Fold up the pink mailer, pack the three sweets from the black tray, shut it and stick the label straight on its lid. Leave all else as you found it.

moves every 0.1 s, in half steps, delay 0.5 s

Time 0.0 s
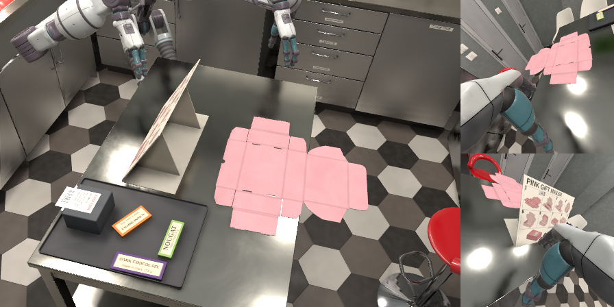C545 R421744605501600501546500411119t521486652i530630654m506630655e309748631 L561737627500600500455500589119t522514652i530370654m506370654e580743743

hold
R500494500 L500494500e496504494
R500482500e499482502 L500480500e490506487
R499466502e498466504 L499464502e484498482
R499452502498500499500e498454504 L499452502e483488480
R499442502e502452501 L499442502e482482477
R500450500e502456501 L498450499e484478480
R501458498e501458503 L501458498e488476488
R500464500e498460504 L501464498501500498500e489476491
R500462500e498462504 L500462500e488476493
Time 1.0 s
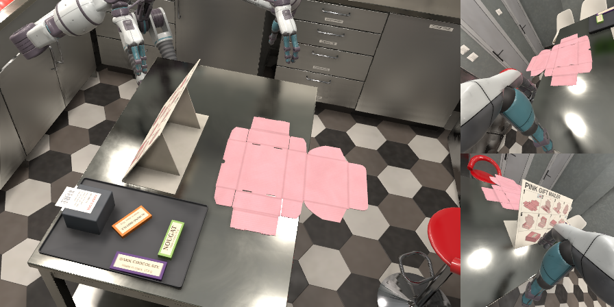C545 R421738605501600500546500411119t521486652i530630654m506630655e309744631 L561732627500600500455500589119t522514652i530370654m506370654e578744741

R498458499e500458504 L499460502e487476490
R500458500e498456504 L498460499e487474490
R500462500e498458504 L499462497e485476489
R501472498e495462507 L501474498e484484491
R501488498502500501500e494474508 Le485496494
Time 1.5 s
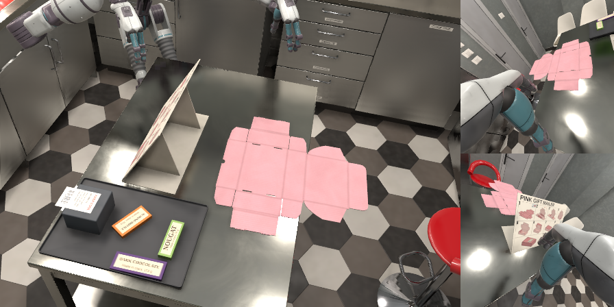C545 R421726605501600500546500411119t521486652i530630654m506630655e309732632 L561719627500600500455500589119t522514652i530370654m506370654e574737736

hold
hold
L501500498
hold
hold
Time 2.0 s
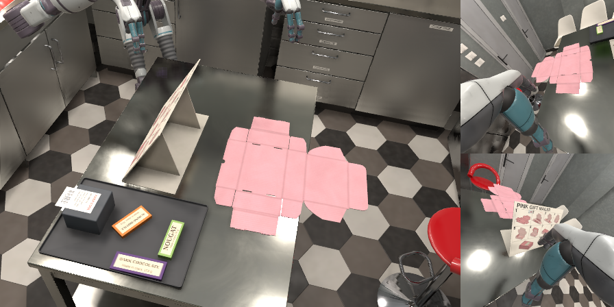C545 R421716605501600500546500411119t521486652i530630654m506630655e309721633 L561710627500600500455500589119t522514652i530370654m506370654e571731733

hold
R504500502501500498500
R508502506502498496500
R513502510504498495500e498500499
R518502514508496492500e500492500
R525502517511496489500e498498499
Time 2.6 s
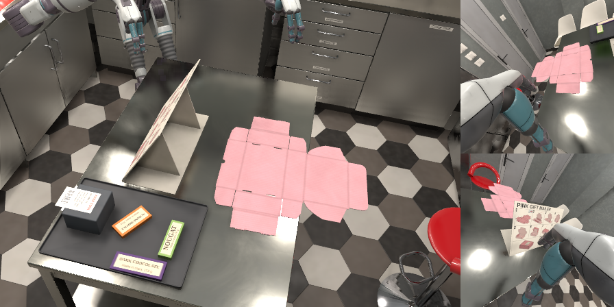C545 R421717605500600501546500411119t521486652i530630654m506630655e308720634 L561710626500600500455500589119t522514652i530370654m506370654e569732733

R530504521512496488500e503498499
R536506528515494485500e500498500
R540504534518494484500e498496499
R543502538521494481500e503496499
R545498543525496478500e497496501
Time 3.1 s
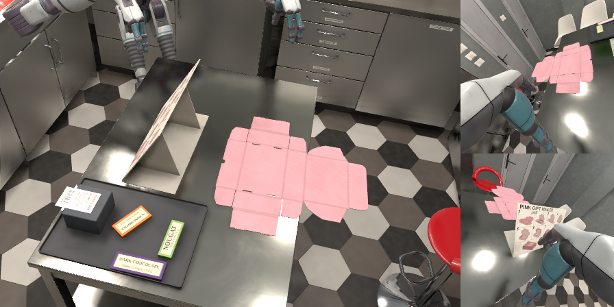C545 R423717607504600504548502412119t521486652i530630654m506630655e308719634 L561710626500600500455500589119t522514652i530370654m506370654e570732733

R547496548527496477500e497494501
R549494554532496477500e503496499
R552486557537496474500e503494499
R553482560540498473500e496496500
R551474563544500473500e496492500
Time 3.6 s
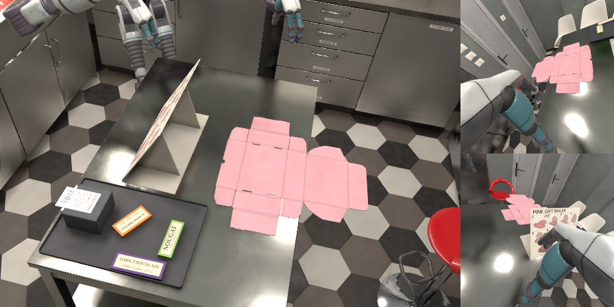C545 R433718616516597519552508415119t521486652i530630654m506630655e309719633 L561710626500600500455500589119t522514652i530370654m506370654e570732733

R549466564549502471500e495494502
R548458562554504471500e499496502
R546452556559506473500e500496500
R543442551563508475500e503492499
R542434544567510476500e498492499
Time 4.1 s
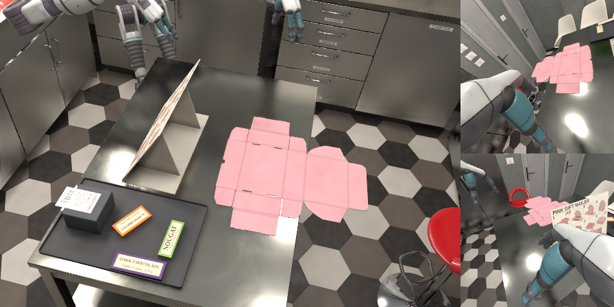C545 R447715632533582547558522422119t521486652i530630654m506630655e310717632 L561710626500600500455500589119t522514652i530370654m506370654e570732733

R538430534573510477500e500494500
R535426519577512478500e500494500
R532422503580516482500e497492501
R528422490584516486500e500492500
R525426476587516489500e498494499
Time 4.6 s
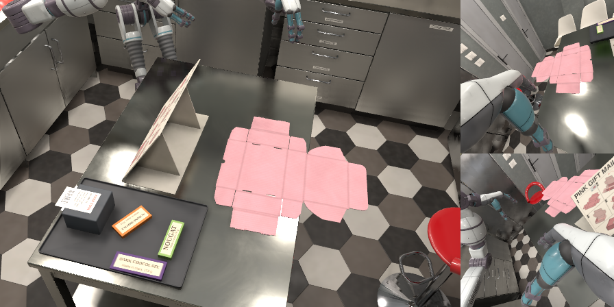C545 R460701650549540577562545436119t521486652i530630654m506630655e310715632 L561710626500600500455500589119t522514652i530370654m506370654e570732733

R525430463591518491500e501494498
R521438450592516494500e501492498
R517446440594514499500e501492498
R515456435595512501500e501492498
R513466434597510502500e503494497
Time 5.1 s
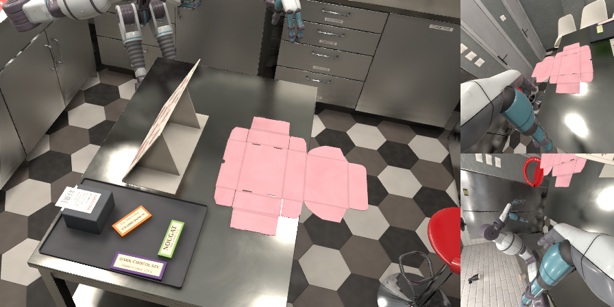C545 R469679654560476576565570470119t521486652i530630654m506630654e311713631 L561710626500600500455500589119t522514652i530370654m506370654e570732733

R514478432599508503500e506490496
R513488434600504506500e506490496
R513500438600502506500e506488496
R512514442598502505500
R512524446597502507500
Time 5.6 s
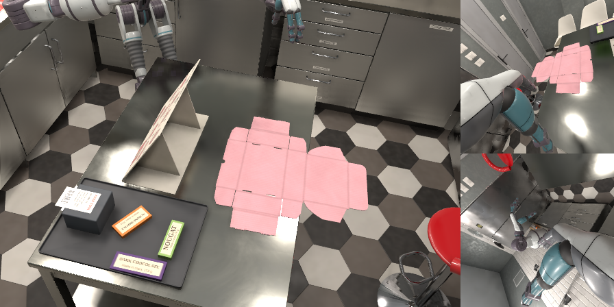C545 R476661639568431525565572524119t521486652i530630654m506630654e312710631 L561710626500600500455500589119t522514652i530370654m506370654e570732733

R511532453599502507500
R513540460598502509500
R512550468598502509500
R509552473596504509500
R507558479596508510500e511490494
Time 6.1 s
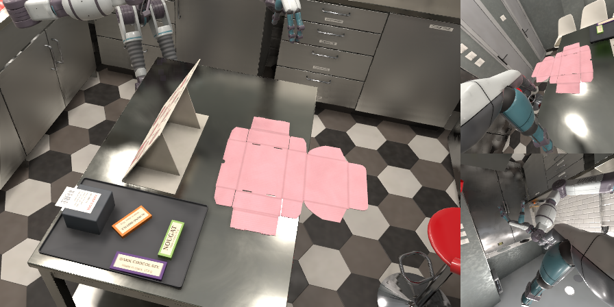C545 R480660619573444460562530572119t521486652i530630654m506630654e313708630 L561710626500600500455500589119t522514652i530370654m506370654e570732733

R505560483596512515500
R504562485597516517500
R499558487592522520500e519468491
R494554489581526524500e519464491
R487540490570530525500e524460491
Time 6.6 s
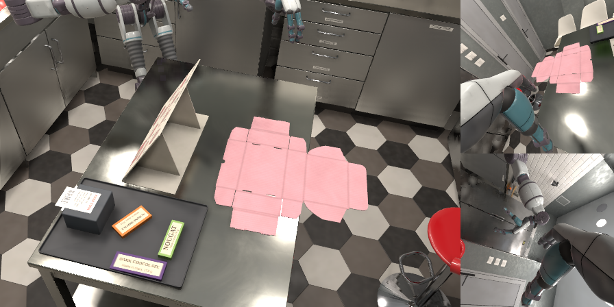C545 R483674607574504433564467569119t521486652i530630654m506630654e315704628 L561710627500600500455500589119t522514652i530370654m506370654e570732733

R481534494561530526500e525460491
R477526497553532525500e523458492
R474522500548532525500e523462492
R472514503544530525500e524460495 Le501496503
R468510508539530525500e523458497
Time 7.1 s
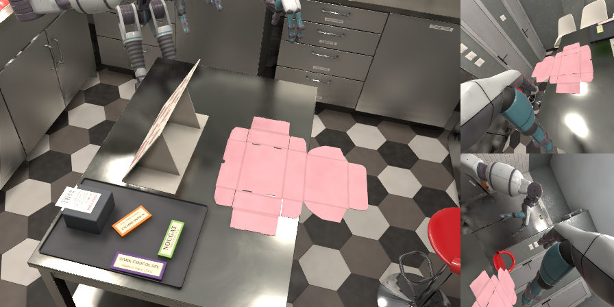C545 R483693604557568453580442515119t521486652i530630654m506630654e320698626 L561710626500600500455500589119t522514652i530370654m506370654e570732733

R467510512535530526500e520460498
R466502514533530525500 Le497504497
R465498516531528524500
R464496517527528524500
R468490519523526523500e519460502
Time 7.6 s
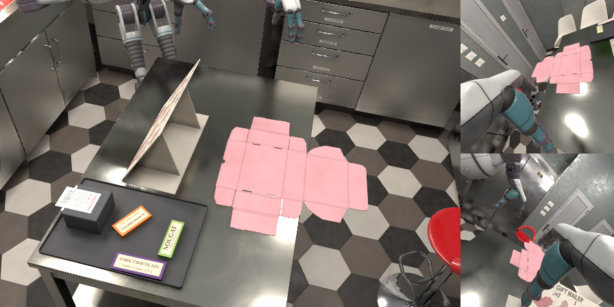C545 R476701605528594482589468467119t521486652i530630654m506630654e326688625 L561710626500600500455500589119t522514652i530370654m506370654e570731733

R468490519521524522500
R468488519517522520500
R471488518516520520500
R473486517514520517500
R476486516513518516500
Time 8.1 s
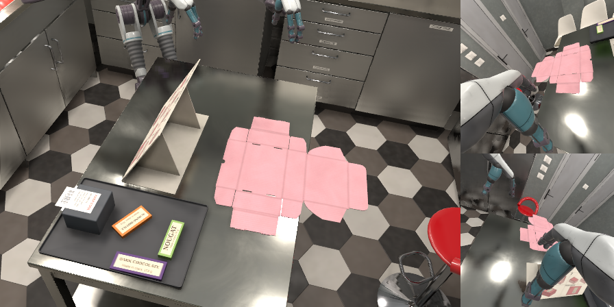C545 R465703609504600507579501439119t521486652i530630654m506630654e330680624 L561710626500600500455500589119t522514652i530370654m506370654e569732732

R477488514511514515500
R479488513509512515500
R483488510508510512500
R487488510505508509500e507478505
R490492509503508508500e505482504
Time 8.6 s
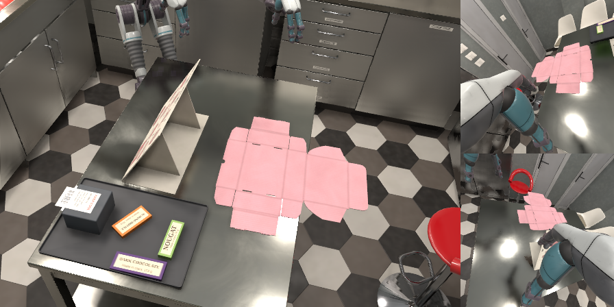C545 R456700615489596524563525426119t521486652i530630654m506630654e334672625 L561710626500600500455500589119t522514652i530370654m506370654e569732732

R491494507503506508500
hold
R498498499
hold
hold
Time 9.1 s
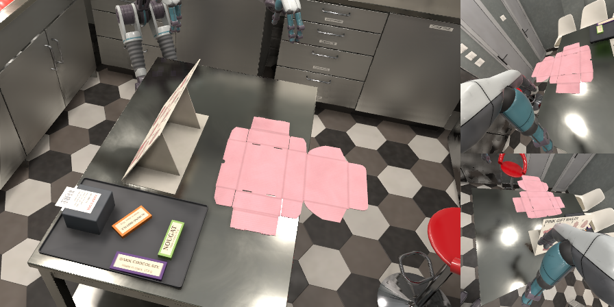C545 R450696619482593533550538422119t521486652i530630654m506630654e335668626 L561710626500600500455500589119t522514652i530370654m506370654e569732732

R499500502
hold
hold
B500497502
B501494504
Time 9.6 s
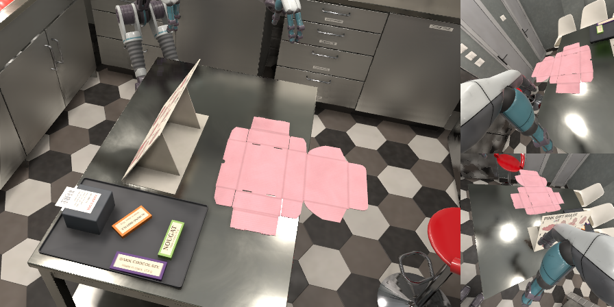C545 R448695619479591535547541421119t521486652i530630654m506630654e336666626 L561710626500600500455500589119t522514652i530370654m506370654e569732732

B501490507
B501487509
L498500499 B501484511
B502481513
B502478515
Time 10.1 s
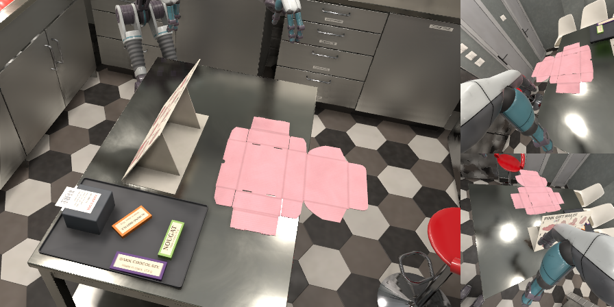C545 R449695620479591535547540422119t521486652i530630654m506630654e336666626 L562710627500600500455500589119t522514652i530370654m506370654e569732733

B503475517
B503472519
B503470521
B503468522
B504466523
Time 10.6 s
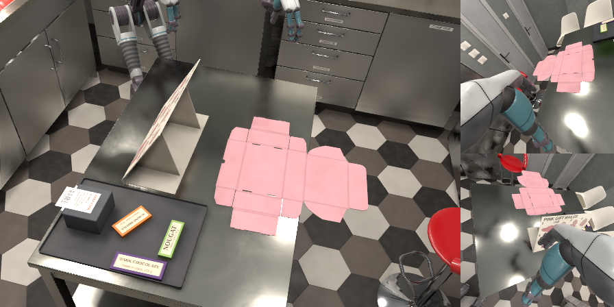C545 R448695617478591534550540424119t521486652i530630654m506630654e335666619 L560710629500600500451500587119t522514652i530370654m506370654e564732734

B504464524
B504463525
B504462526
B504461527
B504460527
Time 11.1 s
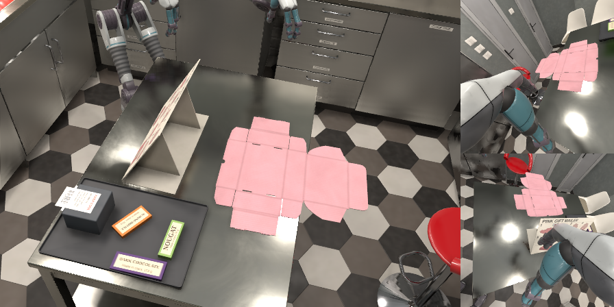C545 R446695611475591532556541428119t521486652i530630654m506630654e334666606 L558710631500600500445500583119t522514652i530370654m506370654e554732737

B505460527
B505460528
B504460528
B504461527
B504462526
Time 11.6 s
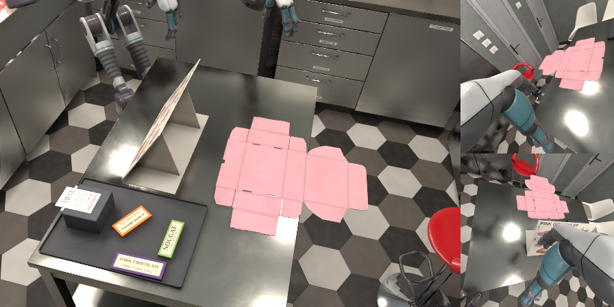C545 R445695604472591530562541433119t521486652i530630654m506630654e334666588 L554710635500600500437500578119t522514652i530370654m506370654e541732740

R500500500500502500500 B504464525
B504465524
B504466523
B503468521
B503471520
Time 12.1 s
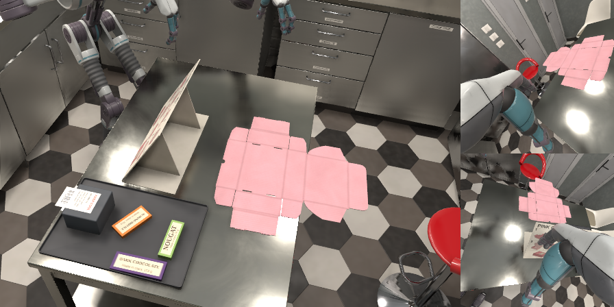C545 R445695596469591527569541440119t521486652i530630654m506630654e336666570 L550710638500600500429500571119t522514652i530370654m506370654e527732741

B503473518
B502476517
L502502501 B502479515
B502482513
B502484510
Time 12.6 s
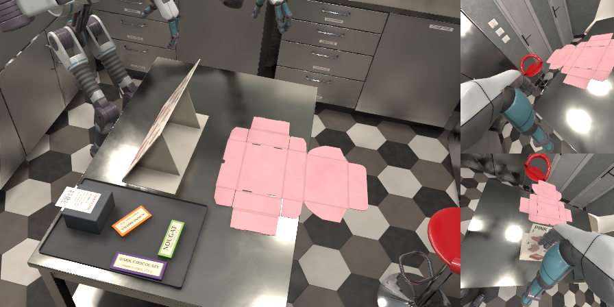C545 R445696590467591524573541445119t521486652i530630654m506630654e339666554 L547710640500600500424500565119t522514652i530370654m506370654e514732741

B501488508
B500491506
B500495504
hold
B501498501
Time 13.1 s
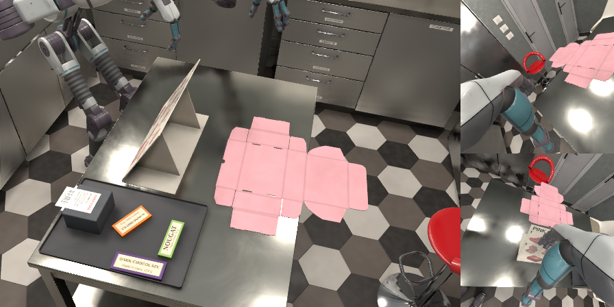C545 R446696586466591522576541450119t521486652i530630654m506630654e342666543 L545710642500600500420500560119t522514652i530370654m506370654e506732741

B502495503
B504491505
B506487507
B508483509
B509480511
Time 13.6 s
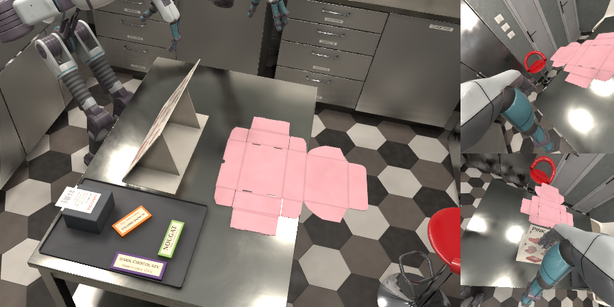C545 R446695585466591522577541451119t521486652i530630654m506630654e343666540 L544710643500600500419500559119t522514652i530370654m506370654e503732741

B510477513
B511474515
B512472517
B514470518
B515467518
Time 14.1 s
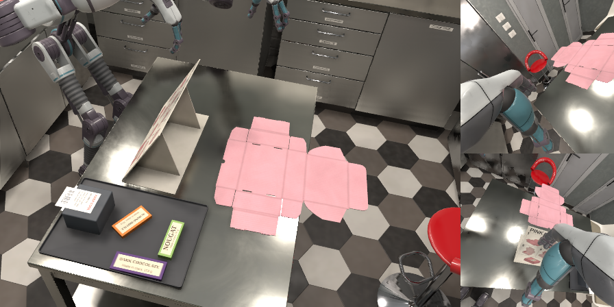C545 R448695581465591521578540453119t521486652i530630654m506630654e346666534 L544710641500600500418500557119t522514652i530370654m506370654e501732738

B516465519
B516464521
B517462522
B518461522
B518461523
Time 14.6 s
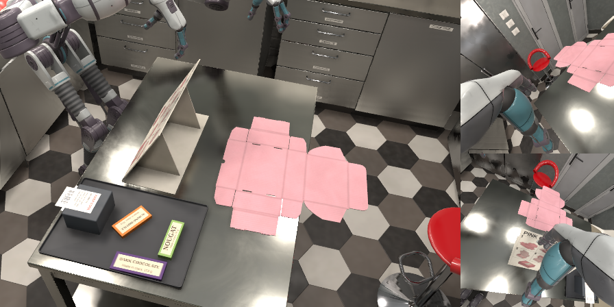C545 R452695572464591519581540457119t521486652i530630654m506630654e353666520 L544710638500600500415500552119t522514652i530370654m506370654e496732732

B518461523
B518461523
B518461522
B517462522
B517463521
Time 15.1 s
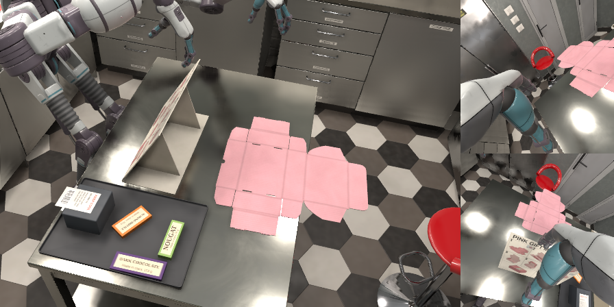C545 R458695559463591516584541464119t521486652i530630654m506630654e363666500 L545710632500600500411500545119t522514652i530370654m506370654e489732723

B516464520
B515466519
B514468519
B514470518
B512472516
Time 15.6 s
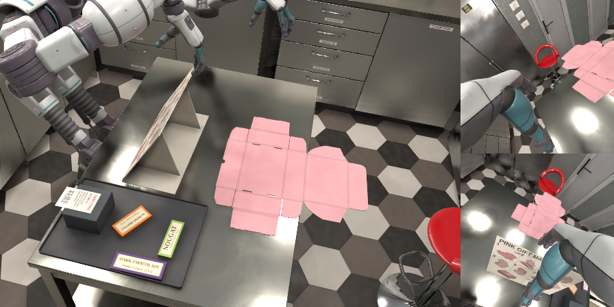C545 R466696547461591513587541471119t521486652i530630654m506630654e376666480 L547710627500600500407500537119t522514652i530370654m506370654e484732713

B511475514
B510479512
B508482510
B506485508
B505489507
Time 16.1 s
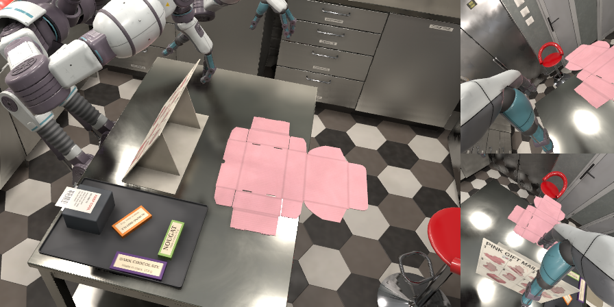C545 R474695538461591510589541477119t521486652i530630654m506630654e389666464 L548710623500600500405500531119t522514652i530370654m506370654e479732704

B504492505
hold
hold
hold
hold
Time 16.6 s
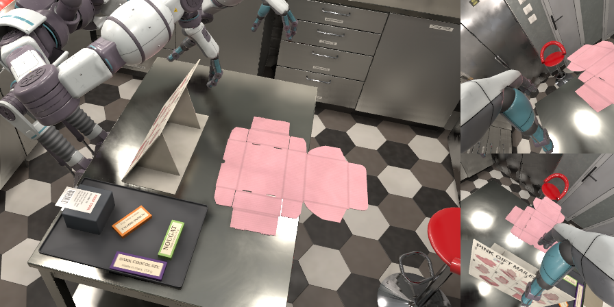C545 R478696532460591509589541481119t521486652i530630654m506630654e397666455 L549710620500600500404500527119t522514652i530370654m506370654e477732698

hold
hold
hold
Le497478523
Le493458543
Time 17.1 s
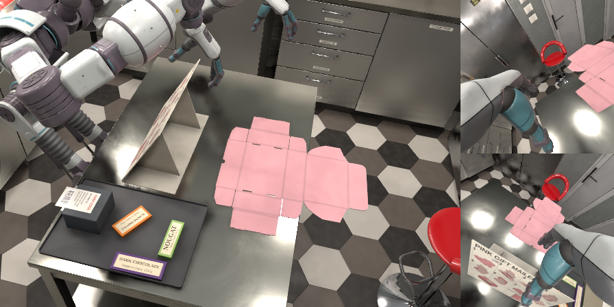C545 R479695532460591508589541481119t521486652i530630654m506630654e398666453 L550710621500600500404500527119t522514652i530370654m506370654e476732698

Le491444551
Le489448547
Le487446545
Le486446544
Le488442538
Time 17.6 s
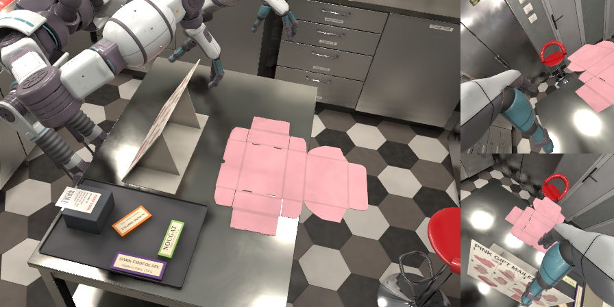C545 R479696532460591508589541481119t521486652i530630654m506630654e398666453 L550711620500600501404500527119t522514652i530370654m506370654e476731699

Le488442534
Le487446529
Le487452525
hold
hold
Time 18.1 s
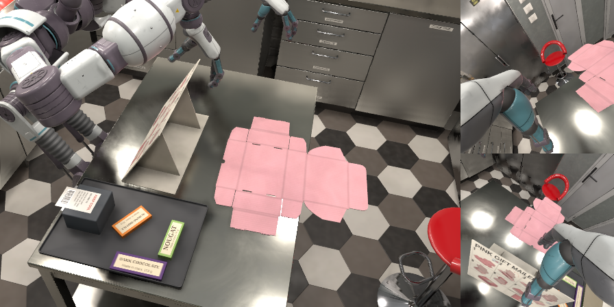C545 R479696532460591508589541481119t521486652i530630654m506630654e398666453 L550711620500600501404500527119t522514652i530370654m506370654e473716711

hold
hold
hold
R498504499t500502501i500498501m500498500 L504508486499508497500t500498501i500502501m500502500
R497508497t500505501i500495501m500494500 L508520471499518493500t500495501i500505501m500506500
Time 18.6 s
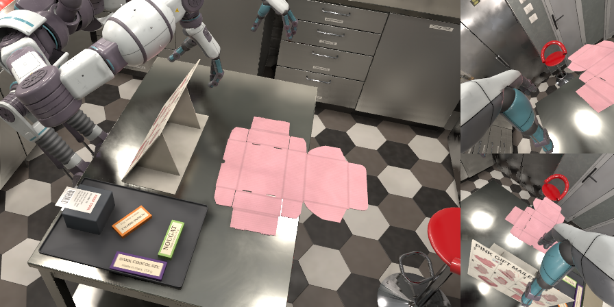C545 R479695532460591508589541481119t521486652i530630654m506630654e399666453 L549710620500600501404500526119t522514652i530370654m506370654e470704717

R498514495t500508501i500492501m500491500 L514532456498528490500t500492501i500508501m500509500
R498516495t500510501i500491500m500490500 L518538447497534488500t500491501i500509500m500510500
R498516495500502500500t500510500i500490500m500490500 L519540445497536488500t500490500i500510500m500510500e505524489
R496516494t500510500i500490500m500490500 L519540445497536488500t499489500i500510500m500510500
R495516496t500510500i500490500m500489500 L517536444495536487500t499489500i500510500m500511500
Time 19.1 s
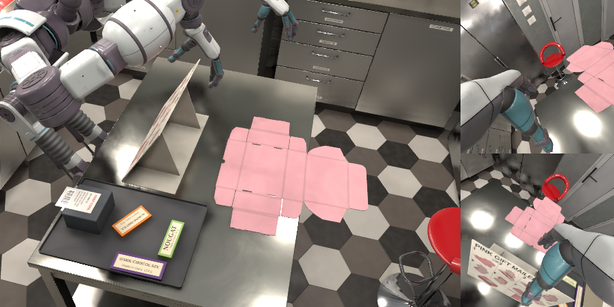C545 R479696532460591508589541481119t522488652i530628654m506629654e398666453 L550711619501600500405501530119t522512652i530372654m506371654e470704717

R495518496t500511500i500490500m500489500 L517540444495536487500t500489500i500510500m500511500
R496516494t500511500i500490500m500489500 L519540445496536485500t500489500i500510500m500511500
R496516494t500510500i500490500m500489500 L519542445496536485500t500490500i500510500m500511500
R497516497500502500500t500510500i500489500m500489500 L519540445495534487500t500491500i500511500m500511500
R497518497t500509500i500489500m500489500 L519540445497534488500t500491500i500511500m500511500
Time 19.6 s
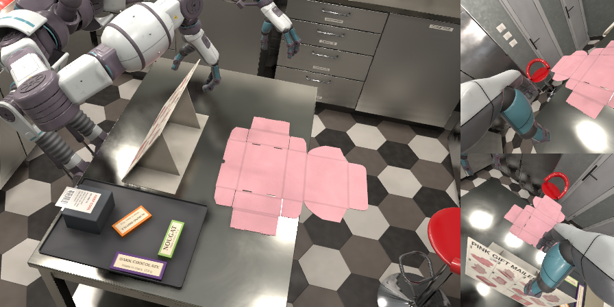C545 R478700530460591509589541480089t522503653i530612655m506613654e397668451 L556721604511599496419511558088t521496653i530388655m506387654e472711714

R495518496t500509500i500489500m500490500 L519540445497536488500t500491500i500511500m500510500
R495516496t500509500i500495500m500495500 L519542445497536488500t500491500i500511500m500510500e511526463
R494516498t500500499i500498500m500499500 L519540445495536487500t500490500i500506500m500505500
R494518499t500510498i500491498m500495499 L519540445495534487500t500491500i500506500m500505500
R494518499t500501500i500498500m500498500e492504494 L521540446497534488500t500498499i500504499m500502499
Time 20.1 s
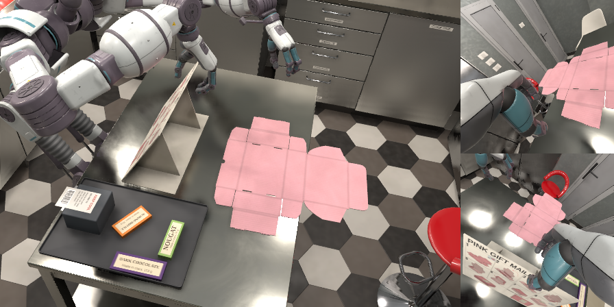C545 R477705529460591509589541480055t522519653i530595655m506595654e396671450 L561731589521597488444522580055t521481653i530405655m506405654e475719707

R494516499t500503500i500498500e494500498 L521540446497536486500t501490497i500511497m500506498
R495512502t501510498i500495499m500496499 L519540445497536486500t500498500i500501500m500502500
R497508503t500500501i500502500m500501500 L519540445497536486500t500496499i500501500
L519540445497536488500t501489497i500506498m500503499
Rt499494501 L520540448498534488500t500501501i500498501m500500501
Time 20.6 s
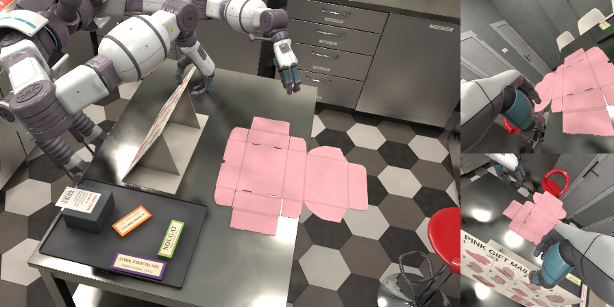C545 R475709529461591509589540480034t522530652i530583654m506586654e394674448 L567742574526594477476529593029t521467653i530418655m506417655e478727696

L515530459498526490500t500499500i500501500m500501500
L512518472499516493500t499507502i500494502m500498501
L505508487500508496500
R499500502
hold
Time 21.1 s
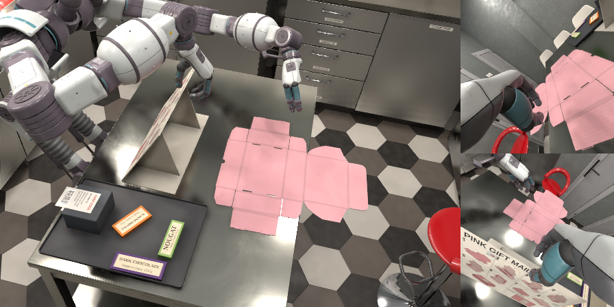C545 R474711529460591509589540480034t522531653i530585654m506586654e393674448 L572752559527590465512532594013t522457651i530426653m506421653e482734677

hold
R494510499t500502500i500499500m500499500
R488520502t500505500i500496500m500495500
R485526504
R485526504t500504500i500496500m500495500
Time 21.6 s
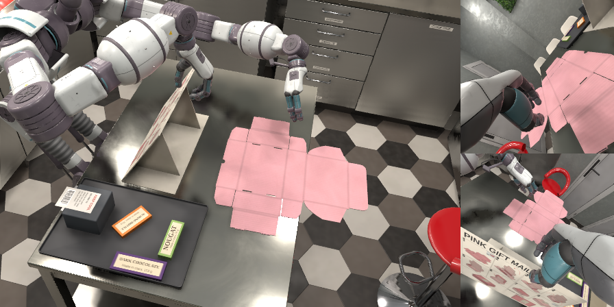C545 R474711529460591509589540480036t521530653i530586654m506586654e393674448 L574756554527588462524533591023t521464653i530420655m506420654e483735666

R485526504t500503500i500496500m500495500
R485524504502502501500t500503500i500496500m500495500
R490514502t500503500i500496500m500495500
Rt500504500i500496500m500495500
R500500500t500504500i500495500m500495500
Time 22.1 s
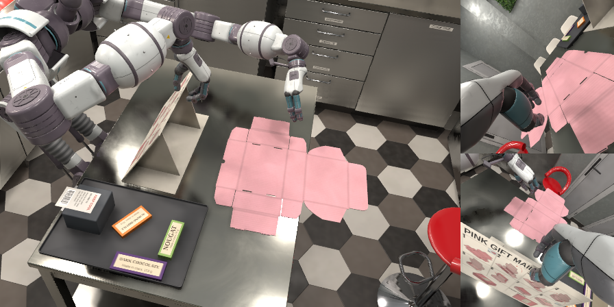C545 R472716529461591509589540480028t522534653i530582654m506582654e392676447 L574756554527588462524532592023t521464653i530420655m506420654e483735666

Rt500504500i500495500m500495500
Rt500504500i500495500m500495500
Rt499504500i500495500m500495500
R499500502t499504500i500495500m500495500
R498500504t500504500i500495500m500496500
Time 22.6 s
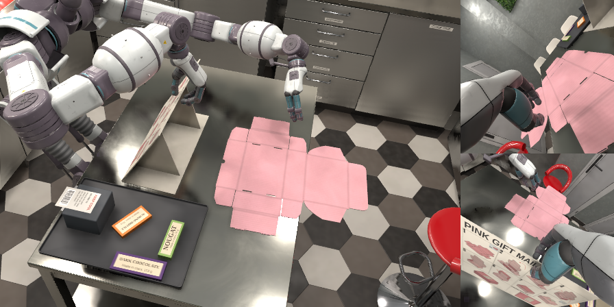C545 R469720530460591510589541479016t522539653i530576655m506574654e391678445 L574756554527588462524532592023t521464653i530420655m506420654e483735666

R498500506t500502500i500495500
R497500507t501505498i500497498m500498498
Rt501512496i500494497m500496498
Rt502517494i500491496m500495497
Rt502515495
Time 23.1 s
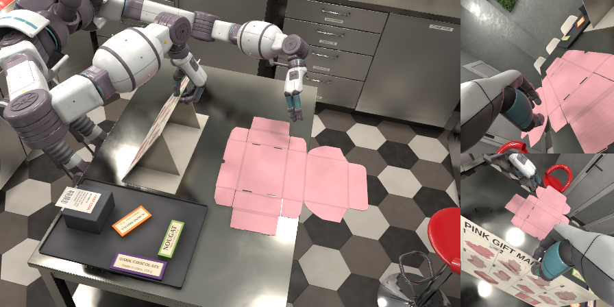C545 R469720530460591510589541479002t521545653i530568655m506567655e391678445 L574756554527588462524532592023t521464653i530420655m506420654e483735666

Rt502515495i499490496m501493497
R500498504
R496498515
R487498529e509486508
R482500542
R478498552
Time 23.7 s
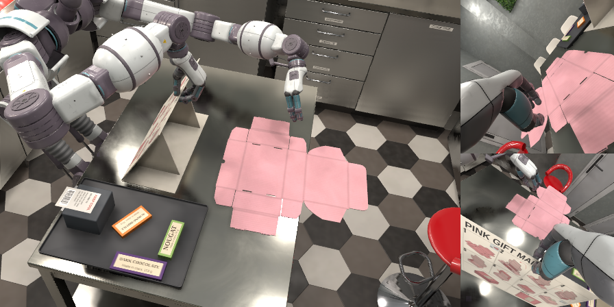C545 R469720531460591510589541479000t521547652i530565654m506566654e391678446 L574756554527588462524532592023t521464653i530420655m506420654e483735666

R476500555
R476500555500498500500
R476500555
R476498557e526480520
R477498558
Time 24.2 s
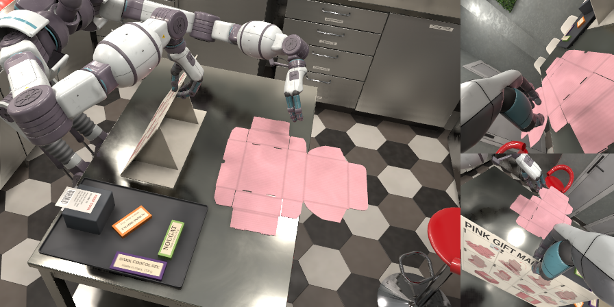C545 R466720538460591510589541479000t521547653i529565654m506566654e393676447 L574756554527588462524532592023t521464653i530420655m506420654e483736666

R477498558
R476500555
R476500555
R476500555
R476498555e532476533
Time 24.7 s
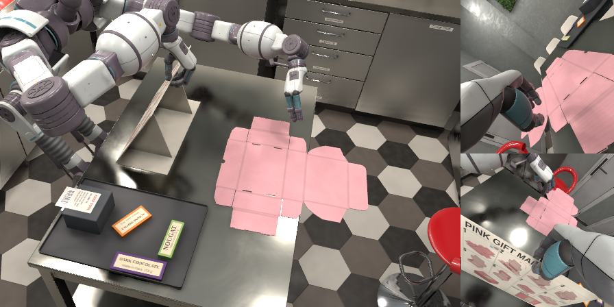C545 R459720553460591509589541480000t521547653i529565654m506566654e400673452 L574756554527588462524532592023t521464653i530420655m506420654e483735666

R476498555
R477498553
R482500542
R490500528
R495498513
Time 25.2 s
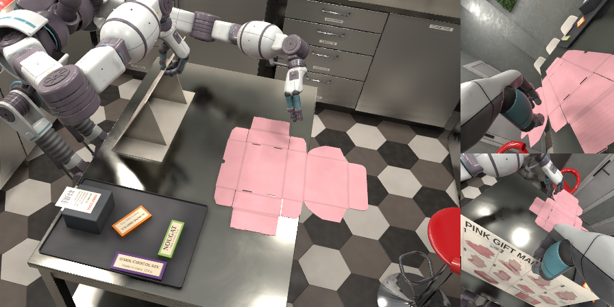C545 R453720567460591509589541480000t521547653i529565654m506566654e408669459 L574756554527588462524532592023t521464653i530420655m506420654e483735666

R498498504
hold
R500500500
Rt501512496i500493497m500495497
Rt500504499i500498499m500498499
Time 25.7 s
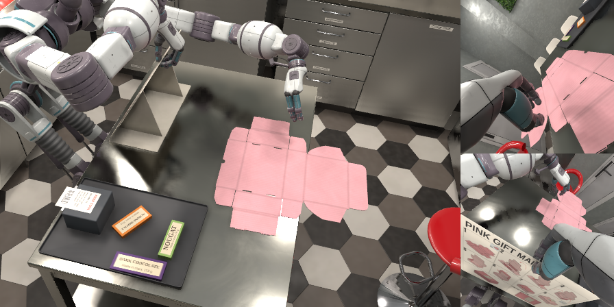C545 R448720578460591509589541479000t521547653i529565654m506566654e415664466 L574756554527588462524532592023t521464653i530420655m506420654e483736666

Rt500499500i500501500m500501500
hold
Rt500499500m500501500
Rt500499500i500501500
Rt500497500i500503500m500503500
Rt500493500i500509500m500509500
Rt500490500i500512500m500513499
Rt500488500i500513500m500513500
Rt500488500i500511500m500511500
Rt500488500i500511500m500510500
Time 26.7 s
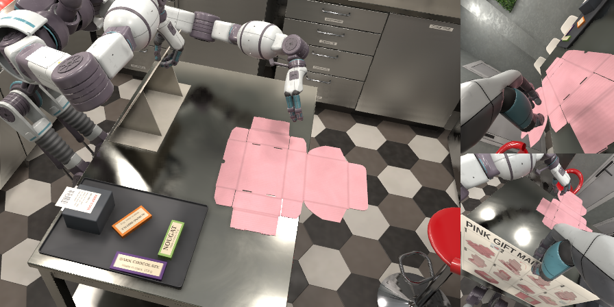C545 R448720578460591509589541480003t521545653i529568654m506568655e416664466 L574756554527588462524532592023t521464653i530420655m506420654e483736666

Rt500489500i501511500m500510500
Rt500489500i501511500m500511500
Rt501489500i500511500m500511500
Rt501488500i500511500m500511500
Rt500488500i500511500m500511500
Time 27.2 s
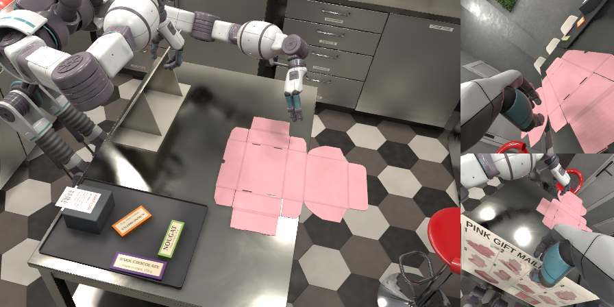C545 R448720578460591509589541480035t521529653i529585654m506585654e416664466 L574756554527588462524532592023t521464653i530420655m506420654e483736666

Rt500489500i500510500m500511500
Rt500489500i500510500m500511500
Rt500489500i500510500m500511500
Rt500489500i500511500m500511500
Rt500490500i500507501m500510500
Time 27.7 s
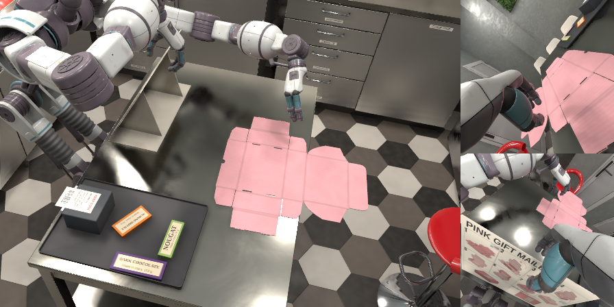C545 R448720578460591509589541480071t522512653i530603654m506603654e416664466 L574756554527588462524532592023t521464653i530420655m506420654e483736666

Rt500491499i500510499m500510500
Ri500508499m500508500
hold
hold
hold
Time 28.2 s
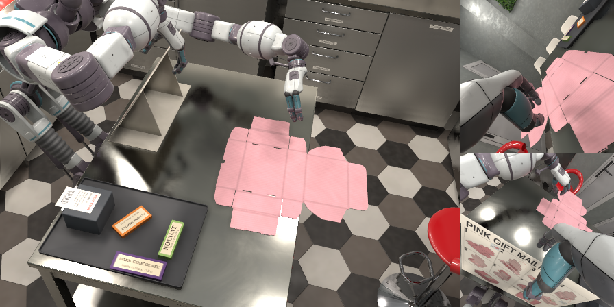C545 R448720578460591509589541480107t521493653i530621654m506621655e416664466 L574756554527588462524532592023t521464653i530420655m506420654e483736666

R500498500
R502496501
R503496499
R504492500
R512470497
R520446493e491474505
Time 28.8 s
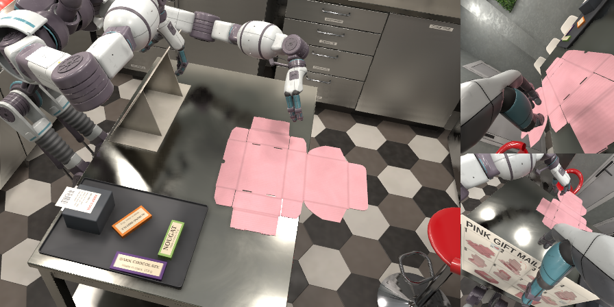C545 R448720578460591509589541480119t521486652i530630654m506630655e416664466 L574756554527588462524532592023t521464653i530420655m506420654e483736666

R527442483499498497500
R528452475500494496500
R529460469501494494500
R530464465501494494500
R533476460499490493500
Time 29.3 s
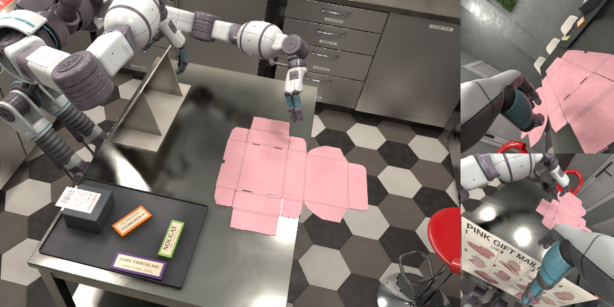C545 R449716578460591509589541480119t521486652i530630654m506630655e415663467 L574756554527588462524532592023t521464653i530420655m506420654e483736666

R531492452498488490500
R531498448498488488500
R532500444501488487500e464522467
R532500444501486487500
R530502445500486489500
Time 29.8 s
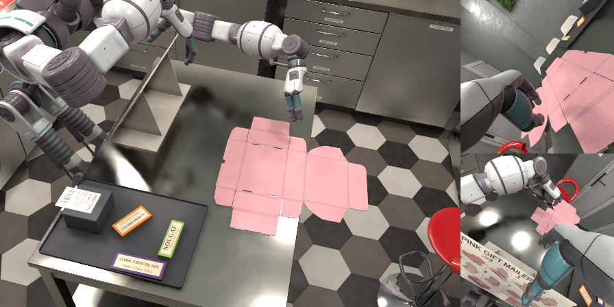C545 R457704572464593508591537484119t521486652i530630654m506630655e411660464 L574756554527588462524532592023t521464653i530420655m506420654e483736666

R531502448498488488500
R531504448498488488500
R531502448501486487500
R530502445501486487500
R531504443498488488500e465520476
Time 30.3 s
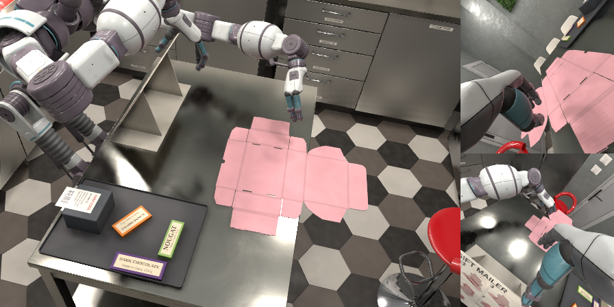C545 R466703558472596504596528495119t521486652i530630654m506630655e403666456 L574756554527588462524532592023t521464653i530420655m506420654e483736666

R530504445498488488500
R531504448500488489500
R532504446501488487500
R530504445499486487500
R530504445498486488500
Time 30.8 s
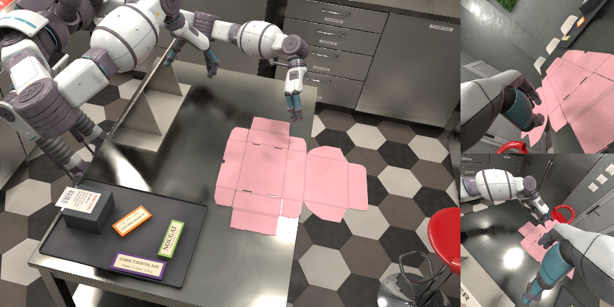C545 R475703544482598502598518507119t521486652i530630654m506630655e395674449 L574756554527588462524532592023t521464653i530420655m506420654e483736666

R533510449500488489500
R534514451500488489500e479520489
R536516452498488490500e481516490
R534516451498488490500
R535520454498488490500
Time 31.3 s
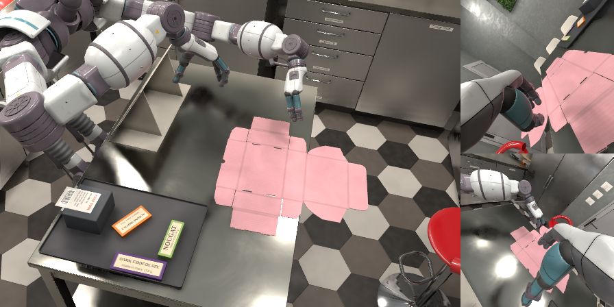C545 R484704530493600500598507519119t521486652i530630654m506630655e387680444 L574756554527588462524532592023t521464653i530420655m506420654e483736666

R536526457498488490500
R538526457498488490500
R538528457498488490500
R538528457497488492500
R538528457499488493500e501518498
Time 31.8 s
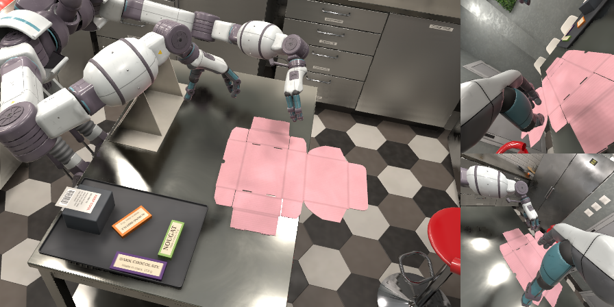C545 R494707517502600499595499530119t521486652i530630654m506630655e382686441 L574756554527588462524532592023t521464653i530420655m506420654e483735666

R537528459499488491500e501512498
R537528459498488490500 Le501494503
R538526457496488490500e508522501
R537526459497488492500e510524502
R535536458499488493500
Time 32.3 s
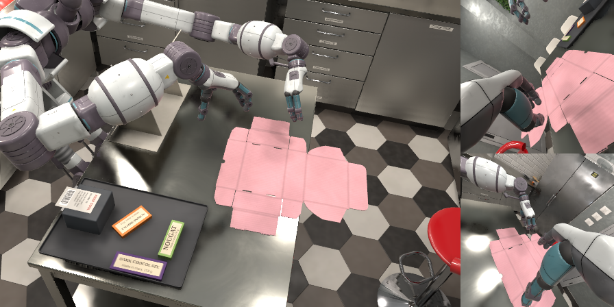C545 R505714506510599498591492541119t521486652i530630654m506630655e382692440 L574756554527588462524532592023t521464653i530420655m506420654e483736666

R540528458498488490500
R538532457497488492500
R537528459497488492500
R537528459497488492500
R537528459497488492500
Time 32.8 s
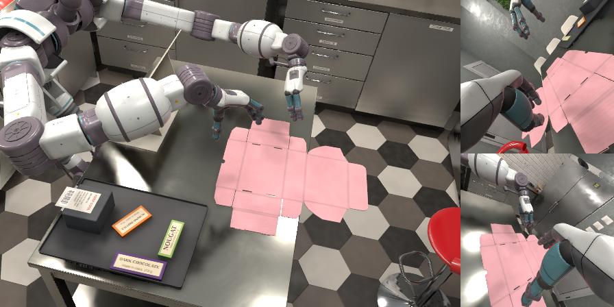C545 R515722495517598498584486552119t521486652i530630654m506630655e383697440 L574756554527588462524532592024t521464653i530420655m506420654e483735666

R539528460498488490500e518516508 L500506500
R539530460498488490500 L500512500
R539530460497488492500 L500514500
R538530462497490492500 L500512500
R541534470497490492500 L500516500
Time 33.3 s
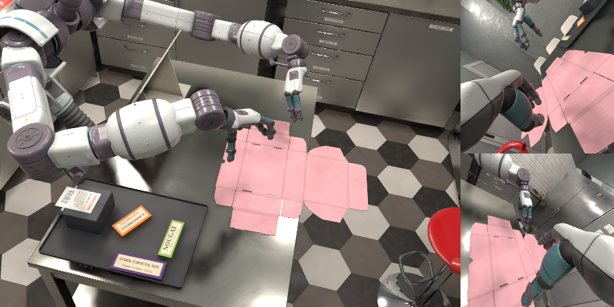C545 R526729484525597499577481562119t521486652i530630654m506630655e387703441 L574756554527588462524532592024t521464653i530420655m506420654e483735666

R543538475497490492500 L499520502
R545538482499490493500 L500520500
R546538483499490493500 L502522501
R546540489499490493500 L500522500
R545542497499492493500e542520529 L500522500
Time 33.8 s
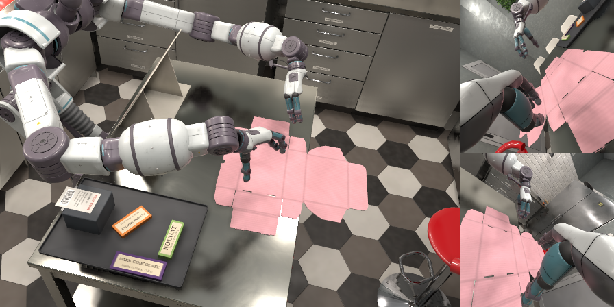C545 R537736474533595500567476570119t521486652i530630654m506630655e394708444 L574758554527588462524532592024t521464653i530420655m506420654e483736666

R545544502499492493500e543518531 L500520500
R545542502499492493500 L499518502
R543544501499494493500 L499520502
R540548502499494493500 L500522500502498501500
R539550501499494493500 L500522500
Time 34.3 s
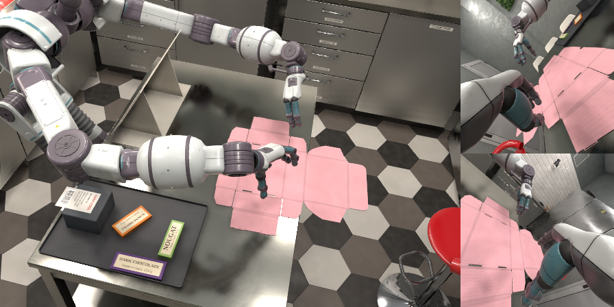C545 R550746469539592504558473577119t521486652i530630654m506630655e406716452 L574764554527588462524532592024t521464653i530420655m506420654e482739666

R536550502500494496500 L500520500
R523550501 L501520503
R510546502498500499500 L502516501
R501528498 L500508500
R500510500
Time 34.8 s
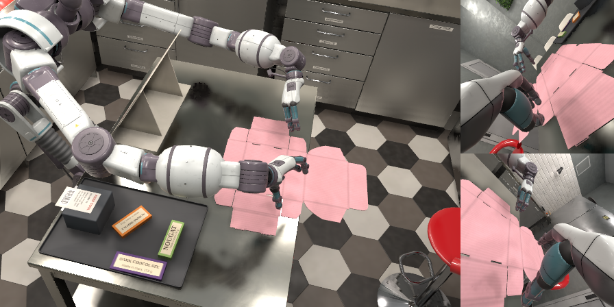C545 R562758470544589507551469580119t521486652i530630654m506630655e418722462 L574769554527588462523532592024t521464653i530420655m506420654e481742666

hold
hold
hold
L500502500
L500502500
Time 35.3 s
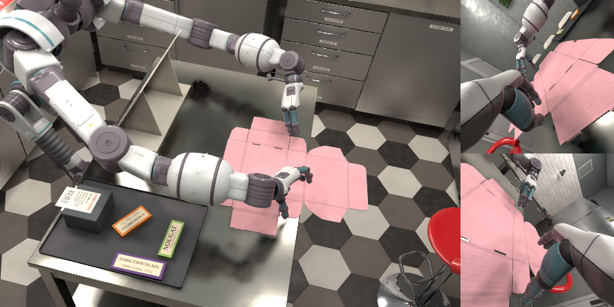C545 R567770471546588508548468582119t521486652i530630654m506630655e425727470 L574774554527589462523532592024t521464653i530420655m506420654e481744665

hold
hold
hold
R498506499 L498508499
R496514498 L497514501499502497500
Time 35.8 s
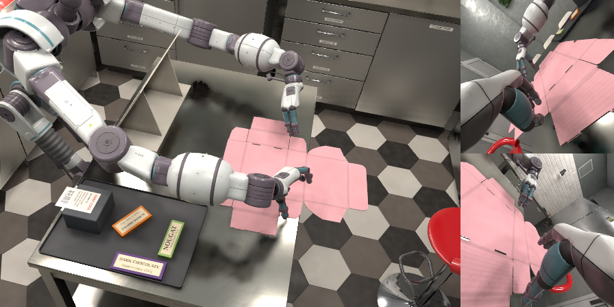C545 R567770471546588507548468582119t521486652i530630654m506630655e425727470 L574774554527589463523532592024t521464653i530420655m506420654e481744665

R494518498 L496516500
R496516498501500498500e493504495 L498514499
R498508499
R498502499 L500502500
hold
hold
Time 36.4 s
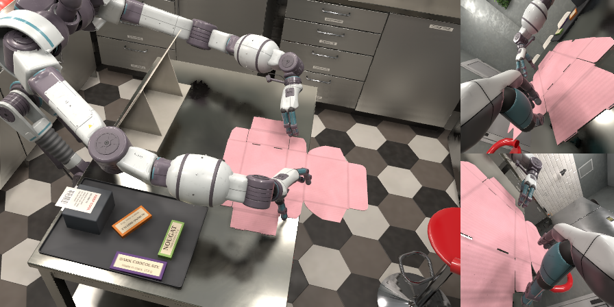C545 R567772470546588507548468582119t521486652i530630654m506630655e425728470 L574776554528588462524532592024t521464653i530420655m506420654e480745665

hold
hold
hold
hold
L500498500
hold
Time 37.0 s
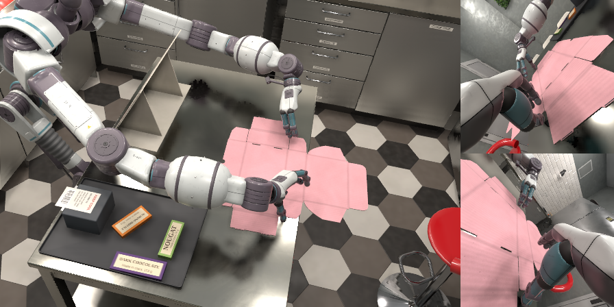C545 R566773470547588508548468582119t521486652i530630654m506630655e424729469 L574777554528588462524532592024t521464653i530420655m506420654e480746665

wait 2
L500502500
R500502500
R500504500 L501504498
R501504498 L503504499
R501504498 L503504499
R503504499
L500504500
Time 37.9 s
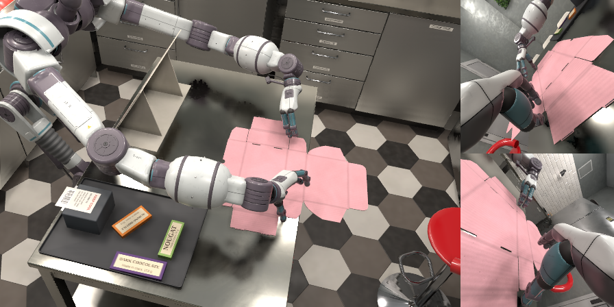C545 R566773470547588508548468582119t521486652i530630654m506630655e424729469 L574777554528588462524532592024t521464653i530420655m506420654e480746665

R503504499 Lt501502501
Lt501502501
Rt501500500
Lt501503501
hold
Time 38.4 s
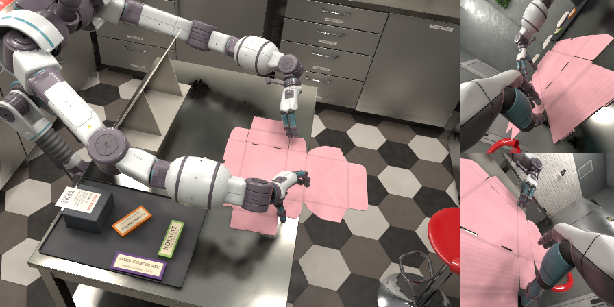C545 R566774470547588508548468582119t521486652i530630654m506630655e424729469 L574778554528588462524532592023t521463653i530420655m506420654e480746665

hold
R500506504 L500506504t502503501
R499506513 L498506510
R495506522 L494506519499502502500
R494508530502500501500 L491508527t502505501
R493510532t503501501 L489510530
R494510534t504502501 L489510530
R494512534t505503501 L493512532501500503500t503506501
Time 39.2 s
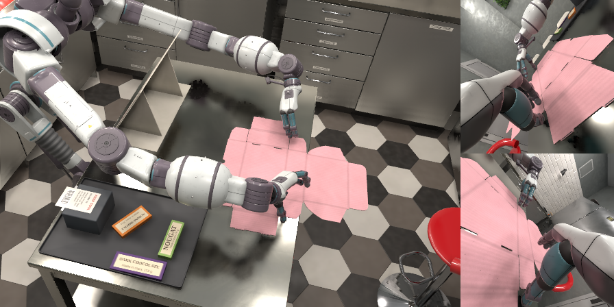C545 R566774470547588507548468582119t521486652i530630654m506630655e424729469 L574778554528588462524532592023t520463653i530420655m506420654e480746665

R492512534t506503501 L493512532
R492514534503502499500 L495512533t504507501
R493516536t509504502 L493512532499502502500t504508501
R493516536t510505502 L493512532t504509501
R491516535t511505502 L493512532
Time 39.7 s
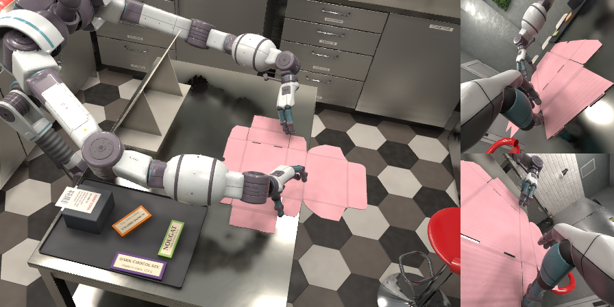C545 R564775477546589507548469582119t519484651i530630654m506630655e420731466 L571778561528588461525532591022t520462653i530420655m506420654e478748672

R491516537t513506502 L493512532t504510502
R489518537t513506502 L493514532
R489520537507502499500t514507502 L493514532t505510502
R490520535t514507503 L493514532501502503500
R491520537t515507502 L492516534t505510503
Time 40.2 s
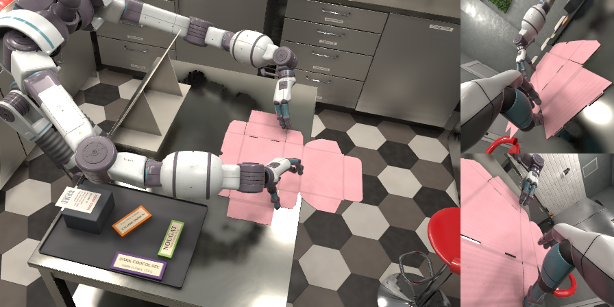C545 R562775485546589505549470582119t516484650i530630654m506630655e416732463 L569778569527588461526532591022t520462652i530420655m506420654e476750679

R490520539507502499500t516504501 L493516532
R488522538t516504501 L493516532t506510503
R489522537t517503501 L493516532t506511502
R489522537 L491518531
R488522538 L490518533t506512502
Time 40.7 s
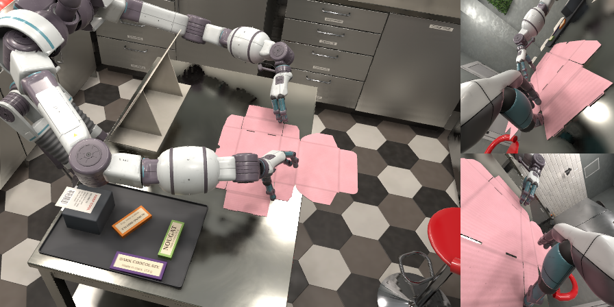C545 R558775493546589504549471582119t517487651i530630654m506630655e412733460 L566778577527588461526532591023t521463652i530420655m506420654e473751686

R487522540 L490516533
R487522540509502499500t515502501 L491516531498502504500t506513502
R488524538t514503501 L491518531
R487522536510502498500 L491518531501502503500t507512502
R486522538510502498500t513504501 L490518533
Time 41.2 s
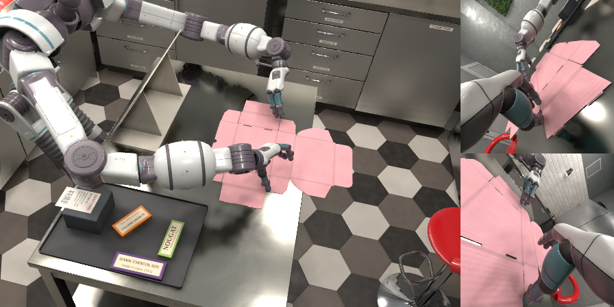C545 R554775502546589503550472582119t519488651i530630654m506630655e410732458 L563778584527588461527532591022t520462653i530420655m506420654e470752694

R486522538 L490516533t507513503
R490522535t513504501 L493518527
R493522527t512503501 L495518522
R497522518t511503501 L499518513t507512502
hold
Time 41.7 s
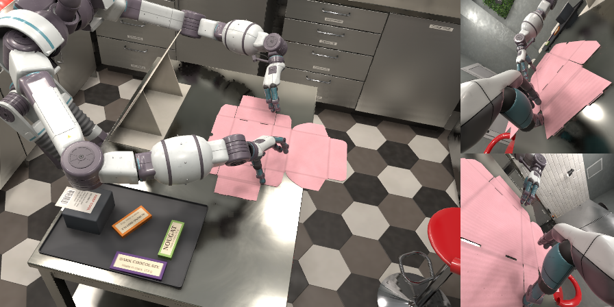C545 R550775510546589503550472582119t519486651i530630654m506630655e407732456 L560778592527588461528532591023t521463653i530420655m506420654e467753700

Rt510502500
Rt510502500
Rt509502500 Lt507512501
Rt504503501
Rt509503501 L501518503
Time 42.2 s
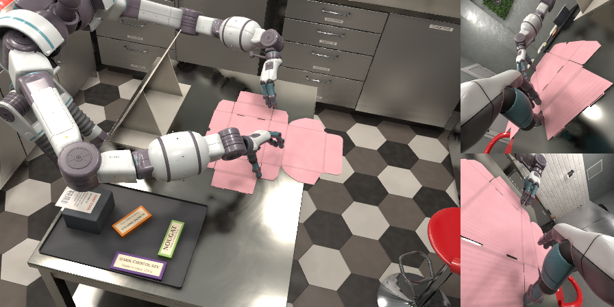C545 R547775516546589503550472582119t518488651i530630654m506630655e406732455 L557777598527588461528532591024t521464654i530420655m506420654e464753706

Rt503505501
Rt511504502 Lt508511502
R504520506t508504502
Rt511503502
R503520503507500499500 Lt507510502
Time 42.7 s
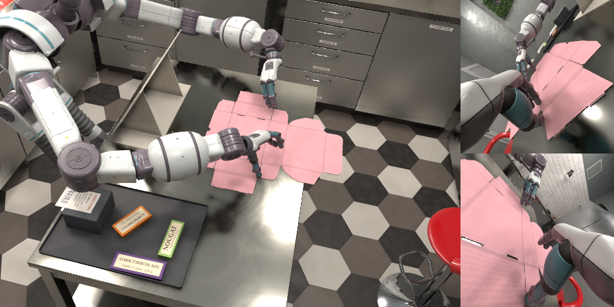C545 R547775516546589503551471581119t516488651i530630654m506630655e406732455 L557777598527588461528532591025t521465653i530420655m506420654e464753706

Lt507509502
Rt512504502
hold
Rt512503501
hold
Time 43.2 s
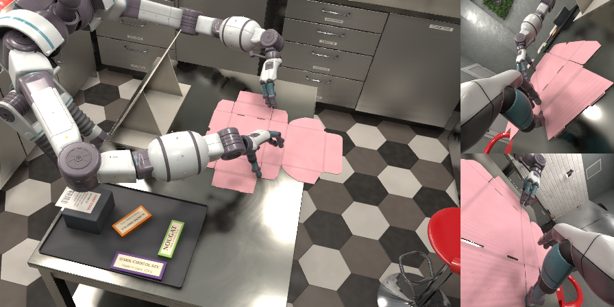C545 R547775517546589503551471581119t515488651i530630654m506630655e406732455 L557777598527588461528532591025t522466653i530420655m506420654e464753706

Rt512502501 Lt507509502
hold
Lt506508502
hold
Rt511502501 Lt506508502
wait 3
Lt506508501
hold
Lt506507501
hold
Rt512502501
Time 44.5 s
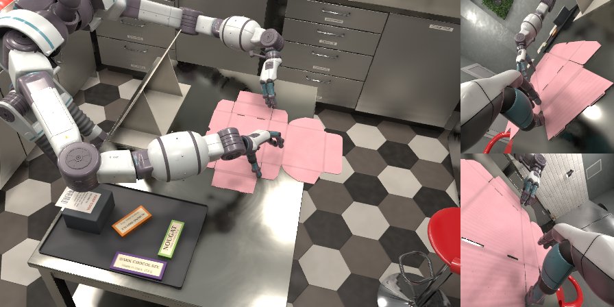C545 R547775517546589503551471581119t515489651i530630654m506630655e406732455 L557777599527588461528531591025t522465653i530420655m506420654e464753706

hold
Lt505507502
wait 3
Lt505507501
hold
Rt512502501
hold
R502516505 L503514497
R501498509506498501500 L505498498498500504500
R497478518506496502500t512502501 L508478497497500507500
R484476537501488509500 L515472496493500517500t503505501
R469482552493478517500e524476510 L522476494490502524500t498498500
R463496562489474521500t496497501e532474516 L525490493490502528500t496494499
R464502563489474521500t494496501e537476520 L527498492489502530500t496494499
R464508563488474523500t495497500 L527504492489500530500
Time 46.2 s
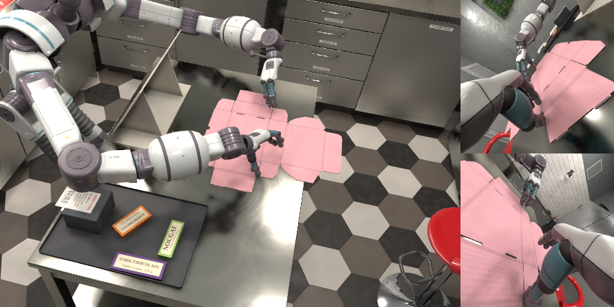C545 R547774518545589504550471582119t524489651i530630654m506630655e406731455 L557777598525589461527532591028t525468654i530420655m506420654e465753706

R465506561488474523500 L527502494490500528500
R463512562488474523500 L519500495493500521500
R466518559489474521500 L510500496495500513500
R477530538493484517500 L505500498498500506500
R491536516497494507500e514506513
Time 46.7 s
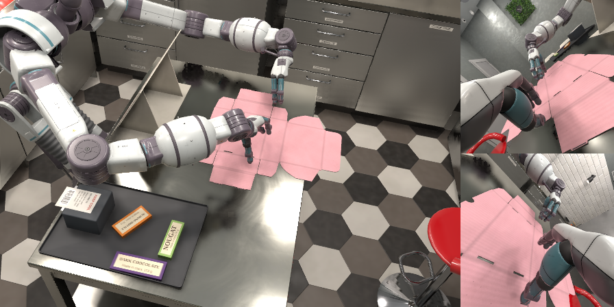C545 R537772532530595504536485592119t523487652i530630654m506630655e412726458 L563772597504588452519546586025t522465654i530420655m506420654e471750695

R497526501
hold
R500504500
hold
hold
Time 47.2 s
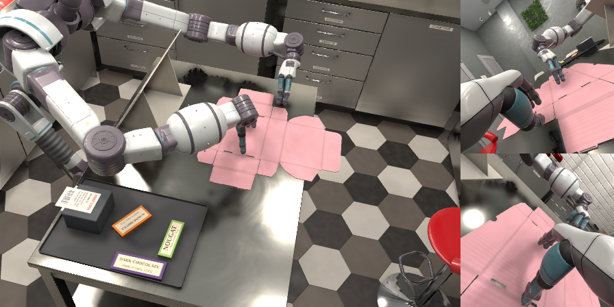C545 R529777545514599499519498598119t522486652i530630654m506630655e421724466 L566772596492584447513554583025t522465654i530420655m506420654e475748685

Rt499500500 L500502500
L500502500
L502504501
hold
hold
L500500500
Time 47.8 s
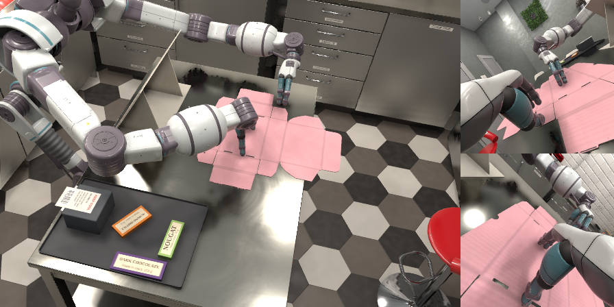C545 R529779545514599499518498598119t522486652i530630654m506630654e422725466 L566772595492585447513553584025t522465654i530420655m506420654e475749685

hold
R498502504m499501500
R496502514499502502500i499500500
R496502520m500501500
R496502520500502500500
R497502512t501501500
Rt501500500i501500500
Rt501500500
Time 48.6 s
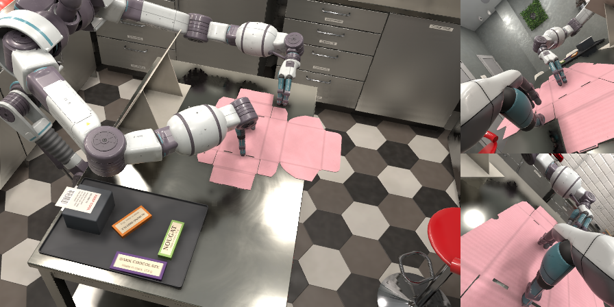C545 R528779545514599499518498598119t521486652i530630654m506630654e422725466 L566772596492585447513553584025t522465654i530420655m506420654e475749685

hold
hold
hold
R500504500
R500510500m501500500
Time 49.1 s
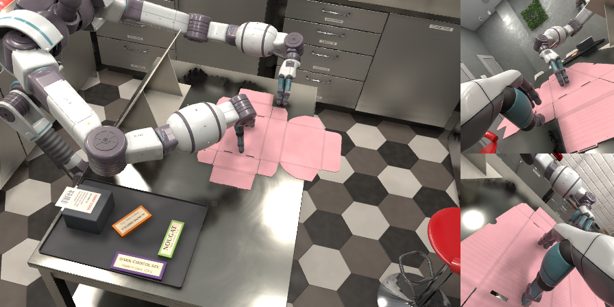C545 R527779549514599499520498598119t521486652i529629654m505631654e422725466 L566772596492585447513553584025t522465654i530420655m506420654e475749685

R500516500i500502499
R498522499
R498526499t501501500
R501528498i501503499
R501530498497500503500i501504499
R501532498t502503501
R501534498i501503499
Rt503503501i501502499m502500501
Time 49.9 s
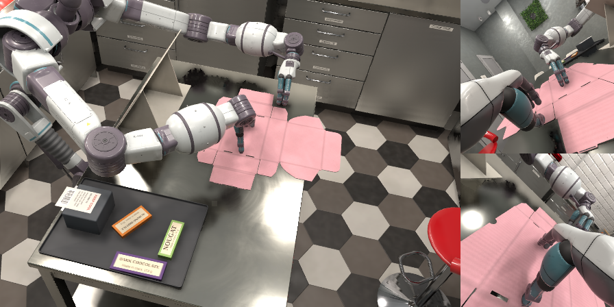C545 R527779549515599500520497598119t521485651i529628654m505630654e422726466 L566772596492585447513553584025t522465654i530420655m506420654e475749685

Rt503504501
Rt504505501m502500502
Rt504506501
Ri500499501
Rt504506501
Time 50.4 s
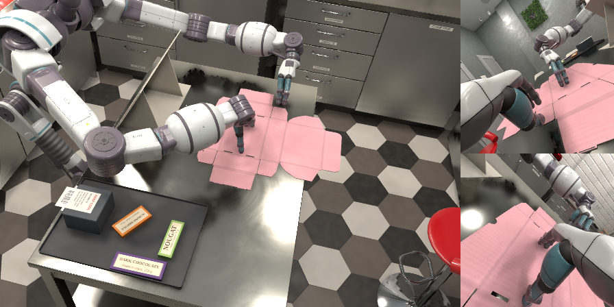C545 R527779549515599499521497598119t520485651i530631653m505631654e422726466 L565772596492585447513553584025t522465654i530420655m506420654e475749685

Rt505506502i500498501m502498502
Ri500498501m502497502
Ri500497501
hold
Rt505507502
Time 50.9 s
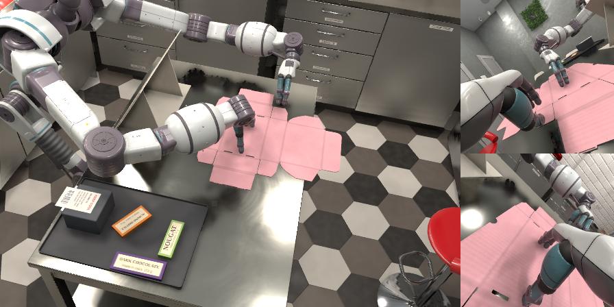C545 R527779548515599499521498598119t520486651i530632652m506632654e422726466 L565772595492585447513553584025t522465654i530420655m506420654e475749685

Rt505506501i499499500
Rm501498501
hold
hold
Rm502496501
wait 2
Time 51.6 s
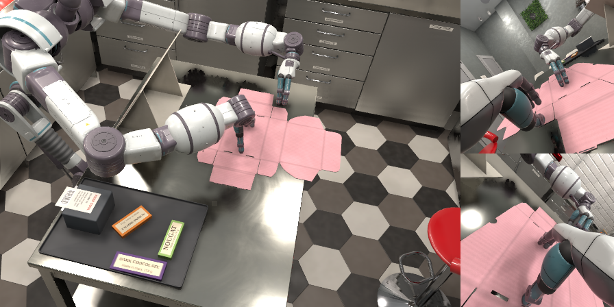C545 R527779548516599500520497598119t521486651i530630653m506631655e421726466 L565772596492585447513553584025t522465654i530420655m506420654e475749685

Ri501498500m502496502
Ri501497501m502495502
Ri500495501
Ri500492503
Ri500493502m501495502
Ri500491502
hold
Ri500491503
Ri500488504
Ri500489503
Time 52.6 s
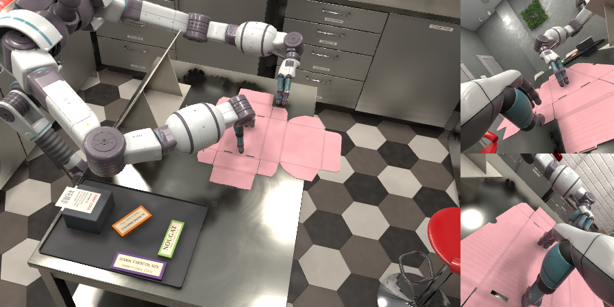C545 R528779549515599500520497598119t521485650i530628654m506631654e422726466 L565772596492585447513553584025t522465654i530420655m506420654e475749685

Ri501491502
Ri501492501
Ri501493501
hold
Ri501490503m502497501 L504506502
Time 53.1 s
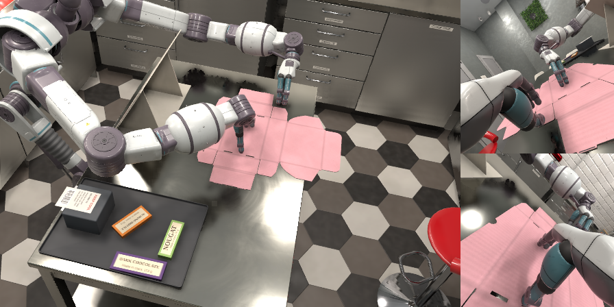C545 R527779549515599500520497598119t521485650i529625655m506630655e422726466 L565772596492585447513553584025t522465654i530420655m506420654e475749685

Ri501489503 L500508511502502501500
L494514519502504501500
Ri501490502m502498500 L496526515
L500534504e497506503
L503526497
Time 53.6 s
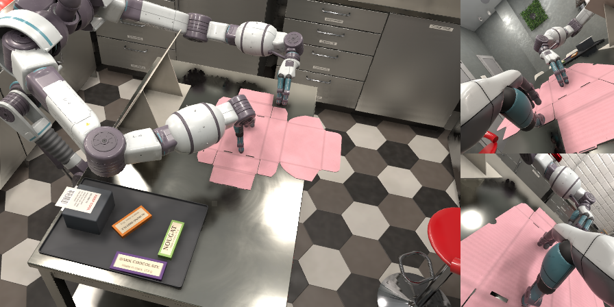C545 R528779549515599500520497598119t521485650i529626654m506630655e422726466 L565772596492585447513553584025t522465654i530420655m506420654e475749685

hold
Ri501489502m500499500
Lt499501500
Ri501487503
Ri501485503
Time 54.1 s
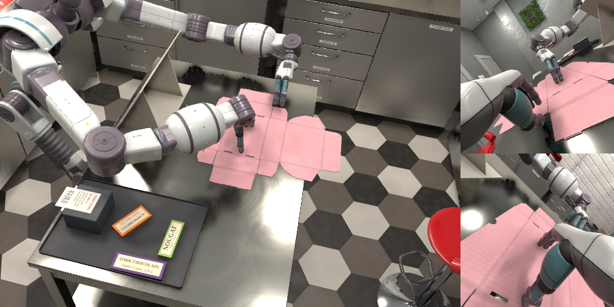C545 R528779549515599500520497598119t521485650i529625655m507629655e422726466 L564776599491585448514553584024t522464653i530420655m506420654e474750687

Ri501486503
Ri502487503 L505508498
Rm500500501 L504508495t499502500
L502506490
L502508486
Rm500501500 L502508486
L501508487
Rm499501500 L501506487
L502508486t500503501
L502508486
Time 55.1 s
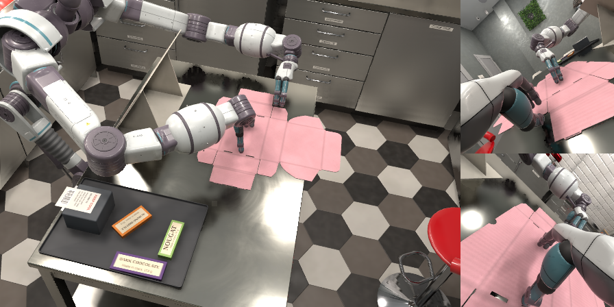C545 R527779549515599500520497598119t521485650i529625655m506629655e422726466 L564777598491585448514553584024t521464653i530420655m506420654e474750686

L504508486
L503508488
Ri503487503m500501500 L501508487
Rt505506501 L506508501t500501500
Rm500501499
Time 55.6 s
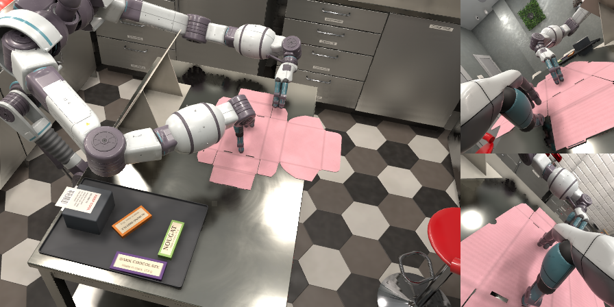C545 R527779549515599500520497598119t521485650i529625655m506630655e422726466 L563777595491585448514552584023t521464653i530420655m506420654e474751685

L506508502t501500500
hold
Lt501500500
Rm500500501 L504506495
L502506490
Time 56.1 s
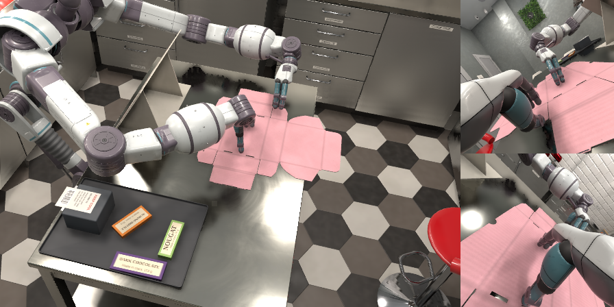C545 R527779549515599500520497598119t521485650i529625655m506630655e422726466 L563776593491585449514552584026t521466654i530420655m506420654e474751685

L503504488
L502500490
L502490490t501497500
L502472490
L500460485t501493499
Rm500499499 L498456475t501492499
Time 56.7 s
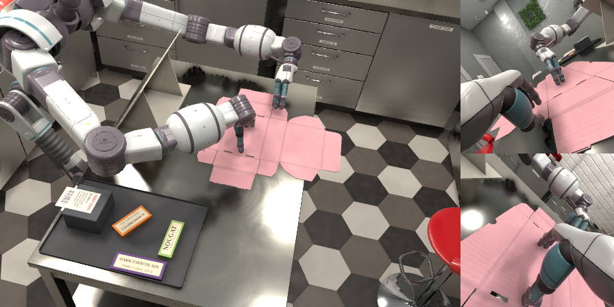C545 R528779549515599500520497598119t522486650i530625655m506631655e422726466 L563776593491585448514552584026t521466653i530420655m506420654e474751684

L496462468t501491499
L496466459t502489498e508486491
Rm500501500 L499480478t502488498
L509500515t502487497
L517534551
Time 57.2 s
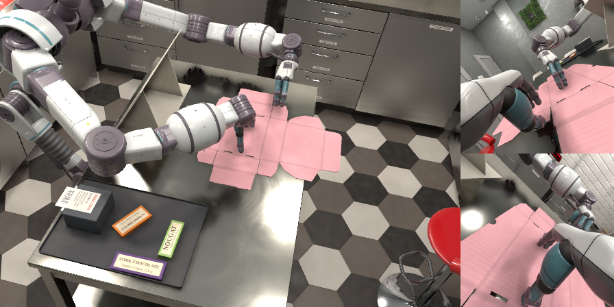C545 R528779549514599500520497598119t522486650i530625655m506631655e422726466 L562770592491585449514552584030t521470654i530420655m506420654e475749685

L520566565t500501500
L515578552t499506501
L510560522
L504536500t499504501
hold
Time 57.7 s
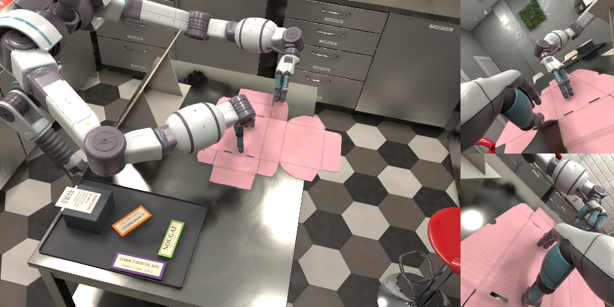C545 R528779549515599500521497598119t522486650i530625655m506630654e422726466 L562762588491586449515552584020t522460652i530420655m506420654e476746684

L504506500
hold
hold
hold
hold
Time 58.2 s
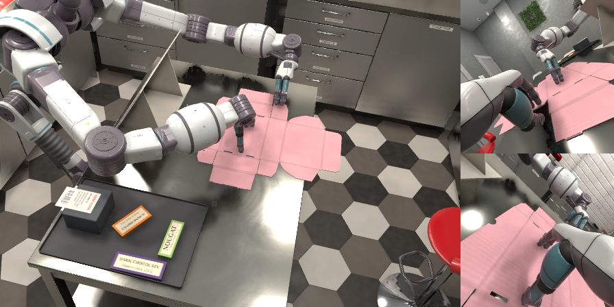C545 R528779549514599500521497598119t522486650i530625655m506631654e422726466 L564776598491585448514553584023t522463653i530420655m506420654e474751686

L508506497
hold
L506506496
hold
hold
hold
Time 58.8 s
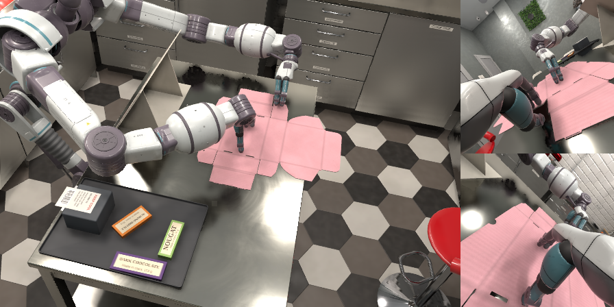C545 R528779549514599500520497598119t522486650i530625655m506631654e422726466 L564776599491585448514553584024t521464653i530420655m506420654e474751686

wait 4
Lt500501500
hold
hold
L505490498e504488506
L503480497
L503498499
L503528499
L505528498
L505514498
Ri502487502
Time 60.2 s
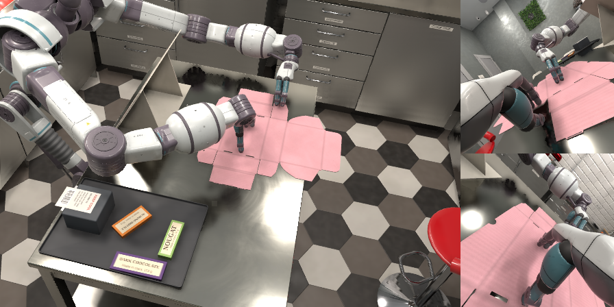C545 R528779549514599500520497598119t522486650i530625655m506631654e422726466 L564776598491585448514553584024t521464653i530420655m506420654e474750686

hold
hold
Ri502486503
Ri501485504
hold
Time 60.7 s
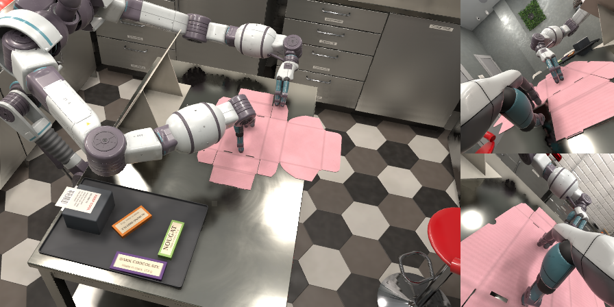C545 R528779549514599500520497598119t522486650i530625655m506631654e422726466 L564777598491585448514553584023t522463653i530420655m506420654e474750685

Ri502487502 L502506494t500503501
Ri502488502 L502506490
Ri502489502 L502508486
Ri502488503 L502508486
Ri502487503 L502508486
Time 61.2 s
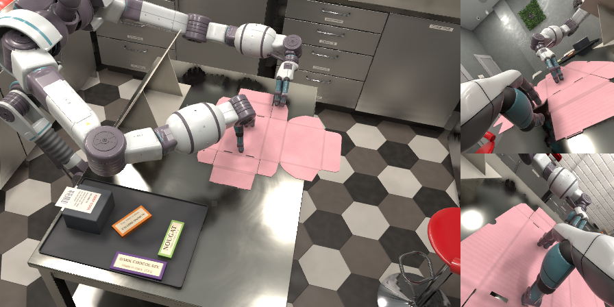C545 R527779549514599500520497598119t522486650i530625655m506631654e422726466 L564777598491585448514553584023t521463653i530420655m506420654e474750686

L501508487t500503501
L501508487
L502508486
L502508486
L502508486
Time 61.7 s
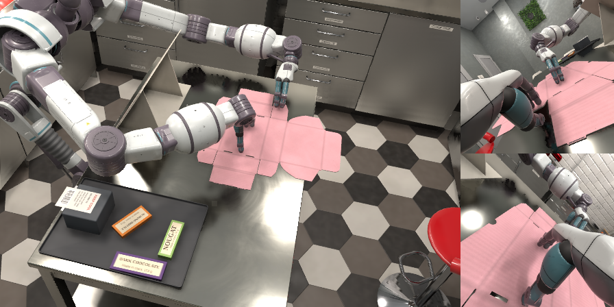C545 R527779549514599500520497598119t522486650i529625655m506631654e422726466 L564777596491585448514552584024t521464653i530420655m506420654e474750685

L502508486
L502508486t500502500
L502508486
L502508486
L500508485
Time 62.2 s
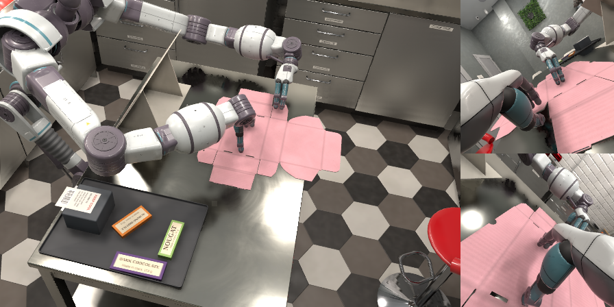C545 R527779549514599500520497598119t522486650i529625655m506631654e422726466 L563776593491585448514552584024t521465654i530420655m506420654e474751684

Ri503487502 L500508485
L502508486
Ri503487503 L502506486
Ri503485504 L502506486
L503504488t500501500
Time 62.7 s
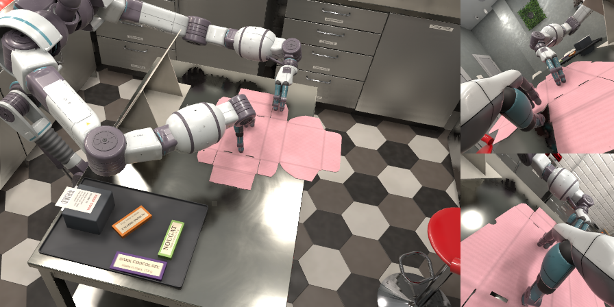C545 R527779549514599500520497598119t522486650i529625655m506631654e422726466 L562776590491585448514552584025t521465653i530420655m506420654e474751683

Ri503488502 L503502493
L504500495
Ri502489502 L504498495
Ri502487503 L504496495t500499500
L503494497
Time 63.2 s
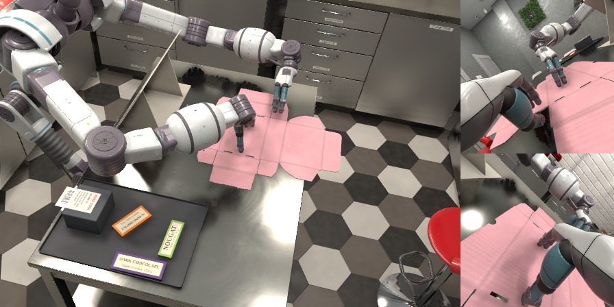C545 R528779549514599500521497598119t522486650i530625655m506631654e422726466 L562776587491585448514552584025t521465653i530420655m506420654e475752681

L503496497t500498500
L503496497
L504496495
L504496495
L504498495t500499500
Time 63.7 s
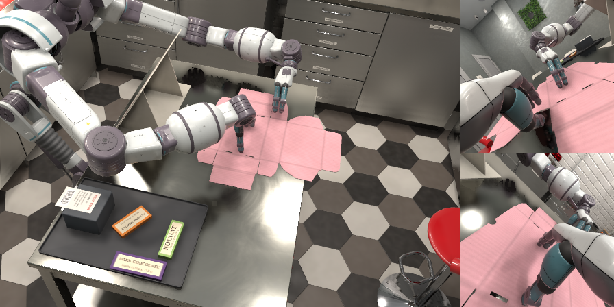C545 R528779549514599500521497598119t522486650i530625655m506631654e422726466 L562775586491585448514553584026t521466653i530420655m506420654e475752681

L502498494
L503498493t500498499
L503498493
L503498493
L503498493
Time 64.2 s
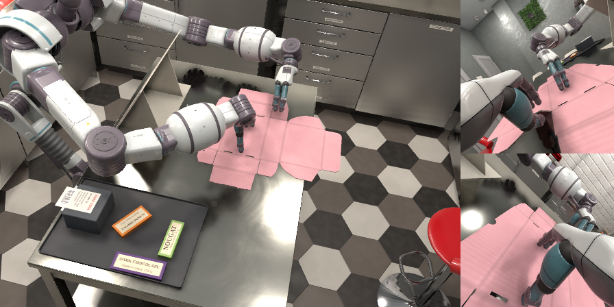C545 R528779549514599500521497598119t522486650i530625655m506631654e422726466 L561773585491585448514553584025t521465654i530420655m506420654e475751681

L503500493t500498500
L503500493
L501500492
L501500492t500498500
Ri501487502 L502500490
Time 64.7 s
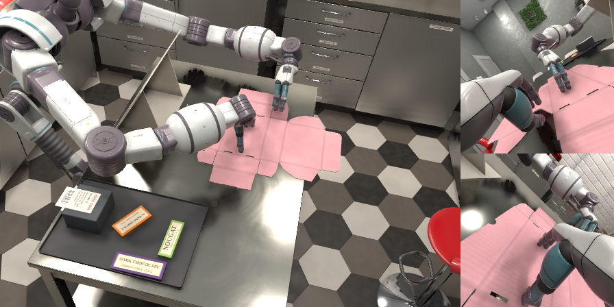C545 R528779549514599500521497598119t522486650i530625655m506631654e422726466 L561771584491585448514553584025t521465653i530420655m506420654e475751681

L502500490
L501500487t500498499
Ri502487503 L502500490
L502500490
L502502490
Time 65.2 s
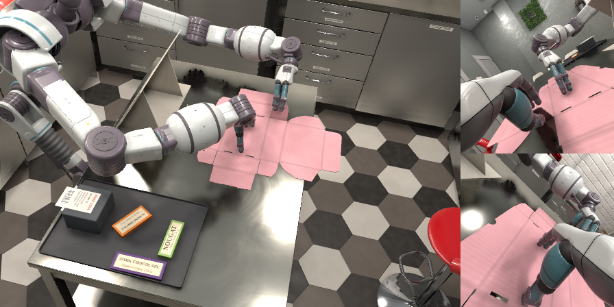C545 R528779549514599500521497598119t522486650i530625655m506631654e422726466 L561770582491585448514553584024t521464653i530420655m506420654e475750680

L503502493
L504504500
L506508507t501498500
L507510509
L509510510t501499500
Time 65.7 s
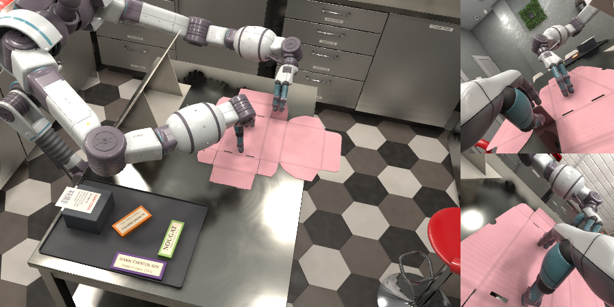C545 R527779549514599500520497598119t522486650i530625655m506631654e422726466 L560769580491585448514553584024t521464653i530420655m506420654e476750679

L507508509
L507508509
L507508509
L506508511t500500501
L506508511
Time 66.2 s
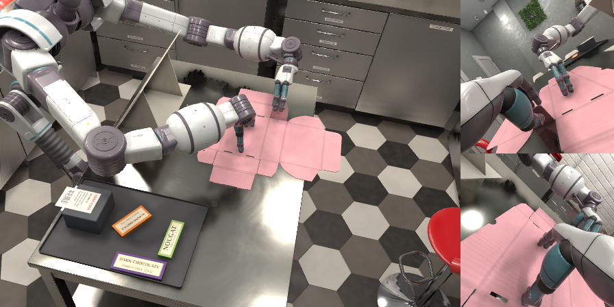C545 R527779549514599500520497598119t522486650i530625655m506631654e422726466 L561769581491585448514553584023t522463653i530420655m506420654e476750679

L507508509
L507508509t499500500
L507510509
L508514508
L508516508t500500499
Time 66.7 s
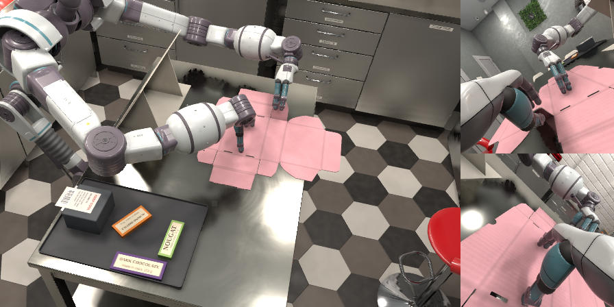C545 R527779549514599500520497598119t522486650i530625655m506631654e422726466 L561770584491585448514553584024t522464654i530420655m506420654e475751681

L507518505
L507518505
L505518504
L506516507
L506516507
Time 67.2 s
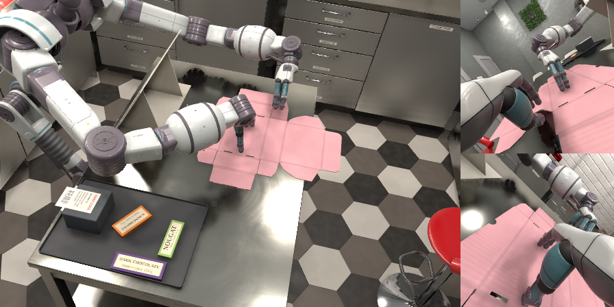C545 R527779549514599500520497598119t522486650i530625655m506631654e422726466 L562772587491585448514553584024t521464654i530420655m506420654e475751681

L507518505
L505518504
L505518504
L506518507
L506518507t500503501
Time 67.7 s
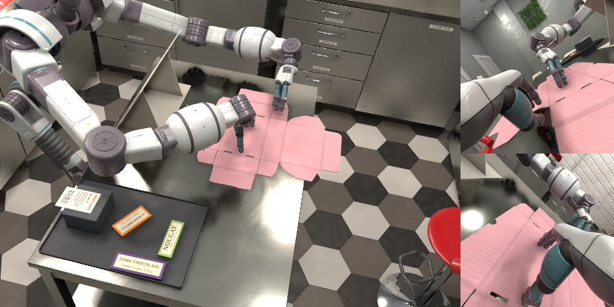C545 R527779549514599500520497598119t522486650i530625655m506631654e422726466 L562775589491585448514553584024t521464653i530420655m506420654e474752681

L507516505
L507516505t500508502
L506516507t500510503
L506516507t500512503
L506506496t500514503
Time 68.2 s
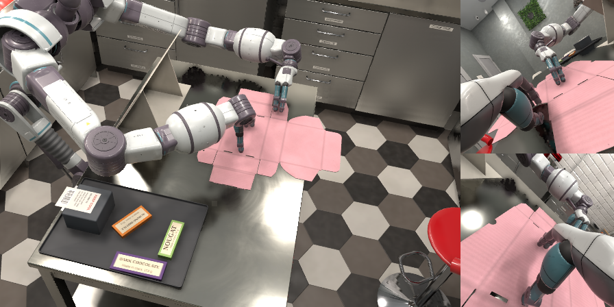C545 R527779549515599500520497598119t522486650i530625655m506631654e422726466 L563778591491585448514553584019t521459652i530420655m506419654e474753682

Ri503487503 Lt500516503
L504508495t499516503
Lt499515502
Lt498515502
L504522500
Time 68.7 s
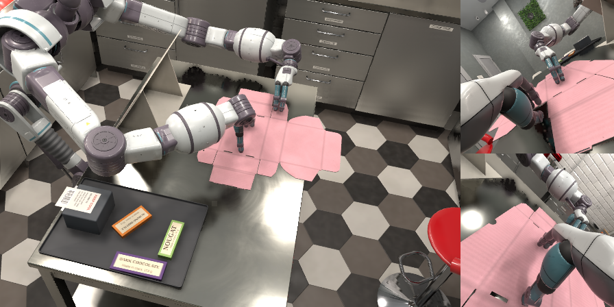C545 R527779549515599500520497598119t522487650i530625655m506631654e422726466 L563778592491585448514553584016t522456652i530420655m506419654e474753682

L504536500t498514502
L504542500t498515502
hold
Lt498520503
R501538498 Lt498522504
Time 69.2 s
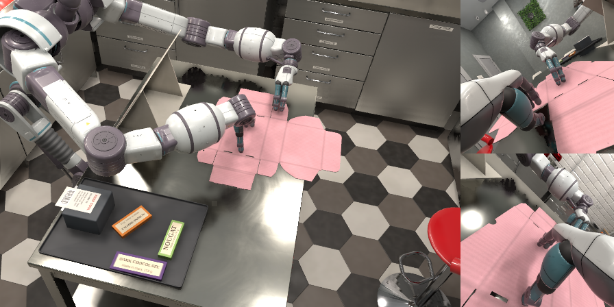C545 R527779549515599500520497598119t522487650i530625655m506631654e422726466 L563777591491585448514553584023t522463653i530420655m506419654e474753681

L503534493t498523504
Lt498525504
Lt498526504
Lt498527504
Lt497528504
Lt497528504
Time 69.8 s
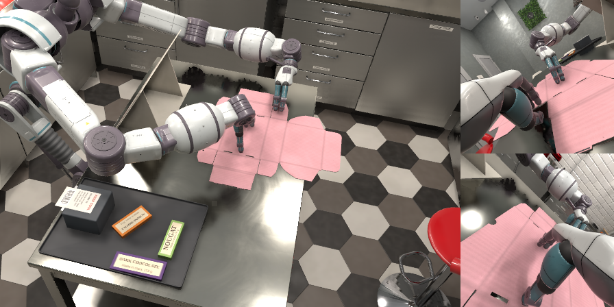C545 R527779549515599500521497598119t522487650i529625655m506631654e422726466 L563778592491585448514553584018t522458651i530420655m506419654e474753681

Lt497529503
Lt497529503
Rt505504501 L505538493497500501500t498530503
L509528489490500502500t497531502
L515514480485500504500t497531502
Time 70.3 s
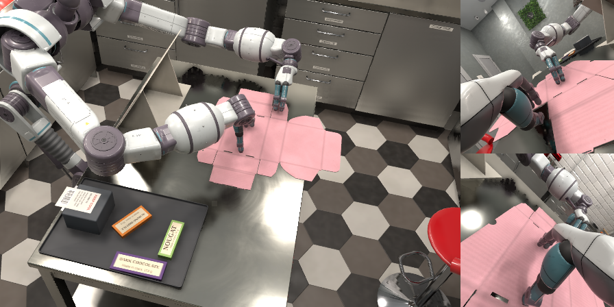C545 R527779549515599500521497598119t521487650i529625655m506631654e422726466 L563777592491585448515553584020t522460652i530420655m506419654e474753681

Ri504488502 L510492461497500503500
L501470442513500499500
L495470439522500494500t493514500
Ri504487503 L496476448522500494500t498492500e515466491
Ri503487503 L495486456521500496500t500483499e514468487
R499536497 L495490455521500496500t501481499e514468482
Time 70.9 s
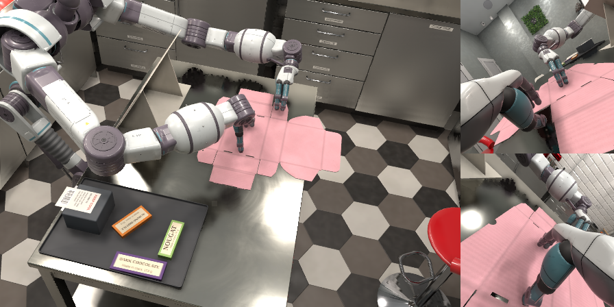C545 R527779549515599500521497598119t521487650i529625655m506631654e422726466 L564775589490582443513558581031t526471655i530420655m506419654e474753679

Ri503486503 L490502437527500494500t501484498
Ri503487503 L485516418534500493500t501486498
L484534415531500494500t501488498
L488552425524500495500t502491498
L493558451514500497500
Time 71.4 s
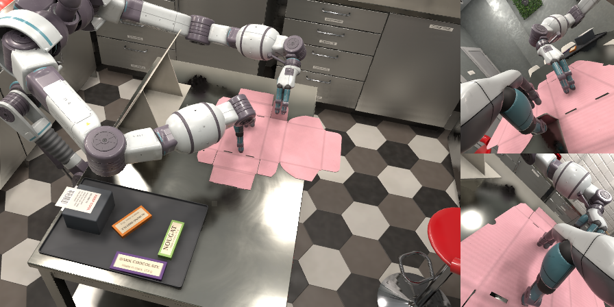C545 R528779549514599500521497598119t522487650i530625655m506631654e422726466 L562769577493592460515540590038t519478655i530420655m506419654e479746675

L498540473507500499500
Ri502488502 L503518497506500501500
L508496512507500499500t501499500e504484510
R500538496 L513478531509500499500t502501501e505474524
Ri502486503 L514464549512500498500t501502501e507468529
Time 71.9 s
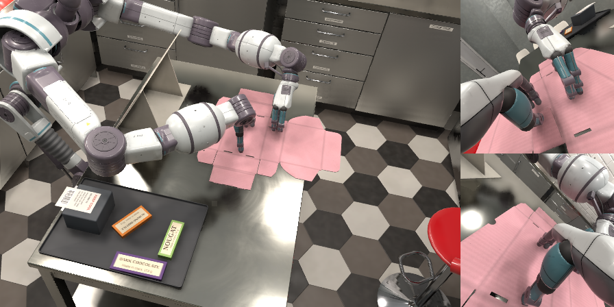C545 R528779549514599500521497598119t522487650i530625655m506631654e422726466 L558776559497599484517516597021t521461652i530420655m506419654e482740662

L515474552512500498500t500503501e506472527
R500536496 L514490543509500499500t500503501
Ri502488503 L512500527t499503501
L508504508502500501500
hold
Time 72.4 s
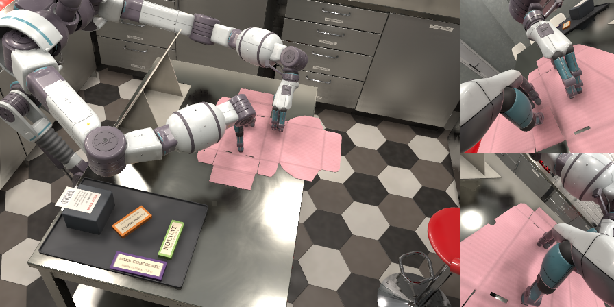C545 R528779549514599500521497598119t523487651i530625655m506631654e422726466 L559773563499600493517507598020t522460652i530420655m506419654e484736661

hold
hold
Ri502489502 L506504507t500497500i500502500m500501500
L507504514502500501500t500494500i500506500m500504500
L508502517t500494500i500506500m500505500
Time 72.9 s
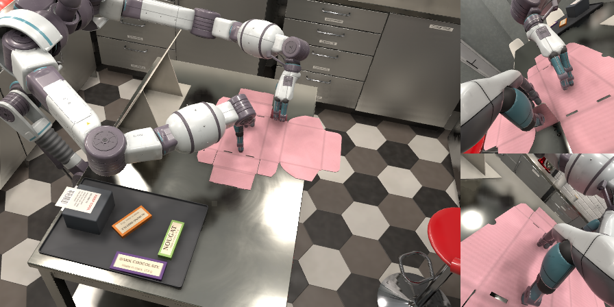C545 R527779549514599500521497598119t523487651i530624655m506631654e422726466 L561770571500600498517502599024t521464654i530420655m506419654e484732666

L508502517t500494500i500506500m500505500
L510502517502500501500t500494500i500506500m500505500
L510504517t500494500i500506500m500505500
Ri502488503 L508502517t500494500i500507500m500505500
L507502514502500501500t500494500i500506500m500505500
L505502509t500499499i500503499m500505500
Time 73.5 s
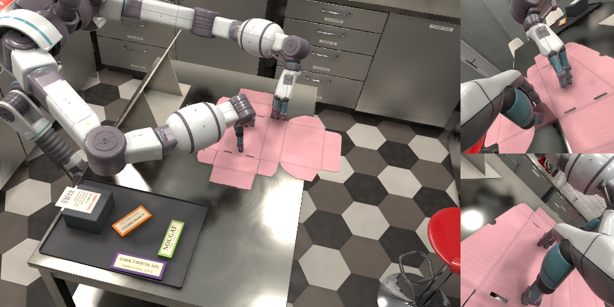C545 R527779549514599500521497598119t523487651i530624655m506631654e422726466 L561769573500600499517501599016t521460654i530425655m506423655e484731667

L501502503501500498500t500497499i500504499m500502500
L492498503500500496500t501485495i500510496m500503498
Ri502489502 L483492504500500496500t503474491i499516494m500505497
L471490507499500493500t504467487i499521491m500508495
Ri502490502 L460490507498500490500t504469487
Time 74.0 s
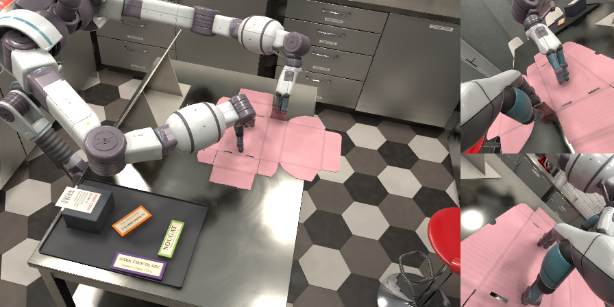C545 R527779549514599500521497598119t523487651i530624655m506631654e422726466 L562768578500600500517500599001t521453654i530433656m506430655e484731669

Ri501489502 L450492511498500488500m501508496e481512570
R500536496 L445498511497500488500e482512568
Ri498488503 L446508510496502490500t506469487i493521490
R502534494i497487503 L447516508498502490500
Ri497488502 L451526507498502490500
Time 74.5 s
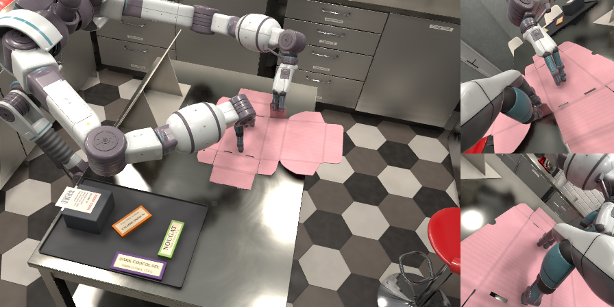C545 R528779549514599500520497598119t523487651i531624655m506631654e422726466 L559767579504600500517500599000t521451654i531434656m505432654e483733676

Ri496488502 L456534505499502493500t510469487i496522490
Ri496489502 L465538505498502495500
L475536502500502496500
Ri496488502 L489528500
L499516497
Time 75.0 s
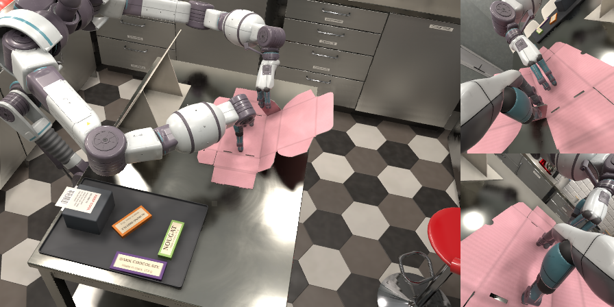C545 R527779549514599500519497598119t523488651i533624655m506631654e422726467 L546767582518598498516499599000t518451653i533434656m506433653e477737693

L510502496501502507500t512470487i503522491m500506498
R506536492 L522490494502502512500
L536482492503500514500
L542478488503500514500
L533484490
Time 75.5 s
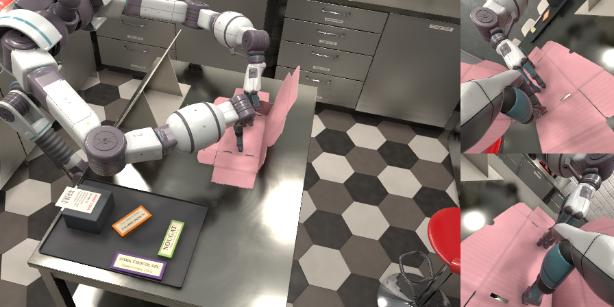C545 R527779549514599500518497598119t522488651i531624655m506631654e422726467 L538772584526597496516499599000t517451653i526434655m506433653e472742701

L516496494501500503500
R505536493
hold
hold
hold
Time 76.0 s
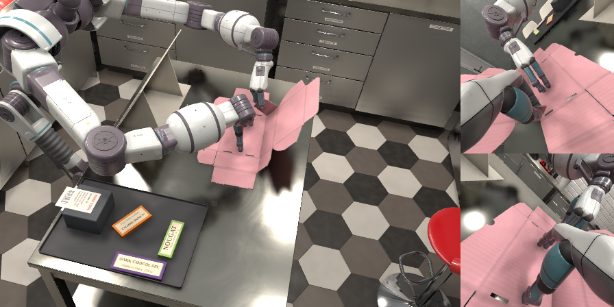C545 R527779549514599500518497598119t522488651i530624655m506631654e422726467 L543768583517598497517500599000t520451653i525434655m506433654e475739694

hold
Lt507470487
hold
hold
hold
hold
hold
hold
Lt506470487i504523490
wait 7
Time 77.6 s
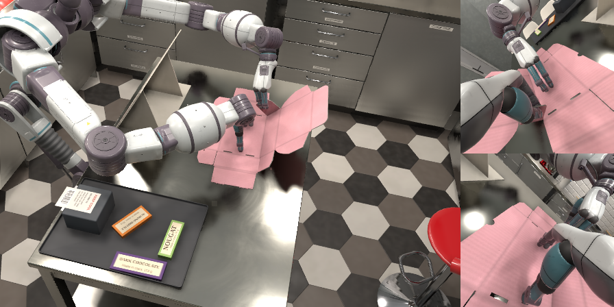C545 R527779549514599500518497598119t522488651i530624655m506631654e422726467 L545767582516599497517500599000t520451653i525434655m506433654e476738693

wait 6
Lt505470487i503524489
hold
Li502523490
Lt502470487i499521491m500505497
L505504498
Li502523490
Li504525489
Li502524490m501505498
Li500522490
hold
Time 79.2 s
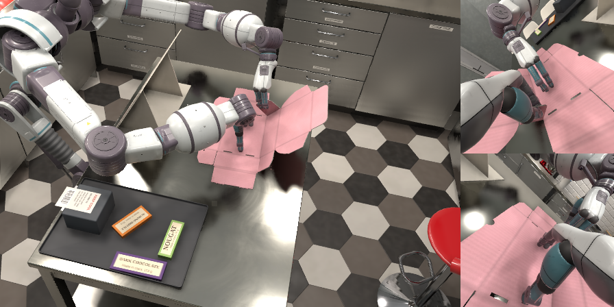C545 R527779549514599500518497598119t522488651i530624655m506631654e422726467 L545767582516599497517500599000t520451653i525434655m505433654e476738693

hold
Li503524489
Lt504473489
Lt501488496i502510497m500502499
Lt499500500i498500500m500499500
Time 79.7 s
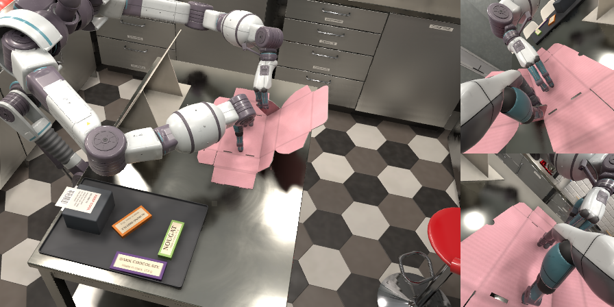C545 R527779549514599500518497598119t522488651i529624655m506631654e422726467 L545767582516599497517500599000t521451654i527434655m506433654e476738693

Lt499500500i497499500
Lt499500500m500499500
Lt500500499i499499499m500499500
Lt500501499i499498499m500498500
Lt501505499i499494499m500495500
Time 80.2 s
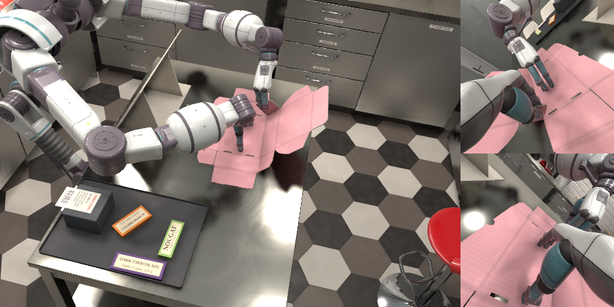C545 R527779549514599500518497598119t522488651i529624655m506631654e422726467 L545767582516599497517500599000t521451654i528433656m506432654e476738693

Lt501509499i501489499m500491500
Ri499488503 L507506499t501510500i503490500m500489500
hold
Ri499488502 Li503498500m500497500
Ri499489502 L505504498m500501500
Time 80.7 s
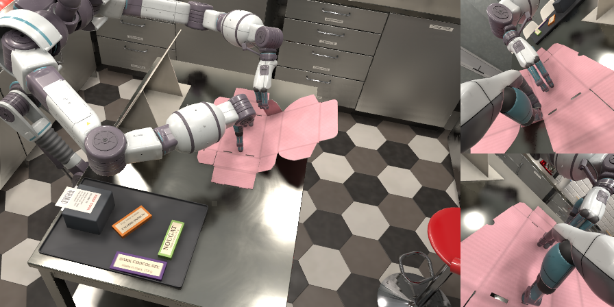C545 R527779549514599500518497598119t522488651i529624655m506631654e422726467 L545767582516599497517500599003t520454653i525431655m506430654e476738693

Ri498490502 L503486497i502500500
L501458498
L486444513493500506500
Ri498490502 L465450537484498513500
L448474560477498518500
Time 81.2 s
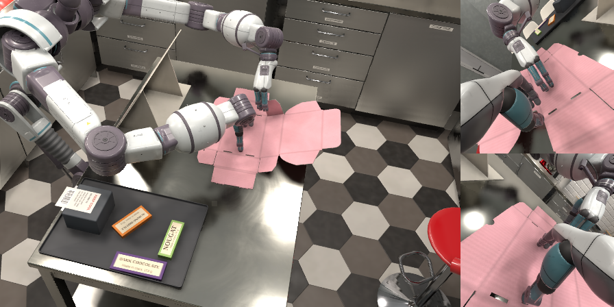C545 R527779549514599500519497598119t522488651i530624655m506631654e422726467 L545767582516599497517500599024t521464653i529420654m505419654e476738693

L437494571472500521500e445532598
Ri498490502 L432514573469500522500e431538605
L428522572468500523500e422542601
Ri499491502 L429538563467500521500e414546594
L431556555468500514500
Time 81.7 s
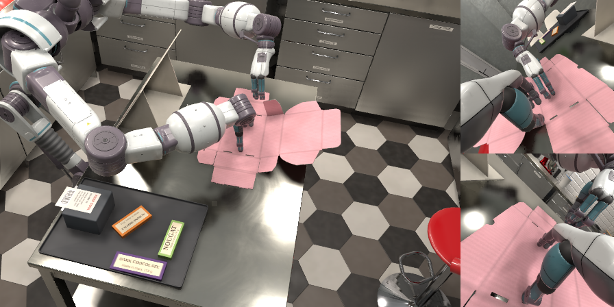C545 R527779549514599500519498598118t522489651i530624655m506631654e422726467 L539755587512599490516508598024t521464653i530420654m506420654e475736698

L435576544469500511500
Ri498492501 L444588535475500509500
L465582522482502506500
L486564507
Ri499490502 L503538499e493510501
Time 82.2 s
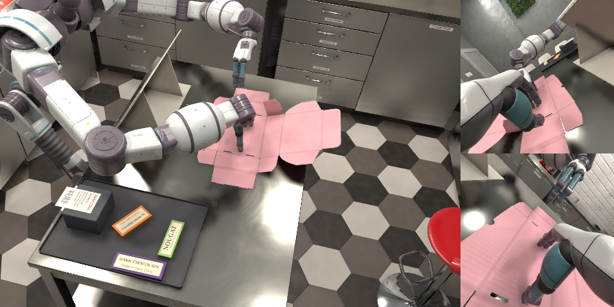C545 R527779549514599500519498598118t522489651i530624655m506631654e422726467 L518759603497593462512538592024t521464653i530420654m506420654e456746723

Ri499488503 L506518496
Ri498487503
Ri498488503
Ri498489502 Lt501500500
hold
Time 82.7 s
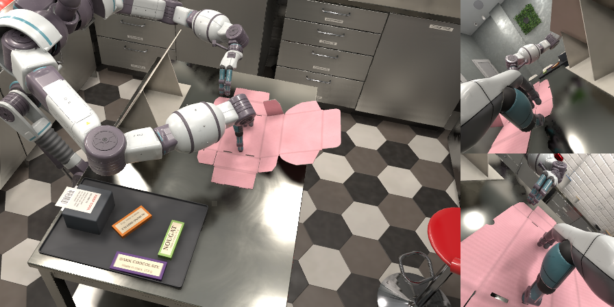C545 R527779549514599500519498598119t522489651i530625655m506631654e422726467 L507776609494585447511553584024t521464653i530420654m506420654e438757735

Ri499490502
L504506500
L504508495
L504508491
L504508486
L504506486t500502501
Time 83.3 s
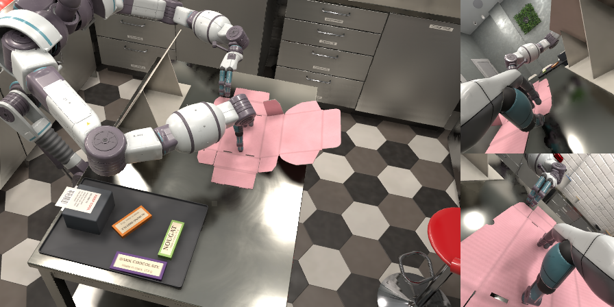C545 R527779549514599500519497598119t522488651i529624655m506631654e422726467 L507777609493585448511553584024t521464653i530420654m506420654e438757735

L502506486
L502508486
L503508484
L504508485t500503500
L504508486
L504506500t499502500
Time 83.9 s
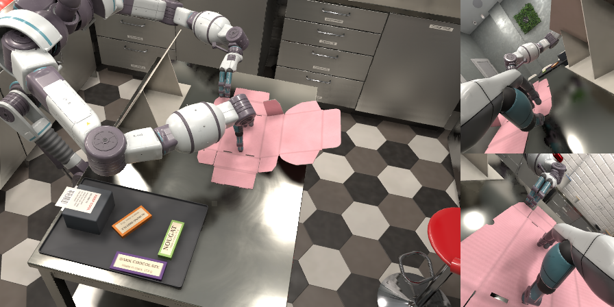C545 R527779549514599500519497598118t522488651i530624655m506631654e422726467 L507777608493585448511552584023t522463653i530420654m506420654e439758734

hold
hold
hold
Ri498490502
L506506496t500501501
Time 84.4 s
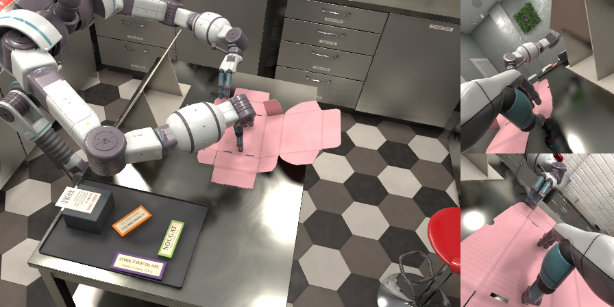C545 R527779549514599500519497598118t522488651i530624655m506631654e422726467 L507776605493585448511552585025t522466653i530420654m506420654e440758733

L506506492
Ri499491502 L505504489
L504502491t499500500
L504494491
L505476489t499497499
L504462485t500495499
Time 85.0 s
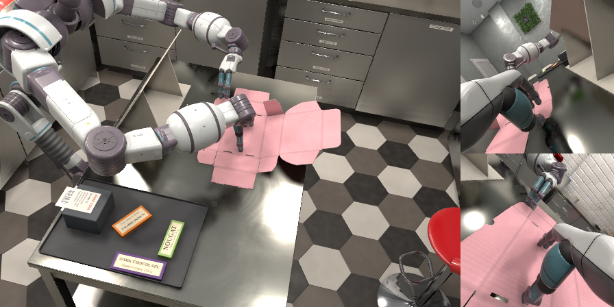C545 R527779549514599500519497598118t522489651i530624655m506631654e422726467 L506776605493585448511552584024t521465653i530420654m506420654e439759733

L503458477t500493499
L500460470t500492498
L499464462t500490498e522490483
Ri498492501 L501476472t500489498
L508496508t500489498
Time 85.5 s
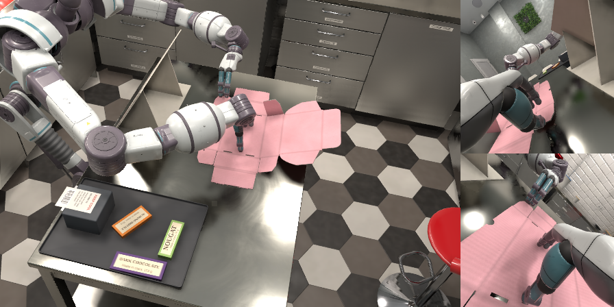C545 R527779549514599500519497598118t522488651i530624655m506631654e422726467 L506772604493585448511552585029t521470654i530420654m506420654e441758733

L514524543t500492498
Ri498490502 L518558564t501500500
L515578556t500504501e465510526
Ri499489503 L510566528t500505501
Ri499488503 L508540506
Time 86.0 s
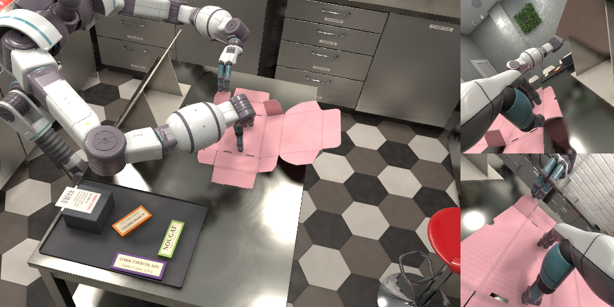C545 R527779549514599500519497598119t522489651i530624655m506631654e422726467 L505762599493586449511551585023t521463653i530420654m506420654e445754730

L504520495
Lt500501500
hold
hold
hold
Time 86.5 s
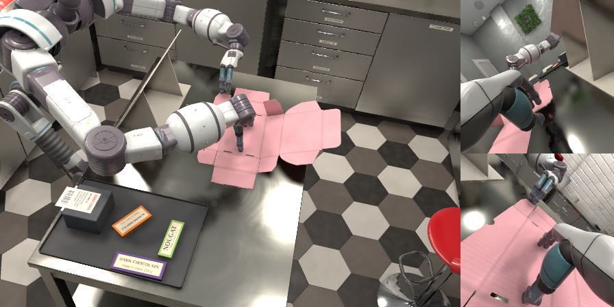C545 R527779549514599500519498598118t522489651i529624655m506631654e422726467 L507775611493585447511553584022t521463653i530420654m506420654e438756736

Ri499489502
Ri499490502
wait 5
L497504481493500501500
L489500465488500503500
L485484452
Ri498490502 L489464445500500500500
L490456437517500496500
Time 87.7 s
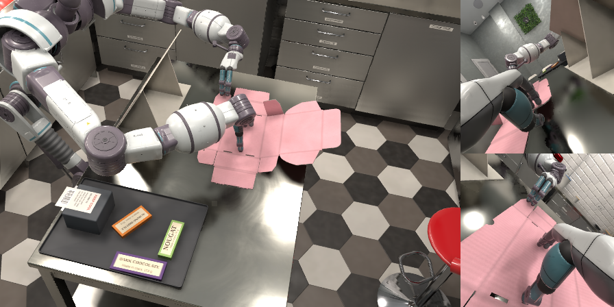C545 R527779549514599500519497598118t522488651i530624655m506631654e422726467 L507776610493585448511553584024t521464653i530420654m506420654e438757736

L491460429530500495500e569450466
L492470423536500496500
L492486423539500495500
L492506423535500495500t501499500
L492522423530498495500
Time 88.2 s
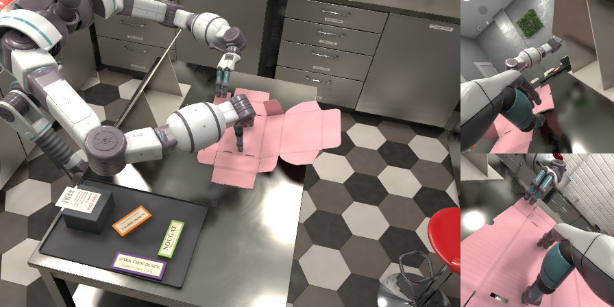C545 R527779549514599500519497598119t522488651i530624655m506631654e422726467 L504771600493583445511555583024t521465653i530420654m506420654e439760732

Ri499491502 L493542430523500497500t501498500
L495552441517500496500
L498550460510500498500e515508465
L500532478505500498500
L506500502504500500500
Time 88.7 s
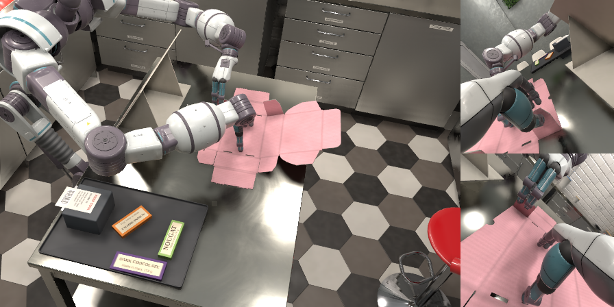C545 R527779549514599500519497598118t522488651i529624655m506631654e422726467 L501767581496597475512525596025t521465653i530420654m506420654e459750718

L507476518509500499500
L513460536512500498500
L515462548512500498500t499500500
L516478550511500500500
L514492543511500500500t500501500
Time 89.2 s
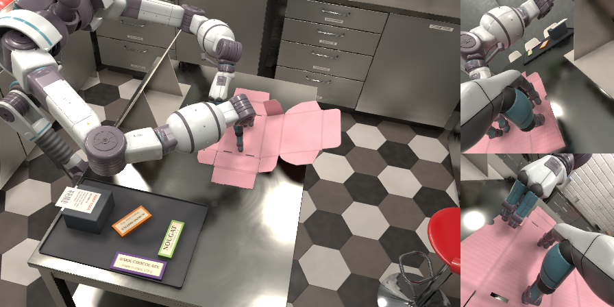C545 R527779549514599500519498598118t522489651i530624655m506631654e422726467 L499776571498599487513513598024t522464653i530420654m506420654e466750705

L511500524t500501500
hold
Ri499491502
L505504498
Ri499492501
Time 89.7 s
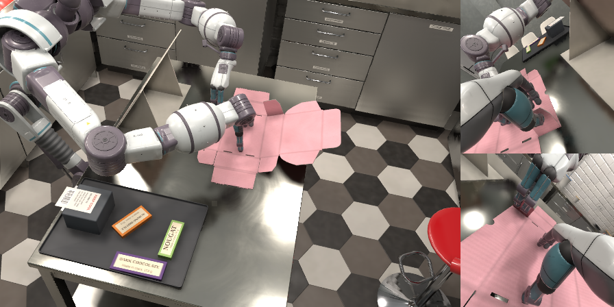C545 R527779549514599500519498598118t522489651i530624655m506631654e422726467 L501767582500600497513503599023t521463653i530420654m506420654e467743709

Lt500499500
L506506502t500496500i500504500m500504500
Ri499491502 L505506509t500495500
Ri499490503 L506506511502500501500t500495500i500504500m500504500
Ri499488503 L508506512t500496500i500505500m500504500
L506508511t500496500m500504500
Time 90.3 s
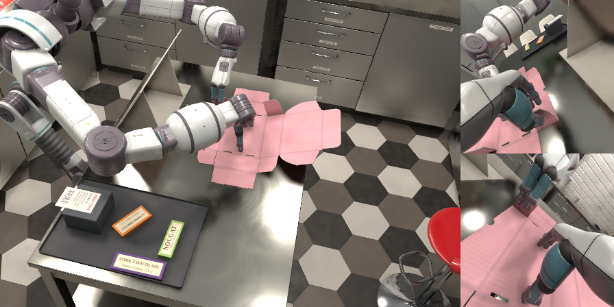C545 R527779549514599500519498598118t522489651i530624655m506631654e422726467 L501767585500600499513501599024t521465653i530420654m506420654e467742711

L506508511502500501500t500496500i500505500m500504500
L506506511t500496500i500505500m500504500
L506506511t500496500i500505500m500504500
Ri498489502 L508506508t500496500i500505500m500504500e499492508
L510504502t500496500i500505500m500504500
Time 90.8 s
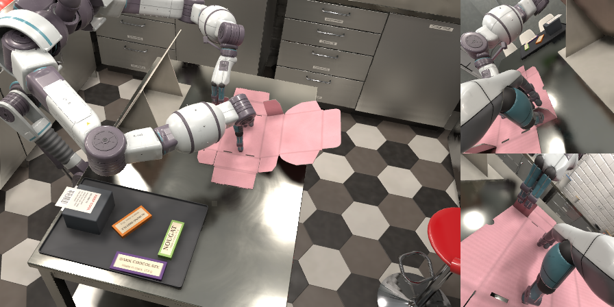C545 R527779549514599500519498598118t522489651i530624655m506631654e422726467 L501767587500600499513501599013t521459653i530425655m506425654e466742712

L517498496501500503500t500497499i500502499m501500500
L525494493501500507500t501486495i499508496m501503498
L538492492502500510500t502476490i499514493m501506496
L550492491502500512500t503473488i499517492m500509495
Ri500489502 L557494489502500512500t502474489
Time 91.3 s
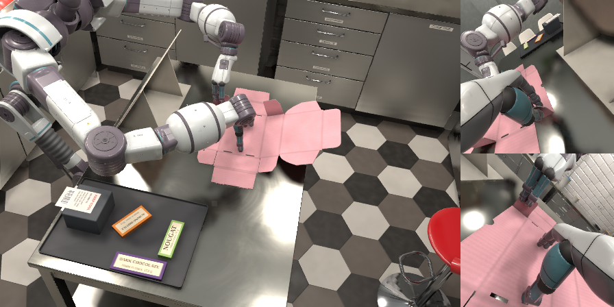C545 R527779549514599500519497598119t522488651i530624655m506631654e422726467 L501768590500600500513500599001t522454653i530432655m506431654e465741715

L560500487503500512500i499517493
L563510485503498512500m501510495
L562522487503498512500
Ri504489503 L557534489502500512500
R500536496i504488503 L550542491502500512500e514504462
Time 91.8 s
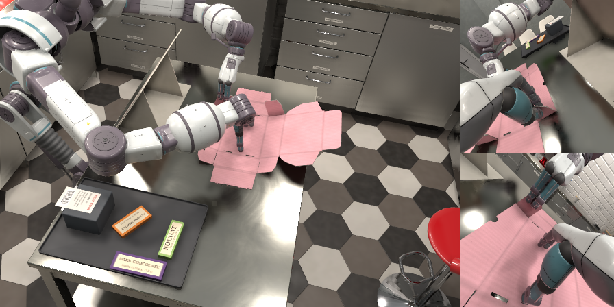C545 R527779549514599499519498598119t523488651i527624655m506631654e422726467 L507766590493600501513500599000t522451653i530434654m506432654e468740710

Ri505489503 L540544493502498510500
R500538496 L531544494503498508500
Ri506489503 L519538495
Ri506489502 Lt506475490
Ri507490502
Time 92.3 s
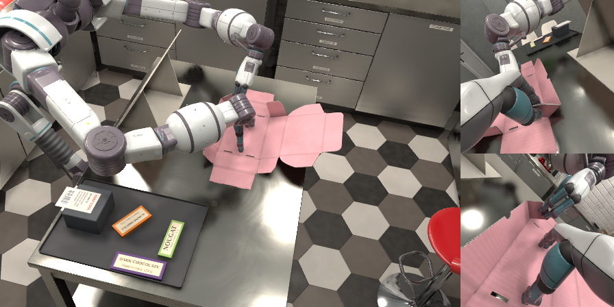C545 R527779549515599499521498598119t522488651i525624655m506631654e422726466 L520767587481598502513501599000t520451652i529434654m507432654e474740698

hold
Ri507490503 L502516501502500501500
Ri507489503
hold
Ri507489502
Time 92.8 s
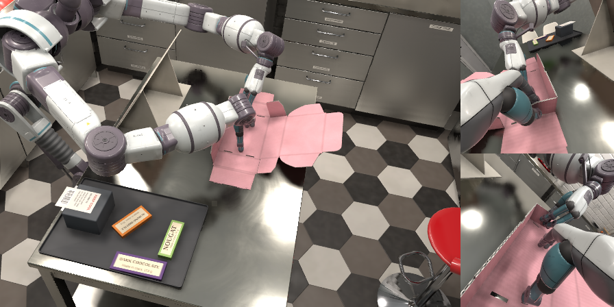C545 R528779549515599499521498598118t523488651i527624655m506631654e422726466 L526772586475597502512501599000t519450652i529434654m507432654e476741693

R497538497
Ri507490502
Ri506489503 Lt507475490
Ri506488503
hold
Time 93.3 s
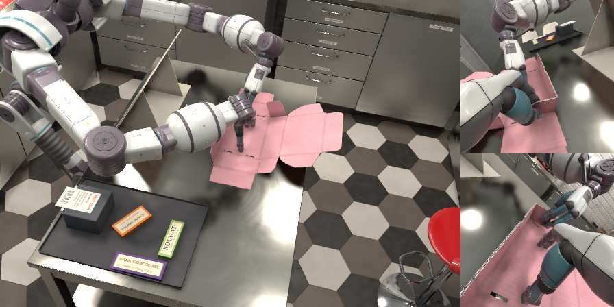C545 R528779549515599499522498598118t523488651i529624655m506631654e422726466 L526772586475597503512500599000t520450652i529434654m507432654e476741693

Ri505489502 L507520499502502501500
L512524497501504503500
Ri505490502 L519526495501506503500
L524526495501508503500
Ri505489502 L521524496502506501500
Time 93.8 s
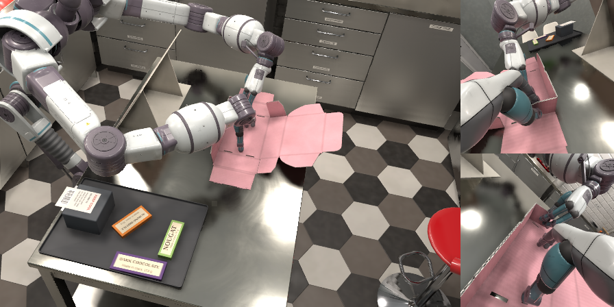C545 R528779549515599499522497598118t523488651i530624655m506631654e422726466 L527772586475597503512500599000t520450652i529434654m507432654e476741693

L517518496502504501500
Ri505488503
Ri504487503 L512512497
Ri504488503
R499538497
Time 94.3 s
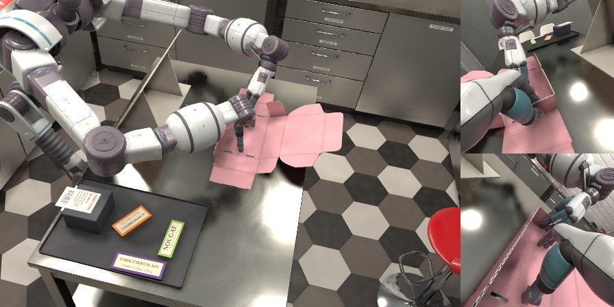C545 R528779549515599499522497598118t523488651i530624655m506631654e422726466 L529775586472596504517500599000t523451653i529434654m507433654e477741688

Ri504489502 L510512498t500475489m500508496
R505506498499500502500
R501506498493500506500i504490502
R493510497485502511500t500500501
R485496500475508518500t497497501i501494501
R484476502469512522500t496496500i502494501 Lt499475489
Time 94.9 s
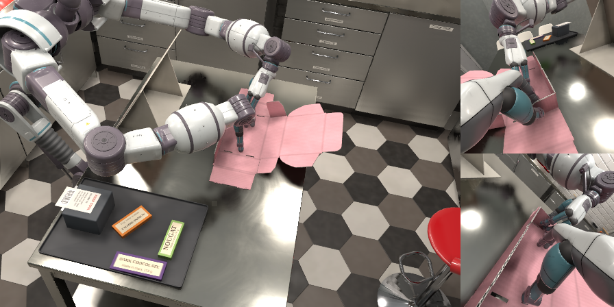C545 R528779549515599500522497598118t522488651i530623656m506631654e422726466 L530775586472596505518500598000t525451653i529434654m507433653e478741686

R487466505465516520500t497498500i501494501e537424525
R491462507467520516500i498506499
R492466509470524513500i497513497
R492476509475528513500i497514497 Lt498475490
R491484511483532510500
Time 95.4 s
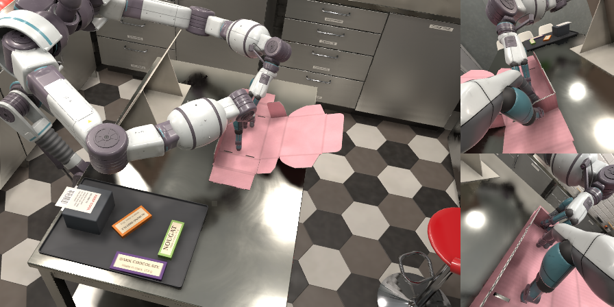C545 R526777548508599492526506596116t524489652i532619656m506631654e424722467 L531775585472596505518500598000t525451653i529434654m506433653e478741686

R486492512489534506500i499504499
R484498513495536502500
R482502512500538500500e494486493
R483502510500540500500
R483502510501538498500
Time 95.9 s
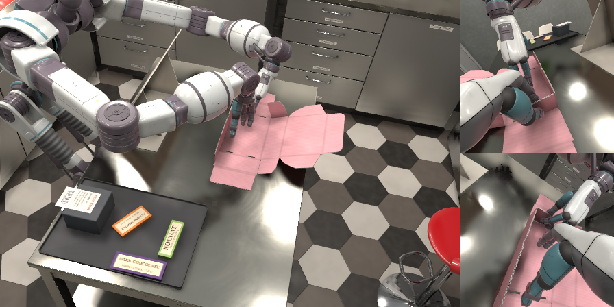C545 R521768549489593465541536584119t521486652i531626655m506631654e432706474 L531775585472596505518500598000t524451652i529434654m506433653e478741686

R484518506504530495500
R488532502508522492500 Lt497475489m500507496
R497540497508508492500
R505534493506496492500
R507522494502492494500
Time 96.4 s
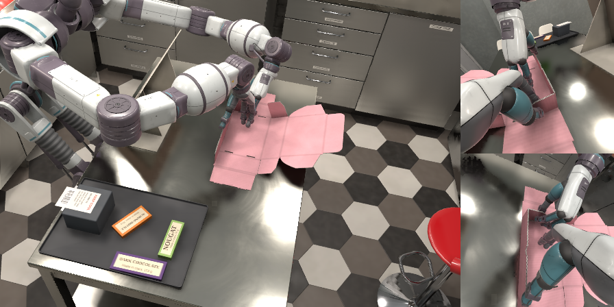C545 R516767552475591467566541563119t521486652i530630653m506631654e432702474 L531775585472596505518500598000t524451653i529434654m506433653e478741686

R502516496501496498500
Rm499503501 Lt497476490i500518492
Rm499504501
hold
R502514496m499505500
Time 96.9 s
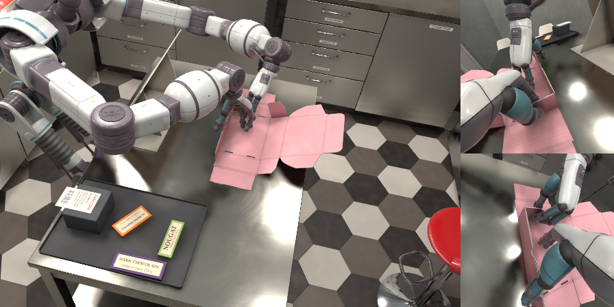C545 R514773553476594475577534555119t521486652i530630654m506629654e428706470 L531775585472596505518500598000t524451653i529434654m506433653e478741686

R502518496m499506500
R502520496
Rm499507500 Lt496476490i502519492m501507497
R502520496m499508500
R503522497m499509500 Li500518492
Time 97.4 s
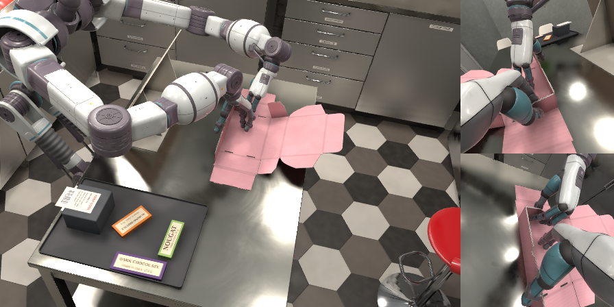C545 R514774553479595476577531556119t521486652i530630654m506627655e427707468 L531775585472596505518500598000t523451653i527434654m506433653e478741686

Rm499510500 Li496514494
Rm499511499
Rm499512499 Li498516493m500508497
Rm499513499 Li499517492
Lt498480492i499515494m500507497
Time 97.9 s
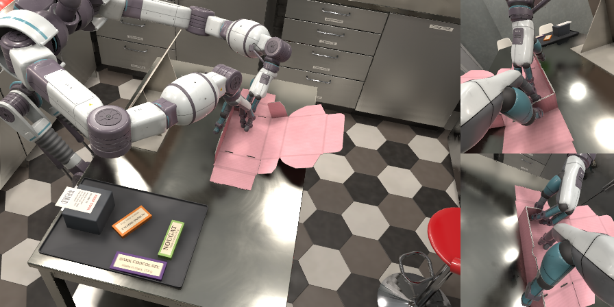C545 R514774553480595477577530557119t521486652i530630654m506627655e427708468 L531775585473596505518500598000t523451653i534434655m506433653e478741686

R502520494496498509500m499514499 L504510500t499491497i499506498m500503499
R505520493496494509500m499515498 L504508500t499500500i499500500m501500500
R505522493496492509500m499515498 L504508500t500501500i500499500m501499500
R505522493497492507500m499516498 L504506500i500499500
R505522493497492507500m498516498 L504502500t500500499i500499500m500499500
R507522494496494509500t499500500m498517498 L504496500t500501500i500498500m500497500
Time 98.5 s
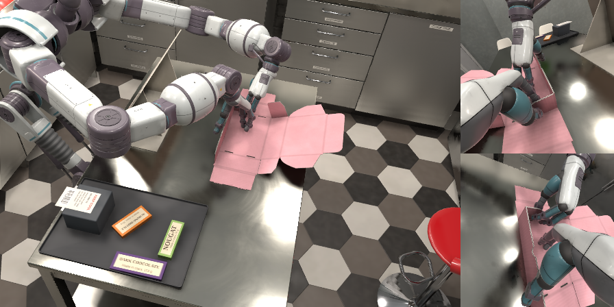C545 R514774553481595477577529557119t521486652i530630654m506627655e427708468 L531775585473596505518500598000t521451653i531434655m506433654e478741686

R506522496496496509500m498516497 L509466499501500498500t500506500i500492500m500493500
Rt498501500 L514428497500500496500t500510500i500490499m500490500
R502522496496498509500 L539424490497500486500t500509500i500491499m499492500
Rt497501500m500512498 L568450483496502474500i500495500
L587472480495502465500e517462477
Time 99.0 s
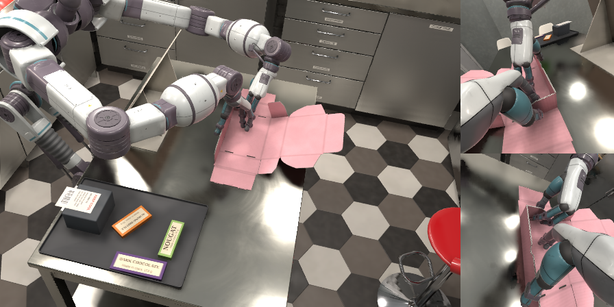C545 R515774552483595476573529562119t523486652i530630654m506630655e426708468 L531775585473596505518500598002t521453653i530431655m506431654e478741686

Rm501510499 L589484479494500463500
Rt497501500m501509499 L576516485494500467500
Rt496502500 L557554488495502476500
Rm501508499 L535568493497500486500
Rm501508500 L517558496
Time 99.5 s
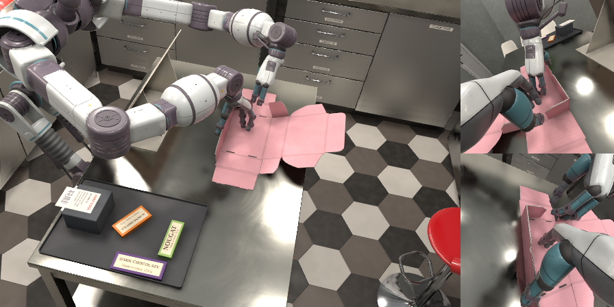C545 R515774551483595476572529563119t523486652i530630654m504633654e426708468 L541760583486599503518499598023t521463653i530420654m506420654e481734683

R501522498m501508500 L504536500
Rm501508500
Rm501507500 L503506499
hold
Rt498502500
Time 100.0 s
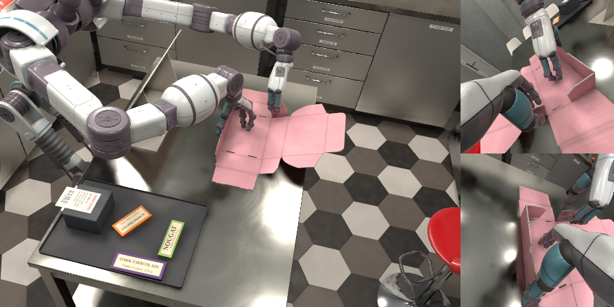C545 R515774551483595476573529562119t521486652i530630654m505632654e426708468 L557767580508600500518498598023t521464653i530420655m506420654e482733679

Rm501506500
Rt498503500
hold
Rt499504501m502506500
Rt499505501m502505500
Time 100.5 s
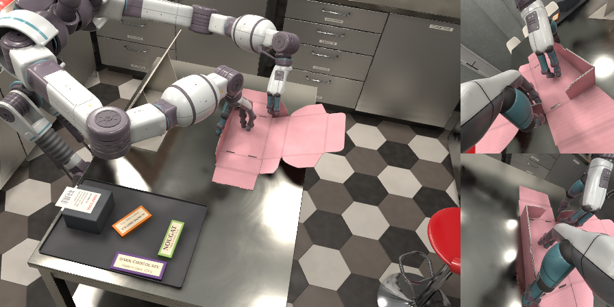C545 R515774551483596476573529562119t521487651i530630654m505632654e426708468 L556770580508600500518498598023t521464653i530420655m506420654e481735680

hold
Rt499504501
Rm501504500
Rt499502500
Rm501503500 Lt500497500i499504500m500503500
L504504500t500496500i499505500m500504500
Rt499502501 Li500505500
Rt499502501m501502501 L505506498t500497500i500505500m500504500
Lt500497500i500505500m500504500
L504506500i500505500m500504501
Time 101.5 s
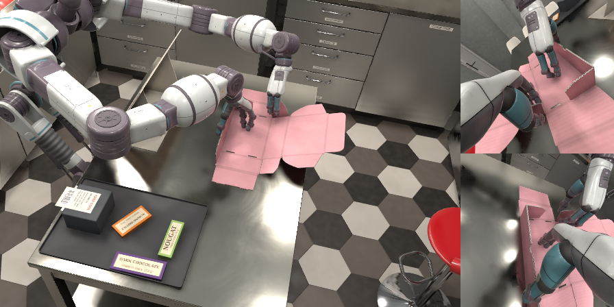C545 R515774551483595476573529562119t521490652i530630654m506632654e426708468 L556770580508600500518498598023t521464653i530420655m506420654e481735680

L504506500t500497501i500505500m500504501
Rt500503500m501501501 L504506500500498500500t500497500i500505500m500505500
L504504500501498498500t500496500i500505500m500506500
L502504501499500497500t500495500m500506500
Rt499502501m501501501 L496504500499500493500t500499499m500501499
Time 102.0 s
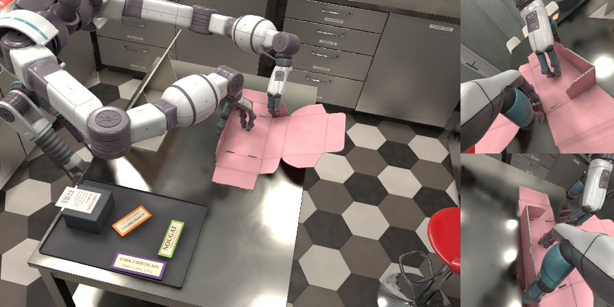C545 R515774551483595476573529562119t522489652i530630654m506632654e426708468 L557771580508600500518498598010t522458653i530428655m506427654e481735679

L491504501498500484500t501488496i500508497m501504497
Rm501500501 L483506504499500476500t503477491i499515493m501507495e484506552
L478506506499500467500t504471488i499519491m501510495
L476506505499498467500
Rt498503500 L479506504498498473500i499519491
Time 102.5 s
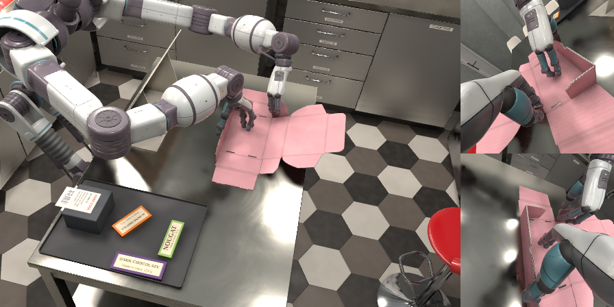C545 R515774551483596476572529563119t523491652i530630654m506631654e426708468 L557771580510599500518498598002t521455654i530434655m505433656e481736680

Rm500500501 L483508504499498478500
L486508503500500480500
Rt499503501 L485510504500500478500
L486512503500498478500
Rm499500501 L486514503502496479500
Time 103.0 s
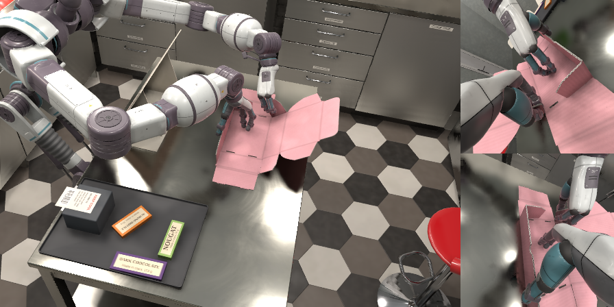C545 R515774552483596476572529563119t522489652i530630654m507631654e426708468 L553772581535594500515494599000t522453652i532436654m506434654e476738693

L486516503502496479500
Rt499503500 L483520504504496476500
L481526505504494471500
L481530503503492468500
Rt499503501m498500502 L484530502502492470500
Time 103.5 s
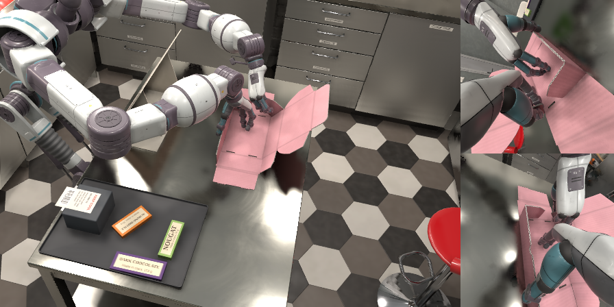C545 R515774552483596476572529563119t522489652i530630654m507631654e426708468 L550773581553585500512492599000t522453652i532436654m506434654e472741701

L490526502502494479500
hold
Lt505472488i496520491m500507497
Rm499500501 L501512503
hold
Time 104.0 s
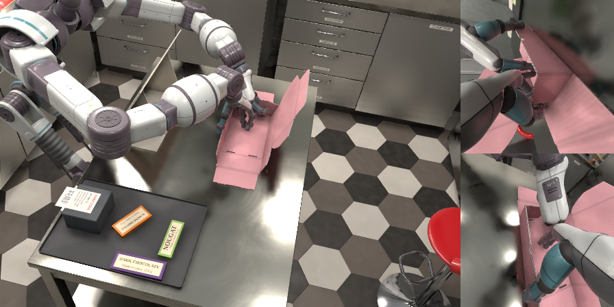C545 R515774552483596476572529563119t522491652i530630654m506630654e426709468 L546776582573568505504488599000t522453653i532436654m506434653e467747707

hold
L501516503503500497500t506470488i491519490
Rt499503500 L500524504502500490500
Rt499502500 L500530504500498485500
L503530503498498484500t508470487
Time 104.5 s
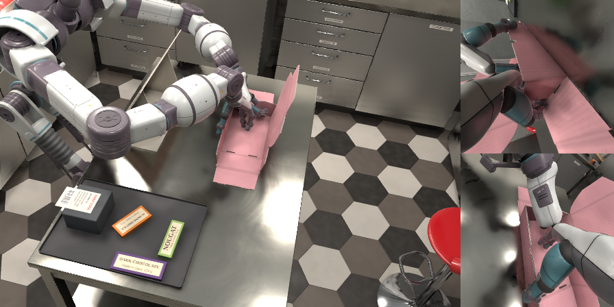C545 R515774552483596476572529563119t522490652i530630654m506630655e426709468 L545777582578562506502488599000t521454653i537437654m506435653e464750708

Rt499502501 L506532502500498485500t505471488i495517492m501508496
L506536502501498483500
L508534501502498486500
Rm500499500 L508534501
Rt498503500 L510536502501496487500
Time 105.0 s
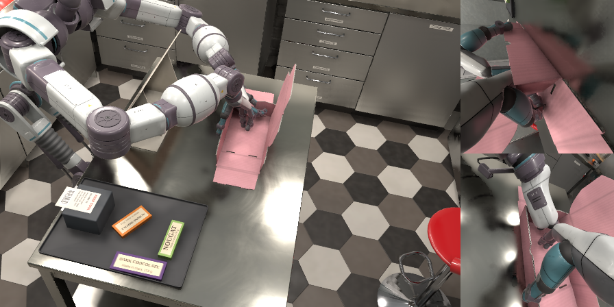C545 R515774552483596476572529563119t522491652i530630654m505631655e426709468 L545778582583556505501490599000t519455653i533438654m505435653e462753709

Rt497503500m501498501
hold
Rt497502500
Rm501497502
hold
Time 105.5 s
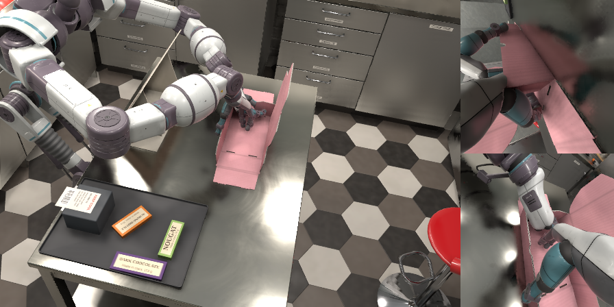C545 R515774552483596476572529563119t523489652i530630654m505632654e426709468 L544779582585552503502490600000t517454652i526437654m506435653e460755711

hold
L513538501
Rm501497501 L513538501502496486500
Rm501496501 L512536503501496487500
L513536501500496489500
Rt497502500m501496502 L513536501502496490500
hold
L513536501
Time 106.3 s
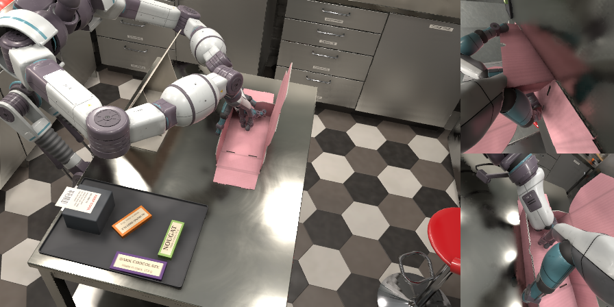C545 R515774552483596476572529563119t522490652i530630654m505631654e426709468 L544779582585553504502491600000t517454652i526437654m506436653e460755710

hold
hold
Rm501495502 L513538501
hold
hold
hold
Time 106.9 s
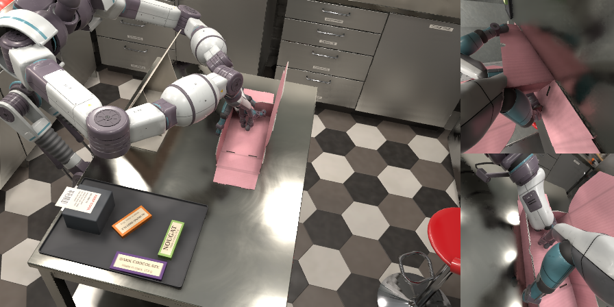C545 R515774552483596476572529563119t522491652i530630654m506631654e426709468 L544779582584554504502490599000t517454652i525437654m506436652e461755710

hold
hold
Rm502495502
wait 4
Rm501494502
hold
hold
Rm501494501
hold
hold
hold
Rt498501500
hold
hold
Rm502494502
hold
hold
hold
Rm501493502
hold
Rt498504502i500499500
R501514494t499508503i500496501m500494501
R499502493t499506502i500493501m500491501
R500484496t499504501i500491501m500490500
R503466499t499500500i500490500m500490499
R501458494502498501500i500490500m500490500
R497460486504496495500i500490500m500490500e477480477
R497466472508494491500i500490500m500490500e466486468
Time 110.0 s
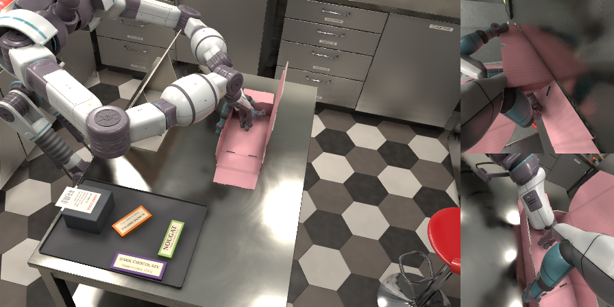C545 R514774551482595475572530562114t522492653i530627654m506627655e426708468 L544779582584554504502490599000t517454652i525437654m506436652e461755710

R497472462510492487500i500490500m500489500
R499476456513490484500i500490500m500489500
R498484454514490482500i500490500m500489500
R498486454514490482500i500489500m500489500
R496488453515488485500i500489500m500489500
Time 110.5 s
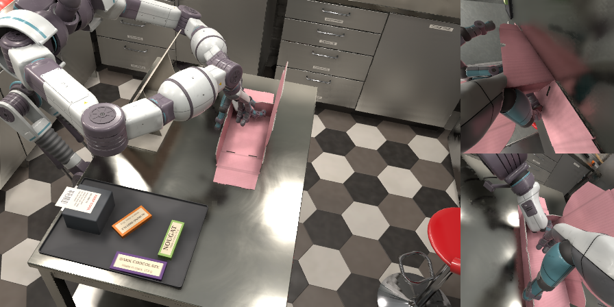C545 R512764550484596476571528564096t521494653i529610655m506610655e425704466 L544779582584554504502490599000t517454652i525437654m506436652e461755710

R493492451514486487500i500489500m500489500
R489498450514486487500i500489500m500489500e437518464
R486504451515484489500i500494500m500495500e438516467
R483508454514482493500i500494500m500495500
R481512453513480495500t500509501i500494498m500498499
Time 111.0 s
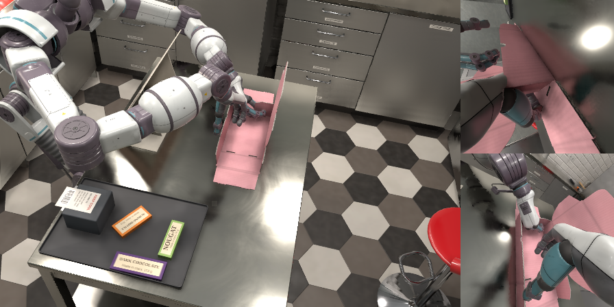C545 R511756539501599487568509573079t521493653i529593655m506593655e410707454 L544779582584554504502490599000t517454652i525437654m506436652e461755710

R480514455513480495500t501500500i500498500m500499500
R480514455515480496500t500502500m500498500
R480514455515480496500t500503499
R480514455513482495500t500508500
R480514455512482497500t500510500i500499500
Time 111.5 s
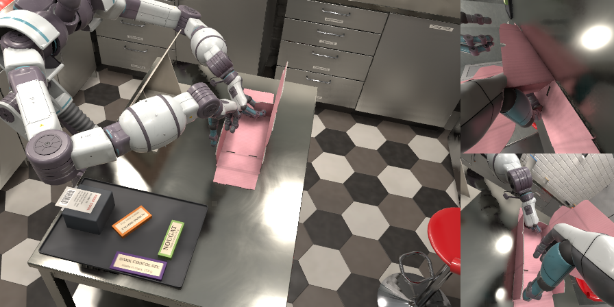C545 R507755527513599501556492583066t521494653i529580655m506580655e394711445 L544779582584554504502490599000t517454652i525437654m506436652e461755710

R480514455512480497500t500510500e475512493
R480514455512480497500t500511500
R481514457513480495500t500511500
R478520460515480496500t500511500
R478528471515484496500t500511500
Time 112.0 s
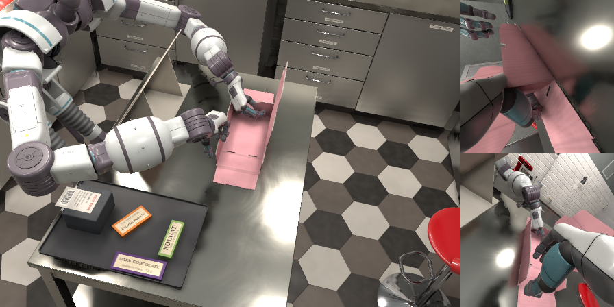C545 R500757516518597516539478589056t521503653i529579655m506578654e382719440 L544779582584554504502490599000t517454652i525437654m506436652e461755710

R476536485517488496500t500511500
R480542502517490496500t500511500
R486544513516494498500t500511500
R495546522512498498500t500507500
R504546526509500499500t500506500e498518504
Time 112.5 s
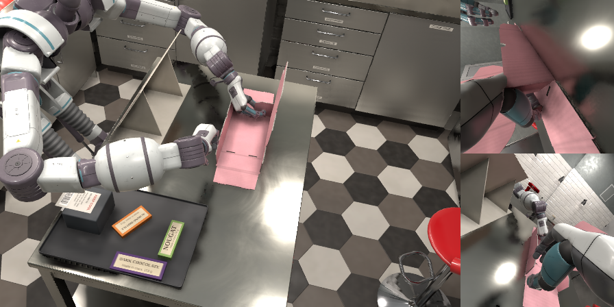C545 R493759505519593532521465591038t522519654i529578655m506578654e375723438 L544779582584554504502490599000t517454652i525437654m506436652e461755710

R514542528t500510498i500494498m500497499
R521540528t500503500i501500500m499500500
R523534523m500501500
R518524514i500503501
R513514505
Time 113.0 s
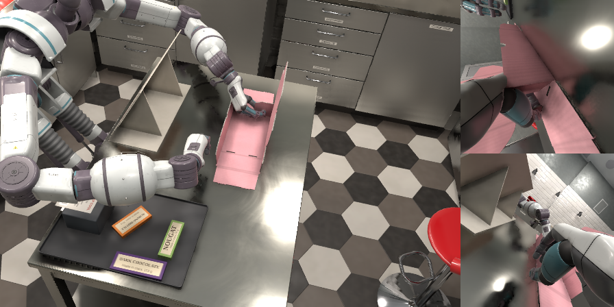C545 R488768508520587545515452587023t522534654i529578655m506578654e369731438 L544779582584554504502490599000t517454652i525437654m506436652e461755710

hold
hold
hold
hold
R507506499
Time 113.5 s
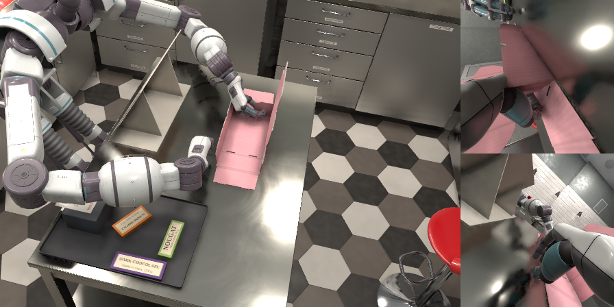C545 R491776514520587546515451586019t522538654i530578655m506578654e373735440 L544779582584554504502490599000t517454652i525437654m506436652e461755710

R510508498
R512510498
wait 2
Rt499498500
Re501492498
Rt499497500e504478495
R507506499e505470493
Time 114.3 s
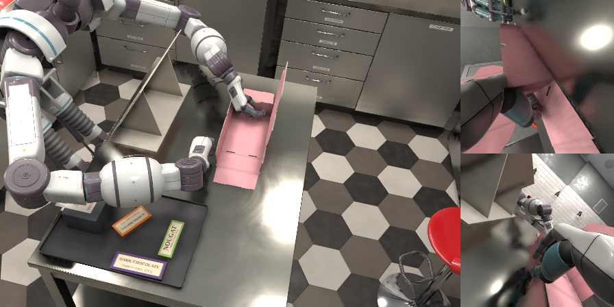C545 R492776514520587546515451586018t522539653i530578655m506578654e374736441 L544779582584554504502490599000t517454652i525437654m506436652e461755710

Re505468493
R505506498502498501500e502472494
Rt499497500e503484497
hold
Rt500497501
hold
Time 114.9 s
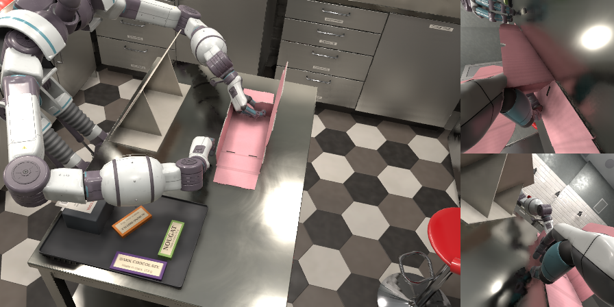C545 R492776515520587546515451586019t522538653i530578655m506578654e374732440 L544779582584554504502490599000t517454652i525437654m506436652e461755710

hold
R522508490
R540508482
R560508482
R573508488e562504522
R577508503
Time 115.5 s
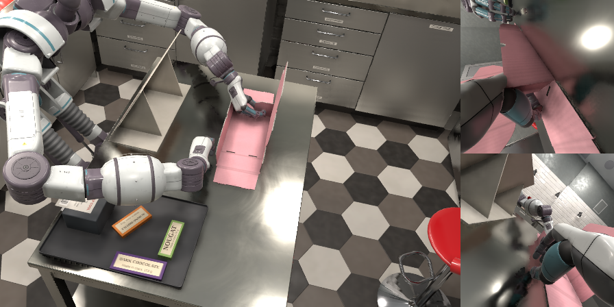C545 R492776515520586546514451586020t521538653i530578655m506578654e375728439 L544779582584554504502490599000t517454652i525437654m506436652e461755710

R575508519
R567510537
R560516554t496500500
R547522574t494506499m499501501e545510526
R534528588t493514498e534514521
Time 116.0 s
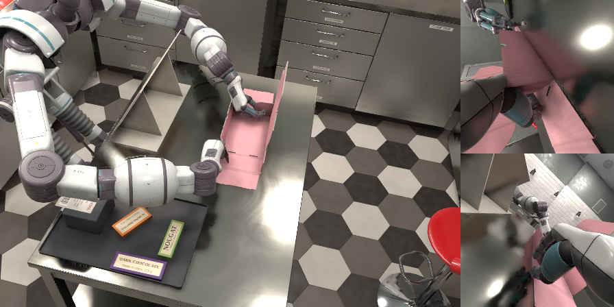C545 R503776512520586547514450586020t522538653i530578655m506578654e384729443 L544779582584554504502490599000t517454652i525437654m506436652e461755710

R514536595t493526497m499502501e518522514
R499540595t495540496 L508540492
R491540587t499551494i501506501m500501500
R492540575t502559492i502512502
R508540547t506566490i502517504m501501500
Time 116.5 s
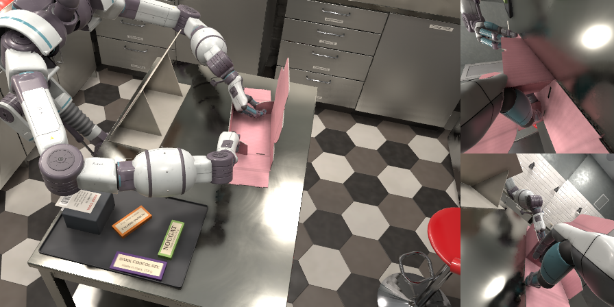C545 R514773519519588543516454587045t524512655i530578655m506577654e397728449 L544779582584554504502490599000t518454652i525435654m506438652e461755710

R528534505t515571487i501516503 L493544475502490494500
R529532462t518571484i501512502e513538516 L487546470
R526528435516492498500t515565483i500507501e506532511 L487548470
R522514423509494499500i499497500m500499500e508516508 L488550471
R521494415501496503500i499493499e511494505
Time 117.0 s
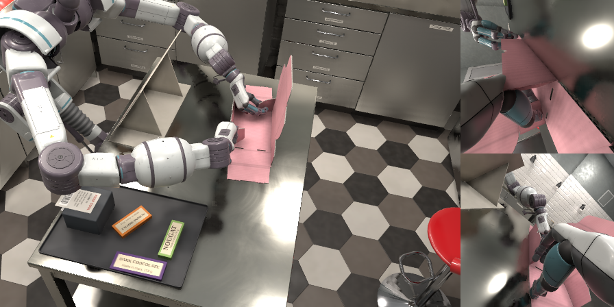C545 R512773530520590539518458589053t507502653i530572653m505578655e397726448 L547779585586551501505490599000t519456653i525436654m506439652e460753714

R525484400489500506500t498488506e520470504
R537482403480502511500t496473512
R562486422475502518500t497473511
R580496441475502524500t498482506i500499500 L497546492
R583504464476500525500e616458580 L499544493
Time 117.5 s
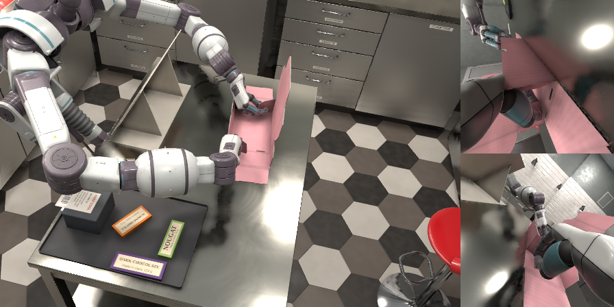C545 R517775514519590540515457589000t526569641i530583655m506579655e398728449 L546779584585553502504490599000t518455653i525436654m506439651e460753713

R578506479480500522500t499495501
R573506488481500520500t500498500 L499540493
R565510510483500519500
R561512541488500517500
R555514560492500514500 L499538493
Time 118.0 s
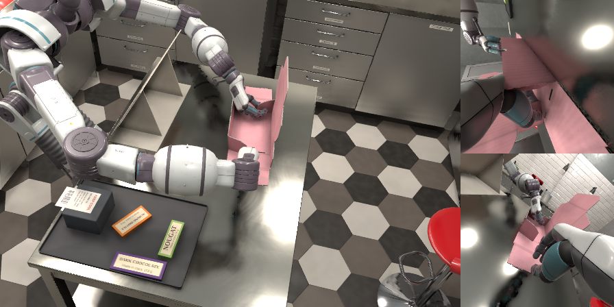C545 R529771493507597523520476595017t522541653i530578655m506578655e412719456 L546779583584554503503490600000t518455653i525436654m506439651e461754711

R541512557493500510500
R526508541495500507500
R514506519
hold
hold
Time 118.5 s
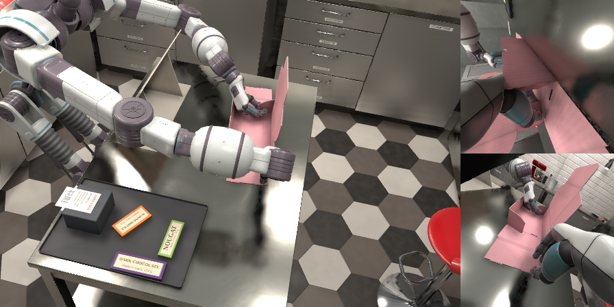C545 R545773496491599512522490597020t521538653i530578655m506578655e440714485 L546779583584554503503490599000t518455653i525435654m506439651e461754711

hold
hold
hold
R504508495
hold
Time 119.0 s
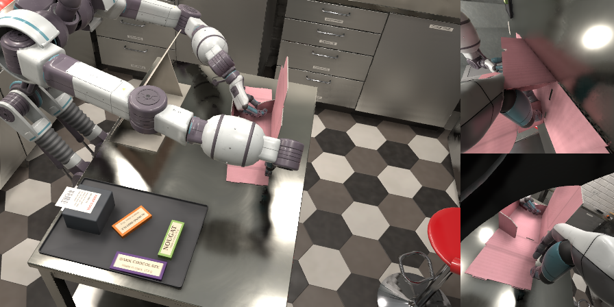C545 R548774504488599510523493597020t521538653i530578655m506578655e448714500 L545779583584554503503490599000t518455653i525435654m506439651e461754711

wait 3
R505508498
R505510498
hold
R503510497
R503510497
R503510497
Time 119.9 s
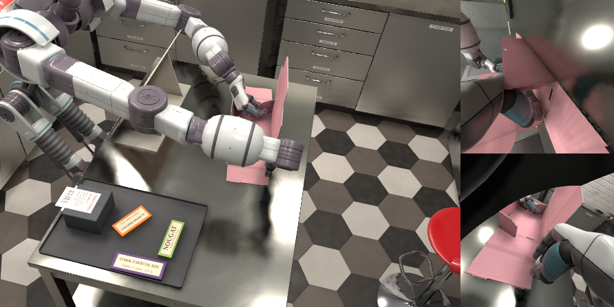C545 R548774504488599510523493597020t521538653i530578655m506578655e449714500 L545779583584554503503490600000t518455653i525435654m506439651e461754711

hold
hold
hold
R501508498
R494510498
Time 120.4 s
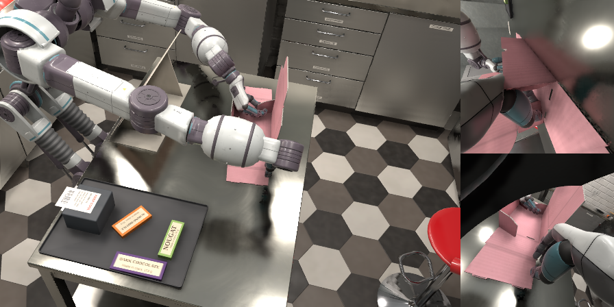C545 R548775504488599510523493597020t521538653i530578655m506578655e449714500 L545779583584554503503490600000t518455653i525435654m506439651e461754711

R487512495500504500500
R481510494500506500500
R479510493502508501500
R479510493502508501500
R479512493502508501500
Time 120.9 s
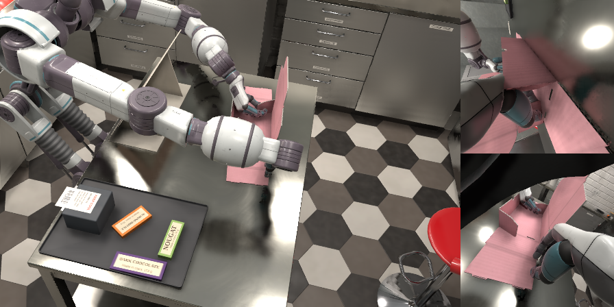C545 R548775504488599509523494597020t521538653i530578655m506578655e448714499 L545779583584554503503490600000t518455653i525435654m506439651e461754711

R476510494503508499500m500500499
R476510494503508499500
R479510493502508501500
R478510495502508501500
R477510497502508501500
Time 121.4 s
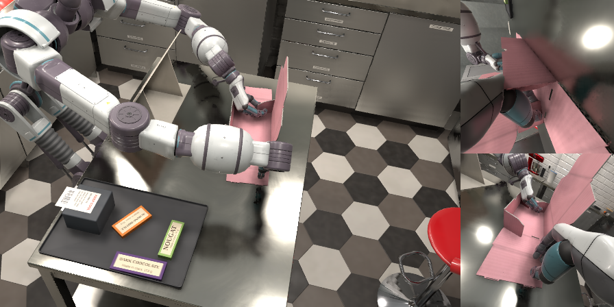C545 R542777503488599509528495596020t521538653i530578655m506578655e437716482 L545779583584554503503490600000t518455653i525435654m506439651e461754711

R478510495502510501500
R478510495502508501500
R482512497502506501500m500500501
R488512497502504501500
R494512498
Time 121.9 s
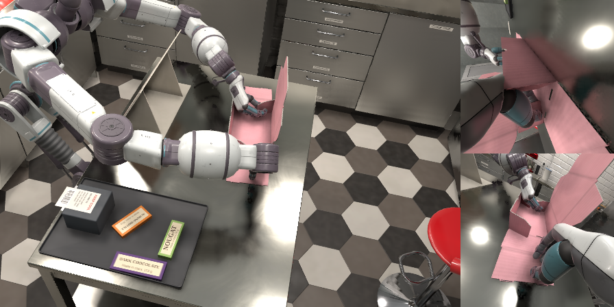C545 R535778502489599510536494593020t521538653i530578655m506578654e427717470 L545779583584554503503490600000t518455653i525435654m506439651e461754711

R499512497500502500500t501498501
Rm500501501
Rt502498501
R505506498t502497501
R507498494
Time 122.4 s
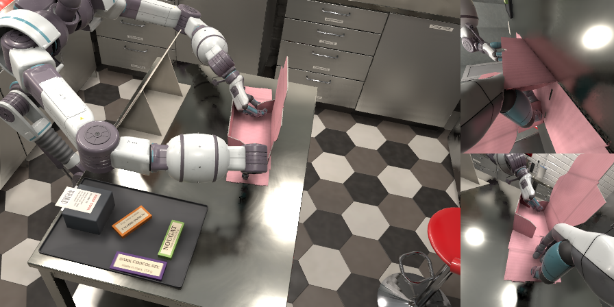C545 R530778502490599511541494591019t521539653i530578655m506578654e419718462 L545779583584554503503490600000t518455653i525435654m506439651e461754711

R510488491
R521480487503500493500t500500499
R534482486507500479500t499501499m500500499
R543492486508500471500
R545498487509500469500
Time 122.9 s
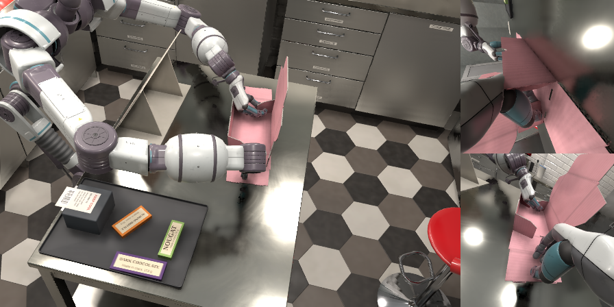C545 R529778502490599511542494591020t522538654i530578655m506578655e418718461 L545779583584554503503490600000t518455653i525435654m506439651e461754711

R546502489510500467500e491522496
R546506489508500466500
R544506488508500466500
R544506488508502466500
R541514489509502469500
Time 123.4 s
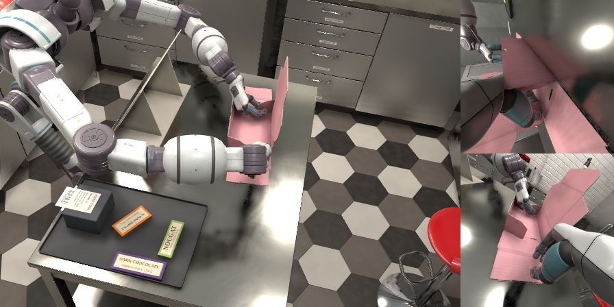C545 R537773500505599516540483590020t521537653i530578655m506578654e417719461 L545779583584554503503490600000t518455653i525435654m506439651e461754711

R536530496507500473500
R528540501503500482500
R516538503501500492500
R507526503
hold
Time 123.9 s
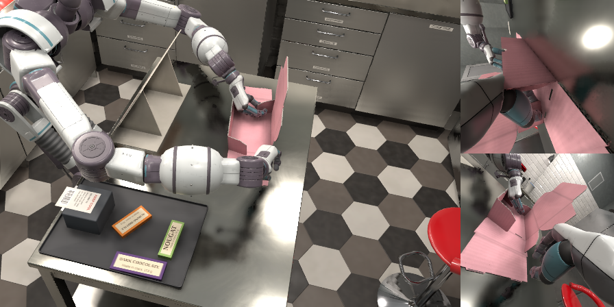C545 R549772498534591524533465588020t521537653i530578655m506578654e415727461 L545779583584554503503490600000t518455653i525435654m506439651e461754711

Rt502498501
hold
Rt503497501
R501514503t503496501
R496514505t503496502
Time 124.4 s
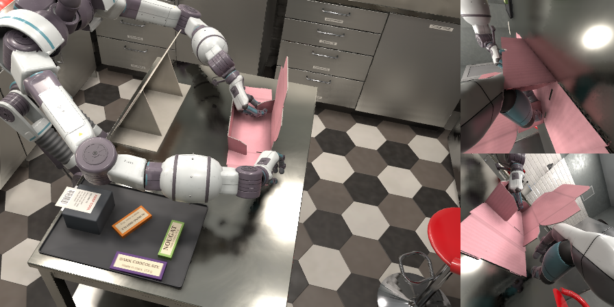C545 R554777499544586526528459587018t520540652i530578655m506578654e416735463 L545779583584554503503490600000t518455653i525435654m506439651e461754711

R489512506502502501500t504495502
R481512505502504501500t505495502
R476514501502506501500
R474514495501506503500t506495501
R475512493501508503500t506494501
R475512493501508503500t506493501
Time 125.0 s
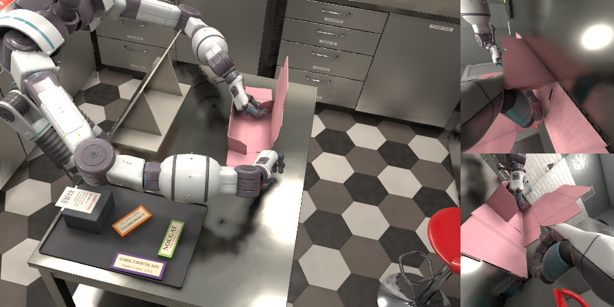C545 R553777500545586526529459587018t519540653i530578655m506578654e415735463 L545779583584554503503490600000t518455653i525435654m506439651e461754711

R472512495502508501500
R472514495502508501500t507493502
R472514495501510503500
R474514495503510503500t508494502
R473514497503508503500t509494501
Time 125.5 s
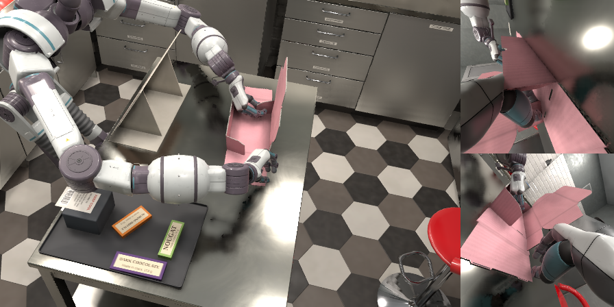C545 R546777499546586523534459585019t519539653i530578655m506578654e406736456 L545779583584554502504491600000t518455652i525435654m506438652e461754711

R473514497501508503500
R477514499501508503500t510495501
R483516499503506503500
R491516501t509496501
Rt510496501 L510540496
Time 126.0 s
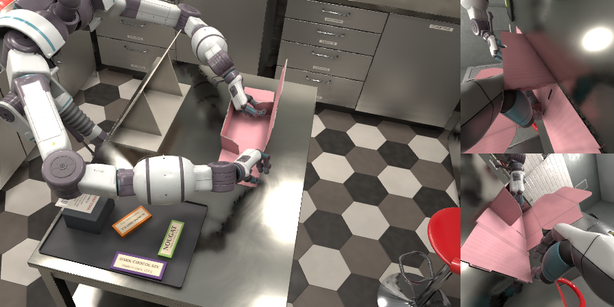C545 R539777498549585519540458582020t519538653i530578655m506578654e396735450 L544779582584554501505491599000t518454652i525436654m506438652e460754712

hold
Rt511496501
R505506498500500500500
R508500497501500503500t511497501
R509494495502502505500t510497501
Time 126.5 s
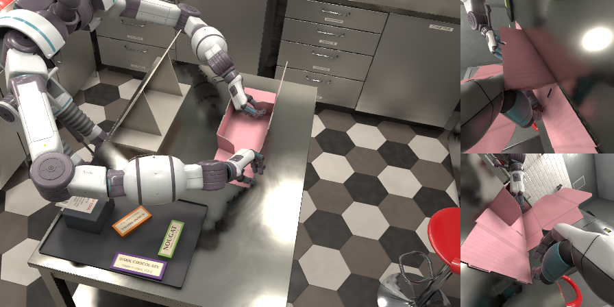C545 R534777497549585517544458580021t520537653i530578655m506578654e389734447 L544779582584554501505491599000t517455652i526438653m506437652e460754712

R511492494502498512500t507498501
R517494490498490521500t503500500
R524494489495486526500t495502500
R525500493495486528500t492503499 L510542498
R522504494495486528500t492503499
R522502494495486528500
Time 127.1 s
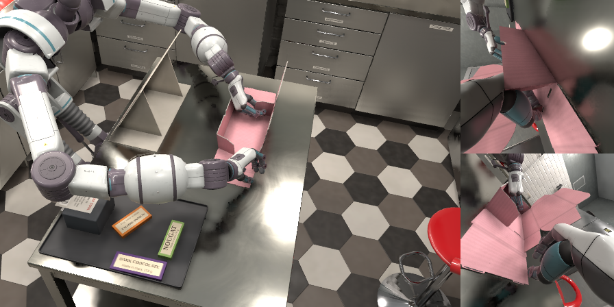C545 R535775497548586517544459580024t529534654i530578655m506578654e390734447 L544779582584554501505491599000t517455652i526438653m506437652e460754712

R523504492493486527500e575466543
R522504494492486529500e581460550 L510540498
R522504494492484529500
R524504495493484527500
R524506495493486527500
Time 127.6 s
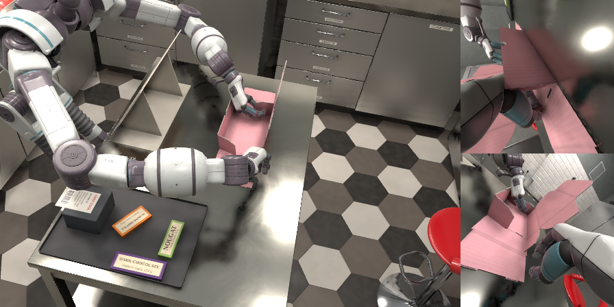C545 R538773495526595518541472587021t522537653i530578655m506578654e405728453 L544779582584554502504491599000t517455652i525438653m506437652e461754711

R522506494493486527500
R520504504494488524500
R517506520
R513508530
R512510529
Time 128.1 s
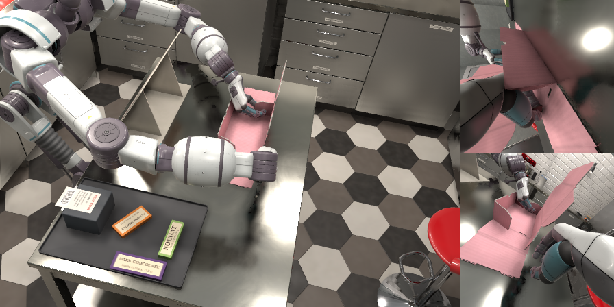C545 R542773494501599514533486593020t521538653i530578655m506578654e425720468 L544779582584554502504491599000t518455652i525438653m506437652e461754711

R513508530 L510538498
R514510532
R514510528
R511508520
hold
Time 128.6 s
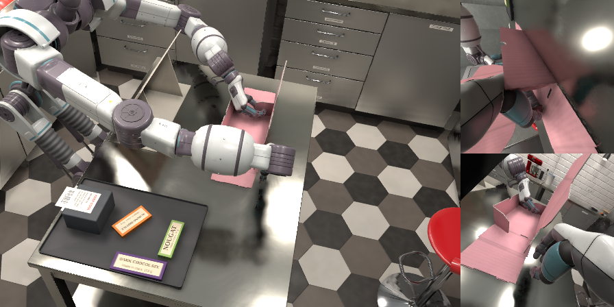C545 R544772498488599511528493596020t521538653i530578655m506578654e440716485 L544779582584554502504491599000t517455652i525438653m506437652e461754711

R506508501
hold
hold
hold
R488504497500500496500t500496500i500504500m500504500e471500457
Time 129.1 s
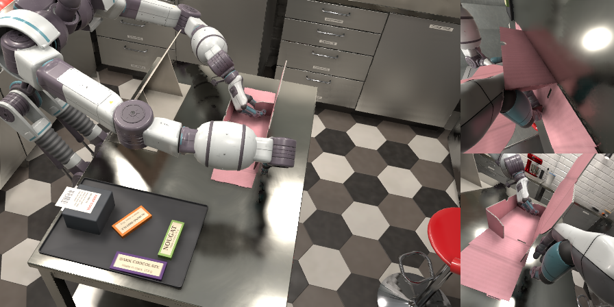C545 R545773506488599510528493596020t521538653i530578655m506578654e440717486 L544779582584554502504491599000t518455652i525438653m506437652e461754711

R470504498497498492500t500493500i500507500m500507500e439502424
R449502502497498488500t500491500i500509500m500509500e420504403
R440504513497498486500i500508500
R439506526501498483500i500506500
R447508543505498483500
R461508555510498482500e439520454
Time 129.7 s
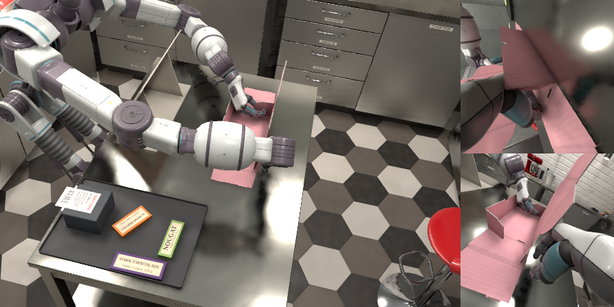C545 R545773506490599510527493596022t521537653i530579655m506579654e438717483 L544779582584555502504491600000t518455652i525438653m506437651e461754711

R478510567512496481500i501500500e458520471
R500512567512496481500i500498500m501504501
R518514564513496484500i500498500
R540510554511498489500
R551510544506498496500
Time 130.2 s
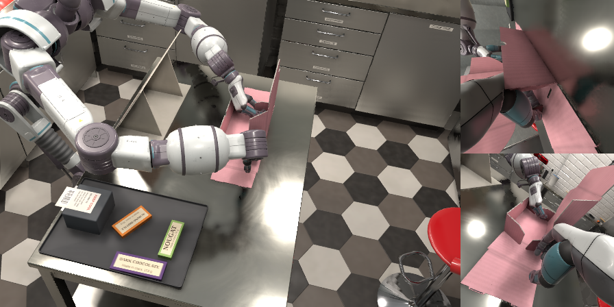C545 R530773510503600508527492596039t521528653i529590655m505586654e417720460 L544779582584555501504491600000t518455653i526438653m506437652e461754712

R548506531503498499500
R532508518
R501506492m499501500e498490495
R476506466496502505500
R459502437491502511500
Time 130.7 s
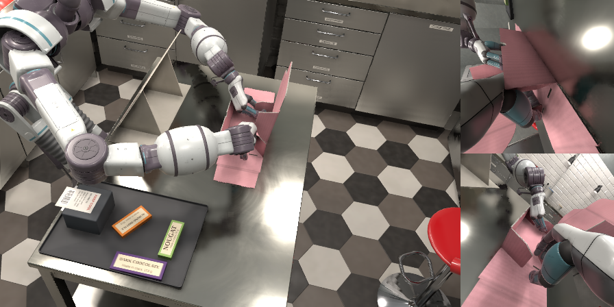C545 R530774527517597519522477595040t521528653i530589655m506588655e413726458 L544779582584554503503490599000t517455652i525437653m506437652e461755711

R456498420489502515500
R452494414498502510500m500499500e449480461
R447496416506500501500
R454498430508498497500
R468502454508498497500
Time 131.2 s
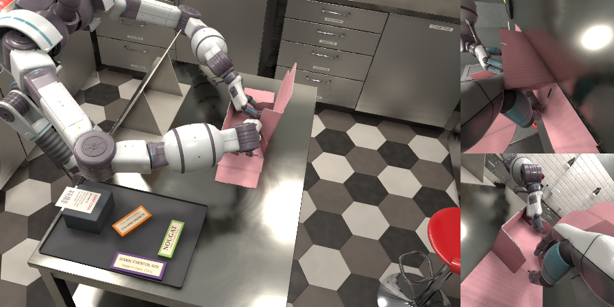C545 R532774529518596519522477595041t521528653i530588655m506589655e415726460 L544779582584554503502490599000t517455652i525437653m506437652e461755710

R489502480
R501506494502500501500
hold
hold
R491506505500498500500t500502500i500498500m500498500
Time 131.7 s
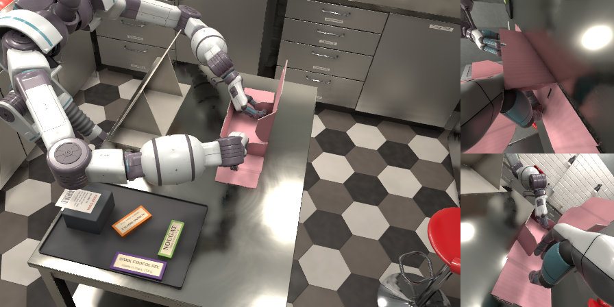C545 R519772509515597518523478595040t521528653i530588655m505589655e401724450 L544779582584554503502490599000t518455652i525437653m506437652e461755711

R477508514502496501500t500505500i500495500m500495500
R466508524502494501500t500501500i500498500m500499500e475496487
R468508534501494503500t501507499i500496499m500498499
R498504540t501516496i500490497m500495498
R529502543t502522494i500486496m501492497
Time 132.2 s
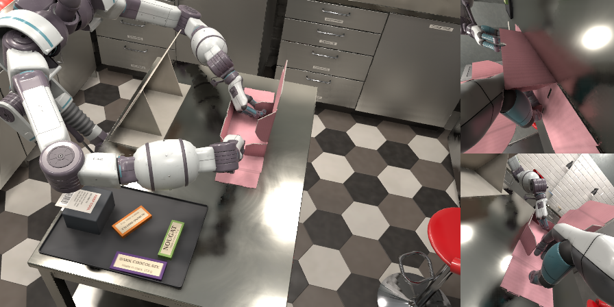C545 R517771506516597521522476595040t521528653i530588655m505589655e398725448 L544779582584554503502490599000t518455652i525437653m506437652e461755711

R544502549t501516496i500490498m501494499
R539502556500498500500t499487504i500508503m500503502e541500522
R524504560t498482505e530494515
R509504560
R490508559
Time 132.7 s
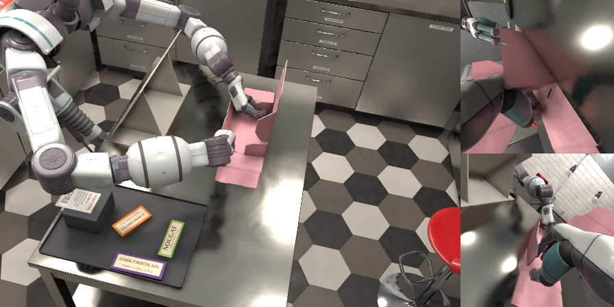C545 R509772514515597521519476595025t522537652i530581653m506584654e394725446 L544779582584554503502490599000t518455652i525437653m506437652e461755711

R478510552
R478510536t501500500
R486510522t501500500
R495508511
R502506501502500501500
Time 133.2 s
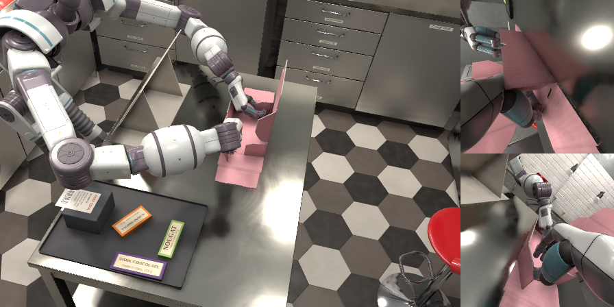C545 R515771529515597521518476595029t521534653i530583655m506583654e403725452 L544779582584554503502490599000t518455652i525437653m506437652e461755711

R518504479
R530502454i501501500e506496502
R529500423e499492497
R517500403e482496490
R498504393502500501500e470498483
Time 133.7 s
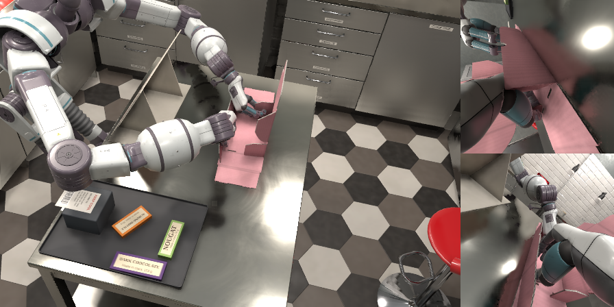C545 R510772538515597521518476595030t521533653i529582655m506584654e402726451 L544779582584554503503490600000t518455652i525437653m506437652e461755711

R487504392504500502500e465498481
R501500392512500503500e480506491
R521500396520500504500e510514507
R536514406527498509500e537522525
R542526422528498512500
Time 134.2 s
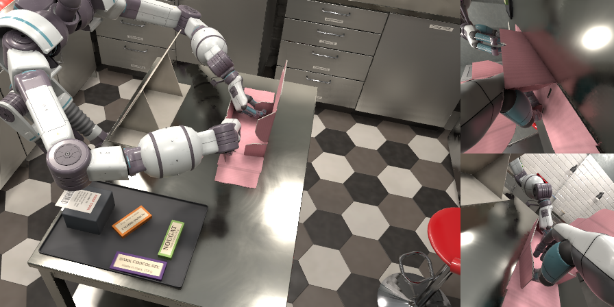C545 R514771524515596522518475595030t521533653i530583655m506584654e401725450 L544779582584554503503490599000t518455652i525437653m506437652e461755711

R532538455518500508500
R517544486
R507532499499500502500
hold
hold
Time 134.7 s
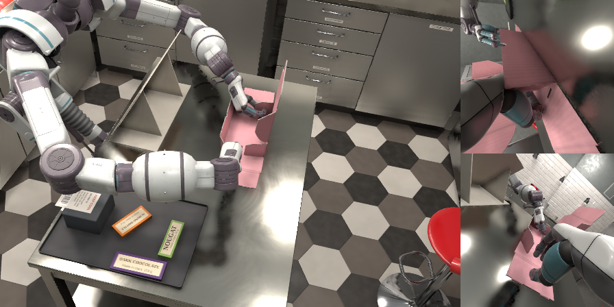C545 R516770497512593536518463591030t522533653i530583655m506584654e399728450 L544779582584554503503490599000t518455652i525437653m506437652e461755711

hold
R492498508497500497500t500502500i500497500m500497500
R478488517494500493500t500504500i500495500m500495500
R463482526491500492500t499500500i500499500m500499500e438484463
R452484532491500492500t500507499i500495499m500498499e432482460
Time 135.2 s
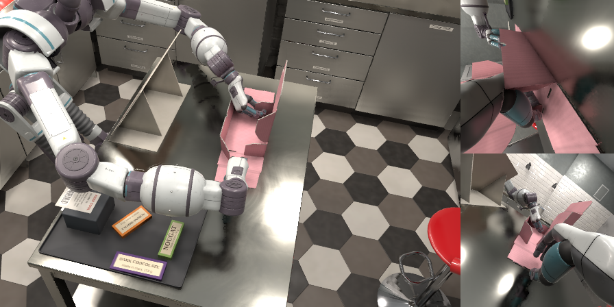C545 R519776492509590543519456588029t522534653i530583655m506584654e405732455 L544779582584554503503490599000t518455652i525437653m506437652e461755711

R446494536494500493500t500500501i500498500m500498500e431488464
R447506538495500496500t500501500m500499500
R459512545496500498500t501509497i500494498m500496499
R475512554496500500500t499500500i500501500m500499500
R505510554496500500500t500498501i500502501
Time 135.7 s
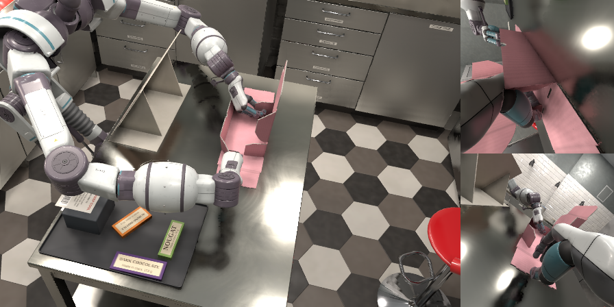C545 R514773495513591539517459590023t522536653i530580655m506580654e397731449 L544779582584554503503490599000t518455652i525437653m506437652e461755711

R535508550497500501500e536498513
R555504543499500502500
R563500536t500499500
R558500542
R550500550
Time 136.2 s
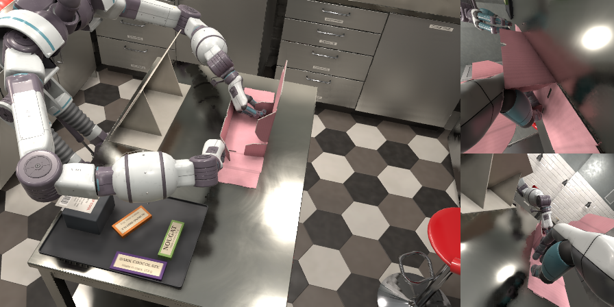C545 R501773506517593533516465592013t522543652i530575653m506577654e383729442 L544779582584554503503490599000t518455652i525437653m506437652e461755711

R535502561m500501501e537498520
R519504567e525496513
R499508565m500501500e509498504
R483514560
R479508543i500501500
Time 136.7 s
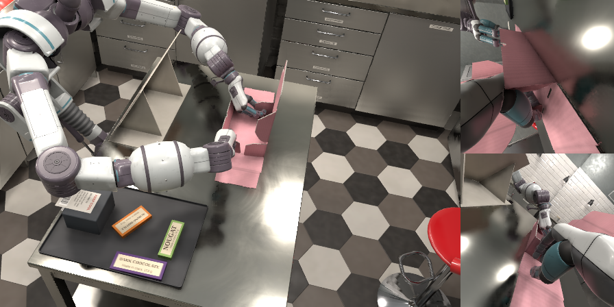C545 R512773518516594531516466593020t521538653i530578655m506578654e396730448 L544779582584554503503490599000t518455652i525437653m506437652e461755711

R482508527
R491508511i500502500
Ri500504500
Ri501506501
Ri501507501
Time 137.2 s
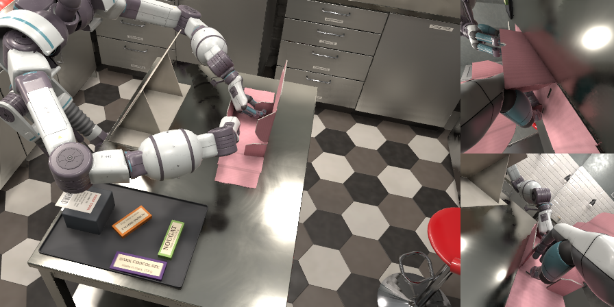C545 R513773535517594531516467593020t521538653i530577655m506579655e401730451 L544779582584554503503490599000t518455652i525437653m506437652e461755711

Ri501508502
hold
R504506502t500498500i501510502m500502500
R511504485498500499500t500494500i502514501m500505500
R518504464498502499500t500491500i502517501m500508500
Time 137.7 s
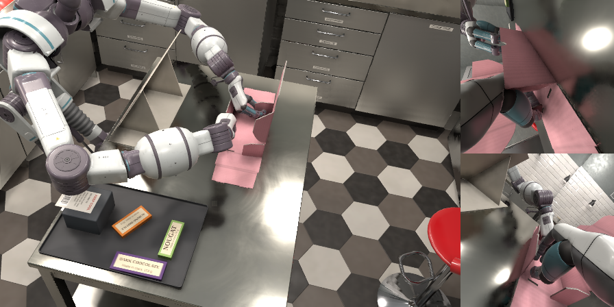C545 R510773538517593531517466592018t521538653i529574653m506579654e400730451 L544779582584554502504491599000t518455652i525437654m506437652e461754711

R520502439500504500500t500492500i502515500m500507500
R516502422e482494490
R506504415i500503499m500502500e481490488
R498502414502500501500i499496500e475496487
R495502415506500501500i498492500e477502488
R500500413508500501500i499492500e482504492
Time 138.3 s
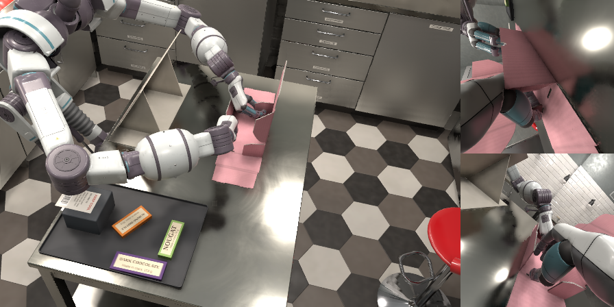C545 R512773534517593531518466592037t521531653i531592655m506585654e399730451 L544779582584554502504491599000t518455652i525437654m506437652e461754711

R506502415509500504500e496502498
R512500416509500508500e511498505
R524510423511500511500e530502515
R532524435510500513500
R525536463
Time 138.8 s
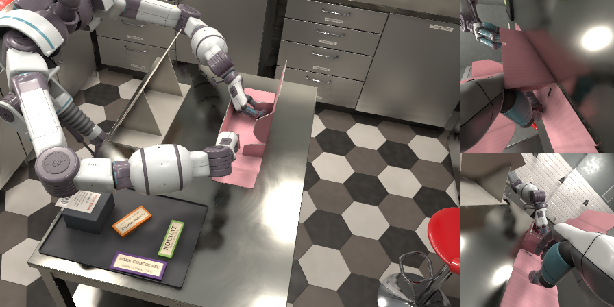C545 R512772512518592534518463591042t521528653i530591655m506588654e394730447 L544779582584554502504491599000t518455652i525437654m506437652e461754711

R514536487500500504500
R507526499
hold
hold
Rt500497501
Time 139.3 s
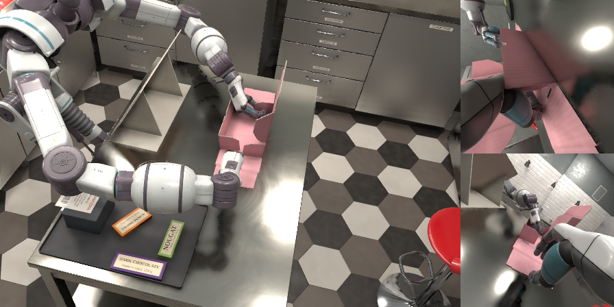C545 R516773492512590543521456587040t521528653i530588655m506588654e398731450 L544779582584554502504491599000t518455652i525437654m506437652e461754711

Rt500496501
Re503492499
Rt500495501e504478495
Re502474494
R506514501t500495501
Rt500495501
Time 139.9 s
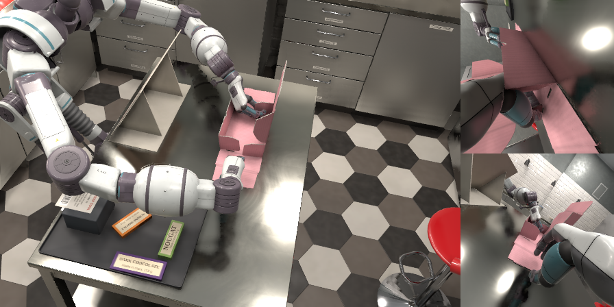C545 R516776492511590542522457587038t521530653i530588655m506588654e400732451 L544779582584554502504491599000t518455652i525437654m506437652e461754711

Rt500494501
hold
hold
Rt500493500
R506512501
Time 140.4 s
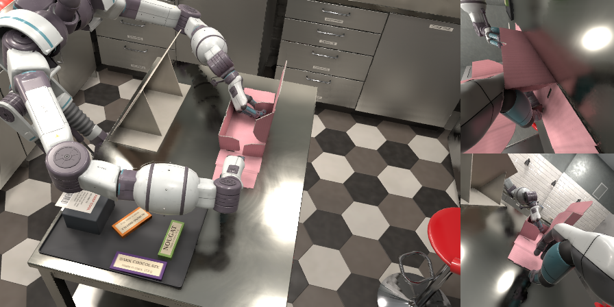C545 R516776492511590542522457588038t522529653i530588655m506588654e400727450 L544779582584554502504491599000t518455652i525437654m506437652e461754711

R506510502t500492501
R507508505
R508510508
R509510510t500494501
R508512512t500496500
R509512515t500498500
R509512515
R510510513t500501500
R510510513
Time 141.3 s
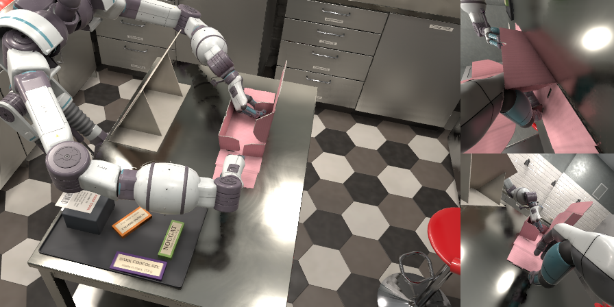C545 R517775493511590542522457587042t521526653i530588655m506588654e400727450 L544779582584554502504491599000t518455652i525437654m506437652e461754711

R510510513t500502500
R509508515t500502500
R509508515t500502500
R509510515t500503500
R511510515t501506500
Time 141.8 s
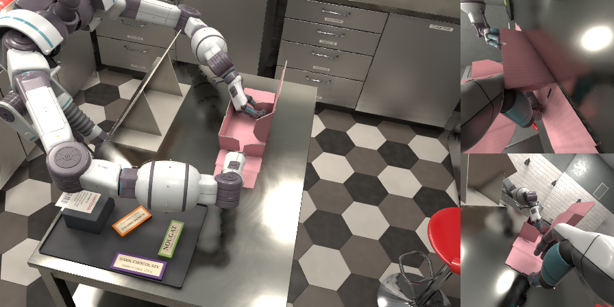C545 R517775496511590542522457588044t521524653i530588655m506588654e401728451 L544779582584554502504490599000t518455652i525437654m506437652e461754711

R506506496500500500500
Rt501510499
Rt501509499
Rt501508499
Rt501508498
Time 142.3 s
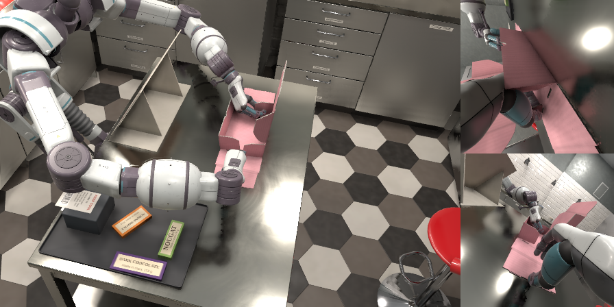C545 R518775498511590541522457588046t520522654i530588655m506588654e401728451 L544779582584554502504490599000t518455652i525437654m506437652e461754711

R508506506t501509498
R509506510
R508504512
R508498512t501511498
R509488510t502512498
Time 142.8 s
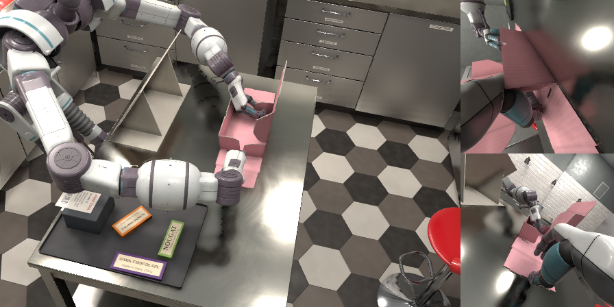C545 R518775497511591541522458588043t521525654i530588655m506588654e401728451 L544779582584554502504490599000t518455652i525437654m506437652e461754711

R510474513t502513498
R511464520t502514498
R512462527t503515498e507480499
R514464534t503516498
R515468541t503517498
R512482527
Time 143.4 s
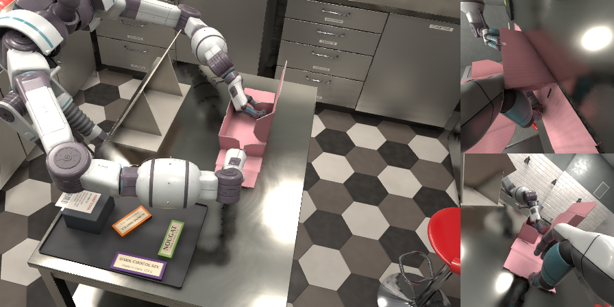C545 R518773498511591541522458588045t520523653i530588655m506588654e401727451 L544779582584554502504490599000t518455652i525437653m506437652e461754711

R504502491t503515498
R495532455
R491566435t500498500e488522497
R491578444t499490502e496522500
R499564471t498489502
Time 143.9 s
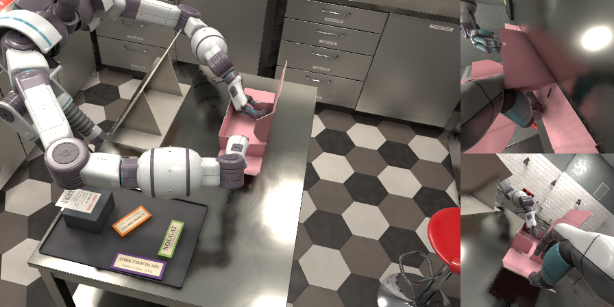C545 R519762503511591540522459588042t521526653i530588655m506588654e402722450 L544779582584554502503490599000t518455652i525437653m506437652e461754711

R505538493t499492501
R506520501499500502500
hold
hold
R506504511507498494500
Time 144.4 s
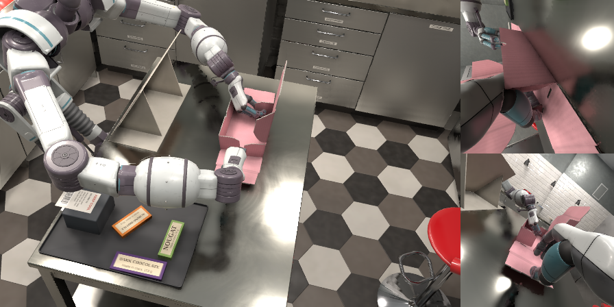C545 R517770494511590542522457588032t522536652i530588655m506588654e400726450 L544779582584554502503490599000t518455652i525437654m506437652e461754711

R509506524515496489500
R512508533527496488500e498552514
R513502540531498487500e500574522
R515484546525498493500e501566524
R516462548e506540518
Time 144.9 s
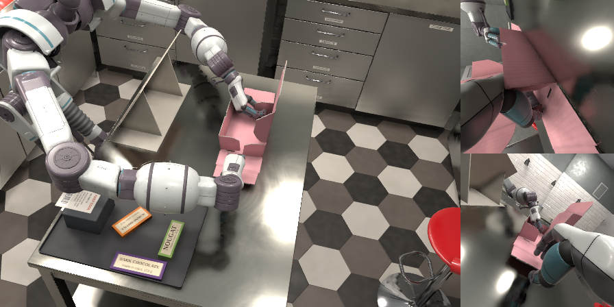C545 R517775493511590542522457588040t521528653i530588655m506588654e400728450 L544779582584554502503490599000t518455652i525437654m506437652e461754711

R519448552495500502500
R518446554481502505500
R521444559471502507500
R521454568466502509500t500503500
R524466576463502510500e541434507
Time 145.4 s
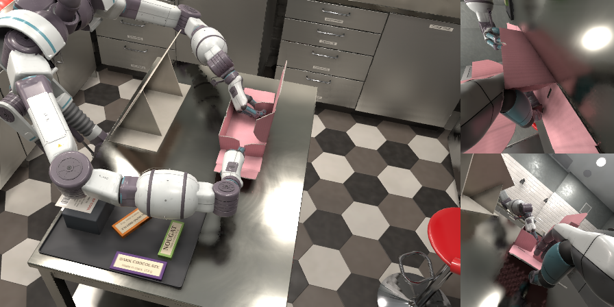C545 R518772503518579559515438577041t521527653i530588655m506588654e400741454 L544779582584554502503490599000t518455652i525437653m506437652e461754711

R524478576466502509500t500504500e545436513
R522488560473502506500
R516496535483500504500
R504496495496500500500t501504499
R493490460506500496500
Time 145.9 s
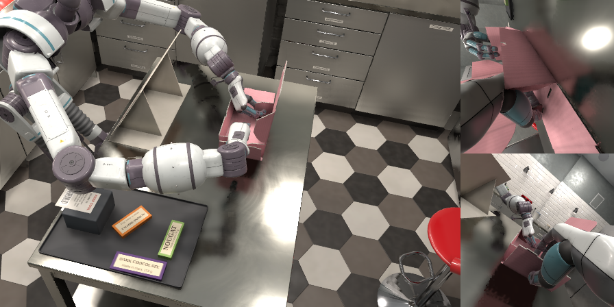C545 R521758517515589543518455587042t521526653i530588655m506588654e404733454 L544779582584554503503490599000t518455652i525437653m506437652e461755711

R481482427514500493500
R475482411517498492500e446510468
R476492403517498492500e447510471
R481506403517498492500t500499500e453518478
R483526403518498494500t499498500e463524484
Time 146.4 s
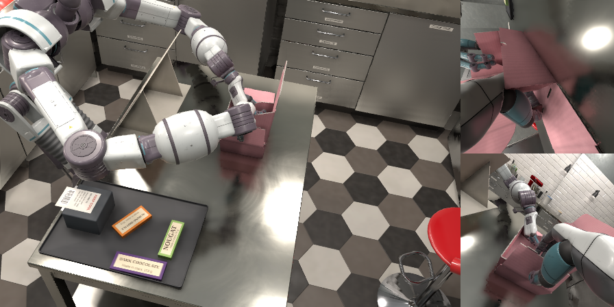C545 R523754529511597523520475595041t521527654i530588655m506588655e412722457 L544779582584554503503490599000t518455652i525437654m506437652e461755711

R485542407516498498500e475524492
R490560417513498499500e481528498
R493570430509498499500
R495564450504500500500
R498546469502500501500
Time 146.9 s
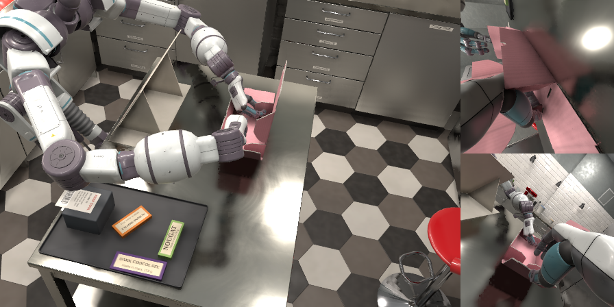C545 R517749507518591536517461591038t522530653i530588655m506588654e399725449 L544779582584554503503490599000t518455652i525437654m506437652e461754711

R503524484
hold
hold
hold
Re499490497
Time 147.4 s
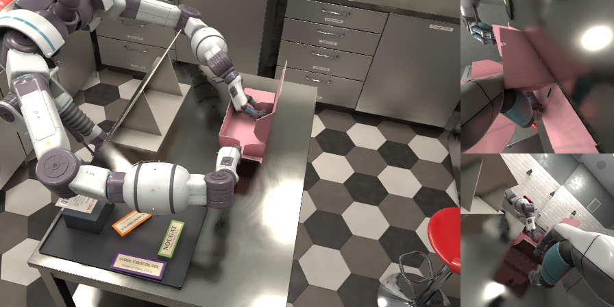C545 R514762487520586546515451586040t521528653i530588655m506588654e394733448 L544779582584554503503490599000t518455652i525437653m506437652e461754711

Re499478493
Re498468490
Re499466491
Re501466492
Re501470494
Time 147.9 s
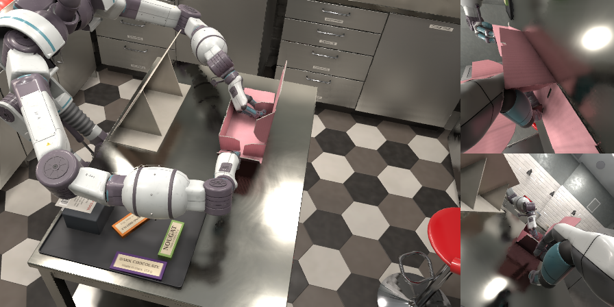C545 R513764486520586546515451586040t521528653i530588655m506588654e394734449 L544779582584554503503490599000t518455652i525437654m506437652e461754711

hold
hold
hold
R509520510503500499500
R512530527505498498500e504536510
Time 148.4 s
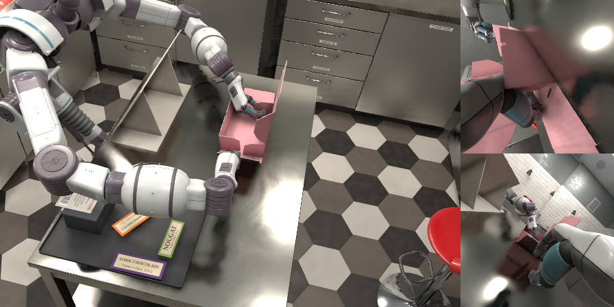C545 R513764486520586546515451586040t521528653i530588655m506588654e394726447 L544779582584554503503490599000t518455652i525437653m506437652e461754711

R516526548510498498500e506554516
R522512561514498497500e510550517
R523502569516498498500e509544519
R522496570519498497500e512548523
R521494572517498496500e511550524
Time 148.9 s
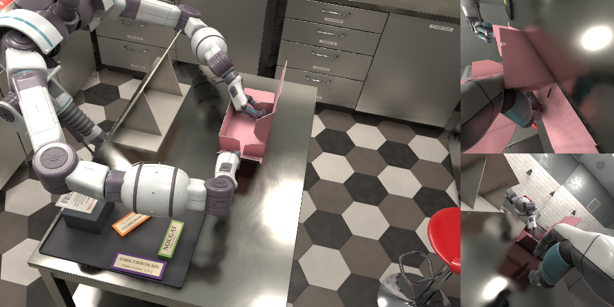C545 R513765486520586547514450585040t521528653i530588655m506588654e394725446 L544779582584554503503490599000t518455652i525437654m506437652e461754711

R522498570515500496500e513552525
R526500572510500498500e518540525
R528502573504500500500e521522522
R527496575497500501500e524502515
R524494571488502503500e525484507
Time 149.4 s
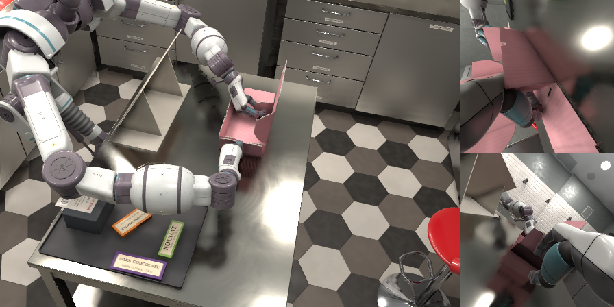C545 R517766503521579557511440579040t521528653i530588655m506588654e397737451 L544779582584554503503490599000t518455652i525437654m506437652e461754711

R519504567475502507500i500505501m500509502
R516516555465502507500i500513504m500511503
R514530539461502505500i500521506m500511504
R514538523461506501500i501519504m500502501
R513526505461508494500i501508500m500498499e502454486
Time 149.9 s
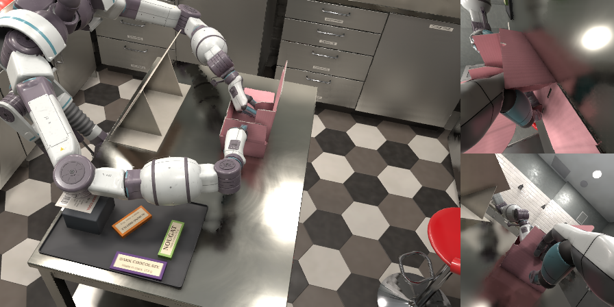C545 R521763521523575562511434575034t521528653i530583653m506581652e401745457 L544779582584554503503490599000t518455652i525437653m506437652e461754711

R510522502463506491500m500496499
R511524505463506489500i500499500m500496499
R514526504464506487500i499493500m500496500
R516526503466506483500i499492499
R517524501468506482500i500493499
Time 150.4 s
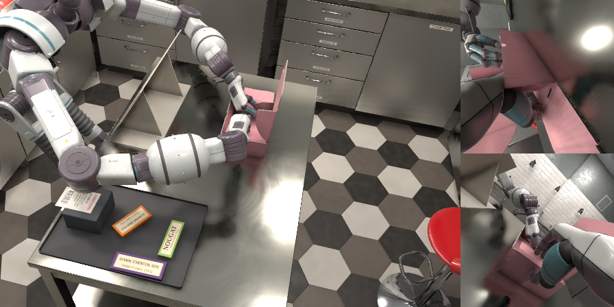C545 R524766532522590538515458590044t521528653i530593656m506592656e406736456 L544779582584554503503490599000t518455652i525437654m506437652e461755711

R515522500476504485500i500494499m500498499
R514518497483502488500
Ri500494500m500501500
Ri500494499
Ri500493499
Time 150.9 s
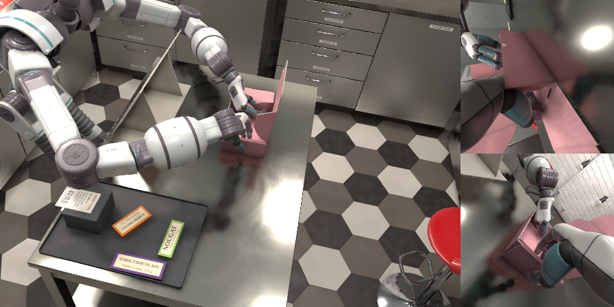C545 R526771532535593506517487598042t521528653i530592655m506588655e406727454 L544779582584554503503490599000t518455652i525437654m506437652e461755711

Rm500501500
R508514492497500501500i500497499m500499500
R508514491494502499500t500503500i500499500m500495500e501488498
R510516491491504501500i500500501
R511518489489504500500t500503500i500501500m500499500
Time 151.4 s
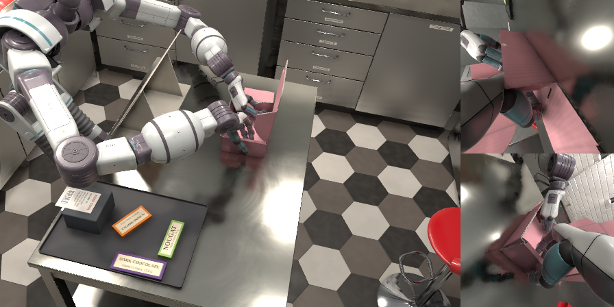C545 R527772532544590494518497598041t521528653i530591655m506588654e406725453 L544779582584554503503490599000t518455652i525437654m506437652e461755711

R511520489489504500500t500503501m500500499
R512522488489506500500t501503500i500494499m500497499
R512522488487506499500t501503499m500495499
R513522486487506499500
R513524484487506499500t500502499
R514526482487506499500
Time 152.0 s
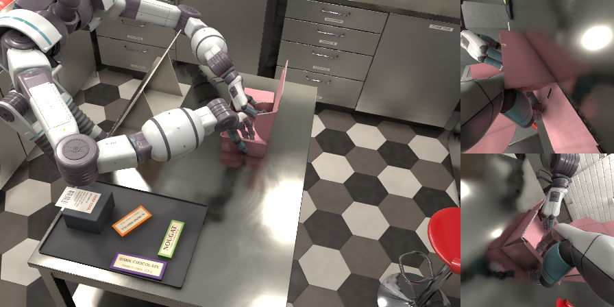C545 R528772532545589490519502598040t521530653i530594655m506588655e406723453 L544779582584554503503490599000t518455652i525437654m506437652e461755710

R515526480487506501500
R514526478 L508540501
R511526474497502503500
R509526469506496501500
R509526469515490500500
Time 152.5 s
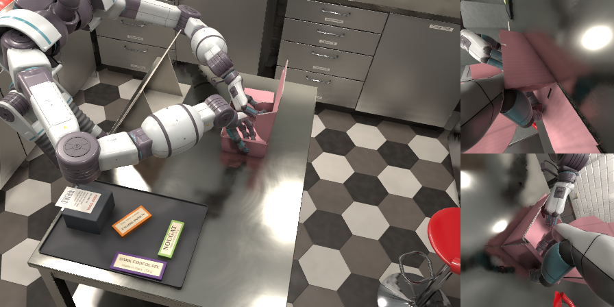C545 R529773531547586481523509597039t522532653i530594654m506589654e407721454 L544779582584554503503490599000t518455652i525437654m506437652e461755710

R509524469522488499500
R508522471525486498500 L510540502
R507520473525486498500
R508516477520488498500
hold
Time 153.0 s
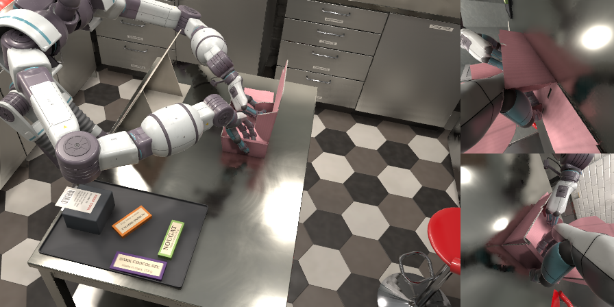C545 R529773531549585481521509597039t522533652i530595655m505590655e407722453 L544779582584554504502490599000t518455652i525437654m506437652e461755710

Rt500501500i500488499
Rt500502500m501492498
R505506498500500500500t500503499i500487498
Rt500503499
Rt500503499i500487498m500493498
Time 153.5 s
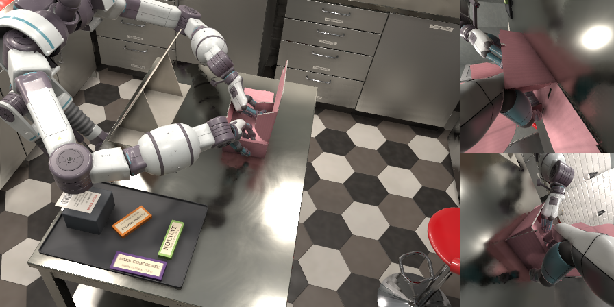C545 R529775529553584508508486599041t522534652i530598655m505591655e401732452 L544779582584554504502490599000t518455652i525437654m506438652e461755710

Rt500504500
Rt500505500i500488499m500494499
R505508487501500503500t501505499
R504512476503500503500t501506498i500487498m500494498
R504514469503500503500t501506498m500493498
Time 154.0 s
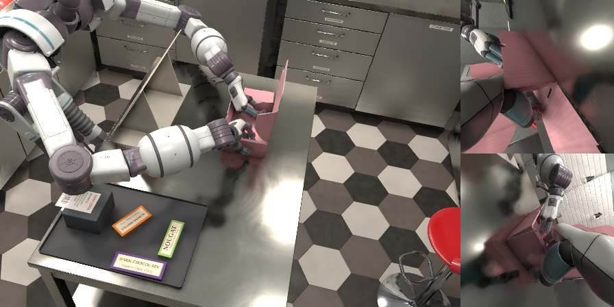C545 R530775529554584509507485599035t522536652i530595655m506588655e401733452 L544779582584554503502490599000t518455652i525437653m506438652e461755710

Ri500485497m501492497
Rt500505499
Rt500505499i500483497
Rt500506498i500482497m500490497
R504510480497502503500m500489497
R505510483485510504500t501507498i500481497
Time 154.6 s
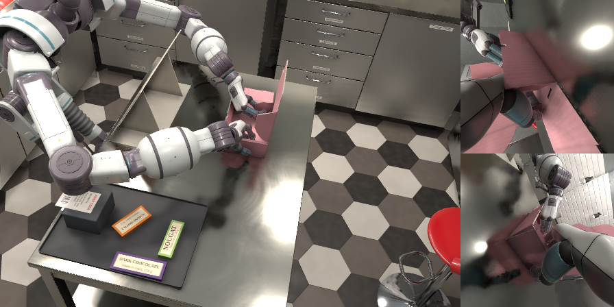C545 R530775528553584511507483598032t522541651i530596655m505590655e400734452 L544779582584554504502490599000t518455652i525437654m506438652e461755710

R506510485473516508500t501507498i500480497
R507512488468520508500t501508498m501488497e520444498
R509516489466520507500t501509497i500479496e523444501
R510520487466522509500t501510497
R512522483473518508500t501512496i499479496m500487497
R510522476494504504500t501514495
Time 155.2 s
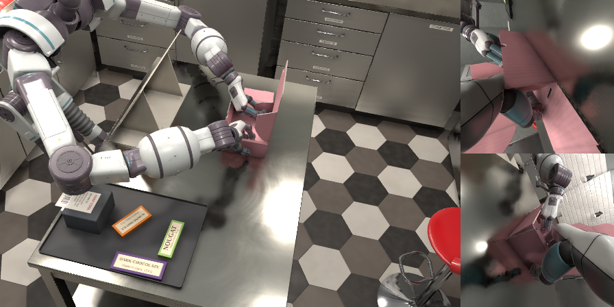C545 R529775528552585506509487599030t522543650i530597655m505590655e401732452 L544779582584554504502490599000t518455652i525437654m506438652e461755710

R509522469515492500500
R509522465525486498500t501516494i500480496m501487497
R508520466528484497500t502515495i500478496
R508518471529484497500t502514495i500477495
R507516475525486498500t502513496i500476495m501486495
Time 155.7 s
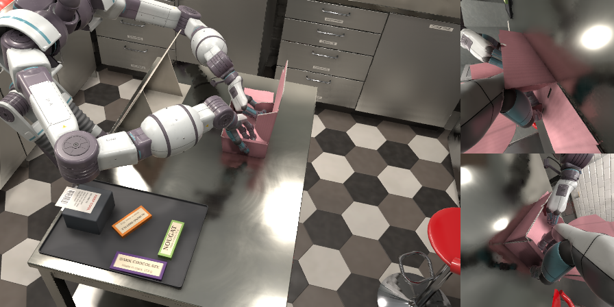C545 R529774529548585478523512596031t523540651i530593654m506589654e407720453 L544779582584554504502490599000t518455652i525437654m506438652e461755709

R507514479514492497500
R505514483504498500500
hold
hold
R507514488487508505500e504470495
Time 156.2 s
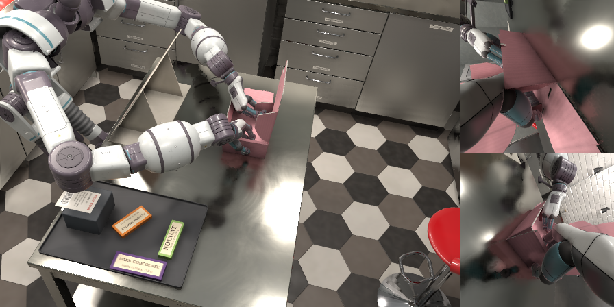C545 R529775527552585505510488599026t522546649i530595655m506590656e401730451 L544779582584554504502490599000t518455652i525437654m506438652e461755710

R508514492473516508500
R507514494468520508500
R508516492466520507500i499477495
R510520491466520509500
R512522488468520508500e530456511
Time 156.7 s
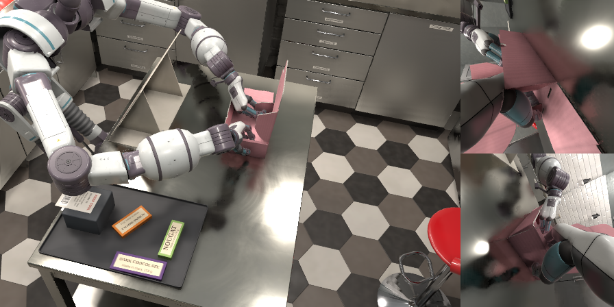C545 R529775527553584512506482598025t523547649i530595655m506590656e400733452 L544779582584554504502490599000t518455652i525437654m506438652e461755710

R510522481490508504500t501516494
R507522473511494500500
R507522468525486498500m500489498
R507520468528484497500
R508520471528484497500
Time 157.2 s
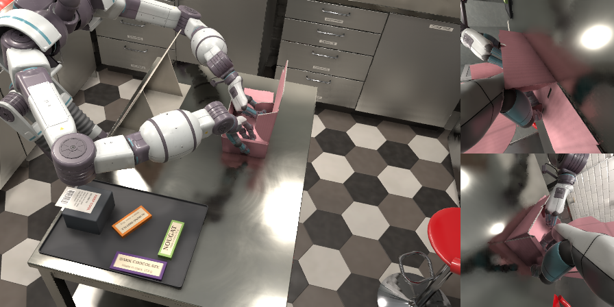C545 R529774529549586484520507598026t523543651i530591654m506588654e406721452 L544779582584554504502490599000t518455652i525437654m506438652e461755710

R508518475528484497500
R507514479518490499500t502511496
hold
hold
hold
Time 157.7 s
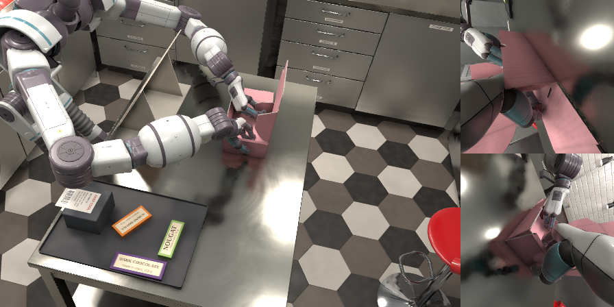C545 R529774528551586497514495599024t522546649i529593654m506588655e402724451 L544779582584554504502490599000t518455652i525437654m506438652e461755710

R507512490486508503500
R508512492473516506500e513446495
R509514495468520508500
R509516493468520508500
R510518491466522509500t502513495i500481496
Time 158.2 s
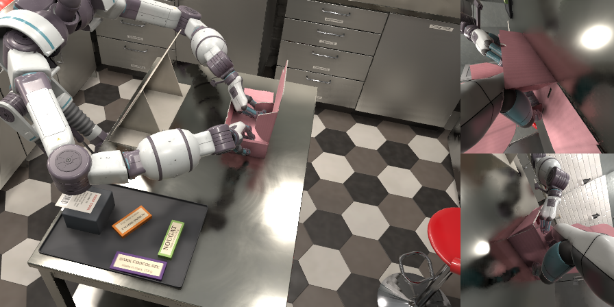C545 R529775527553584512506482598023t522548648i529593655m506588655e400731451 L544779582584554504502490599000t518455652i525437654m506438652e461755710

R511520489468520508500i500481496
R510520482490508504500
R508520475513494499500e482514490
R508520471525486498500
R508520471528484497500
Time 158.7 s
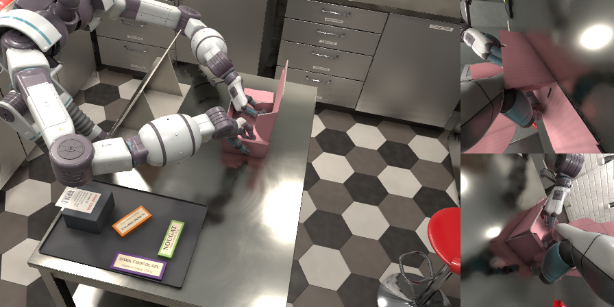C545 R529774528550586490517502598023t522545650i529590654m506587654e404721451 L544779582584554504502490599000t518455652i525437654m506438652e461755709

R507518473529484497500
R508516477528484497500t501512496
R509514480517490496500
Rt501510497
R505512487502500501500t501509497m501488496
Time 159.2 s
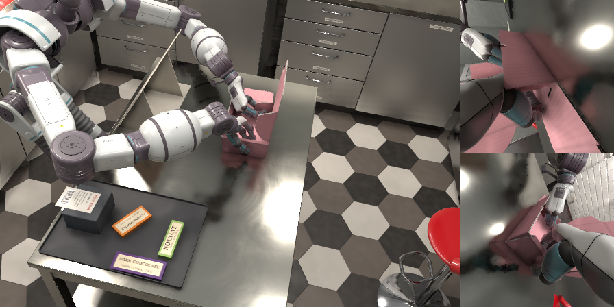C545 R529774528550586490517501598023t522545650i529590654m506586654e404720451 L544779582584554504502490599000t518455652i525437654m506438652e461755710

hold
hold
R505512487498502499500t501506498i500482496m500489496
R509518489493508491500t501502500i500485497m500491497
R515524489487512479500t500498501i500487498m500492497
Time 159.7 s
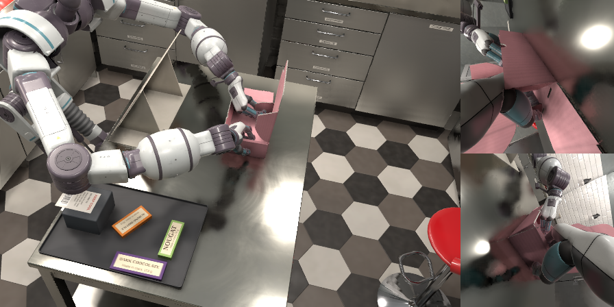C545 R529775527553584512506482598020t522549648i529591654m506587655e400730451 L544779582584554504502490599000t518455652i525437653m506438652e461755710

R518528488483516473500t500497501i500489498
R523532488481518472500t500497501i500490498m500494498
R523534486479518472500t500497501i500491499m500495499
R524534484479516472500t500498501i500492499
R523534486481516472500t500498500
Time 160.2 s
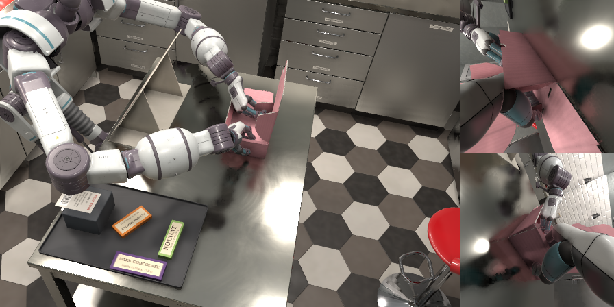C545 R530775527556582509507484598021t523547649i530591654m506587655e399730450 L544779582584554504502490599000t518455652i525437653m506438652e461755710

R524534484483516473500t500498500m501496499
R520540483487512479500i500492499
R518542477
R517544477t500500501
hold
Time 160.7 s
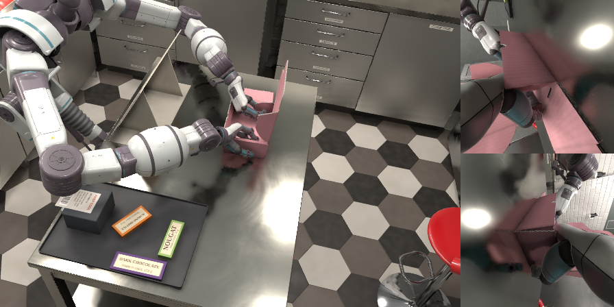C545 R533778527576565490518495598027t522542651i529592654m505586654e395729448 L544779582584554505501490599000t518455652i525437654m506438652e461755709

R519544476
R519546476
Rt500499500
hold
hold
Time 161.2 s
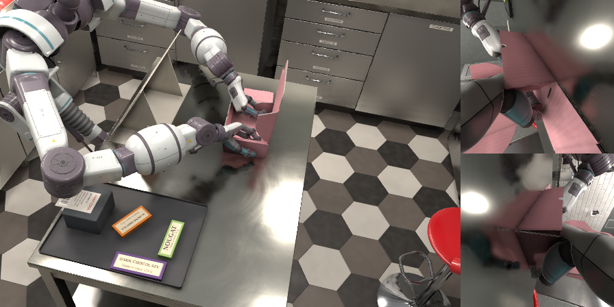C545 R535777527579558480525500597028t522540651i529591654m506585654e395733449 L544779582584554505501490599000t518455652i525437654m506438652e461755709

R519548476496502485500t500499500i500494499m500498500 L509542504
R519552476494502482500t500498500i500495499
R519554476493500480500t500497500
R519556476492500477500i500496500m500498500
R517556477495502476500
R517556477t500499501m500498500
hold
R517556481t500499500
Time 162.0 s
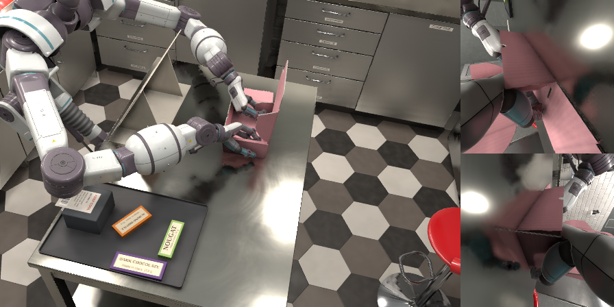C545 R535777527579558480525500597030t522538652i529591654m506585654e396733449 L544779582584554505501490599000t518455652i525437654m506438652e461756709

R517556481
hold
hold
hold
R512550481505496493500t500502500i500492499m500496499
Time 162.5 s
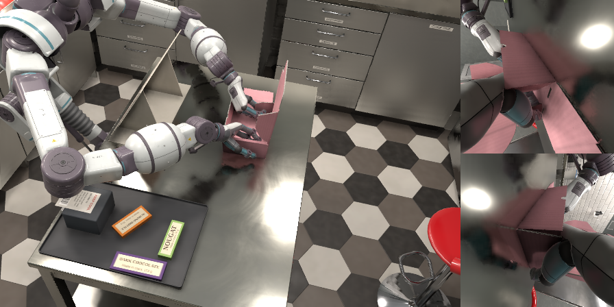C545 R535777527580556477526504597035t522535652i529593655m506587655e396733449 L544779582584554505501490599000t518454652i525437654m506437652e461756709

R509544480509494508500t501512498i500486498m500493498
R511534479507494505500t502522494i501479496m501489497
R508530475502498501500t502520493i502480496m501490497
R507530479499500497500t502518494i502478495m501488497
Rm500488497
Ri501479495
R508508497500500500500
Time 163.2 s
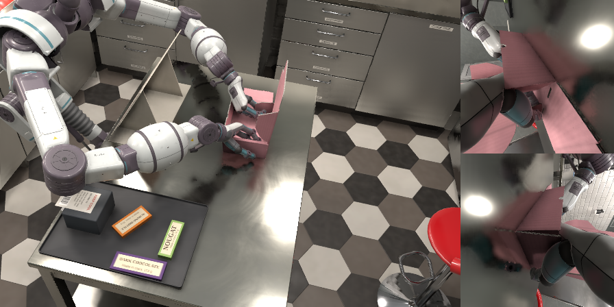C545 R535778527575563481524501597030t522538651i528591654m506586654e397729449 L544779582584554505501490599000t518455652i525437654m506438652e461756709

hold
Rt502518493
R506510492500500500500
hold
R506508492500500504500
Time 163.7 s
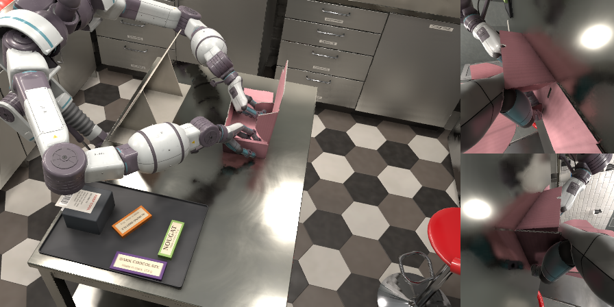C545 R535778527575563483523499597022t523544651i528589654m506584654e397728449 L544779582584554505501490599000t518455652i525437654m506438652e461755709

R499504491503498514500
R493500491503496523500 L509540504
R491496490505494528500
R489494491506494533500
R491492492507496535500
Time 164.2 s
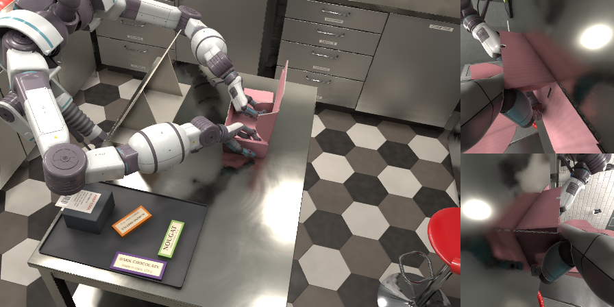C545 R535778527575564483523499597022t523543651i529587654m506583654e397728449 L544779582584554504501490599000t518455652i525437653m506438652e461755710

R493492495506496533500e526478511
R499494497504498521500
R501498498
Rt499519493i500484496m501493498
hold
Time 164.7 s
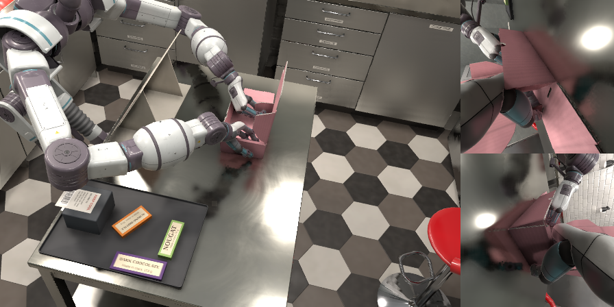C545 R532777527563577488519500598021t524543651i529587654m506582654e400723449 L544779581584554503503490599000t518455652i525437653m506437652e461755710

R501502498498500504500
R496502498492506503500
R494504498487512505500
R492502499484514506500 L512540507
R491504496484514506500
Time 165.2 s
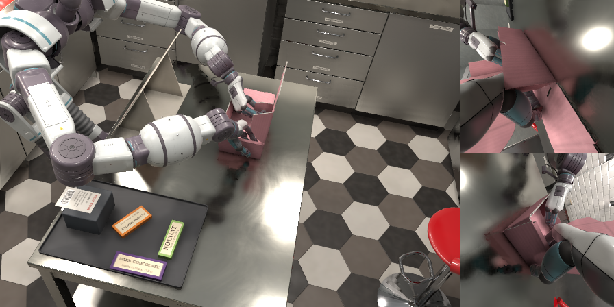C545 R530776526551585491517500598020t524543651i529586654m506581654e404720451 L544779581584554502504491599000t518455652i525437653m506437652e461755711

R491504496482514506500
R492506494489510506500
R493506491506498502500e488500493
R495506487520488498500e467514481
R496506483528482497500
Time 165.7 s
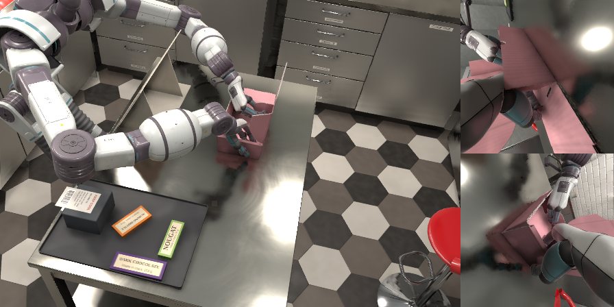C545 R529776526549585480525509596020t523544651i529586654m506582654e405717451 L544779581584554502504491599000t518455652i525437653m506436652e461755711

R497504486530480495500t500516493i501482495m500490496
R497504486532480496500
R499504487528482495500t501514494
R500504489517490496500i500482495
Rt501513495
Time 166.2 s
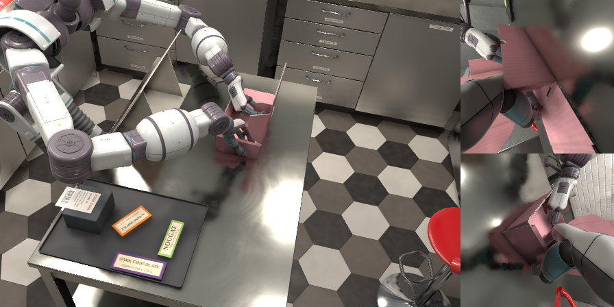C545 R527776526550585484524504597019t522546650i529587655m506583655e403716450 L544779581584555501505491599000t517454652i525437653m506434653e461754711

hold
hold
R501502498489506506500 L514542508
R501502503477514508500e518444499
R504502506470518509500t502512496
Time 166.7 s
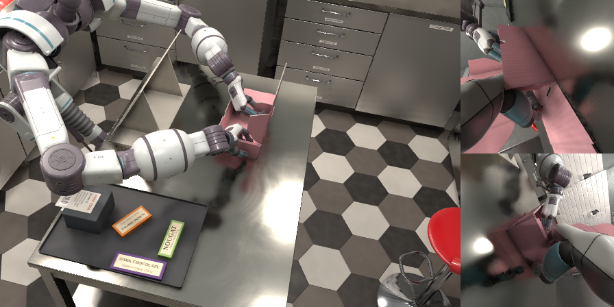C545 R527776525554584509511483598017t522548649i530587655m505583654e397727448 L544779581584554501505490599000t517454652i525437653m506434653e461754711

R505504504467520510500m501491497
R505506504467520510500t503514494
R504508500471518507500t503516494i500485496e536458518 L512544507
R502508494492504503500m501493498e509484504
R501508487516490498500i500487497e479516489
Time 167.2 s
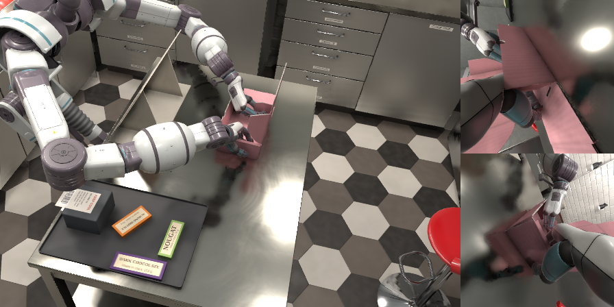C545 R527776525552585496518494598017t521547650i529586654m505582654e399722448 L544779581584554501505490599000t517454652i525437653m506434653e461754711

R501508483528484497500t503521492i500483496m500490497e464536482
R501508483530482495500e465544485
R502508486531480494500t503518493i500481495m500489496
R501506487529482493500t503516494m501488496
R502506490519488497500
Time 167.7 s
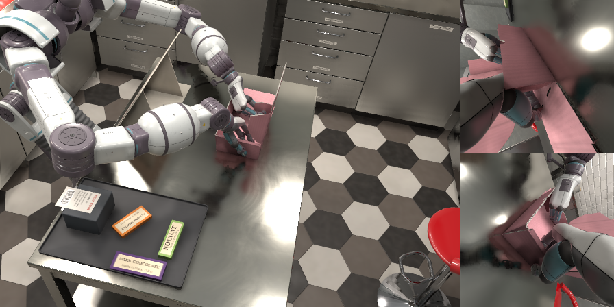C545 R527776526548585477527511596017t522545651i530583653m506580654e406711451 L544779581584554502505490599000t518454652i525437653m506434653e461754710

hold
hold
R502506496502500501500
hold
R502506496499500502500
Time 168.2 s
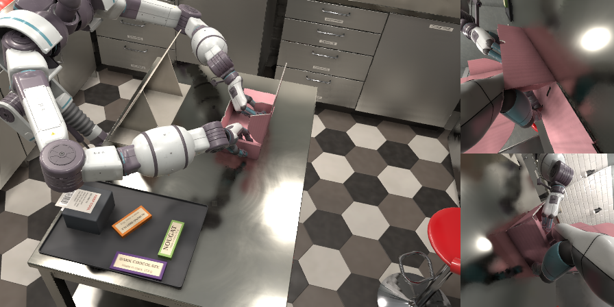C545 R527776525554584507512484598013t522549649i530584655m506581655e398723448 L544779581584554502505490599000t518454652i525437653m506434653e461754711

R503506499489508506500
R503506503477514508500
R505506504470518509500e528434505
R505508504467520510500
R505510504467520510500t504517494i499483495
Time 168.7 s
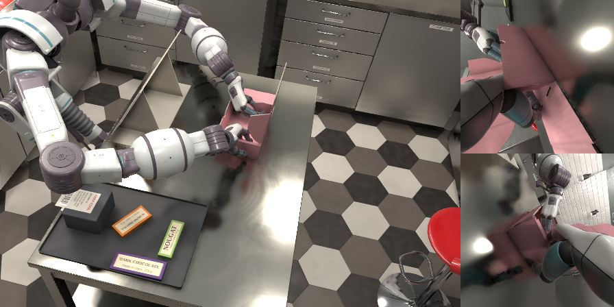C545 R527776525554584509511483598013t522549649i530584655m506581655e397725448 L544779581584554502505490599000t518454652i525437653m506434653e461754711

R506510502473518508500e534454517
R504510495494504504500t505519492i499485496m500491497
R503510488515490500500
R501508483528484497500
R501508483531482494500
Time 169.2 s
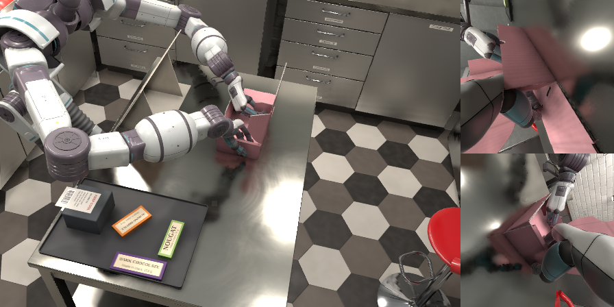C545 R527776526549585482525506597013t522546651i530582654m506579654e402713449 L544779581584554502505490599000t518454652i525437653m506434653e461754711

R503510484531482494500
R504508486529482493500
R502506490519490495500
R503506493509496499500
Rt505514495i500483495m501489495
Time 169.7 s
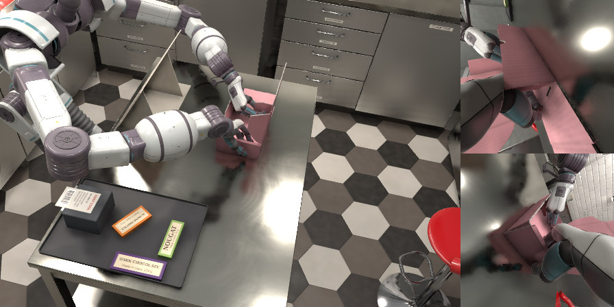C545 R527776526550586489521500598012t522547650i529581654m506578654e403712449 L544779581584554502505490599000t518454652i525437653m506434653e461754711

R503504497
R503506497500502500500t505512496i500485495m501490495
R508510497493506491500t504507498i500488496m500491496
R512518498485512478500t504504499i500491497m500493497
R514522497483516473500t504502500i500492498
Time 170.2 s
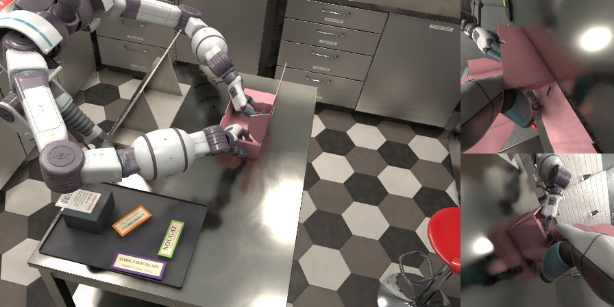C545 R527776525554584509510483598011t522549649i529582654m506580655e397724448 L544779581584554502505490599000t518454652i525437653m506434653e461754711

R517526496481516472500t503501500i500494499m500494498
R522530494481516472500t501502500i500496499m500495498
R523532497483516473500t500502499m500496498
R524532495481516472500t497502499i501495499m500496499
R526538489480516470500t497504499i501494499m500495499 L513542505
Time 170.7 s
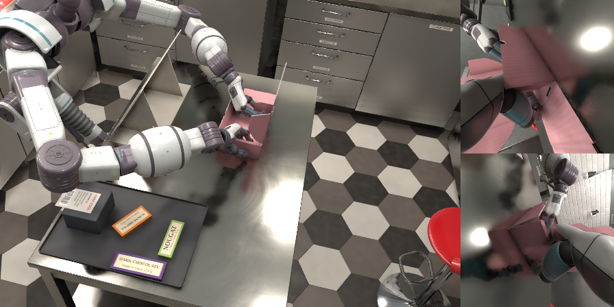C545 R528777525563578500515488598013t523547650i529581654m506579654e396722447 L544780581584555502504490599000t518455652i525437653m506435653e461755710

R523540486485510474500
R519542482
R518544484
R518544484
R518546484
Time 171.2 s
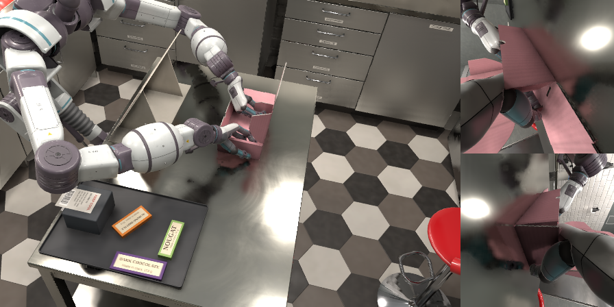C545 R531777526576561480527498596016t525542652i529580653m506577654e395723446 L544779581584555503503490599000t518455652i525437653m506435653e461755710

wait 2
R520548484t498503499i500497499
R518550484i500498500m500498500
R518552484t498502500
R518554484t499501500
Ri500498500
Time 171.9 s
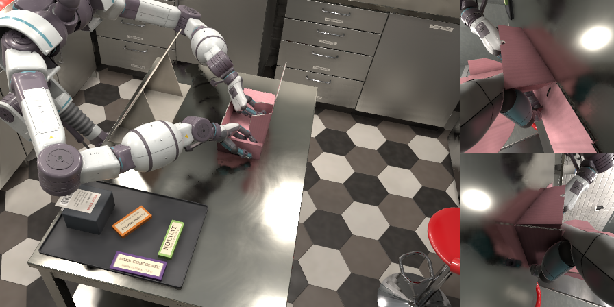C545 R532777525577559474530503595014t524543652i530579653m506576654e395728447 L544779581584555503503490599000t518455652i525437653m506435653e461755710

R518556484
hold
hold
Ri500498499 L513544505
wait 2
R513550484505496493500t500507498i500494499m500496499
R509542484510494507500t501517494i500487496m501493497
R509534484510492513500t503524491i500483495m501490496
R503526484507492520500i501484495
R498520488506492527500t503522491i501484495m500490496
R494514493509494530500m500490496 L513542505
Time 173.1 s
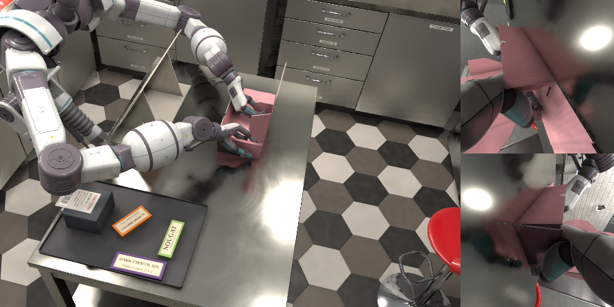C545 R532777525576559473531503595015t522543652i530580654m506577654e395728448 L544779581584555503503490599000t518455652i525437653m506435653e461755710

R491510496509494534500i501486495
R490506498507494534500t504519493m501490497e521486511 L513540505
R492506499506496522500e516490509
Re506494502 L514540508
Rt504521491i500485495m501489496
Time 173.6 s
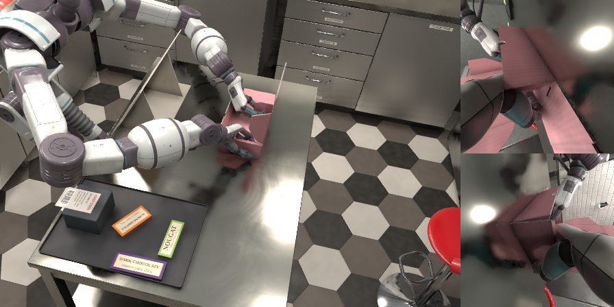C545 R531778524566573482526500597005t521550650i528575653m506575653e399716447 L544780581584555503503490599000t518455652i526438653m506435653e461755710

hold
R498510499498500504500
R496510500493504506500
R493510501488510508500 L514544508
R491512501486512507500 L514544508
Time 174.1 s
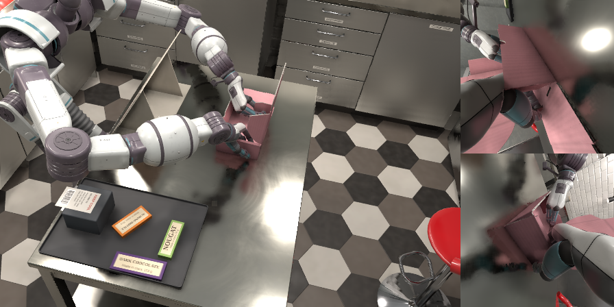C545 R529778524552585489522499598004t520550651i529574653m506574654e402713449 L544779581584554501505490599000t518455652i526437653m506434653e461754711

R489514500484514506500
R489516500483514508500
R490516498485512509500 L514546508
R489518495500500504500 L512548507
R489518489518488499500 L512550507
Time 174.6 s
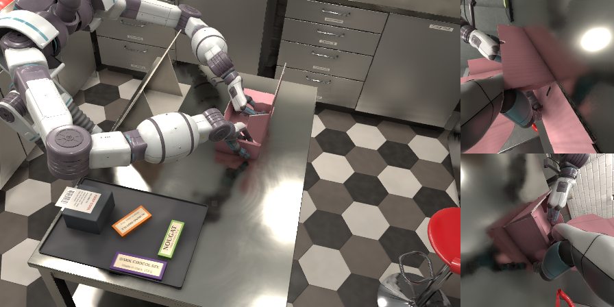C545 R528778524550585484525504597004t520550651i528574653m506574654e404710450 L544779581584554501505490599000t518455652i526437653m506434653e461754711

R490516487528482497500 L512552507
R493516486530480495500 L512554507
R495516487530480495500e462556486 L510556507
R497514488530482495500e467558490 L510558507
R497514492520488498500e478542495 L510560507
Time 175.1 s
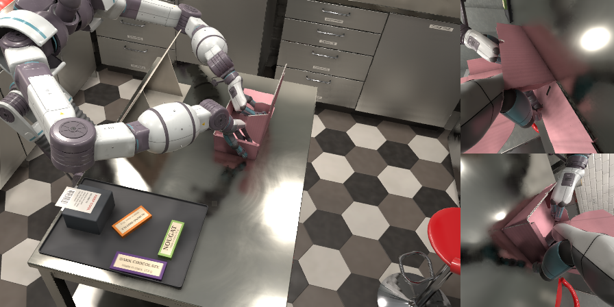C545 R527778524547584472532513594004t520550651i528574653m506574654e406706451 L544779581585553501506489599000t518454652i526436654m506432654e461754711

R496512494e488520497 L509562508
Re493504497
L510564507
hold
R497512497500500500500t505515494i501485495m500489495 L508566506
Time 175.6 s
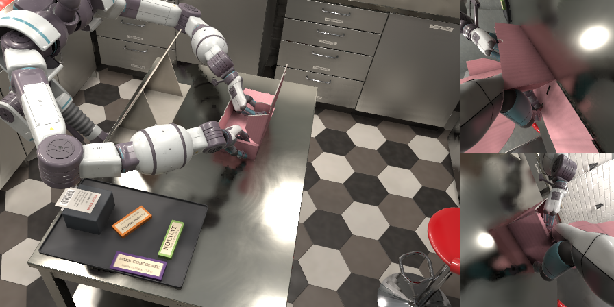C545 R526778523554584504516486598003t520552650i528576654m506575655e397719447 L544779581585552501507488599000t518454652i526435654m506431654e461753711

R502518496493504491500t504511496i501488496m500490496
R507524499486510481500t504508498i501490497m500491497
R510530498482514477500t503505498i500491497m501492496 L508566506
R512534497481516474500t503504499i500492498m501492497 L507568505
R513542501487516479500t503503499i500493498
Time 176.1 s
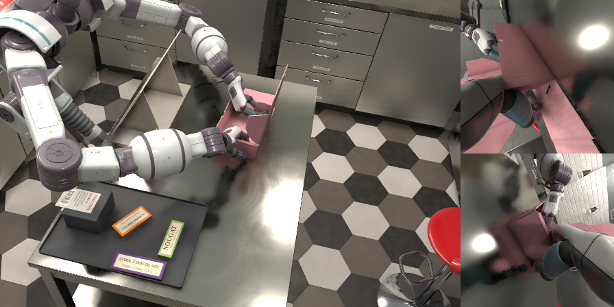C545 R526778523555583507515483597003t519552650i528576654m506575655e396721447 L544779581586552501506487599000t518453652i525435654m506431654e462753711

R514550502488516482500i501494499m500492497
R522552494477516473500t502504499
R530548485467514464500t502505499i501498500
R532548481473510467500m501496498
R522552483t500507498i500497499m501495498
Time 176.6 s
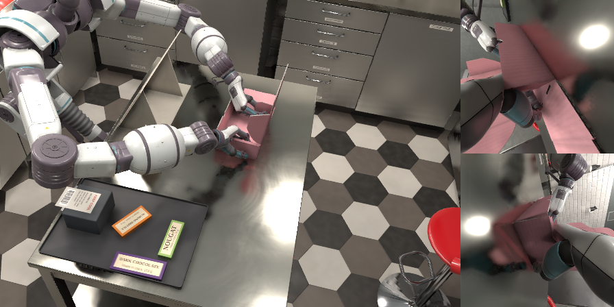C545 R527778524568572492522490597004t521551650i529576654m506576656e394715445 L545779582585552502505488599000t518453652i525434654m505431655e462754711

R514554487
hold
L507564503
L507562503
R513554486500498485500
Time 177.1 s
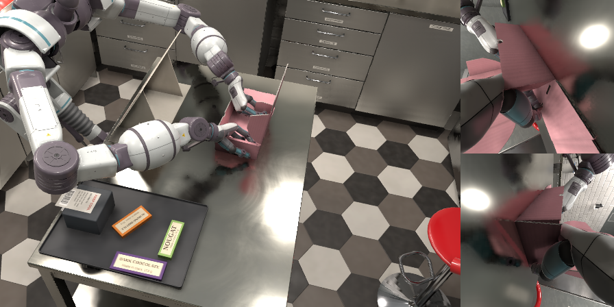C545 R530777524577558472533503594006t523547652i530573654m506573655e394725446 L545779582585552503505488599000t518453652i525434654m506431654e462754710

hold
hold
R513556486t499504499i499497499m500495498 L507560503
R513558486t499503499i499498499
R513560486t499502499
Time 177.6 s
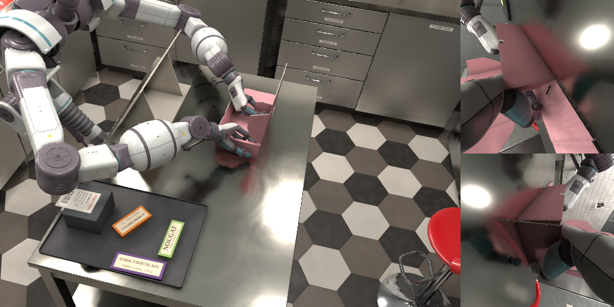C545 R530777524576558471534503594006t523548652i530574654m506574655e394726447 L544779582585553503504488599000t518453652i525435654m505431654e462754710

L507558503
Rt499502500i500498500
R511562485
Rt499501500m500496499
R513564486
Ri500498499
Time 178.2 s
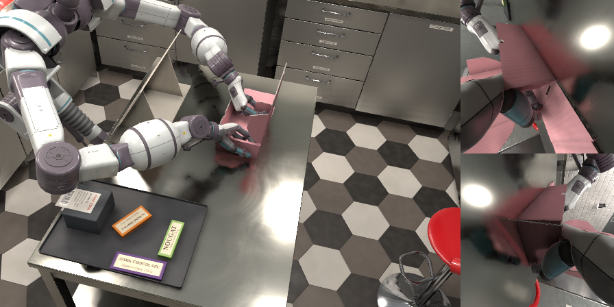C545 R530777524576557470533505594006t523548652i529574654m506574655e395726447 L544779582585553503504489599000t518453652i525435654m505431654e462754710

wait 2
Lt505478492i504516493m501510496
L507554503t505485496i504511496m501507498
Lt504489497i503508497m500506498
Lt503492498i502506498m500505498
L507552503t502493499i501505499m500504499
L507548503t502495499i501504499
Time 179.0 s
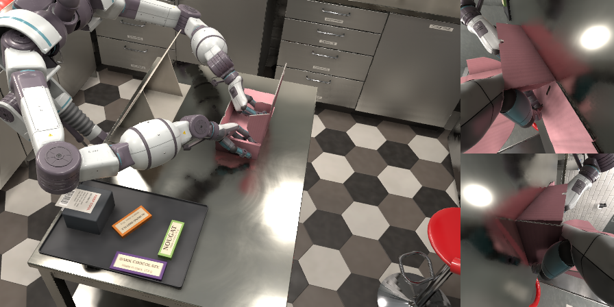C545 R530777524576557469534505594007t522547652i529575654m506574655e395726447 L544779582585553503504489599000t518453652i525435654m505431654e462754710

L507546503t502495499i501503499
R511562485 L507544503t502495499i501502499m500503498
Lm500503499
Lt502496500i501502500
Lm500503499
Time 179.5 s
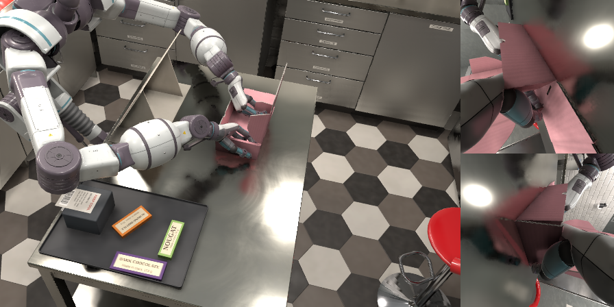C545 R531777524576557470534505594007t522547652i529575654m506574655e395726447 L544779582585553502503491600002t520455653i528435654m506431655e461756710

hold
L508544501
Rt501508497i500494498m500493497 L508542501t502495499i501501500
R511564485t502518493i500488496m500490496
R511564485503496484500t503524490i500484494m501488495
R511564485499494487500t503524490
R510564487498492488500
R510564487498490488500
R510564487495488487500
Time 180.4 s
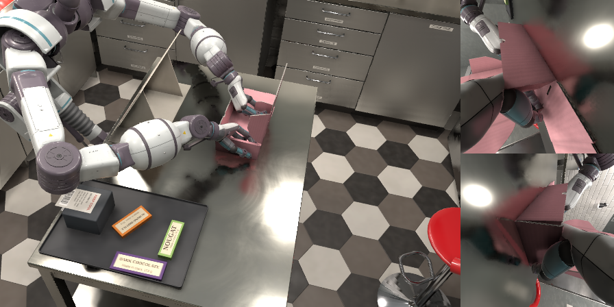C545 R531777524576557469534505594006t522548652i529574653m506574655e395726447 L544779582585553503503491600005t519459654i528435655m506431655e461756710

R511564485490488487500
R512562483488488486500
R513560486490486487500
R513558484491488485500
Rt504524490
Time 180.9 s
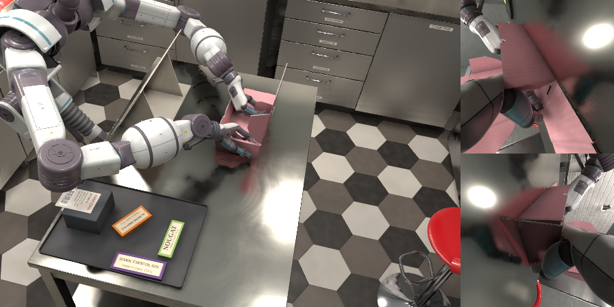C545 R530777524575558470532508595004t521548652i530573653m506572654e396723447 L544779582585553503503491600005t519459654i528436655m506431655e461756710

R512558483
R512558483496492483500
hold
hold
R513554484498494484500 Lt502496499m500502499
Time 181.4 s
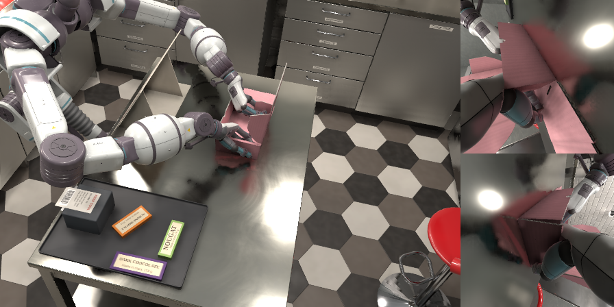C545 R530778525575559470527515595004t520547652i530572653m506570654e398718448 L544779582585553503503491600005t519459654i528436655m506431655e461756710

R515550485498494488500 L508540501t501499500m500501500
R516546483498494488500 L508538501t500501500i500499500m500499500
R518542484496496490500 L508534501
L508530501i500498500m500498500
L509524499t500499500i500498500
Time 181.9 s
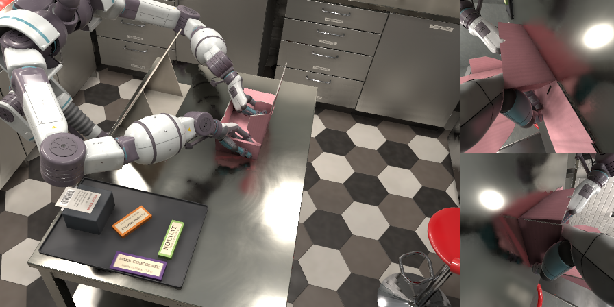C545 R530778525575559469526516595004t520547652i530572653m506570654e399718448 L544779582585553503503491600005t519459654i528436655m506431655e461756710

L507520499t500502500i500496500m500497500
L507510499t501504499i501489500m500492499
Rt505526490 L500470500t502507499i501480501m500489500
L497430503501498494500t503510499i502480500m500489500
L500414520498504506500t502512499i501486500m500491500
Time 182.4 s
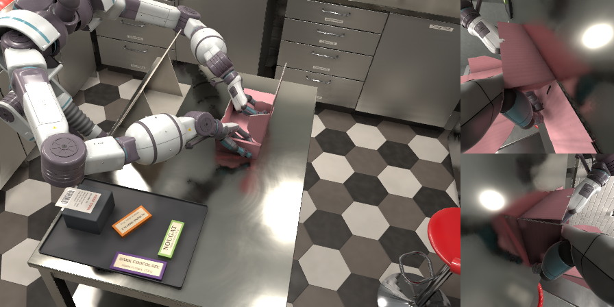C545 R531778525575559469526516595004t520546652i530572653m506569653e399718448 L544779582585553504502490599010t519462654i528435654m506429655e461756710

L508432538494510519500t501506500i501495500m500493500
R513540486497498492500 L518458554493514527500t500501500
L525480559490518533500t500497500i500501500
L531488561490518535500
L531490561489518537500
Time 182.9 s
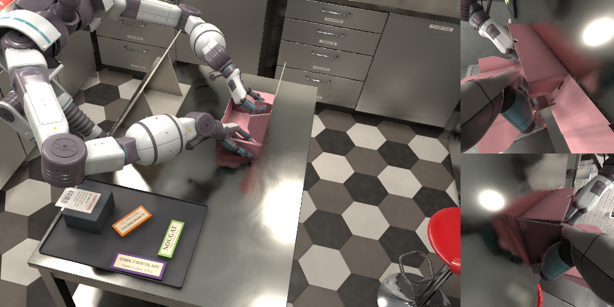C545 R531778525575559470525516595004t520546652i530571652m506569653e399718448 L543768583586551504501490599035t521471653i530414654m506417655e461754711

L531492561489518537500
L531492561489518537500
L534492558489518537500
L540494550489518537500
L555498530487516536500e531502459
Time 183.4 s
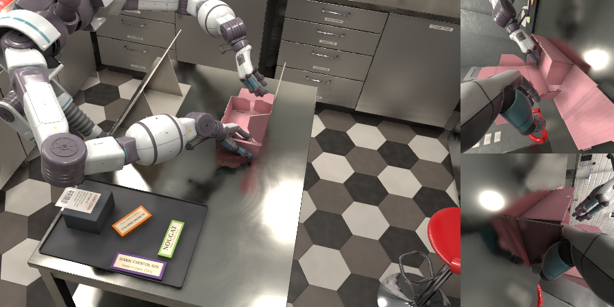C545 R531778525575559470525516595004t520546652i530571652m506569653e399718448 L545759598570570488517500599041t522473653i530412654m506411655e460737724

L570502508486512538500
L583504494484510537500
L587506485484508537500
L584508482485506535500
L578506479487506531500
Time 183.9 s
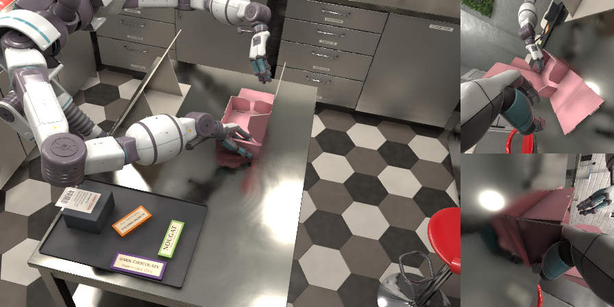C545 R531778525575559470525516595004t520546652i530571652m506569653e399718448 L550755612542585470530518593041t522473653i530412654m506411655e459734727

L550502454490506524500e543478399
L517496418493502517500e531484426
L498494414498500510500
L492496438
L486500472
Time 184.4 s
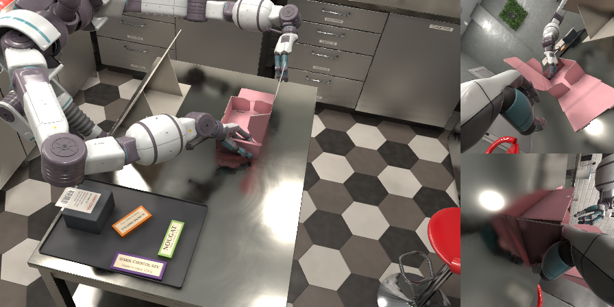C545 R531778525575559470525516595004t520546652i530571652m506569653e399718448 L568754611511588453529542586041t522473653i530412654m506411655e473735704

L478506501
L465508516
L452508516
L444508504e470518565
L442508488
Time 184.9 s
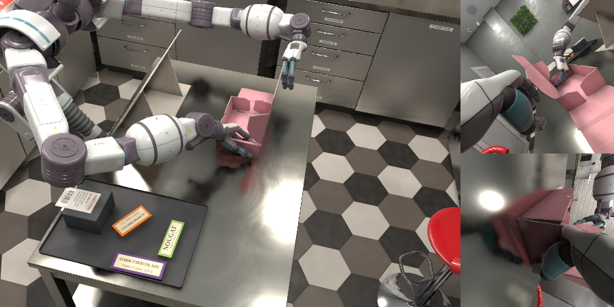C545 R531778525575559471525516596004t520546652i530571652m506569653e399718448 L569752595500586449526549583041t522473653i530412654m506411655e480733686

L446506468
L454506454i500499501
L467508440
L481510433i501496501e507506479
L492510438e510500476
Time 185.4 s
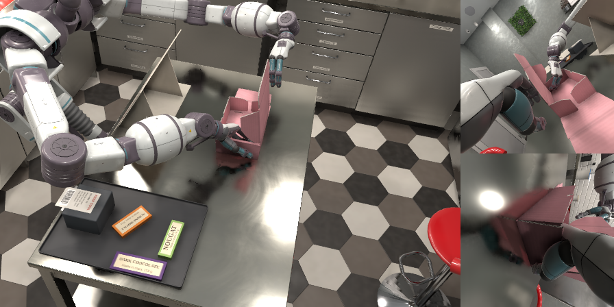C545 R531778525576558471525516596004t520546652i529571652m506569653e399718448 L556752598501586449526549583041t522473653i530412654m506411655e474738700

L495516446i501496500m500492502
L501522472m500486503
L507524505i500496500m500482505
L512524542502504501500i500499500m501482505
L514520574497504501500i499501500m501487503e480504537
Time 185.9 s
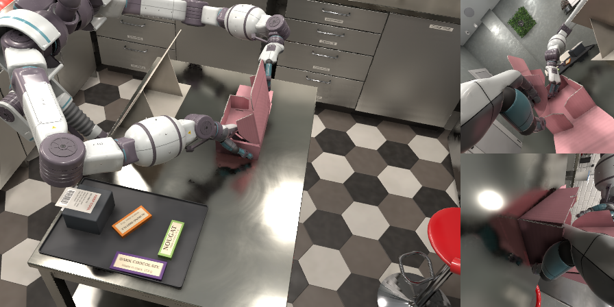C545 R531778524577558472524515596004t521545652i529571652m507568653e398718447 L546750587501585448525550583035t522473653i530414655m506421652e471741703

L512524588492502503500i499502500e473508547
L507528590490502504500m500498501e468516549
L504538587489502506500i500501500m499506499e467524542
L506540583488502508500m499508499e467524536
L507548581486504512500m500506498e474524526
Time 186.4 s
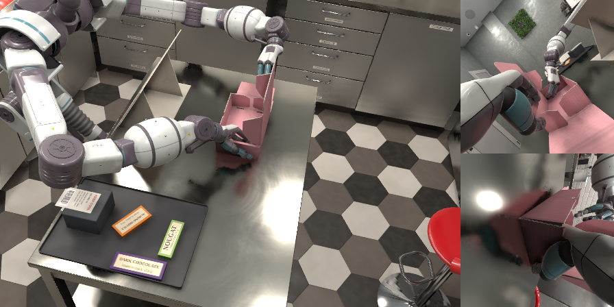C545 R531778524577558473524514596004t521545652i529571652m507568653e397717447 L545752590500584446526552582044t522473653i530410655m506408655e471742704

L510556578487504516500m500503499e478524515
L511552561488502517500e484520506
L511540540493502512500
L509526519497502507500
hold
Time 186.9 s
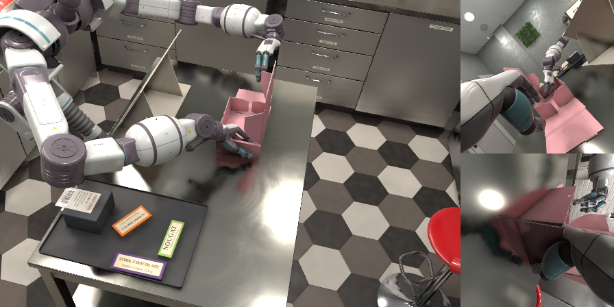C545 R531778524576558471525516596004t520545652i529570652m507568653e398718447 L545759613497578437525561575042t522473653i530412655m506410655e462747716

hold
L506506496
hold
hold
L508508497
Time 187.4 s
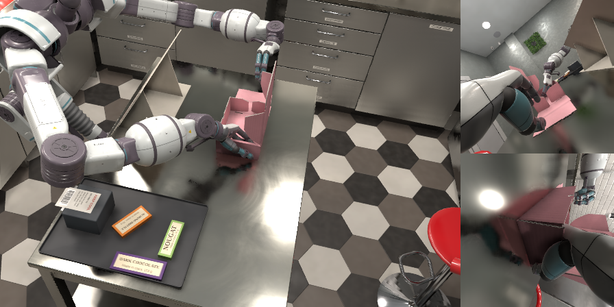C545 R531778524576558471525516596004t520545652i529570652m507568653e398718448 L545767626488571431520570569041t522473653i530412655m506412654e458751718

hold
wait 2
L508510482509496499500
L507514464519494495500
L505516448527494492500
L506516440534492493500
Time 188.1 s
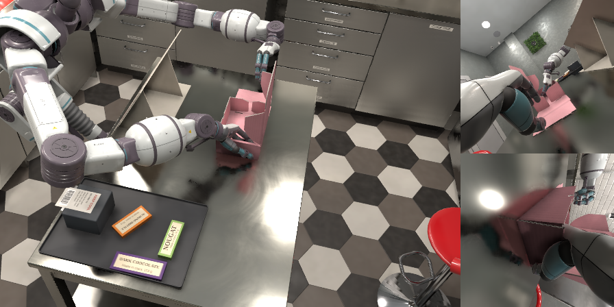C545 R531778524576558471525516596004t520545652i529570652m507568653e399718448 L545768626488572431520569569041t522473653i530412655m506412654e458751717

L507516433536492492500e521466492
L506518431535492489500e525464487
L501518426531494487500e526470481
L496514422528494486500e526476474
L483510423520496483500e515484485
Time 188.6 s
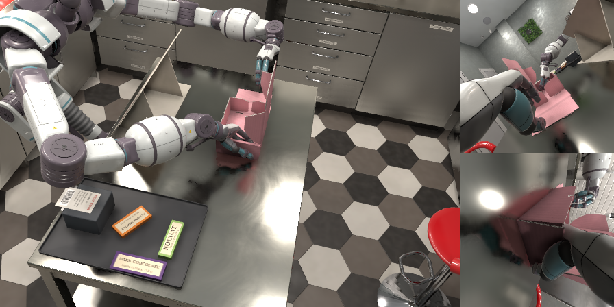C545 R531778524576558471525516596004t520545652i529570652m507568653e398718448 L545770619493582443520557579041t522473653i530412655m506412654e459749717

L472508427510498481500e504494495
L472508429503498482500e502502494
L481506427501500483500e506504485
L500506424500500489500e518504464
L520506428e524504449
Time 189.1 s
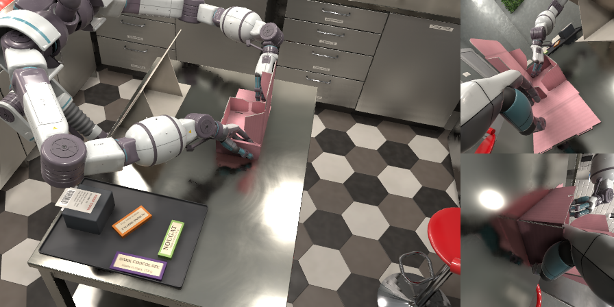C545 R531778524576558471525516596004t520545652i529570652m507568653e398718447 L545774601505595469519530594041t522473653i530412655m506412654e466741713

L527506446500500500500
L527508468
L520506484
L508506497
L494506519
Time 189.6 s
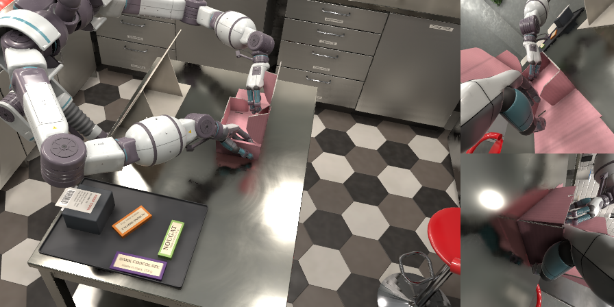C545 R532778524576558471525516596004t520545652i529570652m507568653e399718448 L540774582519594472522523595041t522473653i530412655m506412654e469741708

L485506541
L488506569499500506500m500499500
L497504588496502514500e470496561
L511498596490502518500e469498557
L519492597486504518500e469504548
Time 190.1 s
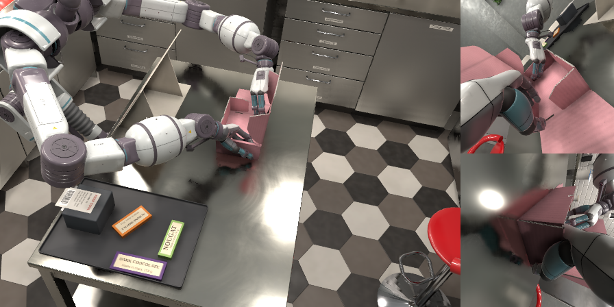C545 R532778524576558471525516596004t520545652i529570652m507568653e399718448 L543774577519594472522523595041t522473653i530412655m506412654e472741701

L521488594480504517500m500501500e470512539
L516490585472504519500e470518535
L511492572471504518500
L506492561470504515500
L504494556468504514500
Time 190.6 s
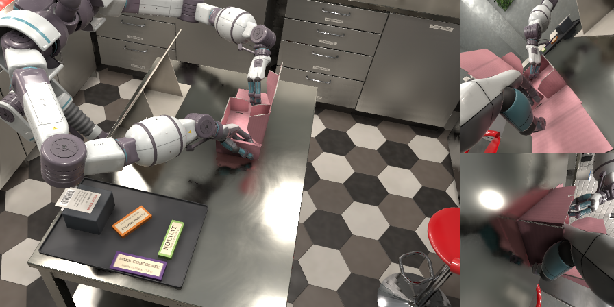C545 R532778524576558471525516596004t520545652i529570652m507568653e399718448 L540772598511594467520530593041t522473653i530412655m506411654e465741714

L506496553468502514500
L507498540476502511500
L506500527483502508500e491510505
L507502509491502505500
L506504501
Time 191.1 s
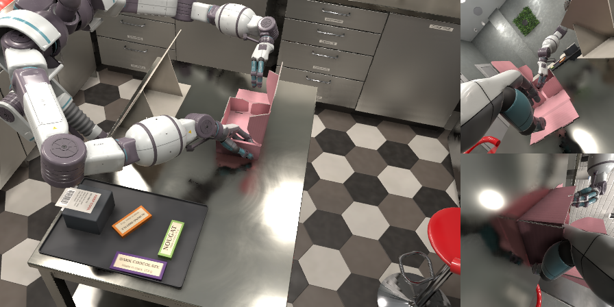C545 R532778524576558471525516596004t520545652i529570652m507568653e398718447 L541767618498583444518555581041t522473653i530412655m506412654e457746723

hold
hold
L520494484503500497500
L538482468509500495500
L553468453512500492500
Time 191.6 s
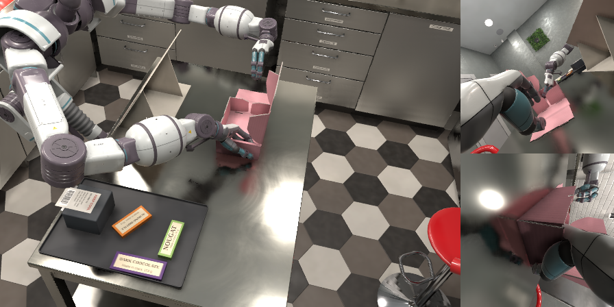C545 R532778524576558471525516596004t520545652i529570652m507568653e398718447 L540765626492572431516569570041t522473653i530412655m506412654e452751726

L560462447515498491500e552462450
L564458442515498489500e553456447
L561458439516498487500e553456442
L545470426517496492500e542464446
L522478418516496494500e531470457
L480490430512498497500e508488492
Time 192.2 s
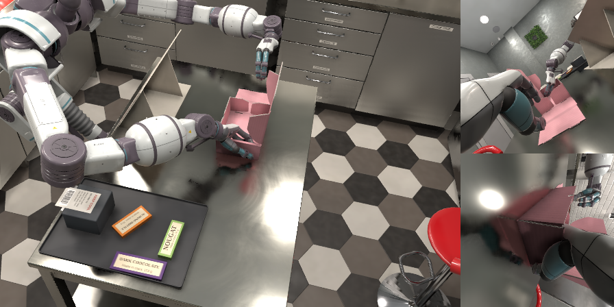C545 R532778524576558471525516596004t520545652i529570652m507568653e398718447 L546761621495575434518565574041t522473653i530412655m506412654e458748720

L446496449508498497500e489500526
L435504453502498496500e478512536
L440506442498500495500e485514520
L459510424499500493500e498514495
L478508414497500492500e509512473
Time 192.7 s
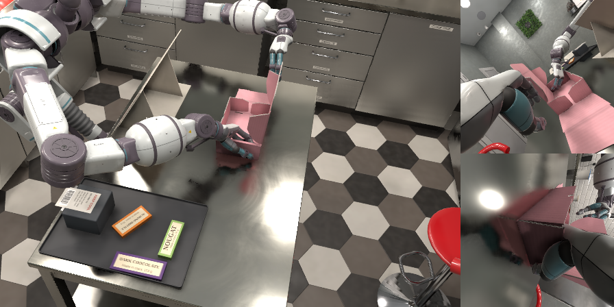C545 R532778524576558471525516596004t520545652i529570652m507568653e398718448 L558751604502584446521553582041t522473653i530412655m506412654e471738705

L496508427498502495500m500497501
L510508450m500496501
L513506475
L509506495m500497501
L504506521
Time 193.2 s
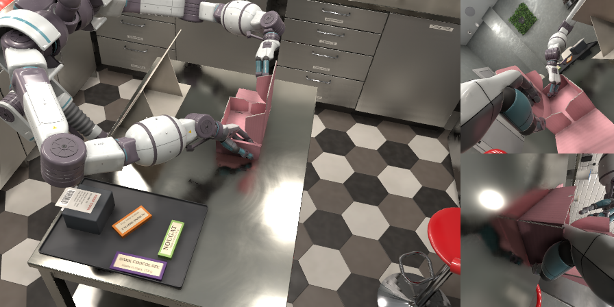C545 R532778524576558471525516596004t520545652i529570652m507568653e398718447 L543749589507586449523549584039t522473653i530412655m506414654e469739709

L503506545500500504500m500498500
L507510570499500508500e479498545
L511514585498500510500e474500550
L510524593492502509500e467512551
L504532593487504510500m500501500e461522551
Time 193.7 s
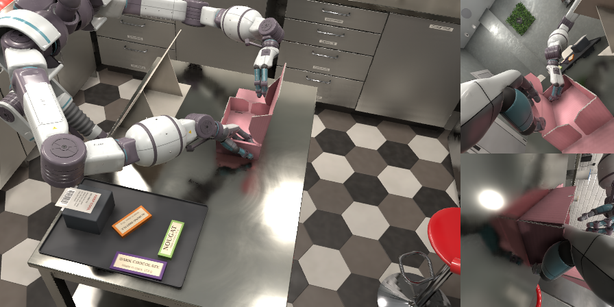C545 R532778524576558471525516596004t520545652i529570652m507568653e398718447 L543750578509585448525549584041t522473653i530412655m506412655e471740703

L502540592485502509500m500502500e458526547
L503542590485502511500e458528543
L504550587486502513500e464528533
L506558579487504516500e472528521
L507552560489502515500e480522511
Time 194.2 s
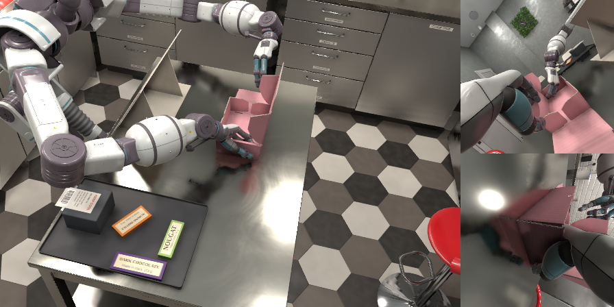C545 R532778524576558471525516596004t520545652i529570652m507568653e399718448 L542751597504583445523553582041t522473653i530412655m506410655e465741714

L506538537493502512500e488516503
L504522515e496508500
Le501502498
hold
L508506497
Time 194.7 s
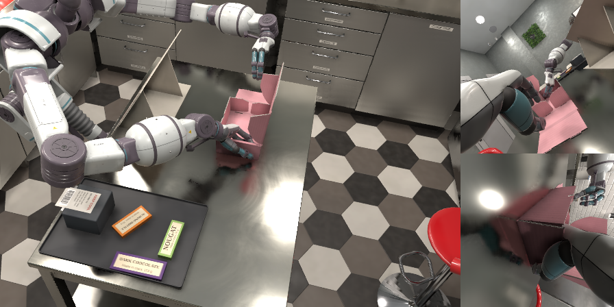C545 R532778524576558471525516596004t520545652i529570652m507568653e399718447 L540761620496575434519566573041t522473653i530412655m506412655e454748725

hold
R508534491501500494500 L506512496
R509528489 L506518496
R507528488503500493500 L505522493
R507526488508500492500 L504522495
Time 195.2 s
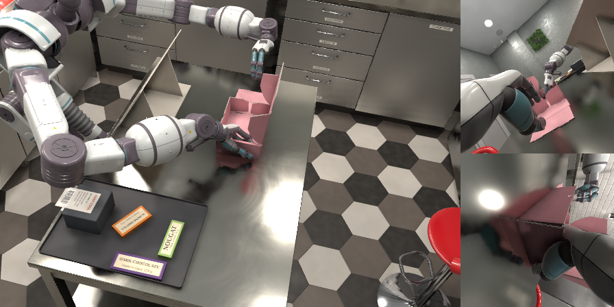C545 R532778524576558471525516596004t520545652i529570652m507568653e399718448 L540765625492572431516569570040t522473653i530412655m506412655e453751725

R507526488509498493500 L504520495
R508526486510498491500 L504520495
R507526488510500491500 L502520494
R507526488508500492500 L502520494
R507526488505498493500 L504520495499498502500
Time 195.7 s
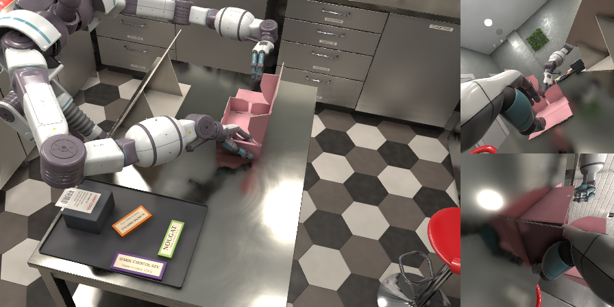C545 R532778524576558472525514596004t520546652i530570652m507569653e398719447 L540767625492572431516569570040t522473653i530412655m506412655e453752724

L504520495e500500500
Le499498502
R508526491501500494500
hold
hold
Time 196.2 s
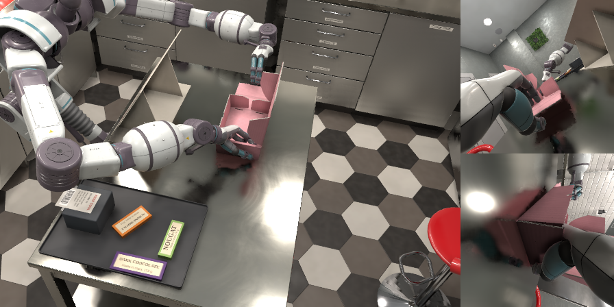C545 R532778523577559477526504596004t520546652i530570652m507569653e395720446 L540772624492572431516569570040t522473653i530412655m506412655e452754724

hold
hold
L503504499
hold
L503502499
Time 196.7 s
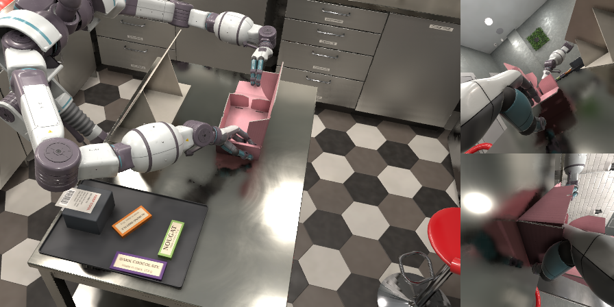C545 R532778523578559478526502597004t520546652i530570652m507569653e394720446 L540774624492572431515570570040t522473653i530412655m506412655e452754724

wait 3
L500506480500502500500
L495504461
L490500441503500499500
L490492433e512498488
R508526492495500496500 L489474434510500498500
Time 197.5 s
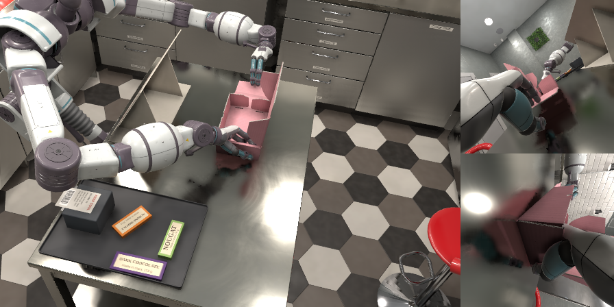C545 R532778523578559478526502597004t520546652i530570652m507569653e394720446 L540773624492572431515570570040t522473653i530412655m506412655e452754724

R508526492491500496500 L490456441517500496500
R509528493488498497500 L492448442524498495500
R509528495486500498500 L491450440528498495500
R509528495484500497500 L491456435533498494500t499499501
R509528495483500499500 L489462428535498493500e545436471
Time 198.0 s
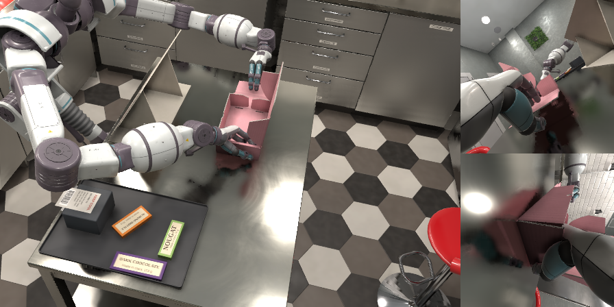C545 R532778523578559478526502597004t520546652i530570652m507569653e394720446 L537772613492572432516569571040t522473653i530412655m506412655e453755721

R508528497483502499500 L489468424535498493500t500497500e547436461
R509530495486502498500 L488476425534498493500t500496500e544446453
L491488440527498494500e536458457
L496494464517498496500t500496500
R508528492 L505494504503500497500t500496499
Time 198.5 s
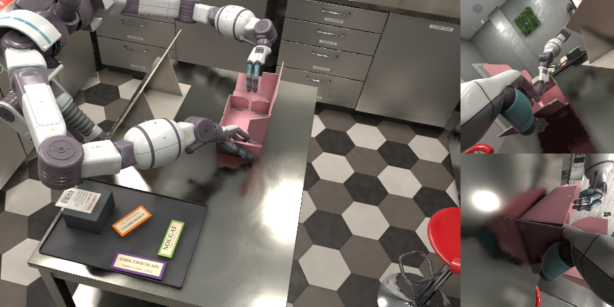C545 R532778524577558474525511596004t520546652i530571652m507569653e397719447 L534760598496586450518550585043t521475653i530412655m506412655e462743718

L511488541492502499500
L514482574486500498500
L516480590483500499500e458506567
L520488596480502500500t501500500e456508566
L522504596480502500500t501501500e458514558
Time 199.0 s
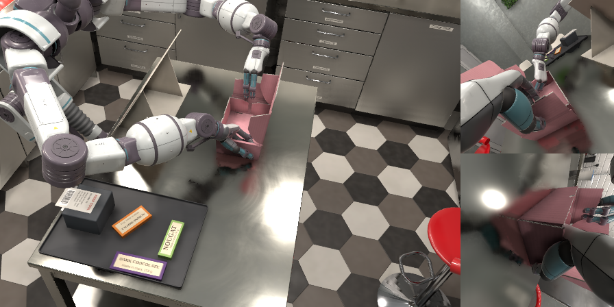C545 R532778524576557470524518595004t520546652i529571652m507569653e399718448 L531755584501597475518525595041t521473654i530412655m506412655e472730708

L525526593483502504500t500502500e461520546
L527540590485502504500e462522538
L525560580488502503500e469526528
L523570569490502502500t500501500e474526519
L517560546
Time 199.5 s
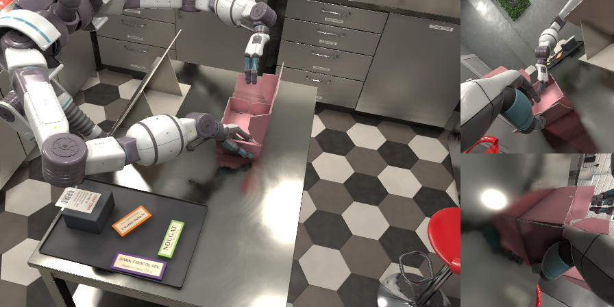C545 R532778524576557470524518595004t520546652i529571652m507569653e399718448 L533749602503593463520536591038t521470653i530412655m506412655e464732721

L512544527498500504500
L509524510499500502500
hold
hold
hold
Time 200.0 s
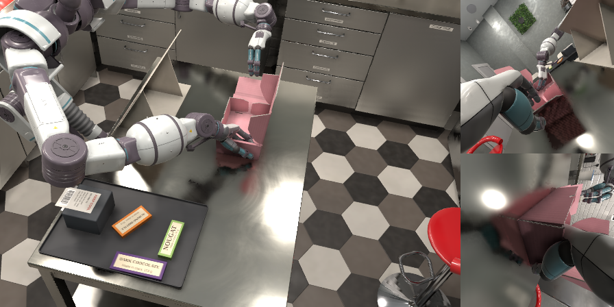C545 R532778524576557470524518595004t520546652i529571652m507569653e399718448 L538759624501587450520548585040t521472653i530412655m506412655e454738731

L500516485
L496528468497500501500
L493524449492500503500
L491510435488500503500
R509528495495502496500 L486510416485502504500m499495502e513528471
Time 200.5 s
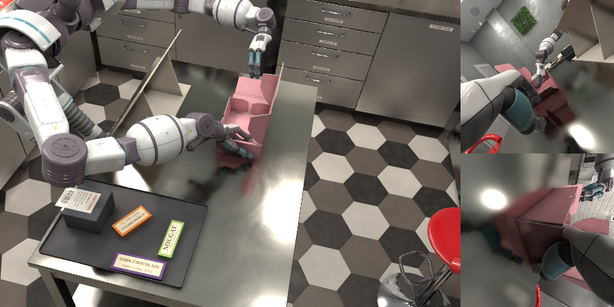C545 R532778524576557470524518595004t520546652i529571652m507569653e399718448 L539765628501586449520550584040t521472653i530412655m506412655e452740731

L488506412485504504500i500497500m500494502e513526469
L490498422485502504500e512526468
L488500425488502503500e510528465
L489500424490500502500e515522465
L493500421m500500499
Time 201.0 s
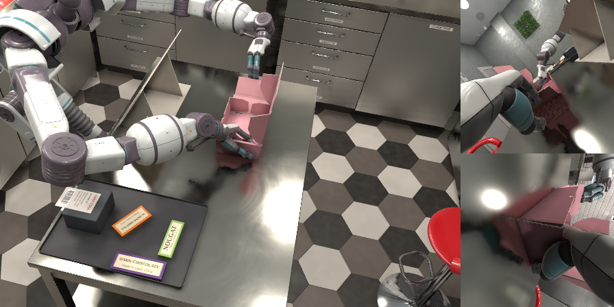C545 R532778524576557470524519595004t521545652i529570652m507568653e399717448 L537766620500583444519555581037t521472653i529414654m506416653e453744729

L493496421504500500500m500501499
L491492424514498497500m500501500
L492502438527496494500e531458483
L494516452534496491500i500488504m500496502e531448489
L498526469536496487500i501490503m500499500e527448494
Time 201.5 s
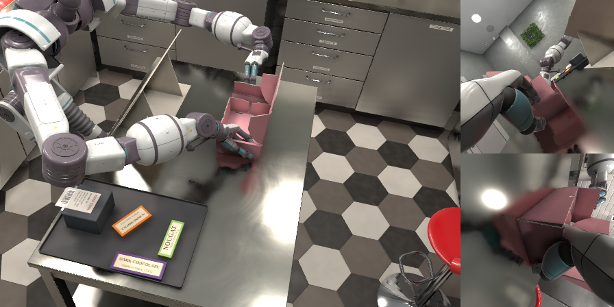C545 R532778524576557470524519595004t521545652i529571652m507569653e399717448 L533765599496575434519566573041t521472653i529412654m506410655e456751720

L503524484533494484500i501495501
L506522492533492479500
L508522491530492476500i500499500
Rt504526490i500488496 L509522489528494475500i500502500
L509524489524494473500i500503500m500501500
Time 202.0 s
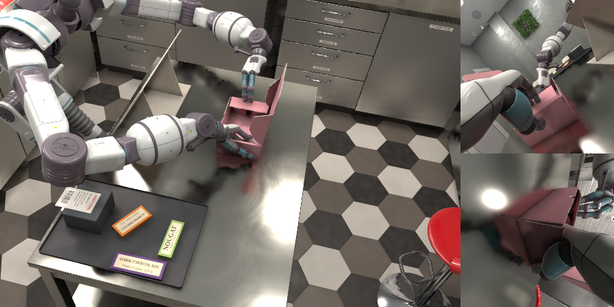C545 R532778524576557470524519595004t521545652i529571652m507568653e399717448 L530764584500584446520553583040t521472653i529412654m506412655e464745714

L513524490523494471500i500504499
L514524493521496470500i500504499
L512518492515498476500i499504499e509478493
L509516495512498483500i499504499e505486498
L510510498506498492500e503492499
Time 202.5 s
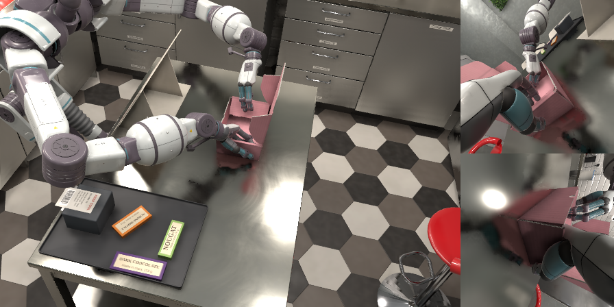C545 R532778524576557470524519595004t521545652i529571652m507568653e399718448 L531769582520594473522523595043t521472653i530407655m506411654e468734713

Li500504500
hold
Rt504525490i500489496 L504506500i500504500
hold
hold
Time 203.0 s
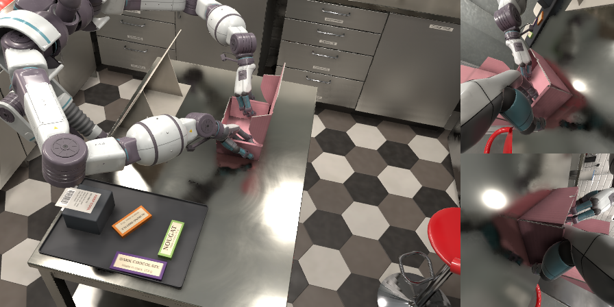C545 R532778524576557470524519595004t521545652i529570652m507568653e399718448 L534773580542590489521502598041t521473653i530410655m506412654e471729711

L506508501503498497500t500499500i500502500m500501500
L508510501507496494500t500495500i500501500m500505500
L509510499509496493500
L509510499509496495500t500496500m500505500
L509512499507496494500t500496500i500501500m500505500
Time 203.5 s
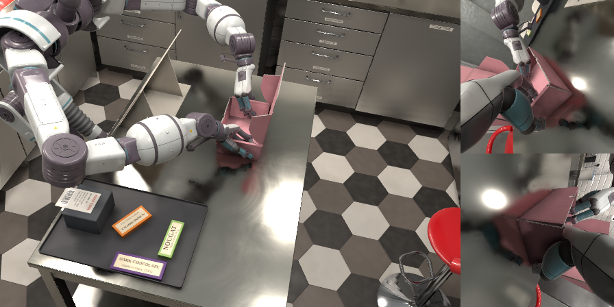C545 R532778524576557470524519595004t521545652i529570652m507568653e399718448 L534773580543590490521501598040t521473653i530412655m506412654e471729711

L508512501508494492500t500496500m500499500
L508512501509494493500t500496500m500499500
L508512501509496495500t500497500
L508512501509496495500t500497500
L508512501509496495500t500497500
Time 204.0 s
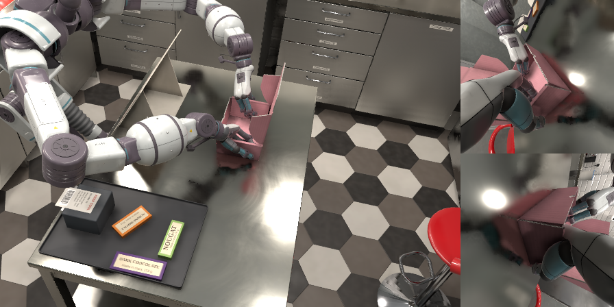C545 R532778524576557470524519595004t521545652i529570652m507568653e399718448 L535774581547588496518495598034t522468653i530412655m506416654e471728710

L509510504506496496500t500497500
L509510508500498500500t499497500
L510510513490506502500t499497500m500501500
L511508515481514505500t500497500
L511508515475516507500t500497500
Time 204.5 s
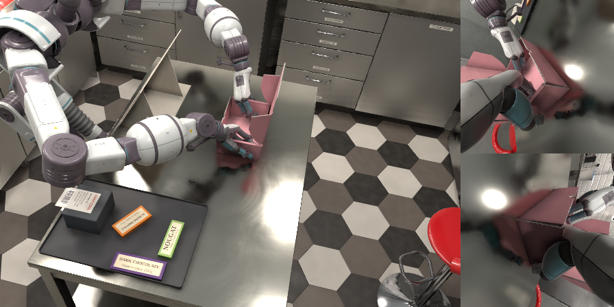C545 R532778524576557470524519595004t521545652i529570652m507568653e399718448 L536776582552585504513487598029t522463653i530411655m506415655e473727709

L510506513473516508500t500497500m500502499
L509504510473516508500t500497500i500504499
L509502510473516506500t500499500i500506499m500504499
L510504507482510506500t501491497i500511498m500507498
Lt502481492i500518496m500510497
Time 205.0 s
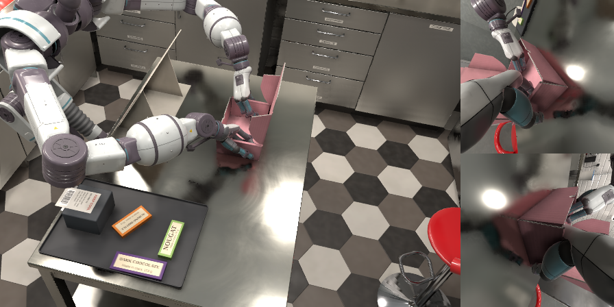C545 R532778524576557470524519595004t521545652i529570652m507568653e399718448 L536776583552585497517492598027t521458653i530409655m506413655e470728712

Lt503476489i500522494m501512496
Li500521494
Li500521494m500511496
L506502502500500500500
Lt502479491
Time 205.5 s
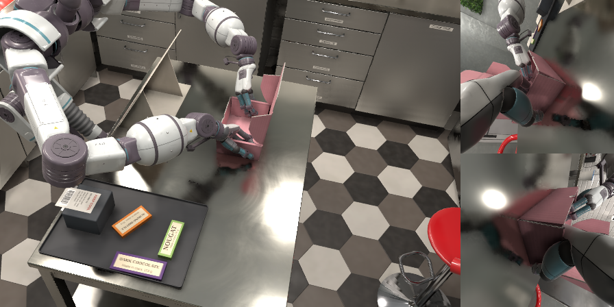C545 R532778524576557470524519595004t521545652i529570652m507568653e399718448 L537776584546585472530515594022t522453653i530409655m506413655e465735718

Li499519495
L504502502
hold
hold
Lt502479491m501507498
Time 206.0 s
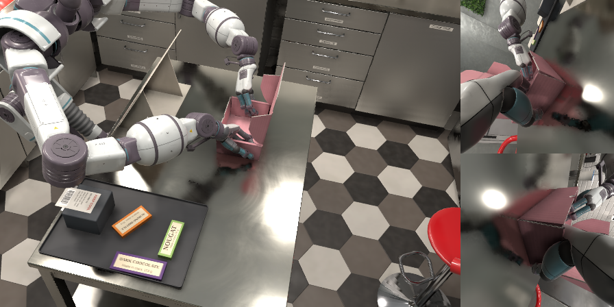C545 R532778524576557470524519595004t521545652i529570652m507568653e399718448 L537776584545585472530516594015t522450651i530413654m506416654e465735718

hold
hold
hold
Lt502485494i500510498m500505499
Lt501488495i500508498m500504499
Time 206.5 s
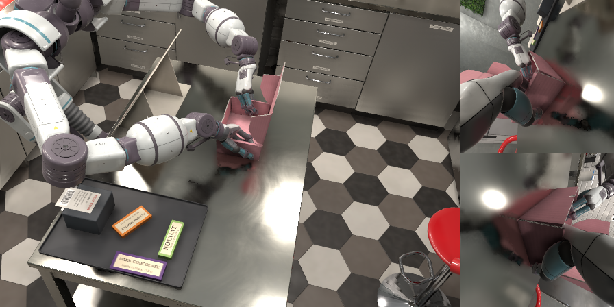C545 R532778524576557470524519595004t521545652i529570652m507568653e399717448 L537776584545585472530515594009t522448651i530418653m505419653e465735718

L503502497504498502500t501492497i500505499m500503499
L502504494512494503500t500495499i500503500m500502500
L501504494519492506500t500498499i500501500m500501500e521468481
L499506491523490508500t500498499i500500501
L499508491525490508500t501496499i500501500m500501500
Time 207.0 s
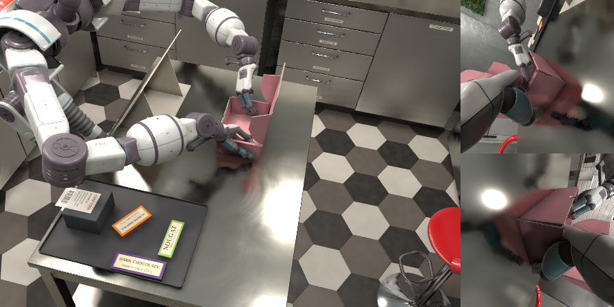C545 R532778524576557470524519595004t521545652i529570652m507568653e399717448 L537776584545584472530516594008t522448651i530419653m506419653e465735719

L499508491525490508500
L499508491525488508500
L499510491525488508500
L499508491521492507500
L501508494512496503500
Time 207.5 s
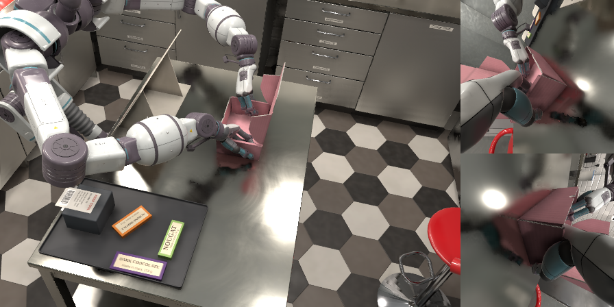C545 R532778524576557470524519595004t521545652i529570652m507568653e399717448 L536776584543589486523503597011t521450651i530418654m506419654e468730715

hold
Lt502495498
hold
Lt503489496i500503499m500502500
L504508500t505479492i500509497m500505498
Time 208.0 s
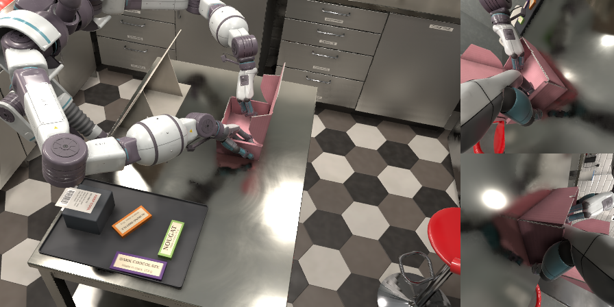C545 R532778524576557470524519595004t521545652i529570652m507568653e399717448 L535777583538592508515485598012t521451652i530418654m506419654e475724706

L504508502t506472488i500514496m500507498
L504506502
L502506501497502503500t505476489m500507498
L504506502487506505500
L503506503478508506500i499512497m501507498
L505506504475510507500
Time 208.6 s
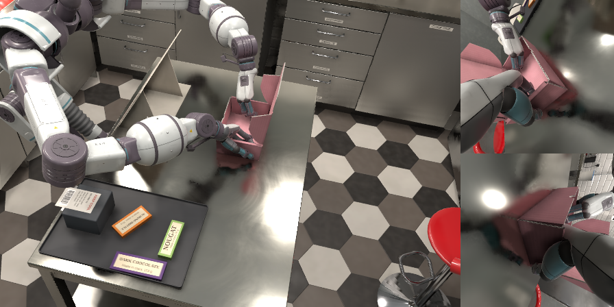C545 R532778524576557470524519595004t521545652i529570652m507568653e399717448 L535777583538592509515485598009t521449651i530420653m506420654e475724705

L505506504475510507500i499512496m500508497
L503506503473510506500t505479491m500508497
L503506503473510506500e479526524
L505504504475510507500t506478491i500513496
L506502502481508505500t506479491m500509497
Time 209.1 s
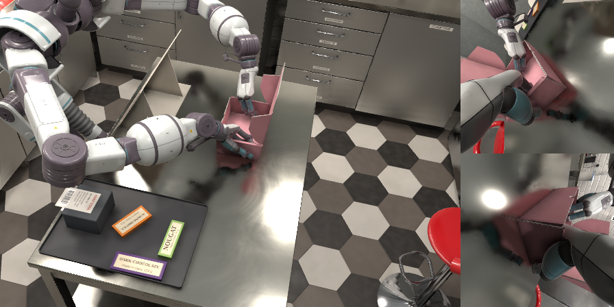C545 R532778524576557470524519595004t521545652i529570652m507568653e399717448 L536777584536593497519496598004t521446650i530422654m506421654e473727709

Lt506480491i500514495m500510496
L503502497496502500500
hold
hold
L504504495500498496500t505485493i500512496m501509496
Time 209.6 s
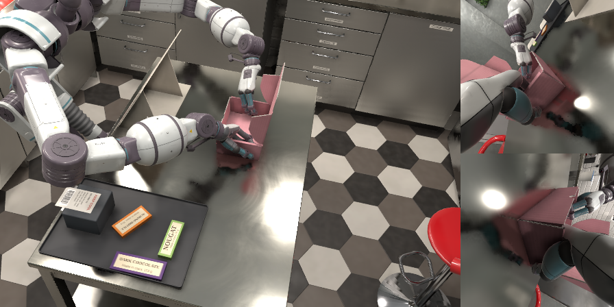C545 R532778524576557470523519595004t521545652i529570652m507568653e399717448 L536778585530592473527519594003t521444650i529420654m506420655e467734715

L506508492502492481500t505489496i500509497m501507497
L508512491502488470500t504492497i500507498m501506497
L511518489504488465500t504494498i500505498
L515522489505488463500t503495498i500504499m500505497
L518524488503486462500t501495499i500502500m500504499
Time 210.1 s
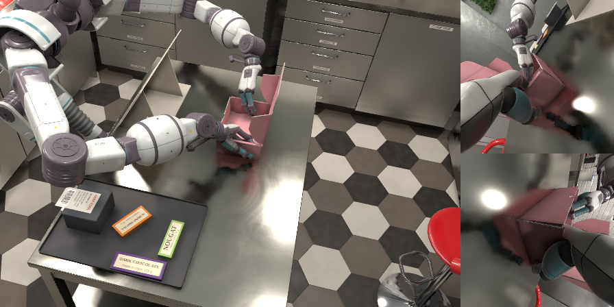C545 R532778524576557470523519595004t521545652i529570652m507568653e399717448 L536778585530591470528521593003t521444650i529420654m505420655e466736716

L517526490503486462500i500501500
L521530492505486463500t500494498i500499500m500503499
L526534489505486463500t499494498i500501500
L528536490507486464500
L527538492506488466500
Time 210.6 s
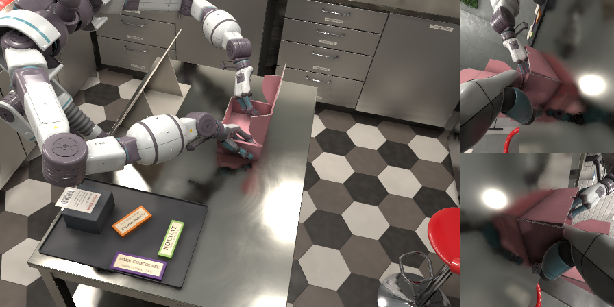C545 R532778524576557469525519595004t521545652i529570652m507568653e399718448 L538779584557579478523511597005t524447651i530422653m506421654e464735719

L525542498503494473500
L523544501m500501500
hold
L523544503
hold
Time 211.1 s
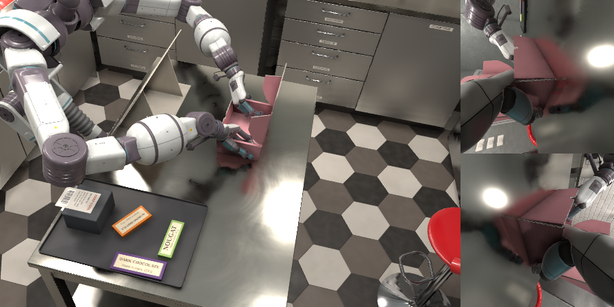C545 R532778523576557468526520595004t521545652i529570652m507568653e400718448 L541778582579561489513501599007t524450652i529423653m506422653e462743718

hold
L524542504t500495498
L524538504t500499500m500501500
L523536503t500501500i500499500m500499500
L523534503
L523530503t500501500i500498500m500498500
L522528505t500501500i500498500m500498500
L522524505t500504500i500496500m500496500
L520520504t499510500i500494501m500495500
L520516504t499511500i500494501
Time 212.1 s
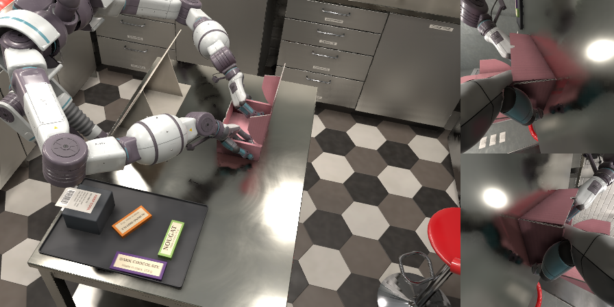C545 R532778523576557468526520595004t521545652i529570652m507568653e400718448 L542778581580559492511499599008t523452653i529424653m506422654e462745716

L515512504i500496501m500499501
L497494507t499504500i500499501m500501501
L475472509497502492500m500502501
L450440509495500496500i500502500
L440416507494496504500t500501500
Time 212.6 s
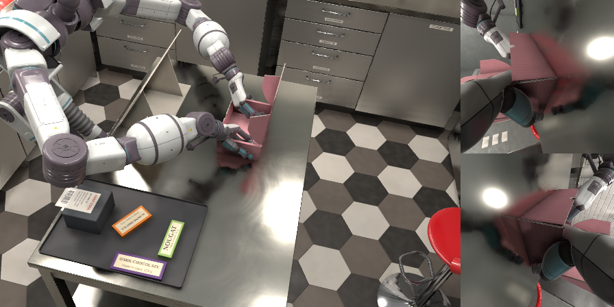C545 R532778523576557468526520595004t521545652i529570652m507568653e400718448 L543778581582557492511498599018t523457653i529419653m506418653e462746716

L455404503488488519500i501503500
L480402500481478533500
L499404497478474541500e528462479
L506408496477474543500
L510408498479472543500
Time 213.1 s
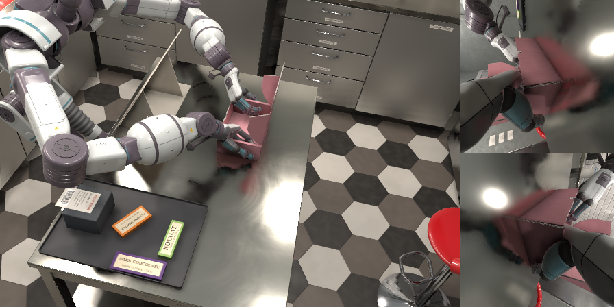C545 R532778524576557468525520595004t521545652i529570652m507568653e399718448 L537770583584554491510500599028t522465653i529416654m506418655e459746720

L510410498480472542500
L512410497478472541500
L516414494477472538500e529464469
L530420485478466532500
L544428473476460525500
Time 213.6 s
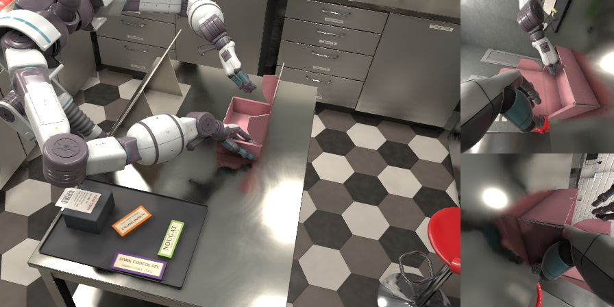C545 R532778524576557468525520595004t521545652i529570652m507568653e399718448 L530745584568574494490517598027t522466653i530419654m506418655e464737718

L561438459476456516500
L572448453479452508500
L578450449481450505500
L578452449481450503500
L579460447480450500500e528474410
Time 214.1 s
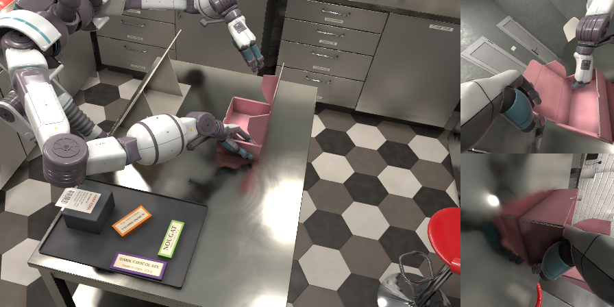C545 R532778524576557468525520595004t521545652i529570652m507568653e399718448 L531721583540591491457527586027t522466653i530419654m506418655e472728709

L576474450483452499500
L555506467488468497500
L530534485
L514534497
L509516499500500496500
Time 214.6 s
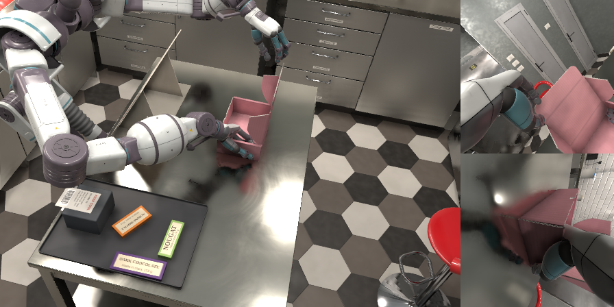C545 R532778524576557468525520595004t521545652i529570652m507568653e399718448 L548705571534593488423535553027t522466653i530419654m506418655e482724687

hold
hold
hold
Lt499500501
hold
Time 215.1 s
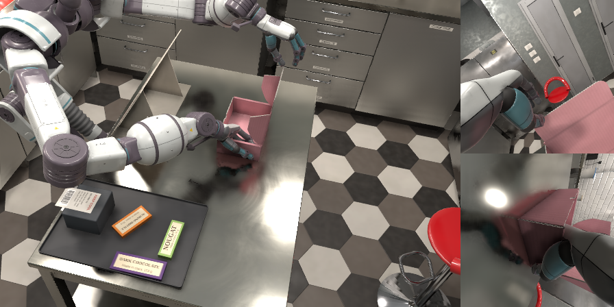C545 R532778524576557468525520595004t521545652i529570652m507568653e399718448 L559705565537592487413540530027t522466653i530419654m506418655e485723675

L510508498
hold
hold
hold
Lt500500499
Le502474516
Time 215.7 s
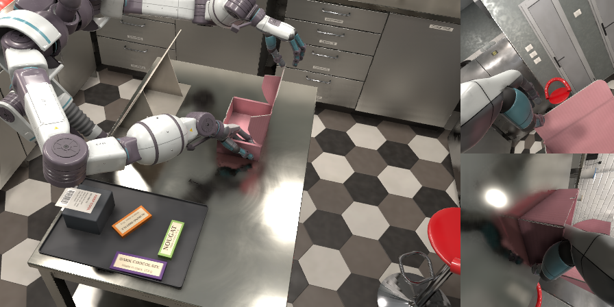C545 R532778524576557468525520595004t521545652i529570652m507568653e399718448 L559705564539591487414541530027t521466654i530419654m506418655e485724675

Le503448529
Le501438533
Le499436532
Le498436530
Le497438527
L505504498e495438522
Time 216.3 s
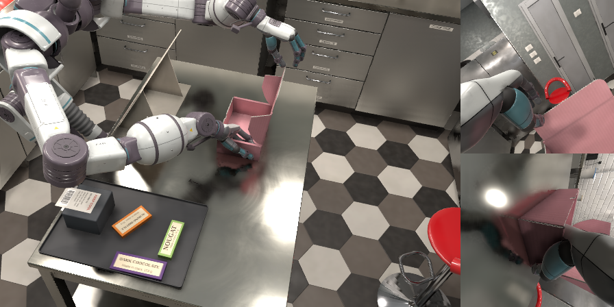C545 R532778524576557468525520595004t521545652i529570652m507568653e399718448 L560706564539591487414541530027t521466653i530419654m506418655e485722676

L505504498499500502500e493440521
L505502498e492438518
Le491436516
Le492444509
hold
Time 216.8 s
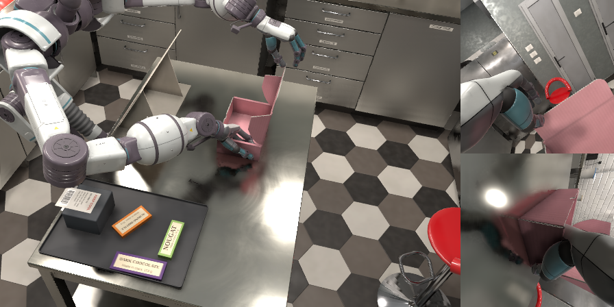C545 R532778524576557468525520595004t521545652i529570652m507568653e399718448 L560706564539591488414541530027t521466653i530419654m506418655e485705684

hold
hold
hold
L505506498t500501500m500501499
L498516499497500497500i500503500m500504499
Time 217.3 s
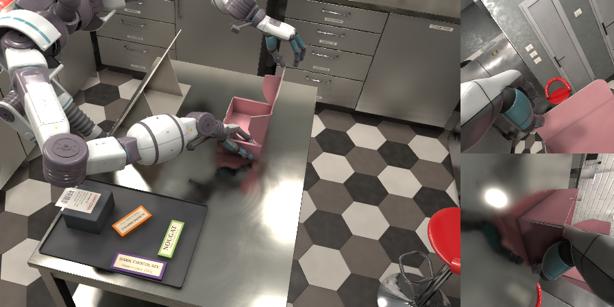C545 R532778524576557468525520595004t521545652i529570652m507568653e399717448 L560706565539591488414541530027t521466653i530419654m506418655e482689688

L492526499497498492500i500504500m500505500
L487532499496498490500i500504500
L487530499496498490500i500505500m500504500
L493528501496500490500i500505500m500505500
L498524499495500487500i500505500m500505500
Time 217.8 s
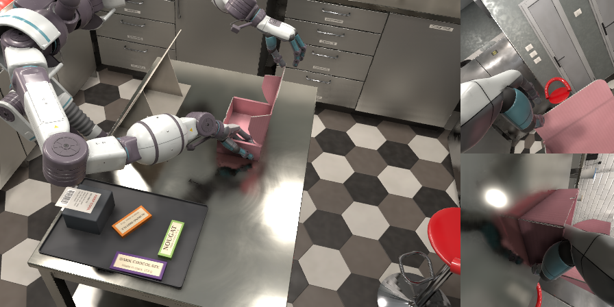C545 R532778524576557468525520595004t521545652i529570652m507568653e399717448 L560706565539591487414541530027t521466653i530419654m506419654e482689689

L501516498494500482500i500505500m500505500e496518514
L500512500492500477500i500505500m500505500e496522515
L497508503490500472500i500505500m500505500e494532519
L490512504489500469500i500505500m500505500e493540521
L484512502489500469500t501496499i499502499m500501499
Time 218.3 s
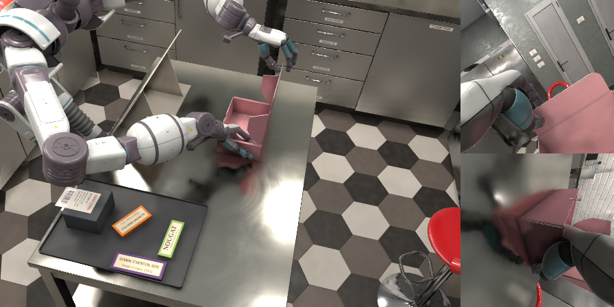C545 R532778524576557468525520595004t521545652i529570652m507568653e399717448 L556712565548586484418551527020t521467653i530426655m506426654e482695692

L481514505489500469500t501486497i499507497m500503498
L479516504490500472500t503475493i499514493m500505496
L478516506492500473500t503470490i499519491m500508496
L476518505492500477500t503474492i499519492e493532512
L476520505494500484500t503475492e493524510
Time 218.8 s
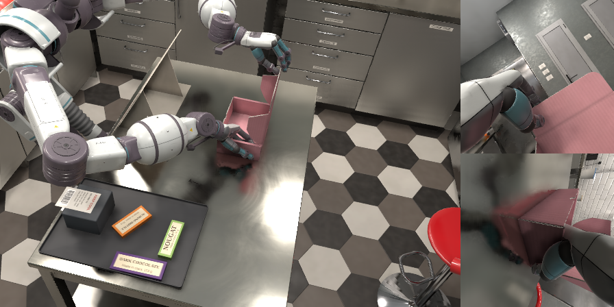C545 R532778524576557468525520595004t521545652i529570652m507568653e399717448 L554712565567570478433571522013t521467653i530433655m506434655e480702697

L481522505i501518493m501507497e495518507
L483526504502500501500e496510509
L485528504504500510500i503518492e497500507
L488530503507500518500e498492504
L493530501511500526500t503482493m500508496e501480503
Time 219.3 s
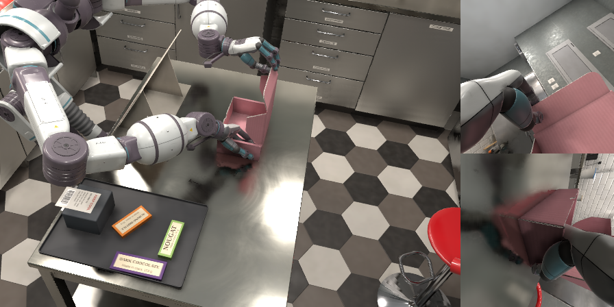C545 R532778524576557468525520595004t521545652i529570652m507568653e399717448 L547714567581551473451586516002t520458652i527436653m506437652e478712701

L496534498511500531500
L503530497
L508526497504500510500
hold
Lt502482493
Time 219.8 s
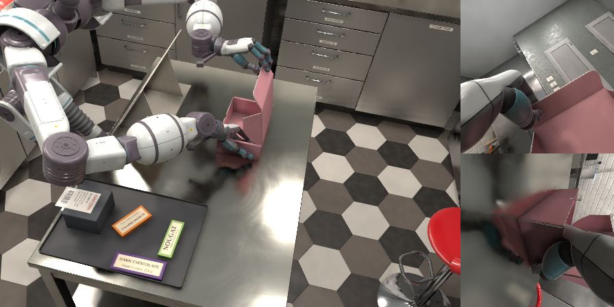C545 R532778524576557468525520595004t521545652i529570652m507568653e400717448 L540718569578557474446582518000t521453650i525436653m506436653e477713703

L508518497502498505500t501487496i503515494m501506498
L490520498504500515500t500495498i501505498m500502499
L474524500510500528500t500500499i499500500m500499500
L477532499512500533500t500499500i499499500e504474495
L491540496512500533500t500499500i500499500m500499500e505476493
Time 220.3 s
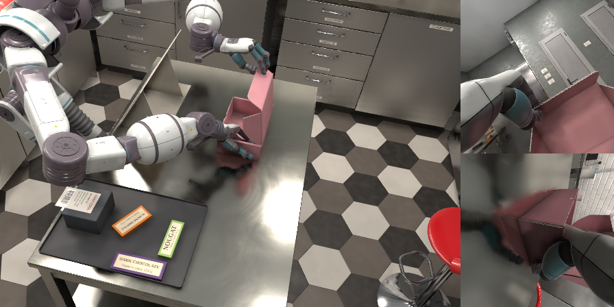C545 R532778524576557468525520595004t521545652i529570652m507568653e400717448 L538720569571566476437575521000t521455651i526437653m506437652e477710704

L503548497512500533500t501499500i500500499m500500499
L510550498512500533500t501502499i500499499m500498499
L514552497511500531500t501507500i500491499m500491500
L518556494510500528500t500509501i502490499m500489500
L525562493511500526500t500506502i504491500m500489503
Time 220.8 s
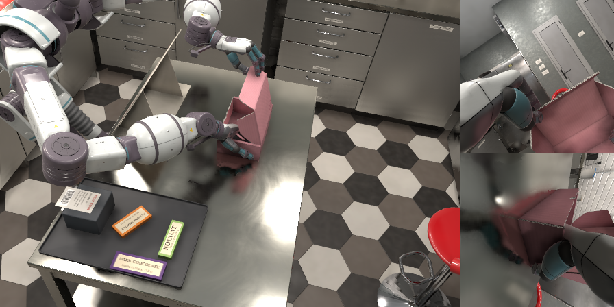C545 R532778524576557468525520595004t521545652i529570652m507568653e399717448 L532723570559579480425562524004t520458651i525434654m506434653e478707703

L531564494509500525500t500502502i504494501m500489507e506502485
L531564494505500519500t500499501i504498501m500489510
L526562496504500517500t500498501i502501501m500486513
L501544503502500516500t500498500i501503501m499482515
L475524509502500516500m499479516
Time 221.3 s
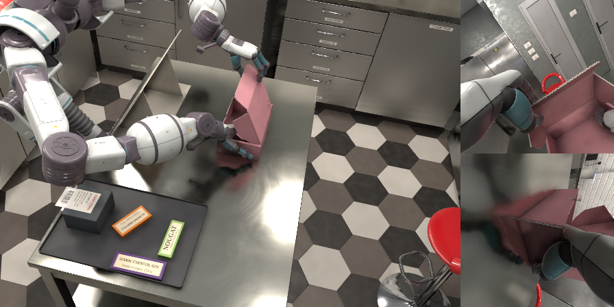C545 R532778524576557468525520595004t521545652i529570652m507568653e400717448 L532729570540591487414542528020t521465652i526422653m506426647e479703700

L456508512502502516500m499480514e494492515
L451496512502502516500m499486510e494482515
L459492509i499510498m500494505e495484513
L470490505501500509500i499514497m500500502
L482496501501500507500i499516496m500503500
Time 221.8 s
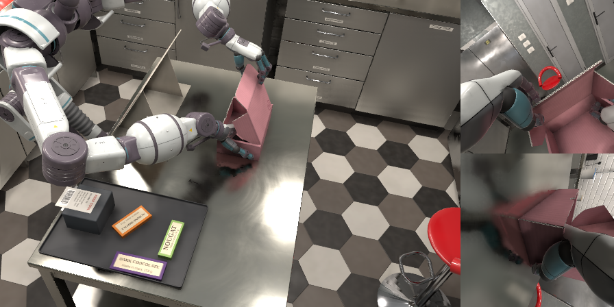C545 R532778524576557468525520595004t521545652i529570652m507568653e400717448 L532729570531595491410532530021t521464653i530420655m506425648e480700697

Li500515496m500506499
L501510498502502505500m500509496
L503510497i500512497m501508496
Lm501508496
L503510497502500501500i500503499m501510496
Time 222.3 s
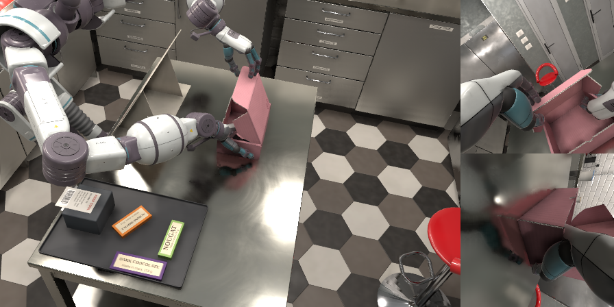C545 R532778524576557470524519595004t520545652i529570652m507568653e399717448 L521724573525596492408526530032t521464653i530415656m505407661e479696700

L505506498498496490500t500496500i500498500m500506497
L509504499493494480500i500497501
L509506499491496475500t500496500i500496501
L510506498491498475500t500496500m500501500e496512509
L510506496494500478500t500496500
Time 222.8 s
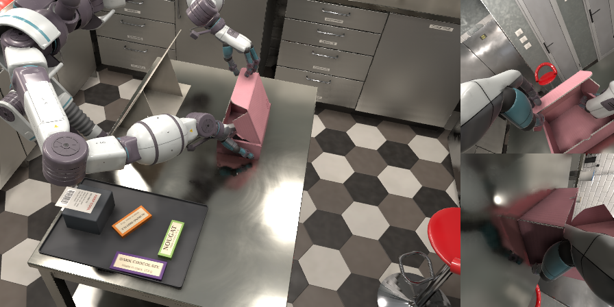C545 R532778524576557470524519595004t520545652i529570652m507568653e399717448 L521724573524597492408525530023t521464653i530423654m506417657e479696700

L512504497496500483500t500496500
L514502497497500488500t500496500
L516502498497500488500t500496500
L518502499497500488500t500496500
L517502496497500488500t500496500
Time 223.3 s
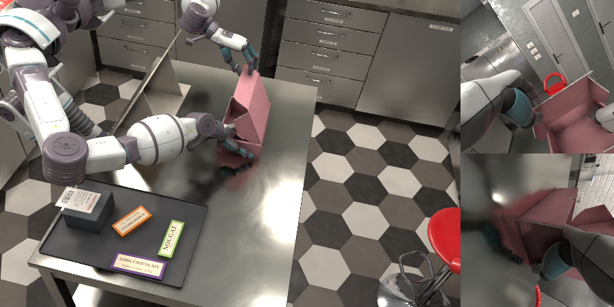C545 R532778524576557470524519595004t520545652i529570652m507568653e399717448 L523723572543589487414545525018t521458653i530419654m506421655e478699702

L519502495497500488500t500496500
L522504494495500487500t500499499i500502500m500502499
L529504493496500485500t501491496i500507498m500505498
L534506491494500482500t502482492i500514496m500508497e500514500
L537508490492500479500t503476489i500517494m500509496e500518500
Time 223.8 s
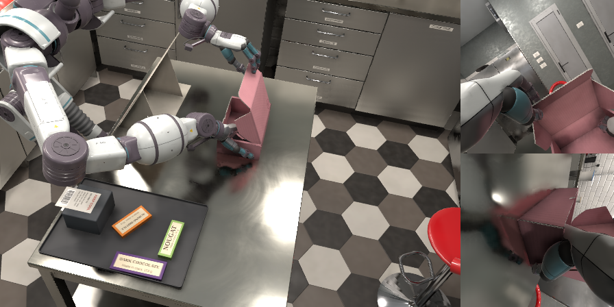C545 R532778524576557470524519595004t520545652i529570652m507568653e399717448 L526722572554582484421557523012t522452653i530419655m506420655e478701703

L536512492491500475500
L536518492492500473500t502482492
L537524490493500475500
L534530491494500478500
L529532493495500481500m501508497
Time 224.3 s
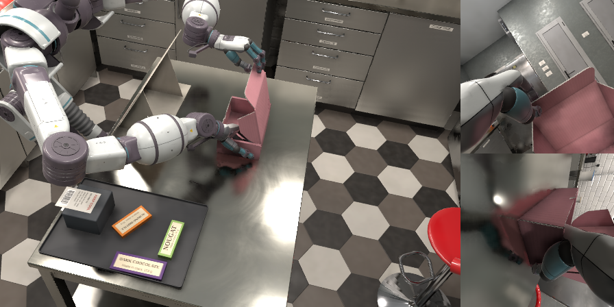C545 R532778524576557470524519595004t520545652i529570652m507568653e399717448 L533721571566573480430568521000t522443650i530425653m506425653e478705703

L522534494497500488500e499522497
L517532496498500495500
L512526497
hold
L510518496
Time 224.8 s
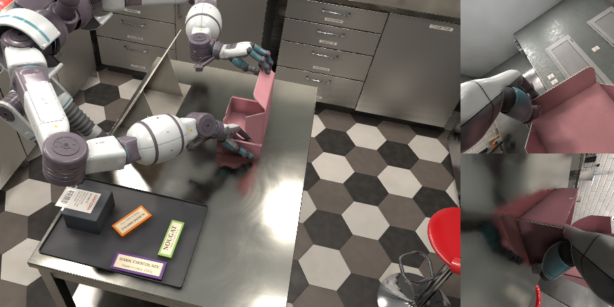C545 R532778524576557470524519595004t520545652i529571652m507568653e399717448 L540722569581554476448584515000t522441649i530424653m506424653e477713703

hold
hold
L510520498
L510526498
L510530498
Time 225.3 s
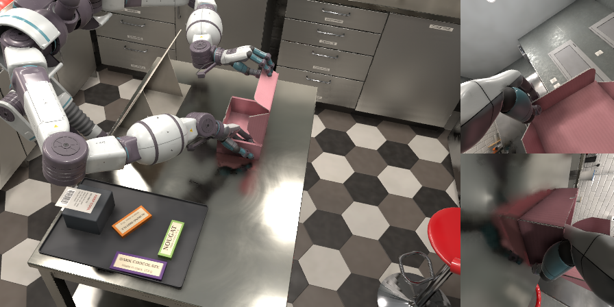C545 R532778524576557470524519595004t520545652i529571652m507568653e399717448 L542724569583549475453587514000t523441650i530424653m506424653e477716702

L510534496
L512534497
L515534496
L515534496
L512532497
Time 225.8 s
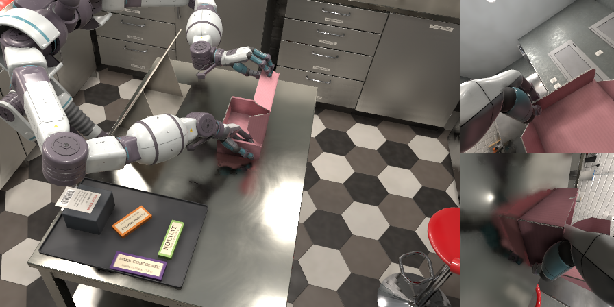C545 R532778524576557470524519595004t520545652i529571652m507568653e399717448 L542725569584549475453587514000t523442650i530424653m506424653e477717702

L510530496t502480490i499515495m500510497
hold
hold
hold
L506524496503502512500t501490496i500508498m500505499
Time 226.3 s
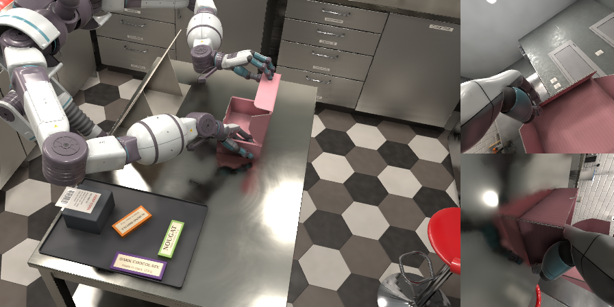C545 R532778524576557470524519595004t520545652i529571652m507568653e400717448 L543728569584548475454588514001t522444651i530423653m506422653e477719702

L501522494504502515500t501500500i500501500m500501500e502484501
L501522494505502519500t500501500i500500499m501500500
L503524493505502519500i500501499m500501499
L505524493507500520500t500500499i500502499m500502499
L507524494507500520500i500502499m500503499
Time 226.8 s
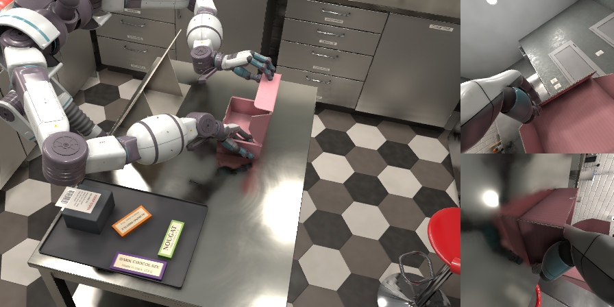C545 R532778524576557470524519595004t520545652i529571652m507568653e400717448 L543728569584548475454588514001t522444651i530423653m506421653e477720701

L509526495505502519500t500503499i500500499m500501499
L509528493504502517500t500514500i500494500m500498499
L511528494504502515500t500524500i500490500m501495499
L511526494504502515500t500525501i500489501m501495500
L513522495503500514500t499512501m501497500
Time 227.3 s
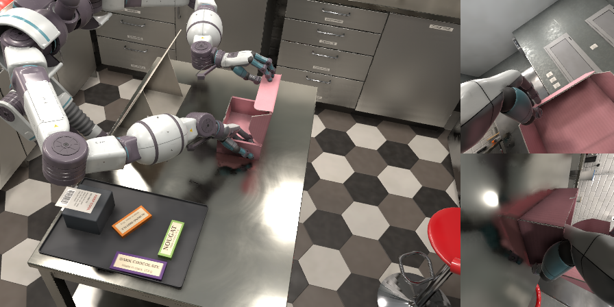C545 R532778524576557469524519595004t520545652i529571652m507568653e399717448 L541730569578558477445582517013t522449652i530417654m506414654e477716702

L516522494503500512500t499501501i500497500
L516526494503500512500m500505500e503494493
L513530495i500501500m500507500e502496494
L511532494t500499500i500502500m500509499
L512532497i500503500m501510499
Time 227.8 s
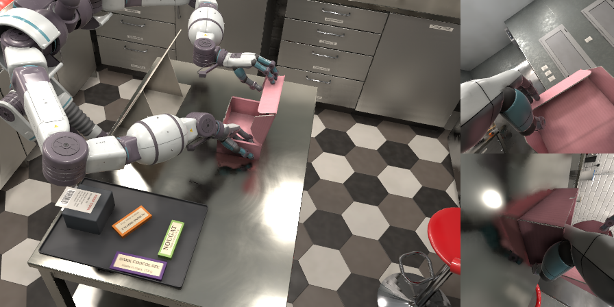C545 R532778524576557469524519595004t520545652i529570652m507568653e399717448 L542734569572566479437575519051t522474652i530404655m506401654e478715701

L512530497i500504500m501509499
L513528495
Li500503500m500504500
L510512498i500503500m499502501
Lm499500501
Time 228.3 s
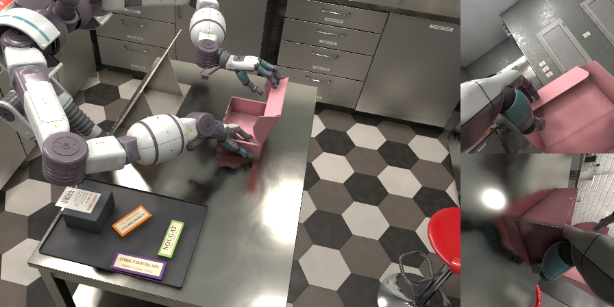C545 R532778524576557469524519595004t520545652i529570652m507568653e399717448 L544738568569570480433572520049t521473653i530404654m506402654e478714700

Li500502500m499499501
L505506498500500504500m500498501
L497496501502500510500i500502500m500497501
L488484503505500513500i500501500m500497501
L479468504507500520500m500496501e503456503
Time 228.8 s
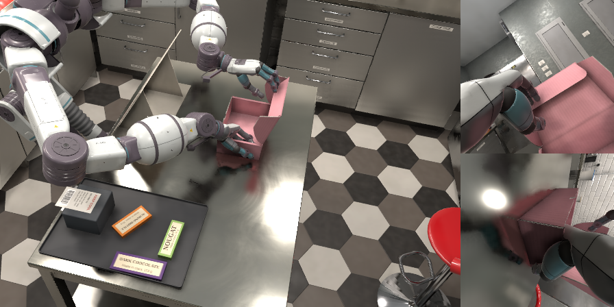C545 R532778524576557469524519595004t520545652i529571652m507568653e399717448 L545741568568570479433571520042t521472653i530409654m506410654e478716700

L474458504507500525500e503448503
L476450505509500525500m500497500e503444499
L481448503509500525500m500497500e503444493
L489444500509500525500e504444491
L496442498507500525500m500501500e504446486
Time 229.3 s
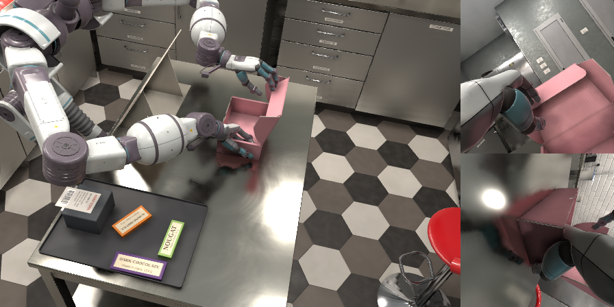C545 R532778524576557469524519595004t520545652i529570652m507568653e399717448 L542738568564575481428566522042t521472653i530412654m506407655e478714700

L505442498507500520500m500503500e503454488
L510442496506500516500m500504500e503456482
L510456496503500512500m500504500
L506472496501500507500
L505490498m500503500
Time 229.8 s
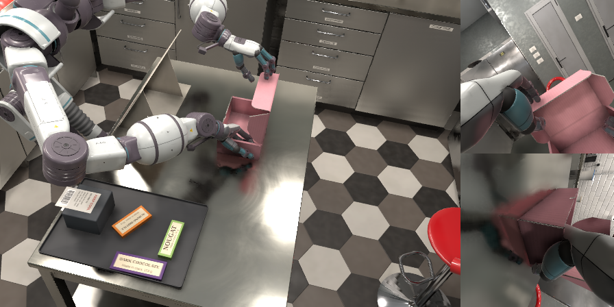C545 R532778524576557469524519595004t520545652i529570652m507568653e399717448 L536725570546588486416548525044t521472653i530412654m506403655e479700700

Lm500503500
hold
hold
hold
hold
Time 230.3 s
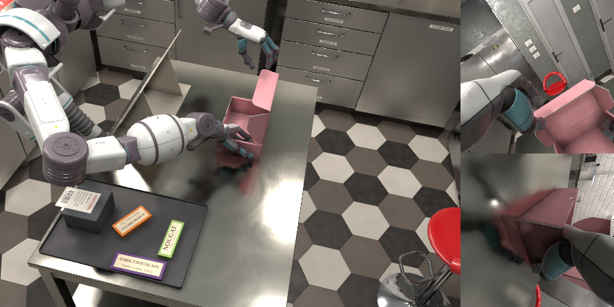C545 R532778524576557469524519595004t520545652i529570652m507568653e399717448 L536713570536593489411537527042t521472653i530412654m506409655e480691697

L505504498
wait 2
Rt502513496i500494498m500497499 L505500509500512500500t500504500i500496500m500496500
R506526492t500501500i500499500m500499500 L506496522500526500500t500507500i500493500m500493500
R506524492t500499500i500501500m500501500 L506494537498538499500t500509500i500491500m500491500
R506522492 L506492546498546499500e458508589
R506520492t500500499i500502501m500501500 L507492549496550498500
R506516492t500500499i500502501m500501500 L508492547496550500500
R506512492t500495500i500507501m500506500 L511502546495550502500
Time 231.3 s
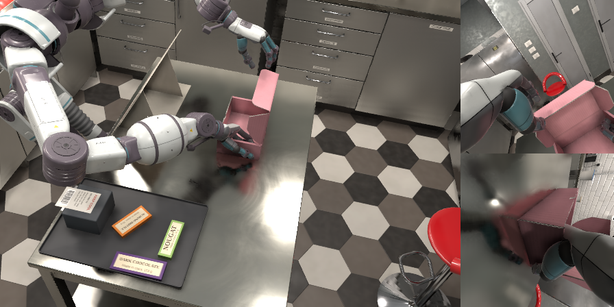C545 R532778524576557469524519595004t520545652i529571652m507569653e399717448 L536712570536593488412538530042t521473653i530411654m506411655e479691699

R506508492t501489501i501515502m500512500 L516502544495550502500
R505506493t501484501i501522502m500515501 L522508544494548504500
R502500496t502482500i502527502m500514501 L525512543493548506500e491540516
R484482506t501481500i502529501m499512501 L526514541495548507500e503560499
R463458515500500500500t500489500i502529499m499511500 L526516541495550507500
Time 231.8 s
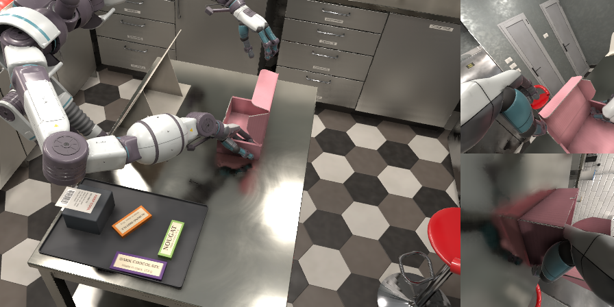C545 R532778524576557469524519595008t520543652i529572652m506570653e399716448 L535709581529592475431539561060t521482653i530402654m506402655e469694719

R441426512506502507500t499494500i502522498m500511500 L523512543495550507500
R425410498513506514500t500495500i500504500m500511500 L519514541495548507500
R430414466521512526500t500494500i499496501m500510500 L515510530495538507500
R445434435530516537500i499493502m500506500e447466477 L510508517498526506500
R453446417538520542500i499495501 L507506509499516502500
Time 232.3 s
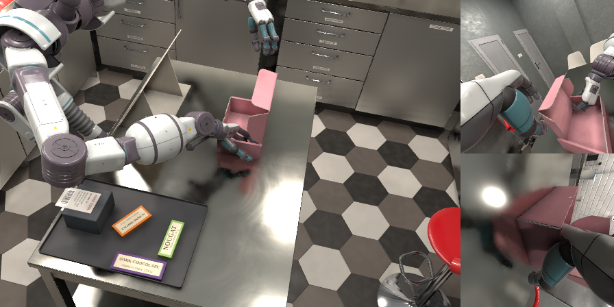C545 R531776524577555468525520595053t522521653i530598654m506590654e398717447 L539711592513591462463540584060t521482653i530402654m506402655e464702726

R447452406542526544500i499496501
R438458406539538536500i500496500
R428474413534552523500
R425490422528562512500e400490479
R422500428522566505500e394490483
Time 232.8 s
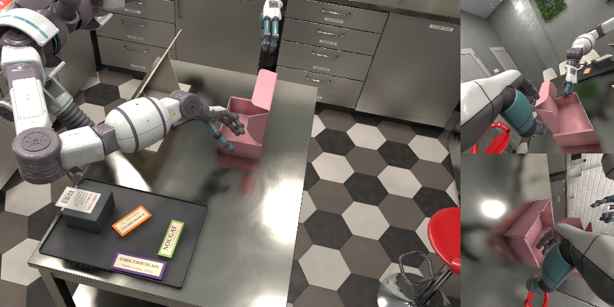C545 R514757519564571471529512595078t522511653i530612654m506606654e385706440 L542713601494590456494544590060t521482653i530402654m506402655e469711719

R425502431518566503500
R424502433518566503500
R424502433516566503500
R425502431517566501500
R425502431517566501500
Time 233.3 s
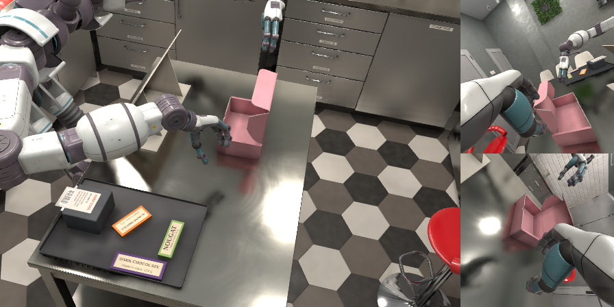C545 R496749496533592481563494578076t522510653i530606654m506606654e363703434 L543714601492590456496544590060t521482653i530402654m506402655e469712718

R423504430518566503500
R423504430518566503500
R424504428516566503500
R423504430515566504500
R423504430517566505500
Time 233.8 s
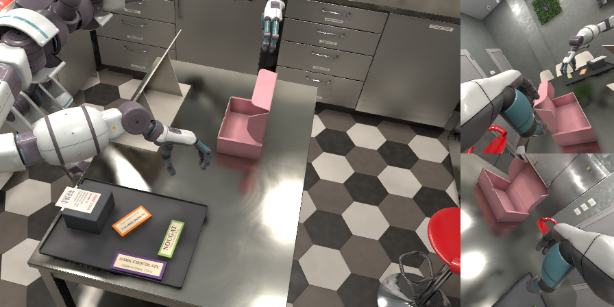C545 R476750477518596481596487526076t522510653i530606654m506606654e337703432 L543714601492590456496544590060t521482653i530402654m506402655e469712718

R432526436515560504500
R444564448512548503500
R463582465507532503500
R483574484
R496548498
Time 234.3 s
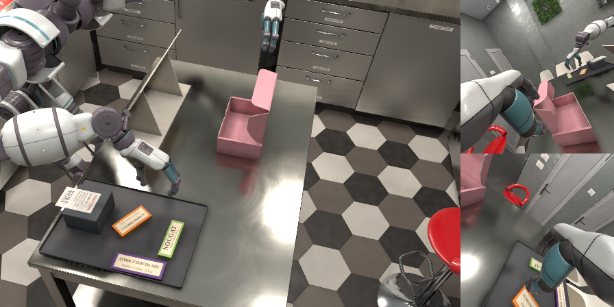C545 R456751458507599490593490464076t522510653i530606654m506606654e318702434 L543714601492590456496544590060t521482653i530402654m506402655e469712718

R501522503
R499504502500500500500
R500500500
hold
hold
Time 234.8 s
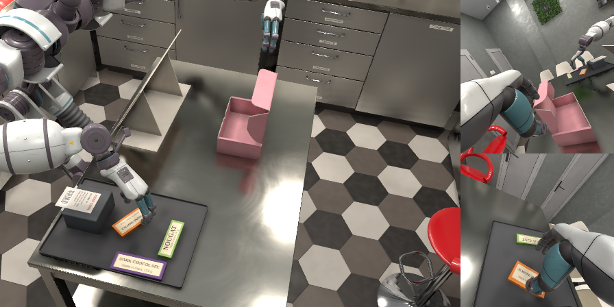C545 R443765447502600498574497432076t522510653i530606654m506606654e310701436 L543714601492590456496544590060t521482653i530402654m506402655e469712718

R500500500
R497496501 L499500502
R496494500 L497498503
hold
L498498499
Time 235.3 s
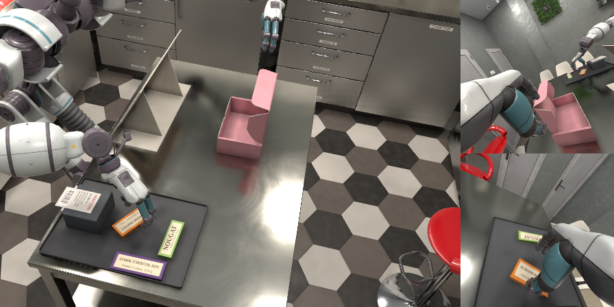C545 R443768447502600498574497432076t522510653i530606654m506606654e310701436 L543714601492590456496544590060t521482653i530402654m506402655e469712718

hold
hold
R497514507500502500500
R492530514
R489538515500502500500
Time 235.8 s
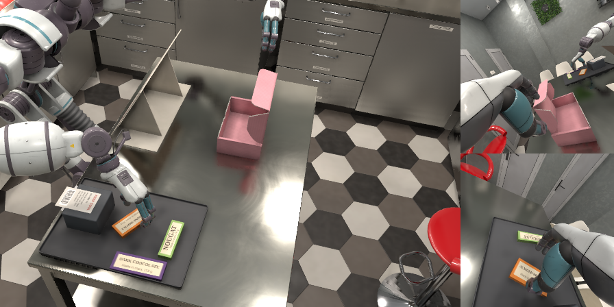C545 R443767447502600498574497432076t522510653i530606654m506606654e310701436 L542713602492590456496544590060t521482653i530402654m506402655e469712718

R490538513
R494536508500502500500
R498532504
R499522502
R500508500
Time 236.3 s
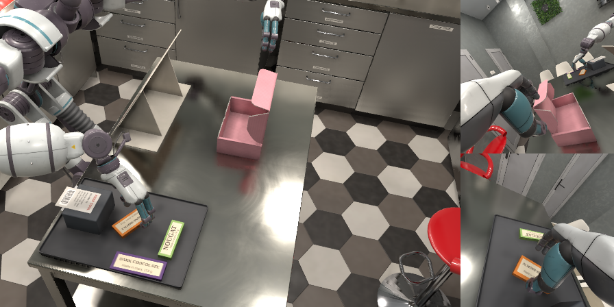C545 R442771449502600498573497432076t522510653i530606654m506606654e310701436 L542713601492590456496544590060t521482653i530402654m506402655e469712718

hold
hold
Rt500502500i500498500m500498500
Rt500506500i500494500m500495500
Rt500509500i500491500m500492500
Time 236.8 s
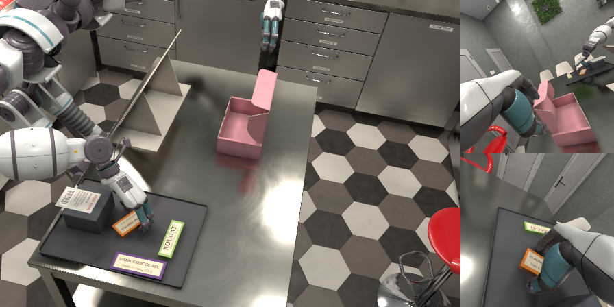C545 R441778450502600498572497431076t521510653i530606654m506606654e311702436 L542713601492590456496544590060t521482653i530402654m506402655e469712718

R501502498t500512500i500490500m500490500 L500500500
Rt500512500i500490500m500489500
Rt500511500i500501500m500490500
Rt500510500i500504500m500495500
Rt501502500i500498500m500500499
Rt501508499i500490499m500498499
Rt501515497i500486498m500495498
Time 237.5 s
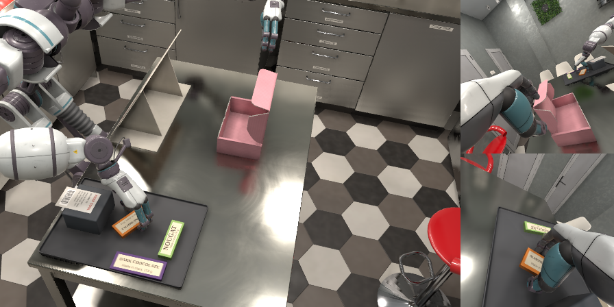C545 R440778450502600499572498431063t521515653i530598654m506598654e311702436 L542713601492590456496544590060t521482653i530402654m506402655e469712718

Rt501517498
Rt501519498i499489499m500493499
hold
Rt501519497m500493499
Ri500489498
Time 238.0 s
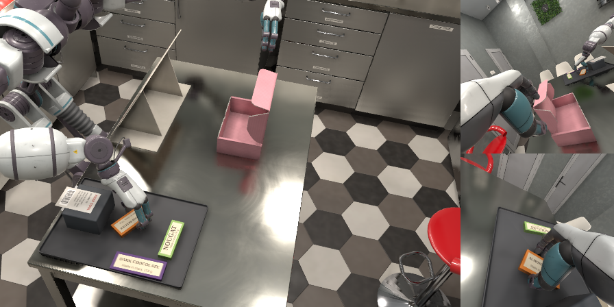C545 R440778450502600498572498431053t521519653i530592654m506592654e311702436 L542713601492590456496544590060t521482653i530402654m506402655e469712718

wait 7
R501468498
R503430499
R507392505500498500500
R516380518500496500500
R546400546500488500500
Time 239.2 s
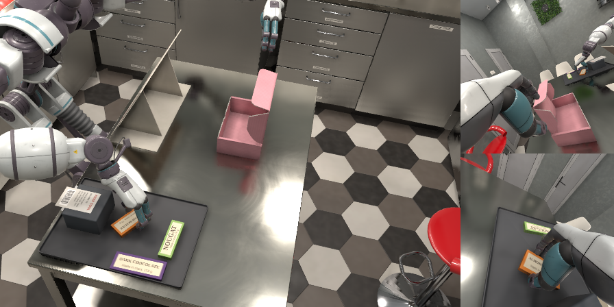C545 R441778450502600498572497431050t521520653i530590655m506591655e311702436 L542713601492590456496544590060t521482653i530402654m506402655e469712718

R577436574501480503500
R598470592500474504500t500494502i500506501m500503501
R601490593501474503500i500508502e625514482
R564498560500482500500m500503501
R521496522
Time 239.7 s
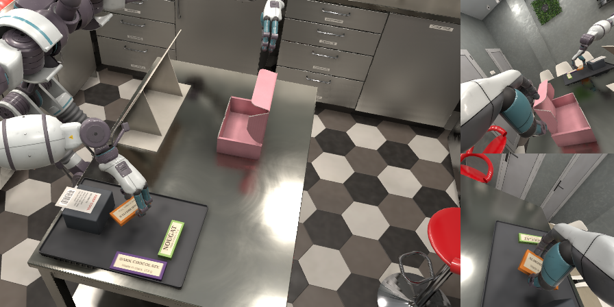C545 R442759451503600498573497432049t521521653i530590655m506590655e310701436 L542713601492590456496544590060t521482653i530402654m506402655e469712718

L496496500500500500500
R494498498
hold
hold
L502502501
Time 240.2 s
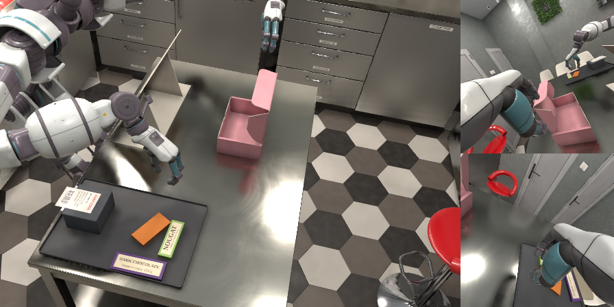C545 R463750472501600498585498447038t522529653i530587655m506588654e337704432 L543714601492590456496543590060t521482653i530402654m506402655e469712718

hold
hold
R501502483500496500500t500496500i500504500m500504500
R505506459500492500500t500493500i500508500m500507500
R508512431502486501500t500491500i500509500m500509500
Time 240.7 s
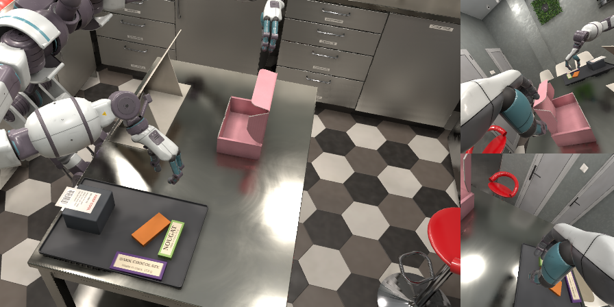C545 R462750472501600499585498448039t521528653i530588655m506588654e336704432 L542713601492590456496543590060t521482653i530402654m506402655e469712718

R509516413502482501500m500506500
R509516402500480500500
R508514399500480500500
R509516402500480500500
R511518403500480500500
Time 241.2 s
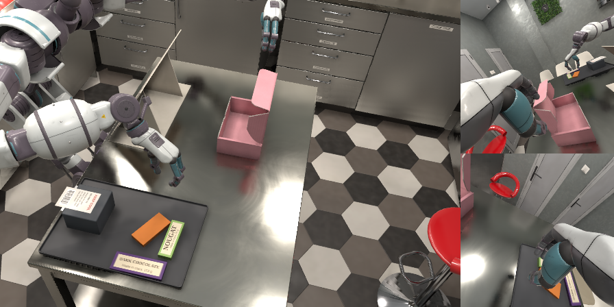C545 R463750468501600498587498450047t521525653i530592655m506592654e334704432 L542713601492590456496544590060t521482653i530402654m506402655e469712718

R510530411500482500500
R506548424500486500500
R503554451500490500500
R502546479
R501528498
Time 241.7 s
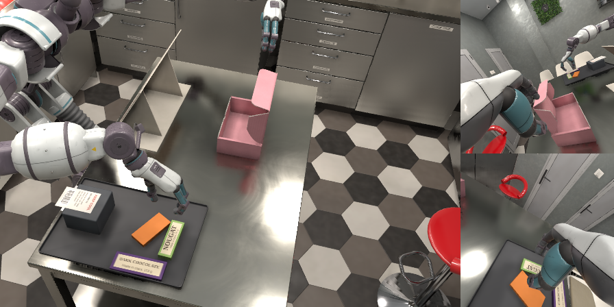C545 R466754444500600500594500467059t521519653i530597655m506598654e327704433 L542713601492590456496543590060t521482653i530402654m506402655e469712718

R499512502
R499502502
hold
hold
R500514500
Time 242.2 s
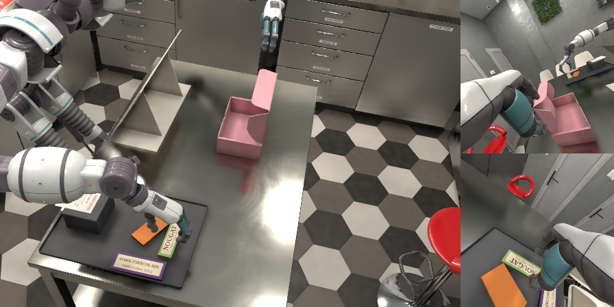C545 R468765428500600501598500478059t521519653i530597655m506598654e328705432 L542713601492590456496543590060t521482653i530402654m506402655e469712718

R500530500
R500540500
R503542499
R501540498500502500500
R500536500
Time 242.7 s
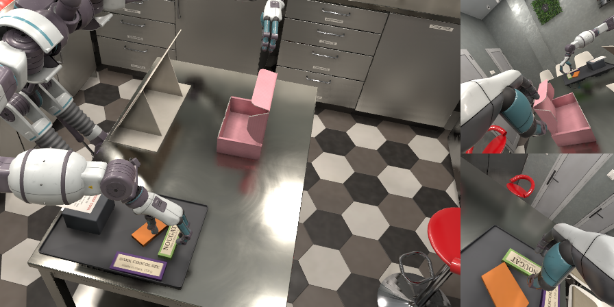C545 R468766428500600500597500478059t521519653i530597655m506598654e328706432 L542713601492590456496543590060t521482653i530402654m506402655e469712718

R500524500
R500510500
hold
R500506500
Rt500502500i500499500m500499500
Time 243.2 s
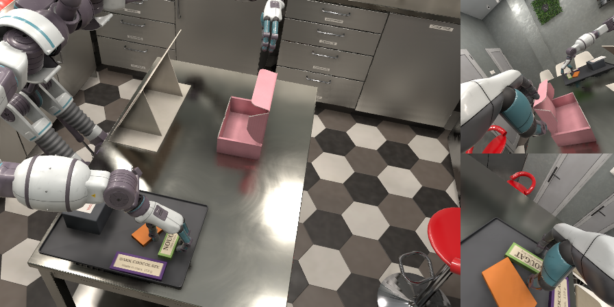C545 R469777428500600500597500477059t521519653i530597655m506598654e329707432 L542713601492590456496543590060t521482653i530402654m506402655e469712718

Rt500506500i500496500m500496500
Rt500510500i500492500m500492500
Rt500513500i500489500m500490500
Rt500512500i500487500m500490500
Rt500511500i500492500m500502500
Rt501503499i500498499m500501500
Rt501509498i500495498m500499499
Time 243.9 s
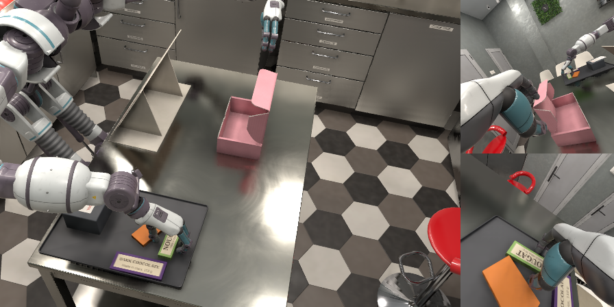C545 R469778428500600500597500477058t521519653i530597655m506597654e329708432 L542713601492590456496544590060t521482653i530402654m506402655e469712718

Rt502515496i500490497m500494498
Ri500491498
R501506498t502518496i500488498m500494499
hold
hold
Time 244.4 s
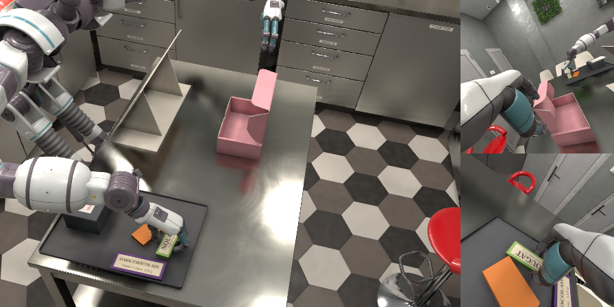C545 R468778428500600500597500477041t521527654i529588655m506590655e329708432 L542713602492590456496544590060t521482653i530402654m506402655e469712718

hold
R498506499
hold
hold
hold
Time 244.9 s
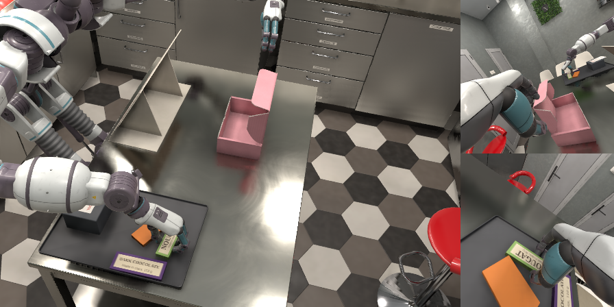C545 R468778428500600500597500477037t521529653i530586655m506586654e329708432 L542713602492590456496544590060t521482653i530402654m506402655e469712718

R500498500
R500488500
R500464500
R500438500
R500412504e494480498
R504400515
R518406540
R527430568
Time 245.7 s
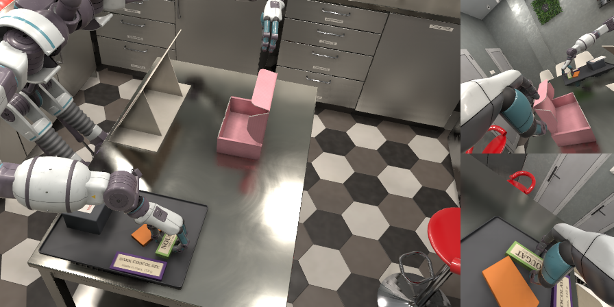C545 R468777428500600500597500477037t521529653i530586655m506586654e329707432 L542713601492590456496543590060t521482653i530402654m506402655e469712718

R536460589
R541480598
R543492603500498500500
R541492602e562500498
R541494602t501517496m500494498 L500500500
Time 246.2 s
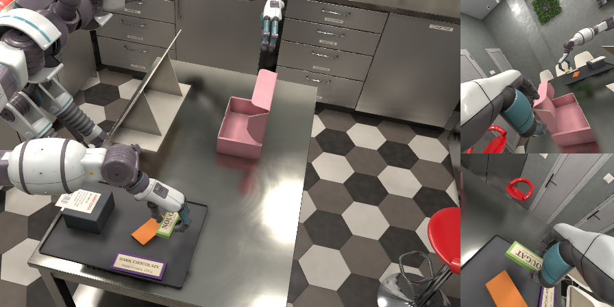C545 R470755434500600500597500477037t521529653i530586655m506586654e329704432 L542713601492590456496543590060t521482653i530402654m506402655e469712718

R541490602
R540492604
R541494602
R541494602e582500511
R541494602500498500500e585498515
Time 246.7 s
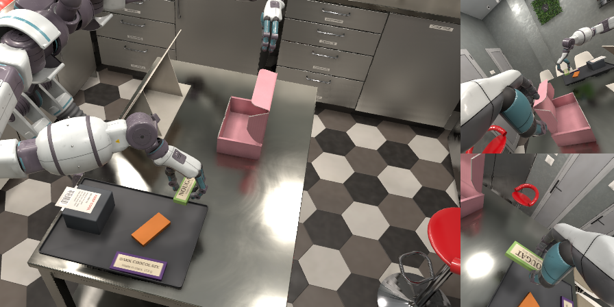C545 R480750460500600500597500477037t521529653i530586655m506586654e342705432 L542714601492590456496543590060t521482653i530402654m506402655e469712718

R541492602e589500521
R540494600e586504522
R532494579e566500518
R519500552e545502513
R509494524
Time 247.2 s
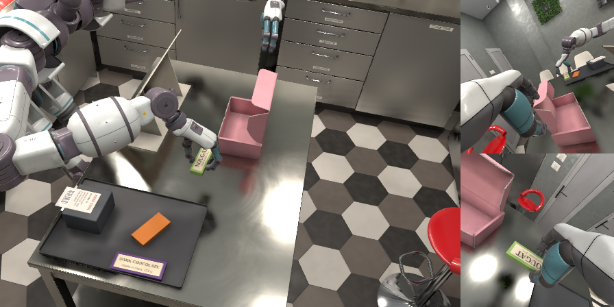C545 R490748487500600500597500478037t521529653i530586655m505586654e363706434 L542713601492590456496543590060t521482653i530402654m506402655e469712718

hold
hold
hold
R506500527503498499500
R512500553
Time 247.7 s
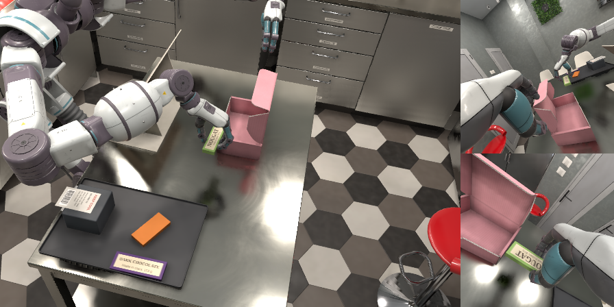C545 R498747508500600499598500478037t521529653i530586655m505586654e382706439 L543714601492590456496543590060t521482653i530402654m506402655e469712718

R518500580500498500500
R523498595500498500500e576496535
R531500600500496500500e581494539
R537502596e583498544
R551508585e588506553
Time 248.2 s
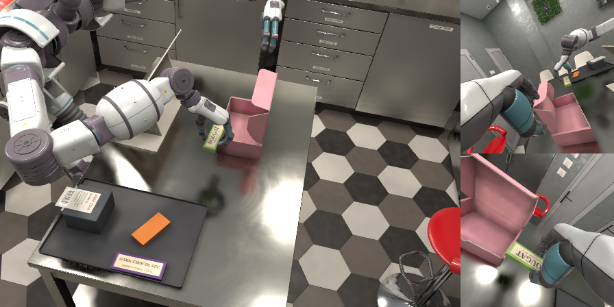C545 R498747511500600501598500479037t521529653i530586655m505586654e384706440 L542713601492590456496543590060t521482653i530402654m506402655e469712718

R567510572e585506556
R578520562e578508557
R579530555t500516497m501494498e570512556
R562554537e547528542
R542580520e526540526
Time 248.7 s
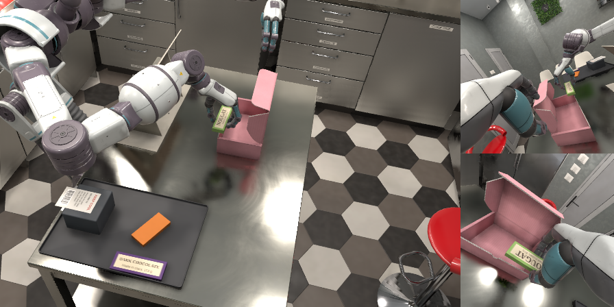C545 R505748536500600500598500481037t521529653i530586655m505586654e403706450 L542714601492590456496543590060t521482653i530402654m506402655e469712718

R519596506e506548511
R507598499e495550502
R501580498e492542499
R499554497t502517496e494528499
R498532499
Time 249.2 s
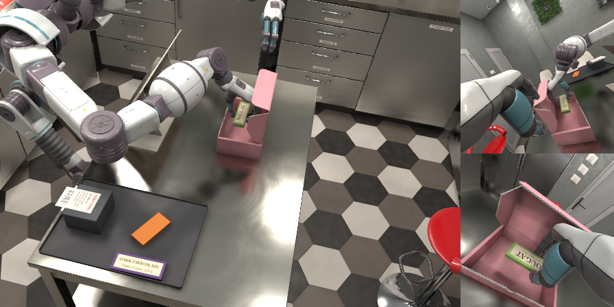C545 R523757550499600500598501481037t520528653i530586655m506586654e423710465 L543714602492590456496543590060t521482653i530402654m506402655e469712718

R498518499
hold
hold
R500500500
hold
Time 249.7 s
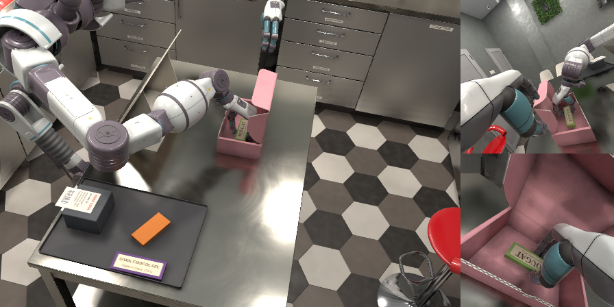C545 R525777551500600501598500481037t520528653i530586655m506586654e423720467 L542713601492590456496543590060t521482653i530402654m506402655e469712718

Rt502513498i500492498m500495499
Rt501504499i500497499m500498499
R500498500t500499500i500501500m500501500
hold
Ri500501500m500501500
Rt500499500i500501500m500501500
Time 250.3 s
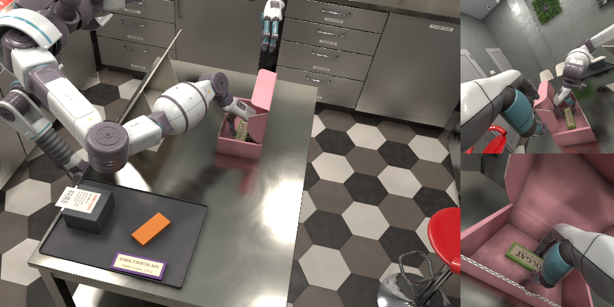C545 R525778551500600501598500481037t520529653i530586655m506586654e423722467 L542713601492590456496543590060t521482653i530402654m506402655e469712718

Rt500497500i500503500m500503500
Rt500494500i500507500m500507500
Rt501492500i500509500m500510500
Rt501490500i500510500m500511500
Rt501490500i500511500m500511500
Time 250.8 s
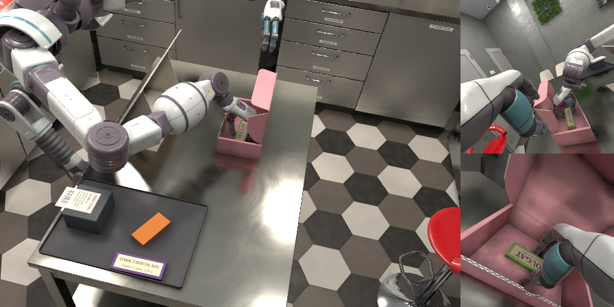C545 R525778551500600501598500481041t520526653i530588655m506587654e423722467 L542713601492590456496543590060t521482653i530402654m506402655e469712718

Rt500492500i500509500m500509500
Rt500495500
hold
hold
hold
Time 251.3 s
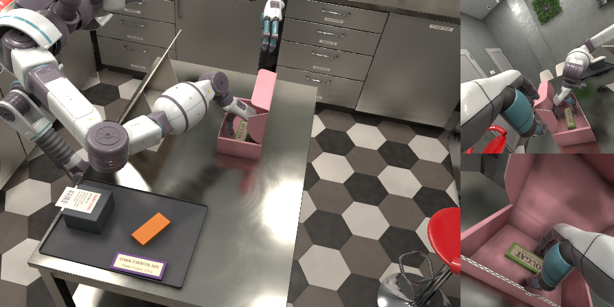C545 R525778551500600501598500481063t521516653i530599655m506600654e423722467 L542713601492590456496543590060t521482653i530402654m506402655e469712718

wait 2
R501498498
R501496498
R500490500m499501501
R499464502
R499432502e505464498
R493396501498498499500m500499500e504444495
R480380500e499438491
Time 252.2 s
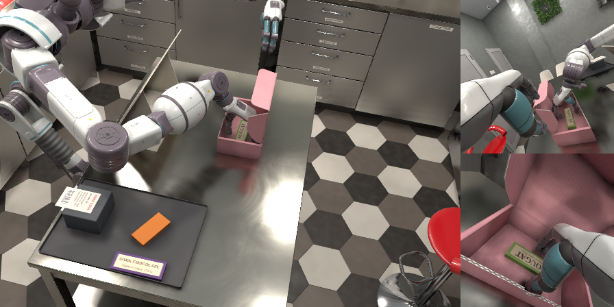C545 R525778551500600501598500481076t521510653i530606655m506606654e423722467 L542713601492590456496543590060t521482653i530402654m506402655e469712718

R445394492e475448472
R411428473e448466454
R405458438e417480434
R416480406e400490429
R441494383e392496432
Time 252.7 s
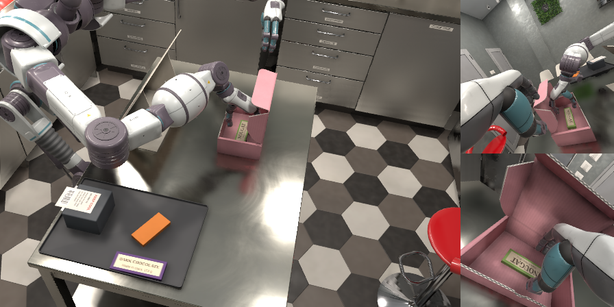C545 R524765551501600500598500481077t521509653i530606655m505607655e423715466 L543714601492590456496543590060t521482653i530402654m506402655e469712718

R459500372501502503500e391498440
R463502369501504503500e388498446
R455506370501508503500e393500456
R442504375499514502500e387498458
R431504381499520502500e385496464
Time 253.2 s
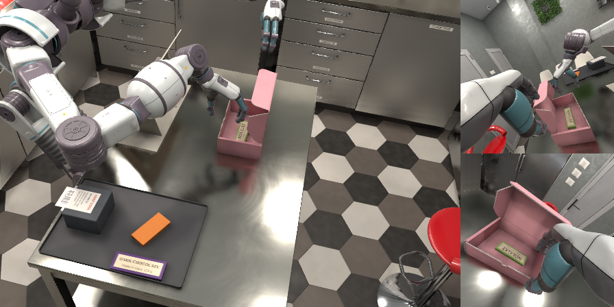C545 R505747539502600499598498482077t521509653i530606655m505606655e407706452 L542713601492590456496544590060t521482653i530402654m506402655e469712718

R425506385499522502500e387498474
R424504387500524500500e385494479
R424506387500524500500e389492485
R424508387499524502500e391494490
R424502387499524502500e395492496
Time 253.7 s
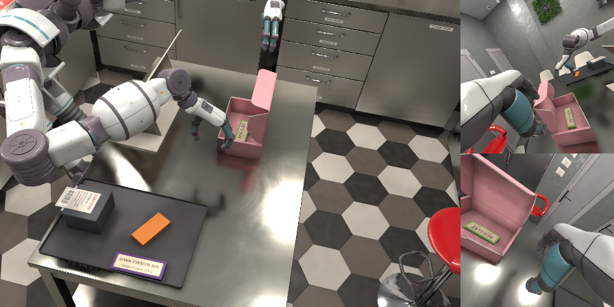C545 R494747505501600500597499476077t521509653i530606655m505606655e378706438 L543713601492590456496544590060t521482653i530402654m506402655e469712718

R424504387500524500500e393490502
R424508387500524500500e399494507
R427512391499522502500e408492511
R438548411499518502500
R457576434497514501500
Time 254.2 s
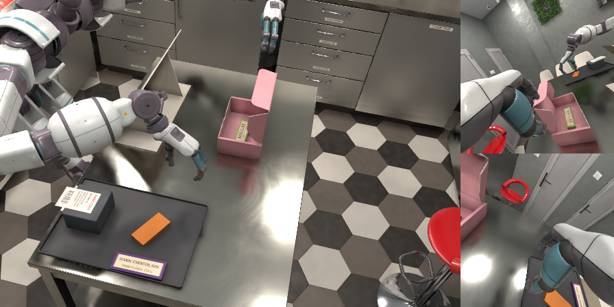C545 R475749474501600500590500456077t521509653i530606655m505606655e348705432 L542714601492590456496543590060t521482653i530402654m506402655e469712718

R478580465
R494562489500502500500
R500534500
hold
hold
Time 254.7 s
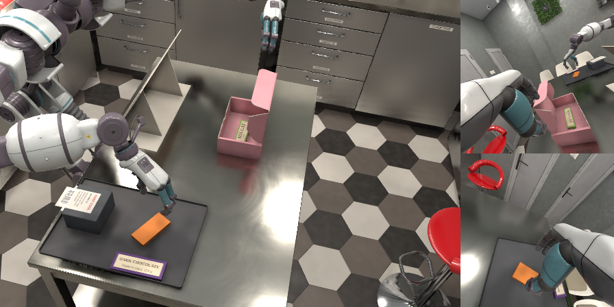C545 R456753445500600500579500439077t521509653i530606655m505606655e322703433 L542713601492590456496544590060t521482653i530402654m506402655e469712718

hold
R497516501
R497534503
R497542503
R497540503
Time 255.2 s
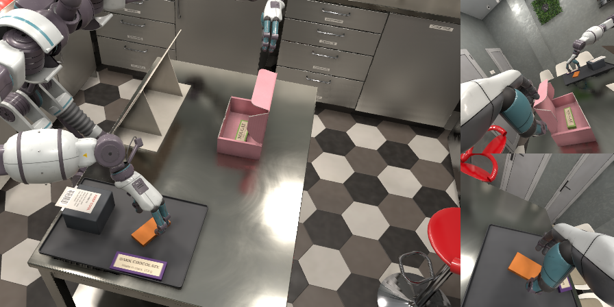C545 R454767441500600500577500436076t521509653i530606655m505606655e319703434 L543713601492590456496543590060t521482653i530402654m506402655e469712718

R497538501
R499534502
R500522500
hold
hold
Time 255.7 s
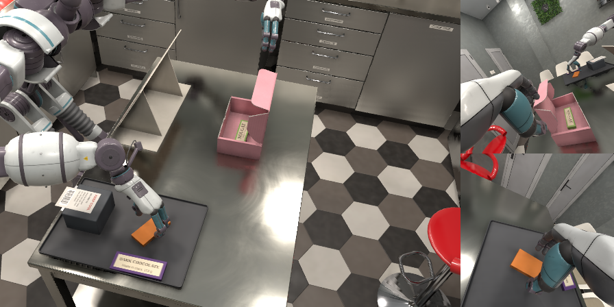C545 R453772441500600500577500436076t521509653i530606655m505606655e319704434 L542713601492590456496543590060t521482653i530402654m506402655e469712718

Rm501501500
Rt500502500i500499500m501498500
Rt500505500i500495500m500494500
R500504500t500509500i500492500m500491500
Rt500512500i500490500m500488500
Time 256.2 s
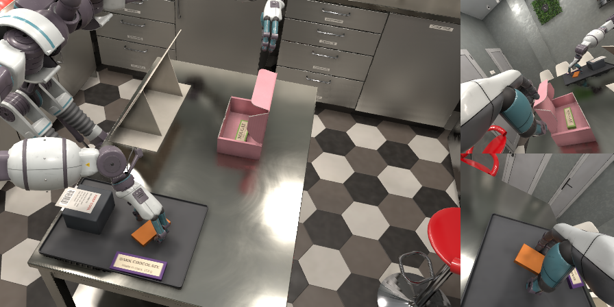C545 R453778441500600500577500436077t521509653i530606655m506606655e320705434 L542713601492590456496544590060t521482653i530402654m506402655e469712718

Rt500512500i500490500m500488500
Rt500511500i500489500m500493500
R501506498t500511500i500494500m500495500
Rt500505500i500499500m500499500
Rt501505499i500496499m500497499
Rt501511498i500492498m500496498
Rt502516498i500488498m500494498
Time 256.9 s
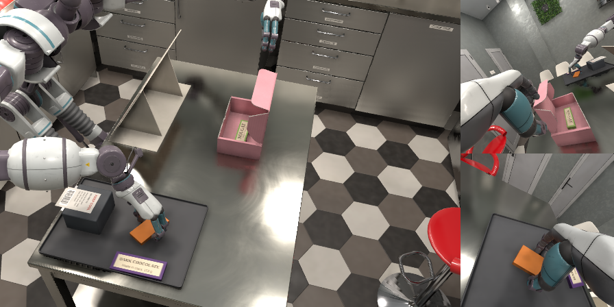C545 R453778442500600500577500436057t521516653i530594655m506593655e320705434 L542713602492590456496544590060t521482653i530402654m506402655e469712718

Ri500490498
Rt502519497i500489498m500494499
hold
Rt501518498
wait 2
R501498498
R501486498
R500464500498502499500
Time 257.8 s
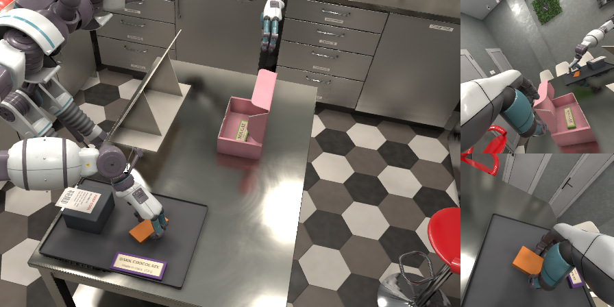C545 R453778442500600501577500436050t521519653i530589654m506589654e320705434 L542713601492590456496544590060t521482653i530402654m506402655e469712718

R499442502
R501418503
R507406509500498500500
R522412529500492500500
R539430551499488502500
R553454570499484502500e562502487
R559476580502482501500e572500489
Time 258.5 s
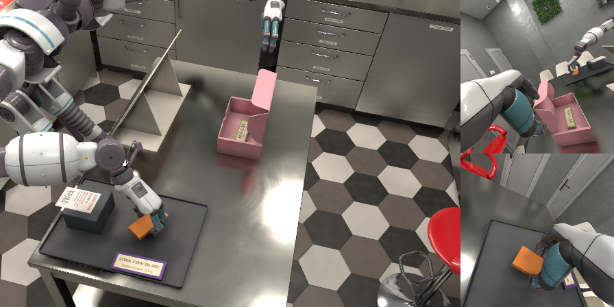C545 R453770441500600500576500435050t521519653i530589654m506589654e319704434 L542713601492590456496543590060t521482653i530402654m506402655e469712718

R562486583500482500500
R562492585500480500500
R561492587500480500500
R560496584502482501500
R562494585500482500500
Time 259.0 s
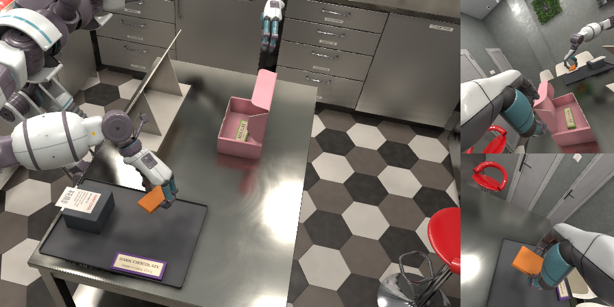C545 R461751454500600500582500443050t521519653i530589654m506589654e327703433 L542713601492590456496543590060t521482653i530402654m506402655e469712718

R562494585500480500500e587502509
R562492585501480498500e588498514
R562492585501482498500t502518497e587500515
R559496586500482500500e590504519
R559492582500482500500e585502521
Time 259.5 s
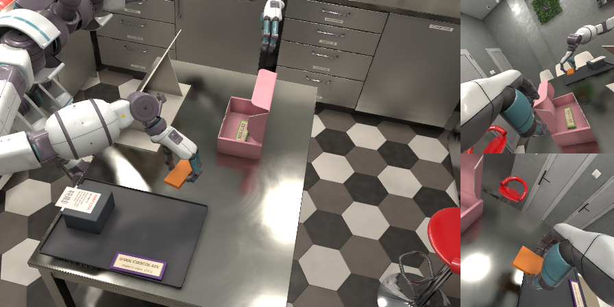C545 R477749476500600500591500458050t521519653i530589654m506589654e348705432 L542713601492590456496543590060t521482653i530402654m506402655e469712718

R545492563501484498500
R530494541501490498500
R514498519
hold
hold
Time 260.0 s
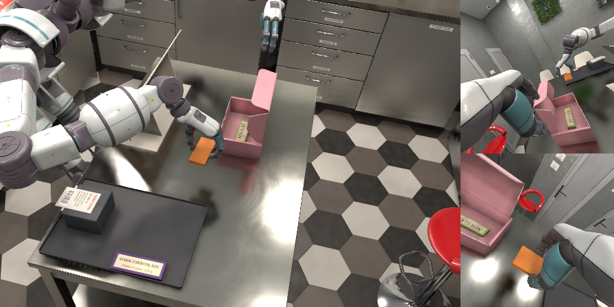C545 R492748499500600499597500475050t521519653i530589654m506589654e372706436 L542714601492590456496543590060t521482653i530402654m506402655e469712718

hold
R504500526
R511500555
R519500582500498500500e563498525
R524498597e575496532
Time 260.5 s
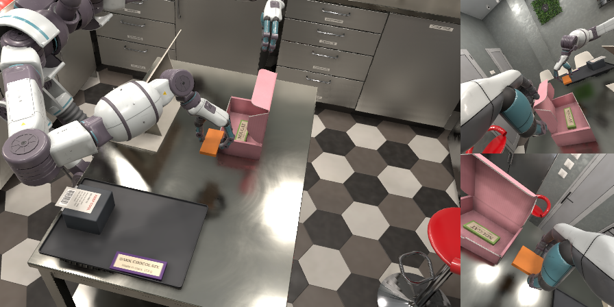C545 R498747507500600499598500481050t521519653i530589654m506589654e383706439 L542713601492590456496543590060t521482653i530402654m506402655e469712718

R525498604e585498541
R528502603e585500545
R540506595e588502553
R556508587502498501500e585504556
R571514574e581504559
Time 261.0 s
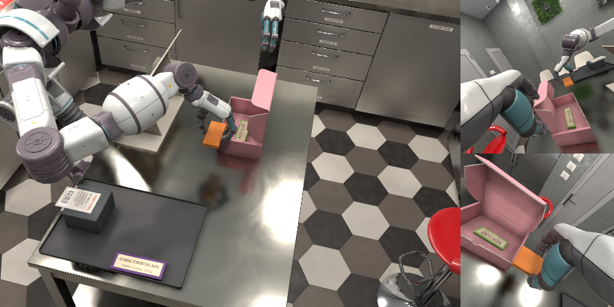C545 R500747520500600500598500481050t521519653i530589654m506589654e390707442 L542713601492590456496543590060t521482653i530402654m506402655e469712718

R581520561
R577540548
R565560536499500497500
R538584518e523542527
R515594504e504544510
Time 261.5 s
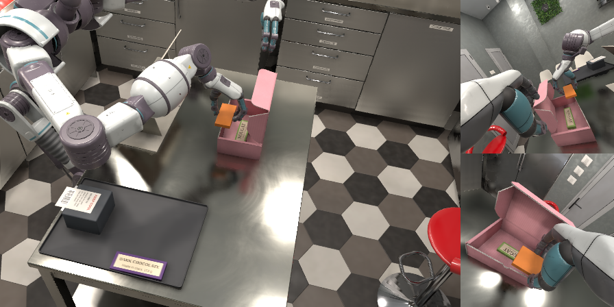C545 R511748545499600500598501482050t521519653i530589654m506589654e413707456 L542713601492590456496543590060t521482653i530402654m506402655e469712718

R502580496e494540499
R500556496e494532499
R499532497e494518498
R500518500e496508498
R498510499
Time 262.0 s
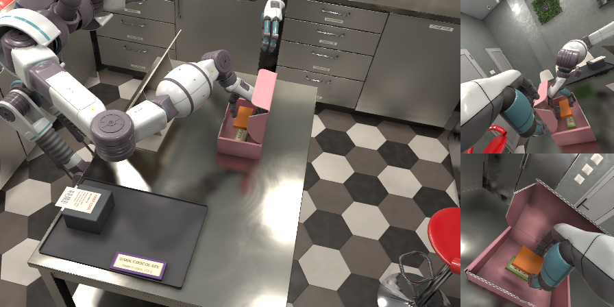C545 R526763556499600500598501482050t521519653i530589654m506589654e427713470 L543714602492590456496543590060t521482653i530402654m506402655e469712718

hold
hold
hold
hold
hold
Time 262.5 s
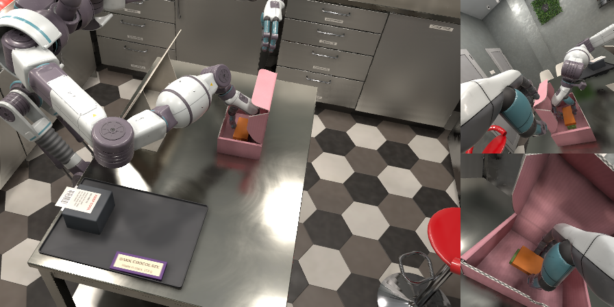C545 R527774555500600500598500482050t521519653i530589654m506589654e426720470 L542713601492590456496543590060t521482653i530402654m506402655e469712718

R499498502
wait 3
Rt500509499i499494499m500497499
Rt500499500i500499500m500499500
R500498500i500501500m500501500
hold
Rt500501500i500501500m500502500
Rt500499500i500501500
Rt500496500i500506500m500505500
Rt500493500i500511500m500510500
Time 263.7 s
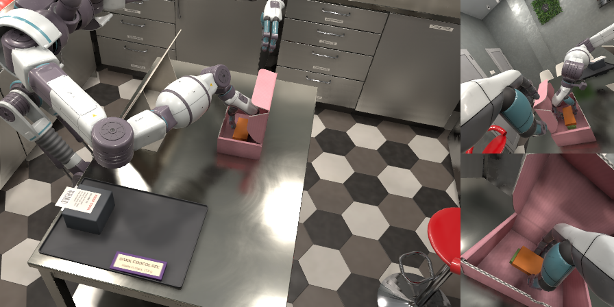C545 R526774555500600500598500482051t521518653i530590654m506589654e426720470 L542713601492590456496543590060t521482653i530402654m506402655e469712718

Rt500492500i500512500m500513500
Rt500492500i500511500m500512500
Rt500496500
Rt500499500m500504500
Rm500503500
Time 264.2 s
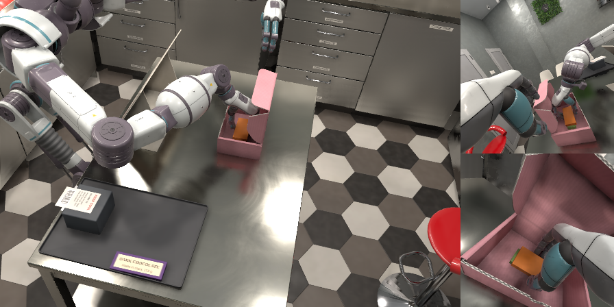C545 R526774555500600500598500482057t521516653i530593655m506593655e426720470 L542713601492590456496543590060t521482653i530402654m506402655e469712718

hold
hold
R500498500
hold
R500498500
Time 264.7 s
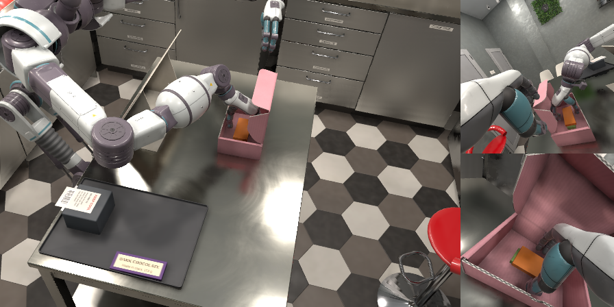C545 R526774555500600500598500482081t521507653i530608655m506608655e426720470 L542713601492590456496543590060t521482653i530402654m506402655e469712718

R500480500m501500499
R499448502
R492416499500502500500m500499500e502456494
R480392496e495444487
R453396482e477446473
R418426463e446462449
R404460435e419482431
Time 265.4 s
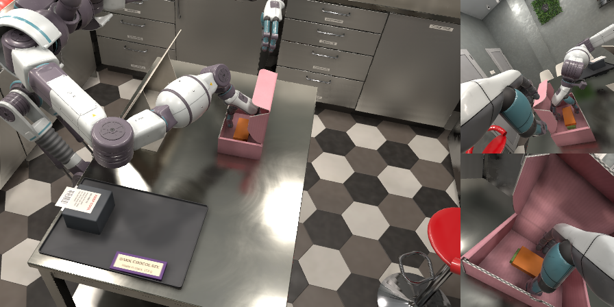C545 R526773555500600500598500482081t521507653i530608655m506609654e426719469 L542714601492590456496543590060t521482653i530402654m506402655e469712718

R414480407e403492426
R435494387e395496429
R455498376e394498437
R464500370500496504500e390498442
R464504370501488503500e385500449
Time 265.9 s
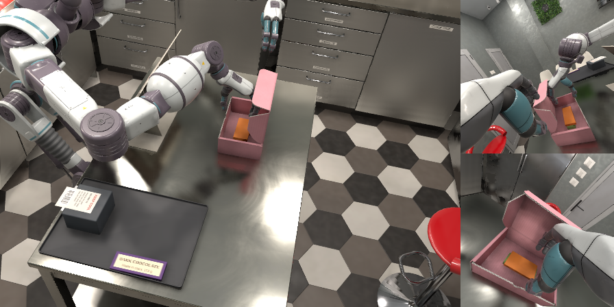C545 R516750552501600500598499481081t521507653i530608655m506608654e421707463 L543714602492590456496544590060t521482653i530402654m506402655e469712718

R457504373499476502500e372500449
R444504376500464500500e366498458
R439504378500454500500e366498467
R436504379502448501500e373498476
R436508381501446503500e393498485
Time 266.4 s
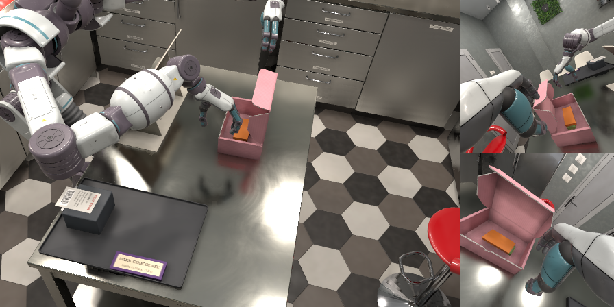C545 R501747522500600500598500482080t521507653i530608655m506608654e394706444 L542713601492590456496544590060t521482653i530402654m506402655e469712718

R437508382501448503500e406496490
R437506382502448501500
R437504382502446501500
R436510381501446503500
R437506382501446503500
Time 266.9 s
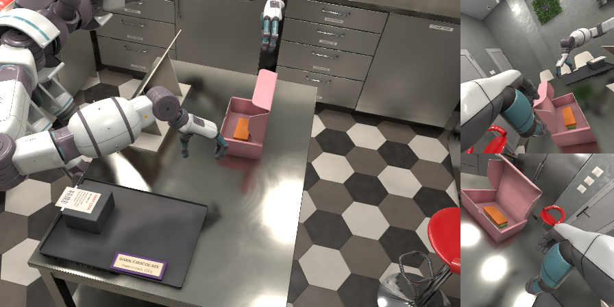C545 R487748489500600500598500517080t521507653i530608655m506608654e360706433 L542713601492590456496544590060t521482653i530402654m506402655e469712718

R437508384500446504500
R438508385498446504500e513498499
R438508385498446504500
R438506385500446504500
R442526397499450506500
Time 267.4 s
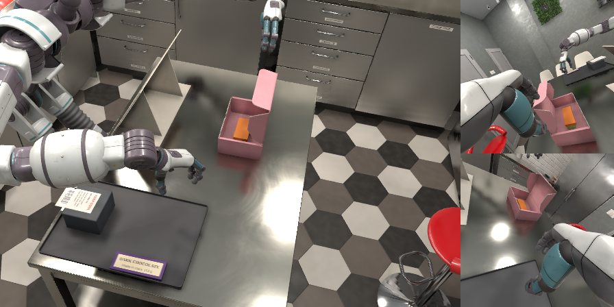C545 R471749458501600500579499562080t521507653i530608655m506608654e341706432 L542713601492590456496544590060t521482653i530402654m506402655e469712718

R454560415498458506500
R471578446498472506500
R486570477
R497546497e506502501
R499520502e504500500
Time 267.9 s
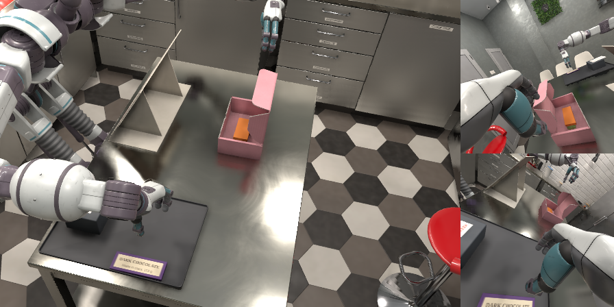C545 R455750426502600501540498592080t521507653i530608655m506608654e343706432 L542713601492590456496543590060t521482653i530402654m506402655e469712718

Re500496500
hold
R500502500
hold
hold
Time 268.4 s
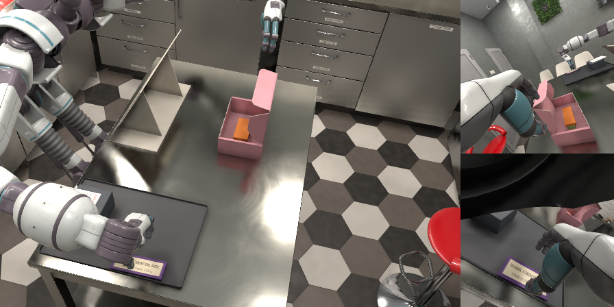C545 R448766413500600501520499598080t521507653i530608655m506608654e348710432 L542714601492590456496543590060t521482653i530402654m506402655e469712718

R502514496500498500500
R503528493
R505534489
R503532488498500499500
R501532494
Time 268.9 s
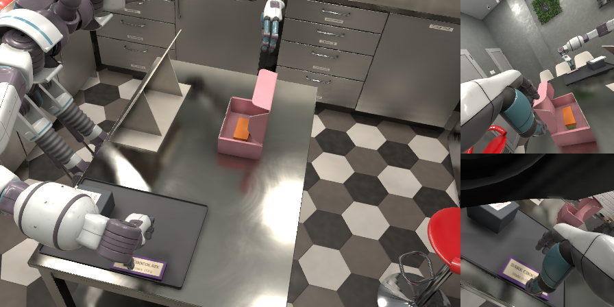C545 R448766413500600500520500598080t521507653i530608655m506608654e348709432 L542713601492590456496543590060t521482653i530402654m506402655e469712718

R499528502
R503516514
R507508525
R507502529
R506502531t500502500
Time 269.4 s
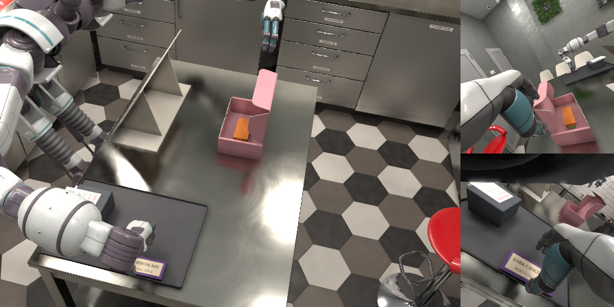C545 R449772411500600500519500598080t521507653i530608655m506608654e350711433 L543714601492590456496543590060t521482653i530402654m506402655e469712718

R506504531t501504500
R507504529
R505504519t501506501
hold
Rt501507501
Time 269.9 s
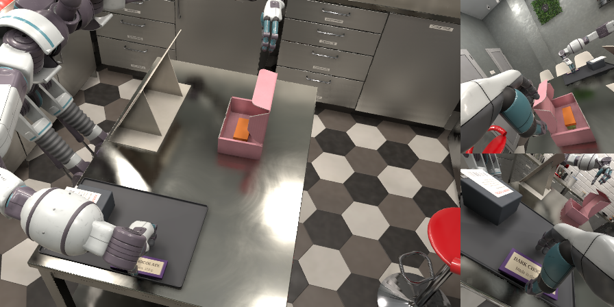C545 R450776415500600499519501598083t521505653i530608655m506608654e349713433 L542713601492590456496543590060t521482653i530402654m506402655e469712718

Rt501508501
Rt501509500
R502500501500500500500t501509500
R501496498t501510500
R497494486
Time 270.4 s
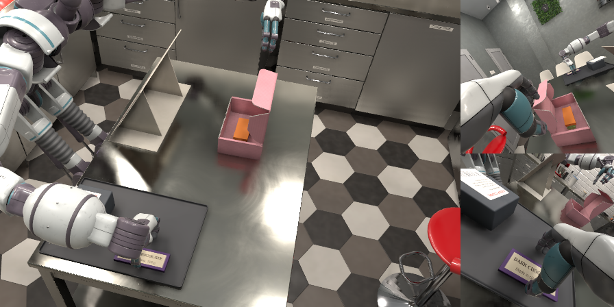C545 R451777421500600499519501598084t521504653i530608655m506608654e348713432 L542713601492590456496544590060t521482653i530402654m506402655e469712718

R493498471503502499500
R495508476t500498500
R498516490502500501500t499495500
R500516500t499494500
R500512500
R500508500
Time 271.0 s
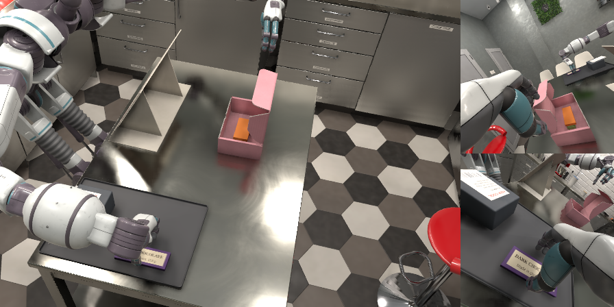C545 R451776419500600498519501598074t522514653i530608655m506608654e348712432 L542713602492590456496544590060t521482653i530402654m506402655e469712718

hold
R500508500i499501500
Rm500501501
Rt500502500i500498500m500499501
R499508497t500506500i500495500m500495500
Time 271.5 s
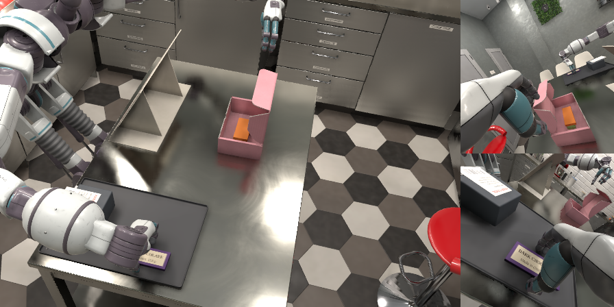C545 R450778417500600500519500598079t521508653i530608655m506608654e349714433 L542713602492590456496544590060t521482653i530402654m506402655e469712718

Rt500509500i500491500m500492500
Rt500511500i500489500m500489500
R499508493t500511500i500488500m500488500
Rt500504500i500488500m500489500
R499508493t500495500i500488500m500495500
R499508493i500488500m500501500
R498508490t500503500i500500499m500499500
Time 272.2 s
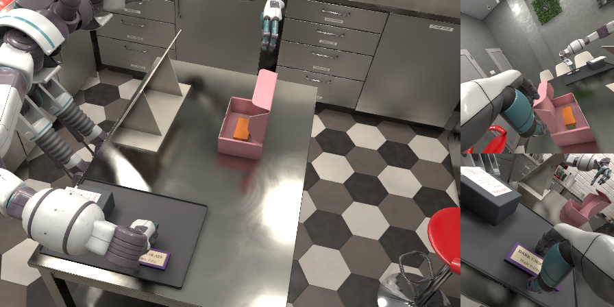C545 R450778417500600501519499598072t521513653i530605655m506606654e349714433 L542713602492590456496544590060t521482653i530402654m506402655e469712718

Rt500512499i500495499m500497499
Rt501518498i500491499m500494499
R498508495t501516497i500491499m500493498
R498508495t501515498i500489499m501490499
Rm501489498
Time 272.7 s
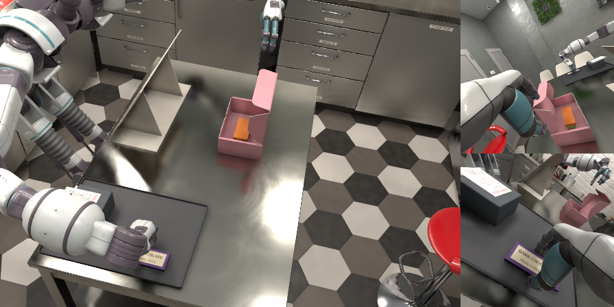C545 R450778417500600501519499598060t521516653i530598655m506594655e350714433 L542713602492590456496544590060t521482653i530402654m506402655e469712718

hold
Rm500490498
hold
R500506496
R501500498
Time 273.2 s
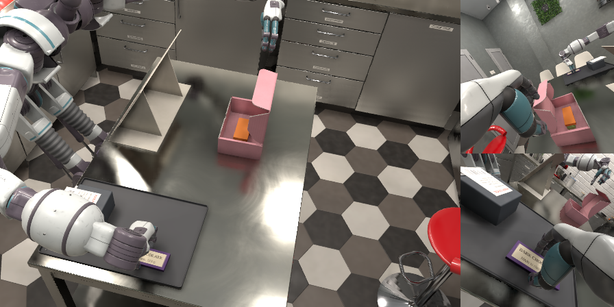C545 R450778416500600501519499598053t522523653i530597654m505596655e349714433 L542713602492590456496544590060t521482653i530402654m506402655e469712718

R502494501500500500500
R502484501
R501476503e501486498
R500468504
R501466507
R499478506
hold
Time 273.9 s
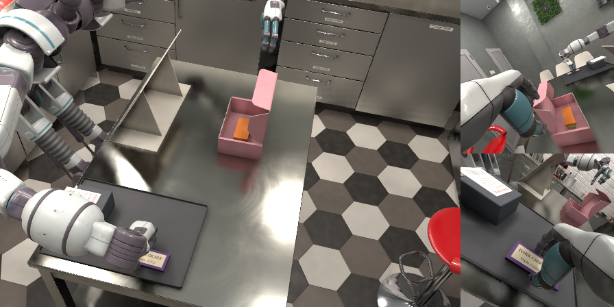C545 R450778416500600501519499598053t522522653i530595655m505594655e349714433 L542713601492590456496543590060t521482653i530402654m506402655e469712718

hold
Rt500516497i500492499
R503498503
R512496518500508500500
R523494538500520500500
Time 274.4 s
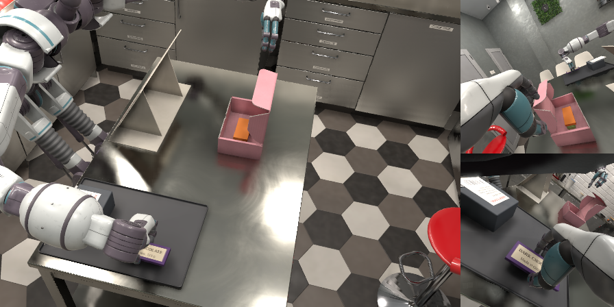C545 R450771417500600501519499598053t522521653i530595655m505594655e349711432 L542713601492590456496544590060t521482653i530402654m506402655e469712718

R532492557500530500500
R538490568499534497500
R542490575499538497500
R543490577501538498500
R545488578501538498500
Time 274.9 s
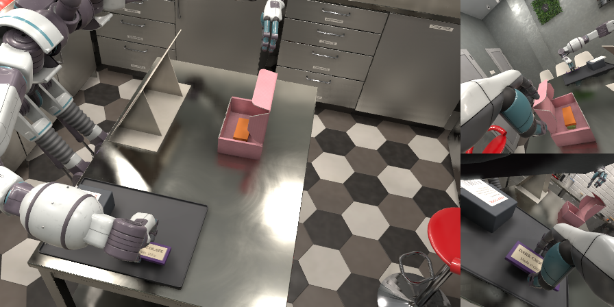C545 R451771419500600501521499598053t522521653i530595655m505594655e348711432 L542713601492590456496543590060t521482653i530402654m506402655e469712718

R546486576502538496500e487488499
R544486575502538496500
R541482576502538496500
R543482577501540498500
R543478577501540498500
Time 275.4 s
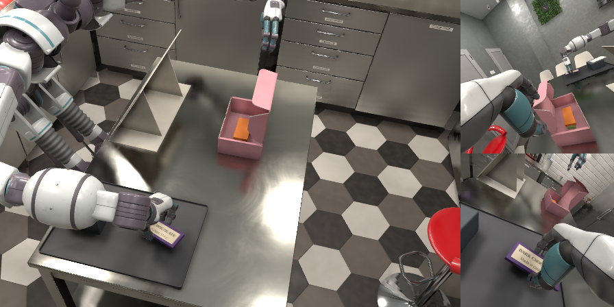C545 R461768437499600500550501586053t522521653i530595655m505594655e343710432 L542713601492590456496544590060t521482653i530402654m506402655e469712718

R545476578502538496500
R545474578500538496500
R545474578499538497500e537492500
R543472577501538498500
R545468578501538498500
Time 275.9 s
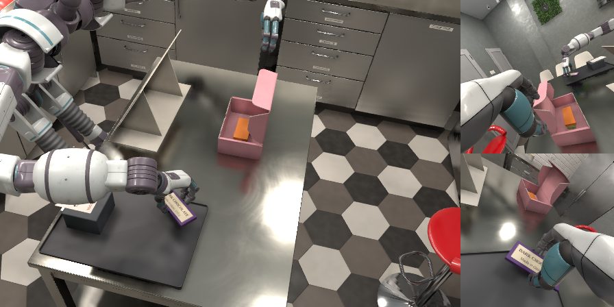C545 R472765457499600500577501563053t522521653i530595655m505594655e342709432 L542713601492590456496543590060t521482653i530402654m506402655e469712718

R543468577499538497500
R545468578499538497500
R545468578501538498500
R543470577500538500500e590492519
R541472572498536499500e589488521
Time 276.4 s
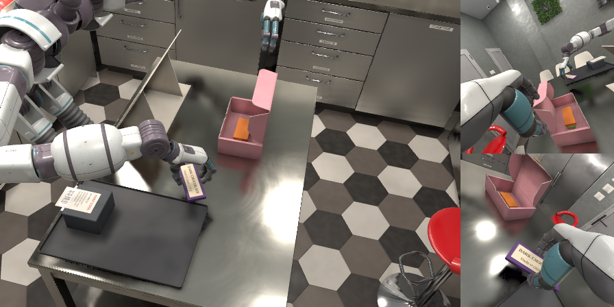C545 R483758477499600500595501532053t522521653i530595655m505594655e351708432 L542713601492590456496543590060t521482653i530402654m506402655e469712718

R534476558498528499500e577490522
R522486540498518499500e552496516
R512490518
R499500506500502500500
R498498499
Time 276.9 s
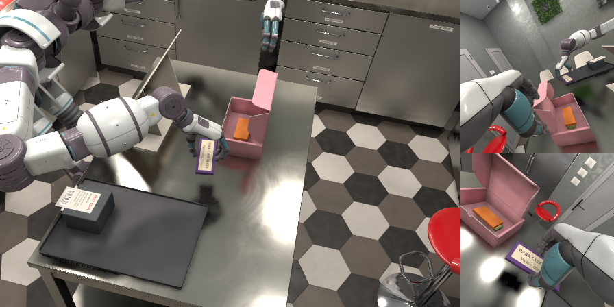C545 R494750498500600501600500497053t522521653i530595655m505594655e371708436 L542713601492590456496543590060t521482653i530402654m506402655e469712718

hold
R503500503
R507500525
R511500550t499516497m501492498
R515500576
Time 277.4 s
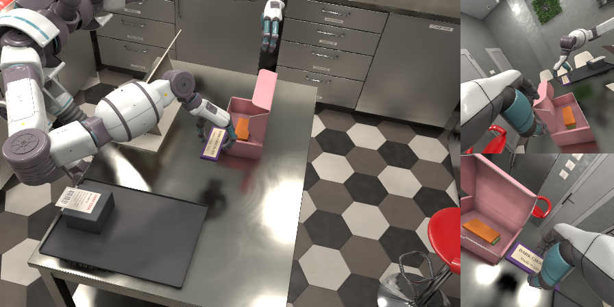C545 R499747507500600500598500482053t522521653i530595655m505594655e382706439 L542714601492590456496543590060t521482653i530402654m506402655e469712718

R519498593e572498531
R522498601e581494539
R525500600500502500500e583496544
R534504593e582500548
R546508585e585502556
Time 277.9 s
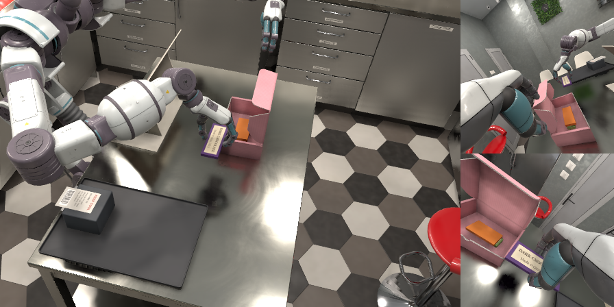C545 R500747512500600500598500482053t522521653i530595655m506594655e386707441 L542713601492590456496543590060t521482653i530402654m506402655e469712718

R563512572e581506559
R573518564e575508558
R577528555
R569546542
R546570524
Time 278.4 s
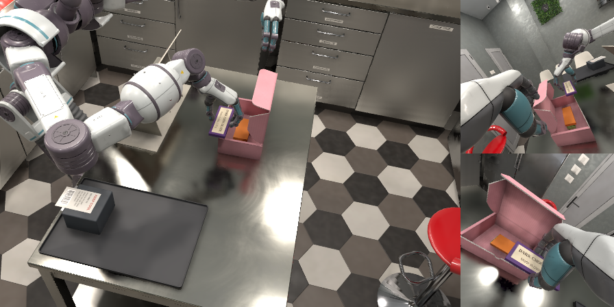C545 R506747537500600500598500481053t521521653i530595655m506594655e407706452 L542713601492590456496543590060t521482653i530402654m506402655e469712718

R525586508e511540515
R507574499
R502550496
R499530497t501516498
R498520499
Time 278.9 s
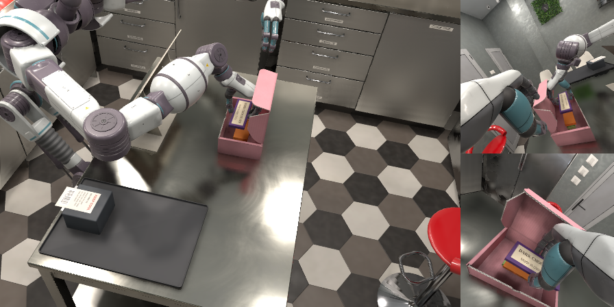C545 R523754554499600500598501481053t521521653i530595655m506594655e426710467 L543714601492590456496543590060t521482653i530402654m506402655e469712718

hold
hold
R500500500
hold
Rt501512498i500494499m500494498
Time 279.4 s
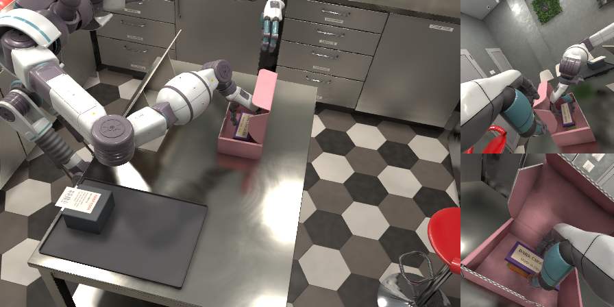C545 R527770555500600500598500481053t521521653i530595655m506594655e427718470 L542713601492590456496543590060t521482653i530402654m506402655e469712718

Rt500504500i500498500m500498500
R500498500t500499500i500501500m500501500
hold
R500498500i500501500m500501500
R500498500t500499500i500501500m500501500
R500490500t500498500i500503500m500503500
R497464501t500498500m500502500
R492434499i500501500m500502500e502462496
R475408493e490446483
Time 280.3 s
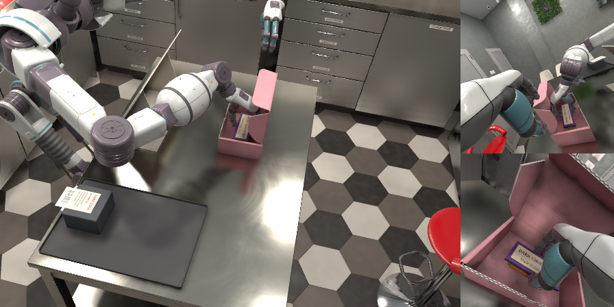C545 R527771555500600500598500481056t521519653i530596655m506596655e427718470 L542713601492590456496543590060t521482653i530402654m506402655e469712718

R452400484
R422424463
R404456439
R413482408e403488426
R436492386499498502500e394490428
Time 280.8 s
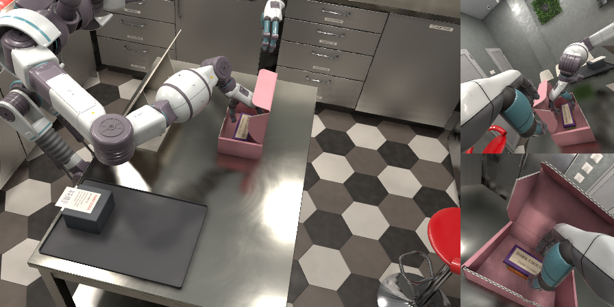C545 R526764555500600500598500481061t521517653i530599655m506598655e427715469 L543714601492590456496543590060t521482653i530402654m506402655e469712718

R458490373500490500500e382494430
R475482374502480496500e381498438
R493470399503460493500e393498450
R506458429505444487500e415498466
R516448448507438483500
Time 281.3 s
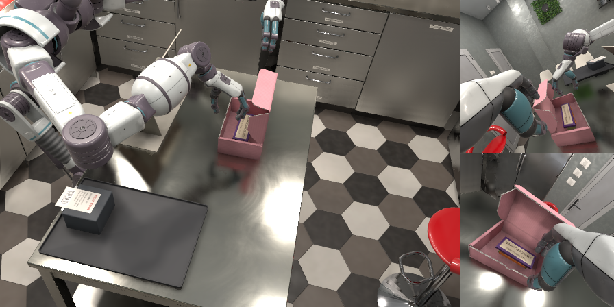C545 R507747542501600500598499481061t521517653i530599655m506599655e411707455 L542713601492590456496544590060t521482653i530402654m506402655e469712718

R517448455506438481500
R518452458505438483500
R520454458507440483500
R529452467511440485500
R539452475514438487500
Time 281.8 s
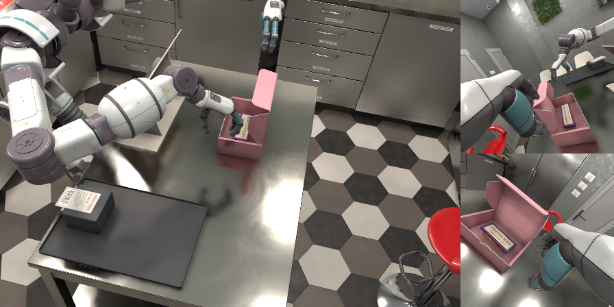C545 R503741515507600503599493509061t521517653i530599655m506599655e384706440 L542713601492590456496543590060t521482653i530402654m506402655e469712718

R555448493522438490500
R568448509527440494500e624518555
R563458516523450497500e618508559
R544472514518466499500
R521488511510482502500
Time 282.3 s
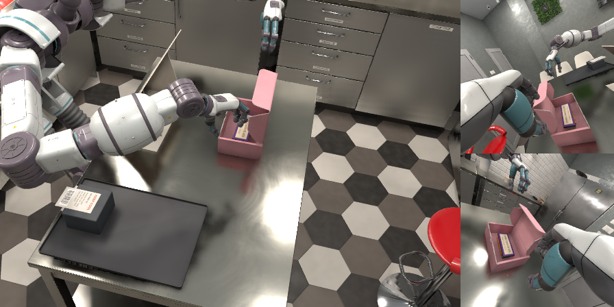C545 R509727504518597516577476559061t521517653i530599655m506599655e379708438 L542713601492590456496543590060t521482653i530402654m506402655e469712718

hold
R499498502
hold
hold
hold
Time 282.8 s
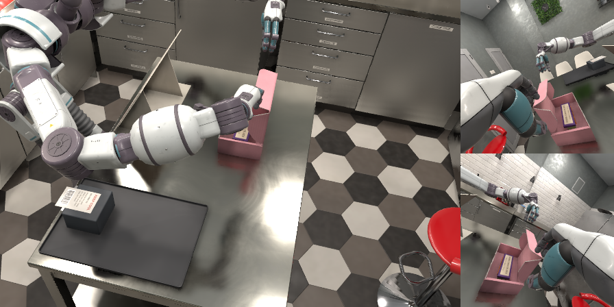C545 R523714506511590542540457581061t521517653i530599655m506599655e404712450 L543714601492590456496543590060t521482653i530402654m506402655e469712718

R502502501
R502502501
hold
hold
R508504506 L506504492499500502500
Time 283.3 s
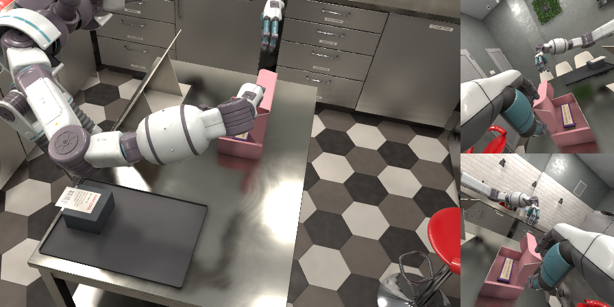C545 R523713506510590543539456581061t521517653i530599655m506599655e407712452 L542713601492590456496543590060t521482653i530402654m506402655e469712718

R517508512501498503500 L510510482498500504500
R528514516502498505500 L515516474499500506500
R533518519504498506500 L520518469499500506500
R534518521505498504500 L521516466499500506500
R533516520505498504500 L519516465499500506500
R533516520504498506500 L519516467497500507500
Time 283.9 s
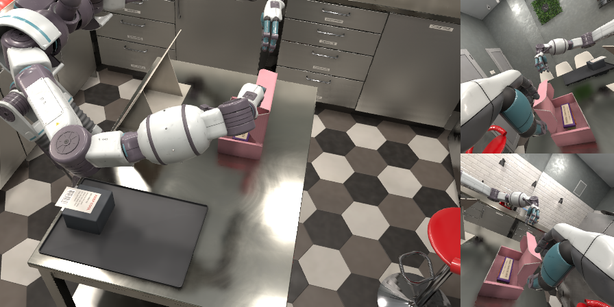C545 R524714507509590543539456581061t521517653i530599655m506599655e408712453 L543714601492589456496544590060t521482653i530402654m506402655e470712717

R532516522504498506500e536494528 L518518468497500507500
R531518524502498505500 L517518466499500506500
R528516525503500503500 L513518464500498504500e513500471
R522518531 L505518463e510502476
R514518532502500501500 L500518465500500500500e506506481
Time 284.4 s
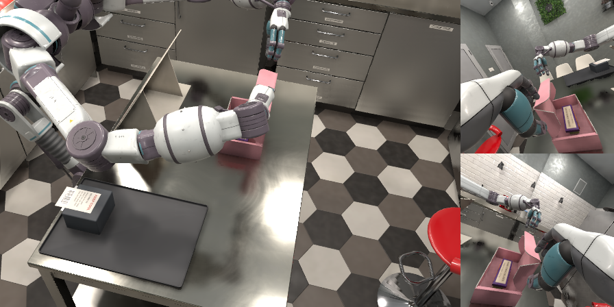C545 R532718512504588547539455581061t521517653i530599655m506599655e417714460 L547718593486588456494544590060t521482653i530402654m506402655e474714708

R510514537 L494516463e506508481
R510512539 L492512462e505506483
R507510540 L490510461e505506483
R506510537 L492510462e505504483
R504514526 L494512473
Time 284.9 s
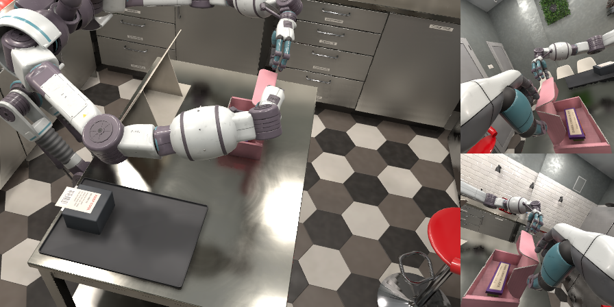C545 R539722519500587550540455580061t521517653i530599655m506599655e425714467 L551723584481587454491545589060t521482653i530402654m506402655e478716700

R501514513t500501500 L495514487
R490512509497500492500t500502500 L487512499497500492500
R477508508496500483500 L476508505496500483500
R464510508495500476500t500503500i499498500 L464508508495500476500
R457512510493500471500 L456508507493500471500
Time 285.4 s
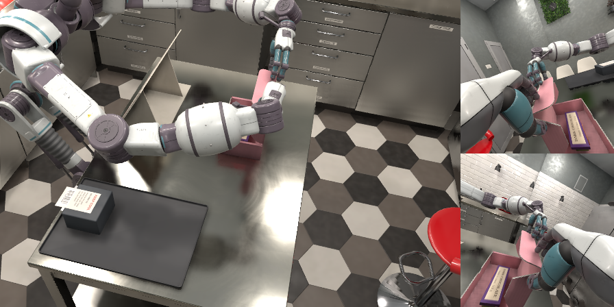C545 R541725529499587550540455580062t521517653i530599655m506599655e427716470 L549726573481587454491545589060t521482653i530402654m506402655e480717694

R454516511493500466500 L453512508492500468500t501499500i500501500e469516563
R454520511493498466500i500497500 L454516511493500466500
R455524509494498467500t501503500e432530460 L454520511493500466500t501498500i500501500
R455528509494498467500i500496500 L455522509493500466500
R457530510493500466500 L457526508494502469500i499502500
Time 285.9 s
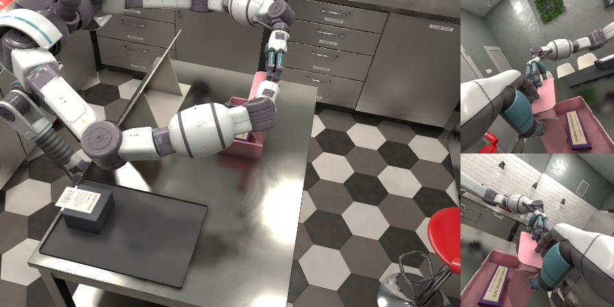C545 R537727532509587548535452581062t521517653i530600655m506599655e421720465 L545728573490587453496547588061t521483653i530401654m506402655e478720700

R459532509492500468500i500495500 L459528509494502469500
R462534508494498469500 L464528508494500469500e467518542
R468534508493498471500 L469528506495500472500i500501500e472514536
R475530507494500478500i501494500 L476524505495502476500e478512526
R481526503494500482500 L481520503496502483500e481516520
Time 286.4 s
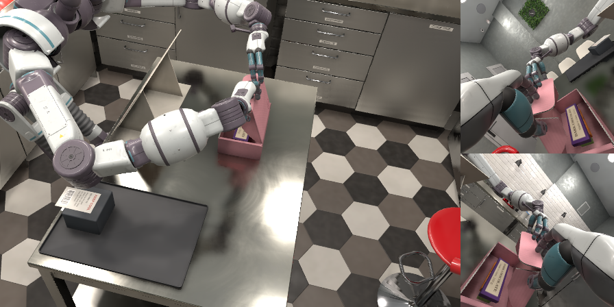C545 R526731534535583543519448583061t521518653i529600655m506599655e404728453 L534732575518583447511551585061t521483653i530401654m506401655e469725716

R493518501 L493512501498500490500t500498500e489508511
L498506499
R503508499i500494499
L503502499i501500500
Lt500498500
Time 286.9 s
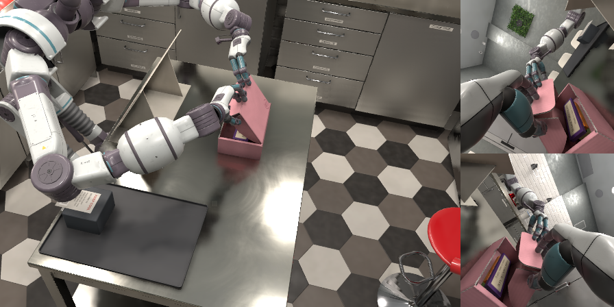C545 R517737536557572539505449586061t521518653i530599655m506599655e389737448 L525738576539573443526550582061t522483653i529402655m506401655e460729726

L501500503t500499500i500498500m500499499
L498490525t500504500i500494500m500495499
L497478547503496503500t500509500i500491500m500492500
R503506499498500499500i500493500 L500472537509486510500t500512500i500490500m500490500
Rm500499500 L503470512516474518500
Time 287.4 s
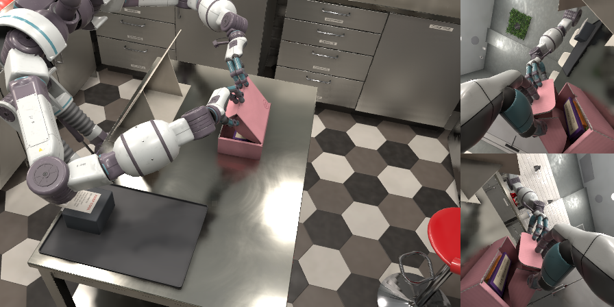C545 R516738536560570539503450586061t521518653i530599655m506599655e387738447 L524739577542570443528550582060t522482653i530402655m506401655e459730727

L508470492519468521500m500496500
Rt500502500 L511468485522464525500
L512470481523460527500
Ri499494499 L516468478523458527500
Rm500500499 L517468475525456528500e551444431
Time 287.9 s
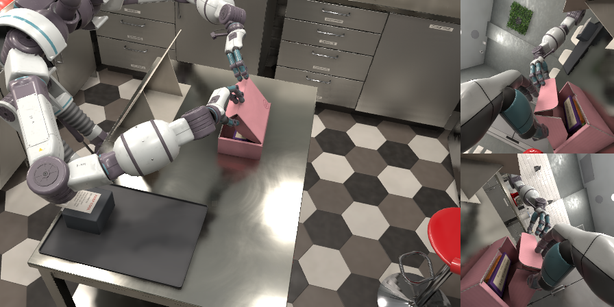C545 R516738536560570539502450586060t522518653i530598655m506599655e387739447 L523735584542575449520548586080t522492653i530392655m506392654e456726732

L517466475528454527500e553434416
Rt500501500 L515470474527454529500
L514478471524454530500
L511494470522452531500
Ri500495500 L507506468515450530500
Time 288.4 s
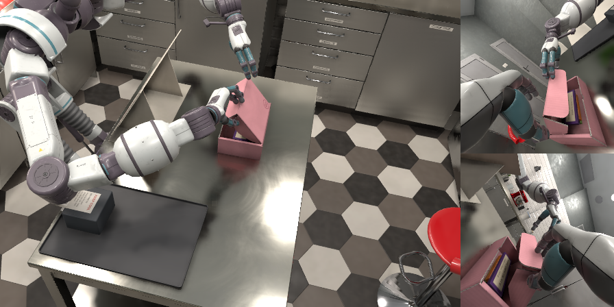C545 R516738536560570539502450586060t521518653i530598655m506598655e387739447 L526728581534592479478530593084t522495653i530390655m506390654e465711724

L503518467511450531500e527476420
L502524466509450530500e523478425
Rm500499501 L500524465509450530500
L502524466509450530500
Ri500496500 L502528466509452530500
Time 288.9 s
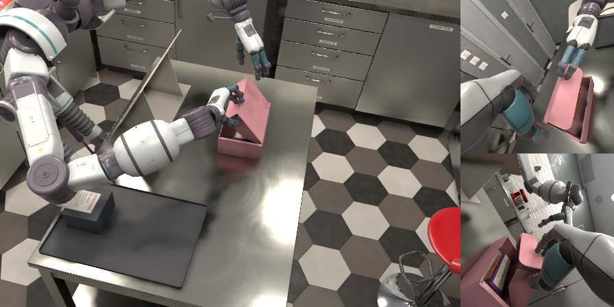C545 R516738536560570539502450586060t521518653i530598654m506599654e387738447 L528722576509599508436500577084t522495653i530390655m506390654e478696702

L502546470508454527500
L499560476508460523500e509514449
L501560487504476515500
Rm501499499 L502546494
L502532501
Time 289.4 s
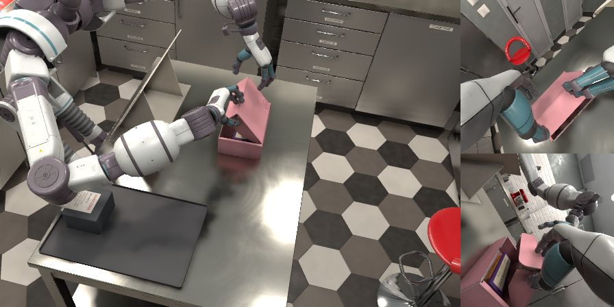C545 R516739536560570539502450586060t521518653i530598655m506599655e387739447 L527728567476596512412473539084t522495653i530390655m506390654e485692682

L500510500
hold
Ri500497499m500499500 L500504500500500500500
R502502496t500501500i500496500m500498500
R489492480i500494500m500495500 L500504500500500500500m500500501
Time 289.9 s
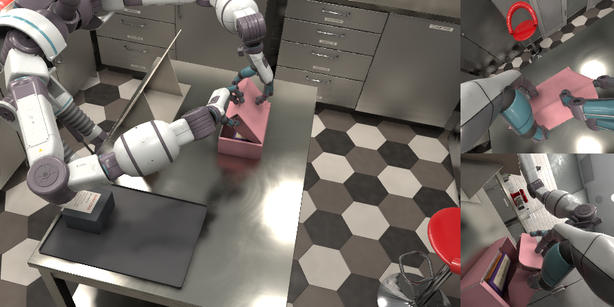C545 R516739536560570539502450586060t521518653i530597655m506598655e387739447 L527741563460591508410459517085t522495653i530390655m506389654e487697671

R477482462500500504500i499491500m500492500 L500504500498500499500
R481472453503498514500t500499500i499490500m500490500 L500504500499500497500
R497468457507496525500i500495500m500490500 L500504500
R517474470510492533500i500495500m500495500e543470507
R531484483511492535500t500502500i500499500m500501500
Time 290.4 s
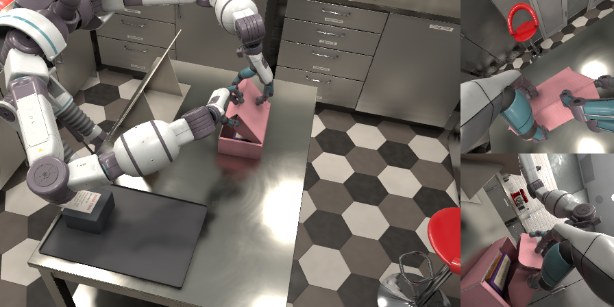C545 R516738535560570539502450586059t521518653i530596655m506598654e387739447 L527741563461592508410460517085t522495653i530390655m506389654e487697672

R539486490512492538500t501514498i500492498m500498499
R539488490512492538500t500503500i500499500m500498500 Lm500501500
R537486490511492535500t500503500
R537490490509492534500t499502501
R547500492509492534500t500505500e579474545
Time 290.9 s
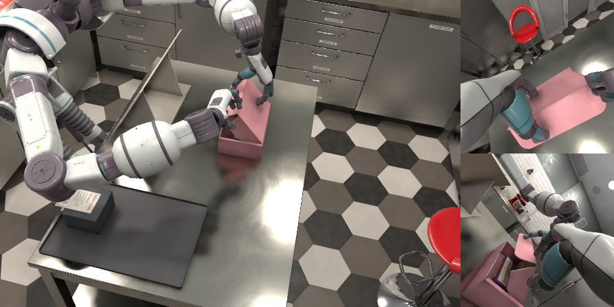C545 R514732526544577545508446584047t521517653i530585655m506585654e387733446 L527742563462592507409462517085t522495653i530390655m506389655e487698672

R560514493508494532500t500506500e583478555
R572536494504496521500t500506500e585486565 Lm500502500
R582558496501498509500t500511498i500493498m500496499e582494572
R586570498t500501500i501500500m500499500e582498578 L500502500500500500500
R584574503t500500501i500502500e579496584
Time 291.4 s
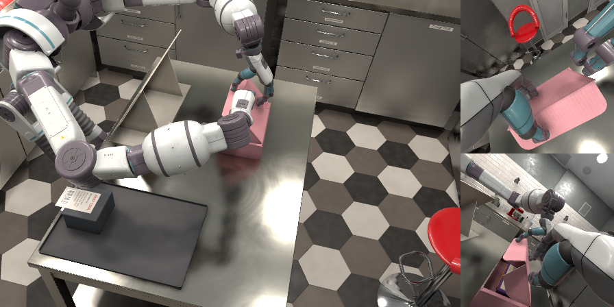C545 R523729523513582556520443580038t521525653i530583655m506584654e406729455 L527742563462592507409462517085t522495653i530390655m506388655e487698672

R567580522t500498501e565504578 Lm501502500
R548586540m500501500e546518565
R532590553e529530549
R521594559e517540538 L498502499
R510592563e502548525 L496508500498500495500m500502500
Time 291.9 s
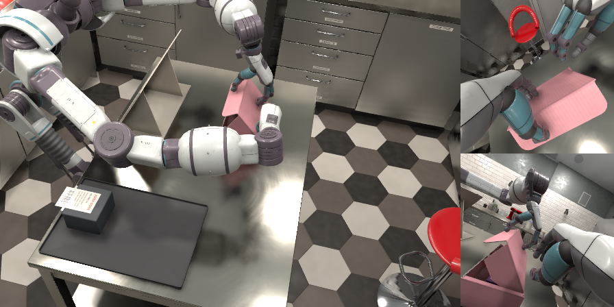C545 R543741523500581559525443578027t522534653i530581654m506582654e428726473 L527742562463592507409462517085t522495653i530390655m506389654e487698672

R499584558e493550512 L493516501497500486500t499499500
R489564545 L490524502496500479500
R484540528 L491530501493500475500m499500500
R488518512 L493534501494500473500
L496536500494500473500e495514526
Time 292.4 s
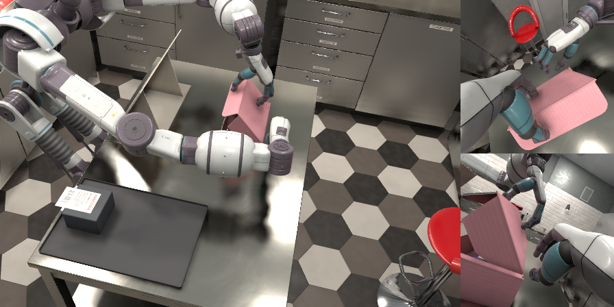C545 R552764535501581559525443578030t522533653i530583654m506583654e440731491 L527742563463593507409462517085t522495653i530390655m506389654e487698672

R500508504t500497500 L498538499494500473500m500499500e495514528
L497538501494500473500e495518522
Rt500496500 L493532501493500475500t501497500e495518522
Rt500496501 L488524502495500481500
Rt500495501 L493516501498500490500
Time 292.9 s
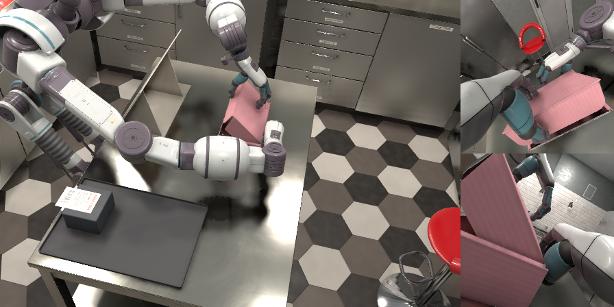C545 R550776543501582558525444579028t521535653i530583654m506583654e437740491 L526749563483599504403483518085t521496653i530390655m505390654e486700679

L498510499499500497500m500502501
Lt501498501m500503501
Rt500494501
Rt500494502 L500508500
L495510502500502500500m500503500
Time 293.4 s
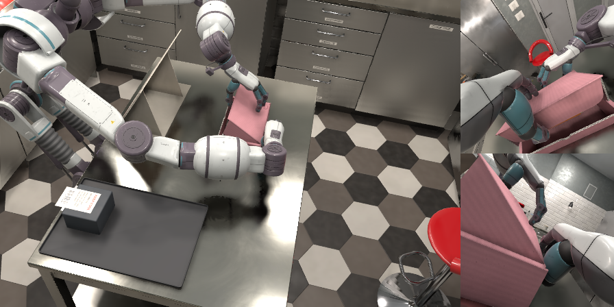C545 R550776544501582558525444579028t521535652i530583654m506583654e437740491 L525755563506600499402506519087t521495653i530389654m506387654e484704684

Rt500493502 L490514504499502497500i500503500m500502500
L485518504497502492500t500495500i500505500
L485520504497500488500
Rt500492501 L485520504497500486500
L486518503497500488500
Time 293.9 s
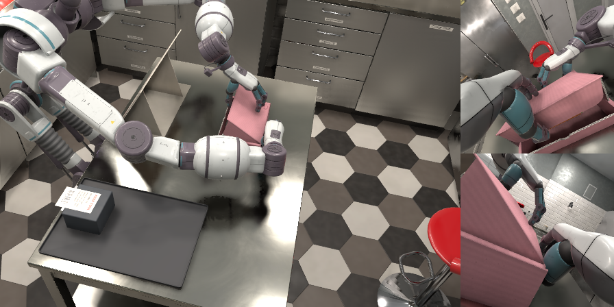C545 R550776544501581558525444579028t521535653i530583654m506583654e437740491 L525755563507600499402507519087t521495654i530389654m506388655e484704685

hold
Rt500492501
Rt500491501 Lt500498500
Lt499500500i500503501
R500508496 L500506500i500502500m500502500
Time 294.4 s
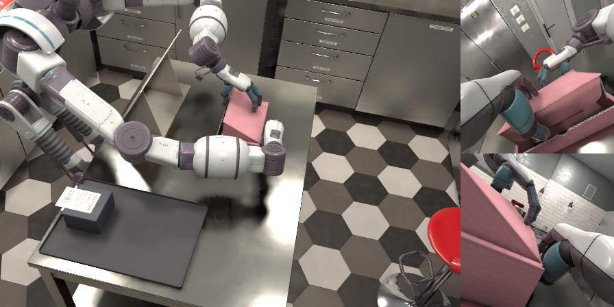C545 R550775544501581558525444579029t521534653i530583654m506583654e437740491 L522758564519598497404519519084t522493654i530389654m506387655e483707687

R501496477 L497502501503500512500t500499500i500501500m500501500
R503482451 L493500501505500524500t500499500i500500499m500499500e502484494
R501466426 L491498501506500527500t501500500
R496458412t500502500 L488502502505500524500t500501500i500500501m500501500
R486462405500502500500t500506499 L488506502505500524500t500501500i500500501m500502500
R477468405t500506499e489468469 L490506502505500524500t500503500i500498500m500502500
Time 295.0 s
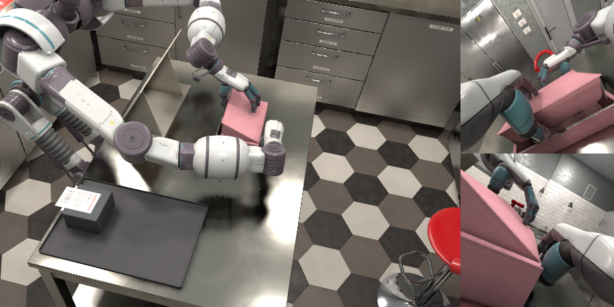C545 R550775543501581558525444579029t522533653i530583654m506583654e437740491 L521759564520598496404520519086t522494654i530389654m506386654e483708688

R469474404e486472466 L491506501506500522500t500507500i500493500m500498501
R467472405t500502500e486474468 L491506501503500519500t500510500i500490500m500495501
R459478408497498501500e482478466 L493508501502500516500i500494500m501495501
R452478414496496498500e472482458 L496508500502500512500
R436482431490490493500 L498510499503500508500
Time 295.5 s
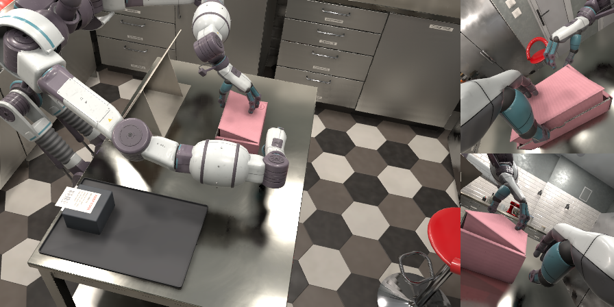C545 R549767522502581558526443578033t521530654i530583654m506583654e437734488 L518758565500600500402500520091t522495653i530386654m506381654e484705686

R418488448482482490500 L498514499
R407492463478478486500 L499512497500500504500
R402496475477476483500 L498512499m500501501
R399500481477476483500e403498426
R399500481477476483500e406488434 Lm501502501
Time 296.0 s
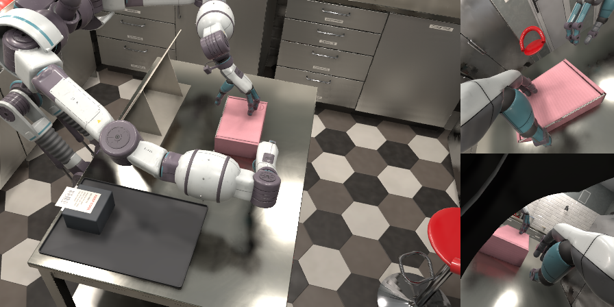C545 R538760498503582557523444580030t521533653i530583654m506583654e431728477 L516759565488599502403488519110t522506653i530378654m506373654e484705685

R398500480477474483500e409488444
R399498481477474483500e408486450 Lm501503501
R397498482476476485500e409482453
R401498482478476486500 Lm501503501
R423500487483480488500
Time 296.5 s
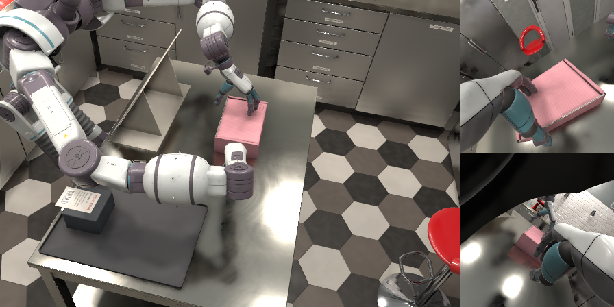C545 R513759488507592538499462592030t521533653i530583654m506583654e408729456 L516759565488599502403488519110t522506653i530378654m505373654e484705685

R451500492490486493500 Lm501504501
R477502497
R494502498499498502500 Lm501505501
Lm501505501
hold
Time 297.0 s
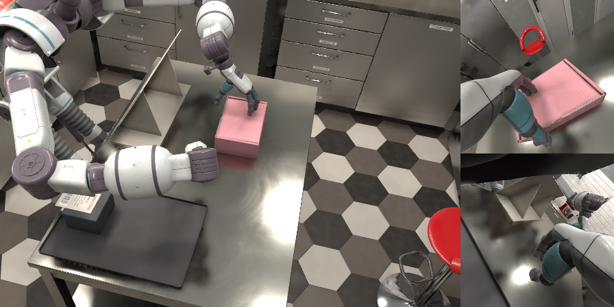C545 R487759482516597520475485596030t521533653i530583654m506583654e382725442 L516759565488599502403488519110t522506653i530378654m506373654e484705685

R502502501500500500500 Lm500505501
hold
R502496501 L498506499
R502484501e505514509 L498494499500500504500m501506502e498528495
R502468501e509518515 L498476499e492538492
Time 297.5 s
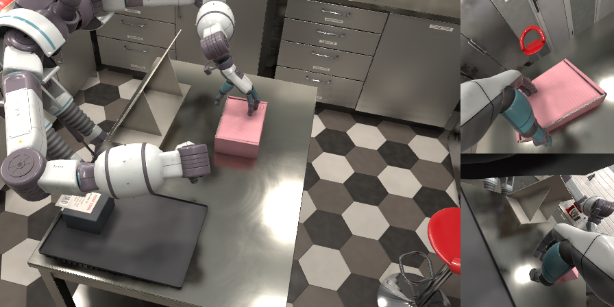C545 R482759481518597517470489595030t521533653i530583654m506583654e376724439 L516759565488599502403488519110t522506653i530378654m506374654e484705685

R500456500e509508519 L503458499m500500499e489528489
R500444500499500497500e509496519 L502444501500500500500m499498499e488510488
R500440500e511488520 L500438500e488502488
R500446500e512480518 L498444499e488492488
R500456500e508476517 L498454499e487484490
R502458501e506474516 L500458500e486480492
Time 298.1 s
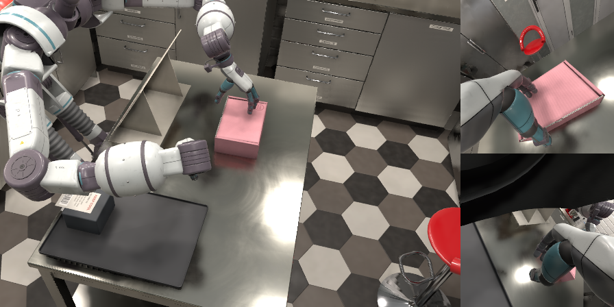C545 R482754481518597517470489595030t521533653i530583654m506583654e377726441 L516755565487599502403487519107t522506653i530378654m507380656e484710684

R500456500e506472518 L502458501501500498500e483480493
R499456502e506468518 L500458500e482476492
R499456502e505468519 L498454499e480474491
R498458499e504468521 L498458499e478478491
R500460500e505470524 L500462500e475480492
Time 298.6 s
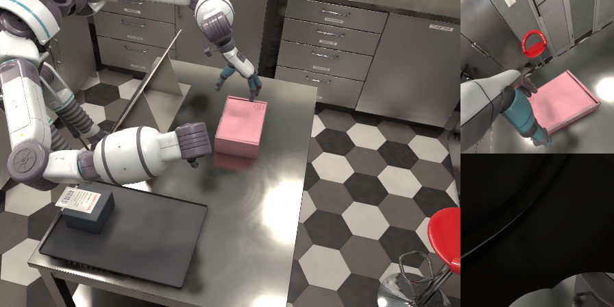C545 R482739481519597517470489595030t521533653i530583654m506583654e380722446 L516740565487599502403487519108t522506653i530378654m506378655e480709681

R500466500e504470526 L500468500e472484490
R499476502e505474530 L500476500e468490488
R499490502499500502500e504480532 L498492499501500503500e464500487
R499506502500500504500e506500527 L500508500e473520486
R500514500e507510514 L500516500e487526490
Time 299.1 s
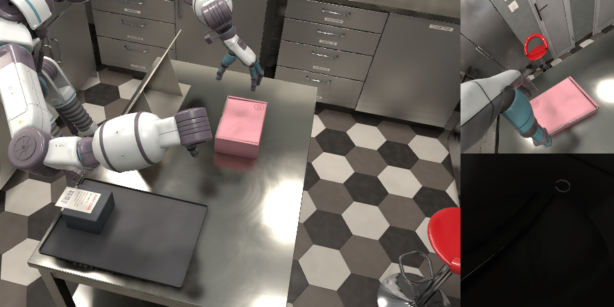C545 R482727481519597517470489595030t521533653i530583654m506583654e381714451 L516728565488599502403487519108t522506653i530378654m506378655e476703679

Le497520497
hold
hold
hold
B492500500
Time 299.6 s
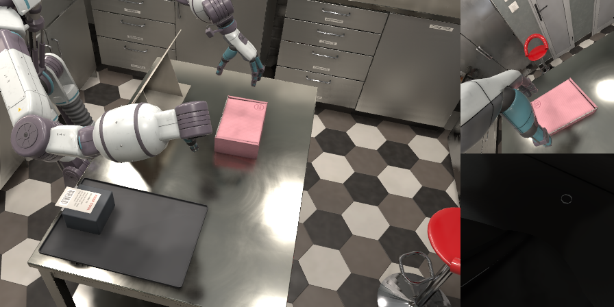C545 R482724481518597518470488595030t521533653i530584654m506583654e382708458 L516725565486599503403486519108t522506653i530378654m506378655e468701675

L500496500500500500500 B479499500
B465498500
L486488503 B459497499
B464498499
B479499500
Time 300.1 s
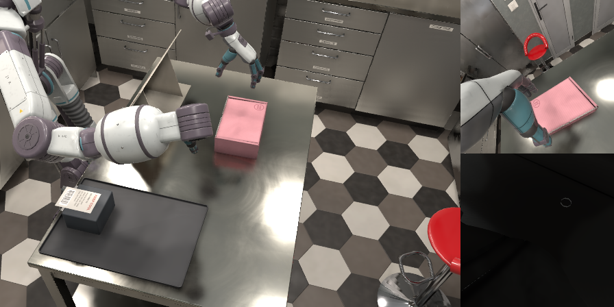C545 R482724481517597517470488595030t521533653i530583654m506583654e382710459 L516726565486599503403486519108t522506653i530378654m506378655e467704675

hold
hold
hold
hold
hold
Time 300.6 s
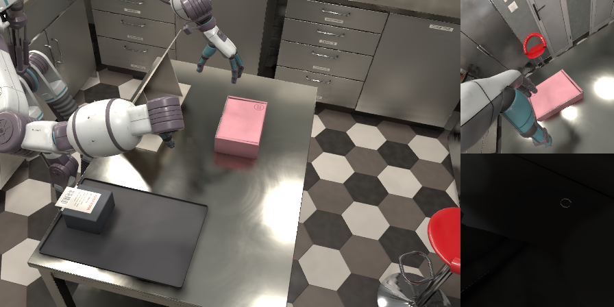C545 R462722485518597517470489595030t522533653i530584654m506583654e366709462 L496724569487599503403487519108t522506653i530378654m506378655e452704678

hold
hold
hold
hold
hold
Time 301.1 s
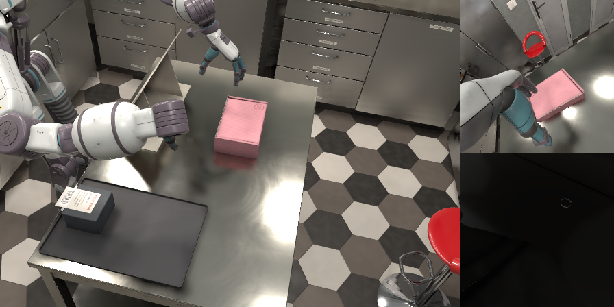C545 R466725484517597517470488595030t521533653i530583654m506583654e366710462 L500726568486599503403486519108t522506653i530378654m506378655e451704678

R496498500 L496498500
Re491478485
Re483458473
Re480450470
Re483450473
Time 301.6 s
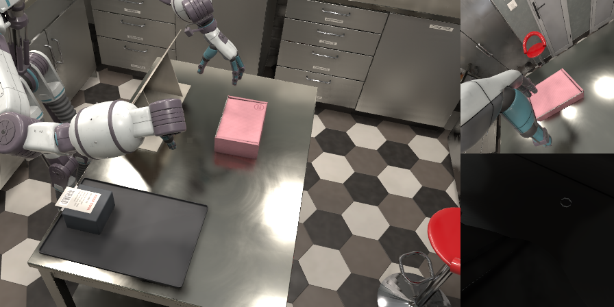C545 R466725484517597517470488595030t521533653i530583654m506583654e365710462 L499726568486599503403486519108t522506653i530378654m506378655e450704678

Re484450476
Re486450477
Re487452479
Re488452482
R501496498e489450485
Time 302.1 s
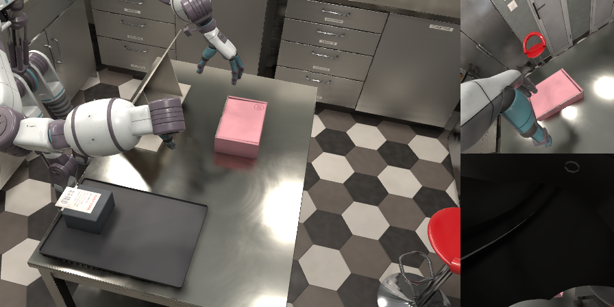C545 R465725485517597517470489595030t521533653i530584654m506583654e363703458 L499726568486599503403486519108t522506653i530378654m506378655e450704678

Re492452488
Re494454489
R501498498e496454490
Re497454492
Re496454494
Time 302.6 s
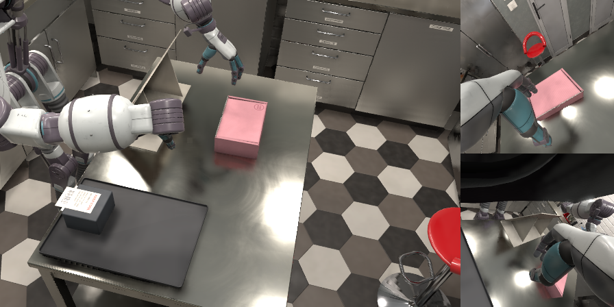C545 R465725485517597517470489595030t521533653i530583654m506583654e359690452 L499726568486599503403486519108t522506653i530378654m506378655e450704678

Re495454496
R498500499e499456497
Re499454497
Re500456500
hold
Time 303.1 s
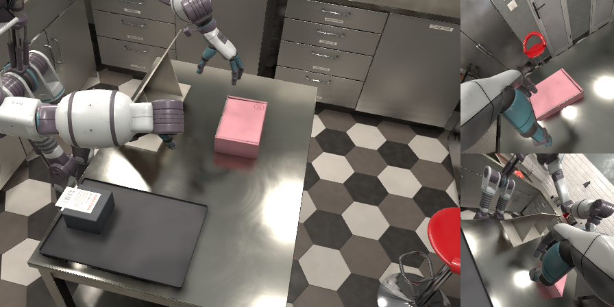C545 R465725485517597517471488595030t521533653i530584654m506583654e358677450 L499726568486599503403486519108t522506653i530378654m506378655e450704678

hold
hold
L500500500
hold
hold
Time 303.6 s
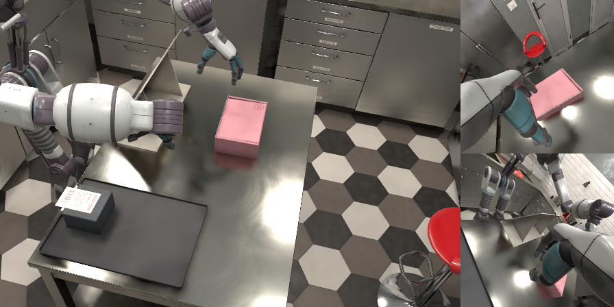C545 R465725485517597517471488595030t521533653i530584654m506583654e358665449 L499726568486599503403486519108t522506653i530378654m506378655e450704678

R500500500 Le507478509
Le514454519
Le515440522
Le513438521
Le512438518
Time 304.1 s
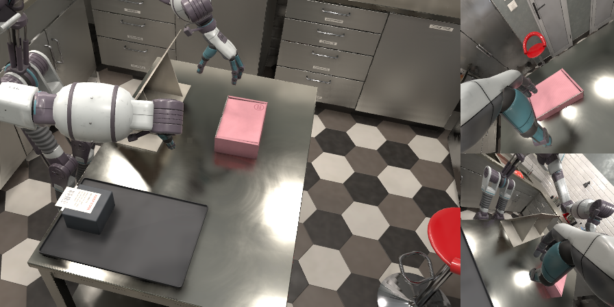C545 R465724485517597518471488595030t521533653i530584654m506583654e358664449 L499726568486599503403486519108t522506653i530378654m506378655e450704678

Le511438515
Le509438515
Le508436512
Le505446509
hold
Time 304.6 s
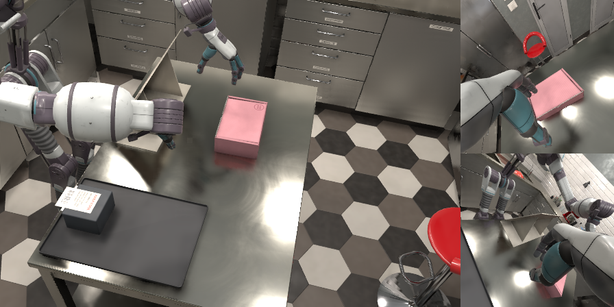C545 R465724484517597518471488595030t521533653i530583654m506583654e358664449 L499726569487599503403486519108t522506653i530378654m506378655e453692682

hold
hold
hold
hold
R469504491490492493500 L511502511500512500500t500497500i500505501m500503500
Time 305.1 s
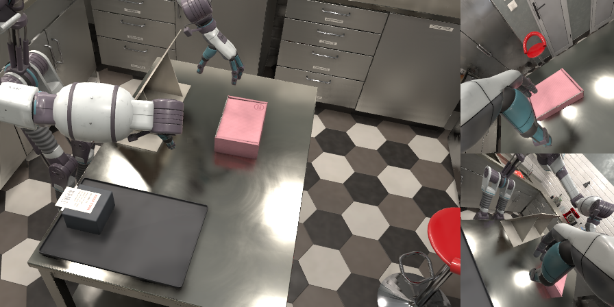C545 R465724485517597518471488595030t521533653i530584654m506583654e358665449 L499726569486599503403486519108t522506653i530378654m506378655e455676686

R435510483480482485500e432486475 L523504523502528501500t500494500i500508501m500506500
R404514476474474480500e399484468 L535506535501540503500t499491500i500511500m500509500
R386516471468470478500e379488468 L539504541499548502500t499490500i500510500m500510500
R374522468466468477500e367498471 L546512546499552502500t500489500i500509500m500511500
R377520467466466477500e361502480 L547510544502552501500t500490500i500509500m500511500
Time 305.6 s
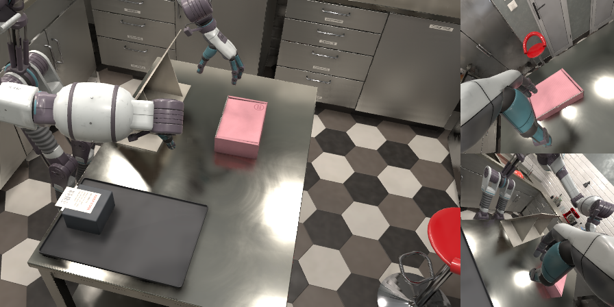C545 R465725484517597517470489595030t521533653i530584654m506583654e358664449 L499726569486599503403486520108t522506653i530378654m506378655e455676686

R378522465465466476500e357506489 L548510545501552503500t500490500i500510500m500511500
R378522465465466476500e350508499 L547508542501552503500t500491500i500510500m500511500
R375524466466468479500 L546514546501552503500t500491500i500511500m500511500
R376520464466468479500 L547508544500552500500t500491500i500511500m500511500
R374526464466468479500 L546514546501552503500t500491500i500511500m500511500
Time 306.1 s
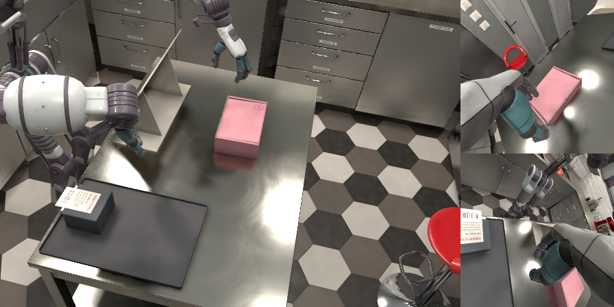C545 R438729476536593497448522583030t521533653i530584654m506583654e331662441 L509728579487599510419484557078t521491654i530394655m506392655e453677695

R378524465465468476500e328516551 L544512545501550503500t500490500i500506500m500506500
R382524467466468477500 L545506543502550501500t500499500m500501500
R385530468467470480500 L541510541504548502500t501493499i500507499m500504499
R401552473472476484500e367500576 L542512540504550502500t500498500i500502500m500503500e513498460
R422576480479482487500e403498563 L545512541504550502500t500497499i500502499m500501499e513492454
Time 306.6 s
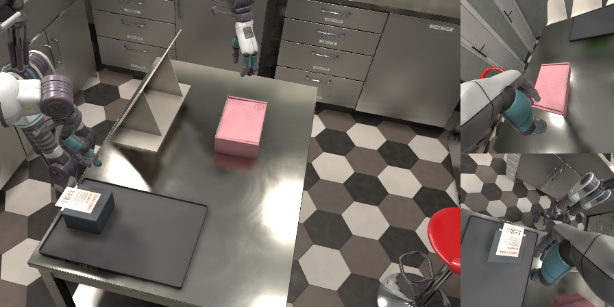C545 R406735465560578484437558551030t521533653i530584654m506583654e290664441 L521731591492598516456482588046t521477654i530411655m506410655e451678699

R451580488488488493500e450498535 L540510534504542502500t500499500i500498500m500499500
R476564494e487498510 L529506523504528502500m501500500
R494538499 L515502511502514501500t500499500m500501500
L505502504503506499500
hold
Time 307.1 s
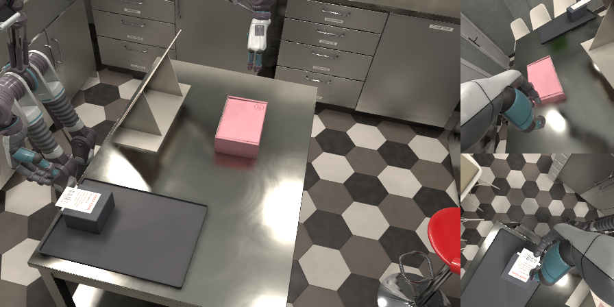C545 R378744456579559483443580515030t521533653i530584654m506583654e247667457 L532733603499598519500481598031t522469653i530418655m506417655e453680692

hold
hold
L501500498
R501502498
R499500497 L501498498
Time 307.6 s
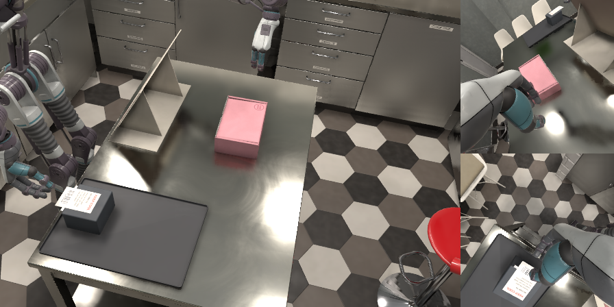C545 R374756455581557484444582510030t521533653i530584654m506583654e241666461 L538735607502598520518480596030t522468653i530417655m506417654e455679685

hold
hold
hold
hold
R508510501
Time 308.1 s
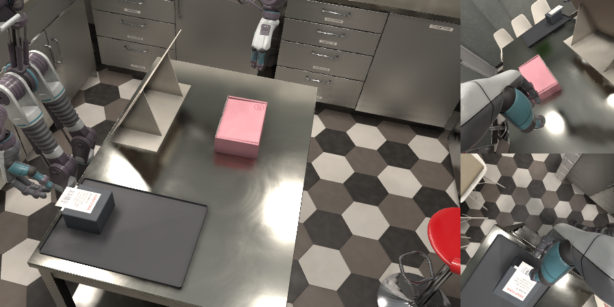C545 R374756455581557484444582510030t521533653i530584654m506583654e241666461 L538734607502598521518479596030t522468653i530417655m506417654e455679684

R516518503
R523526503502500501500
R530528502
R538522499
R539514495500502500500e541508474
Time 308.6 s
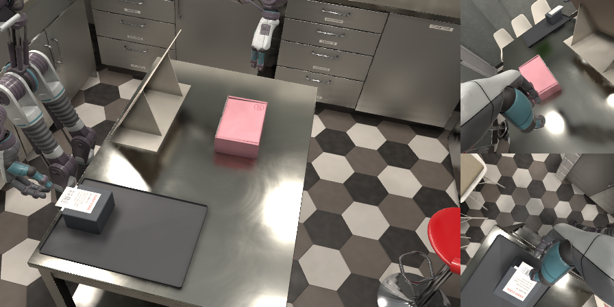C545 R374756455581557484444582511030t521533653i530584654m506583654e241666461 L538734607502598521518479596030t522468653i530417655m506417654e455679684

R532506496e532508481
R521502496e523506488
R510500498 L500498500
hold
hold
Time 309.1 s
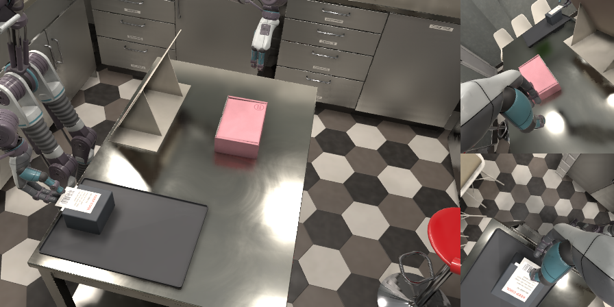C545 R381762455580557484444582511030t521533653i530584654m506583654e250666455 L538734607502598521518479596030t522468653i530417655m506417654e455679684

hold
hold
hold
hold
R499498502
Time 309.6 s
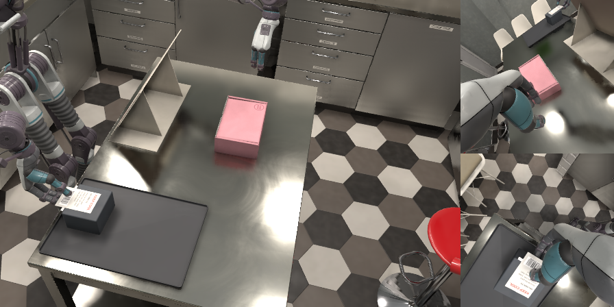C545 R385763455580557484444582512030t521533653i530584654m506583654e255668452 L538734607502598521518479596030t522468653i530417655m506417654e455679684

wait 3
Rt500503500i500498500m500497500
R501498498t500505500i500496500m500496500
Rt500505500m500496500
R500496500t500505500i500496500m500496500
Rt500504500i500496500m500496500
R500496500t500504500i500496500m500496500
Rt500504500i500496500m500495500
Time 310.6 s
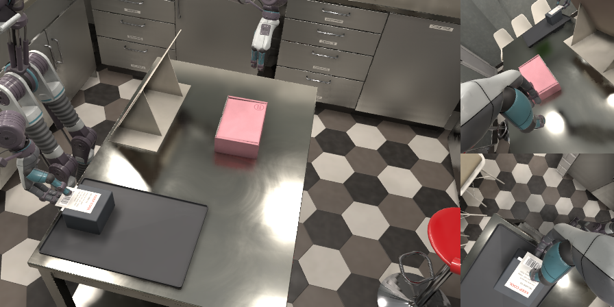C545 R385762455580557484444582512029t522533653i530583654m506583654e255668453 L538734607502598521518479596030t522468653i530417655m506417654e455679684

R501496498500498500500t500504500i500496500m500495500
Rt500504500i500496500m500495500
R500498500t499505500i500496500m500495500
Rt499505500i500496500m500495500
Rt500505500i500496500m500495500
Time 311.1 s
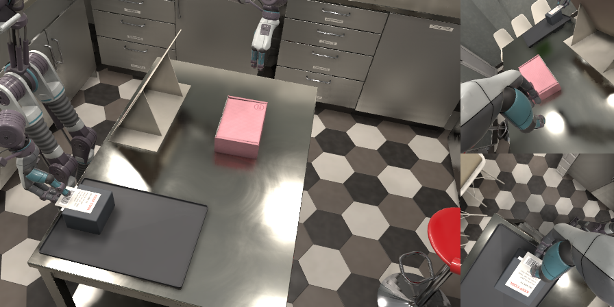C545 R385761455580557484444582512015t522541653i530577654m506576654e255668453 L538734607502598521518479596030t522468653i530417655m506417654e455679684

Rt500504500i500495500
Rt500500499i500495500m500501500
Rt500503499i500499500m500498499
Rt501507498i500498499m500497499
Rt501511497i500497498m500496499
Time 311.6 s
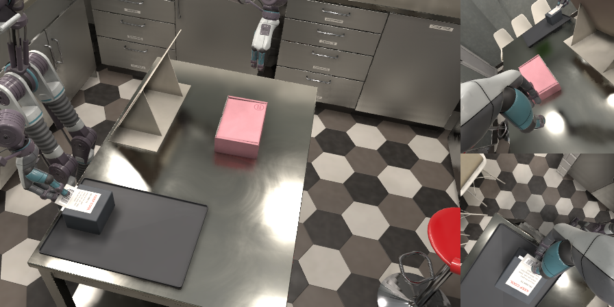C545 R385761455580557484444582511002t521547653i530571654m506568654e255667453 L538734607502598521518479596030t522468653i530417655m506417654e455679684

Rt501511496i500495497m500496498
R500496500t501510497i500495498
R503484499m500495498
R507470499
R510454498500502500500
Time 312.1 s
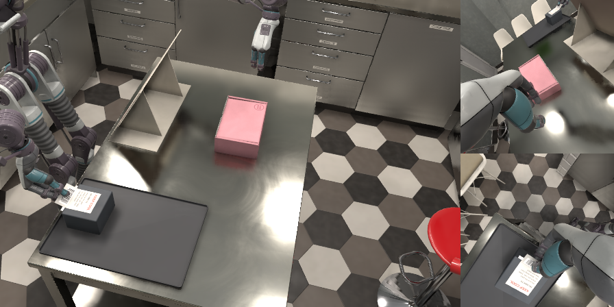C545 R385761455580557484444582511000t521549653i530567655m506566655e255667453 L538734607502598521518479596030t522468653i530417655m506417654e455679684

R512444497e492502503
R512438497e494506504
R512438497e495504502
R514438497e500504500
R512442498
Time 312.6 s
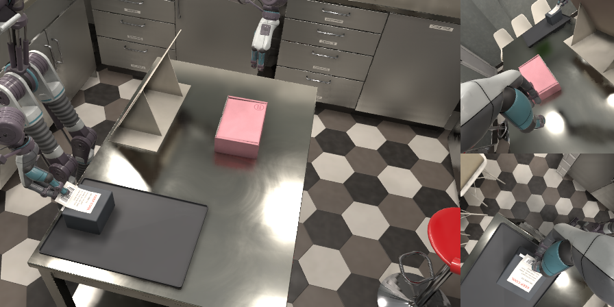C545 R386758455580558484444582511000t521550653i530567654m505566655e254667453 L538734607502598521518479596030t522468653i530417655m506417654e455679684

R510456498
R507470499
R504486500
hold
hold
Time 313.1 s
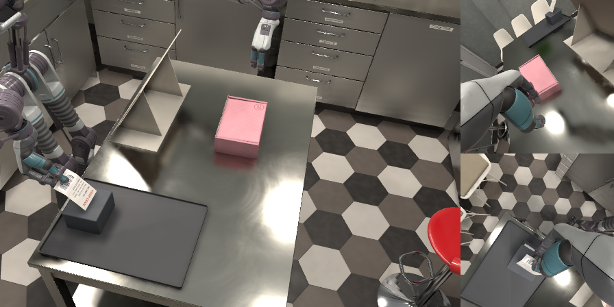C545 R389742454580558484444582512000t521550653i530567654m505566655e253668454 L538734607502598521518479596030t522468653i530417655m506417654e455679684

R530498506
R562498513
R595498523
R613498526
R623494528500498500500
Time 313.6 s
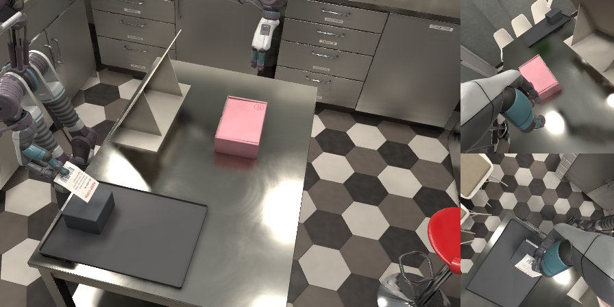C545 R391735454580558484444582512000t521550653i530567654m505566655e254668453 L538734607502598521518479596030t522468653i530417655m506417654e455679685

R620494530
R617494531
R616494530499500497500e630486481
R617494531
R620492530
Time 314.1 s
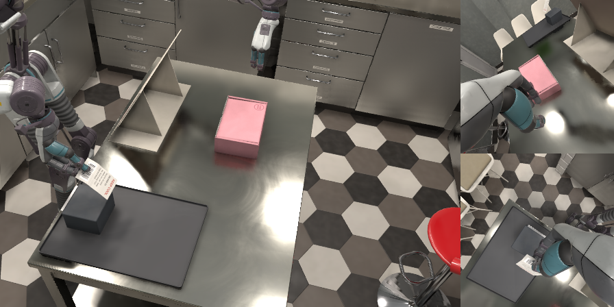C545 R408734458580558484444582512000t521550653i530567654m505566655e274666445 L538734607502598521518479596030t522468653i530417655m506417654e455679684

R617496531500498500500
R617496531
R617496531
R617494532e618490524
R609498545e613490531
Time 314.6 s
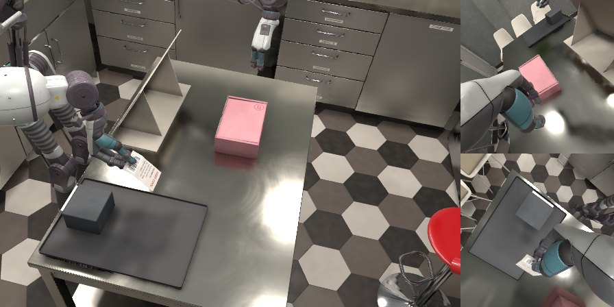C545 R440733467581557484444582511000t521550653i530567654m505566655e309663439 L538734607502598521518479596030t522468653i530417655m506417654e455679685

R600500560e609494536
R583504581498498499500e601498539
R567510598e594502540 L500504500
R557508607e589502542 L501506494
R553510610501500498500e587502546 L501516487
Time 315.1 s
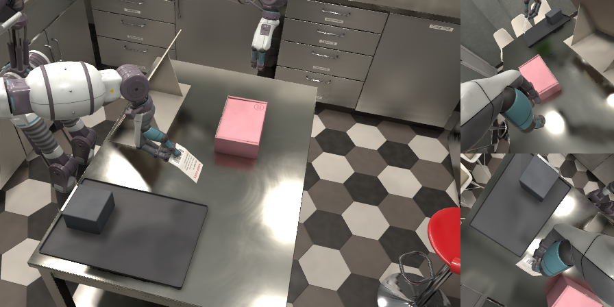C545 R471732476580557485443582510000t521550653i530567654m505566655e343661443 L538734607502598521518479596030t522468653i530417655m506417654e455679685

R553510610e585504551 L502526481
R553510610t500509497m501495497e584504558 L503530477500498500500
R553510610e584504562 L503532473
R551512609e583508566 L501536472
R551512609e579508571 L501532472
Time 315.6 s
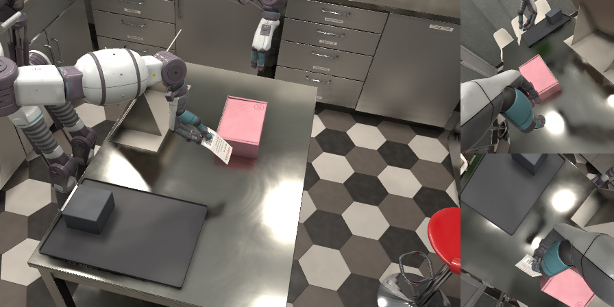C545 R492733498581557485443582509000t521550653i530567654m505566655e370661455 L538735607502598521518479596030t522468653i530417655m506417654e455679684

R553508610e576508576 L501524468
R551514611e574510582 L499522462
R545528604e567518578 L498526464
R525556574e544532556 L499516471
R500584541e520544530 L501508483
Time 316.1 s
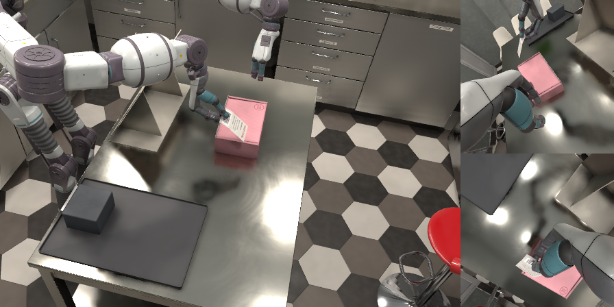C545 R505736528581557485444582510000t521550653i530567654m506565654e392662471 L538743600501598521517479596030t522468653i530417655m506417654e456683678

R482582516e503542508 L498504488
R479552504e495526496
R485526500
hold
hold
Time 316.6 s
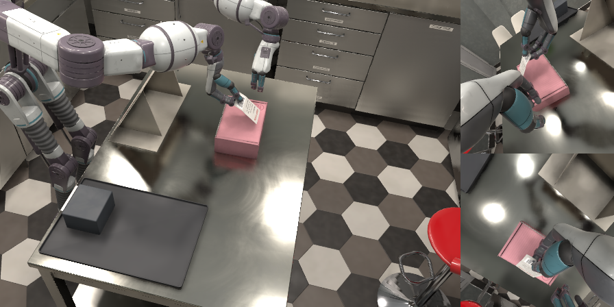C545 R517743555581557485444582510000t521550653i530567654m506565654e409666491 L539749592502598521517479596030t522468653i530417655m506417654e456685669

R500502500
hold
hold
hold
R498500499 L499498502
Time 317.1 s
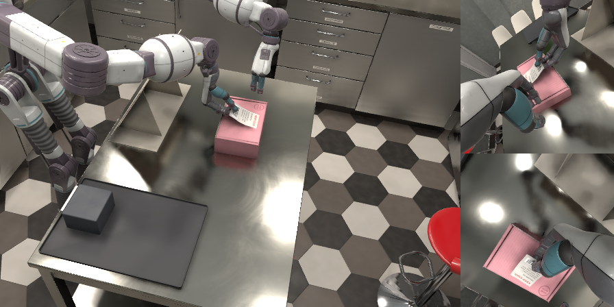C545 R513755557581557485444582510000t521550653i530567654m506565654e410673492 L538749590502598521517479596030t522468653i530417655m506417654e456685668

L499500502
hold
hold
hold
L494500478
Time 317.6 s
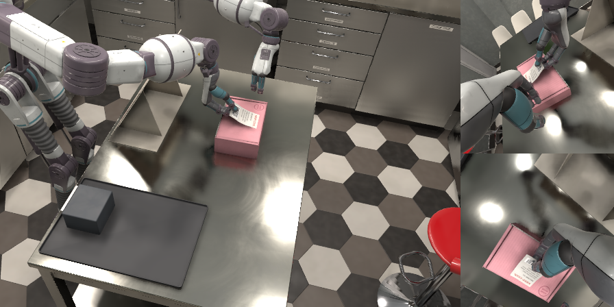C545 R513756557581557486444582510000t521550653i530567654m506565654e409673492 L539750590502598521517479596030t522468653i530417655m506417654e456685668

L492500453
R501500498 L487502429
L486504416
L484504410
L483506412e495494426
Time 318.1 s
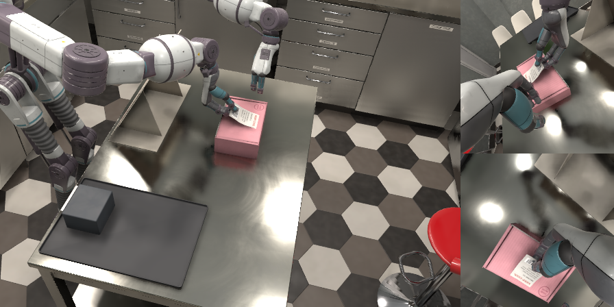C545 R513756557581557486444582510000t521550653i530567654m506565654e409673491 L538750591502598521517479596030t522468653i530417655m506417654e456685669

L485518422e491498429
L488530436e489506434
L492540462e492516457
L499536487e494516482
L502522501e499510497
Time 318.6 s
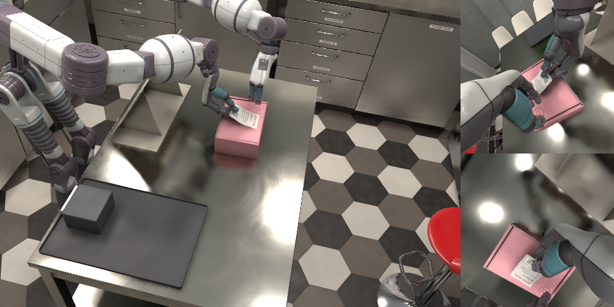C545 R513756557581557486444582510000t521550653i530567654m506565654e409673491 L535750573501598521517479596030t522468653i530417655m506417654e456686654

hold
hold
hold
hold
L500508500
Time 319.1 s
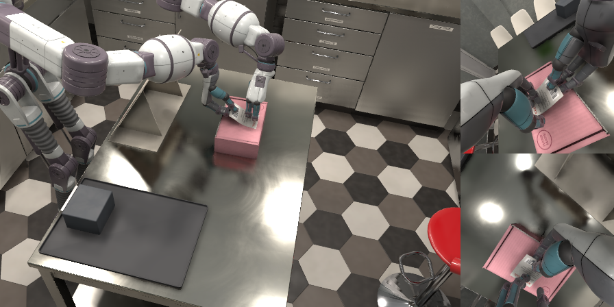C545 R513756557581557486444582510000t521550653i530567654m506565654e409673492 L533758559502598521517479596030t522468653i530417655m506417654e454688640

L500512500
L500514500
L499516502
L501516503m500499501
Li500497501
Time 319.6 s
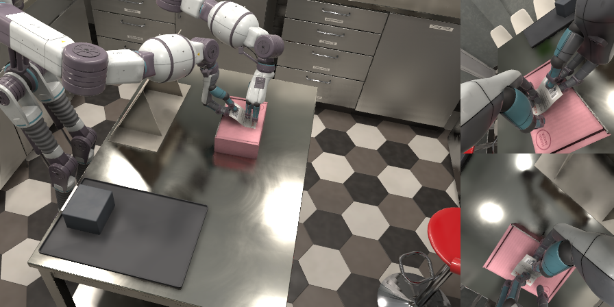C545 R513756557581557486444582510000t521550653i530567654m506565654e409673492 L533759559502598521517479596030t522468653i530417655m506417654e454688640

L503514503m500498501
L503516503i500496501m500497501
Li500495501
Li500494502m500496502
hold
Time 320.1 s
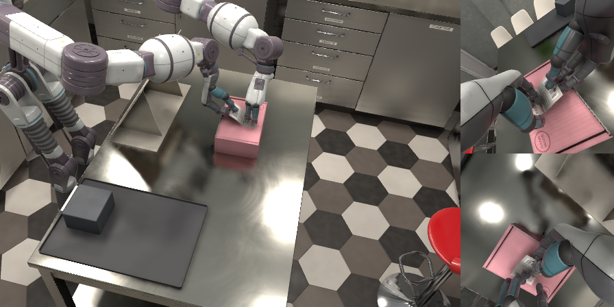C545 R513756557581557486444582510000t521550653i530567654m506566655e409673492 L533760559502598520517480596028t522468653i530419654m506418654e454689640

Li499493502m500495502
Rt500507498i499496499m500496499
Rt500502499i500499499m500499499 Li499492502m500495502
Rt500499500i500501500m500501500 L503516503i500492502
Lm500495502
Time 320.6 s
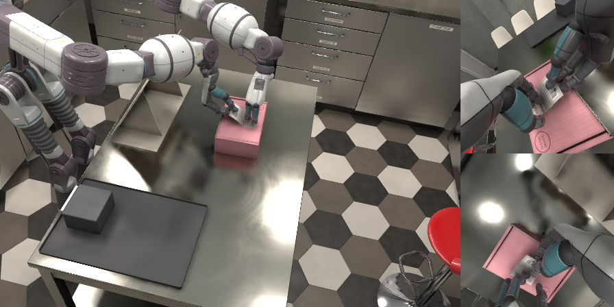C545 R513756557581557486444582510000t521550653i530567654m506566655e409673492 L533760559502598519517481597028t522467653i530420654m506419653e453689640

Rt500499500i500501500m500501500 Li500491502
Rt500499500i500501500m500501500 Lm500495502
Rt500497500i500503500m500503500 Li500491502
Rt500493500i500507500m500508499 Li500491502
Rt500491500i500509500m500512500 Li500490502m500495502
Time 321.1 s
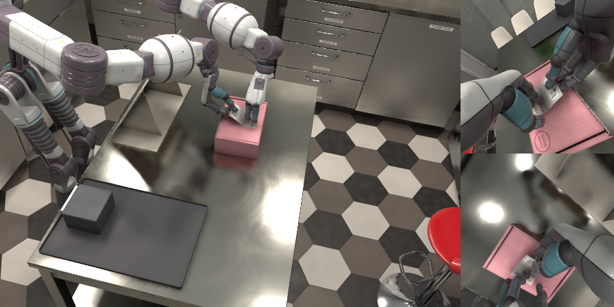C545 R513756557581557486444582510000t521549653i530567654m506567655e409673492 L533760559502598519517481597029t522467653i530419654m506418654e454689640

Rt500489500i500511500m500513499
Rt500490500i500512500m500515498
Ri500510500m500511498
Ri500505500m500508499 Li500490501m500495502
Ri500499500
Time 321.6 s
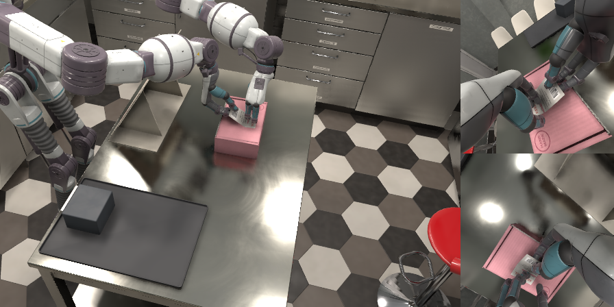C545 R513755557581557486444582510006t521545653i530572654m506572655e409673492 L533760559502598519517481597029t522467653i530418654m506417654e454689640

Ri500496500 Li500489501
Rm500505501 Li500490502
hold
Rm500504502
hold
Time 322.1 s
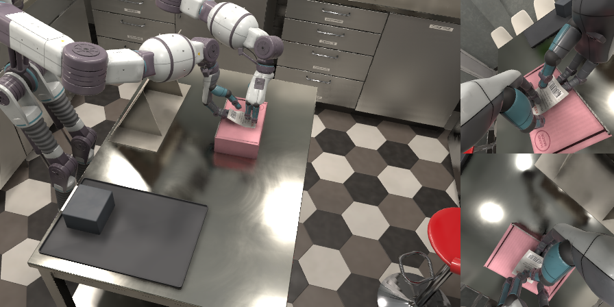C545 R514755557581557485444582510034t521533653i530588655m506586653e409673492 L533760559502598520518480596030t522467653i530418654m506417654e454689640

hold
R498504499m499504502
R486498503m499503502
R471494507
R459490509m500501500 Li500490502
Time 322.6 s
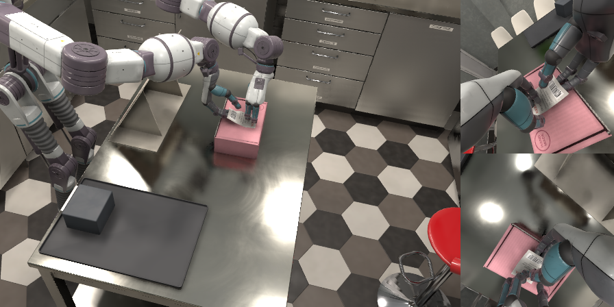C545 R513755557581557485444582510033t521532653i530584655m506586653e409673492 L533760559502598519517480597030t522467653i530417654m506416654e454689640

R461488505m500499500
R465488507m500497499 Li500491502m500496502
R466486503m500496499
R468464478 Li500491502
R472444449e459460452 L500516500m499496502
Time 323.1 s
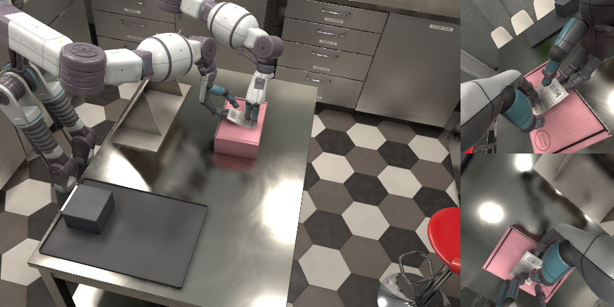C545 R510754558581557486444582510034t521532653i530584655m505588655e408672490 L533760559502598519518481596030t522467653i530417654m506416654e454689640

R476438429e452456445 L501504498
R479444422e447464445 L501490498i500492502
R482454414e442476447 L498480499502500501500i500495501m500498501
R487456408e441478451 L490474502i500499500m500501500
R485468407e442482453 L464488508i500506498m501504498
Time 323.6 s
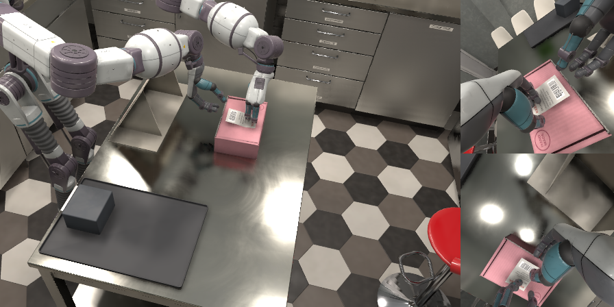C545 R499748557581556485444583509032t521532653i530584655m506585655e404669483 L533760559502598519518481597031t522467653i530416655m506416655e454689640

R485478407 L442510514i500507498
R490476407 L458522512i500506498
R494472408 L485524504
R495484426 L498534499i500501500
R496492448 L499534497
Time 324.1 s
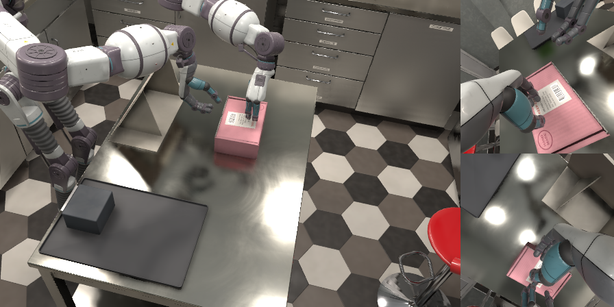C545 R494733536581557486444582510032t521532653i530584655m506584655e389660469 L533755559502598520518480596036t522467653i530409657m505413657e455687643

R499496476 L501520498
R501500494
L502516505i500496501m499497501
hold
Li500495501m499497501
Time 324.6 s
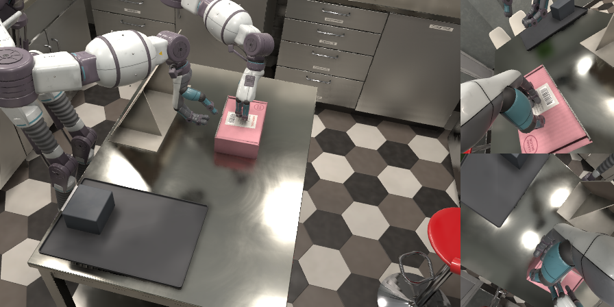C545 R492727513581557486444582510032t521532653i530584655m506584655e375658458 L524760561502598521517479596031t522467653i530417654m506416655e455692654

Li501495502m500496502
Li501494502
L503514503
L503500503i501493502m500496502
L501484503m500495502
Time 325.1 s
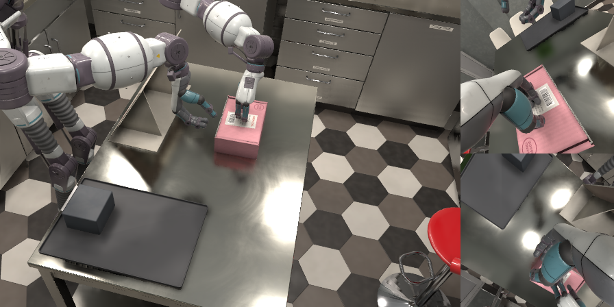C545 R491726510581557486444582510032t521532653i530584655m506584655e373658457 L524760560502598519518481597028t522467653i529419654m506418654e455692654

L497474503i500494501
L490470502i500500499m500500499e504480515
L466486507i499503499m500503499e502490536
L445504511i500504499
L459520511
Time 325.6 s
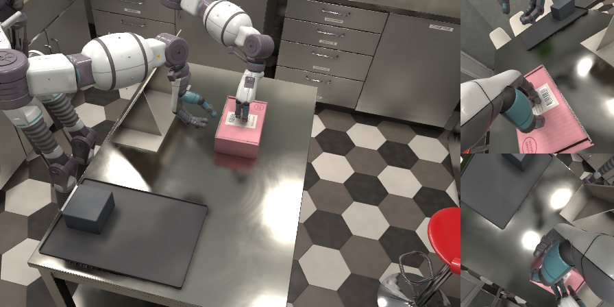C545 R491726510581557486444582510032t521532653i530584655m506584655e374658457 L524760561502598520517480596031t522467653i530416655m506416655e455692654

L487528505
L501534498
L502534496
L499522497
L498518504
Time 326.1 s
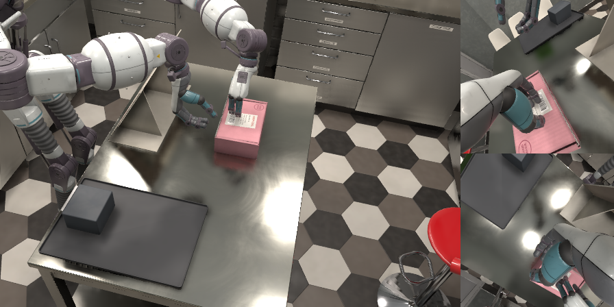C545 R491726510581557486444582510032t521532653i530584655m506584655e373658457 L516756562502598521517479596031t522467653i530416655m506416655e455690662

Li499497501m500497501
Li500496501m500496501
Li500495501
Li500495502m500495502
Li500494502
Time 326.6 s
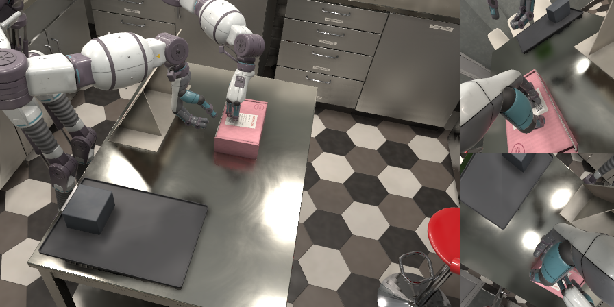C545 R491726510581557486444582510032t521532653i530584655m506584655e373658457 L516761562502598520517480596028t522467653i530420654m506419654e454693663

Lm500495502
Li500493502m500495502
Lm500494502
Li500492502
hold
Li501492502m500494502
hold
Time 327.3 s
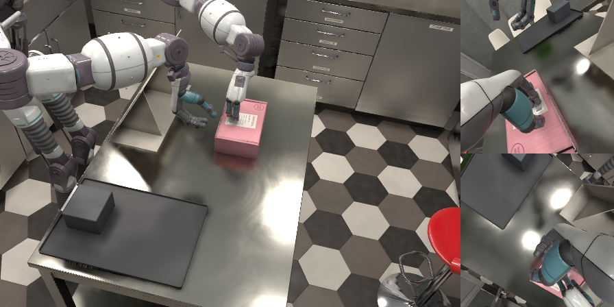C545 R491726510581557486444582510032t521532653i530584655m506584655e374658457 L516760562502598519517481597028t522467653i529419654m506418654e454694663

R506502501 Li501491502
R507502499
Li501491502
Li501490502m500494503
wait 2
R501490487t500496500i500503500m500503500 L500494500t500504500i501486501m499490502
R499478478t500493500i500507500m500507500e486484492 L501466503t500507500i501481501m499486502
R498474475t500490500i500510500m500510500 L504436515t500510500i500480499m500483500e508462517
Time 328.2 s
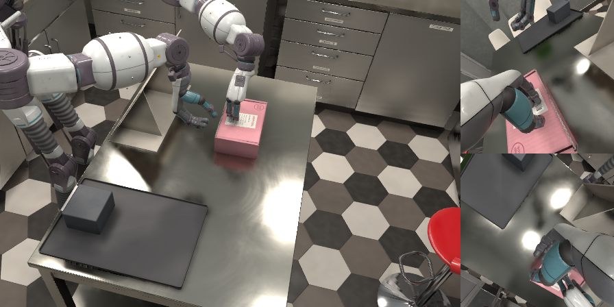C545 R492726510581557486444582510032t521532653i530584655m506584655e374658457 L516760562502598519517481597029t522467653i530418654m506417654e454694663

R495480481t500489500i500510500m500511500 L507416534t500511500i499494499m500492499e506452531
R496488490t501490500i500510500m500510500 L513430562t500511500i499499499m500496498e503464549
L514460584i500503500m500500499e499482563
L521478598e495490572
L524476597i500501500e494488571
Rt500499500 L522476596e491488566
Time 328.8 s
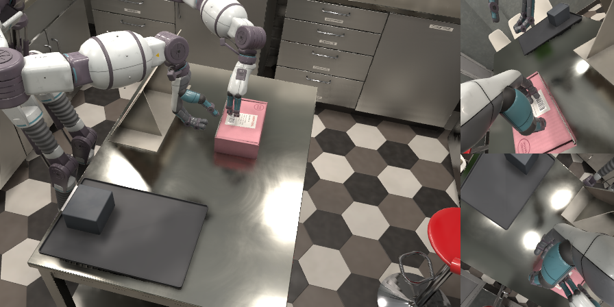C545 R492722505581557486444582510048t521524653i530593655m506593655e372656456 L517751564502598520518479596056t522475653i531397655m505400656e456690665

L518476595e489490563
L520472596e487486560
L519474597e486486557
L519480597e487488555
L522478592
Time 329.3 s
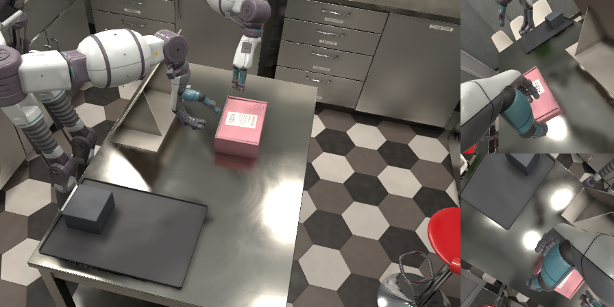C545 R492721505581557486444582510064t522516653i530601655m506601655e371655455 L521740587502598520517480596065t522484653i530399655m505399654e455684683

L517484572
L510488548
L504496521
hold
hold
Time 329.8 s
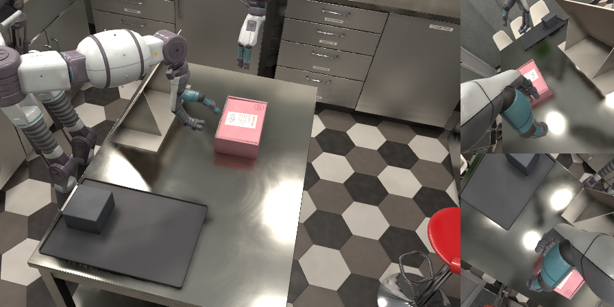C545 R491721505581557486444582510065t522515653i530601655m506601655e371655455 L526733613502598520517480596065t522484653i530399655m505399654e451680699

L500502500
hold
hold
R497502501 L499502502
R497502503
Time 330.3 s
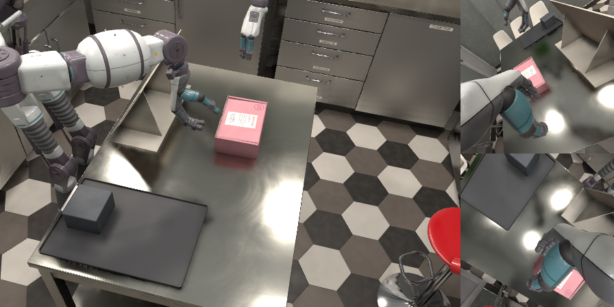C545 R491721505581557486444582510065t522515653i530601655m506601655e371655455 L527730622502598520518480596065t522484653i530399655m505399654e449679705

hold
L500502500
hold
hold
R496494505506512507500t500503500i500497500m500497500
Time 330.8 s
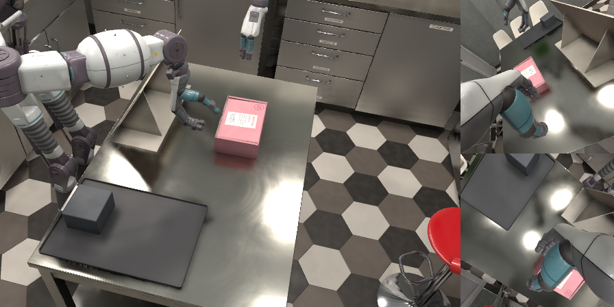C545 R491721505581557486444582510065t522515653i530601655m506601655e371655455 L527730622502598521518479596065t522484653i530399655m505399654e449679705

R492486509513526514500t500507500i500493500m500493500
R491478516520540519500t500510500i500490500m500490500
R490476518522548525500t500511500i500489500m500489500
R488474519525550528500t500502500i500498500m500499500e537484525
R488474517526552526500t500507499i500495499m500498499e532484522
R488474517526552526500t499500500i500497500m500497500
R487472514526552526500t500503500
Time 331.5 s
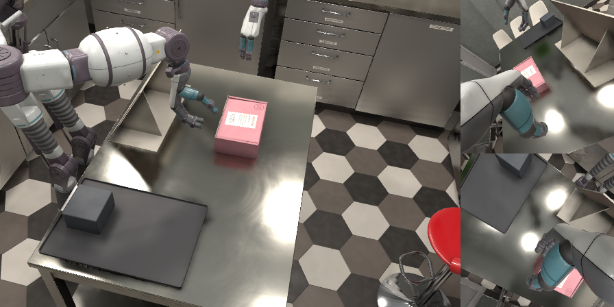C545 R490720506577561481441579518059t522518653i530598655m506598655e372654457 L527730622502598521518479596065t522484653i530399655m505399654e449679705

R488474512525550528500t500505499i500497500m500498500
R488476512525550528500t500501500i500499500m500499500e516498513
R490476513524552525500t499500500e511498509
R489476511524552525500t500499500i500501500e505502504
R487478510526550526500e500508500
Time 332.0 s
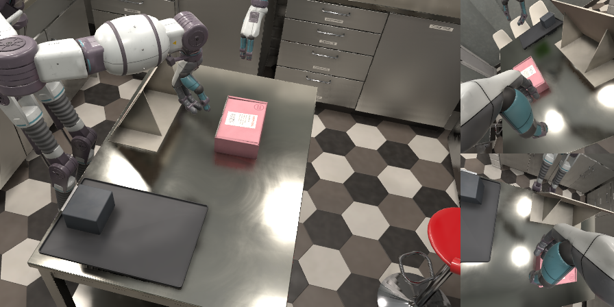C545 R485713510548582468443556560039t522528653i530587654m506589654e381651462 L527731622502598521518479596065t522484653i530399655m505399654e449679705

R488478508526550526500e495508496
R488478508524552525500e489510491
R486482512524552525500e480512485
R484480522519554521500e472506479
R481484533512556518500e463498475
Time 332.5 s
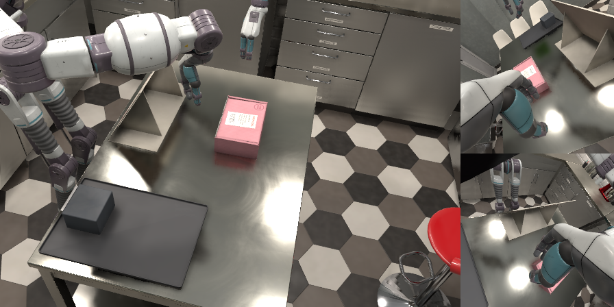C545 R480707514510596474469528591036t521530653i530585654m506586655e385651465 L527731622502598521518479596065t522484653i530399655m505399654e449679705

R476488551503558514500e457486473
R475492568493558510500e460474476
R476494577486558507500e466464483
R476494581484558506500e475454493
R476494581482558506500e484444502
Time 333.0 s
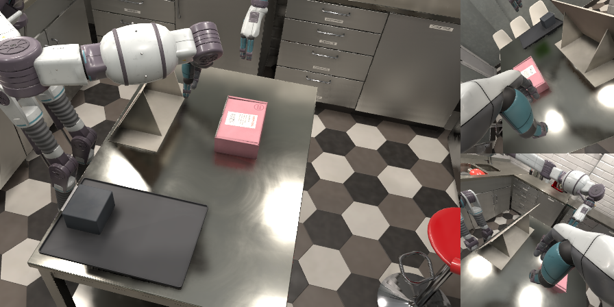C545 R476701518479598497512506599036t521530653i530586654m506586655e381653463 L527731622502598521518479596065t522484653i530399655m505399654e449679705

R475496583482558507500e495438511
R474500582482558507500e507436520
R476492581482558506500e513428530
R476492581482558507500e524426541
R475498583482560507500e536426554
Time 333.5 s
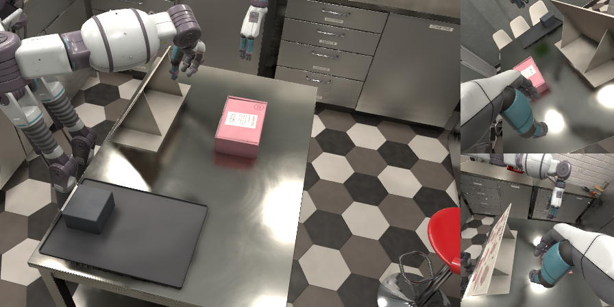C545 R468698536469595504560517578036t521530653i530586654m506586655e373645458 L527731622502598521518479596065t522484653i530399655m505399654e449679705

R477494584482558507500e540420565
R477502579483556508500e547428574
R475534570483550508500e551452570
R478558556487540505500e547474557
R485566530492522503500e537498535
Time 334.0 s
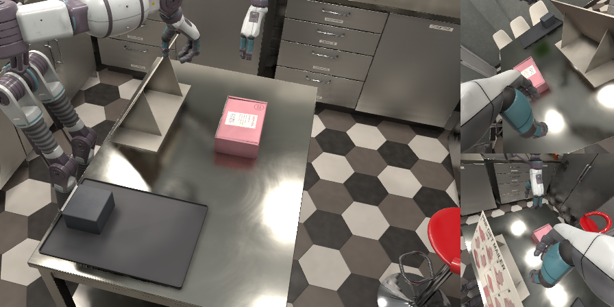C545 R461698557463593505589533532036t521530653i530586654m506586655e376628465 L527731622502598521518479596065t522484653i530399655m505399654e449680705

R492554509e521510513
R496524498
hold
hold
R499502502
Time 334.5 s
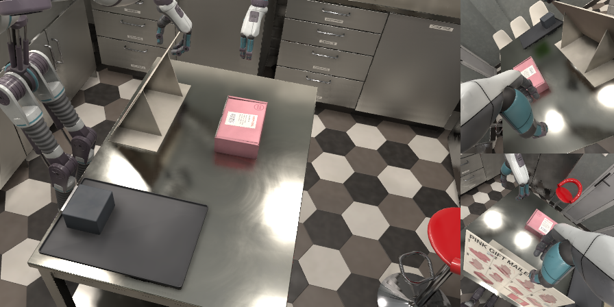C545 R454703576461591509590540482036t521530653i530586654m506586655e387612483 L527731622502598520518480596065t522484653i530399655m505399654e449679705

R499502502i500499500m500498500
R488510503t500504500i500496500m500495500
R475520507i500496500m500495500
R473526508i500496500m500495500
R478528506t500503500i500496500m500495500
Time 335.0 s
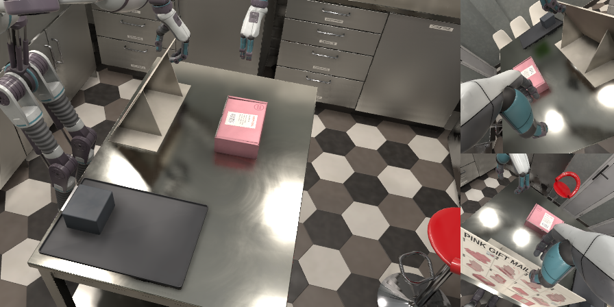C545 R453710577460591509589541479036t521530653i530586654m506586655e390614484 L527731622502598521518479596065t522484653i530399655m505399654e449679705

R482530506i500496500m500495500
R485530504502500501500t500503500i500496500m500495500
R492518503t500503500i500496500m500495500e502502501
Rt500503500i500495500m500495500
Rt500503500i500495500m500500499
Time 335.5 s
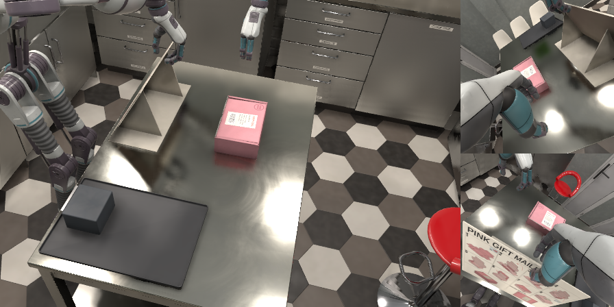C545 R449714578460591509589541479027t522534653i530582654m506581655e390615484 L527731622502598521518479596065t522484653i530399655m505399654e449679705

R498500499t500503500i500495500m500501499
Rt499504500i500495500
Ri500501500
Rt500504500
Rt500504500
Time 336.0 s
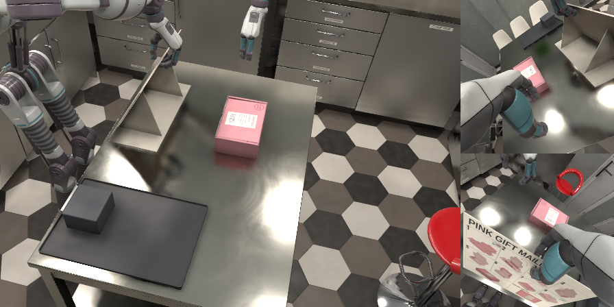C545 R446719579460591510589541479017t522537653i530575655m506574655e391617484 L527731622502598521518479596065t522484653i530399655m505399654e449679705

Rt500504500
Rt500504500
Rt500504500i500499500
hold
Rt500503500
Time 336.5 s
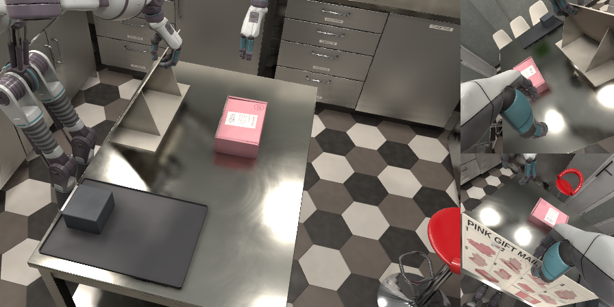C545 R446719579460591510589541479011t521542653i530573655m506574654e391617484 L527731622502598521518479596065t522484653i530399655m505399654e449679705

Rt500503500
Rt500503499i500496499m500499500
Rt501508497i500493498m500497499
Rt502514494i499489496m501495498
R503500493t501514494
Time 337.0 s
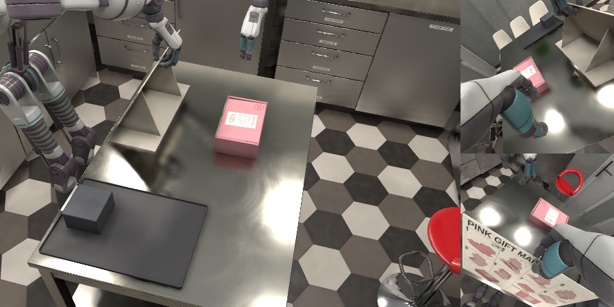C545 R446719579460591510589541479005t522548653i530573655m506574654e391617484 L527731622502598521518479596065t522484653i530399655m505399654e449679705

R509500478i499489496m500497499
R518500464
R521500450
R524500443
R526500439
R527500442e479506478
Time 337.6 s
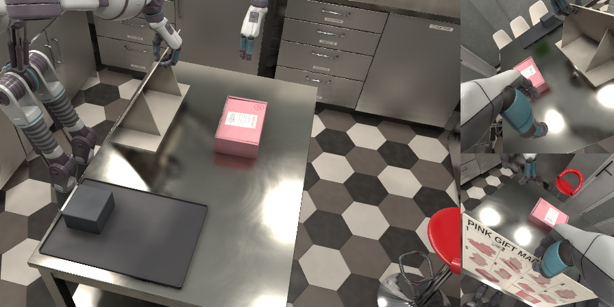C545 R446719578460591510589541479000t522552652i529570654m506572653e391617483 L527731622502598521518479596065t522484653i530399655m505399654e449679705

R527498442
R526498444
R527498442498500499500
R525500441
R525500441
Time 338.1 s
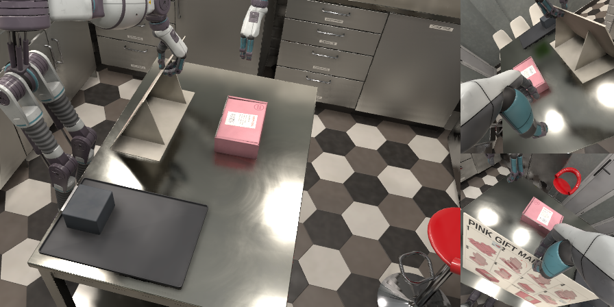C545 R452719566460591510589541480000t521552652i529570654m506571653e386620476 L527731622502598521518479596065t522484653i530399655m505399654e449679705

R524500443e483508484
R524500443e484506487
R526498444e488508488
R526500444e488512486
R522500448e489510489
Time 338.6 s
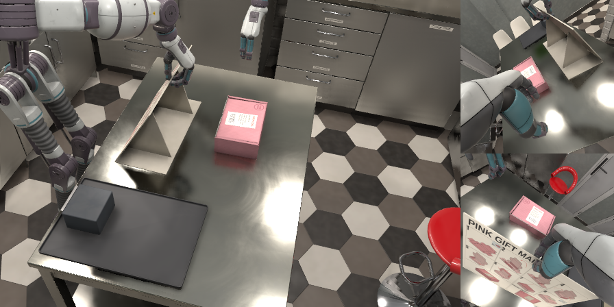C545 R459719551460591510589541479000t521552652i529570654m506571653e381623470 L527731622502598521518479596065t522484653i530399655m505399654e449679705

R516498461
R509500480
R503502493
R500500500
hold
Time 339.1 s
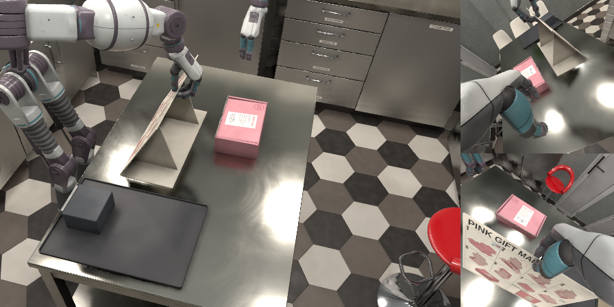C545 R466720536460591510589541480000t521552652i529570654m506571653e377626466 L527731622502598521518479596065t522484653i530399655m505399654e449680705

hold
Rt501506498i500495498m500499499
Rt500499500i500499500m500499500
Ri500501500m500501500
hold
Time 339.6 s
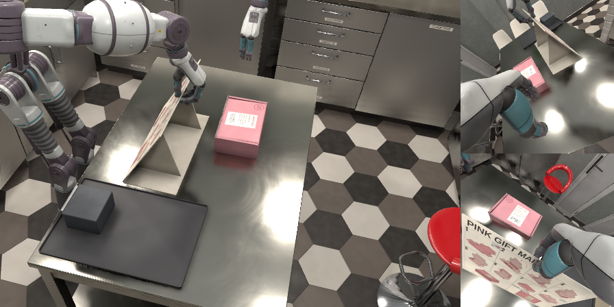C545 R469719530460591510589541479000t521552652i529570654m506571653e376627465 L527731622502598521518479596065t522484653i530399655m505399654e449679705

Rt500500499i500501500m500501500
Rt500499500i500501500m500502500
Rt500495500i500505500m500505500
Rt500487501i500509500m500509501
Rt500485501i500511500m500512501
Rt500485501i501512500m500512501
Rt500487500i501512500m500512500
Rt500487500i500511500m500512500
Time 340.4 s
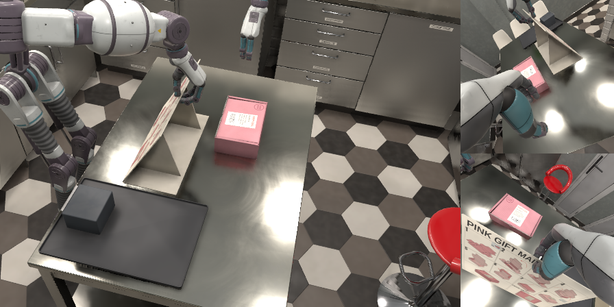C545 R469719530460591509589541479003t521549652i529572654m506573653e376627465 L527731622502598521518479596065t522484653i530399655m505399654e449679705

Rt500487500i500511500m500511500
Rt500488500i500511500m500511500
Rt500491500i500508500m500508500
Rm500504500
Rm501500500
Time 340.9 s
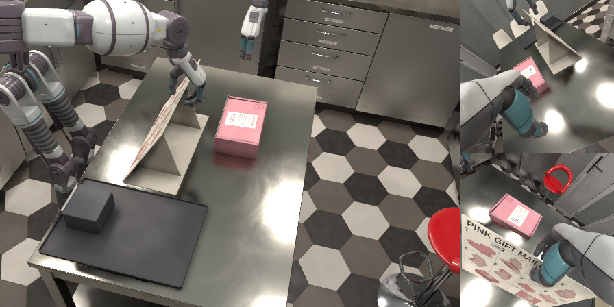C545 R469719530460591509589541479038t521530653i530588654m506589654e376627465 L527731622502598521518479596065t522484653i530399655m505399654e449679705

Rm500499500
hold
hold
hold
hold
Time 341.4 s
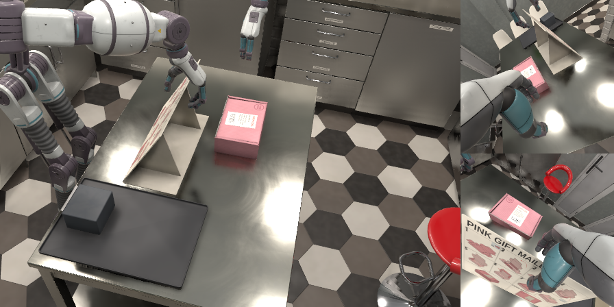C545 R469719530460591509589541479069t521514653i530603654m506604654e376627465 L527731622502598521518479596065t522484653i530399655m505399654e449679705

R505492498
R512476497
R518458493
R523444488e501478509
R517436481e493474506
R505434474
R490436467
R481438464
R477442462e459480485
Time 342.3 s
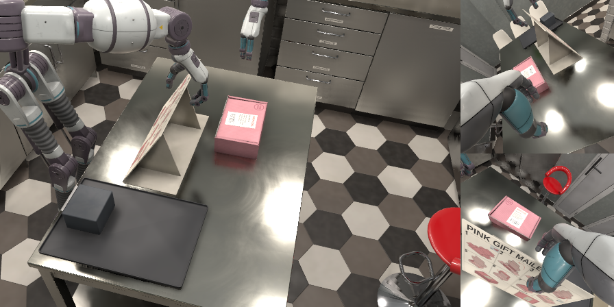C545 R471715530460591509589541479070t521513653i530603654m506604654e376626466 L527731622502598521518479596065t522484653i530399655m505399654e449679705

R477442462
R480450470
R486464477
R493480486
hold
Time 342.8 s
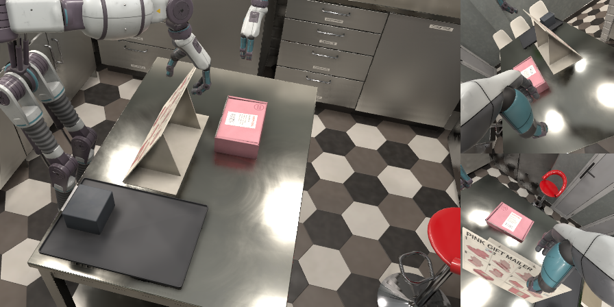C545 R472698523461591510589541480070t521513653i530603654m506604654e370621464 L527731622502598521518479596065t522484653i530399655m505399654e449679705

hold
hold
hold
hold
hold
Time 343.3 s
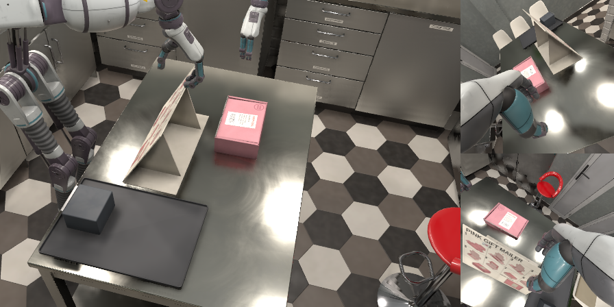C545 R467687515461591510589540480070t521513653i530603654m506603654e363618461 L527731622502598521518479596065t522484653i530399655m505399654e449679705

R500500500
hold
hold
hold
hold
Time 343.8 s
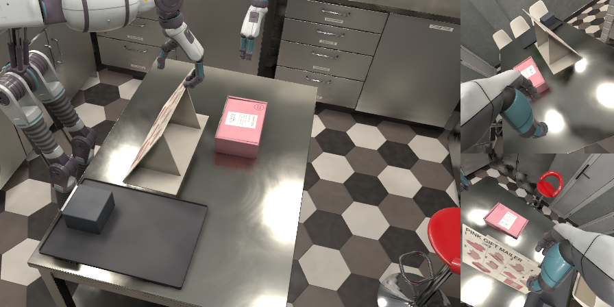C545 R467687515460591509589541480070t521513653i530603654m506603654e363618461 L527731622502598521518479596065t522484653i530399655m505399654e449679705

hold
hold
hold
hold
hold
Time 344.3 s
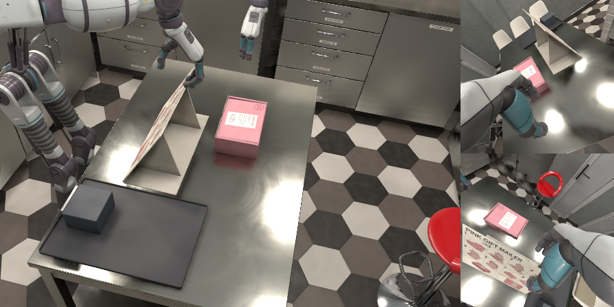C545 R467687515460591509589541480070t521513653i530603654m506603654e363618461 L527731622502598521518479596065t522484653i530399655m505399654e449679705

done
